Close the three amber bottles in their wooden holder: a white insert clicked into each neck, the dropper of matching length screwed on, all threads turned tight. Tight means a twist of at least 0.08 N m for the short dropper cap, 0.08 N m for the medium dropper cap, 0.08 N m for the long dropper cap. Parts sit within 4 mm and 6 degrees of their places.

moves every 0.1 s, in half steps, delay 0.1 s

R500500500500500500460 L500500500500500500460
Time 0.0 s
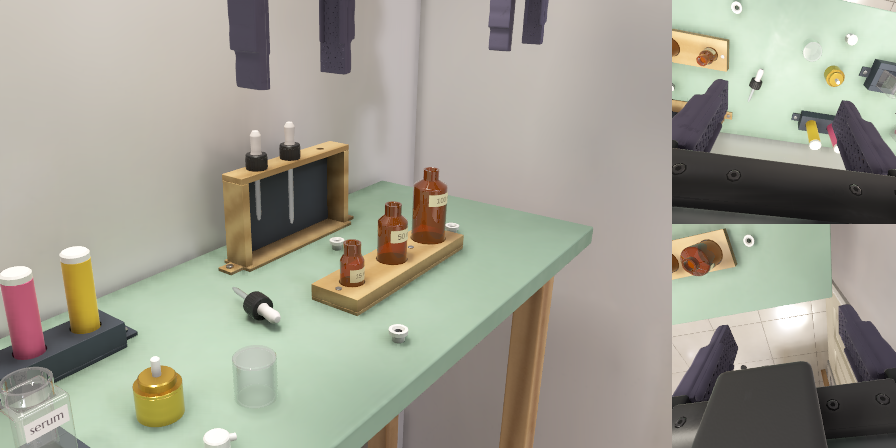C521 R564526487500600500562500578094e616480413 L493523394500600500438500422094e541480317

R492510499500488500460 L488506500502504502460
R479526497500470500460 L466518503505510505460
R460544491500446500500 L444530501507514509500
R446562489500424500500 L426540504512518513460
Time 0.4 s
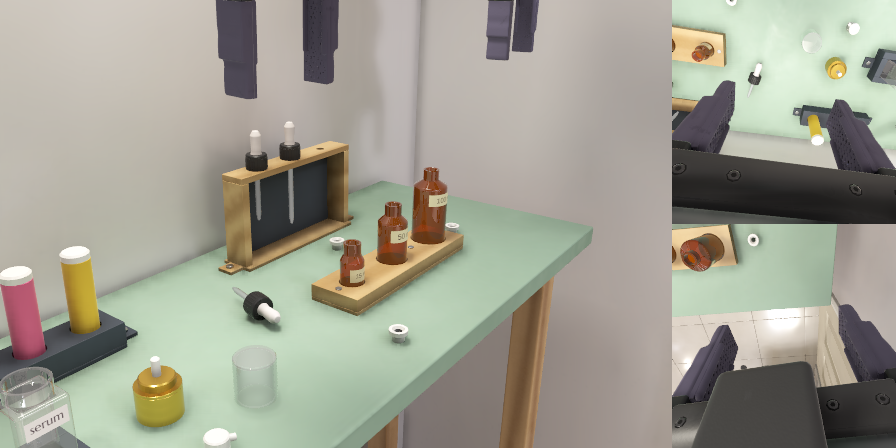C521 R561530486500600500549500587088e615480413 L488525394498600502434500425076e540480317

R440570488500414500460 L418544503514522514474
R440568490500414502469 L420542505514522512500
R453554492500430502500 L434534505512518511500
R469538494500452502500 L454524504509512509500
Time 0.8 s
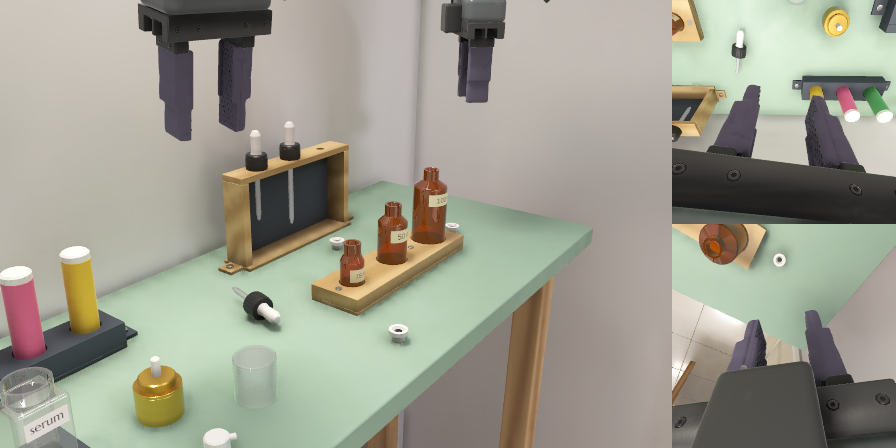C521 R548545484500600500488500599036e610478419 L471535395490599513423500436042e535479318

R484522498500474500500 L474516501505508505500
R494508501500490500500 L490506501502504502500
R498500500
hold
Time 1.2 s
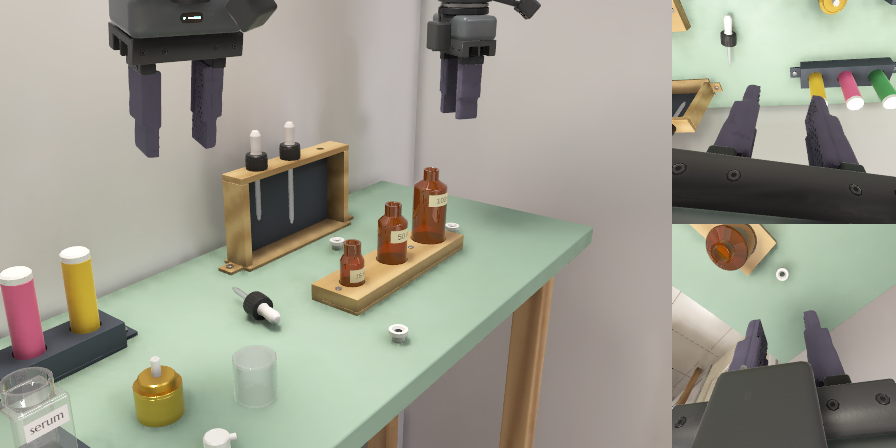C521 R545549484500600500471500596036e608476423 L466537395487598517420500440042e533478318

L502500498
hold
R500502500
R500508500e500510500 L500508500e500508500
R500522500e500522500 L500522500e500522500
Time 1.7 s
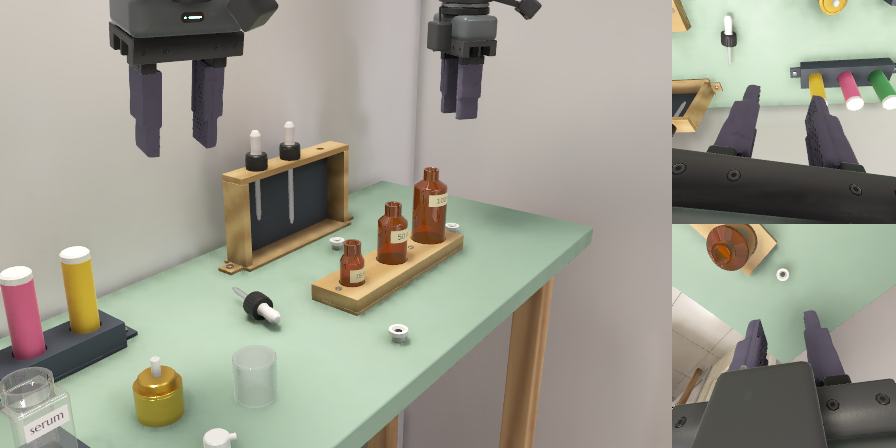C521 R545549483500600500471500596036e608476423 L467537395487598517420500440042e533479318

R502536500e500536500 L500536500e500534500
R500546500e500540500 L500546500e498540500
R500552500e500540502 L500552500e498542500
R500546500e500540502 L500546500e500540500
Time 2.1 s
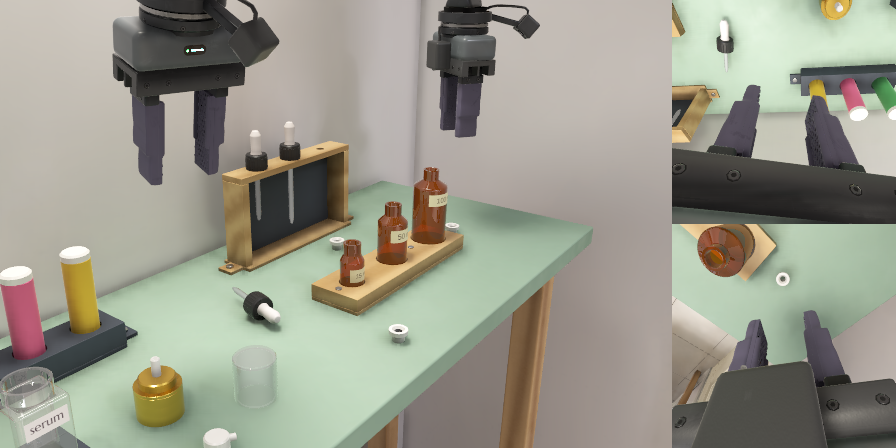C521 R545557483500600500471500596036e608483423 L467545395487598517420500440042e533485318

R500538502e500540500 L500540500e500540500
R500536500e500540500 L500538500e500540500
R500538500e500540500 L500538500e500540500
R500540500e500540500 L500540500e500540500
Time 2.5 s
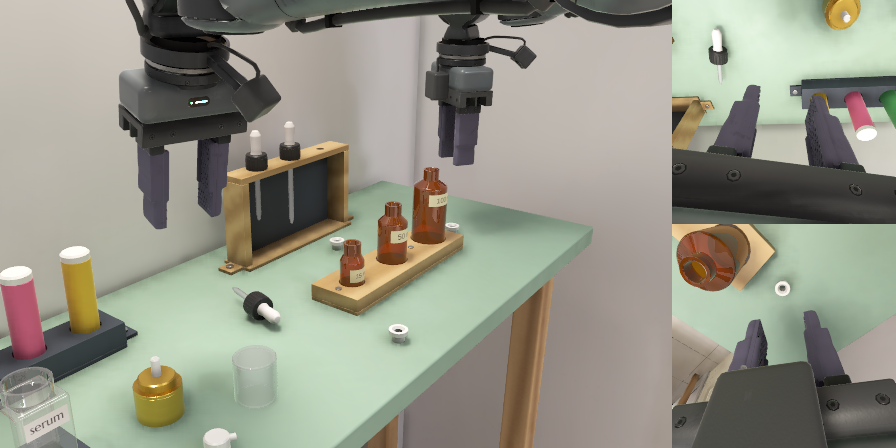C521 R545566483500600500471500596036e608491423 L467555395487598517420500440042e533494318

R500542500e500540500 L500540500e500540500
R500538500e500540498 L500538500e500540500
R500536500e500540498 L500538500e500540500
R500534500e502540498 L500534500e500540500
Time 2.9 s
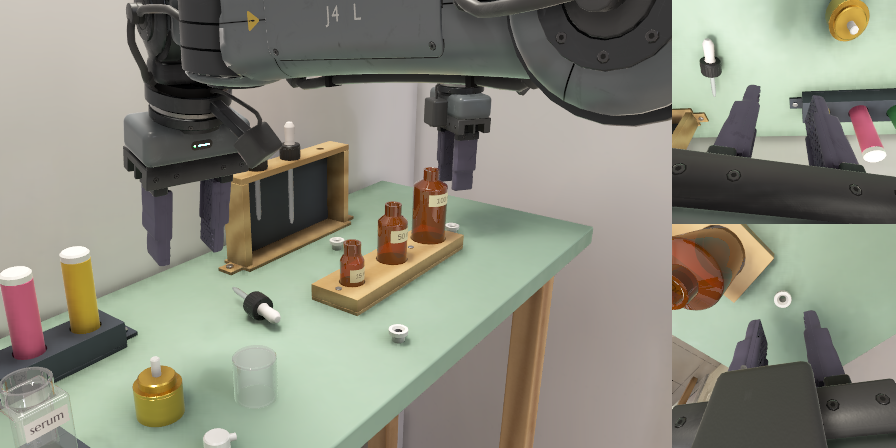C521 R545576483500600500471500596036e608502423 L467564395487598517420500440042e533505318

R500526500e502540498 L500524500e502538502
L500512500
hold
R498500500
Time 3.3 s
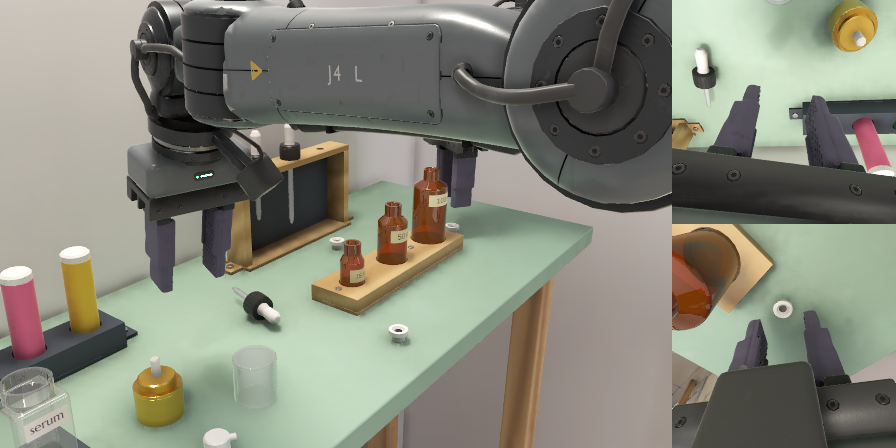C521 R545580483500600500471500596036e608507423 L467569395487598517420500440042e533510318

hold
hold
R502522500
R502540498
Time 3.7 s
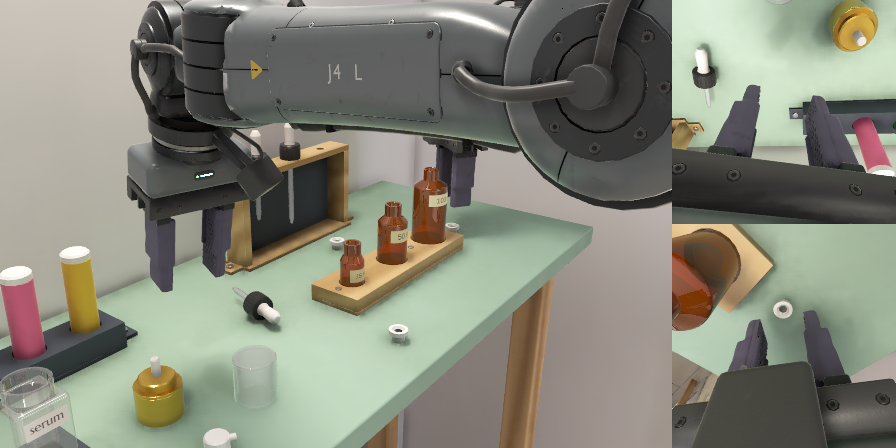C521 R545580483500600500471500596036e608507423 L467569395487598517420500440042e533510318

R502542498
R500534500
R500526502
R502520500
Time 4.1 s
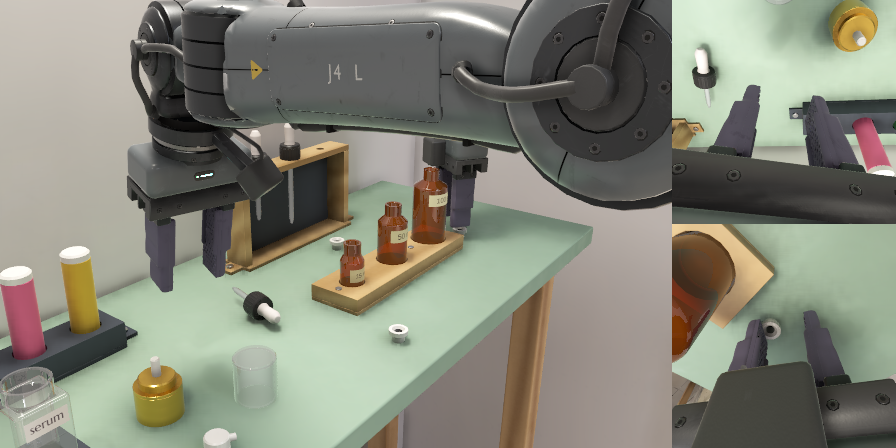C521 R545589483500600500471500596036e608506425 L467569395487598517420500440042e533510318

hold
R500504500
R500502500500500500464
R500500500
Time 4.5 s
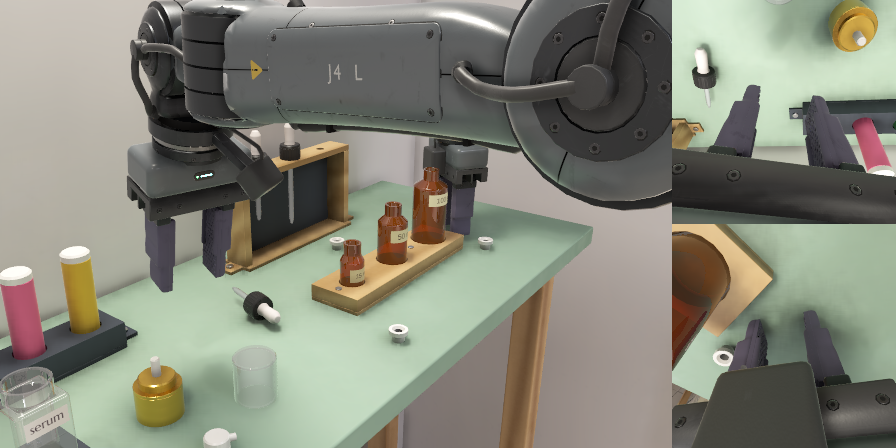C521 R545591483500600500471500596036e607506426 L467569395487598517420500440042e533510318

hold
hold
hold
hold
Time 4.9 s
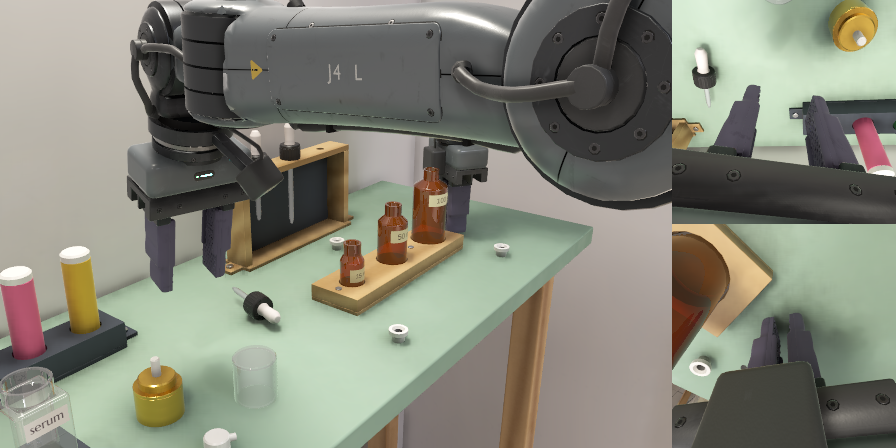C521 R545591483500600500471500596004e607506426 L467569395487598517420500440042e533510318

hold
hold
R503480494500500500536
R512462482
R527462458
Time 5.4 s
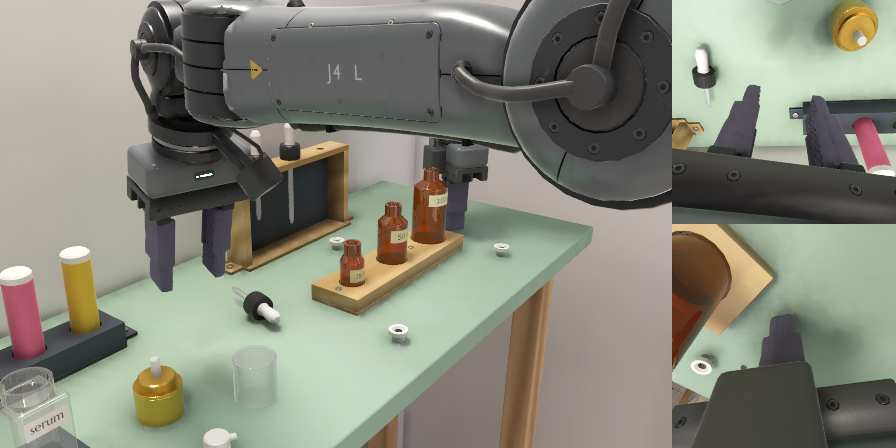C521 R545590483500600500471500596000e608507425 L466569395487598517420500440042e533510318

R542472438
R549486429
R548498433
R534508449
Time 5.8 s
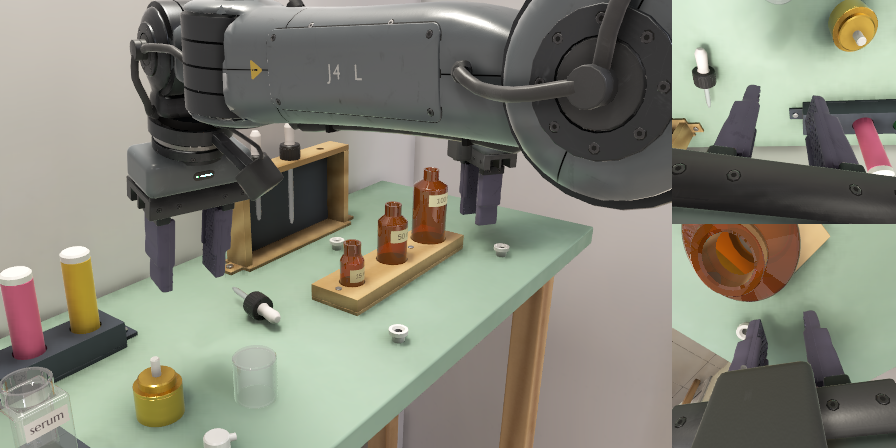C521 R553583471500600500471500596036e618512411 L467569395487598517420500440042e533510318

R522514467
R510510485
hold
hold
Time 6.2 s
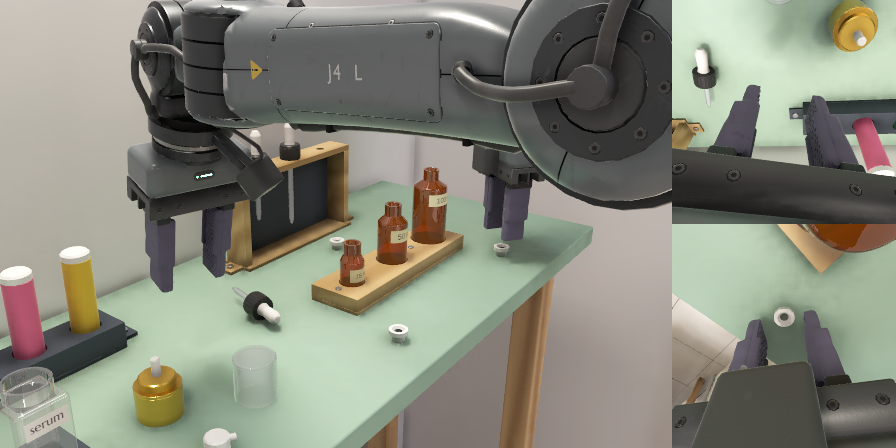C521 R558585463500600500471500596036e624513405 L467569395487598517420500440042e533510318

hold
R500514502
R498528502
R498528502
R500522500
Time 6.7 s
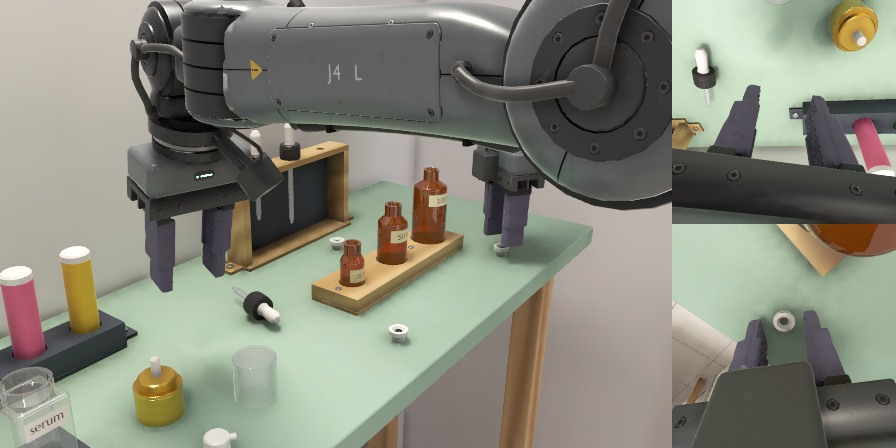C521 R558588463500600500471500596036e624513406 L467569395487598517420500440042e533510318

R500512500
R500504500
hold
R500500500500500500464
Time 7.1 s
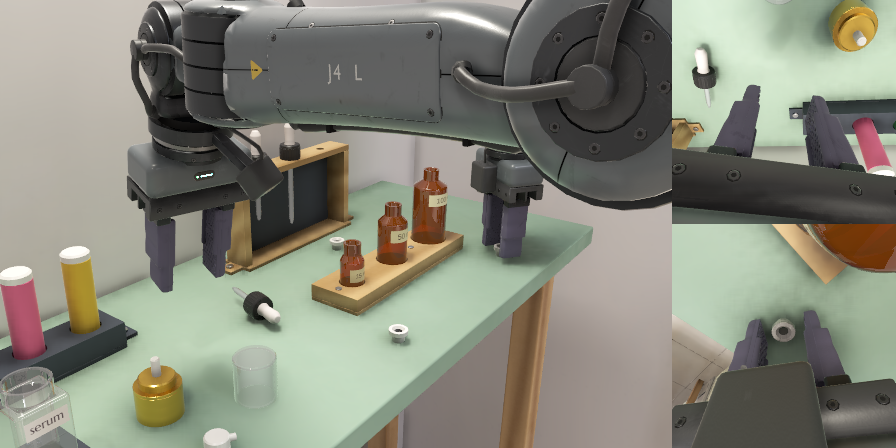C521 R558591463500600500471500596036e624513407 L467569395487598517420500440042e533510318

hold
hold
hold
hold
hold
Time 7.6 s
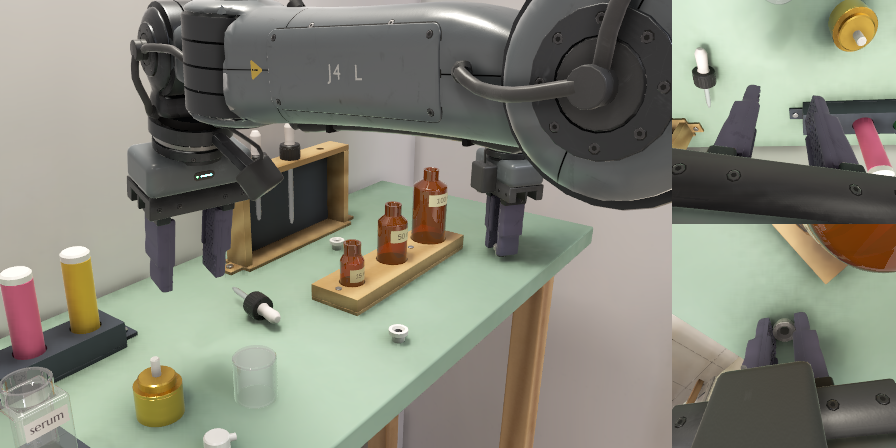C521 R558591463500600500471500596019e624513407 L467569395487598517420500440042e533510318

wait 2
R498470500
R494440501
R482418502
R470408504
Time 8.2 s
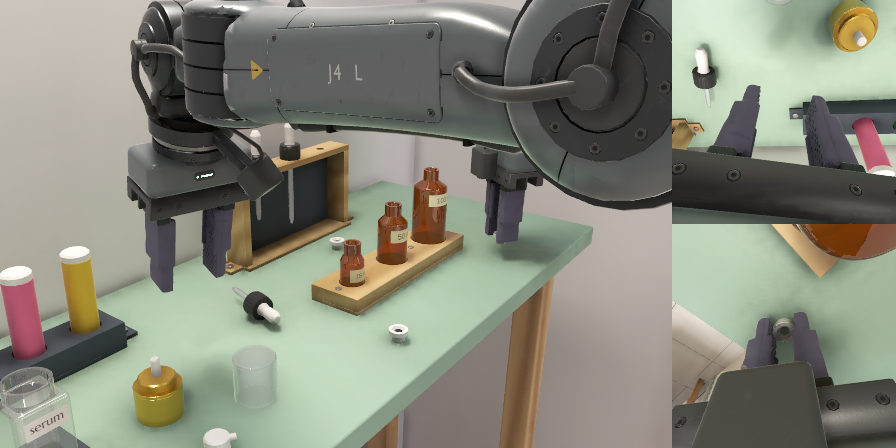C521 R558585463500600500471500596019e624513405 L467569395487598517420500440042e533510318

R452408506
R439414508
R427426512
R423438510
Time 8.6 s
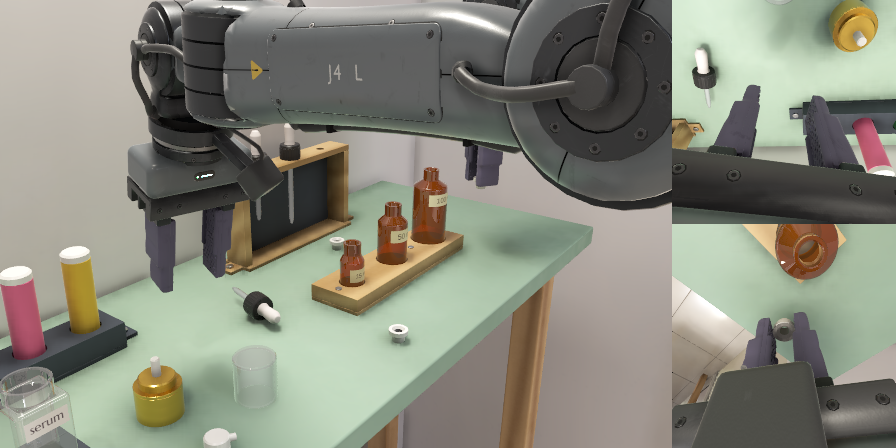C521 R546563465500600500471500596019e611512406 L467569395487598517420500440042e533510318

R437460508
R456480506
R480494503
R494500501
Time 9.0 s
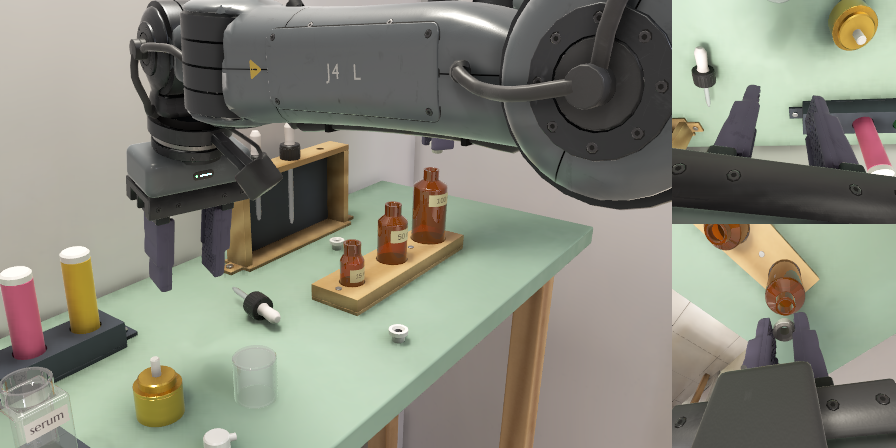C521 R534555466500600500471500596019e604509411 L466569395487598517420500440042e533510318

hold
hold
R500516502
R502530502
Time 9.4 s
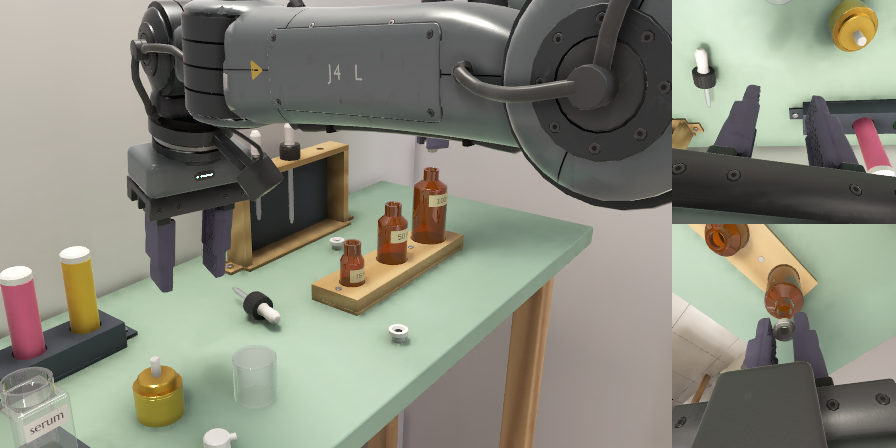C521 R534555467500600500471500596019e603509411 L467569395487598517420500440042e533510318

R502530500
R500522500
R500518500
R500516500500502502510
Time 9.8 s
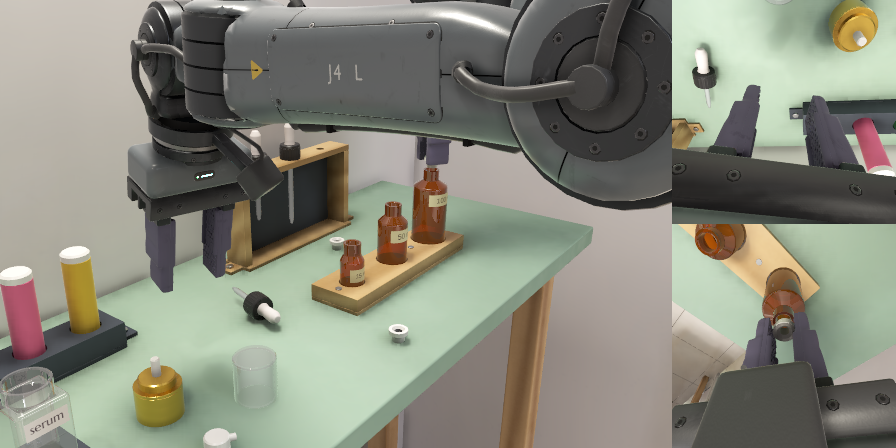C521 R534561467500600500471500596019e604509412 L467569395487598517420500440042e533510318

R500510500500502500509
R500502500500500500500
R500500500
hold
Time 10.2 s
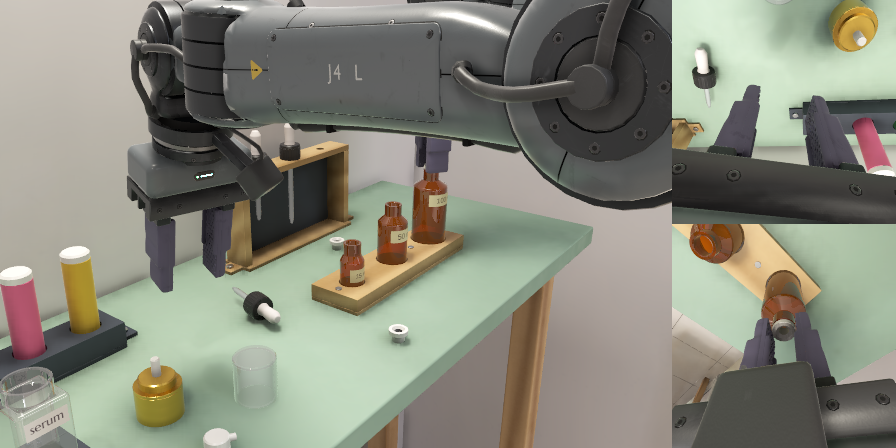C521 R534563467500600500472500596029e605509413 L467569395487598517420500440042e533510318

hold
hold
hold
R500490500
R498484500500500500472
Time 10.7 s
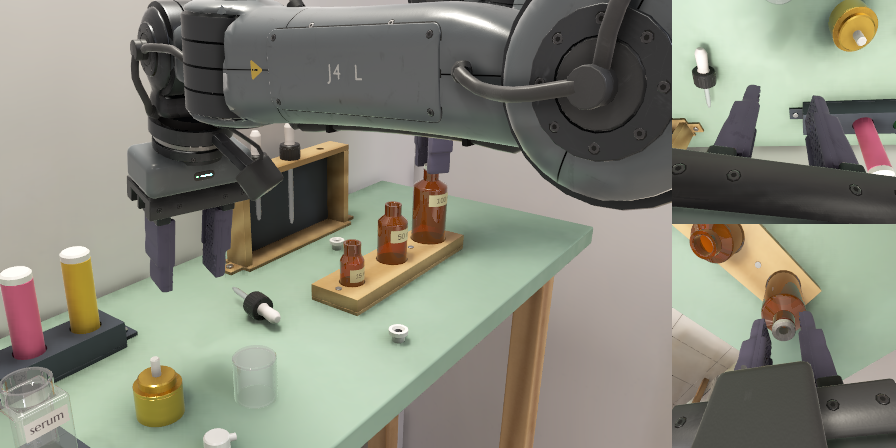C521 R534563467500600500472500596028e605509412 L467569395487598517420500440042e533510318

R498488500
hold
hold
hold
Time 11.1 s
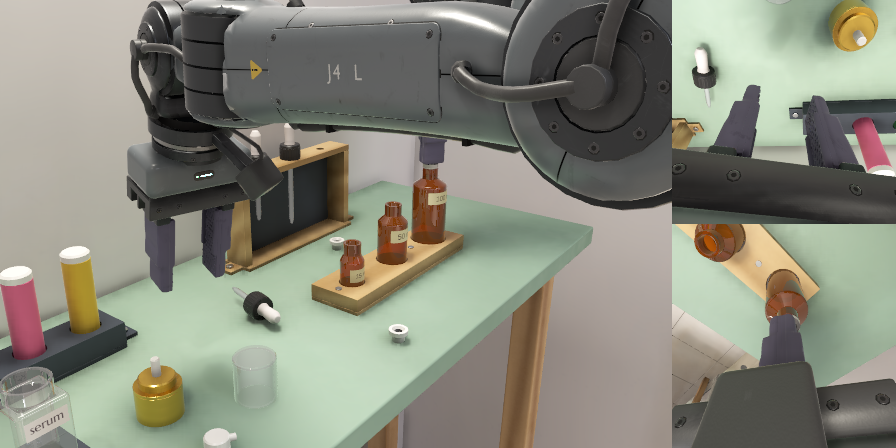C521 R534561467500600500472500596000e604509412 L467569395487598517420500440042e533510318

R500510498
R502520498
R504524497
R506530497
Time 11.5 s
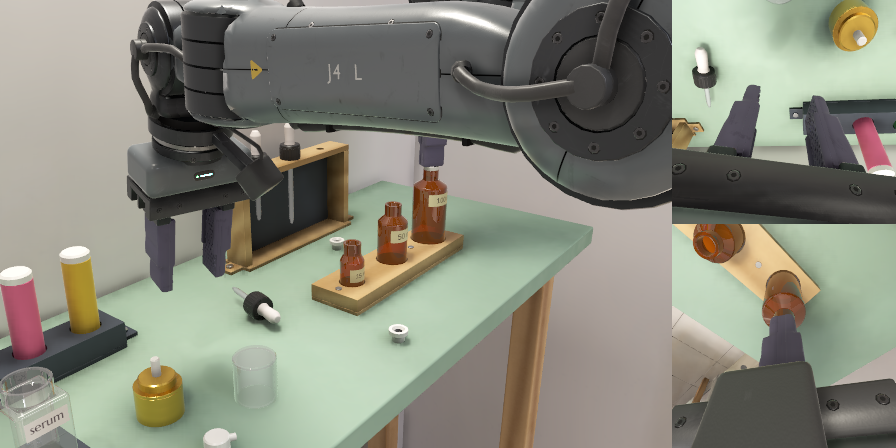C521 R534562467500600500472500596000e605509412 L467569395487598517420500440042e533510318

R505532495
hold
hold
R503508496
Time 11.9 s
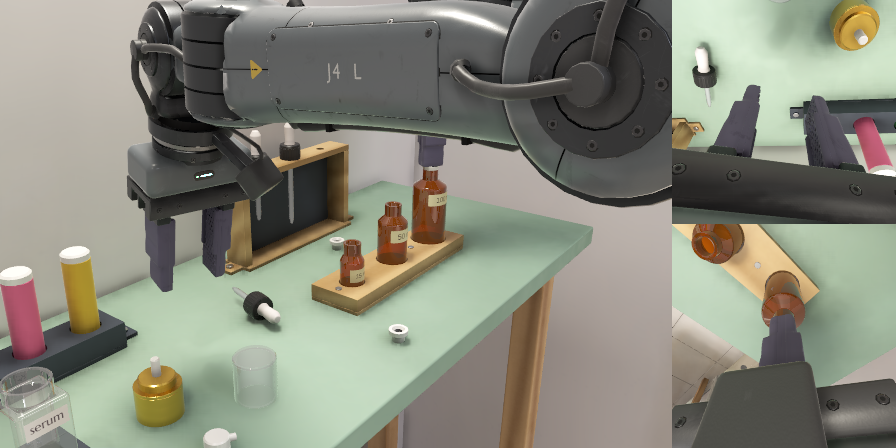C521 R533562467500600500472500596000e605509412 L466569395487598517420500440042e533510318

R500488498500502500536
R480480501500508502500
R456486504501520504500
R436516503501540508500
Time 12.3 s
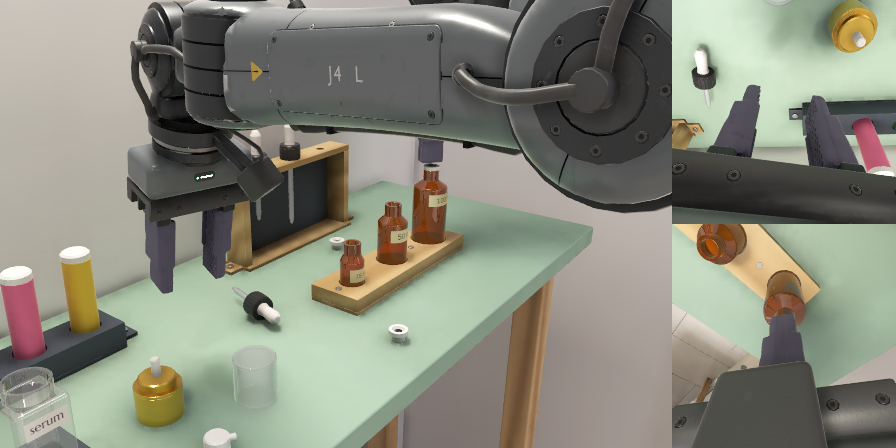C521 R532560467499600499474500597000e603509412 L467569395487598517420500440042e533510318

R426542502500558512500
R424558504500568514500
R422566506502570516500
R430570507504568514500
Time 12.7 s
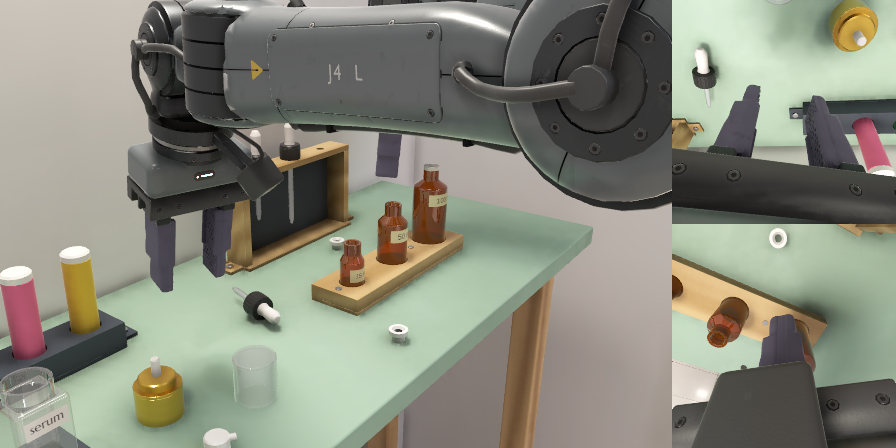C521 R517568467492600501513500599000e596505417 L467569395487598517420500440042e533510318

R442568506506560511500
R460558505505538507500
R478544505503518504500
R490524503
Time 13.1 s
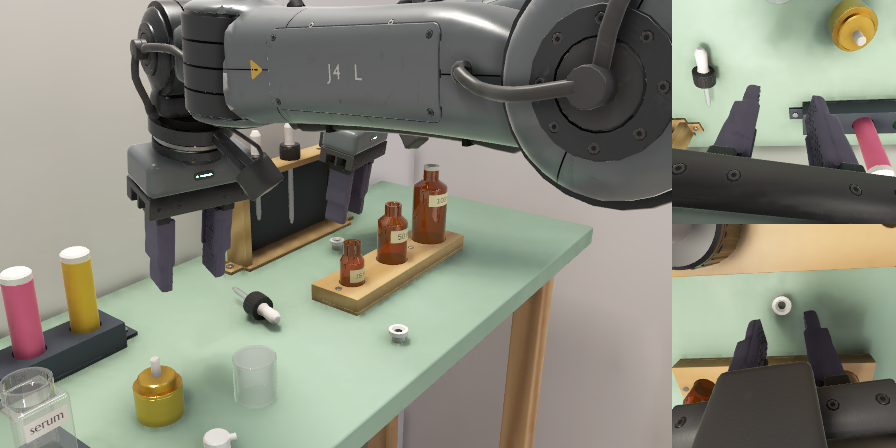C521 R504582469486599509552500585036e585499419 L466569395487598517420500440042e533510318

R496508499500502502500 L500500500
hold
hold
R500514502
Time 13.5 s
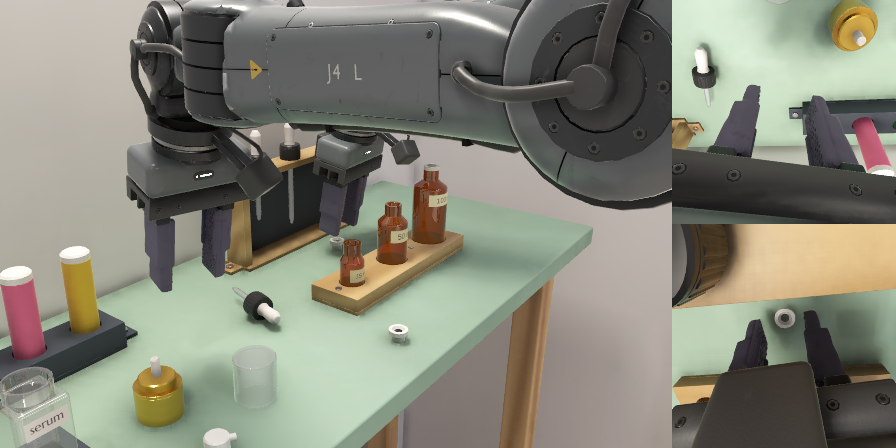C521 R503585469485598509555500583036e583497420 L466569395487598517420500440042e533510318

R500528502
R498528502
R496520503
R498512500
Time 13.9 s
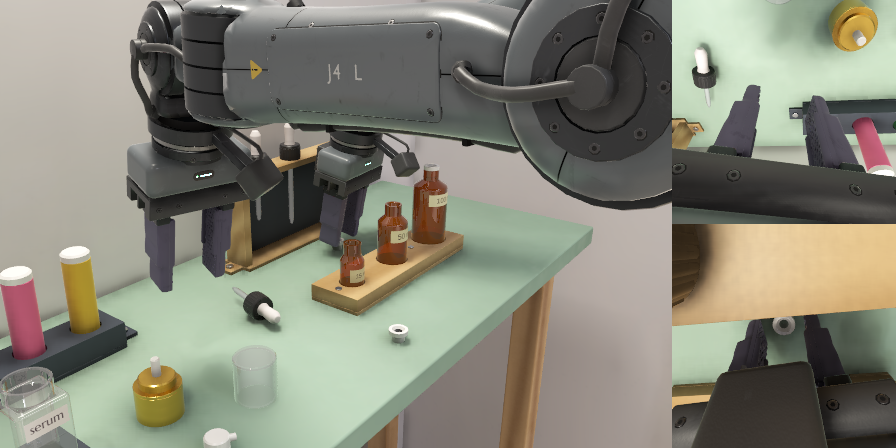C521 R503590469485598509555500583036e580494422 L467569395487598517420500440042e533510318

hold
R500500500
R500500500500500500464
hold
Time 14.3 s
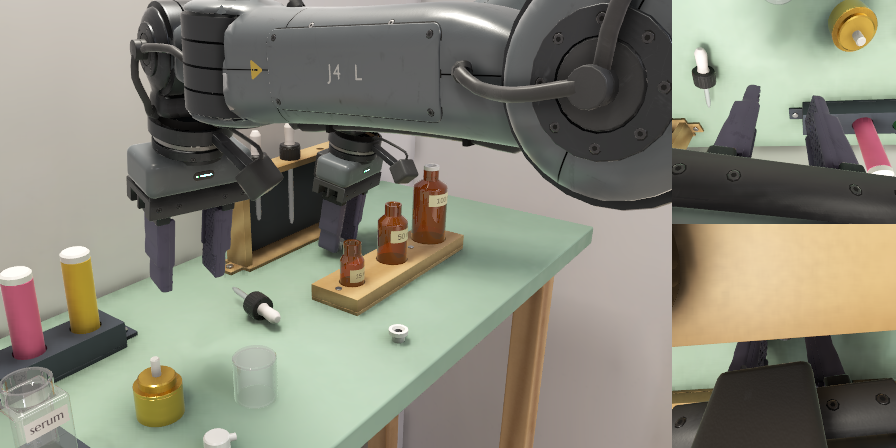C521 R502591469485598509555500583036e578493423 L467569395487598517420500440042e533510318

R500500500
hold
hold
hold
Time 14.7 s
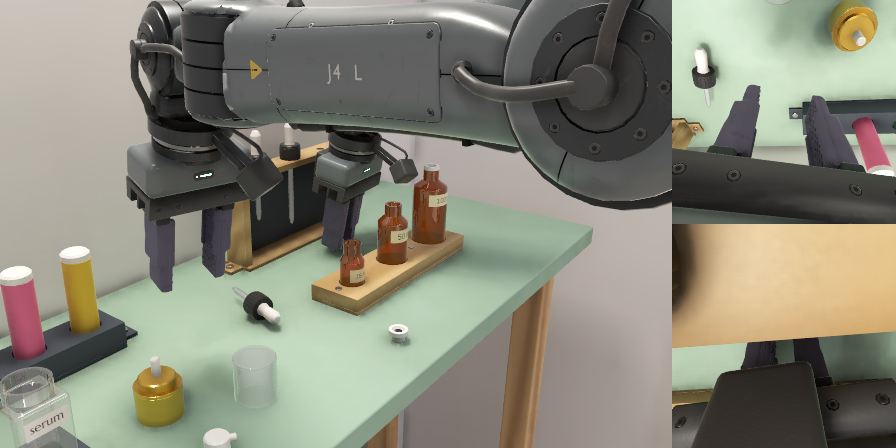C521 R502591469485598509555500583019e578493423 L466569395487598517420500440042e533510318

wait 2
R506476497
R511450490
R523434477
R532424465
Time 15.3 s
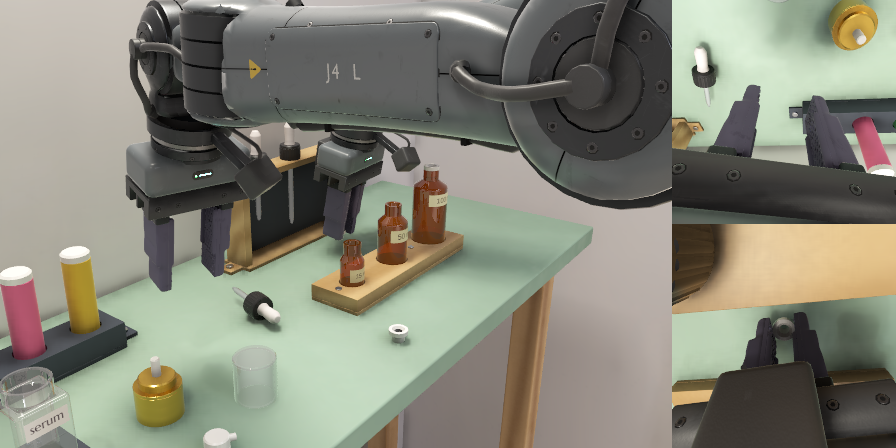C521 R503586469485598509555500583019e583498420 L466569395487598517420500440042e533510318

R538426455
R543432446
R545438442
R545448444
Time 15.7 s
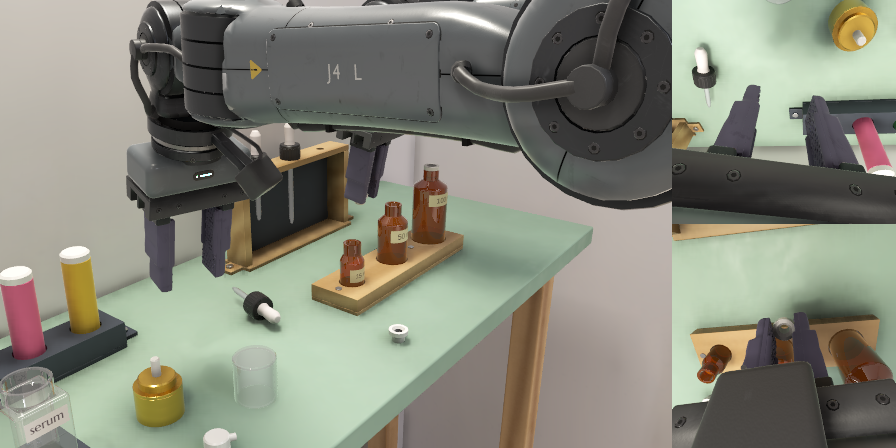C521 R511569459485598510555500583019e598508410 L466569395487598517420500440042e533510318

R536466455
R524484469
R510494485
hold
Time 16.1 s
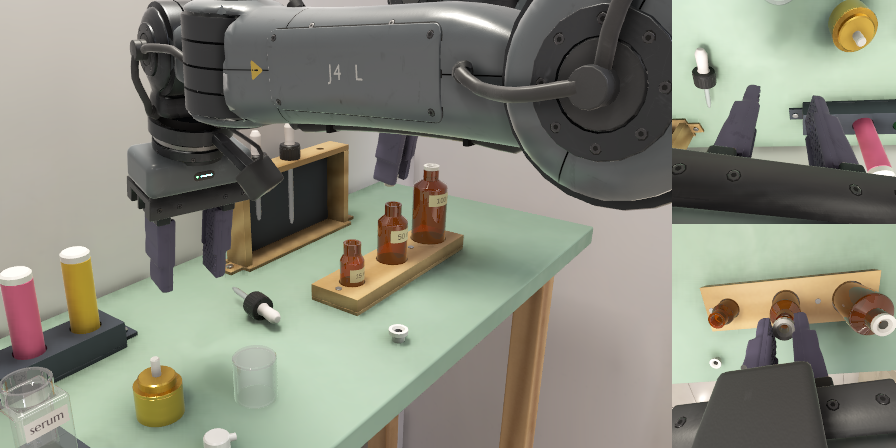C521 R519561449485598510555500583019e609511406 L467569395488598517420500440042e533510318

R500500500
hold
R502502500
R502516500
R504530499
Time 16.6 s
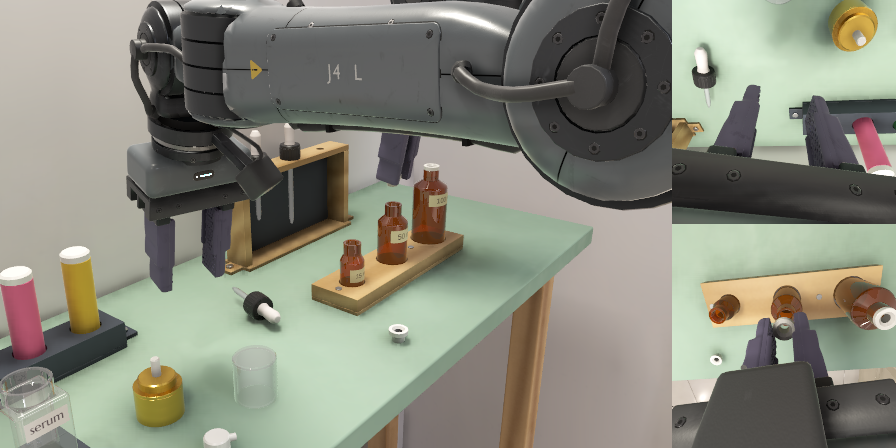C521 R519561449485598509555500583019e609511406 L466569395487598517420500440042e533510318

R502530500
R500522500
R498518500
R500516500500500500510
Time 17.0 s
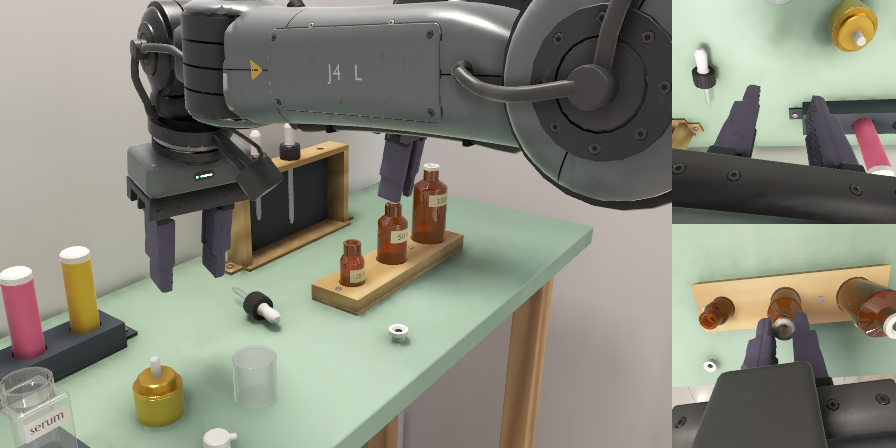C521 R520568449485598509555500583019e609511405 L466569395487598517420500440042e533510318

R500508500500500500509
R500502500
hold
hold
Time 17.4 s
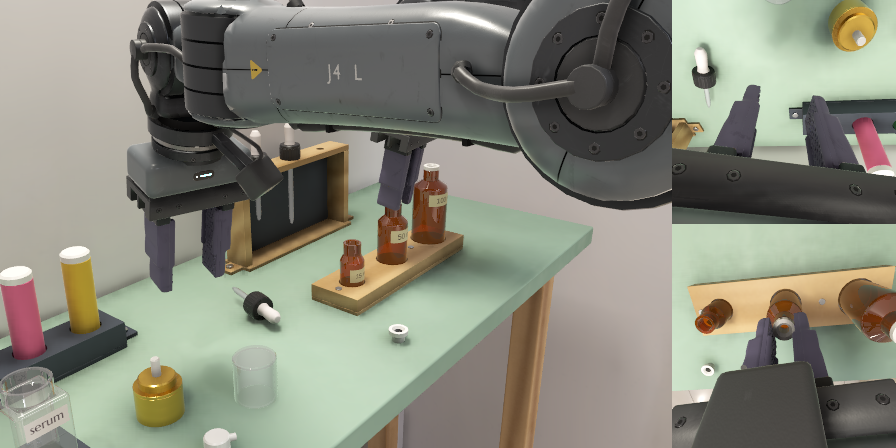C521 R520569449485598509555500583019e609511404 L466569395487598517420500440042e533510318

hold
hold
hold
R500494500495500491500
R500490500489500481500
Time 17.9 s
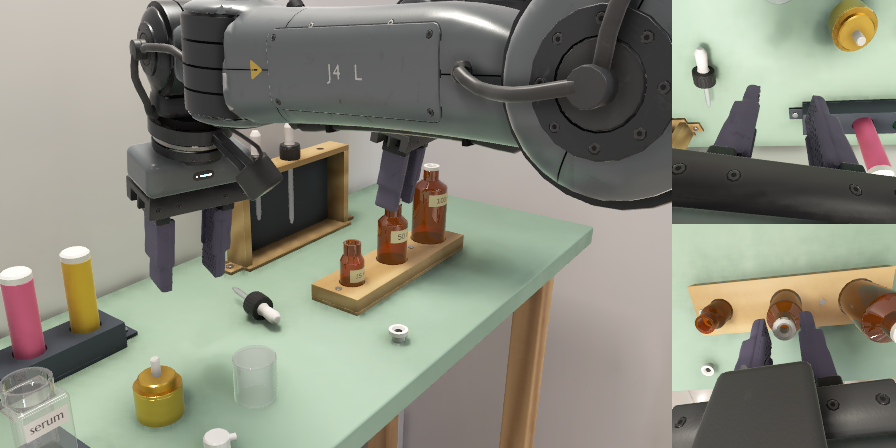C521 R520569449486599509555500583028e609511404 L467569395487598517420500440042e533510318

R496486503487500480500
R500490500488500483500
R502494500
hold
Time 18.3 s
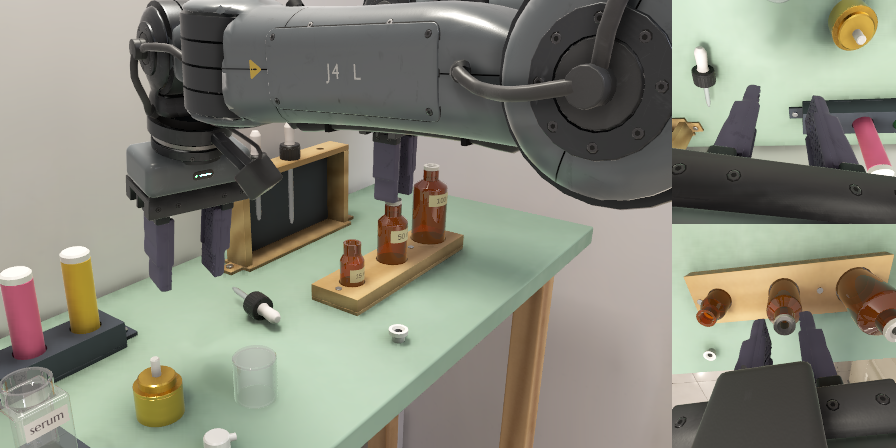C521 R520567449499600500555500583028e601509409 L466569395487598517420500440042e533510318

hold
R500500500500500500472
hold
hold
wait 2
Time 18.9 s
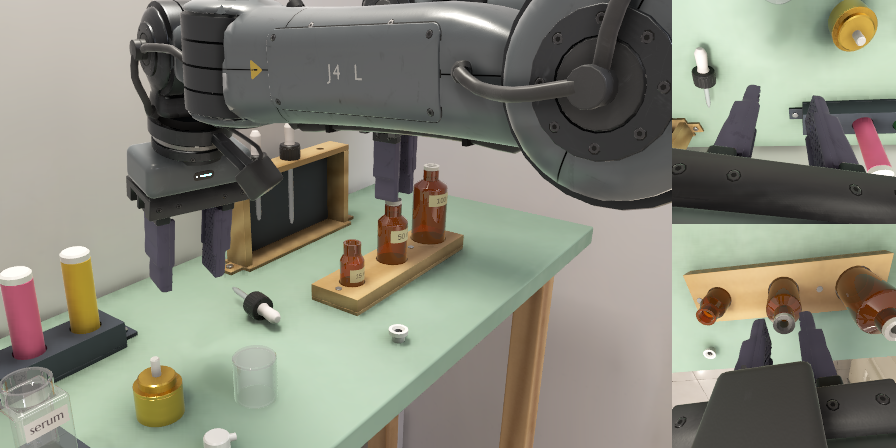C521 R520567449499600500555500583028e601509409 L466569395487598517420500440042e533510318

hold
hold
hold
R500502500
R500512500
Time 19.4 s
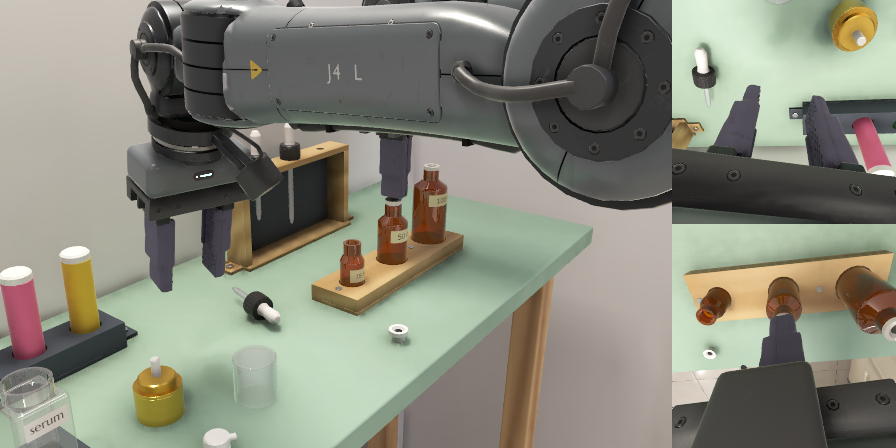C521 R520567449499600500555500583000e601509409 L466569395487598517420500440042e533510318

R502522498
R504524497
R506530497
R506532497
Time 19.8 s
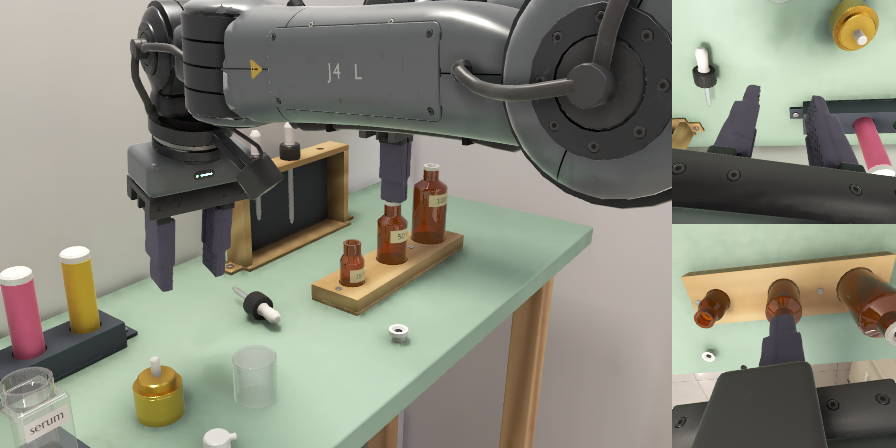C521 R520568449499600500555500583000e601509409 L467569395487598517420500440042e533510318

hold
hold
R503508496
R501486492500500500536
R498476468500498500500
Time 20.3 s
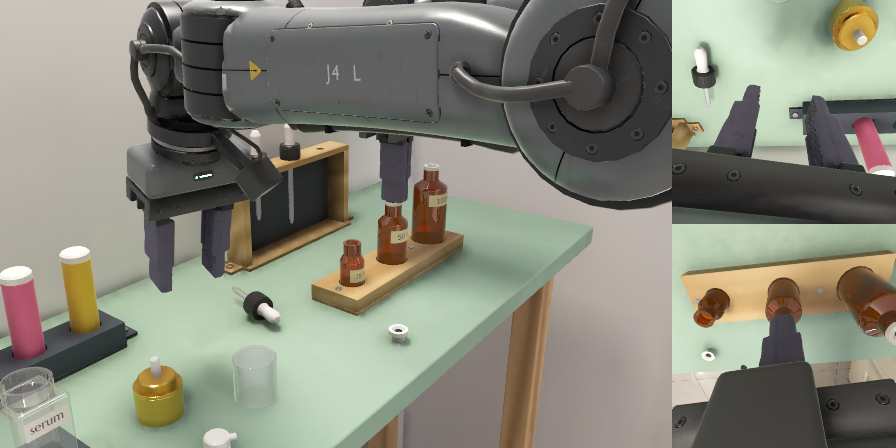C521 R520568449500600500555500583000e601509409 L466569395487598517420500440042e533510318

R494480440502494500500
R495504416500490500500
R495526402500488500500
R494538398500488500500
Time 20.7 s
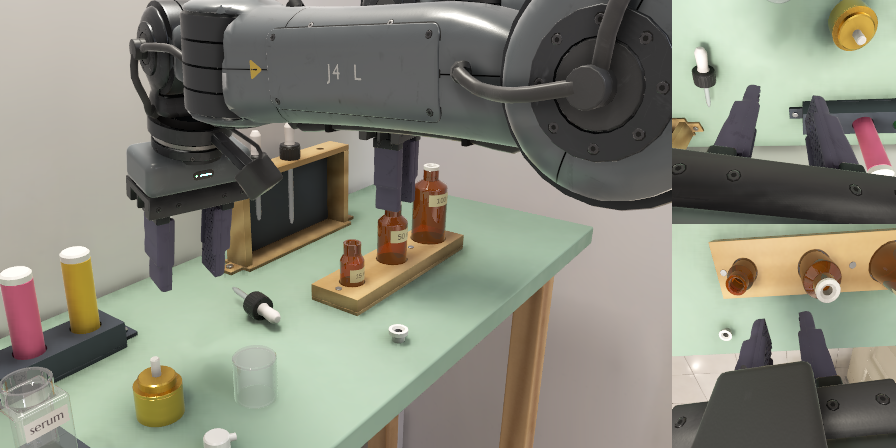C521 R519566434500600500550500586034e604510406 L466569395487598517420500440042e533510318

R495544402500488500500
R496552408500488500500
R497560418498488500500
R497556444498492500500
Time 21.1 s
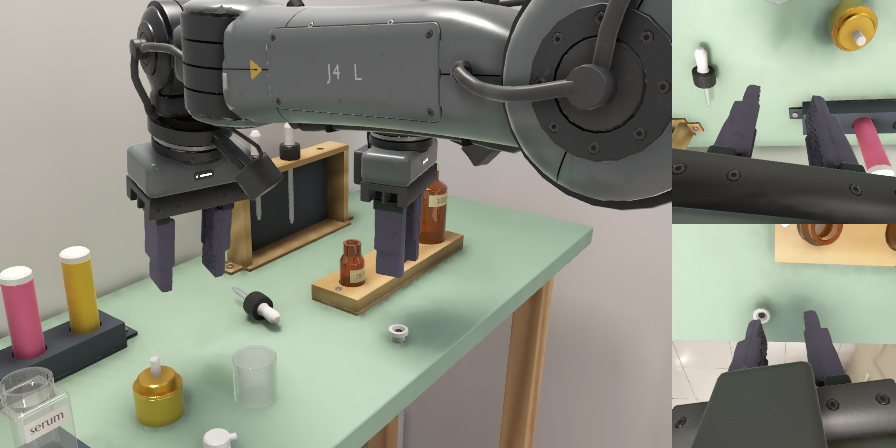C521 R518577413500600501542499591036e606511399 L466569395487598517420500440042e533510318

R498544470
R498524488
hold
hold
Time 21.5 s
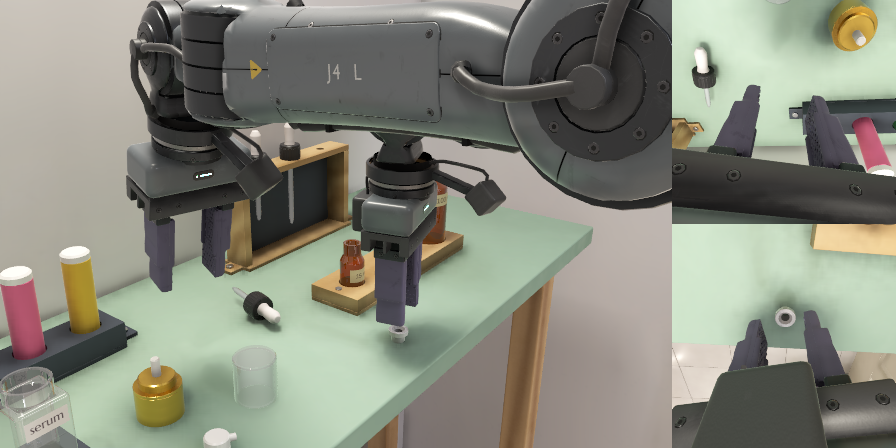C521 R518585407500600500540500592036e605511396 L466569395487598517420500440042e533510318

hold
R502516502
R502530502
R502528502
R500520500
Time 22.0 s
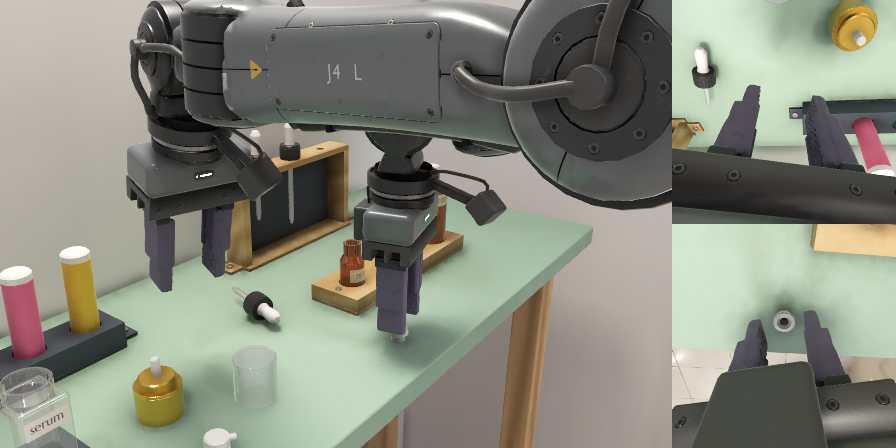C521 R518588407500600500540500592036e604511396 L467569395487598517420500440042e533510318

R500512500
R500504500
hold
R500500502500500500464
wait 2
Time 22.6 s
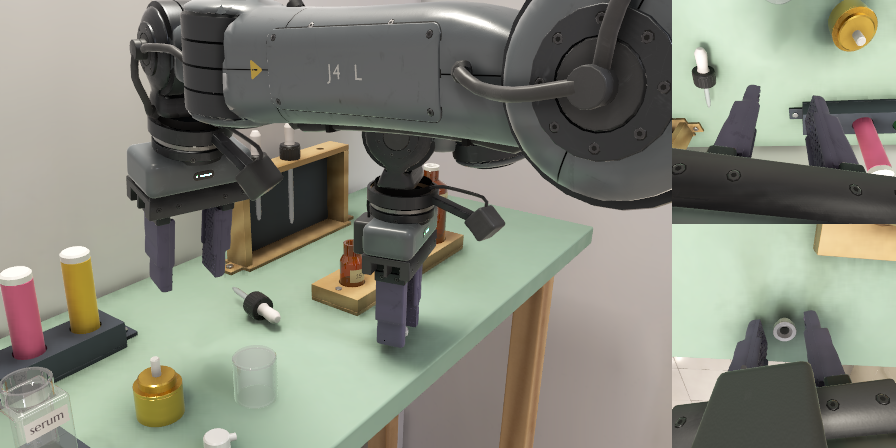C521 R518591407500600500540500592036e604510395 L466569395487598517420500440042e533510318

hold
hold
hold
hold
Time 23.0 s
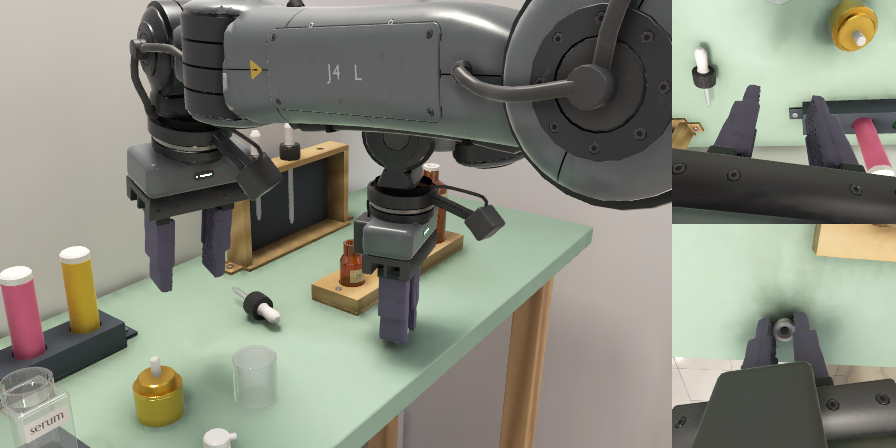C521 R518591407500600500540500592019e604510395 L466569395487598517420500440042e533510318

hold
R499480504
R494458513
R484442532
R476438550
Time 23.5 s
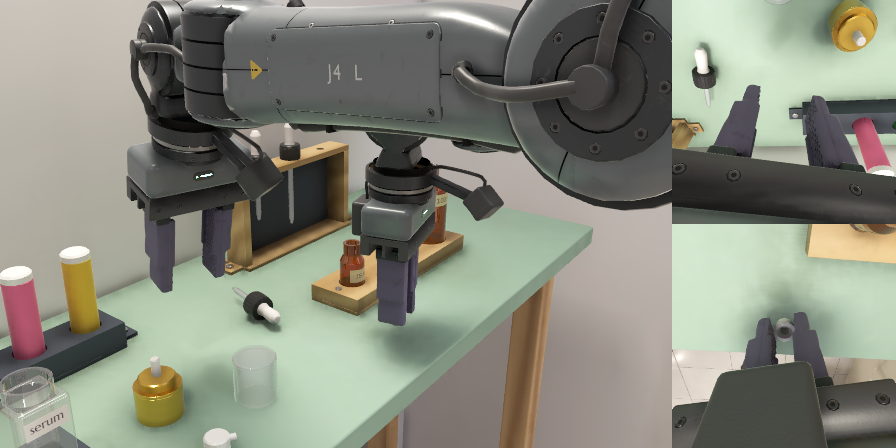C521 R517585409500600500540500592019e604511396 L467569395487598517420500440042e533510318

R472440560
R470446565
R468450565
R470458563
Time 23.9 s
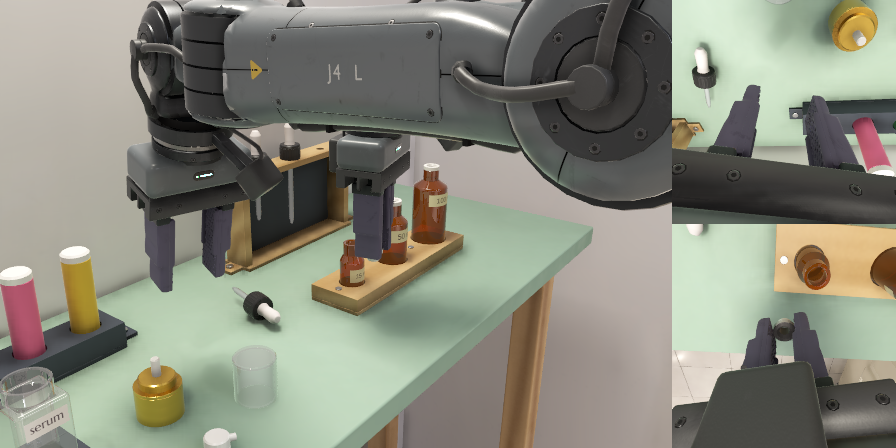C521 R511572423500600500540500592019e599509401 L467569395487598517420500440042e533510318

R476474550
R484490532
R492498515
hold
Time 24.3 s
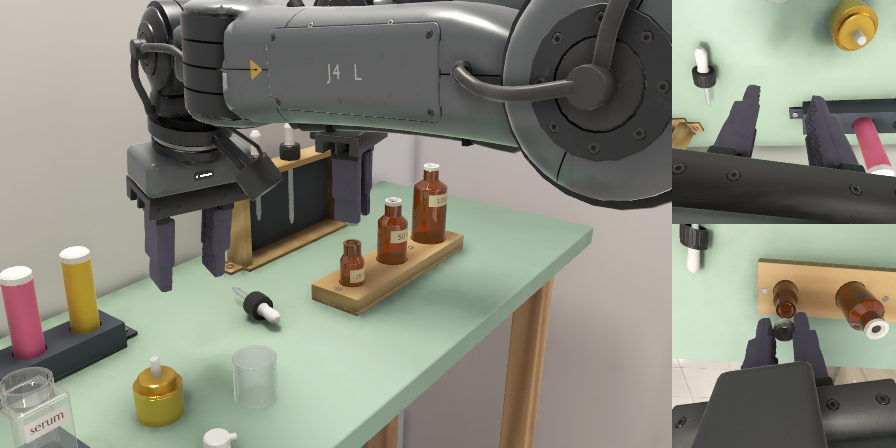C521 R506567432500600500540500592019e593506406 L466569395487598517420500440042e533510318

hold
R502500500
R502502500
R502516500
R502530500
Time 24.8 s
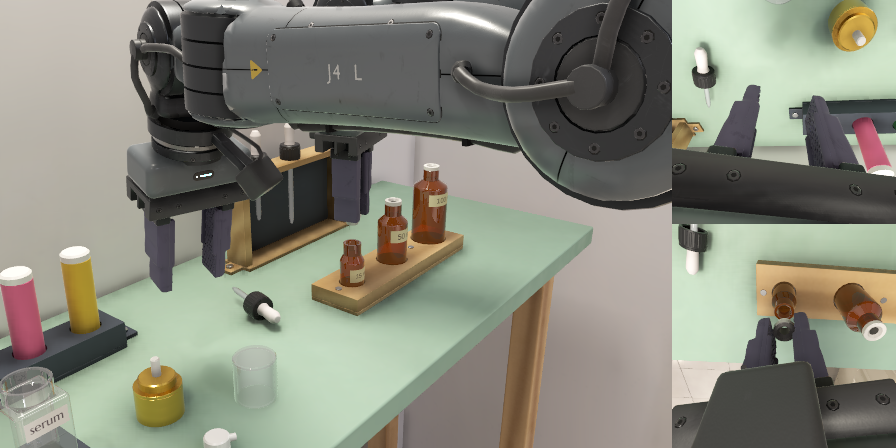C521 R506568432500600500540500592019e593506406 L466569395487598517420500440042e533510318

R500528500
R500522500
R500518500
R500514500500500500510
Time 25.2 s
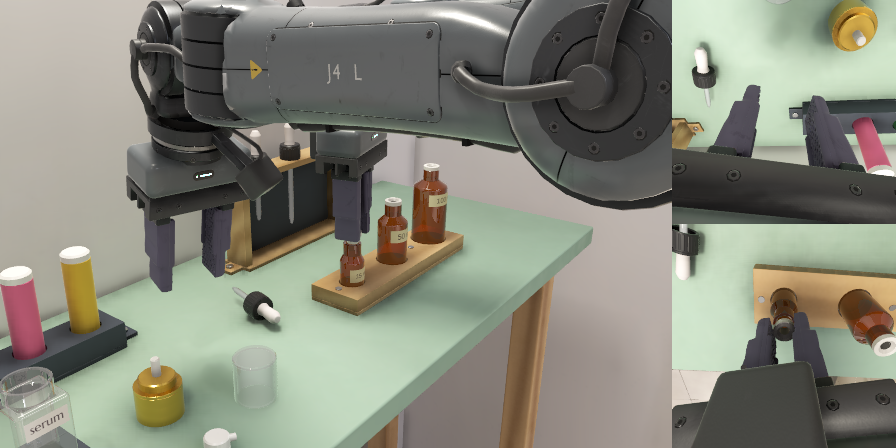C521 R507574432500600500540500592019e592505406 L466569395487598517420500440042e533510318

R500508500500500500509
hold
hold
hold
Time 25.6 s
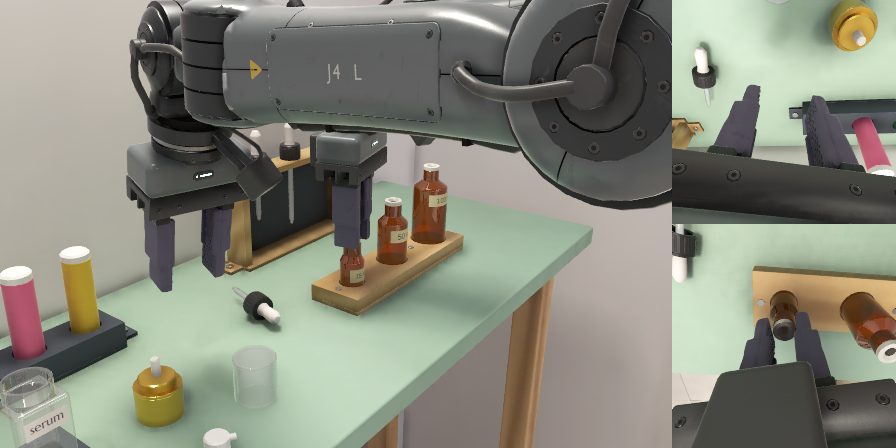C521 R507575432500600500540500592028e592505406 L466569395487598517420500440042e533510318

hold
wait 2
R500490500
R500482500500500500472
R502488500
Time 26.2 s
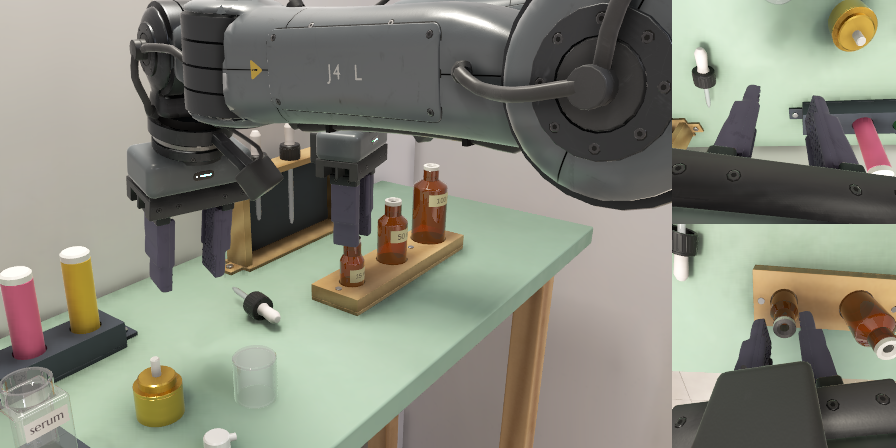C521 R506574432500600500540500592028e592505406 L466569395487598517420500440042e533510318

R502496500
hold
hold
hold
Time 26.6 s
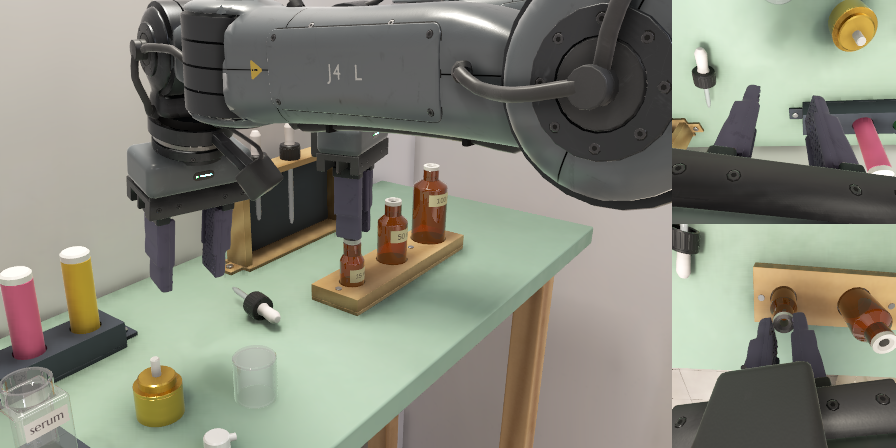C521 R507573432500600500540500592010e592506406 L466569395487598517420500440042e533510318

hold
hold
R500502500
R500512500
R502522500
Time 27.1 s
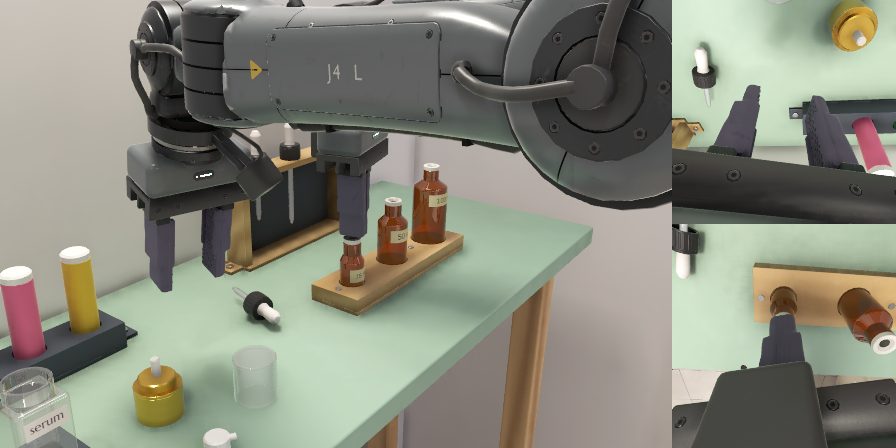C521 R507573432500600500540500592000e592506406 L466569395487598517420500440042e533510318

R504524499
R506532497
R508532497
hold
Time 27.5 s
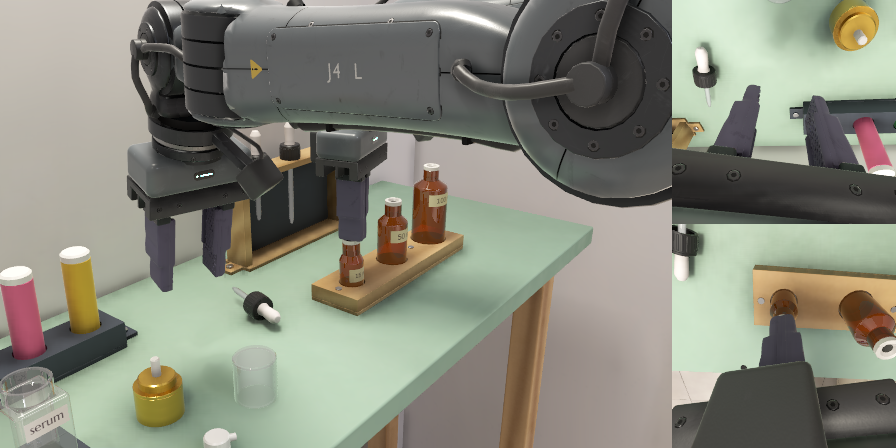C521 R507574432500600500540500592000e592505406 L467569395487598517420500440042e533510318

hold
R504508499 L514508514502500502500
R502486502502496502540 L529516534504500503500
R502466518502476502540 L543524553509500505500
R505456536500454502540 L547528566513500510500
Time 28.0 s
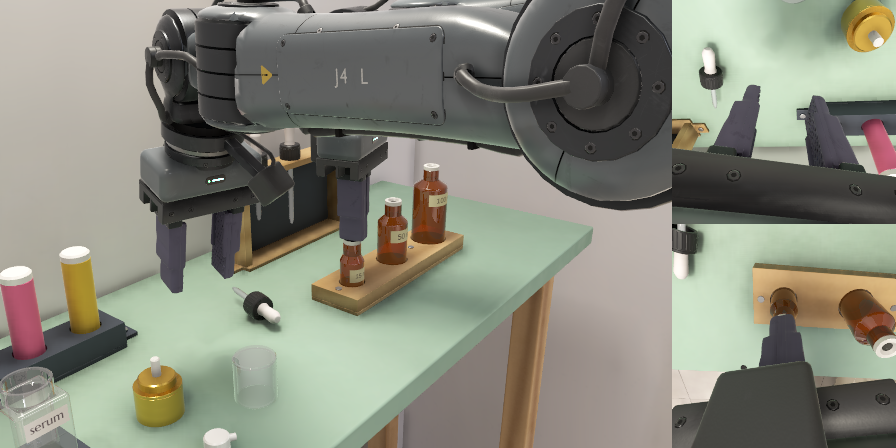C521 R507573432500600500539500592000e592506406 L469571399486597518420500440042e533510318

R506466544500430500540 L548532570516500512500
R508478543500412500540 L545532563513500510500
R508484545500406500534 L531528548509500507500
R508488547500404500500 L516524532506500503500
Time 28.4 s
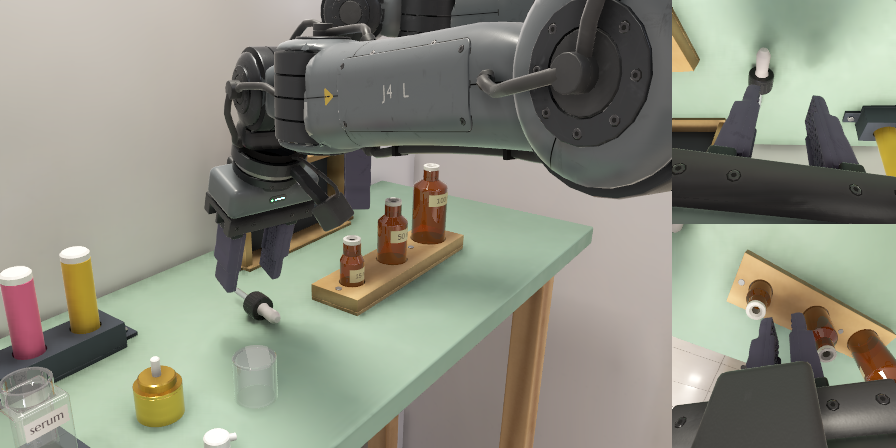C521 R508566441500600500490500599022e593506410 L480577413479594528420500440042e534510320

R508492547500404500500 L506514515
R506494546500404500500
R508494547500404500500e490488530
R508494547500404500500e490486532
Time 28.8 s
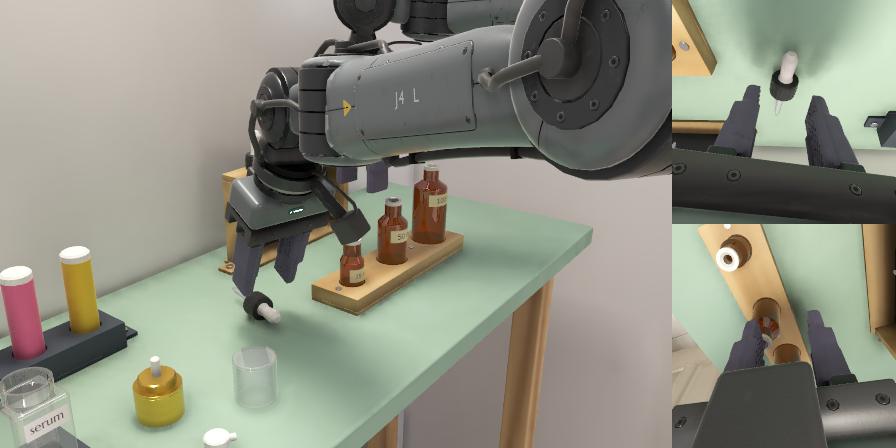C521 R510564451500600500426500567041e591503416 L482581417477593530420500440042e534509322

R508498545500406500500
R506498548500404500500
R509500549500404500500 L500500500
R508502547500406500500
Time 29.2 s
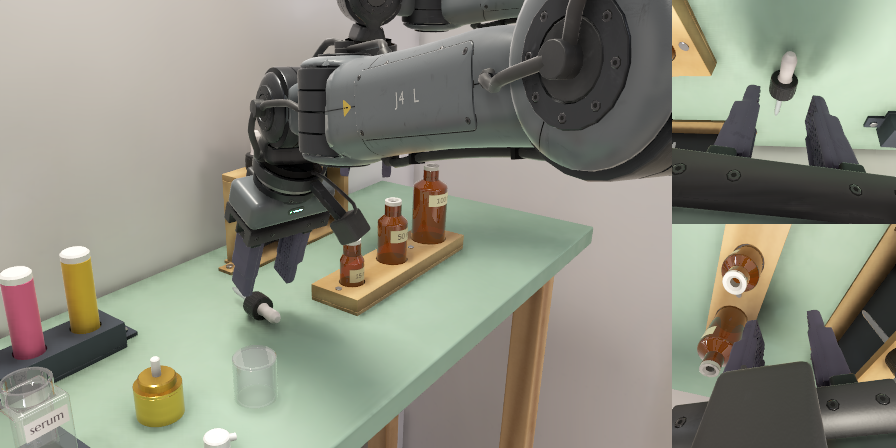C521 R512563461500600500400500500041e589499425 L482581417478593530420500440042e534509322

R508508547500410500500
R508516547500420500500
R507524537500446500500
R505528524500472500500
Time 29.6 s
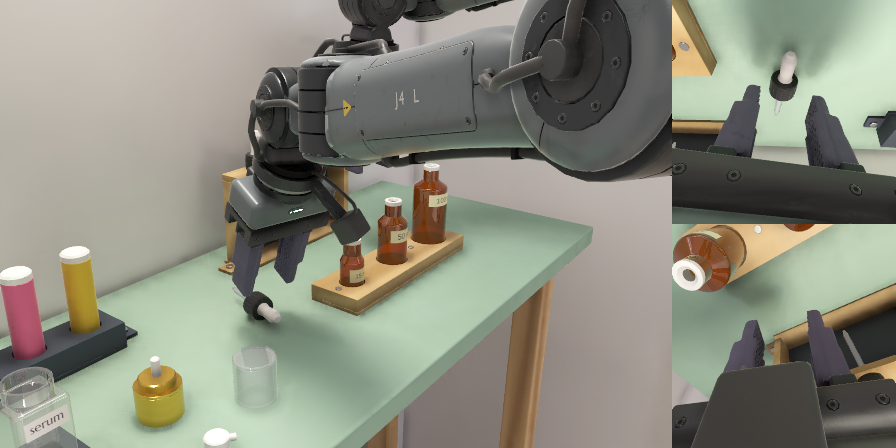C521 R514565472500600500422500437041e587491438 L482581417478593530420500440042e535509322

R501518510500488500500
R500506502
hold
hold
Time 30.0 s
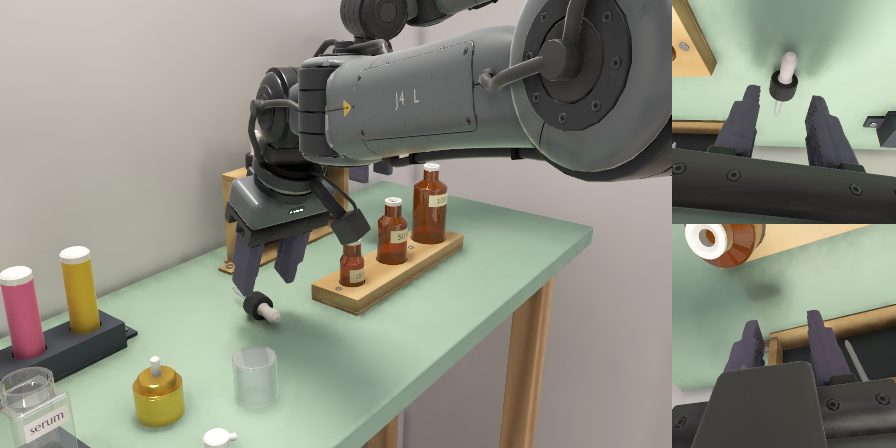C521 R514569475500600500432500427041e586488442 L482581417478593530420500440042e535509322

L497520506
L494538513
L492540513
L493532511
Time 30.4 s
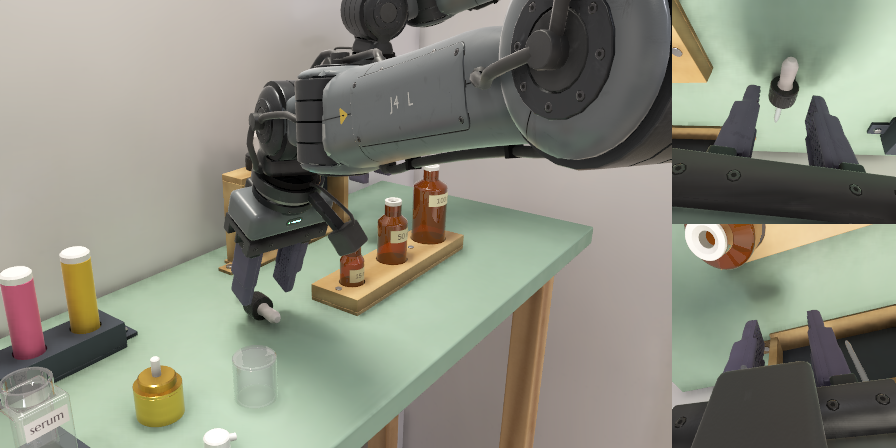C521 R514569475500600500431500427041e586488442 L481585419478593530420500440042e533508325

L495526507
L495520505
L497510504
L500502502
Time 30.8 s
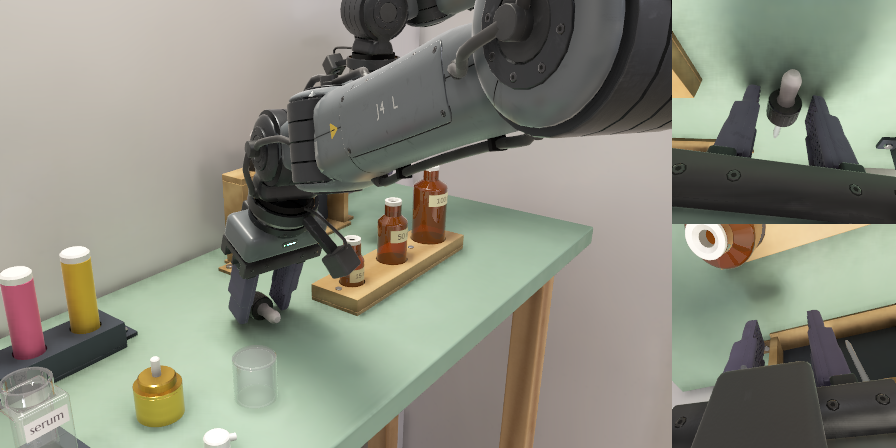C521 R514569475500600500431500427041e586488442 L480591420478593530420500440042e531506329

hold
L500500500500500500460
L500500500500500500460
L500500500500500500460
hold
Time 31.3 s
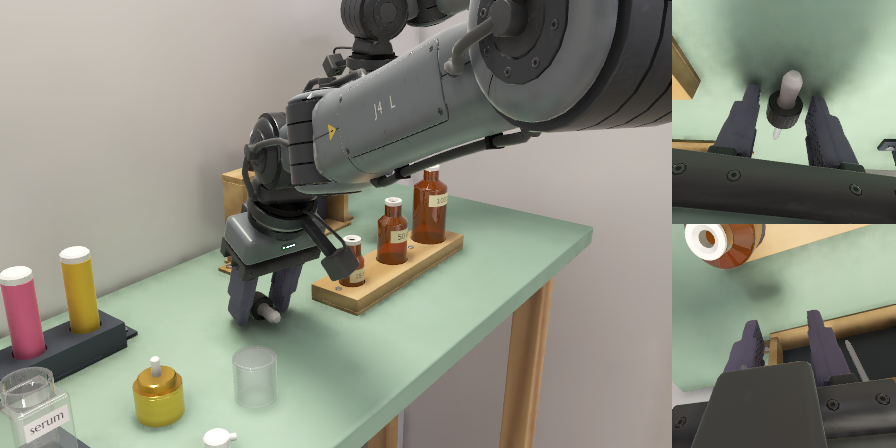C521 R514569475500600500431500427041e586488442 L480591421478593530420500440042e531506330

L500500500500500500470
hold
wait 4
L502478500500504500500
L506458501500514500500
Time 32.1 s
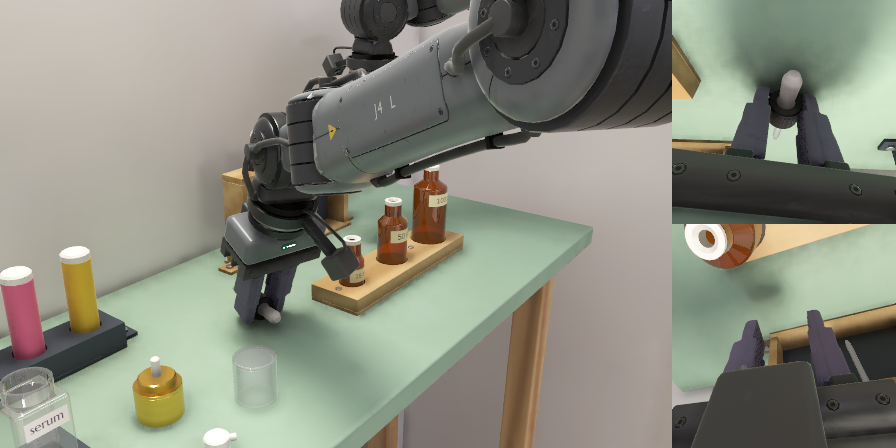C521 R514569475500600500431500427041e586488442 L480591421478593530420500440027e531506330

L514456502500544500500
L522460501500574500500
L524466501500592500500
L524472501500600500500
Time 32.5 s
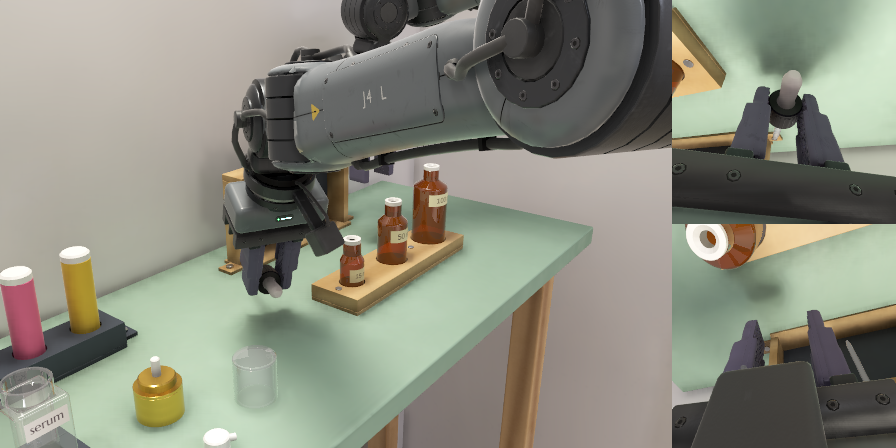C521 R514569475500600500431500427041e586488442 L483582421488593536405500468027e531508325

L524474501500604498500
L524474497498604498500
L524474495492602503500
L521474491485598510500
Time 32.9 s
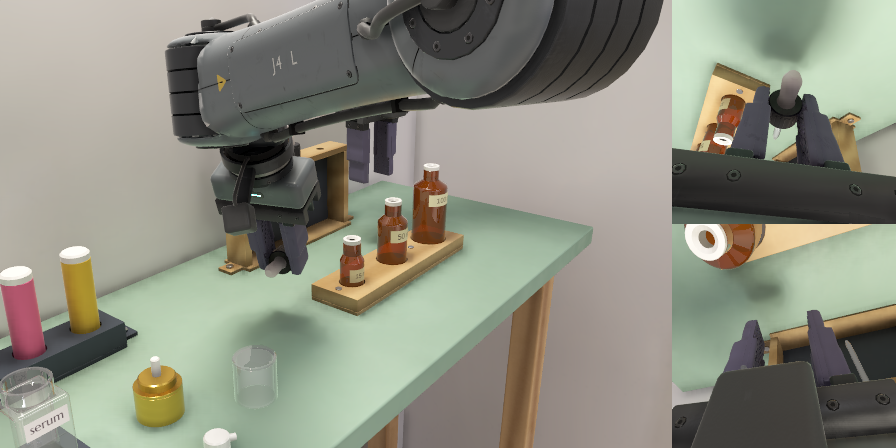C521 R514569475500600500431500427041e586488442 L488576421515593534409499542027e520502331

L513478490475590528500
L505482489470582546500
L499482490472576560500
L493480495478574565500
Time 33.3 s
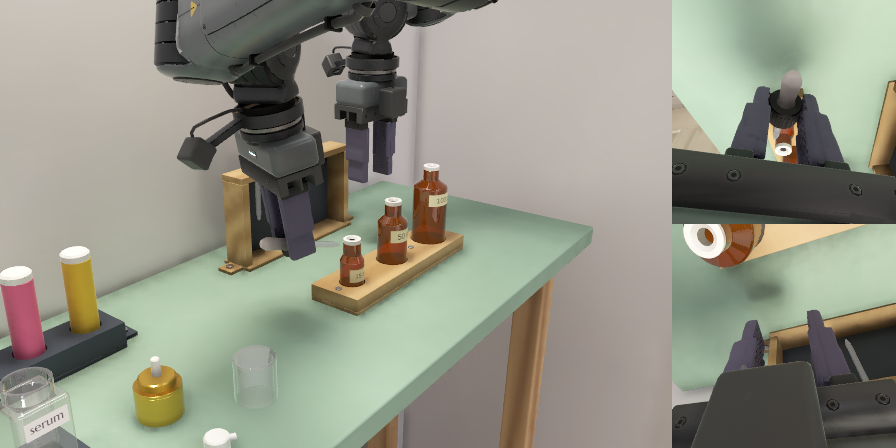C521 R514569475500600500431500427041e586488442 L491572419509599506457498590027e512492342

L492478501489570568500e479510462
L495478505499568567500e462510441
L503482506506562558500e447498436
L505482507512552547500e435474448
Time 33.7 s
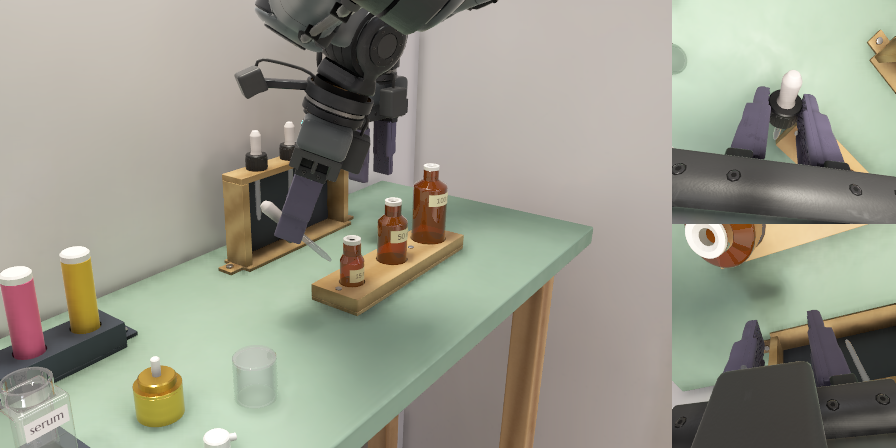C521 R514569475500600500431500427041e586488442 L489566419460592505511499599027e507493335

L503482510516548542500e428452471
L503484510517546538500e428436493
L507486509519542534500e439428512
L507486509520542532500e454424532
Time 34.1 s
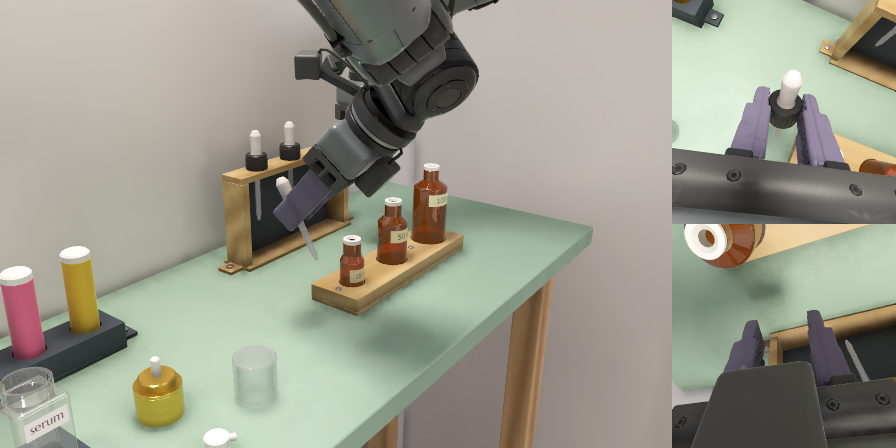C521 R514569475500600500431500427041e586488442 L490562421439572533547499588027e492484328

L507484507522544529500e470426548
L513480508526548525500e485434552
L517478510527554523500e499462540
L521476507522552517500e501498506
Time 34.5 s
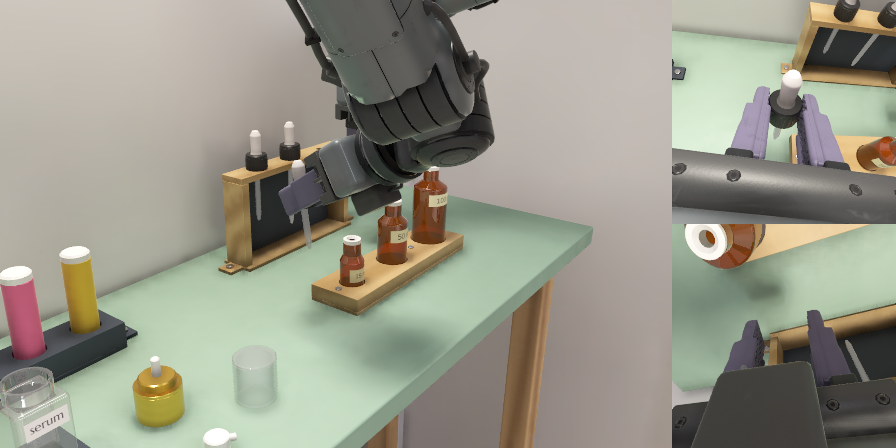C521 R514569475500600500431500427041e586488442 L492558423442550564574499567027e485468337

L525476503515540510500e494506483
L520484501508524503500e492502483
L512492502502512500500e495500491
hold
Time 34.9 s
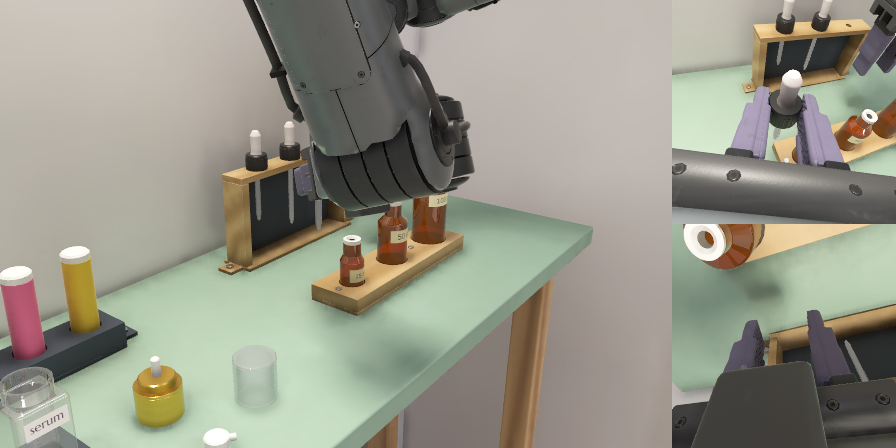C521 R514569475500600500431500427041e586488442 L497554424462538584591500542027e484467336

L500500500500500500500
hold
L500502500
B500496500
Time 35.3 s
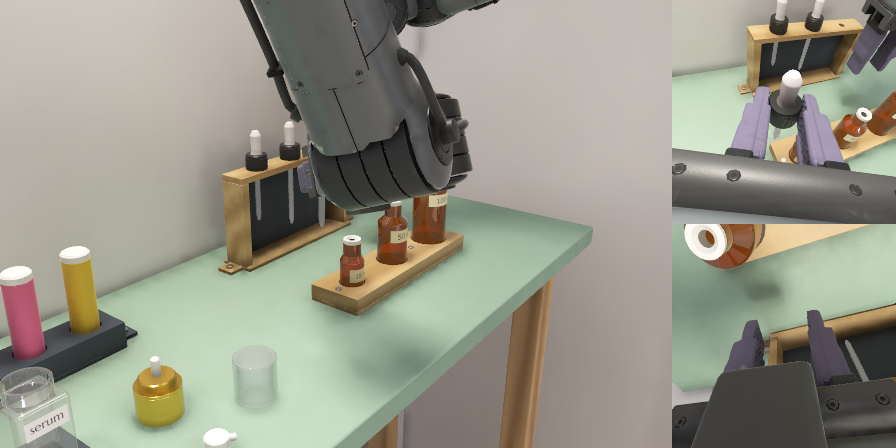C521 R514569475500600500431500427041e586488442 L497553424463537585592500540027e484467336

B500486500
B500474500
B499471500
B499480500
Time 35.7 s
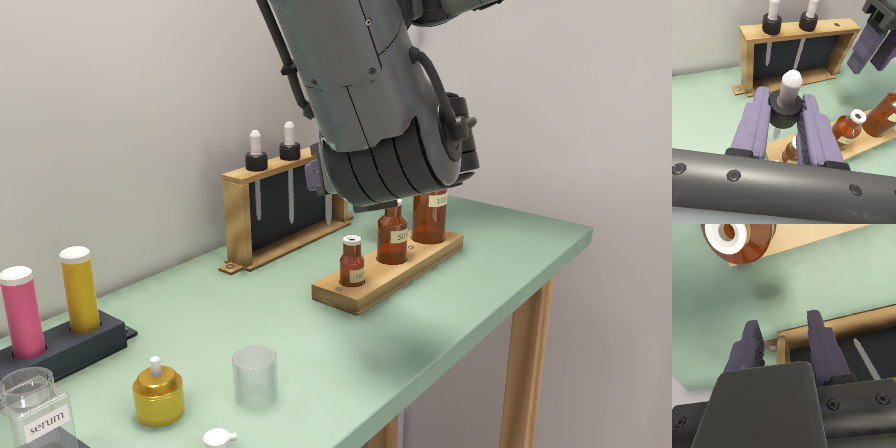C521 R517569479500600500431500427041e590488446 L500553428463538585592500540027e487467340

hold
hold
hold
hold
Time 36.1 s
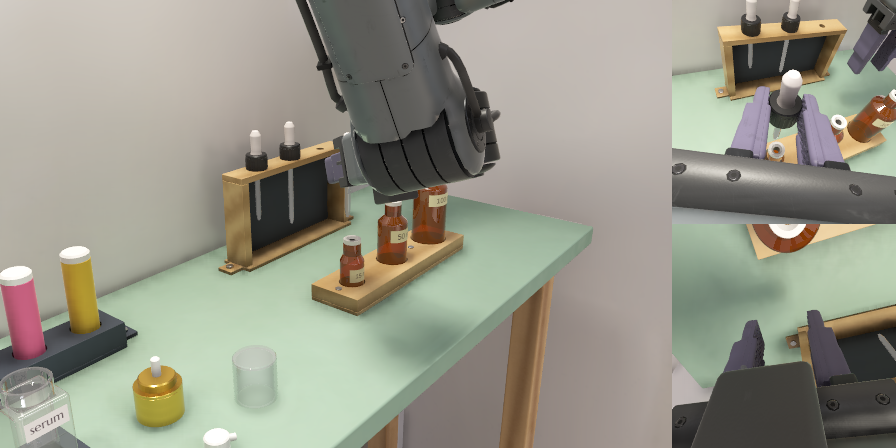C521 R521569483500600500431500427041e593488450 L504553433463538585591500540027e491467344

hold
hold
hold
hold
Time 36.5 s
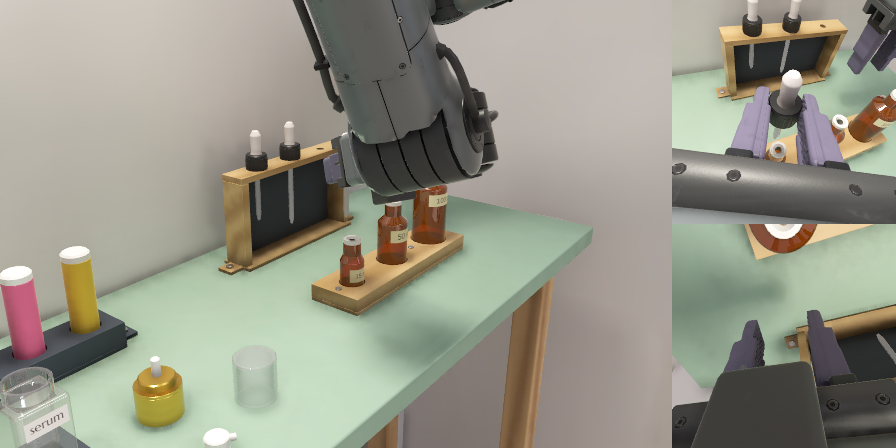C521 R521569483500600500431500427041e593488450 L504553433463537585592500540027e491467344

L509512505e507518493
L513524508498500500500e514534486
L511530505e515540480
L504530501e515538478
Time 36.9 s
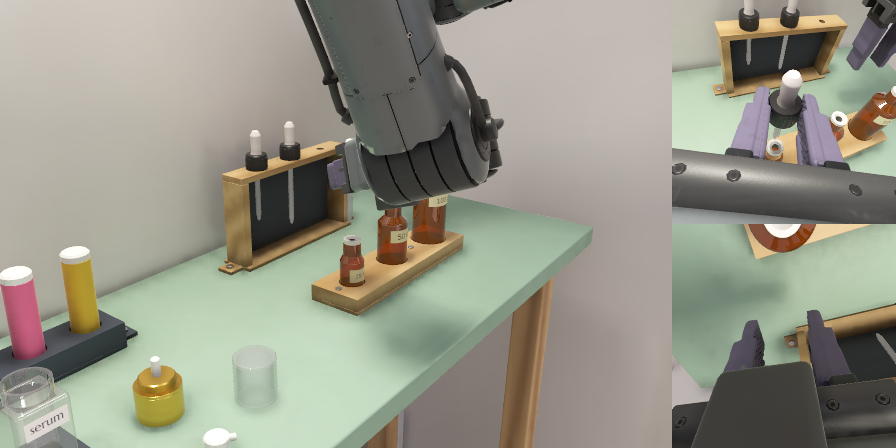C521 R521569483500600500431500427041e593488450 L505556434463538585591500540027e492471342

L500532500e515536478
L500534500e519538479
L500540500e525542478
L500546498e532544482
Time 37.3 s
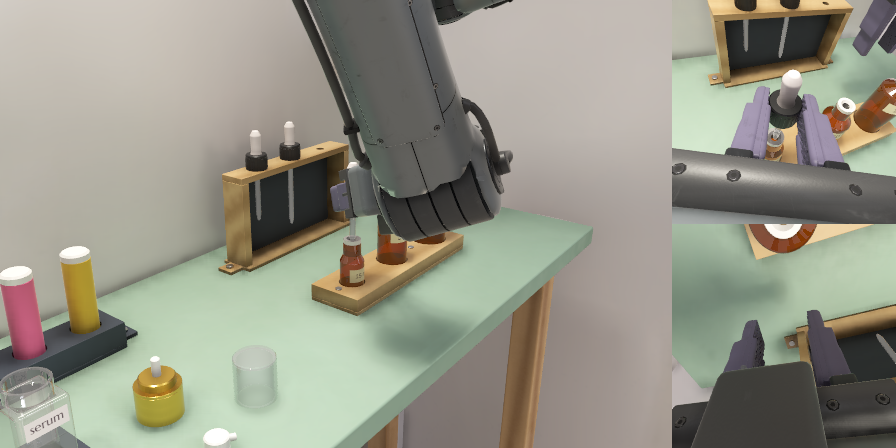C521 R521569483500600500431500427041e593488450 L506563434463538585592500540027e496480338

L500544498e532540484
L502536500e528536484
L500528500e522528487
L500520500500500500515e517518492
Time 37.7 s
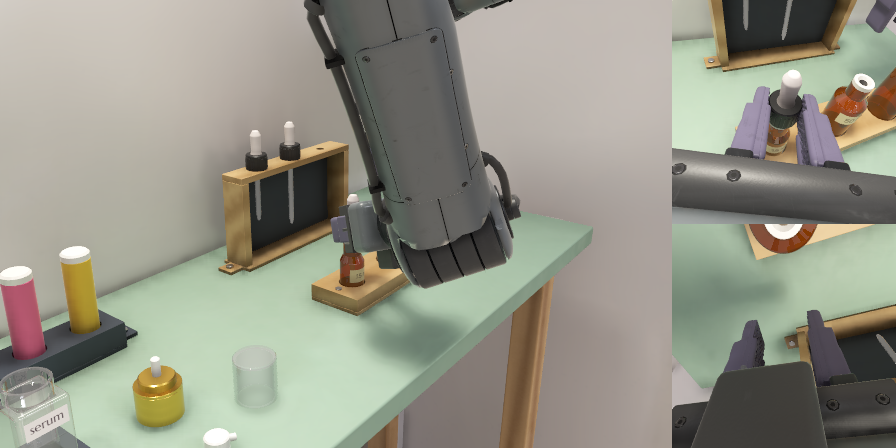C521 R521569483500600500431500427041e593488450 L506572434463538585592500540027e503489334

L504522497
L500506500500500498500
L500500500
hold
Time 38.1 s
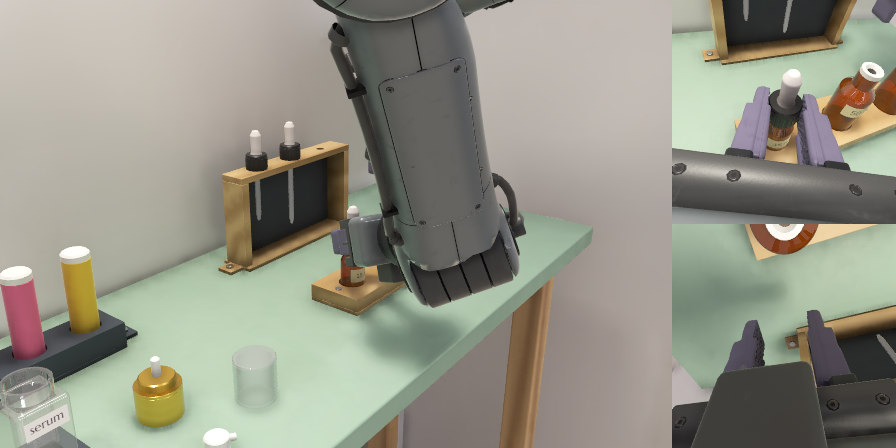C521 R521569483500600500431500427041e593488450 L506575434463538585592500540029e505491333

hold
hold
hold
hold
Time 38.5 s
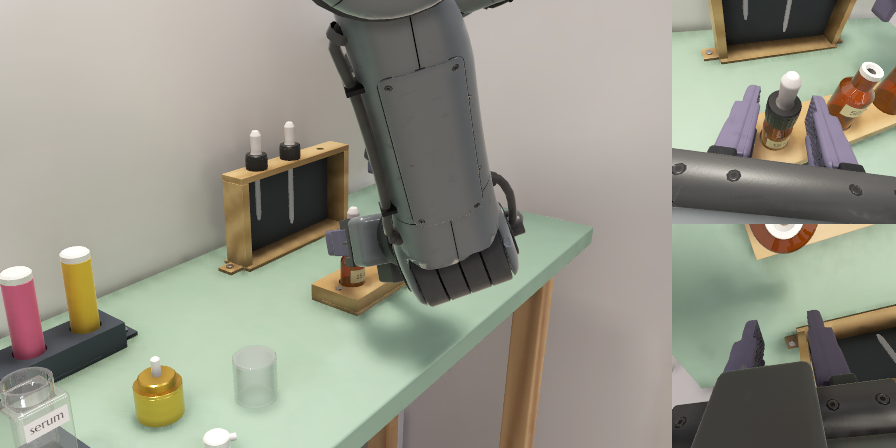C521 R521569483500600500431500427041e593488450 L506575434463538585592500540042e505491333

hold
hold
R493494475 L499520504511500505500e542532500
R485488448 L497538506521500509500e587560504
R482486426 L502540502521500509500e605560512
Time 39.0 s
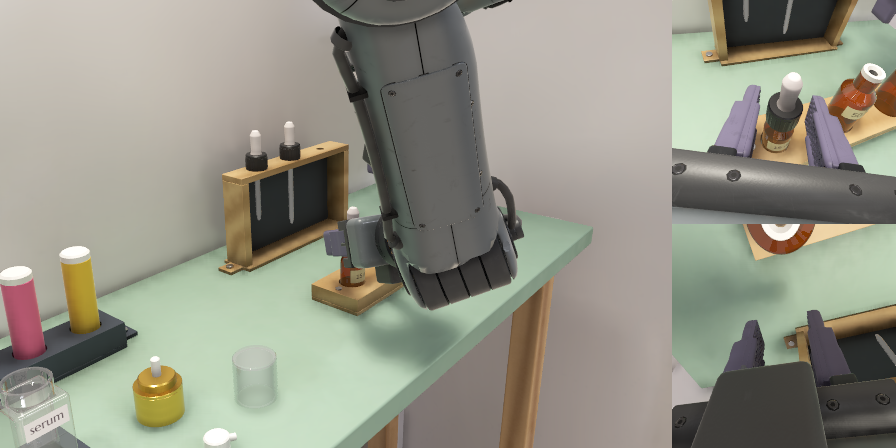C521 R520568482500600500431500427041e593489449 L505577435462535586592500540042e509494333

R479482416 L500530502519500508460e609550518
R472478411 L498516500511500507460e582530513
R473480407 L500506498504500503460e535512505
R471482405 L498502498e506502501
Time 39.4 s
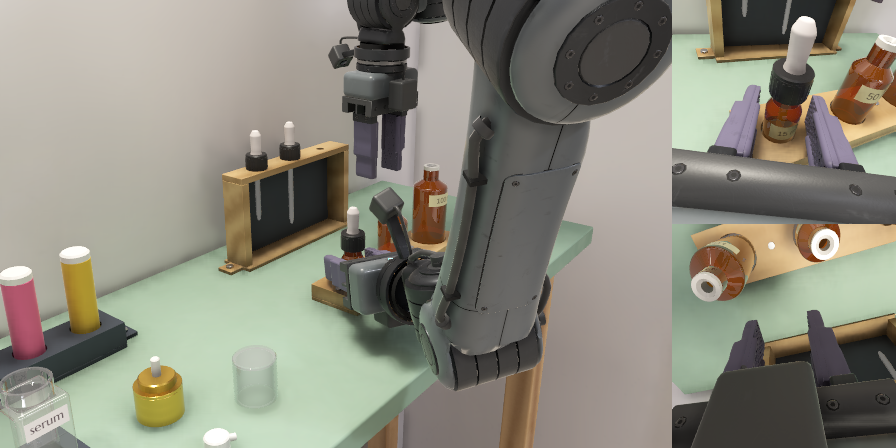C521 R516564464500600500431500427041e592494439 L506583435461521590592500540042e530504336

R471484405 Le498500500
R473490407 L500500500500500500471
R474500409
R481512430
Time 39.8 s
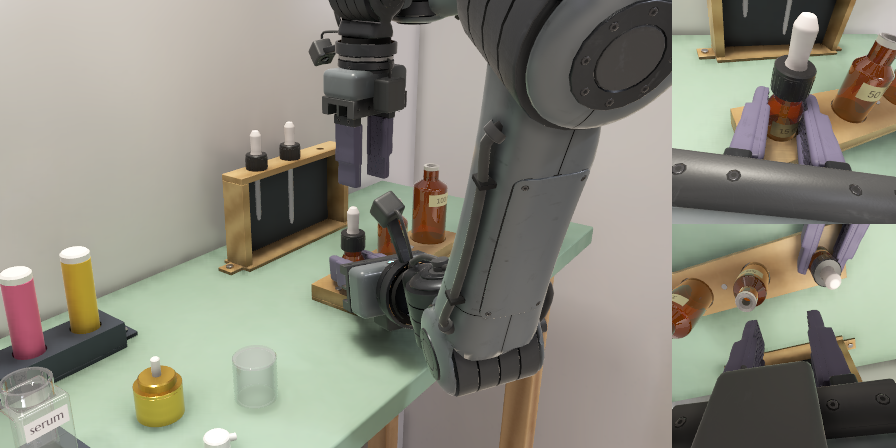C521 R510561443500600500431500427041e588497427 L505584435461520590592500540028e531505336

R488524459
R496520484
hold
hold
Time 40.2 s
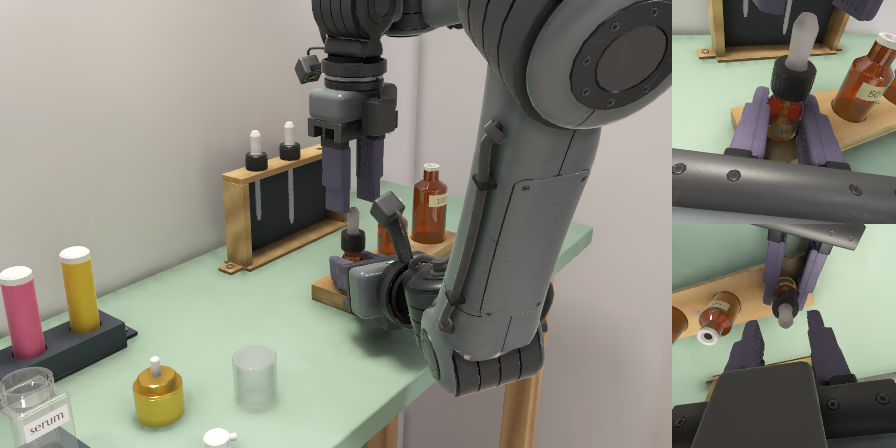C521 R507564433500600500431500427041e587497424 L505584435461520590592500540028e531505336

hold
R500502500
hold
R500500500
hold
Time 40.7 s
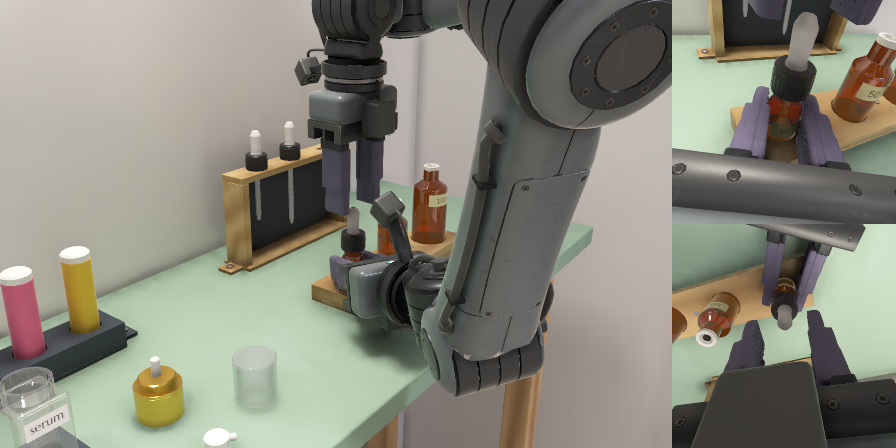C521 R507565433500600500431500427041e587497425 L505584435461520590592500540028e531505336

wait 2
R500520498
R501540496
R502542500
R500534502
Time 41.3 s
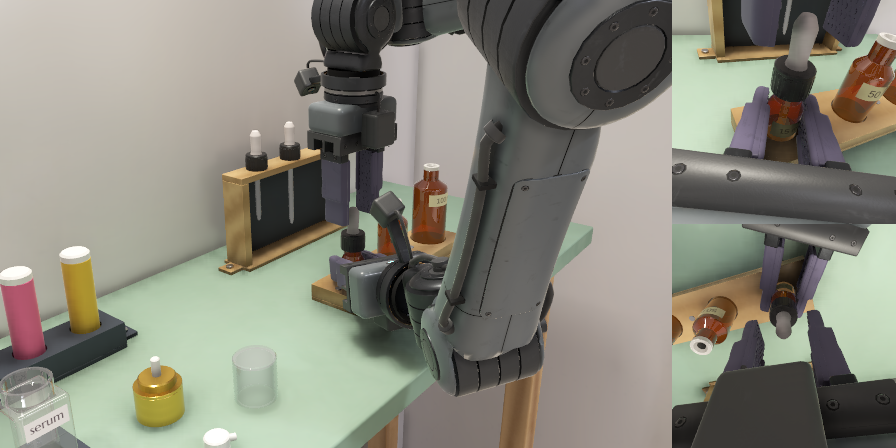C521 R507569432500600500431500427041e588497426 L505584435461520590592500540028e531505336

R500526500
R500520500
R500512500
hold
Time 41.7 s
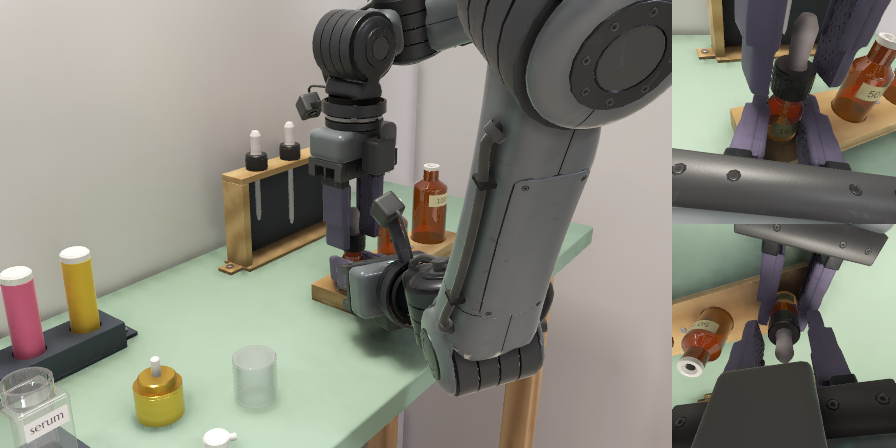C521 R507575432500600500431500427041e587496428 L505584435461520590592500540028e531505336

hold
R500500500500500500460
R500500500500500500460
R500500500500500500460
hold
R500500500500500500472
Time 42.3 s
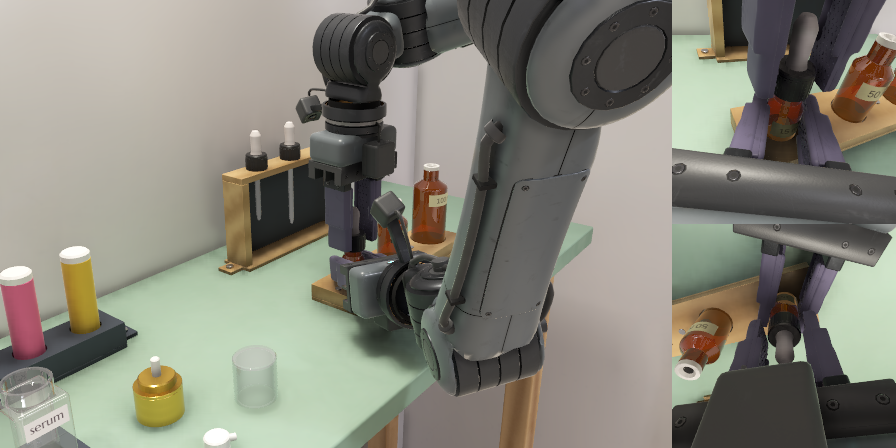C521 R507576432500600500431500427028e587496428 L505584435461520590592500540028e531505336

hold
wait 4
R500500500500526500500
R500502500500556500500
R500502500500578500500
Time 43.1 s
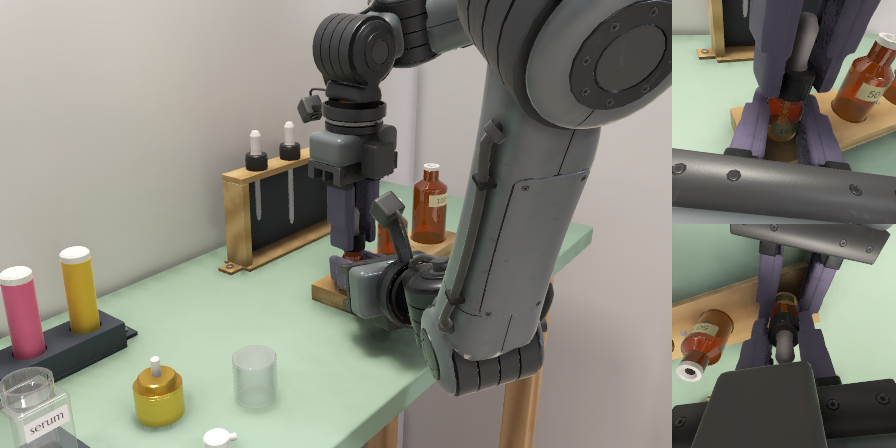C521 R507576432500600500426500433027e588497428 L505584435461520590592500540028e531505336

R500502500500594500500
R500502500500600500500
R500504500500600500500
R500504500500600500500
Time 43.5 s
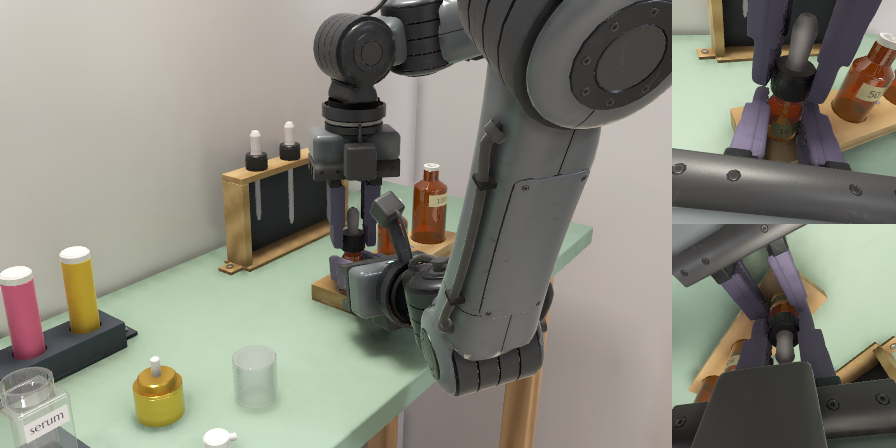C521 R507576432500600500400500493027e591500422 L505584435461520590592500540028e531505336

R500504500500600500500
R500504500500600500500
R500504500500600500500
R502504500500600500500
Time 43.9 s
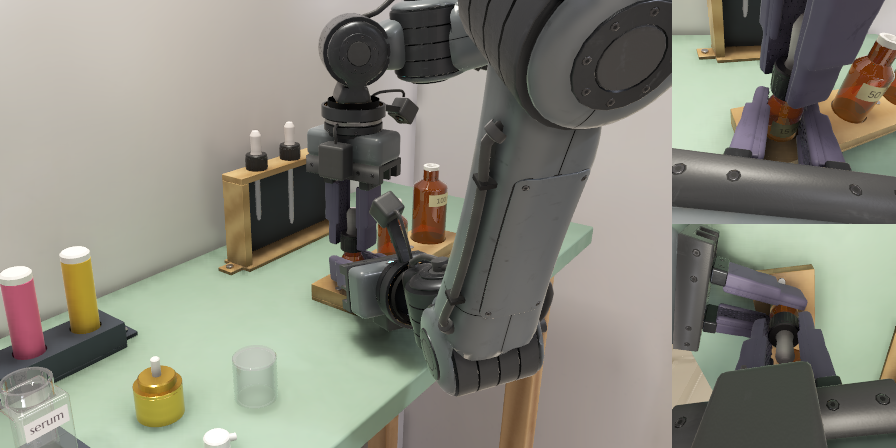C521 R507576432500600500423500564027e593503417 L505584435461520590592500540028e531505336

R502504498500600500500
R502504498500600500500
R502504498500600500500e497498490
R500504500500600500500e500498500
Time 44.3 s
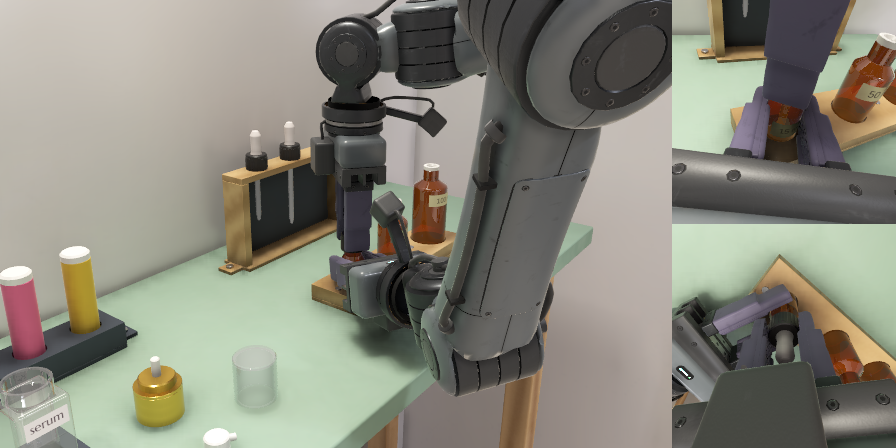C521 R507576432500600500488500599027e593503413 L505584435461520590592500540028e531505336

R500504500500600500500
R500504500500602500500e500500500
R502504500500600500500e503500506
R502504500500600500500e502500502
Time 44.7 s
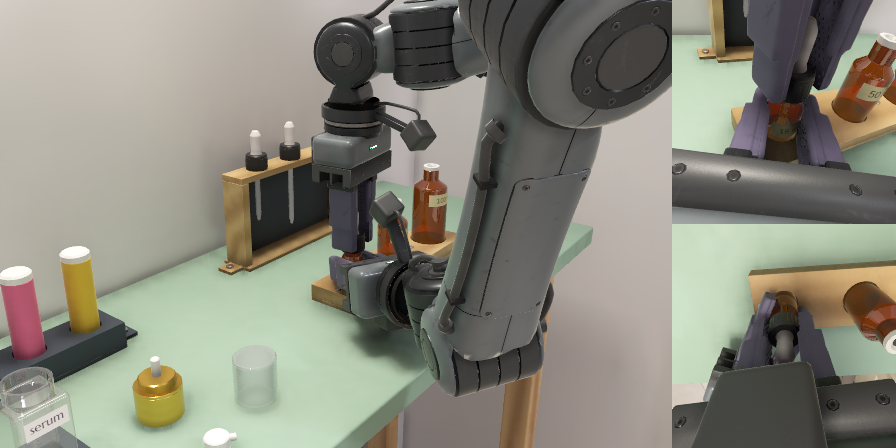C521 R507576432500600500560500580027e593503412 L505584435461520590592500540028e531505336

R502504500500600500500e500500500
R500504498500600500500e500500502
R500504500500600500500
R500504500500600500500e500500500
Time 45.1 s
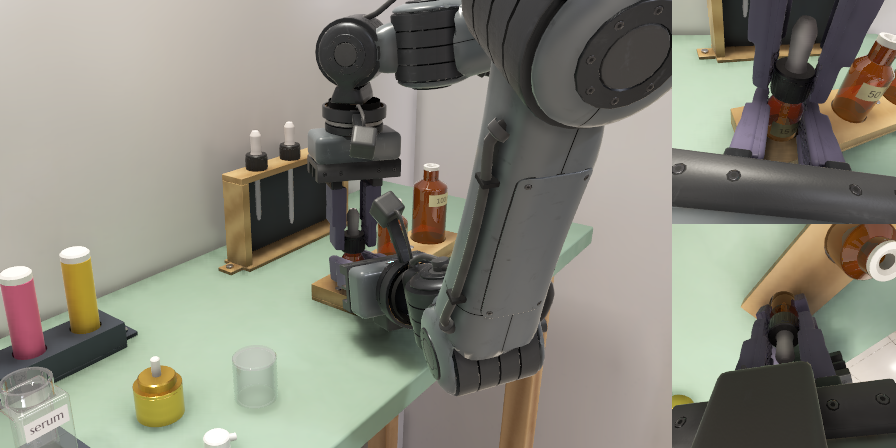C521 R507576432500600500599500516027e593503413 L505584435461520590592500540028e531505336

R500504498500600500500e503500504
R502504500500598500500e502500502
R502504500500594500500e500500500
R502504500500576500500
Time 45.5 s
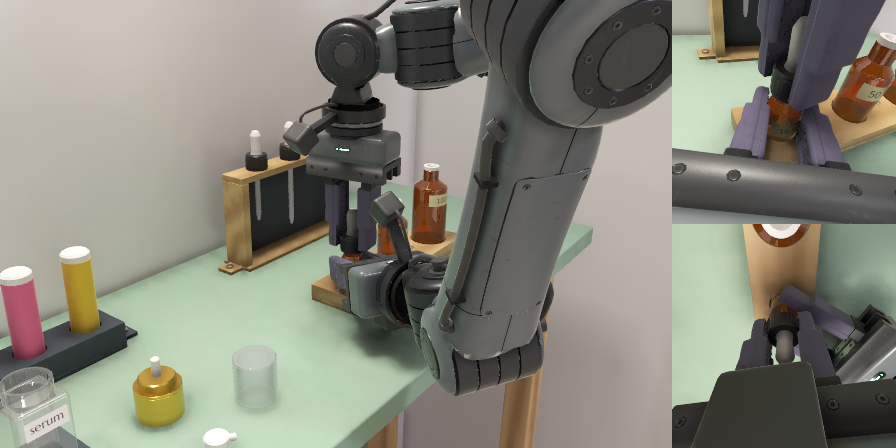C521 R507576432500600500583500444027e593503413 L505584435461520590592500540028e531505336

R502504500500552500511e500500500
R500504498500526500500
R500504500500508500500
hold
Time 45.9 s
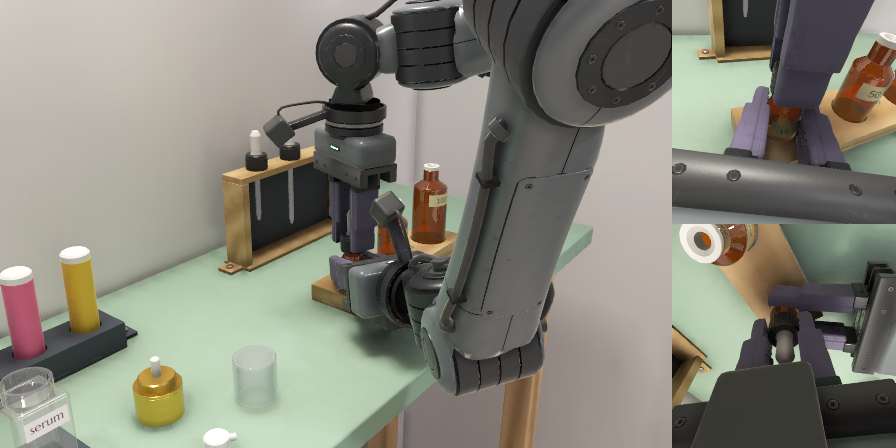C521 R507576432500600500552500415035e593503412 L505584435461521590592500540028e531505337

R500500500500494500500
R500498500500472500500
R500498500500446500500
R500500500500424500500
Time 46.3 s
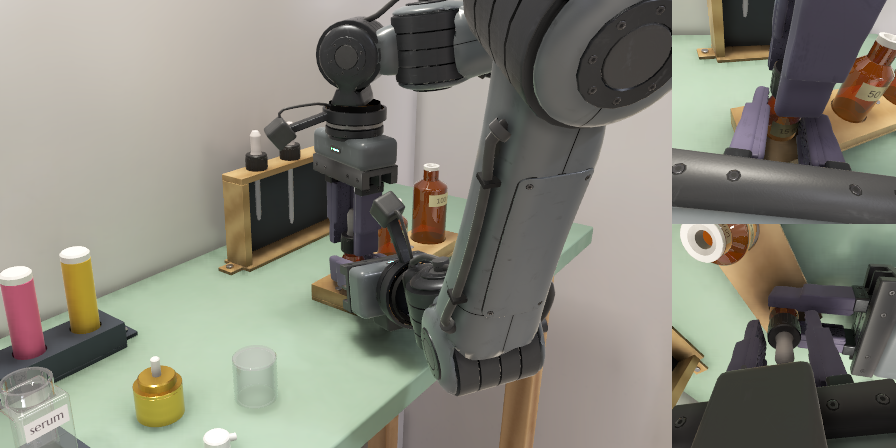C521 R507577432500600500560500420038e593503413 L505584435461520590592500540028e531505336

R500500500500408500500
R500500500500402500500
R498500500500400500500
R498500500500400500500
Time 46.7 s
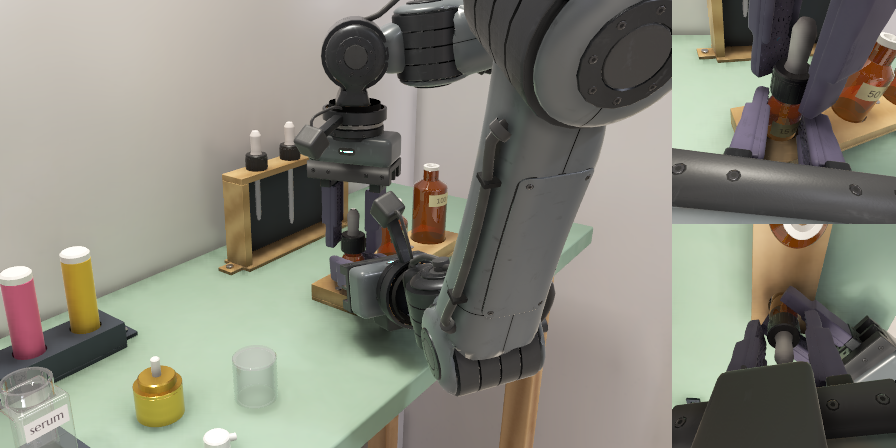C521 R507577432500600500596500473038e594502416 L505584435461520590592500540028e531505336

R500500502500402500500
R502500502500402500500e484486532
R500500500498402500500
R500498500498402498500
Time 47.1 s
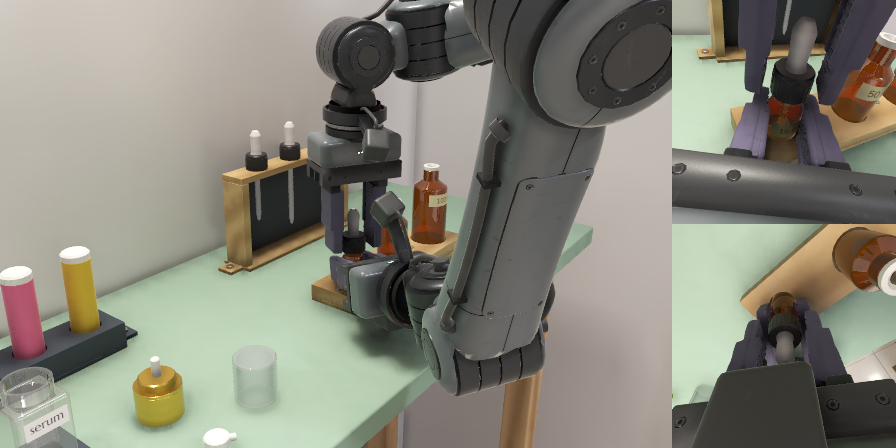C521 R507577432500600501588500547038e591500422 L505584435461520590592500540028e531505336

R500498498500400498500
R500500500500400500500
R500500502500402500500
R500500502500402500500
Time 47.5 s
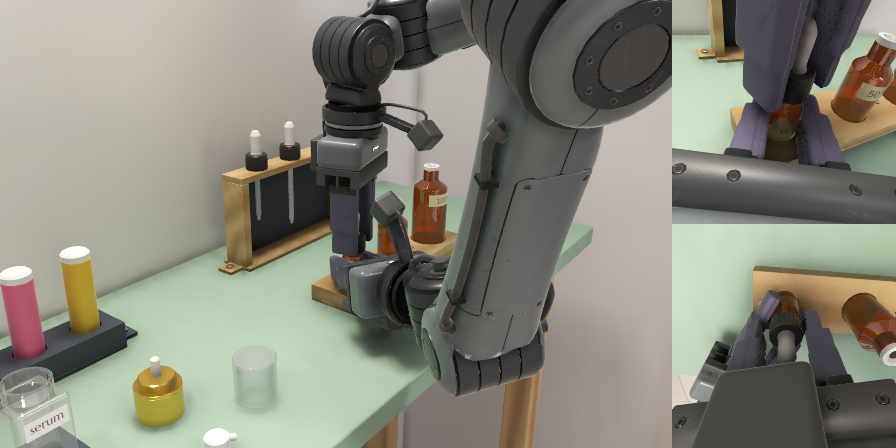C521 R507576432500600500531500595038e587495429 L505584435461520590592500540028e531505336

R498500498500400500500
R500500500500400498500
R500500500500402498500
R500498500500402500500
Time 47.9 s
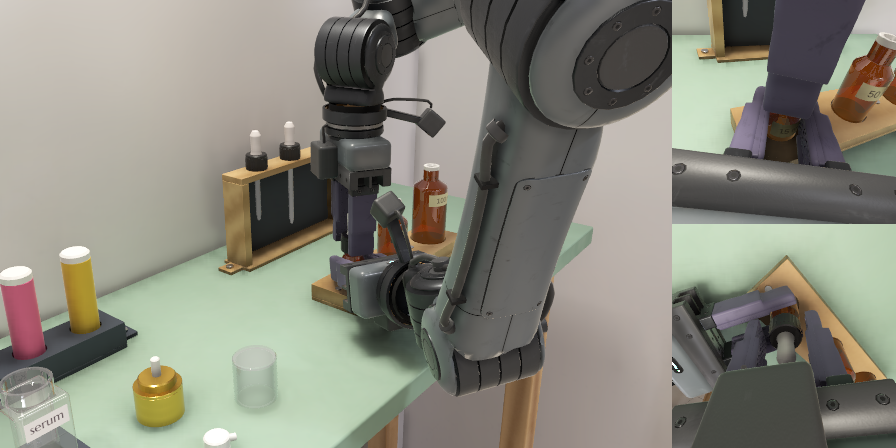C521 R507577432500600500456500590038e582490434 L505584435461520590592500540028e531505336

R500498500498400500500
R500500500500400500500
R500500500500402500500
R500500498500402500500
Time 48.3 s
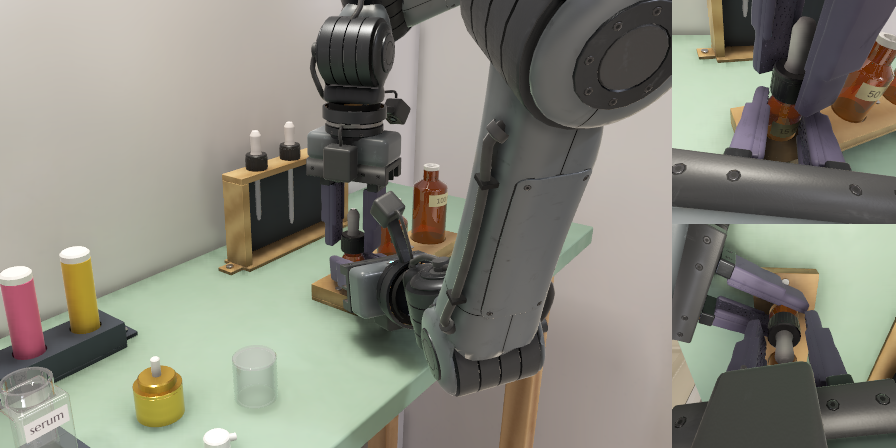C521 R507576432500600500406500535038e579485438 L505584435461520590592500540028e531505336

R498498500500400500500
R500498500500402500500
R500500500500406500500
R500500500500426500500
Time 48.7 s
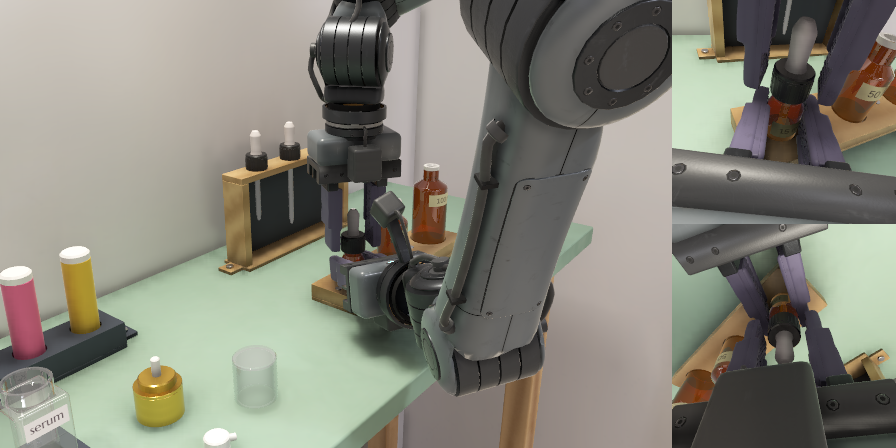C521 R507576432500600500408500462038e576480440 L505584435461520590592500540028e531505336

R500500500500448500484
R502500500500472500500
R500500500
hold
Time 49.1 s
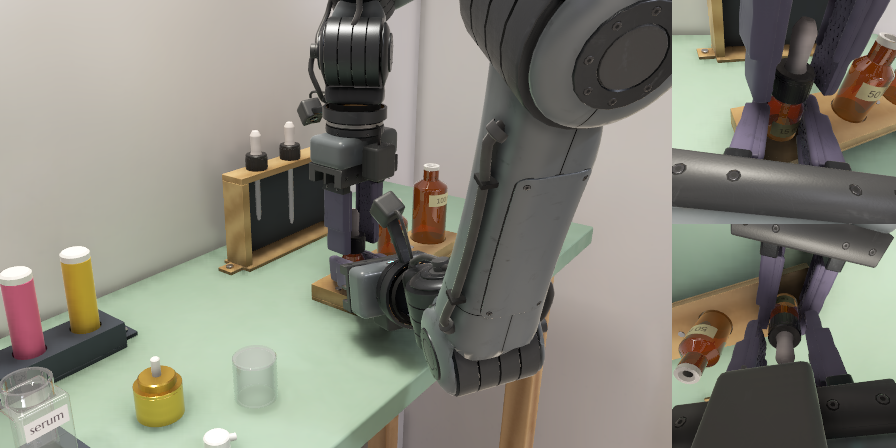C521 R507576432500600500431500427038e575478440 L505584435461520590592500540028e531505336

hold
hold
hold
R500500500500500500493
R500500500500500500504
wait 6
R500500500500528500500
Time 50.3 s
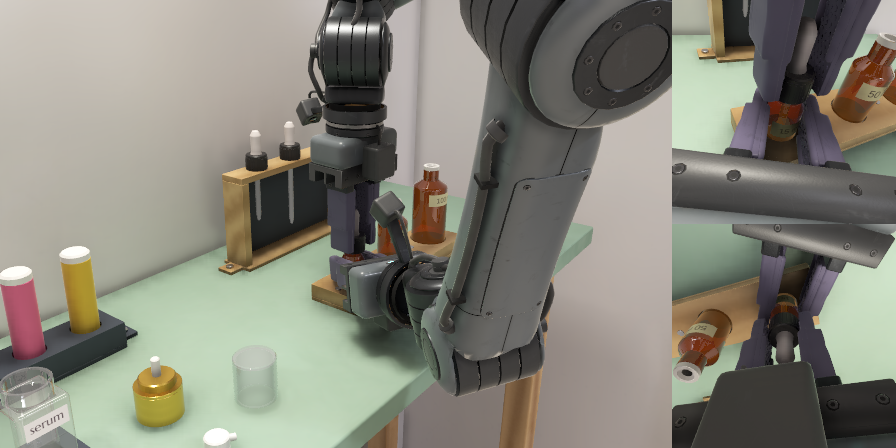C521 R507576432500600500432500427027e575478440 L505584435461520590592500540028e531505336

R500500500500556500500
R500502500500578500500
R500502500500592500500
R500502500500598500500
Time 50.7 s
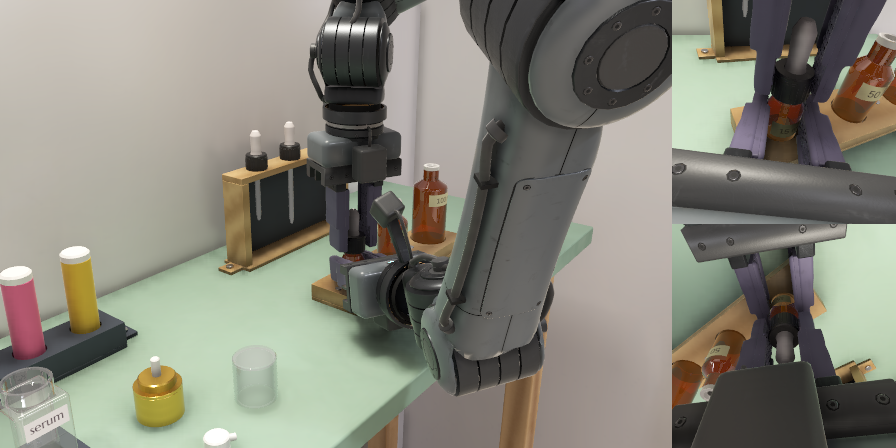C521 R507576432500600500406500465027e576480439 L505584435461520590592500540028e531505336

R500502500500600500500
R500502500500600500500
R500502500500600500500
R500502500500600500500
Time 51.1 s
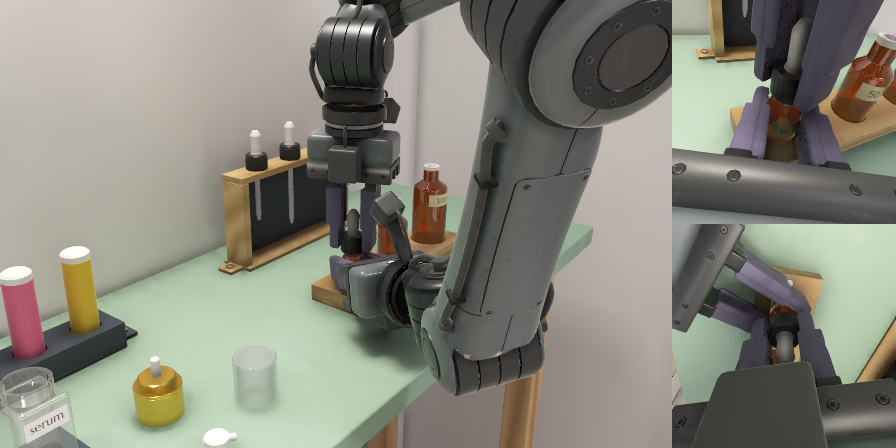C521 R507576432500600500408500540027e578484438 L505584435461520590592500540028e531505336

R500502500500600500500
R500502500500600500500
R500502500500600500500
R500502500500600502500
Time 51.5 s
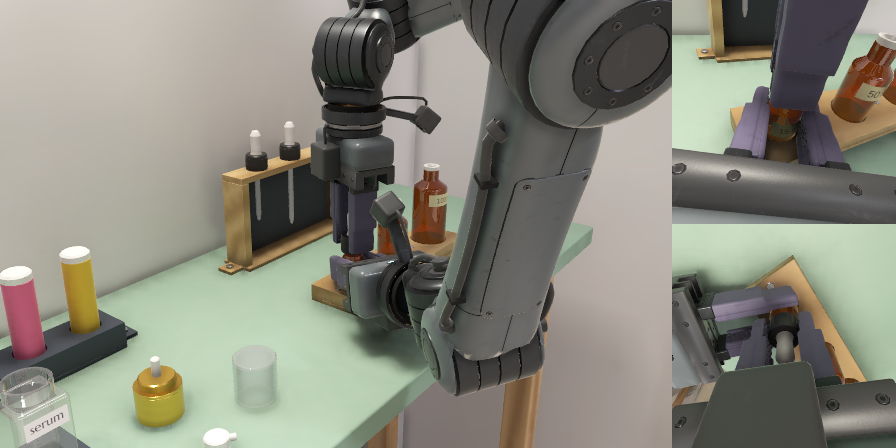C521 R507577432500600500461500592027e581489435 L505584435461520590592500540028e531505336

R500502500500600502500
R500502500500600500500
R500502500500598500500
R500502500500598500500
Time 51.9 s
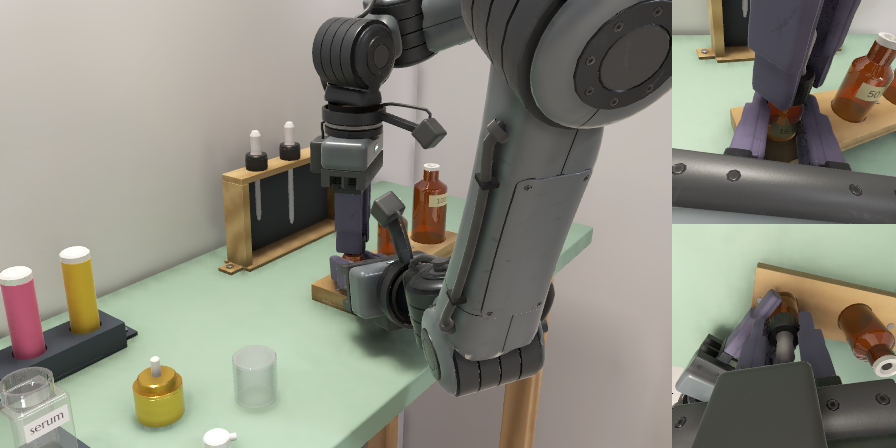C521 R507577432500600500536500593027e586495430 L505584435461520590592500540028e531505336

R500502500500600500500
R500502500500600500500
R500502498500598502500
R500502498500598502500
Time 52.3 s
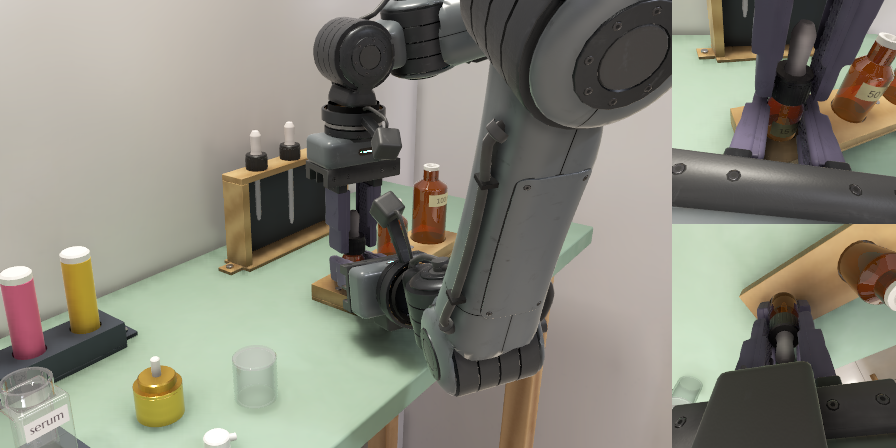C521 R507577432500600500590500543027e591500423 L505584435461520590592500540028e531505336

R500502498500600500500
R500502498500600500500
R500502498500598500500
R500502498500598500500
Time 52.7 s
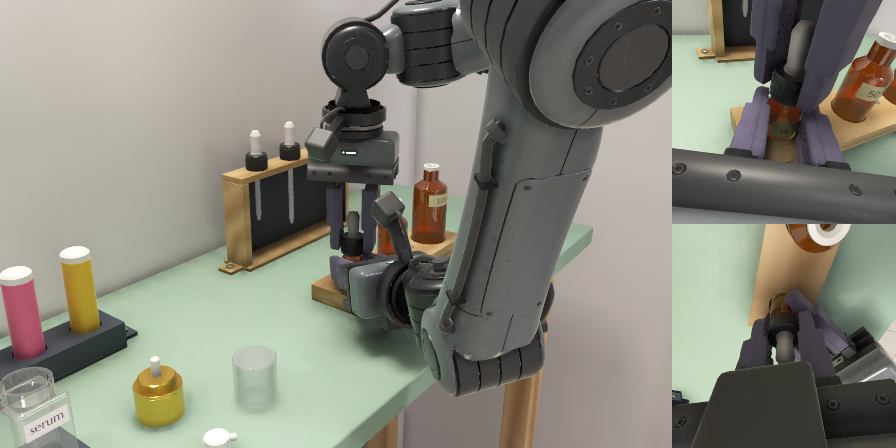C521 R507577432500600500595500469027e593503417 L506584435461520590592500540028e531505336

R500502498500594500500
R500502500500576500500
R500502498500552500500
R500502498500528500500
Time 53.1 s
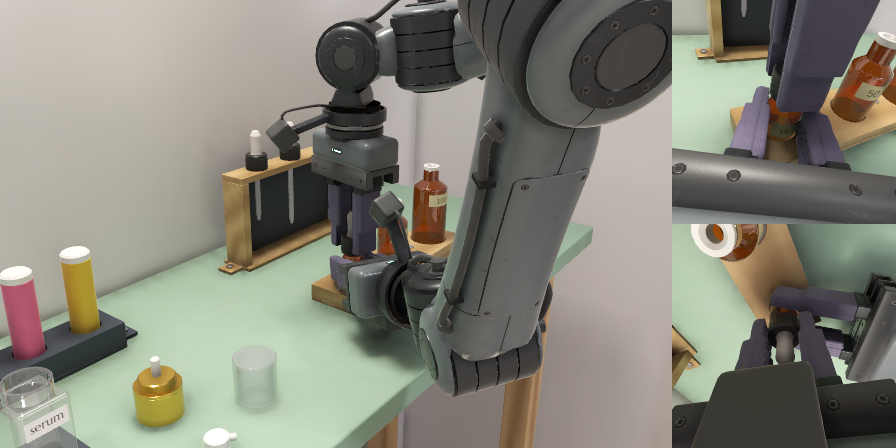C521 R507577432500600500559500419027e593503412 L506584435462520590592500539028e531505336

hold
hold
R500502500500500500511 L500500500500498500524
hold
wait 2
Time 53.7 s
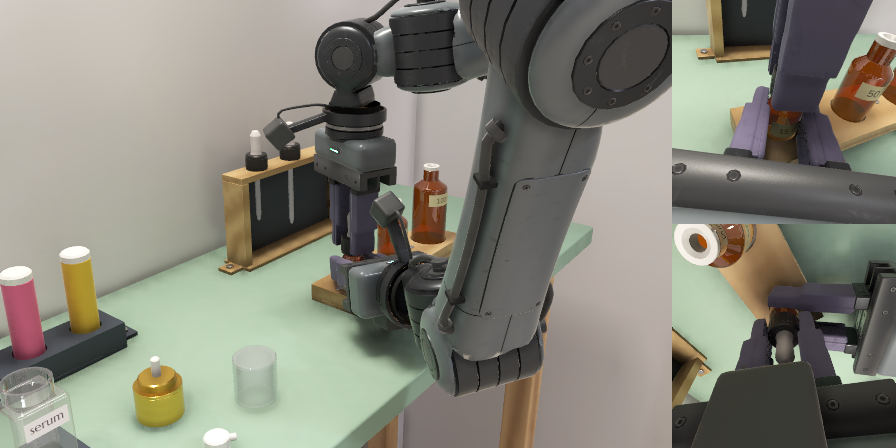C521 R507577432500600500553500415027e593503412 L506584435462520590592500539028e531505336

hold
hold
R500496500
R503482504
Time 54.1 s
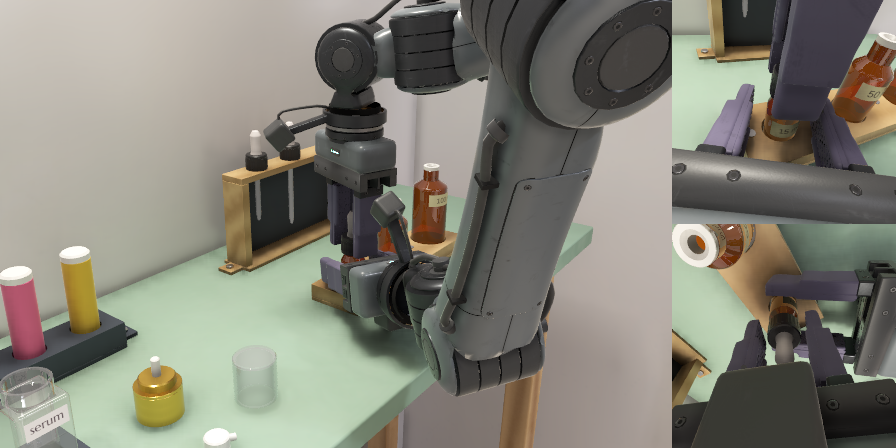C521 R507577432500600500553500415038e593503412 L506584435461520590592500540052e531505336

R507468509500498500504
R524460527500488500500
R541460547500474500500 L500494500
R555460561500450500500 L500472502
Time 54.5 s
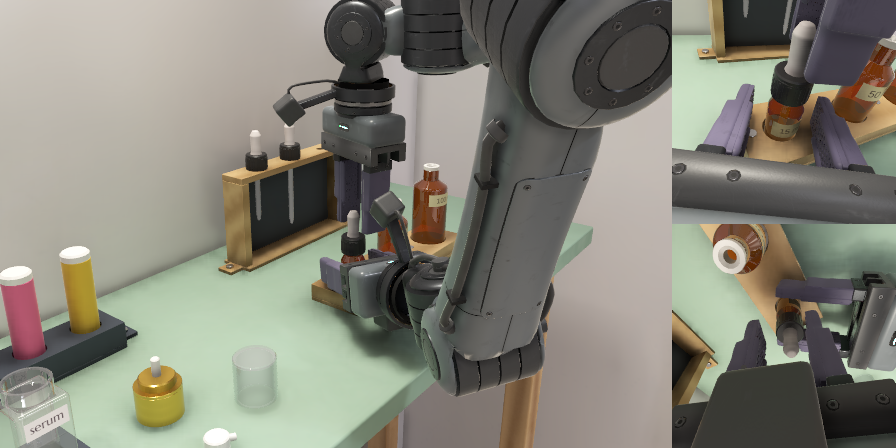C521 R510570436500600500558500419042e596505412 L505583435461520590592500540052e531505336

R557458565500428500500 L496446503498498500490
R555462563500422500500 L490428503494498497500
R553466562500424498500 L491420505489496495500
R553466564500420498500e510502501 L484416514487496494500
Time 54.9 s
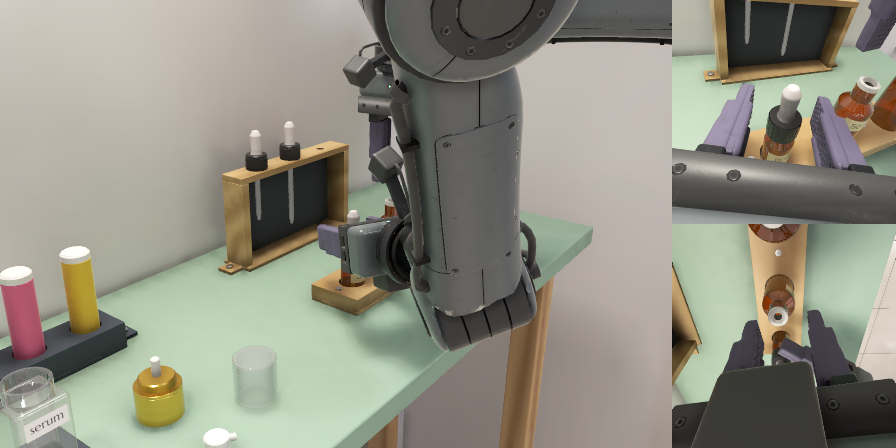C521 R524560452500600500594500465042e607509416 L504569435459525588591500542052e509495331

R560464569500414500500e501500496 L471416526483494490500
R562468572500412500500 L453428541481494490500
R564474572502410500500 L438450553481494490500
R564488572502410498500 L429472560483494490500
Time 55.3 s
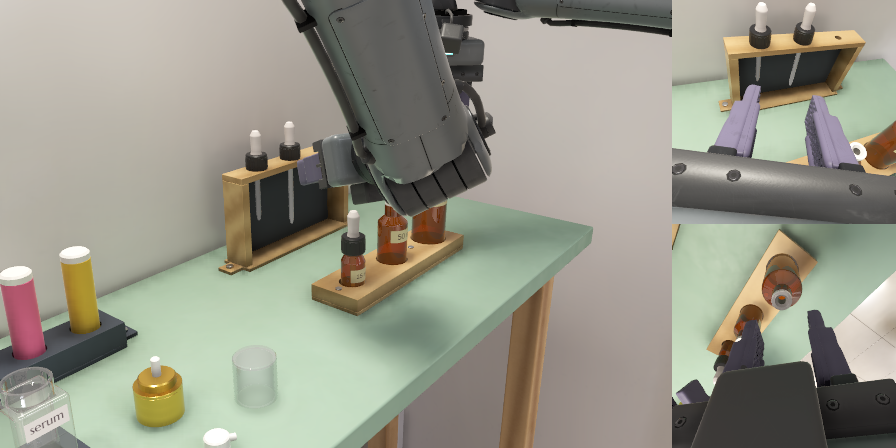C521 R536554465499600500597501522042e607509415 L496555442458538582589501546042e497484330

R562508572500412498500 L426486562483494490500
R553534562500422500500 L439496555487496492500
R540560543500438500500 L455502542493498495500
R526566525500460498500 L479506523
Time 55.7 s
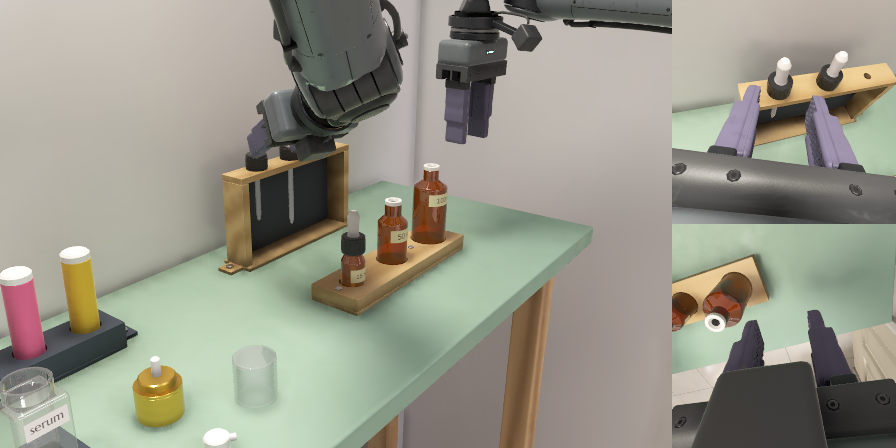C521 R548558480499600500566500575042e608508418 L481552455457549576587500549042e494478336

R510556511500480500500 L491502507
R500534502
R500514498
hold
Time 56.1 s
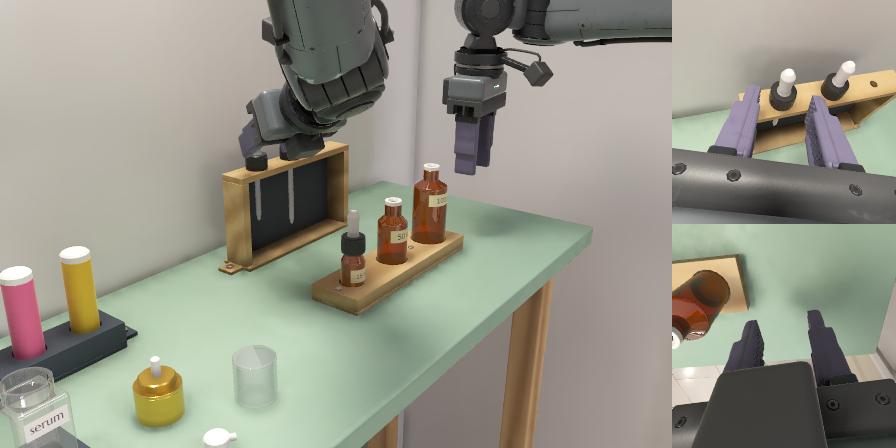C521 R551568482500600500555500584042e614509426 L479552456457550576587500549042e495478338

R500500500
hold
L495508511
L487518526
L486520534
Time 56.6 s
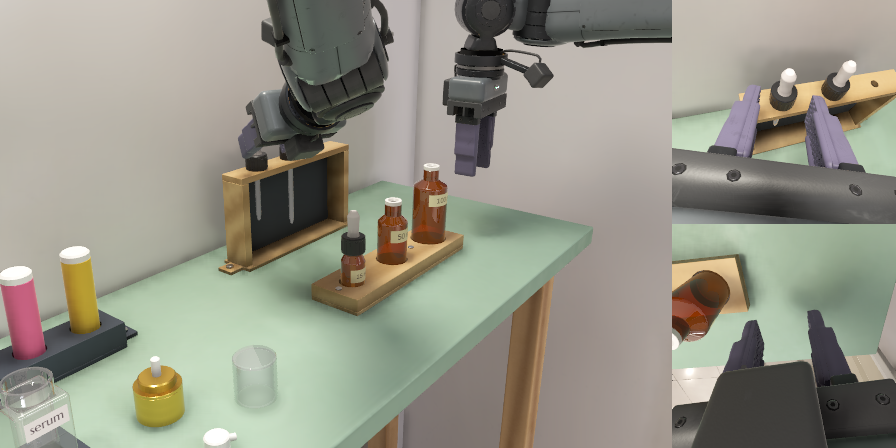C521 R551569482499600500555501583042e614509426 L478554458457550575587500549042e498479341

L488518530
L489516522
L490512515
L493508511
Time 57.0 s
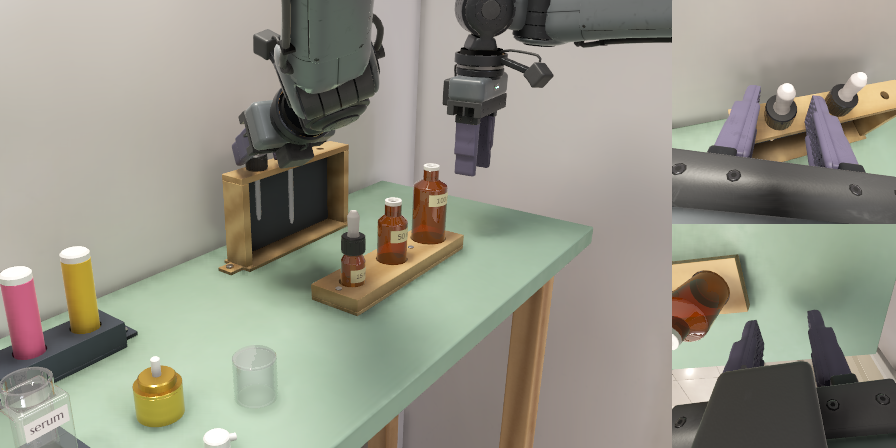C521 R551568482500600500555500583042e614509426 L476557464457550576587500549042e502480347

hold
hold
L498500498500498500460
L498500500500498500460
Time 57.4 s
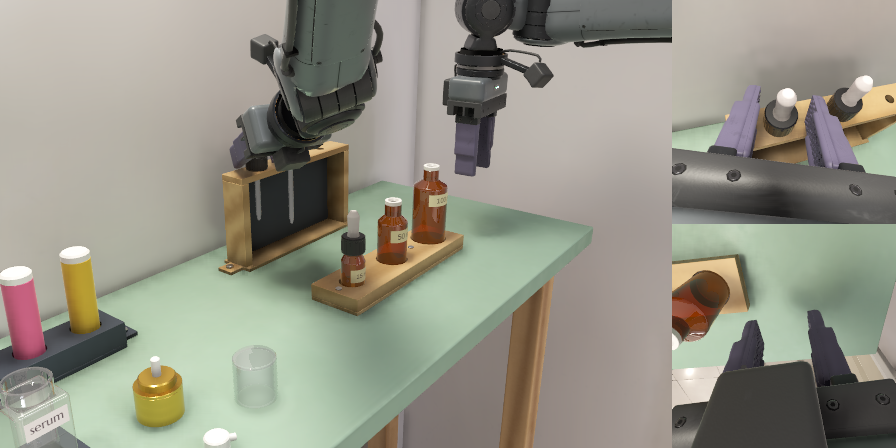C521 R551568482500600500555500583042e614509426 L475558465457550576587500549042e504481349

L500500500500500500460
hold
hold
L500498500500500500468
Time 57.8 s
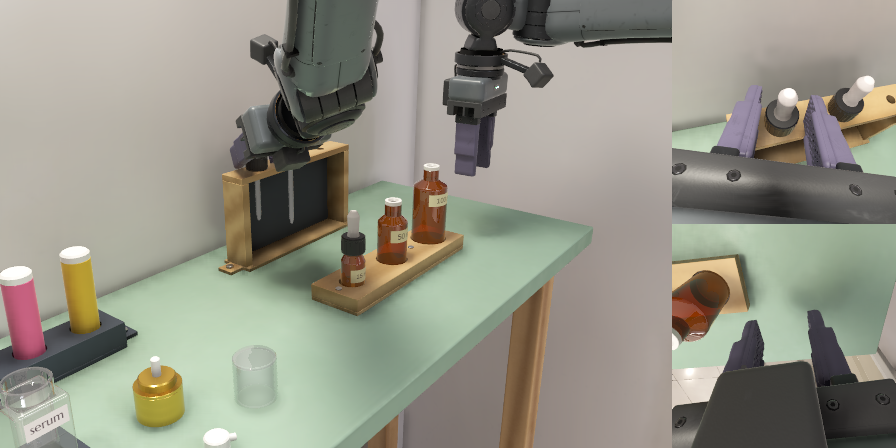C521 R551568482500600500555500583042e614509426 L475558465457550575587500550032e504481349

hold
hold
hold
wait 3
R500500500500474500500 L500472502
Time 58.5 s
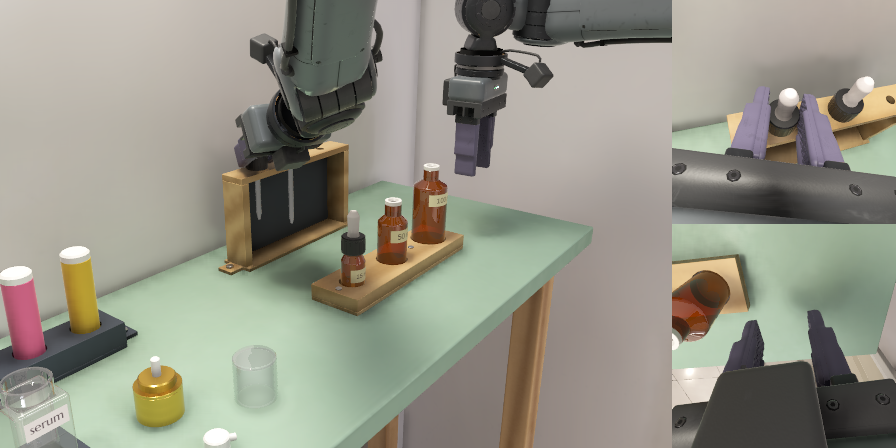C521 R551568482499600500555500583042e614509426 L475558465457550575587500550027e504481348

R500500500500444500500 L500440502
R498500502502422500500 L498420500
R498498502502408500500 L502420500
R502500500500402498500e491492521 L518442496
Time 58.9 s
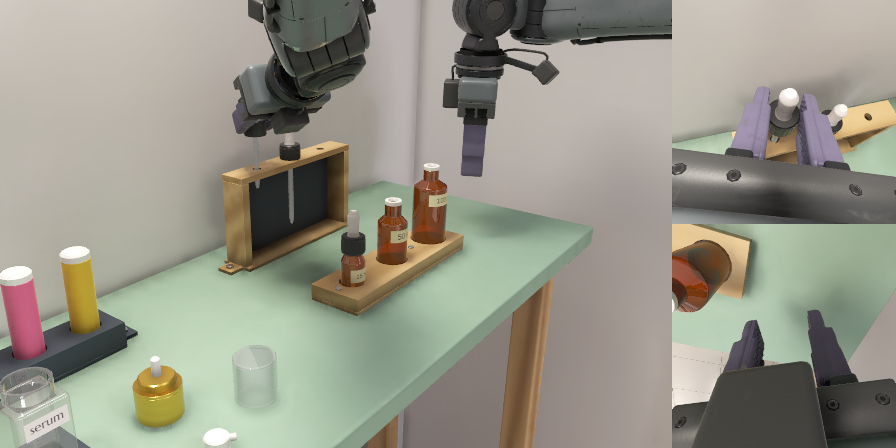C521 R550569482500600501512499599042e613508429 L475545465457550575587500550027e497476344

R500500500500404498500e493496509 L535468489500502500500
R502500500498404500500e496498501 L564488477500504500500
R502500498498402500500e500500498 L589500468500506500500
R500500500500400500500e500500500 L600508466500508500500
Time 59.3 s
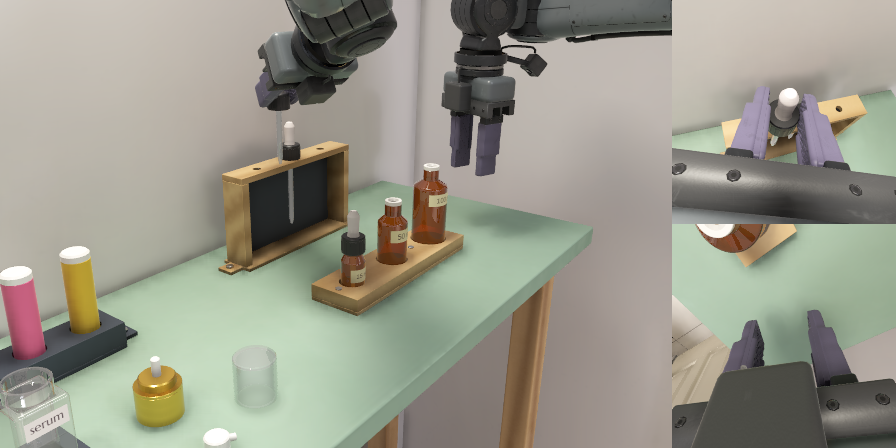C521 R551568482500600500442500581042e612507431 L485538461458550576588500548027e492473340

R500500500500402500500e502502500 L600510466500510500500
R500500500500404500500e502500500 L600512466500510500500
R500500498500408500500e502502500 L596514467500508500500
R500500500500426500500e500502500 L575518476e510508511
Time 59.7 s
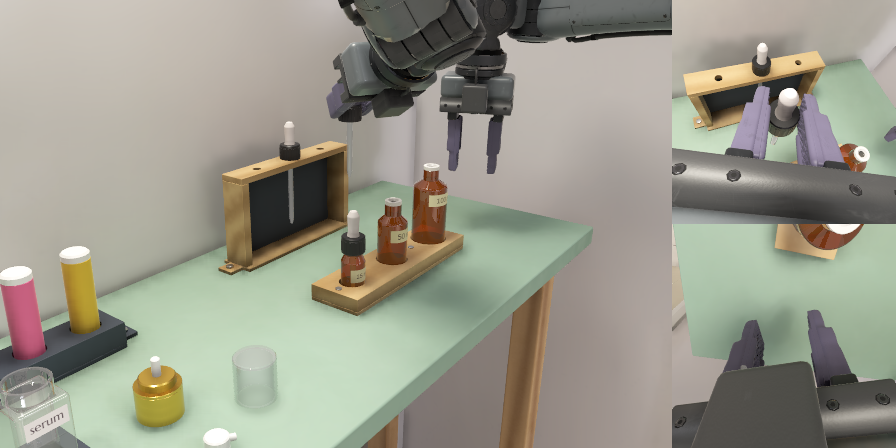C521 R550568482500600500402500521042e612506431 L508541454464550579591500542027e492475337

R500500500500448500500 L548518485500502500500
R498500500500472500500 L522510495
hold
R500500500
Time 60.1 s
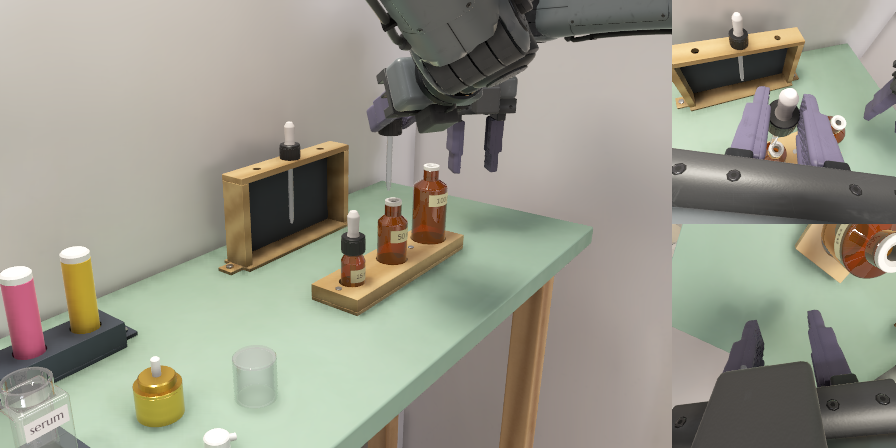C521 R551569482500600500401500488042e612506432 L517543451465550579591500540027e494477339

hold
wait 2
L506504501
L513510504498500498500
L513514504
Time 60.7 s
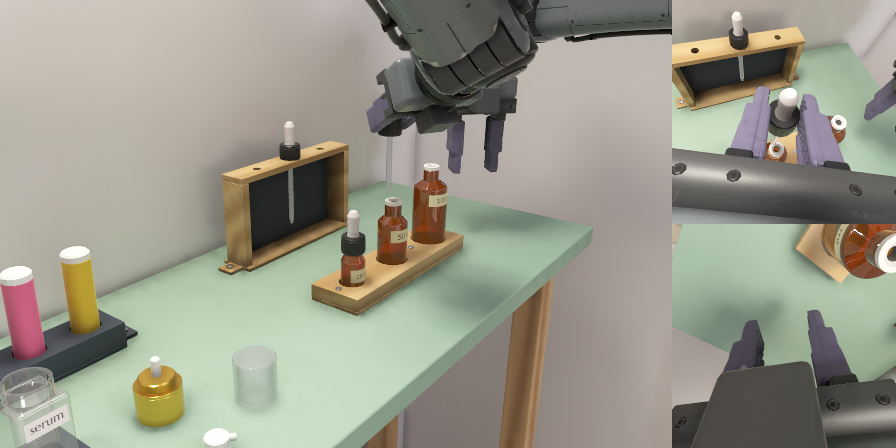C521 R551568482500600500401500488042e612506432 L517544451465550579592500540027e495477339

L504516501
L500522500
L500530500
L502540500
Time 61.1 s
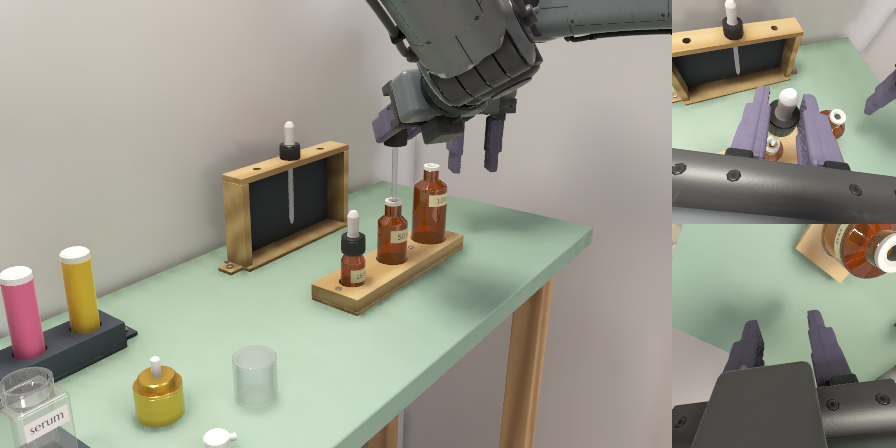C521 R551568482500600500401500488042e612506432 L519548451465551579591500540027e497479340

L500550500
L500556500
L500556498
L502546498
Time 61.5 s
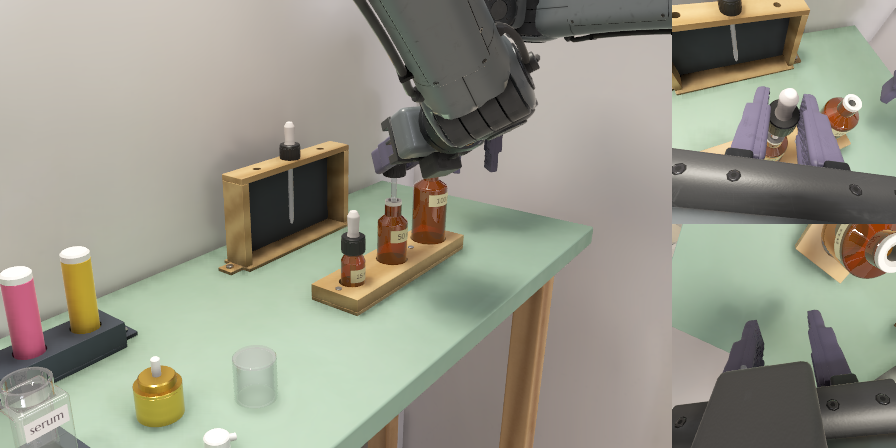C521 R551568482500600500401500488042e612506432 L518558452465551579592500540027e501483342

L500532500
L500524500
L500520500500500500524
hold
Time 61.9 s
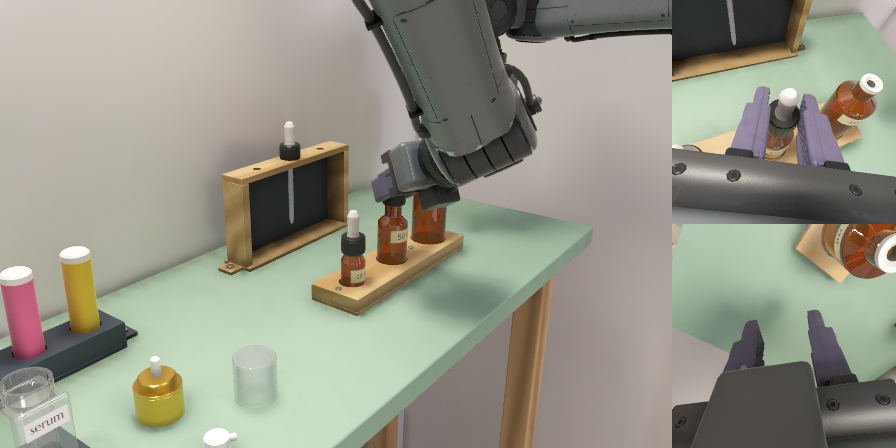C521 R550568482500600500401500488042e612506432 L519566452465550579591500541027e506487343

hold
hold
L500500500
L500500500
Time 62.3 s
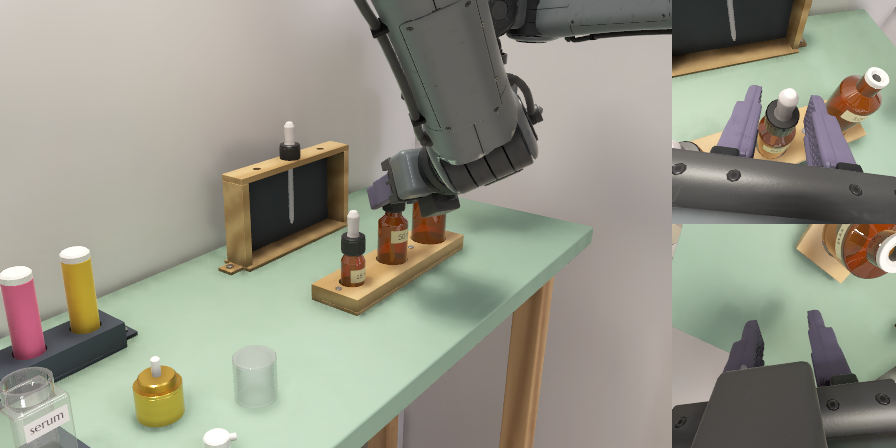C521 R551569482500600500401500488042e612506432 L519568451465551579591500540051e507487343

hold
hold
hold
R493474495e483506466 L500518500506500503500
R486450486e462506441 L500538500513500506500
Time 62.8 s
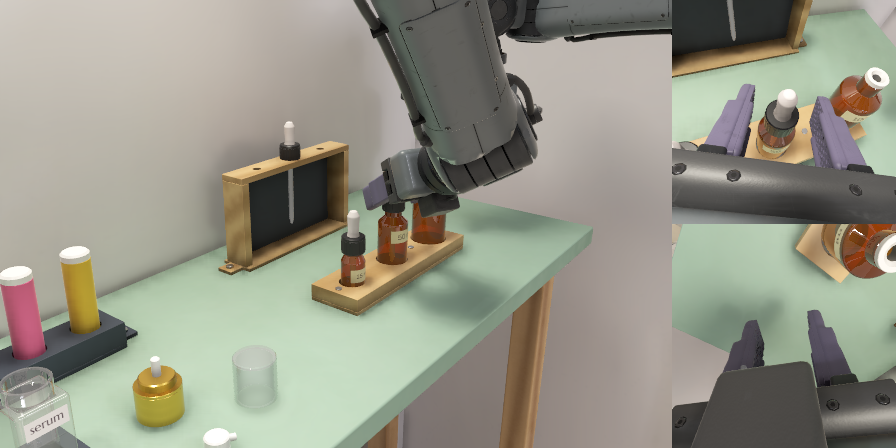C521 R551568482500600500401500488042e612506432 L519568452465550579591500540051e507487343

R471446464e457502437 L501550496517500508500
R455448450 L500550498519500510500
R443458437 L500542500517500508500
R436474432 L500530500513500506460
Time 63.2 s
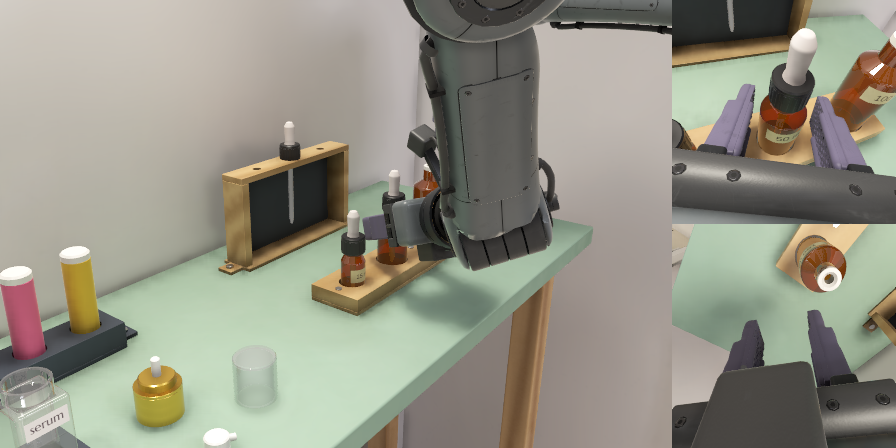C521 R543556473500600500401500488042e603507419 L519579451463537585592500540051e520495346

R432486428 L500516498508500503460
R432492428 L500506498502500502460
R432502428
R439514434 L500500500
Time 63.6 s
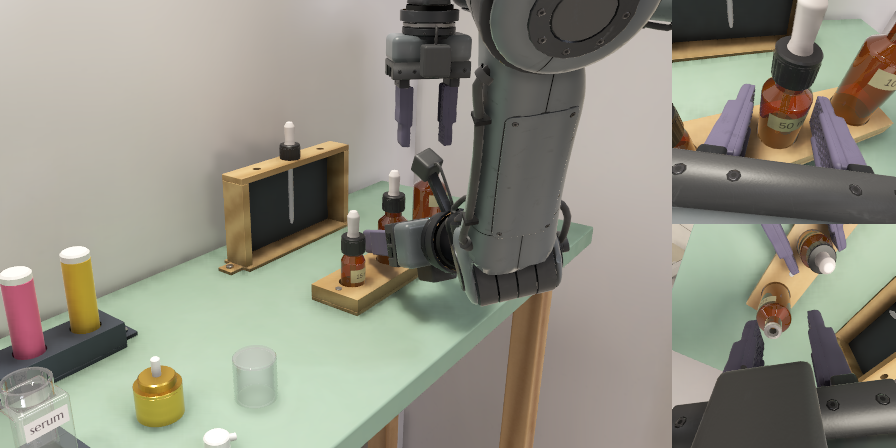C521 R528553458500600500401500488042e598505414 L519582451462532587592500540044e530499347

R460524455 L500500500500500498462
R479530477 L500500500
R491520493500500502500 L500500500500500500500
R498506498
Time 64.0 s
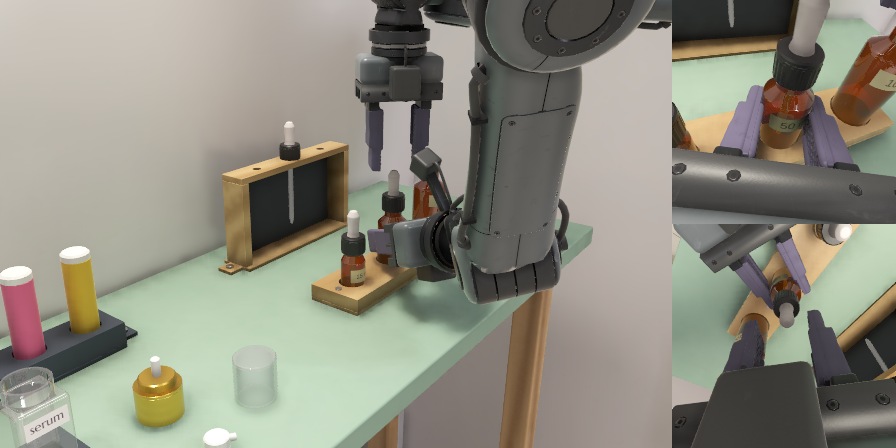C521 R520558449501600500401501488042e597504417 L519582451462533587592500540037e530499347

hold
hold
hold
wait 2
R500520500
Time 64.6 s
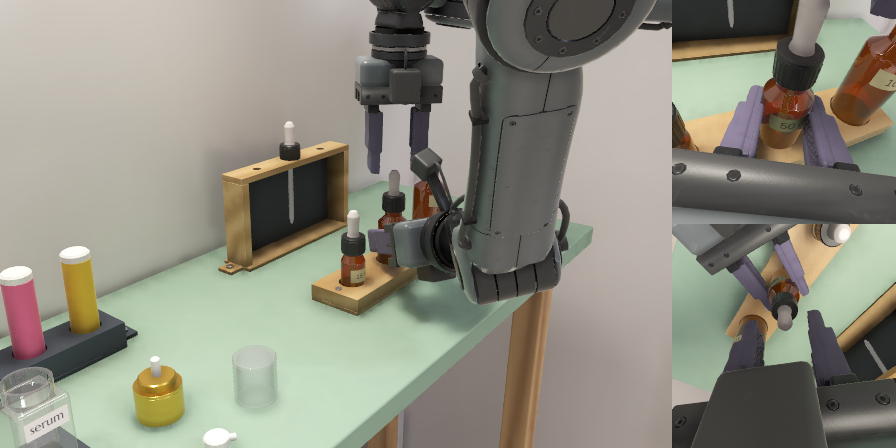C521 R520559449500600500401500488042e597504418 L519582451462533587592500540037e530499347

R498540500
R500542500
R500534500
R500528498
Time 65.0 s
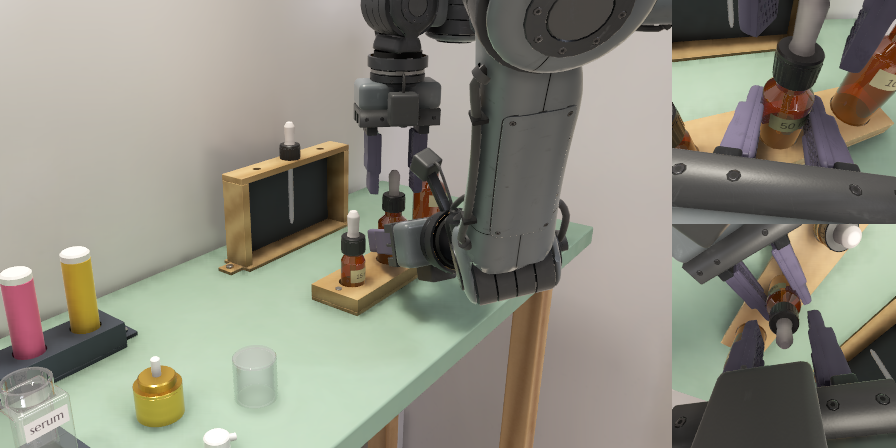C521 R520566449500600500401500488042e599504423 L519582451462533587592500540037e530499347

R500520500
R500510500
hold
hold
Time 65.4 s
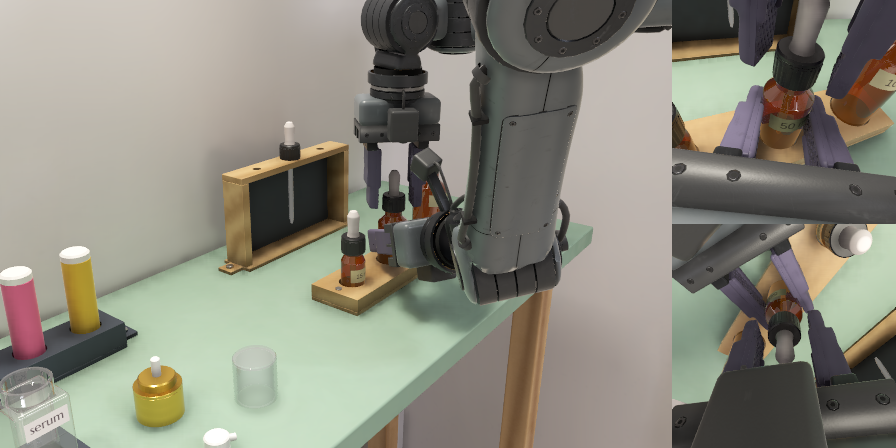C521 R520570449500600500401500488042e600504425 L519582451462533587592500540037e530499347

R500500500500500500460
R500500500500500500460
R500500500500500500460
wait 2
R500500500500500500468
hold
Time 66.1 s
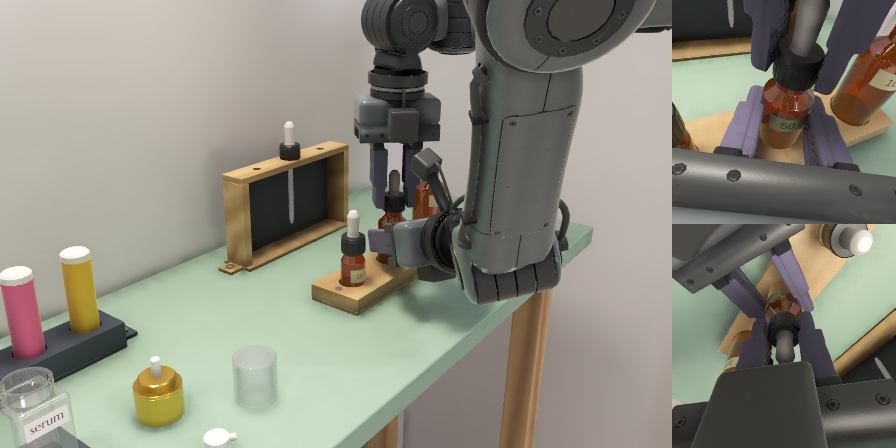C521 R520570449500600500401500488027e600504425 L519582451462533587592500540037e530499347

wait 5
R500500500500528500500
R500502500500556500500
R500502500500578500500
R500502500500592500500
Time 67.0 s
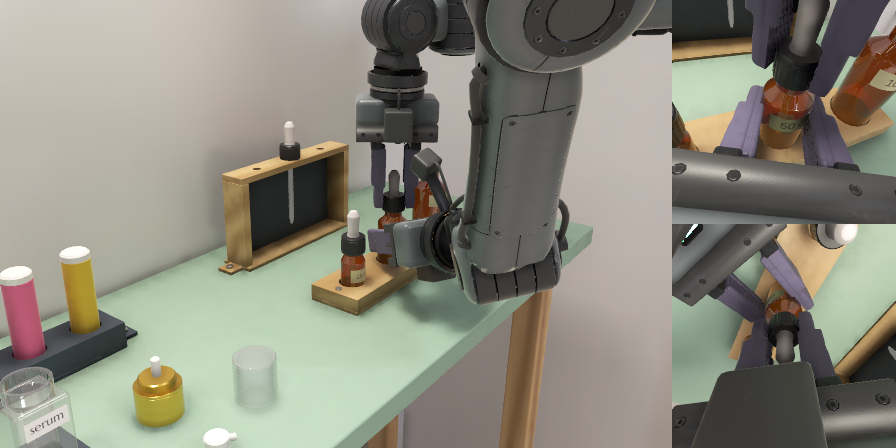C521 R520570449500600500400500509027e601505424 L519582451462533587592500540037e530499347

R500504500500598500500
R500504500500600500500
R500504500500600500500
R500504500500600500500
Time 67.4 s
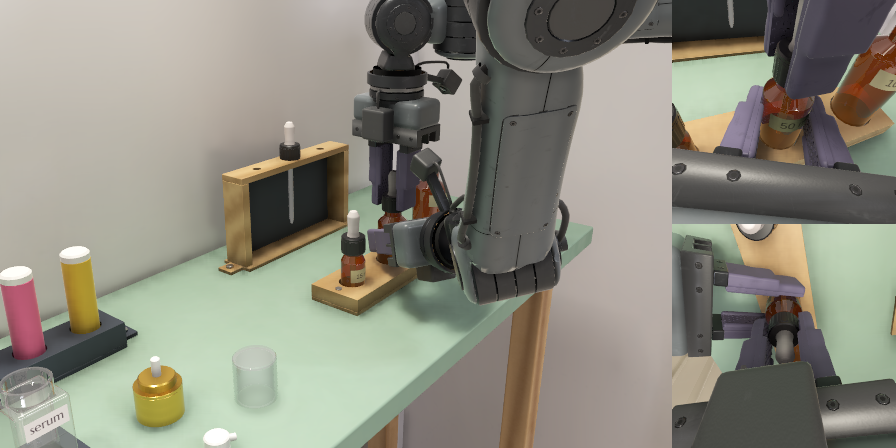C521 R520570449500600500432500573027e603506420 L519582451462533587592500540037e530499347

R500504500500600502500
R500504500500600502500 L502500500
R500504500498600500500
R500504500498600500500
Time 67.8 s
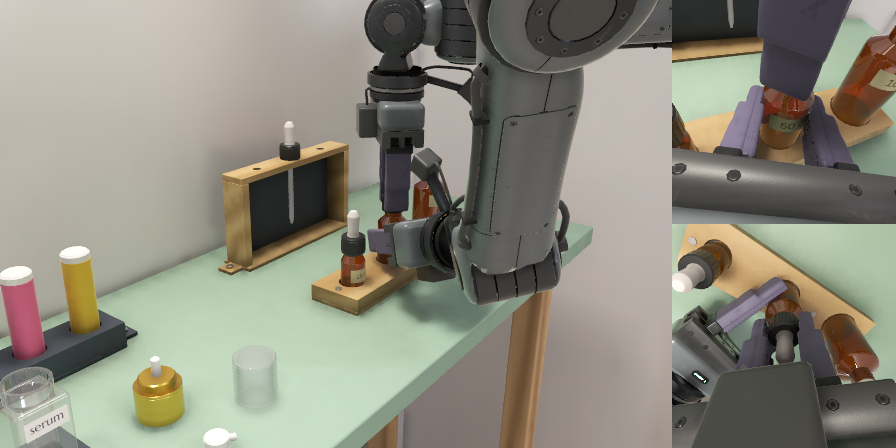C521 R520570449500600500501500600027e604507417 L519582451462532587592500540037e530499347

R500504500500600502500
R500504500500600502500
R500504500500600500500
R500504500500600500500
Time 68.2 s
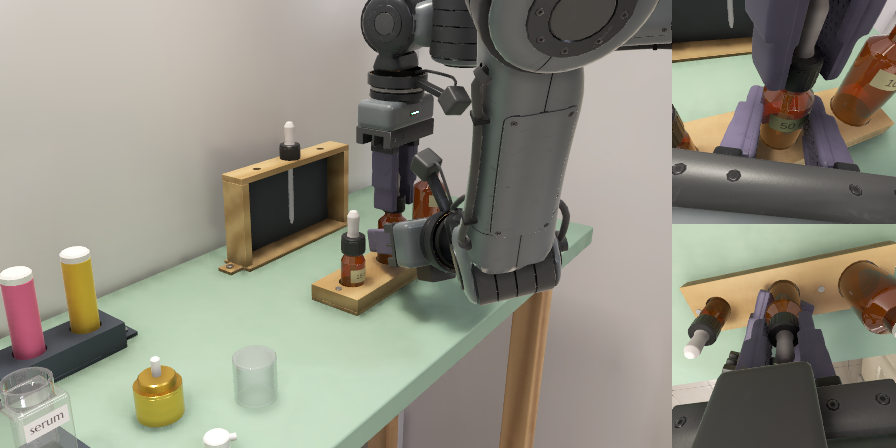C521 R520570449500600500570500572027e603507415 L519582451462532587592500540037e530499347

R500504500500600502500
R500504500500600502500
R500504500500600500500
R500504500500600500500
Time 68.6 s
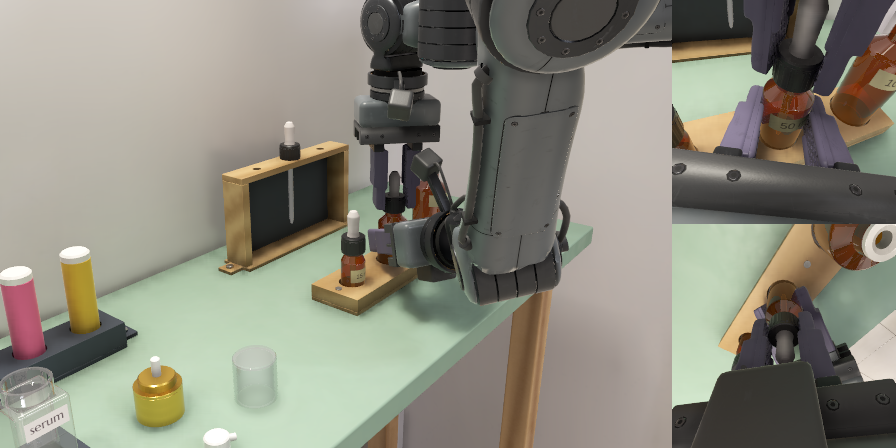C521 R520570449500600500600500504027e600506414 L519582451462532587592500540037e530499347

R500504500500600502500
R500504500500600502500e487496492
R500504500500600500500e499500496
R500504500500600500500e504502497
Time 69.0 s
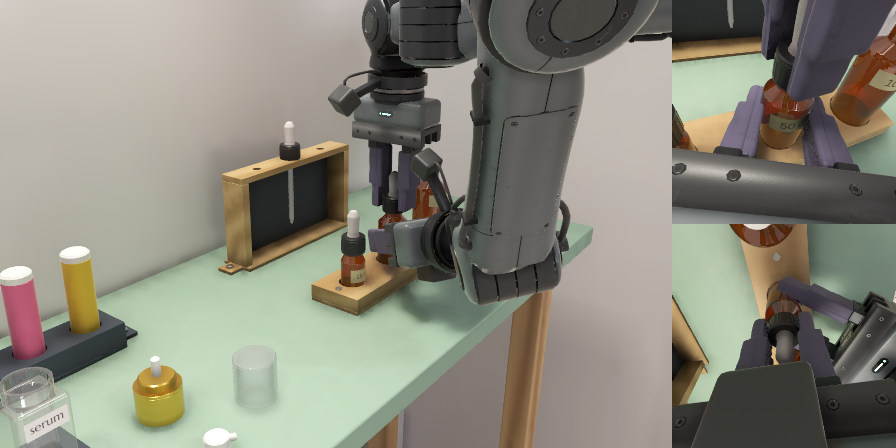C521 R520570449500600500575500434027e595504412 L519582451462532587592500540037e530499347

R500504500502598500500e500500498
R500504500502594500500e502502498
R500504500500576500500e504502497
R500504500500552500511
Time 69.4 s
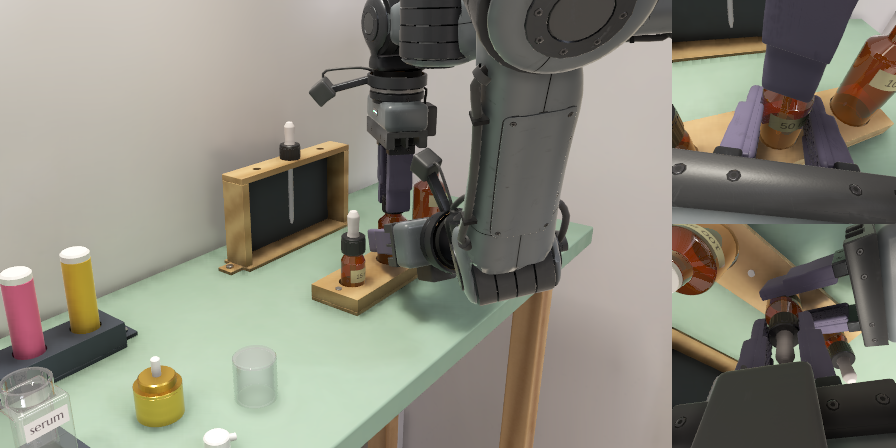C521 R520570449500600500510500401027e596504413 L519582451462532587592500540037e530499347

R500504500500526500500
hold
hold
hold
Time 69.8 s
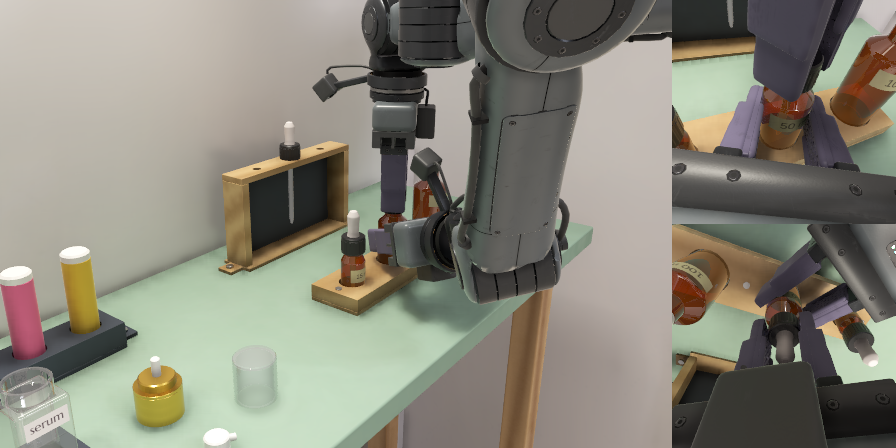C521 R520570449500600500485500401035e595504412 L519582451462533587592500540037e530499347

hold
R500498498502496500500
R500500498500474500500
R500500500500446500500
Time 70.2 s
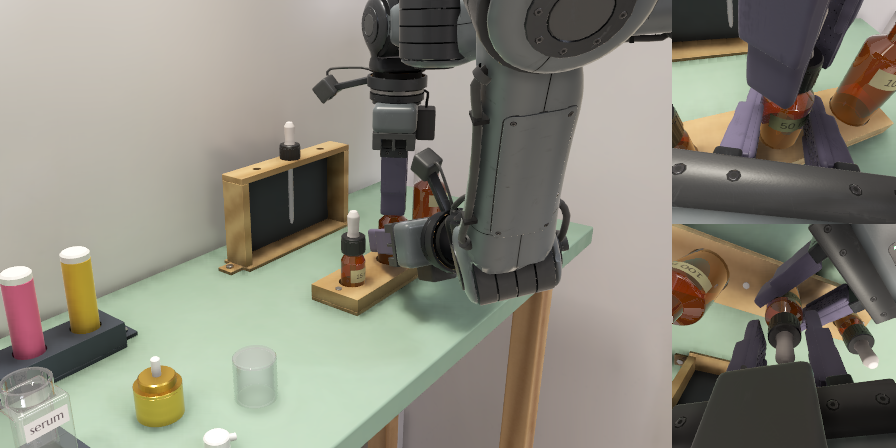C521 R520571449500600500487500401038e595504412 L519582451462533587592500540037e530499347

R500500502500422500500
R500500502500408500500
R500500500500402502500
R500500500500400500500
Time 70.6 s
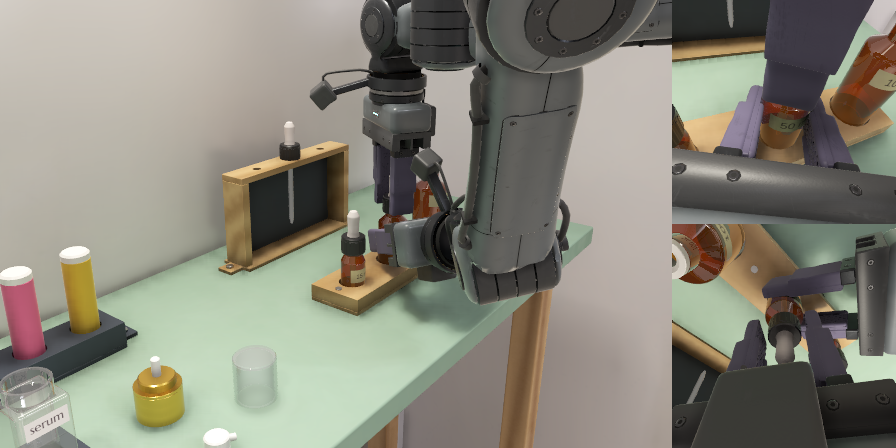C521 R520571449500600500540500408038e599506414 L519582451462533587592500540037e530499347

R502500500500400500500
R500498500498402500500
R502500500498402500500
R500500500500402500500
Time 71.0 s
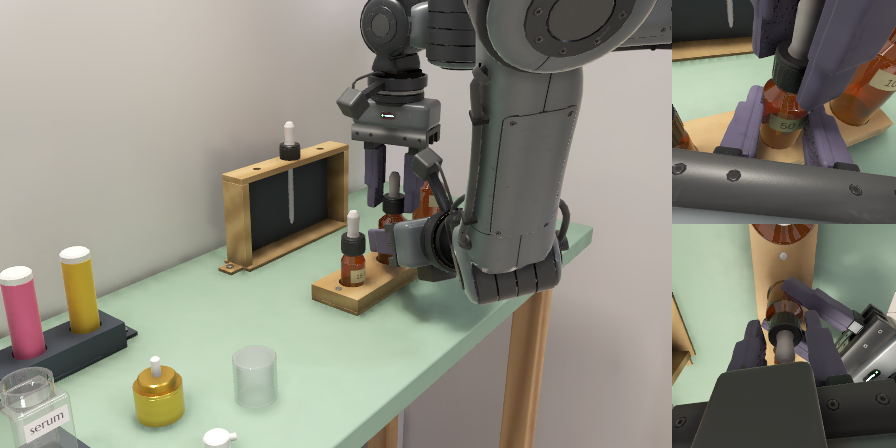C521 R520571449500600500592500462038e603507415 L519582451462533587592500540037e530499347

R500500500500402500500
R500500500500400500500
R500500500500400500500
R500500500498402500500
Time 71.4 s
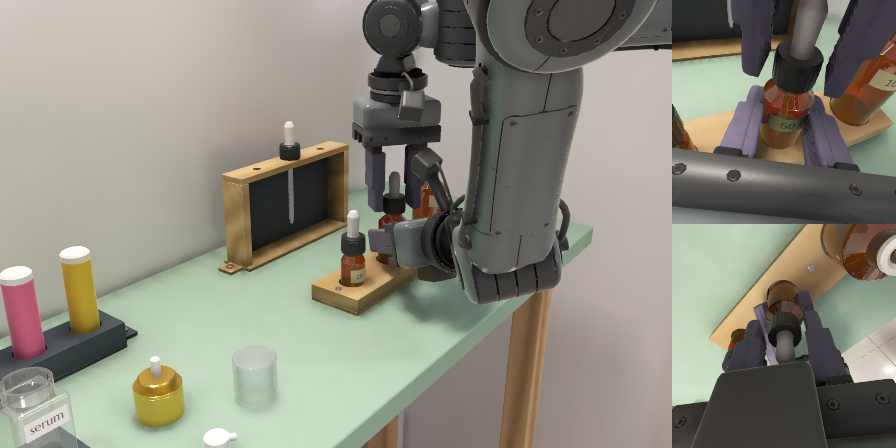C521 R520570449500600500593500536038e604508417 L519582451462533587592500540037e530499347

R500500500498402500500
R498500500500400500500
R500500502500400500500e489492524
R500500502500402500500
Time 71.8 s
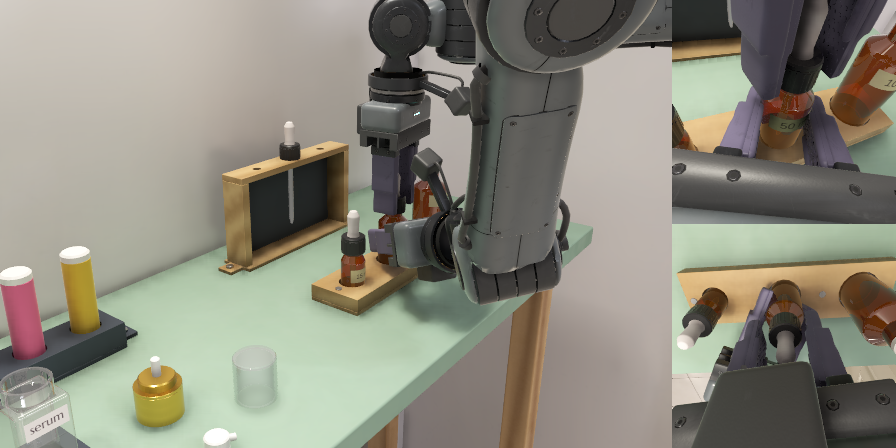C521 R520571449500600500543500590038e604507419 L519582451462533587592500540037e530499347

R500500500500402500500
R500500498500400500500
R500500500500400500500
R500500500500402498500
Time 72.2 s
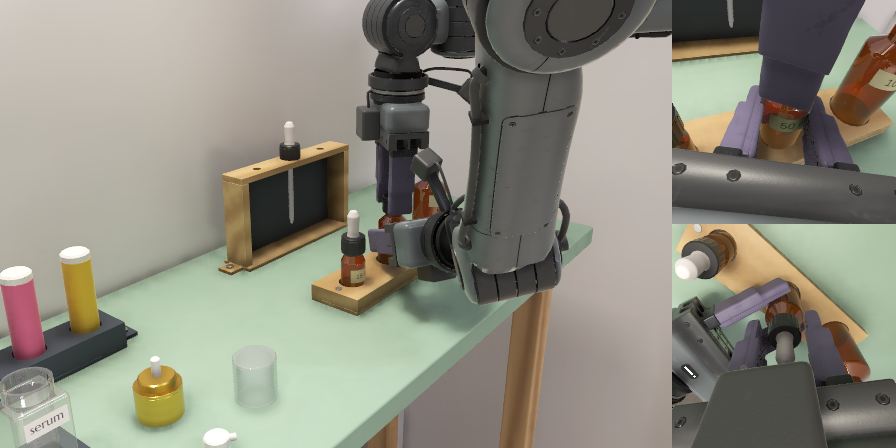C521 R520571449500600500468499595038e601505425 L519582451462533587592500540037e530499347

R500500498500402498500
R500500500498402500500
R500500502498402500500
R500498500500406500500
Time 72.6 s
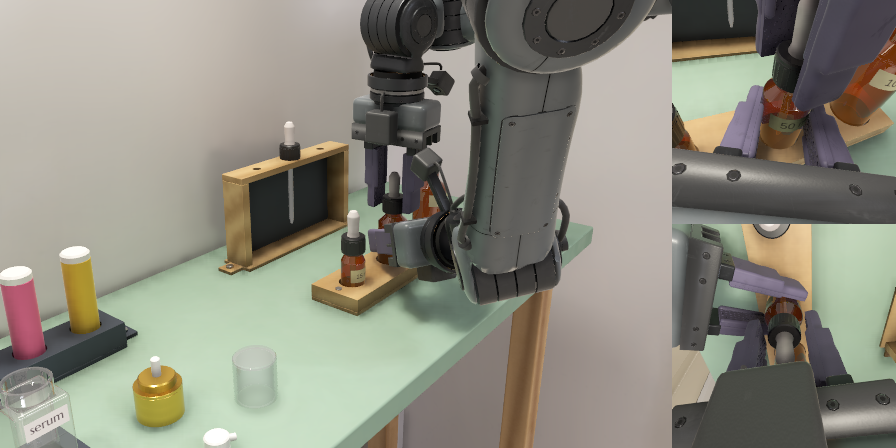C521 R520571449500600500412500547038e598501432 L519582451462533587592500540037e530499347

R500498500500426500500
R500500500500450500462
R500500500500474500500
hold
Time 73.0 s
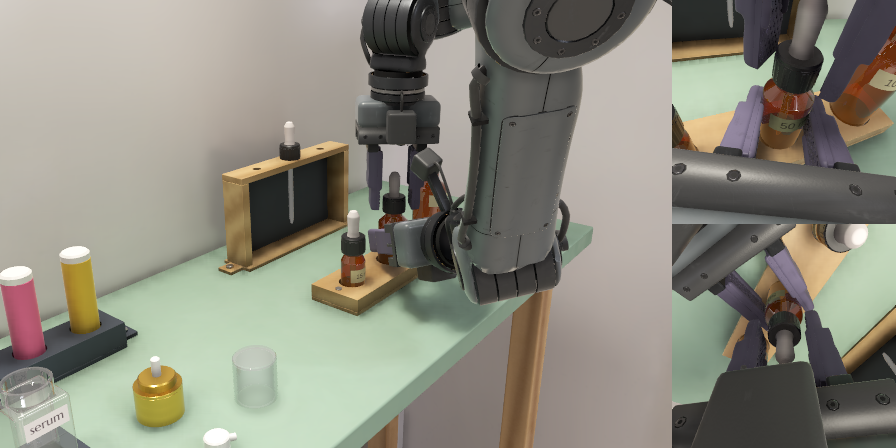C521 R520570449500600500400500492038e596497439 L519582451462533587592500540037e530499347

hold
hold
hold
hold
hold
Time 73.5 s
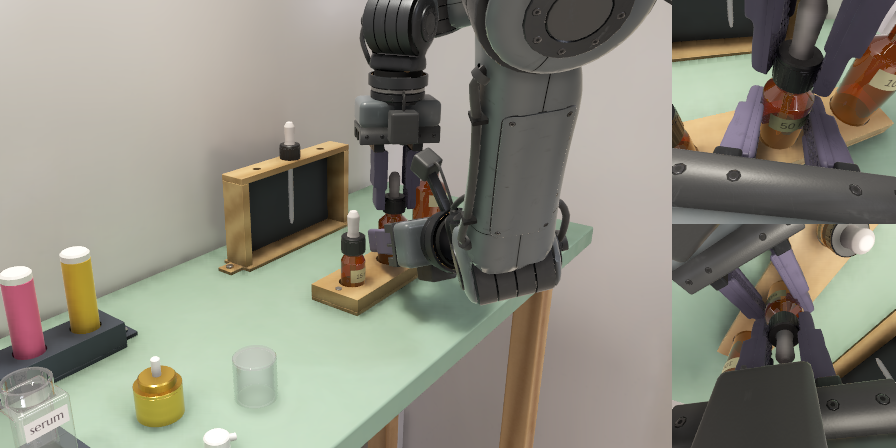C521 R520570449500600500401500488027e596497439 L519582451462533587592500540037e530499347

R500502500500526500500
R500502500500556500500
R500502498500578500500
R500502498500594500500
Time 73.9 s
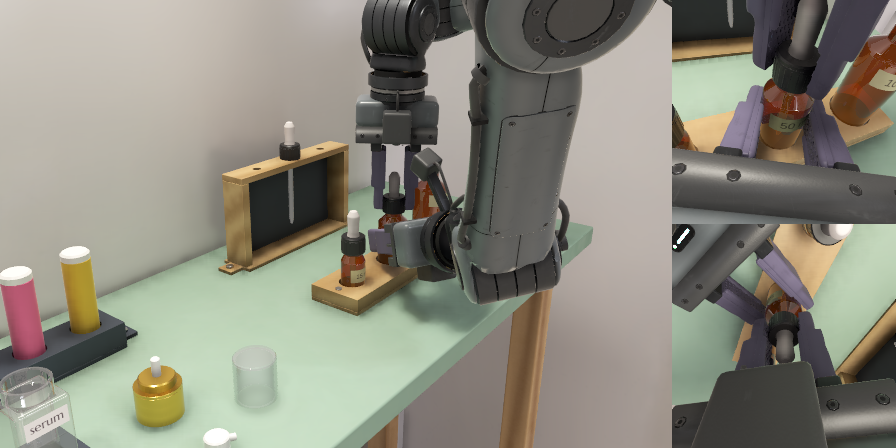C521 R520570449500600500401500516027e596498437 L519582451462533587592500540037e530499347

R500504498500600500500
R500504500498602500500
R500504500498602500500
R500504500500602500500
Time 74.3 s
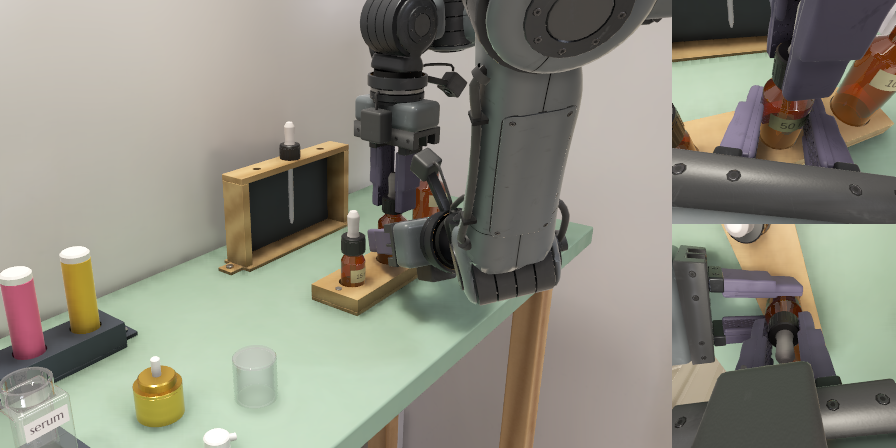C521 R520570449500600500438500579027e599502429 L519582451462533587592500540037e530499347

R500504498500602500500
R500504500500602502500
R500504500498602502500
R500504500498602502500
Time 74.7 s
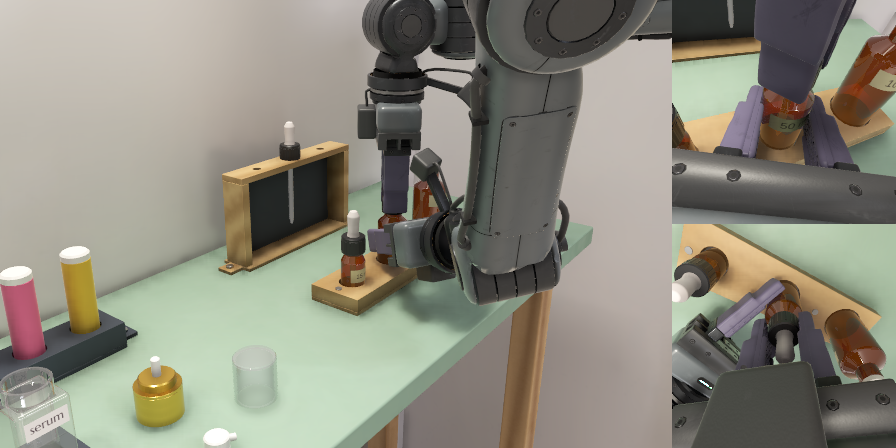C521 R520570449500600500510500600027e602506423 L519582451462532587592500540037e530499347

R498504500500602500500
R500504500500602500500
R500504500500600502500
R500504500500600502500
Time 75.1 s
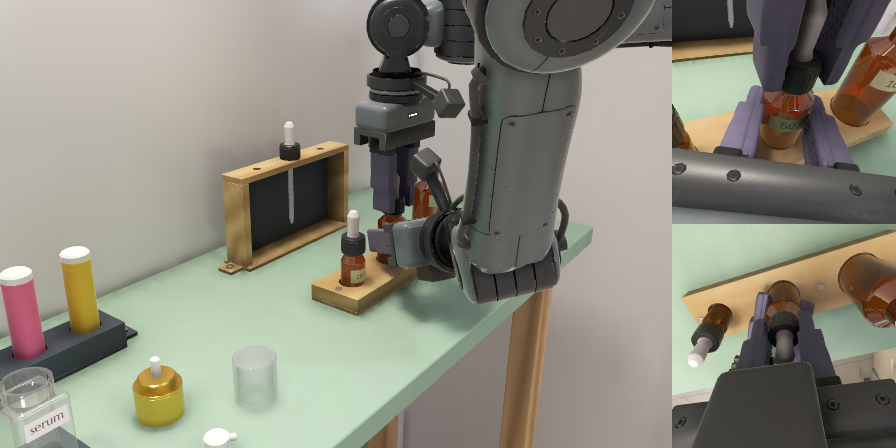C521 R520571449501600500576499565027e604507419 L519582451462533587592500540037e530499347

R500504500500602502500
R500504500500602500500
R500504500500602500500
R500504500500602502500
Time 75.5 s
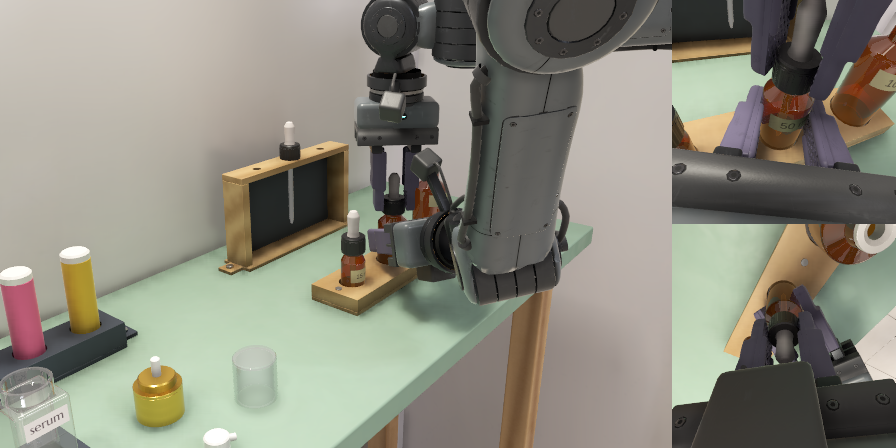C521 R520571449501600500600499495027e604508416 L519582451462532587592500540037e530499347

R500504500500602502500
R500504500500602502500
R500504500500602500500
R500504500500600500500
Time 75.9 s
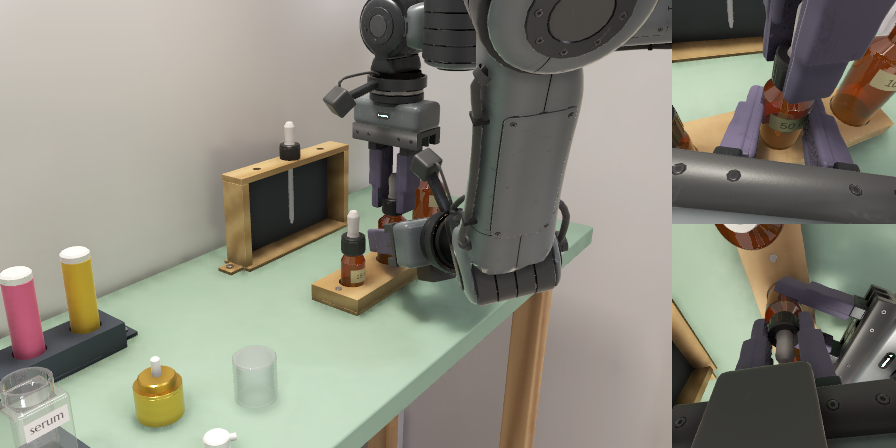C521 R520571449500600500569500427027e602507415 L519582451462532587592500540037e530499347

R500504500500600500500
R500504500500596502500
R500504500500578500500
R502502500500556498500e492496497
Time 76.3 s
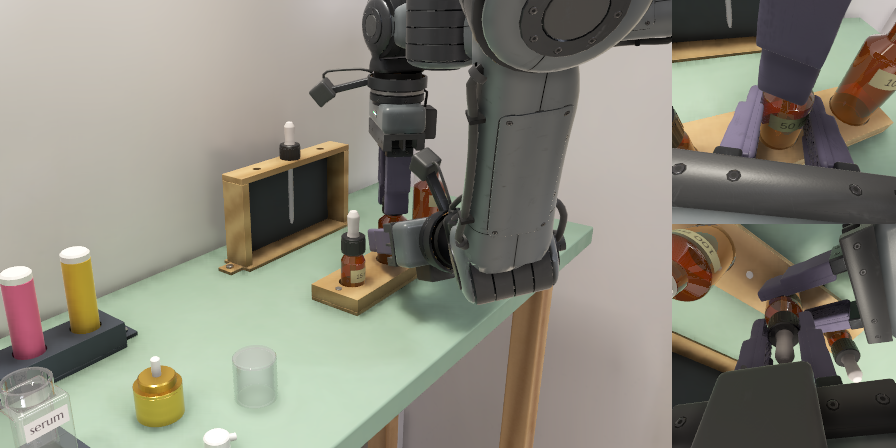C521 R520571449500600500500500400028e596504412 L519582451463532587592500539037e529499347

R502502500500532500500
R502502500500512500500
hold
hold
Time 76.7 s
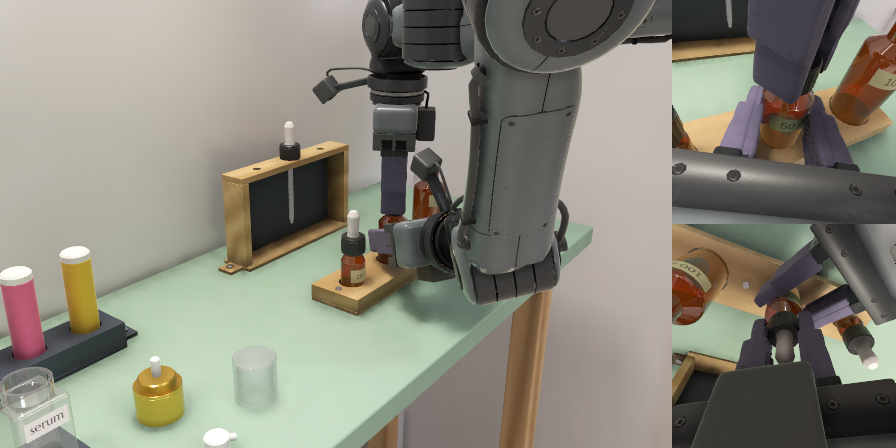C521 R520571449500600500487500401027e596504412 L519582451463533587592500539037e529499347

R500502500500502500511 L500500500500498500515
hold
hold
hold
hold
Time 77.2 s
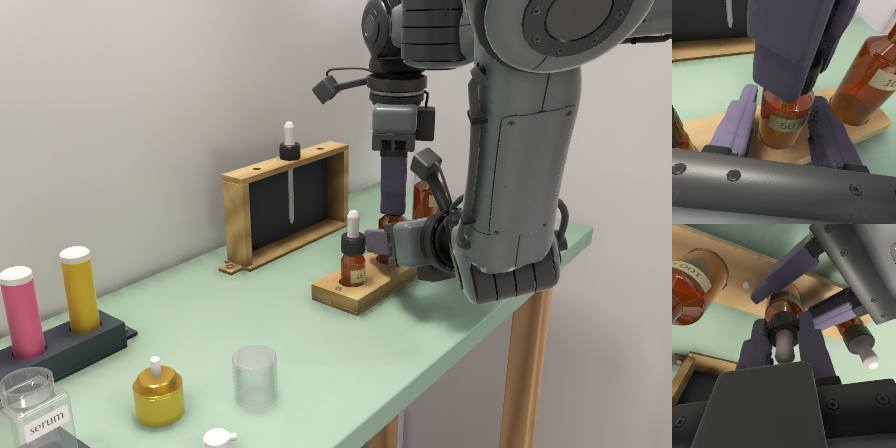C521 R520571449500600500486500401027e596504412 L519582451462533587592500540052e530499347

R500500498
R500484500500498500500
R500456502500492500500
R501436506500468500504
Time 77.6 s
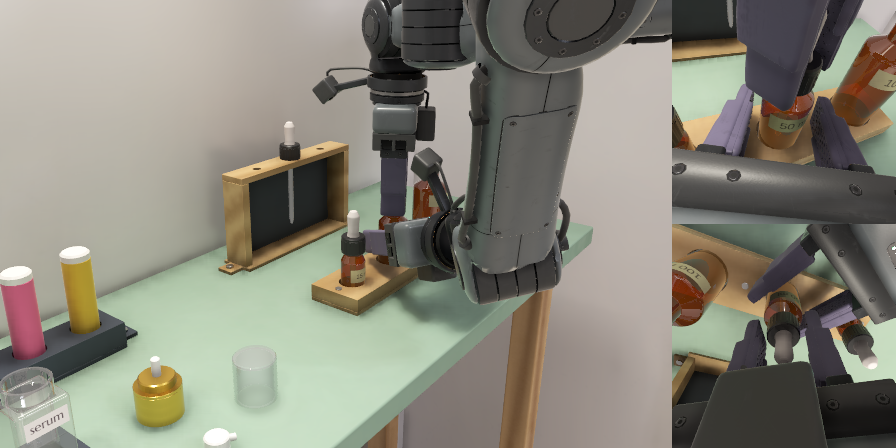C521 R520570449500600500486500401038e596504413 L519582451462533587592500540052e530499347

R504432512500434500500
R507438521500408500500
R508450531500398500500
R510468541500396500500
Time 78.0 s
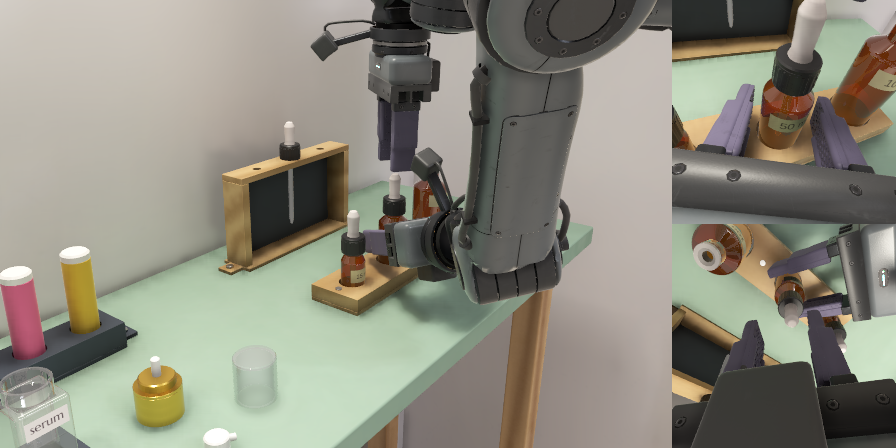C521 R520556451500600500531500405042e601506421 L519582451462533587592500540052e530499347

R513486551500394500500
R513502555500394500500 L500484500
R513516553500394500500 L500454500
R511524551500394500500 L496426501
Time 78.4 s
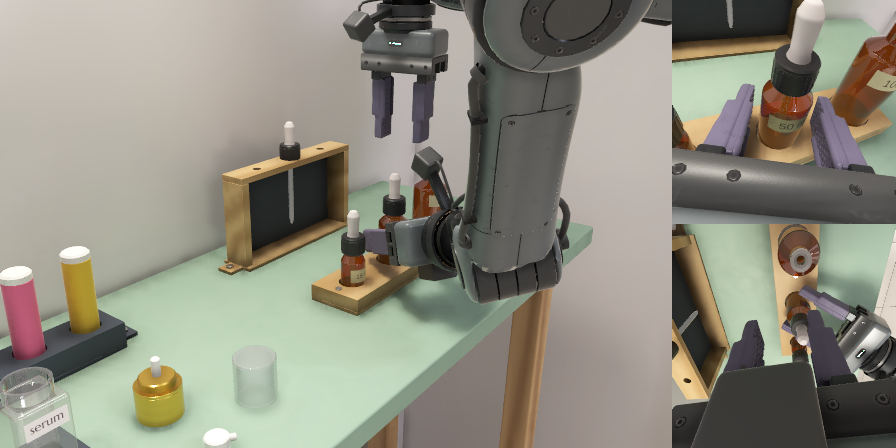C521 R523552462500600500590500456042e603506423 L519580451462533587592500540052e528499347

R511528549500394500500 L496404501498496500500
R511528551500394500500 L494396501496492499490
R513530551500394500500 L488400500494490497500
R513530551500398500500 L464420499493488495500
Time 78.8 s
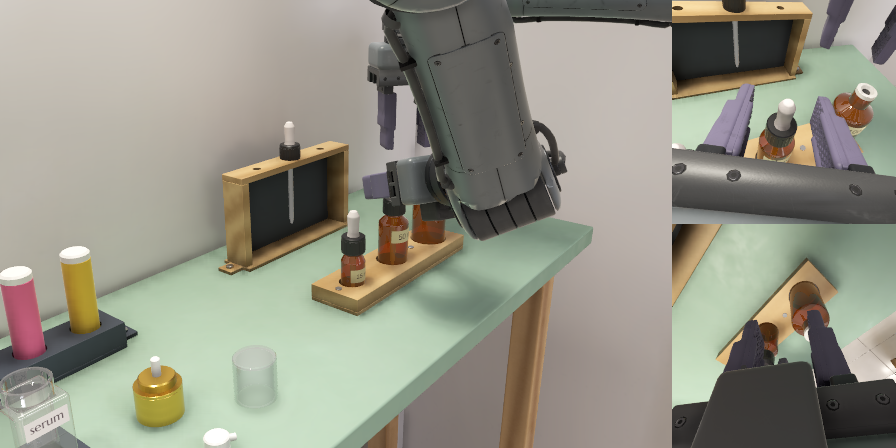C521 R526558473500600500594500535042e602505425 L518561451459535585590500543052e510490344

R513534551500402500500 L433452499493488495500
R513536549500422500500 L407480498493488495500
R510534541500454500500 L395496498491486495500
R505524526500480502500 L391506496491486495500
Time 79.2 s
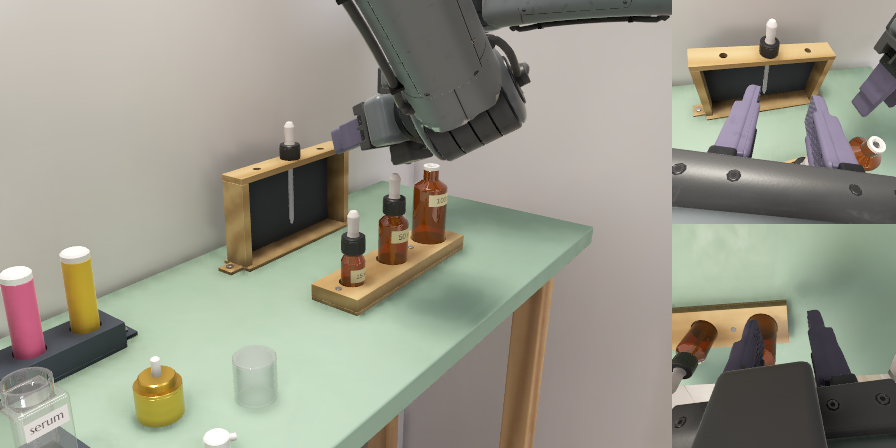C521 R529565484500600500548500588042e601502432 L505549451453541578586500551042e499482339

R503512510500494502500 L388508495491486495500
L390508495493486495500
L391506498493488495500
L406508503495490495500
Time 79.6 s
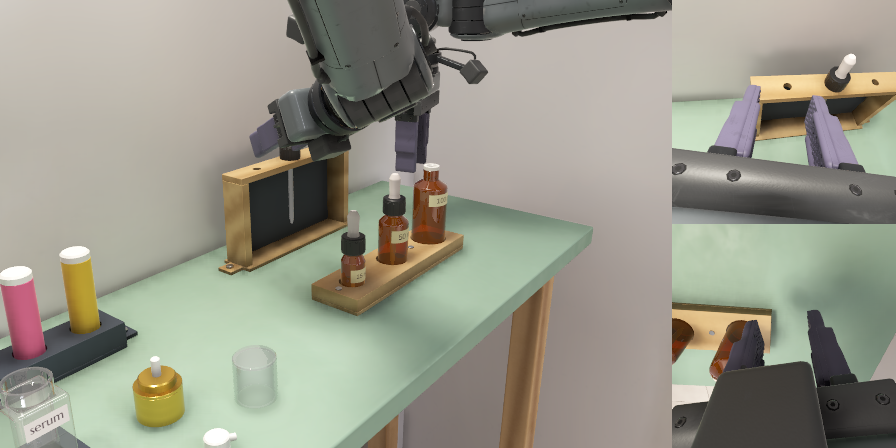C521 R529569487500600500540500592042e601501435 L480550450447547570580500560042e495480335

L433508509
L465508509
L486504504498500500500
R500500500
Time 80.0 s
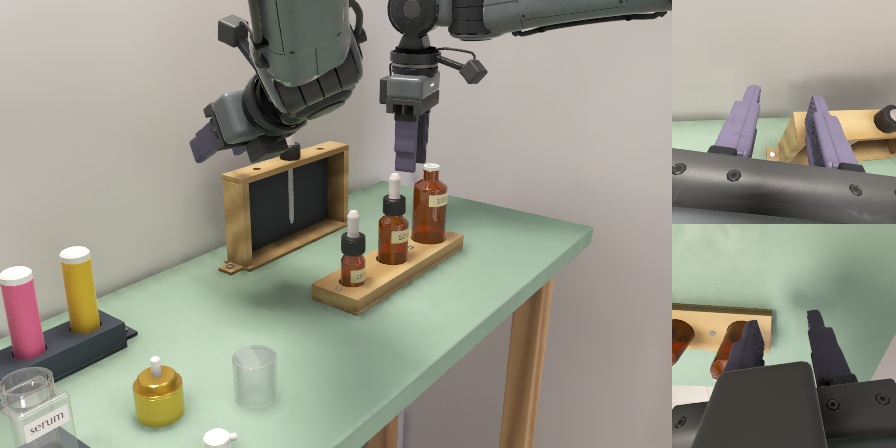C521 R529569487500600500540500592042e601501435 L464552451445550567577500564042e495479337

L500500500
hold
B498500495
B494500480
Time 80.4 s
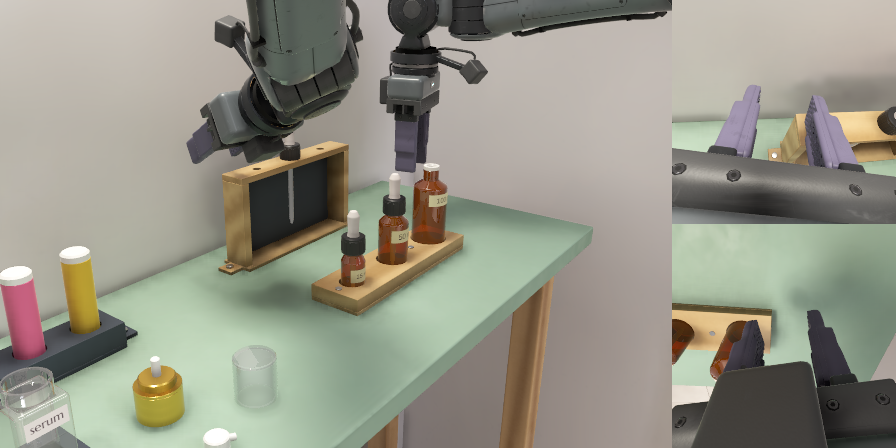C521 R529569488500600500540500592042e601501435 L464552451445550567577500564042e495479337

B489499463
B485499452
B485499451
B488499461
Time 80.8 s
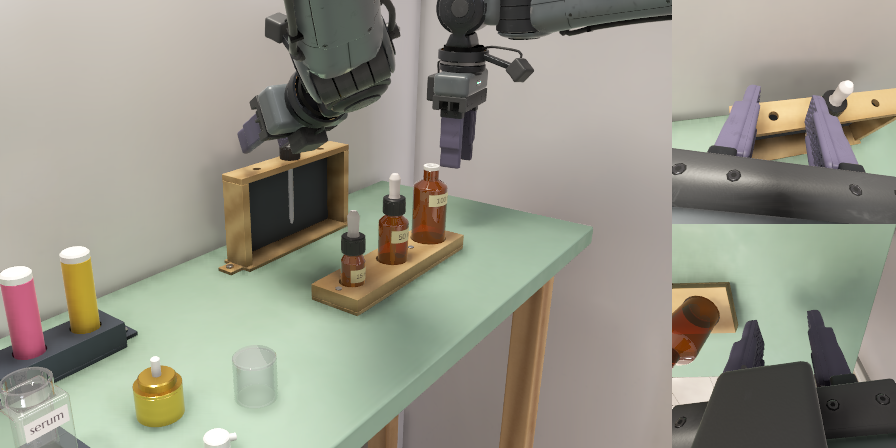C521 R550569492500600500551500586042e613501433 L482552464453550573584500554042e498479345

B493500479
hold
hold
hold
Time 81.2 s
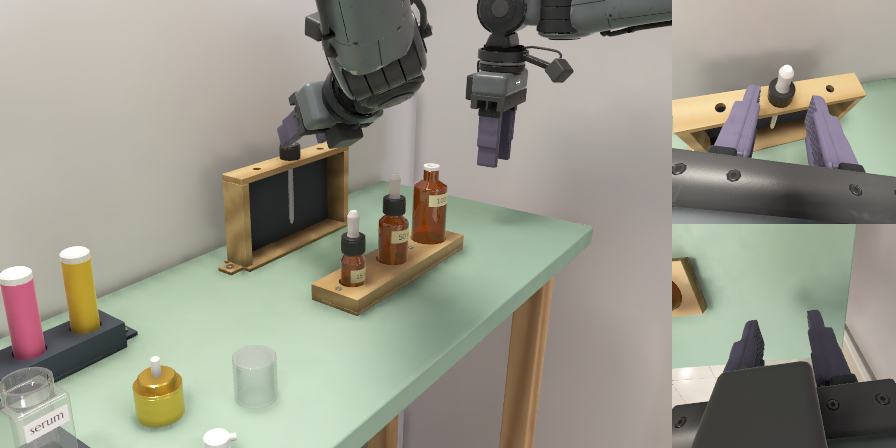C521 R560569493499600500555500583042e622501429 L490552469457550575587500550042e501479351

hold
hold
hold
L492510517
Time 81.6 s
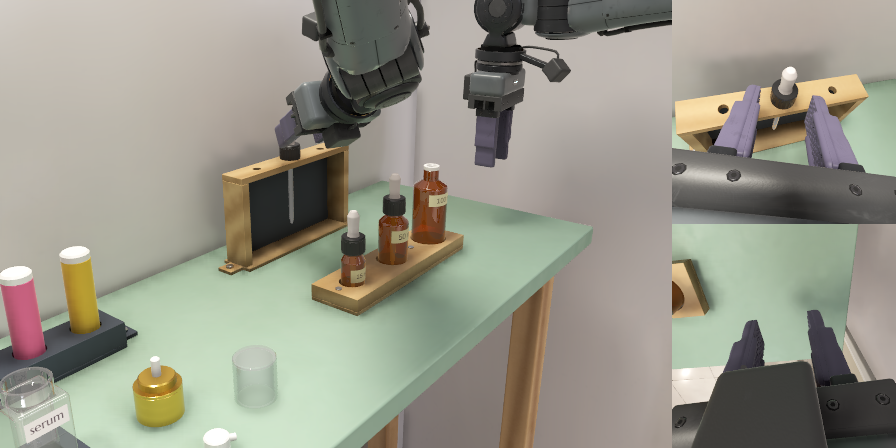C521 R560569493500600500555500583042e622501430 L490552469457550575587500550042e500479351

L484520532
L484520534
L486516528
L487514520
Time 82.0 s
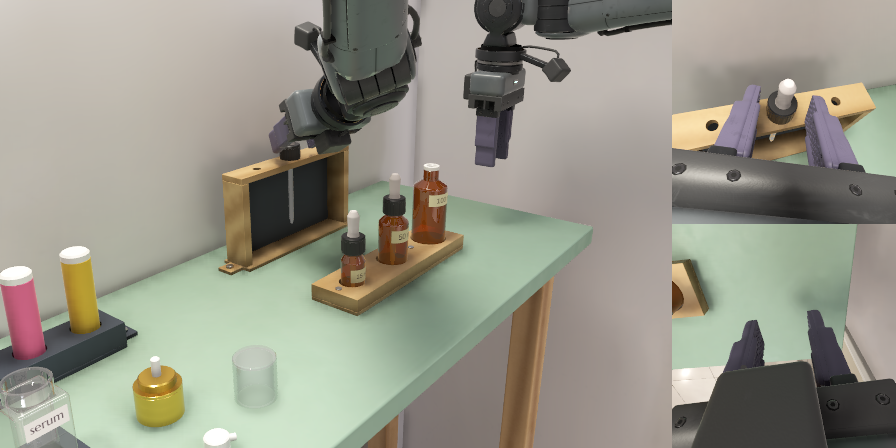C521 R560569494500600500555500583042e622501430 L487556475457550575587500550042e506480356

L490512515
hold
L500502502
hold
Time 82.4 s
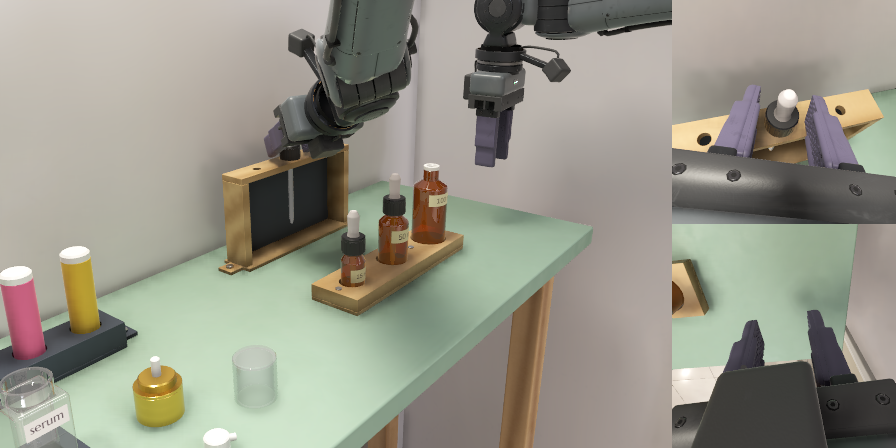C521 R560569493500600500555500583042e622501430 L485558478457550575587500550042e511481361

L500500500500500500460
L500500500500500500460
L500500500500500500460
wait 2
L500500500500500500472
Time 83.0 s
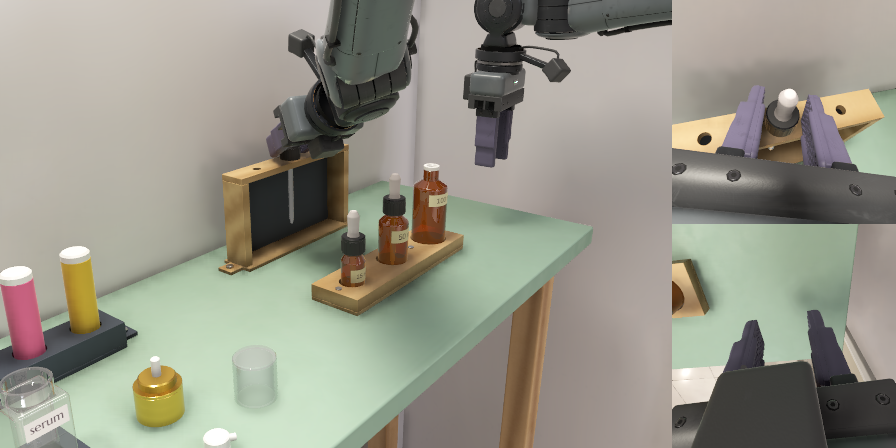C521 R560569493500600500555500583042e622501430 L485558478457550575587500550028e511481361

hold
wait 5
R500500500500474500500 L500472500
R500500500500444500500 L500442500
R498498502500424500500 L496416501
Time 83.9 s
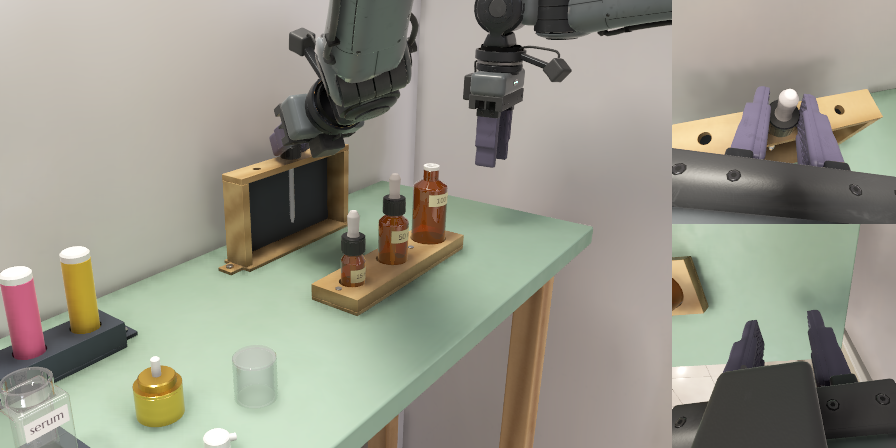C521 R560569493500600500548500588042e622501430 L485556477457550575587500550027e509480360

R500498502500410500500 L498408500
R502500500500402500500 L502416502
R500500500500402500500 L508434501
R500500502500402500500 L531460494500502500500
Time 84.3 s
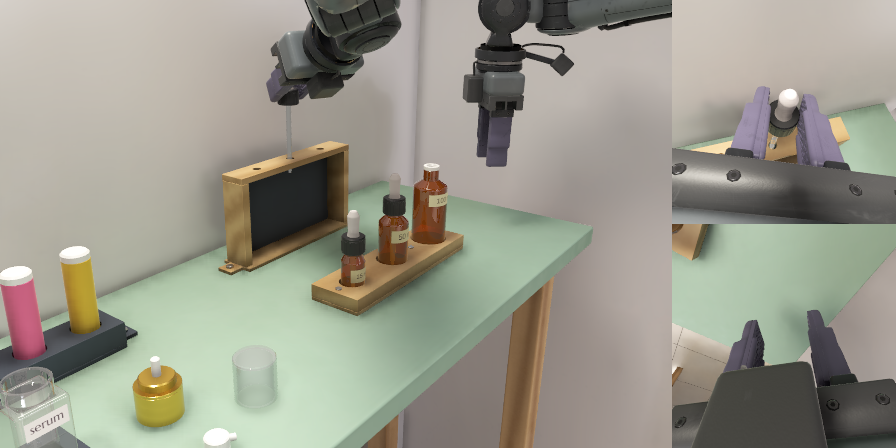C521 R560568493500600500484500599042e622498435 L485537478457550575587500550027e498473354

R500498500500402500500 L559476488502504500500
R502500500500404500500 L582488483500506500500
R502500500500404500500 L596492481500510500500
R500498502500404500500 L600494481500512500500
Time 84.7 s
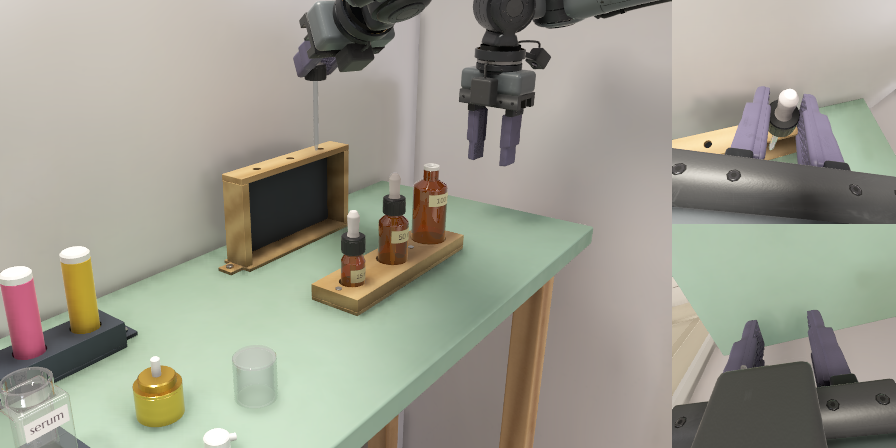C521 R560568493500600500421500562042e623493443 L497531475459550576588500547027e495471352

R500498502500408500500 L602496480500510500500
R500500500498426500500 L602498480500510500500
R502500500498450500500 L596502481500510500500
R500500498500474500500 L573508486
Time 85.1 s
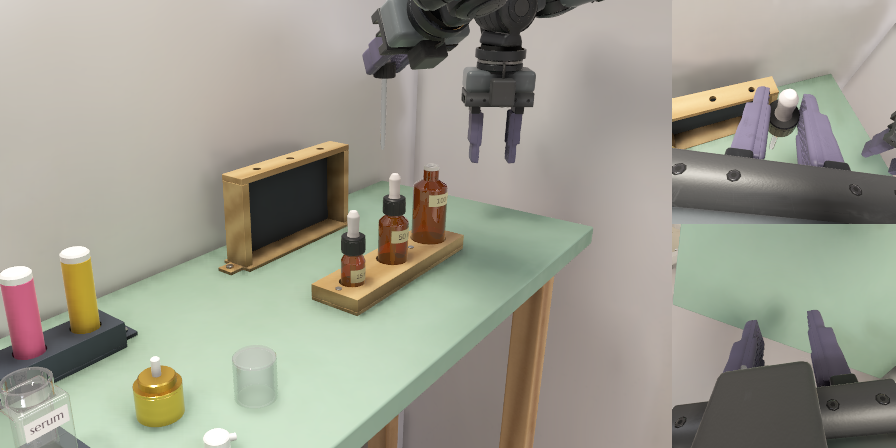C521 R560568494500600500400500500042e623488449 L519530471466550579592500540027e496473352

L547512490500502500500
L524508495
L506502499
hold
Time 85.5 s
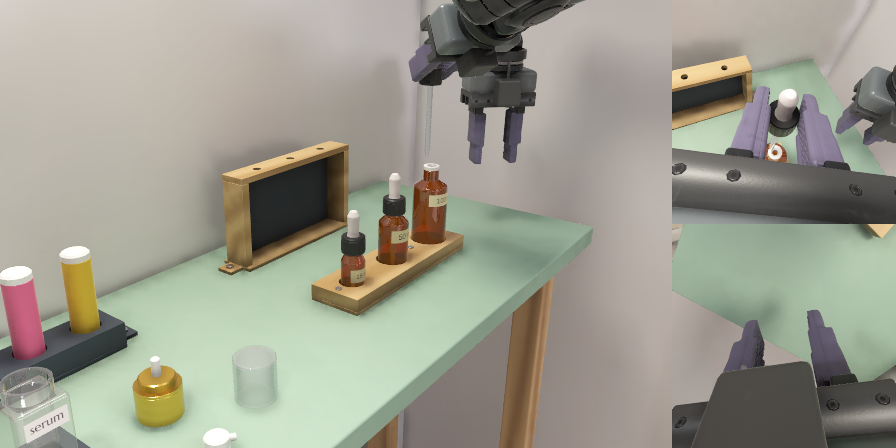C521 R560568493500600500401500488042e623487450 L531531468468550580593500537027e499474355

hold
L506504503
L511510507498500498500
L511512505
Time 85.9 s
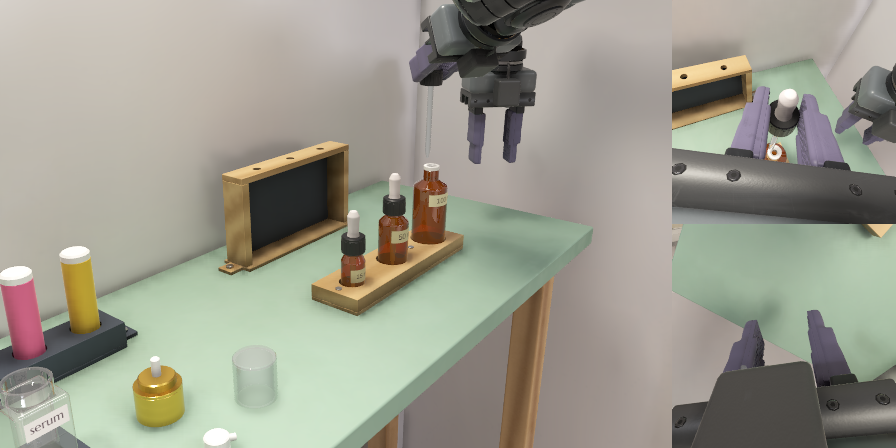C521 R560568493500600500401500488042e623487450 L531532468468550580593500537027e500474355

L506514501
L500522500
L498530500
L500538500
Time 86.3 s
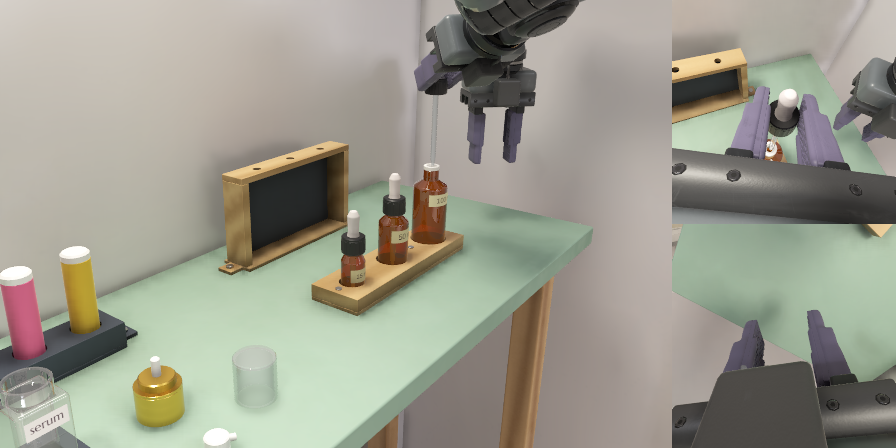C521 R560568493500600500401500488042e623487450 L533535469468551580593500537027e502476356

L500546500
L502554500
L500558500
L502560500
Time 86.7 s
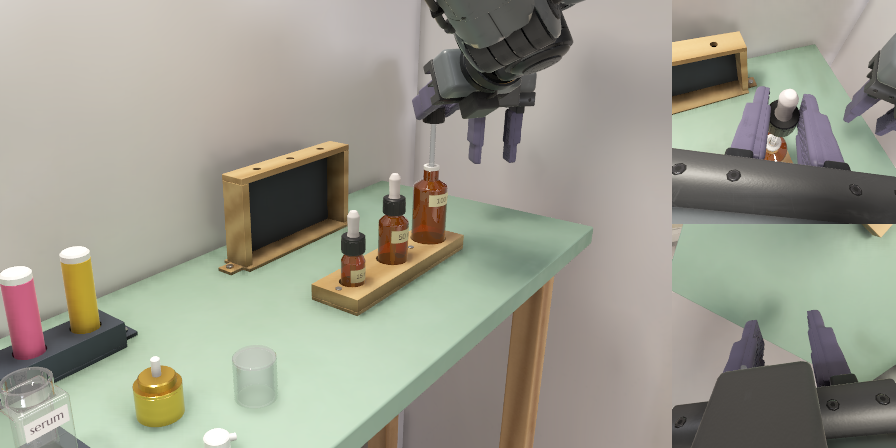C521 R560568493500600500401500488042e623487450 L533545469468551580593500537027e505478358

L500556500
L500544500
L500534498
L500526498
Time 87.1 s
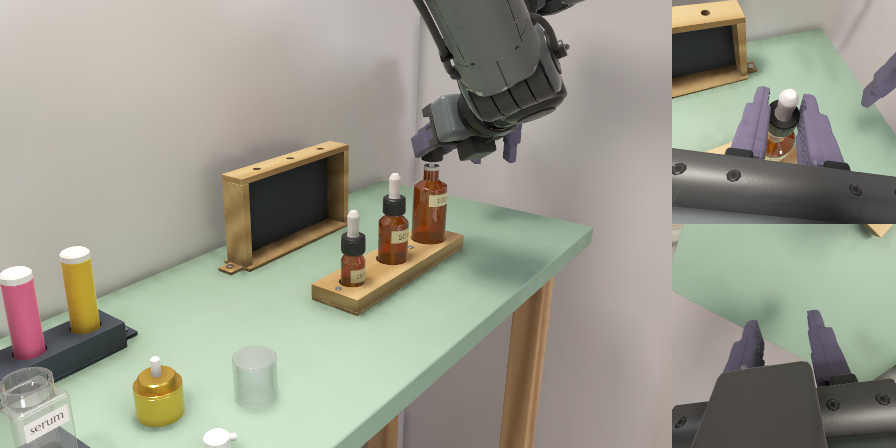C521 R560568493500600500401500488042e623487450 L533557469468551580593500537027e511483359

L502522498498502500532
hold
R500500500 L500502502
hold
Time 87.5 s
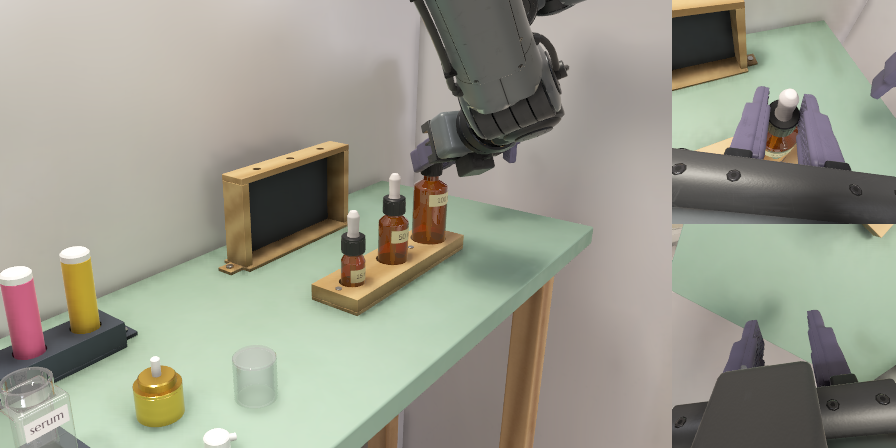C521 R560568493500600500401500488042e623487450 L533562469469551580593500537034e513484359

hold
hold
hold
hold
R488474489 L500526500504498501500
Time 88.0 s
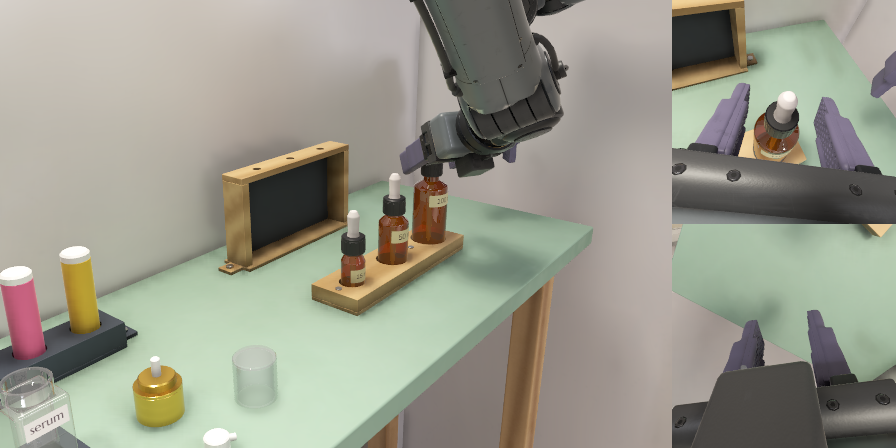C521 R560568493500600500401500488042e622487450 L533562469469551580593500537059e514484359

R479450479 L500550500508498503500
R474448473 L504552497508500503500
R472458469e469500482 L502542498506500503500
R468460470e462508469 L500538498506500503500
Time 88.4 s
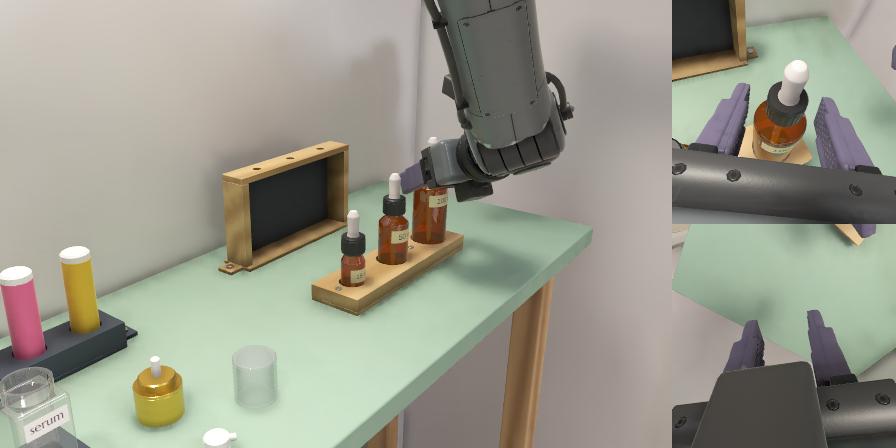C521 R556560490500600500401500488042e620487449 L533570469467547582593500537059e521489361

R465462466e450520442 L500538498506500503500
R453462452e439522423 L500544498506500503500
R440468431e441518419 L500540498506500503460
R432478426e456514431 L502524498504500501460
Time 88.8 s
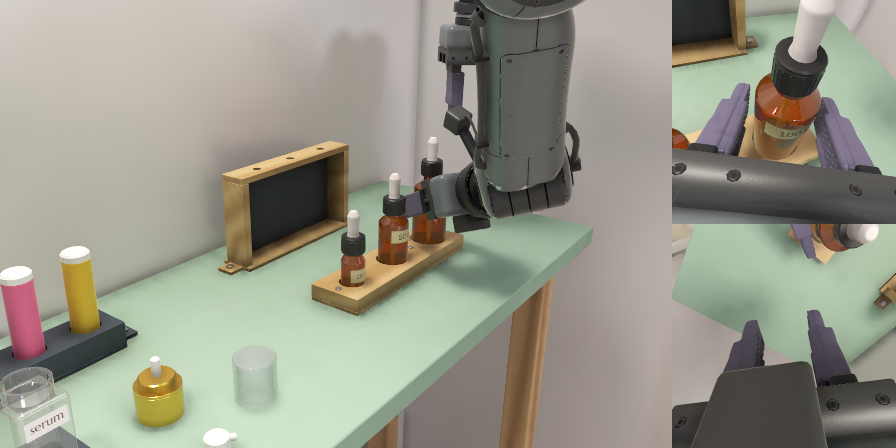C521 R548551482499600500401499488042e609490437 L533578469466542584593500537059e533494361

R436494432e478512453 L500506500502500500460
R453514454e498506484
R474528475 L500498500498500500460
R493520493 L502500500498500500460
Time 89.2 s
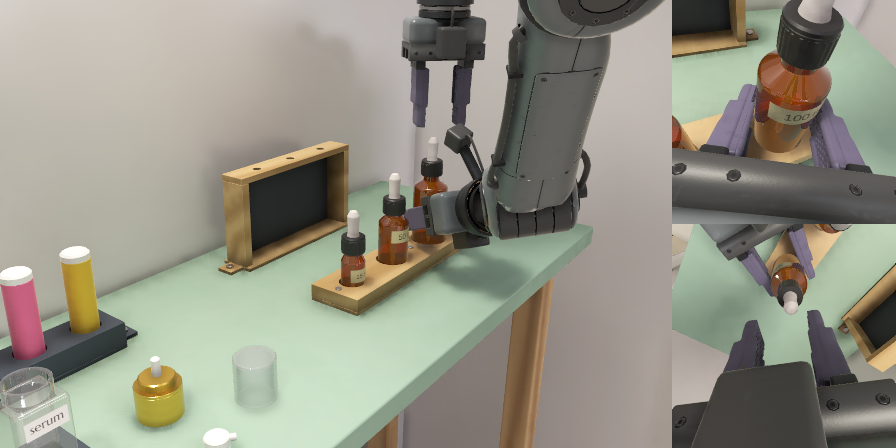C521 R535550468500600500401500488042e604493427 L533581469466540585593500537046e540496362

R498506498 L502500500500500500490
L502500500500500500490
L502500500500500500490
hold
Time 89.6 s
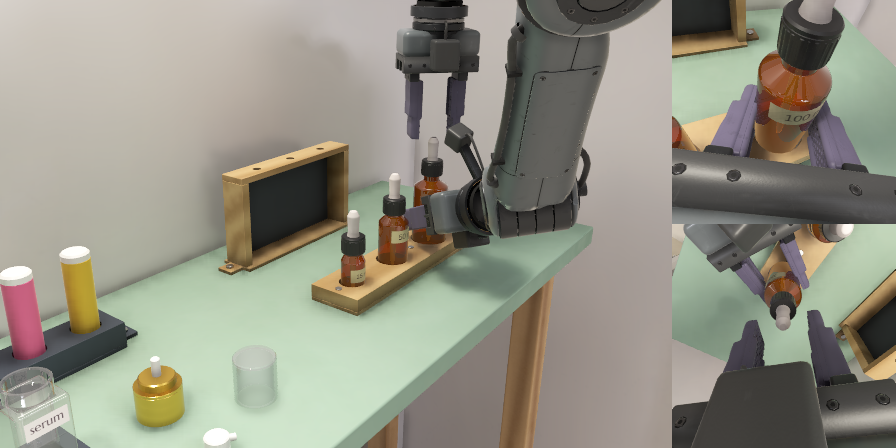C521 R534552466500600500401500488042e604493428 L533581469466541585593501537045e540496362

hold
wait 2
R502520500
R504540497
R504544499
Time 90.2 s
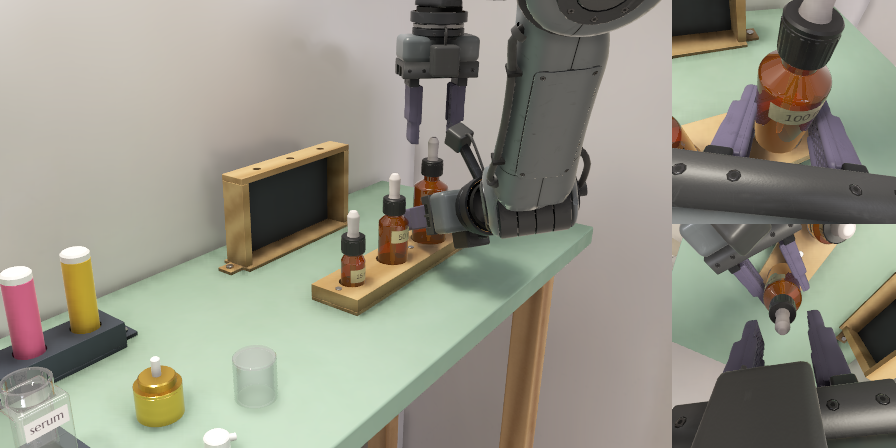C521 R534555466500600500401500488042e605493429 L533581469466541585593500537045e540496362

R500536500
R500526500
R502520500
R500512500
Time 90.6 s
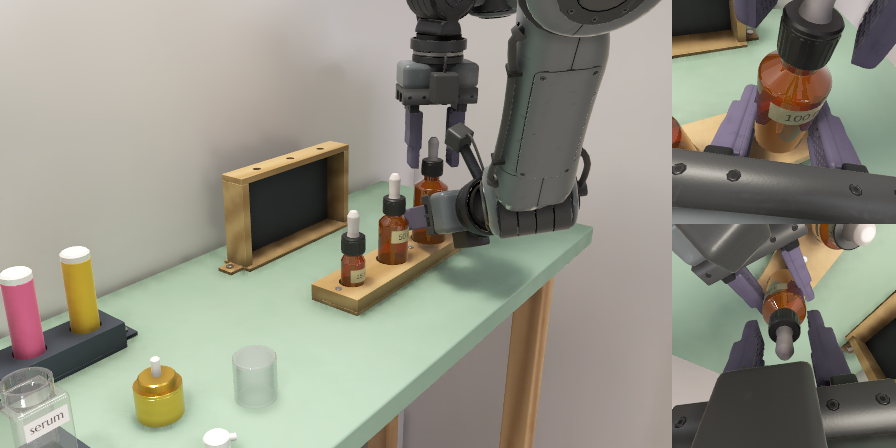C521 R534563466500600500401500488042e608493432 L533581469466541585593500537045e540496362

R500504500
hold
R502500498500500500460
R500500498500500500460
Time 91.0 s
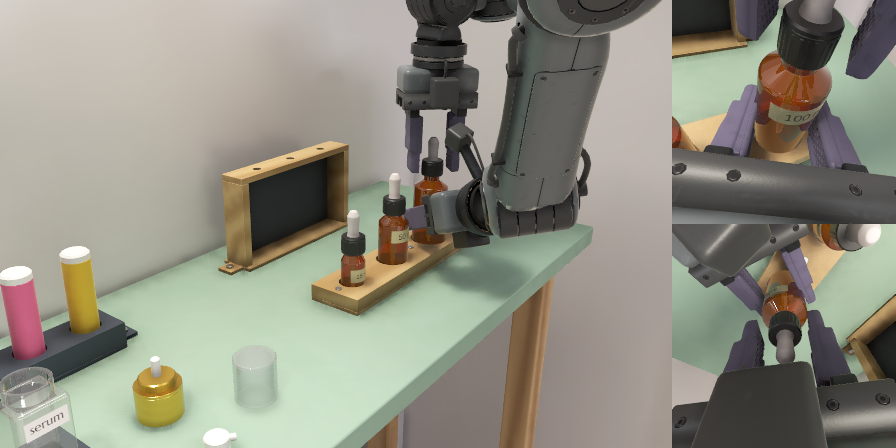C521 R534564466500600500401500488042e608493433 L533581469466541585593500537045e540496362

R500500500500500500460
hold
R500500500500500500469
hold
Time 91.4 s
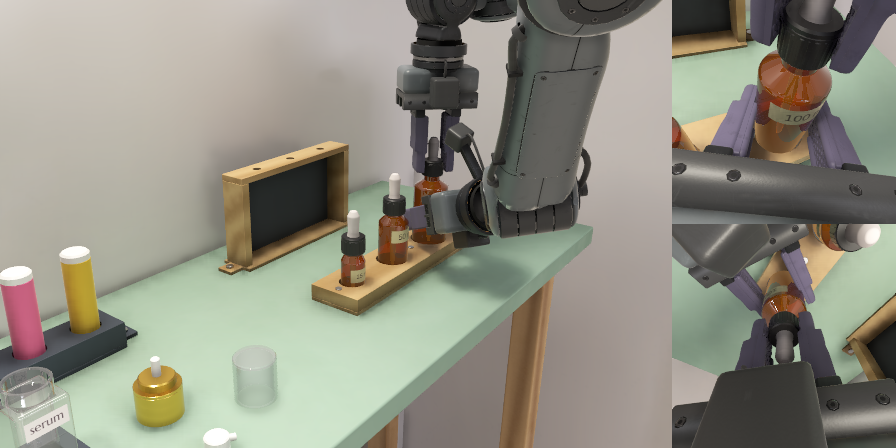C521 R534564466500600500401500488027e608493433 L533581469466541585593500537045e540496362

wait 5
R500502500500528500500
R500502500500556500500
R500502500500578500500
R500504500500594500500
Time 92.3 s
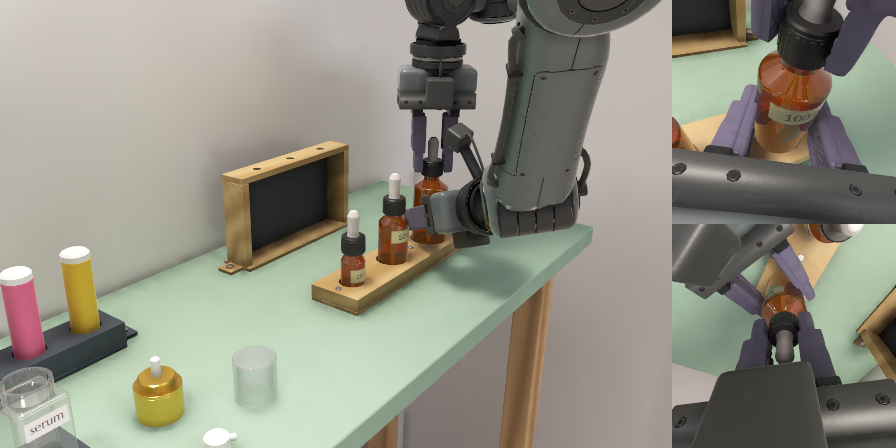C521 R534564466500600500400500509027e608494431 L533581469466540585593500537045e540496362

R500504500500600502500
R502504500500600502500
R502504500500602502500
R500504500500602500500
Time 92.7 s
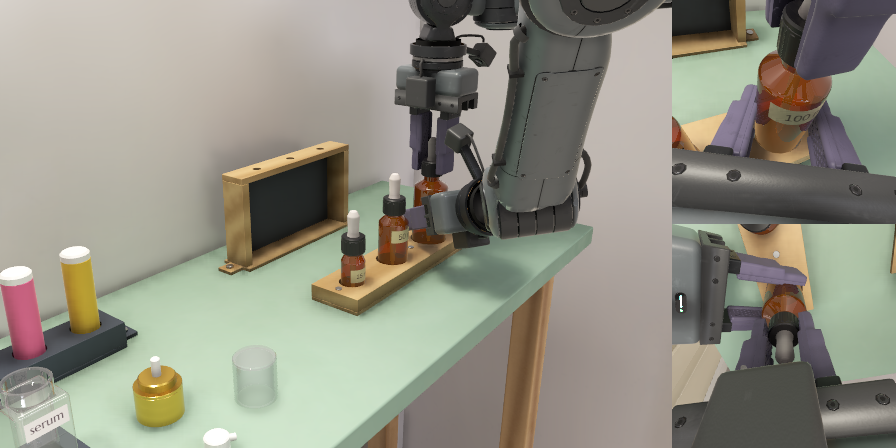C521 R534564466500600500431500573027e610498425 L533581469466540585593500537045e540496362

R500504500500600500500
R500504500500600500500
R500504500500602502500
R500504500502602500500
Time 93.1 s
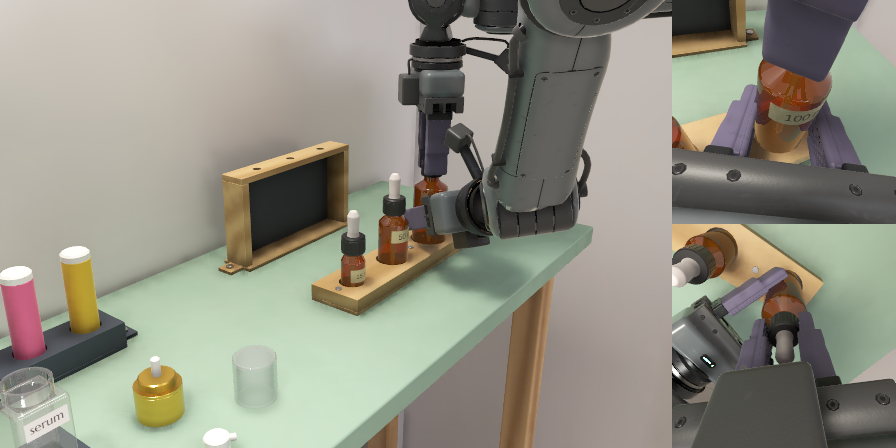C521 R534564466500600500500500600027e610500421 L533581469466540585593500537045e540496362

R502504500502602500500
R502504500500602500500
R502504500500600500500
R500504500500600500500
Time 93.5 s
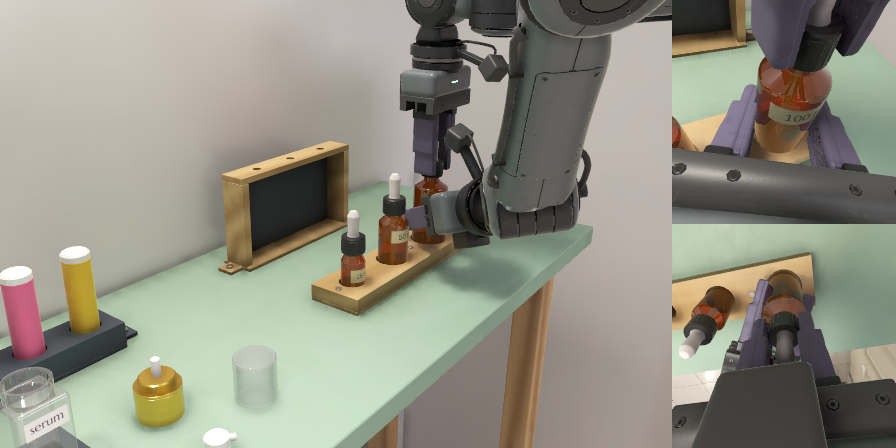C521 R534564466500600500570500572027e610501418 L533581469466540585593500537045e540496362

R500504500500602500500
R502504500500602500500
R502504500500600500500
R502504500500600500500
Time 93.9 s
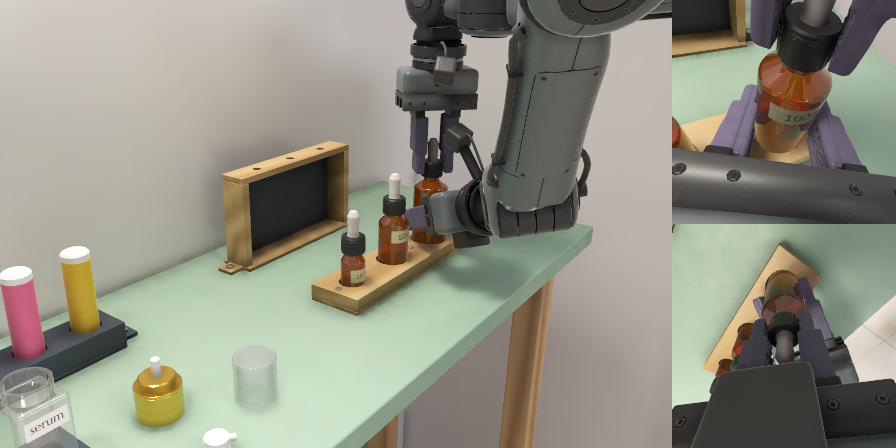C521 R534564466500600500600500504027e607499416 L533581469466540585593500537045e540496362

R500504500500602498500
R500504500500602498500
R502504500500600500500
R502504500500600500500e475482493
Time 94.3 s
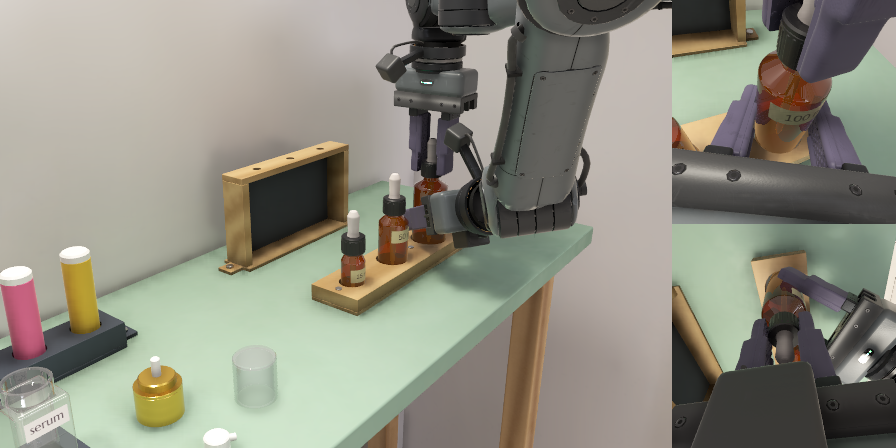C521 R534564466500600500575500434027e601496415 L533581469466541585593500537045e540496362

R502504500500600500500e485490496
R502504500500594500500e494496499
R502504500500576500500e500500500
R502504500500554500511e502502502
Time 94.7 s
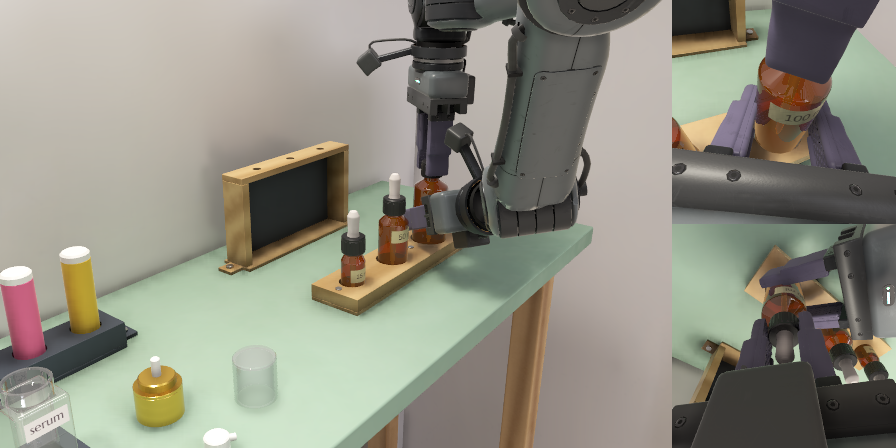C521 R534564466500600500511500401027e598494414 L533581469466541585593500537045e540496362

R502504500500528498500
hold
R502504500500502500500
hold
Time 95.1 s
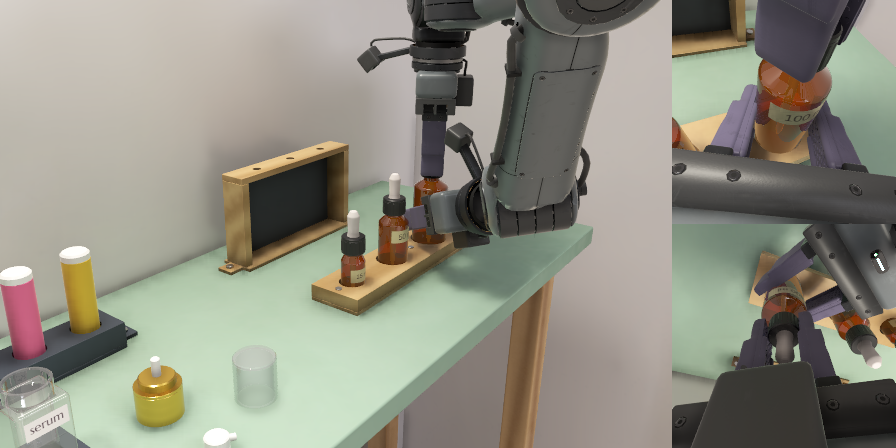C521 R534564466500600500486500401032e598494414 L533581469466541585593500537045e540496362

hold
R498498500500494500500
R500500500500472500500
R500500500500448500500
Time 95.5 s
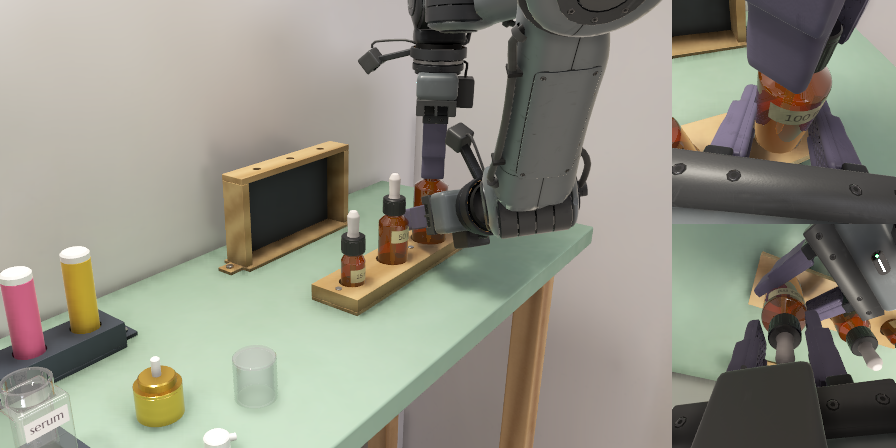C521 R534565466500600500487500401038e598494414 L533581469466541585593500537045e540496362

R502500500500424500500
R500500500500408500500
R502502500500400500500
R502500500500400500500
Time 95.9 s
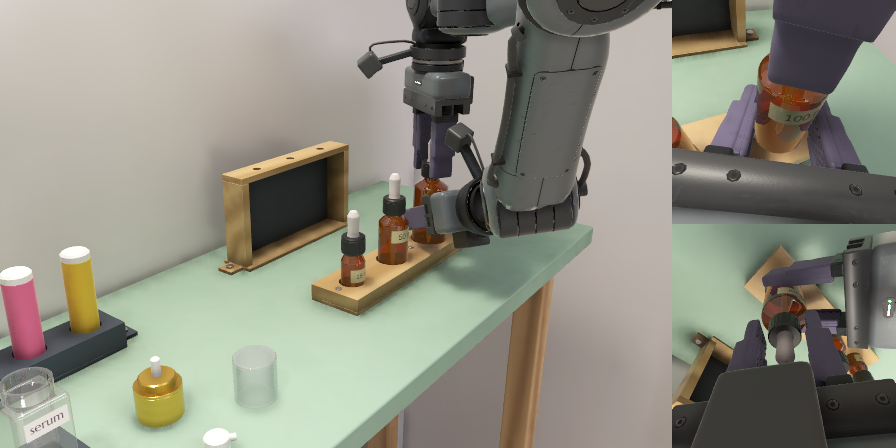C521 R534565466500600500540500408038e602497415 L533581469466541585593500537045e540496362

R500500500500402500500
R500500498498402502500
R500500500498400502500
R502502500500400500500
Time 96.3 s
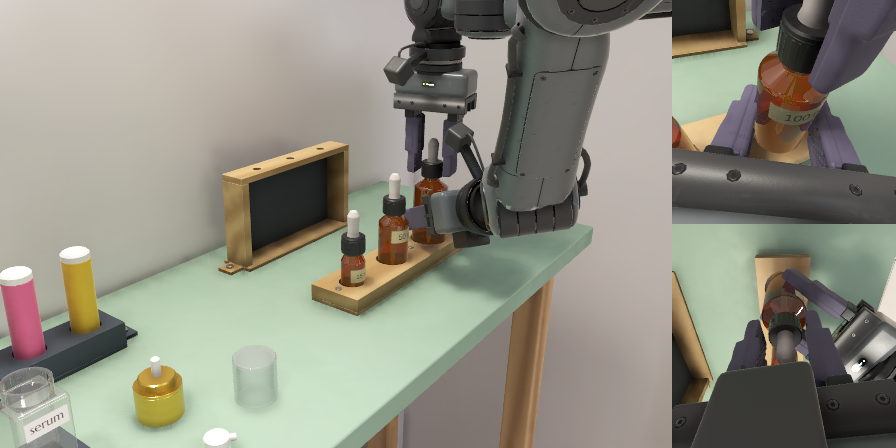C521 R534564466500600500592500461038e607500416 L533581469466541585593500537045e540496362

R500500500500402500500
R500500500500402500500
R500500500500400500500
R500500500500400500500
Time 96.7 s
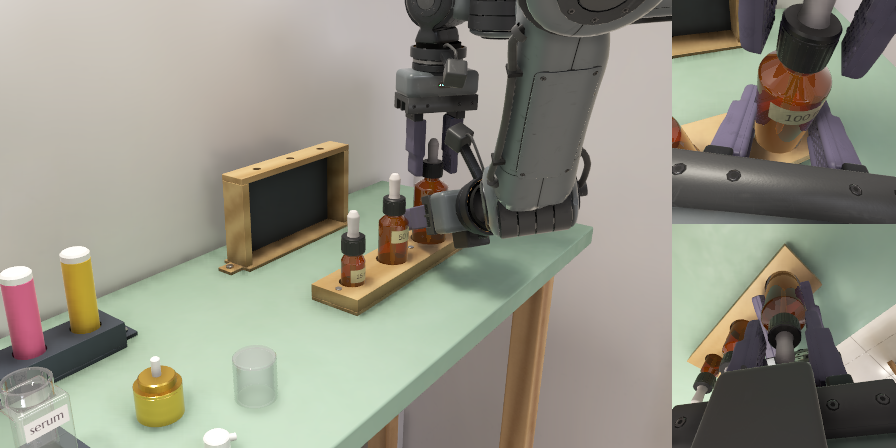C521 R534565466500600500593500536038e610501418 L533581469466541585593500537045e540496362

R500500500498402500500
R500500500498402500500
R500500500500400500500e499490522
R502500500500400500500
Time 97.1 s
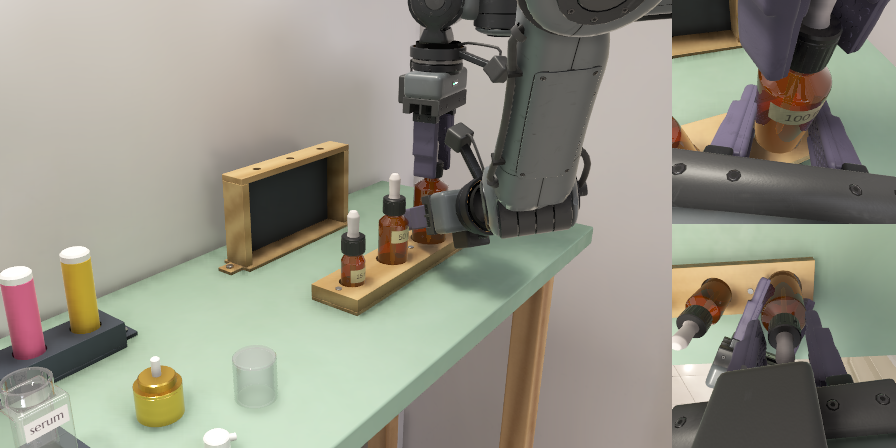C521 R534564466500600500543500590038e611500421 L533581469466541585593500537045e540496362

R502498500500402500500
R500500498500402500500
R500500500500402500500
R500500500498402500500
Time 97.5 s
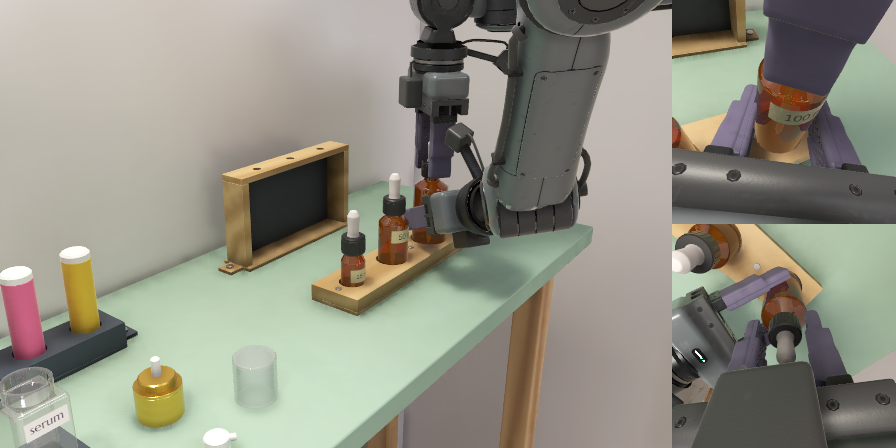C521 R534564466500600501460499591038e610496428 L533581469466540585593500537045e540496362

R500500500498400498500
R502500500500400498500
R500500500500402500500
R500500498500408500500
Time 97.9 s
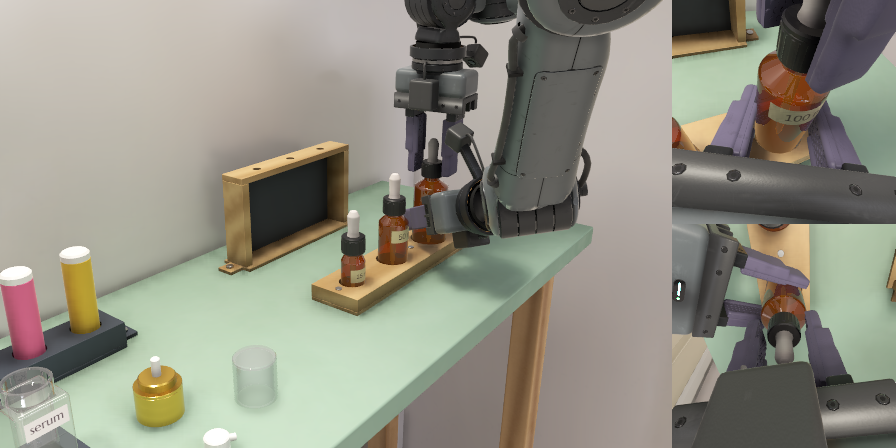C521 R534564467500600500412500547038e608492434 L533581469466541585593500537045e540496362

R502500500500426500500
R502500500498450500462
R500500500498474500500
R500500500
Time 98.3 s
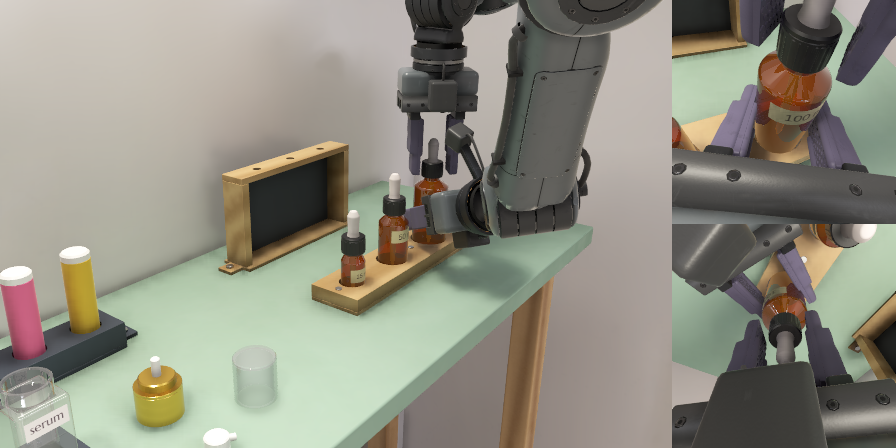C521 R534564466500600500400500492038e607487439 L533581469466540585593500537045e540496362

hold
hold
hold
hold
hold
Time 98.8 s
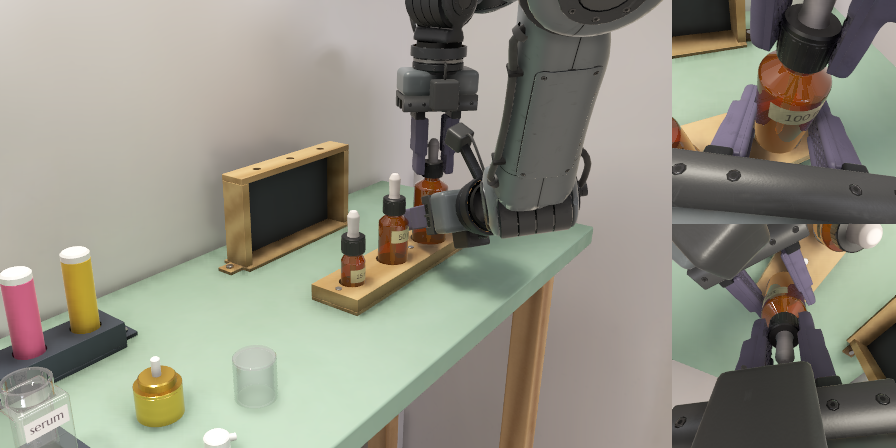C521 R534564466500600500401500488027e606487439 L533581469466541585593501537045e540496362

R500500500500526500500
R500502500500556500500
R500502500500580500500
R500502500500594500500
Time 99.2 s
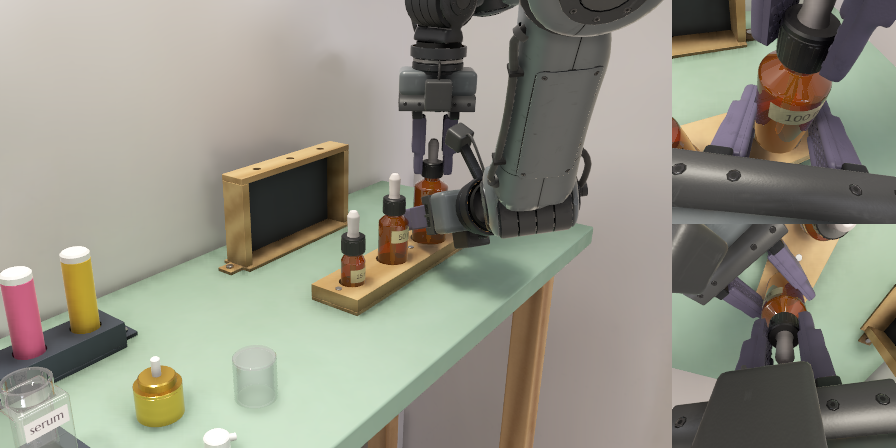C521 R534564466500600500401500516027e607488438 L533581469466541585593500537045e540496362

R500502500500598500500
R500502500502600500500
R500502500502600500500
R500502500500600500500
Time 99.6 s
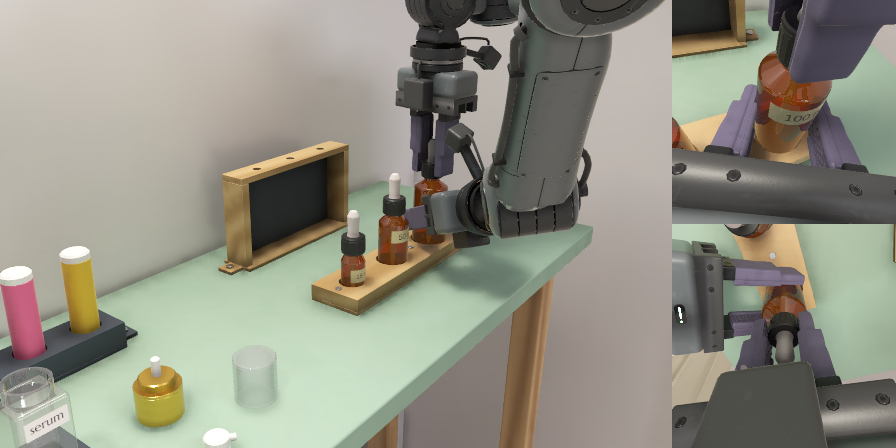C521 R534564466500600500439500579027e608494431 L533581469466540585593500537045e540496362

R500502500500600500500
R500502500500600500500
R500502500500600500500
R500502500502600500500
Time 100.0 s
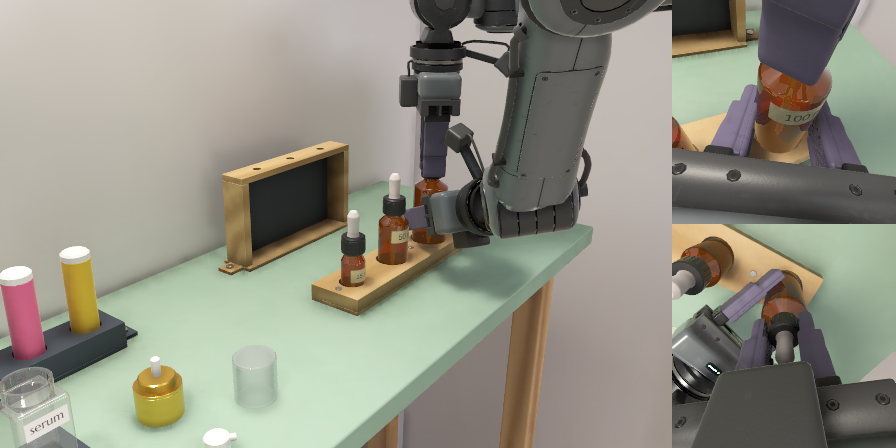C521 R534565466500600499511501599027e610498425 L533581469466540585593500537045e540496362

R500502500502598500500
R500502500502598500500
R500502500500598500500
R500502500500600500500
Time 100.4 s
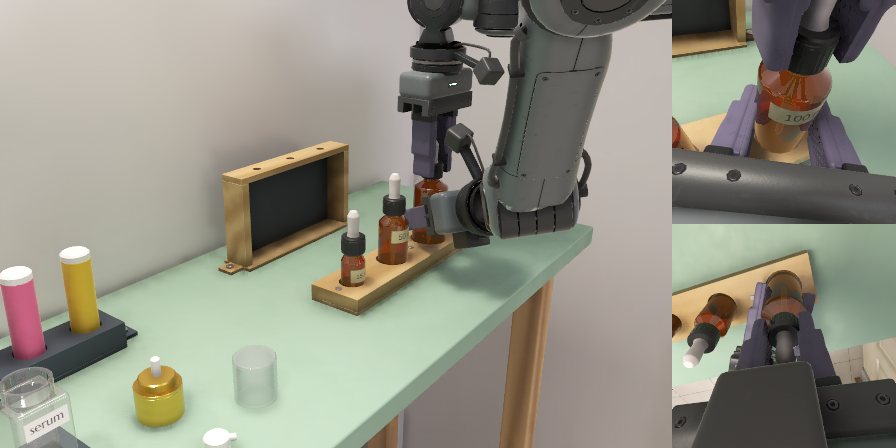C521 R534565466500600499577500564027e611500420 L533581469466540585593500537045e540496362

R500502500502600500500
R500502500502598500500
R502502500500598500500
R502502500500600500500
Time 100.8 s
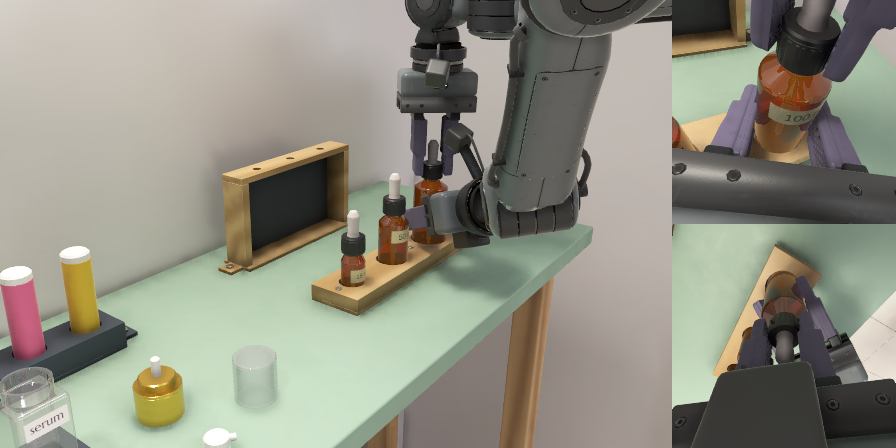C521 R534565466500600500600500494027e610500417 L533581469466540585593500537045e540496362

R500502500500600498500
R500502500500598498500
R500502500500598500500
R502502500500600500500
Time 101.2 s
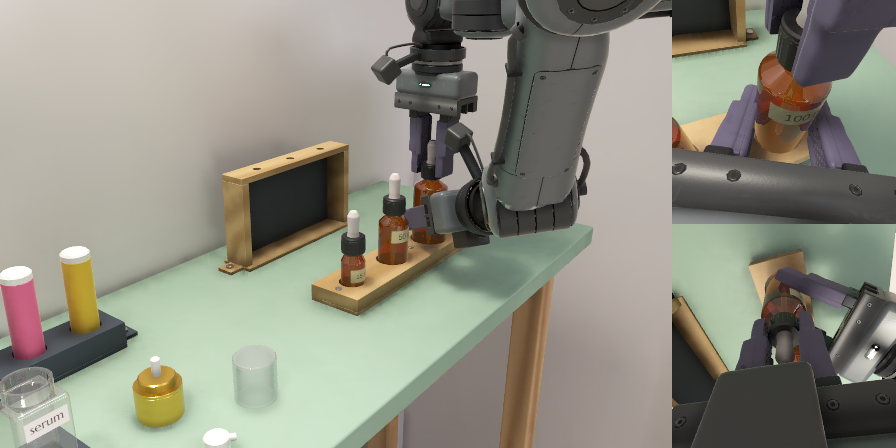C521 R534565466500600500568500427027e606499416 L533581469466541585593500537045e540496362

R502502500500598500500
R500502500500594500500
R500502498500576498500
R500502500500554498500
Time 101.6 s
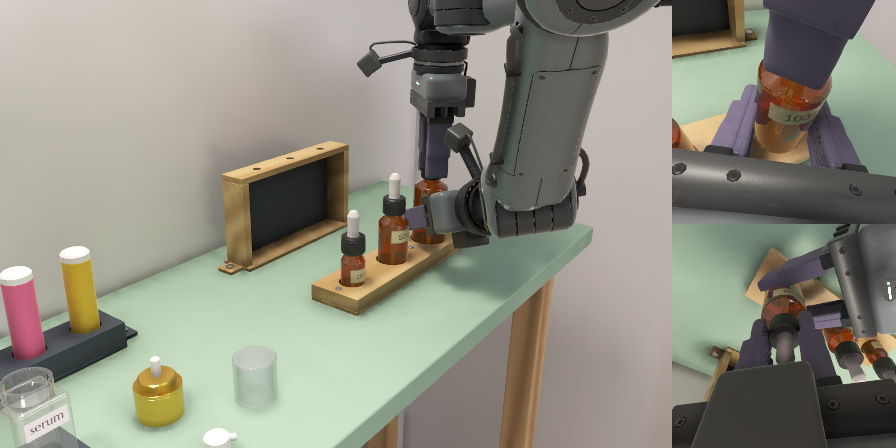C521 R534565466500600500504500400027e600495414 L533581469467541585593500536045e539496362

R500502500500530500500
hold
hold
R500502500500500500511 L500500498500498500518
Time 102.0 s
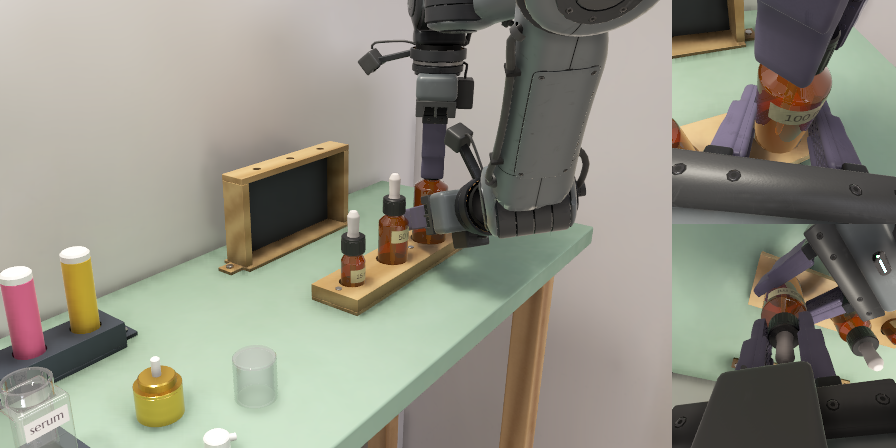C521 R534565466500600500485500401027e597493414 L533581469467541585593500536045e539496362

hold
hold
hold
hold
hold
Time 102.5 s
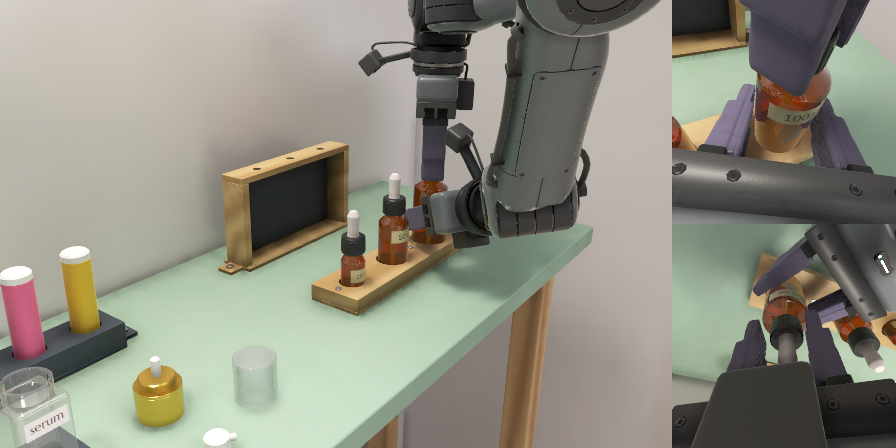C521 R534565466500600500485500401038e597493414 L533581469466541585593500537058e540496362

R500494500 L502498498
R500476500500498500500 L508488483
R502454502500494500506 L513476464
R503432508500478500500e531512532 L517466445
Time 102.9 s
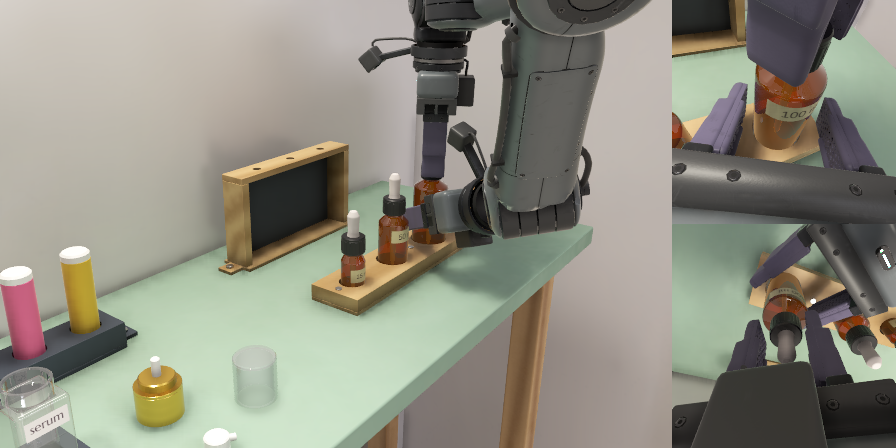C521 R534563466500600500486500401038e598493415 L534580467466541585593500537063e536495361

R510424513500464500500 L525458434
R526444527500458498500 L531456431
R534472540500458500500 L528458436
R539504549500458500500 L519468449e471496478
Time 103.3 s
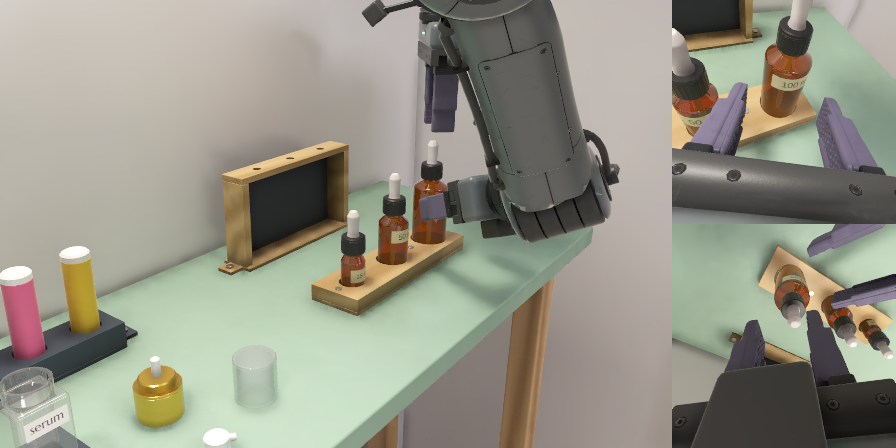C521 R537549470500600500509500400044e605496423 L539572454466541585593500537063e520492354

R541528551500462500500 L514480466e487506476
R531534538500474500500 L508490483e496508484
R519528524500486500500
R508516511
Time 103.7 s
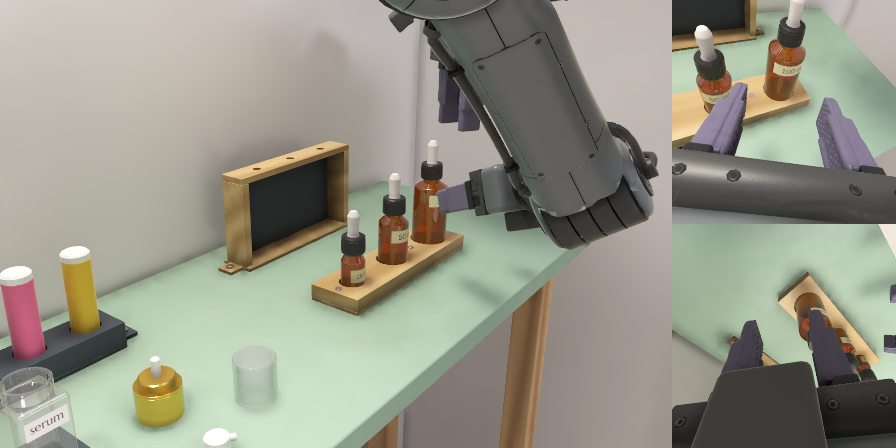C521 R545553479500600500535500406044e610498424 L542567445466541585593500537063e515492350

L498500500
R500500500
hold
hold
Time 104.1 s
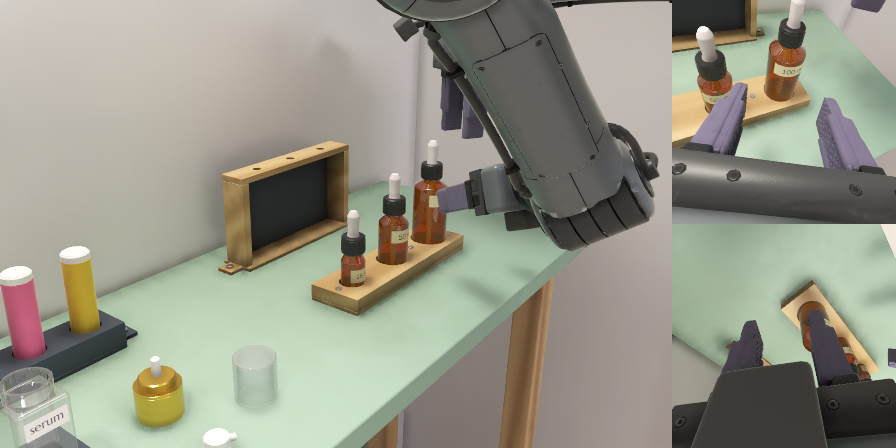C521 R546555481500600500537500407044e610498424 L542566445466541585593500537063e515492350

hold
hold
hold
hold
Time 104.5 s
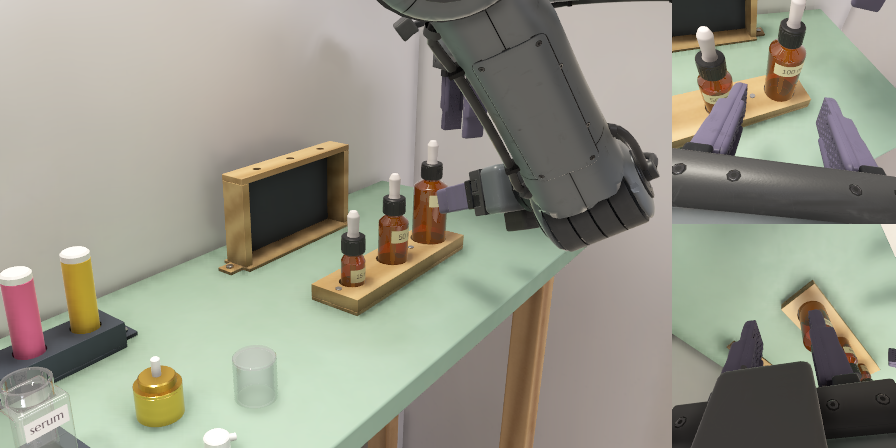C521 R546555481500600500537500407044e610498424 L542566445466541585593500537063e515492350

hold
hold
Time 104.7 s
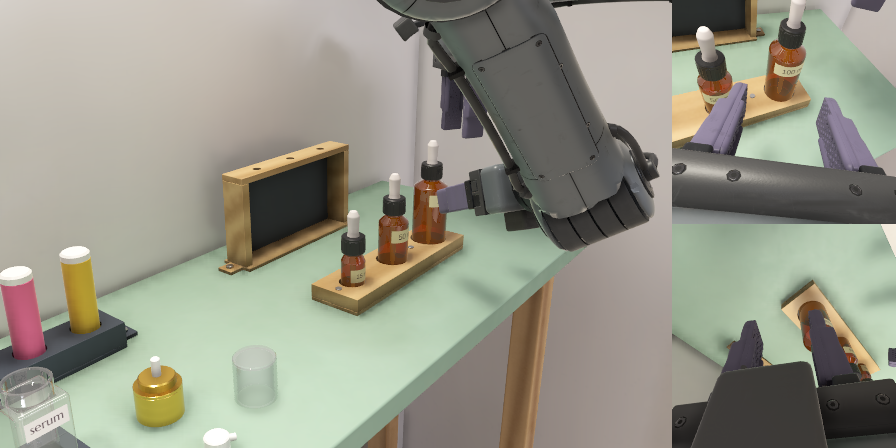C521 R546555481500600500537500407044e610498424 L542566445466541585593500537063e515492350

hold
hold
hold
hold
hold
hold
hold
hold
hold
hold
hold
hold
hold
hold
R500500502
done
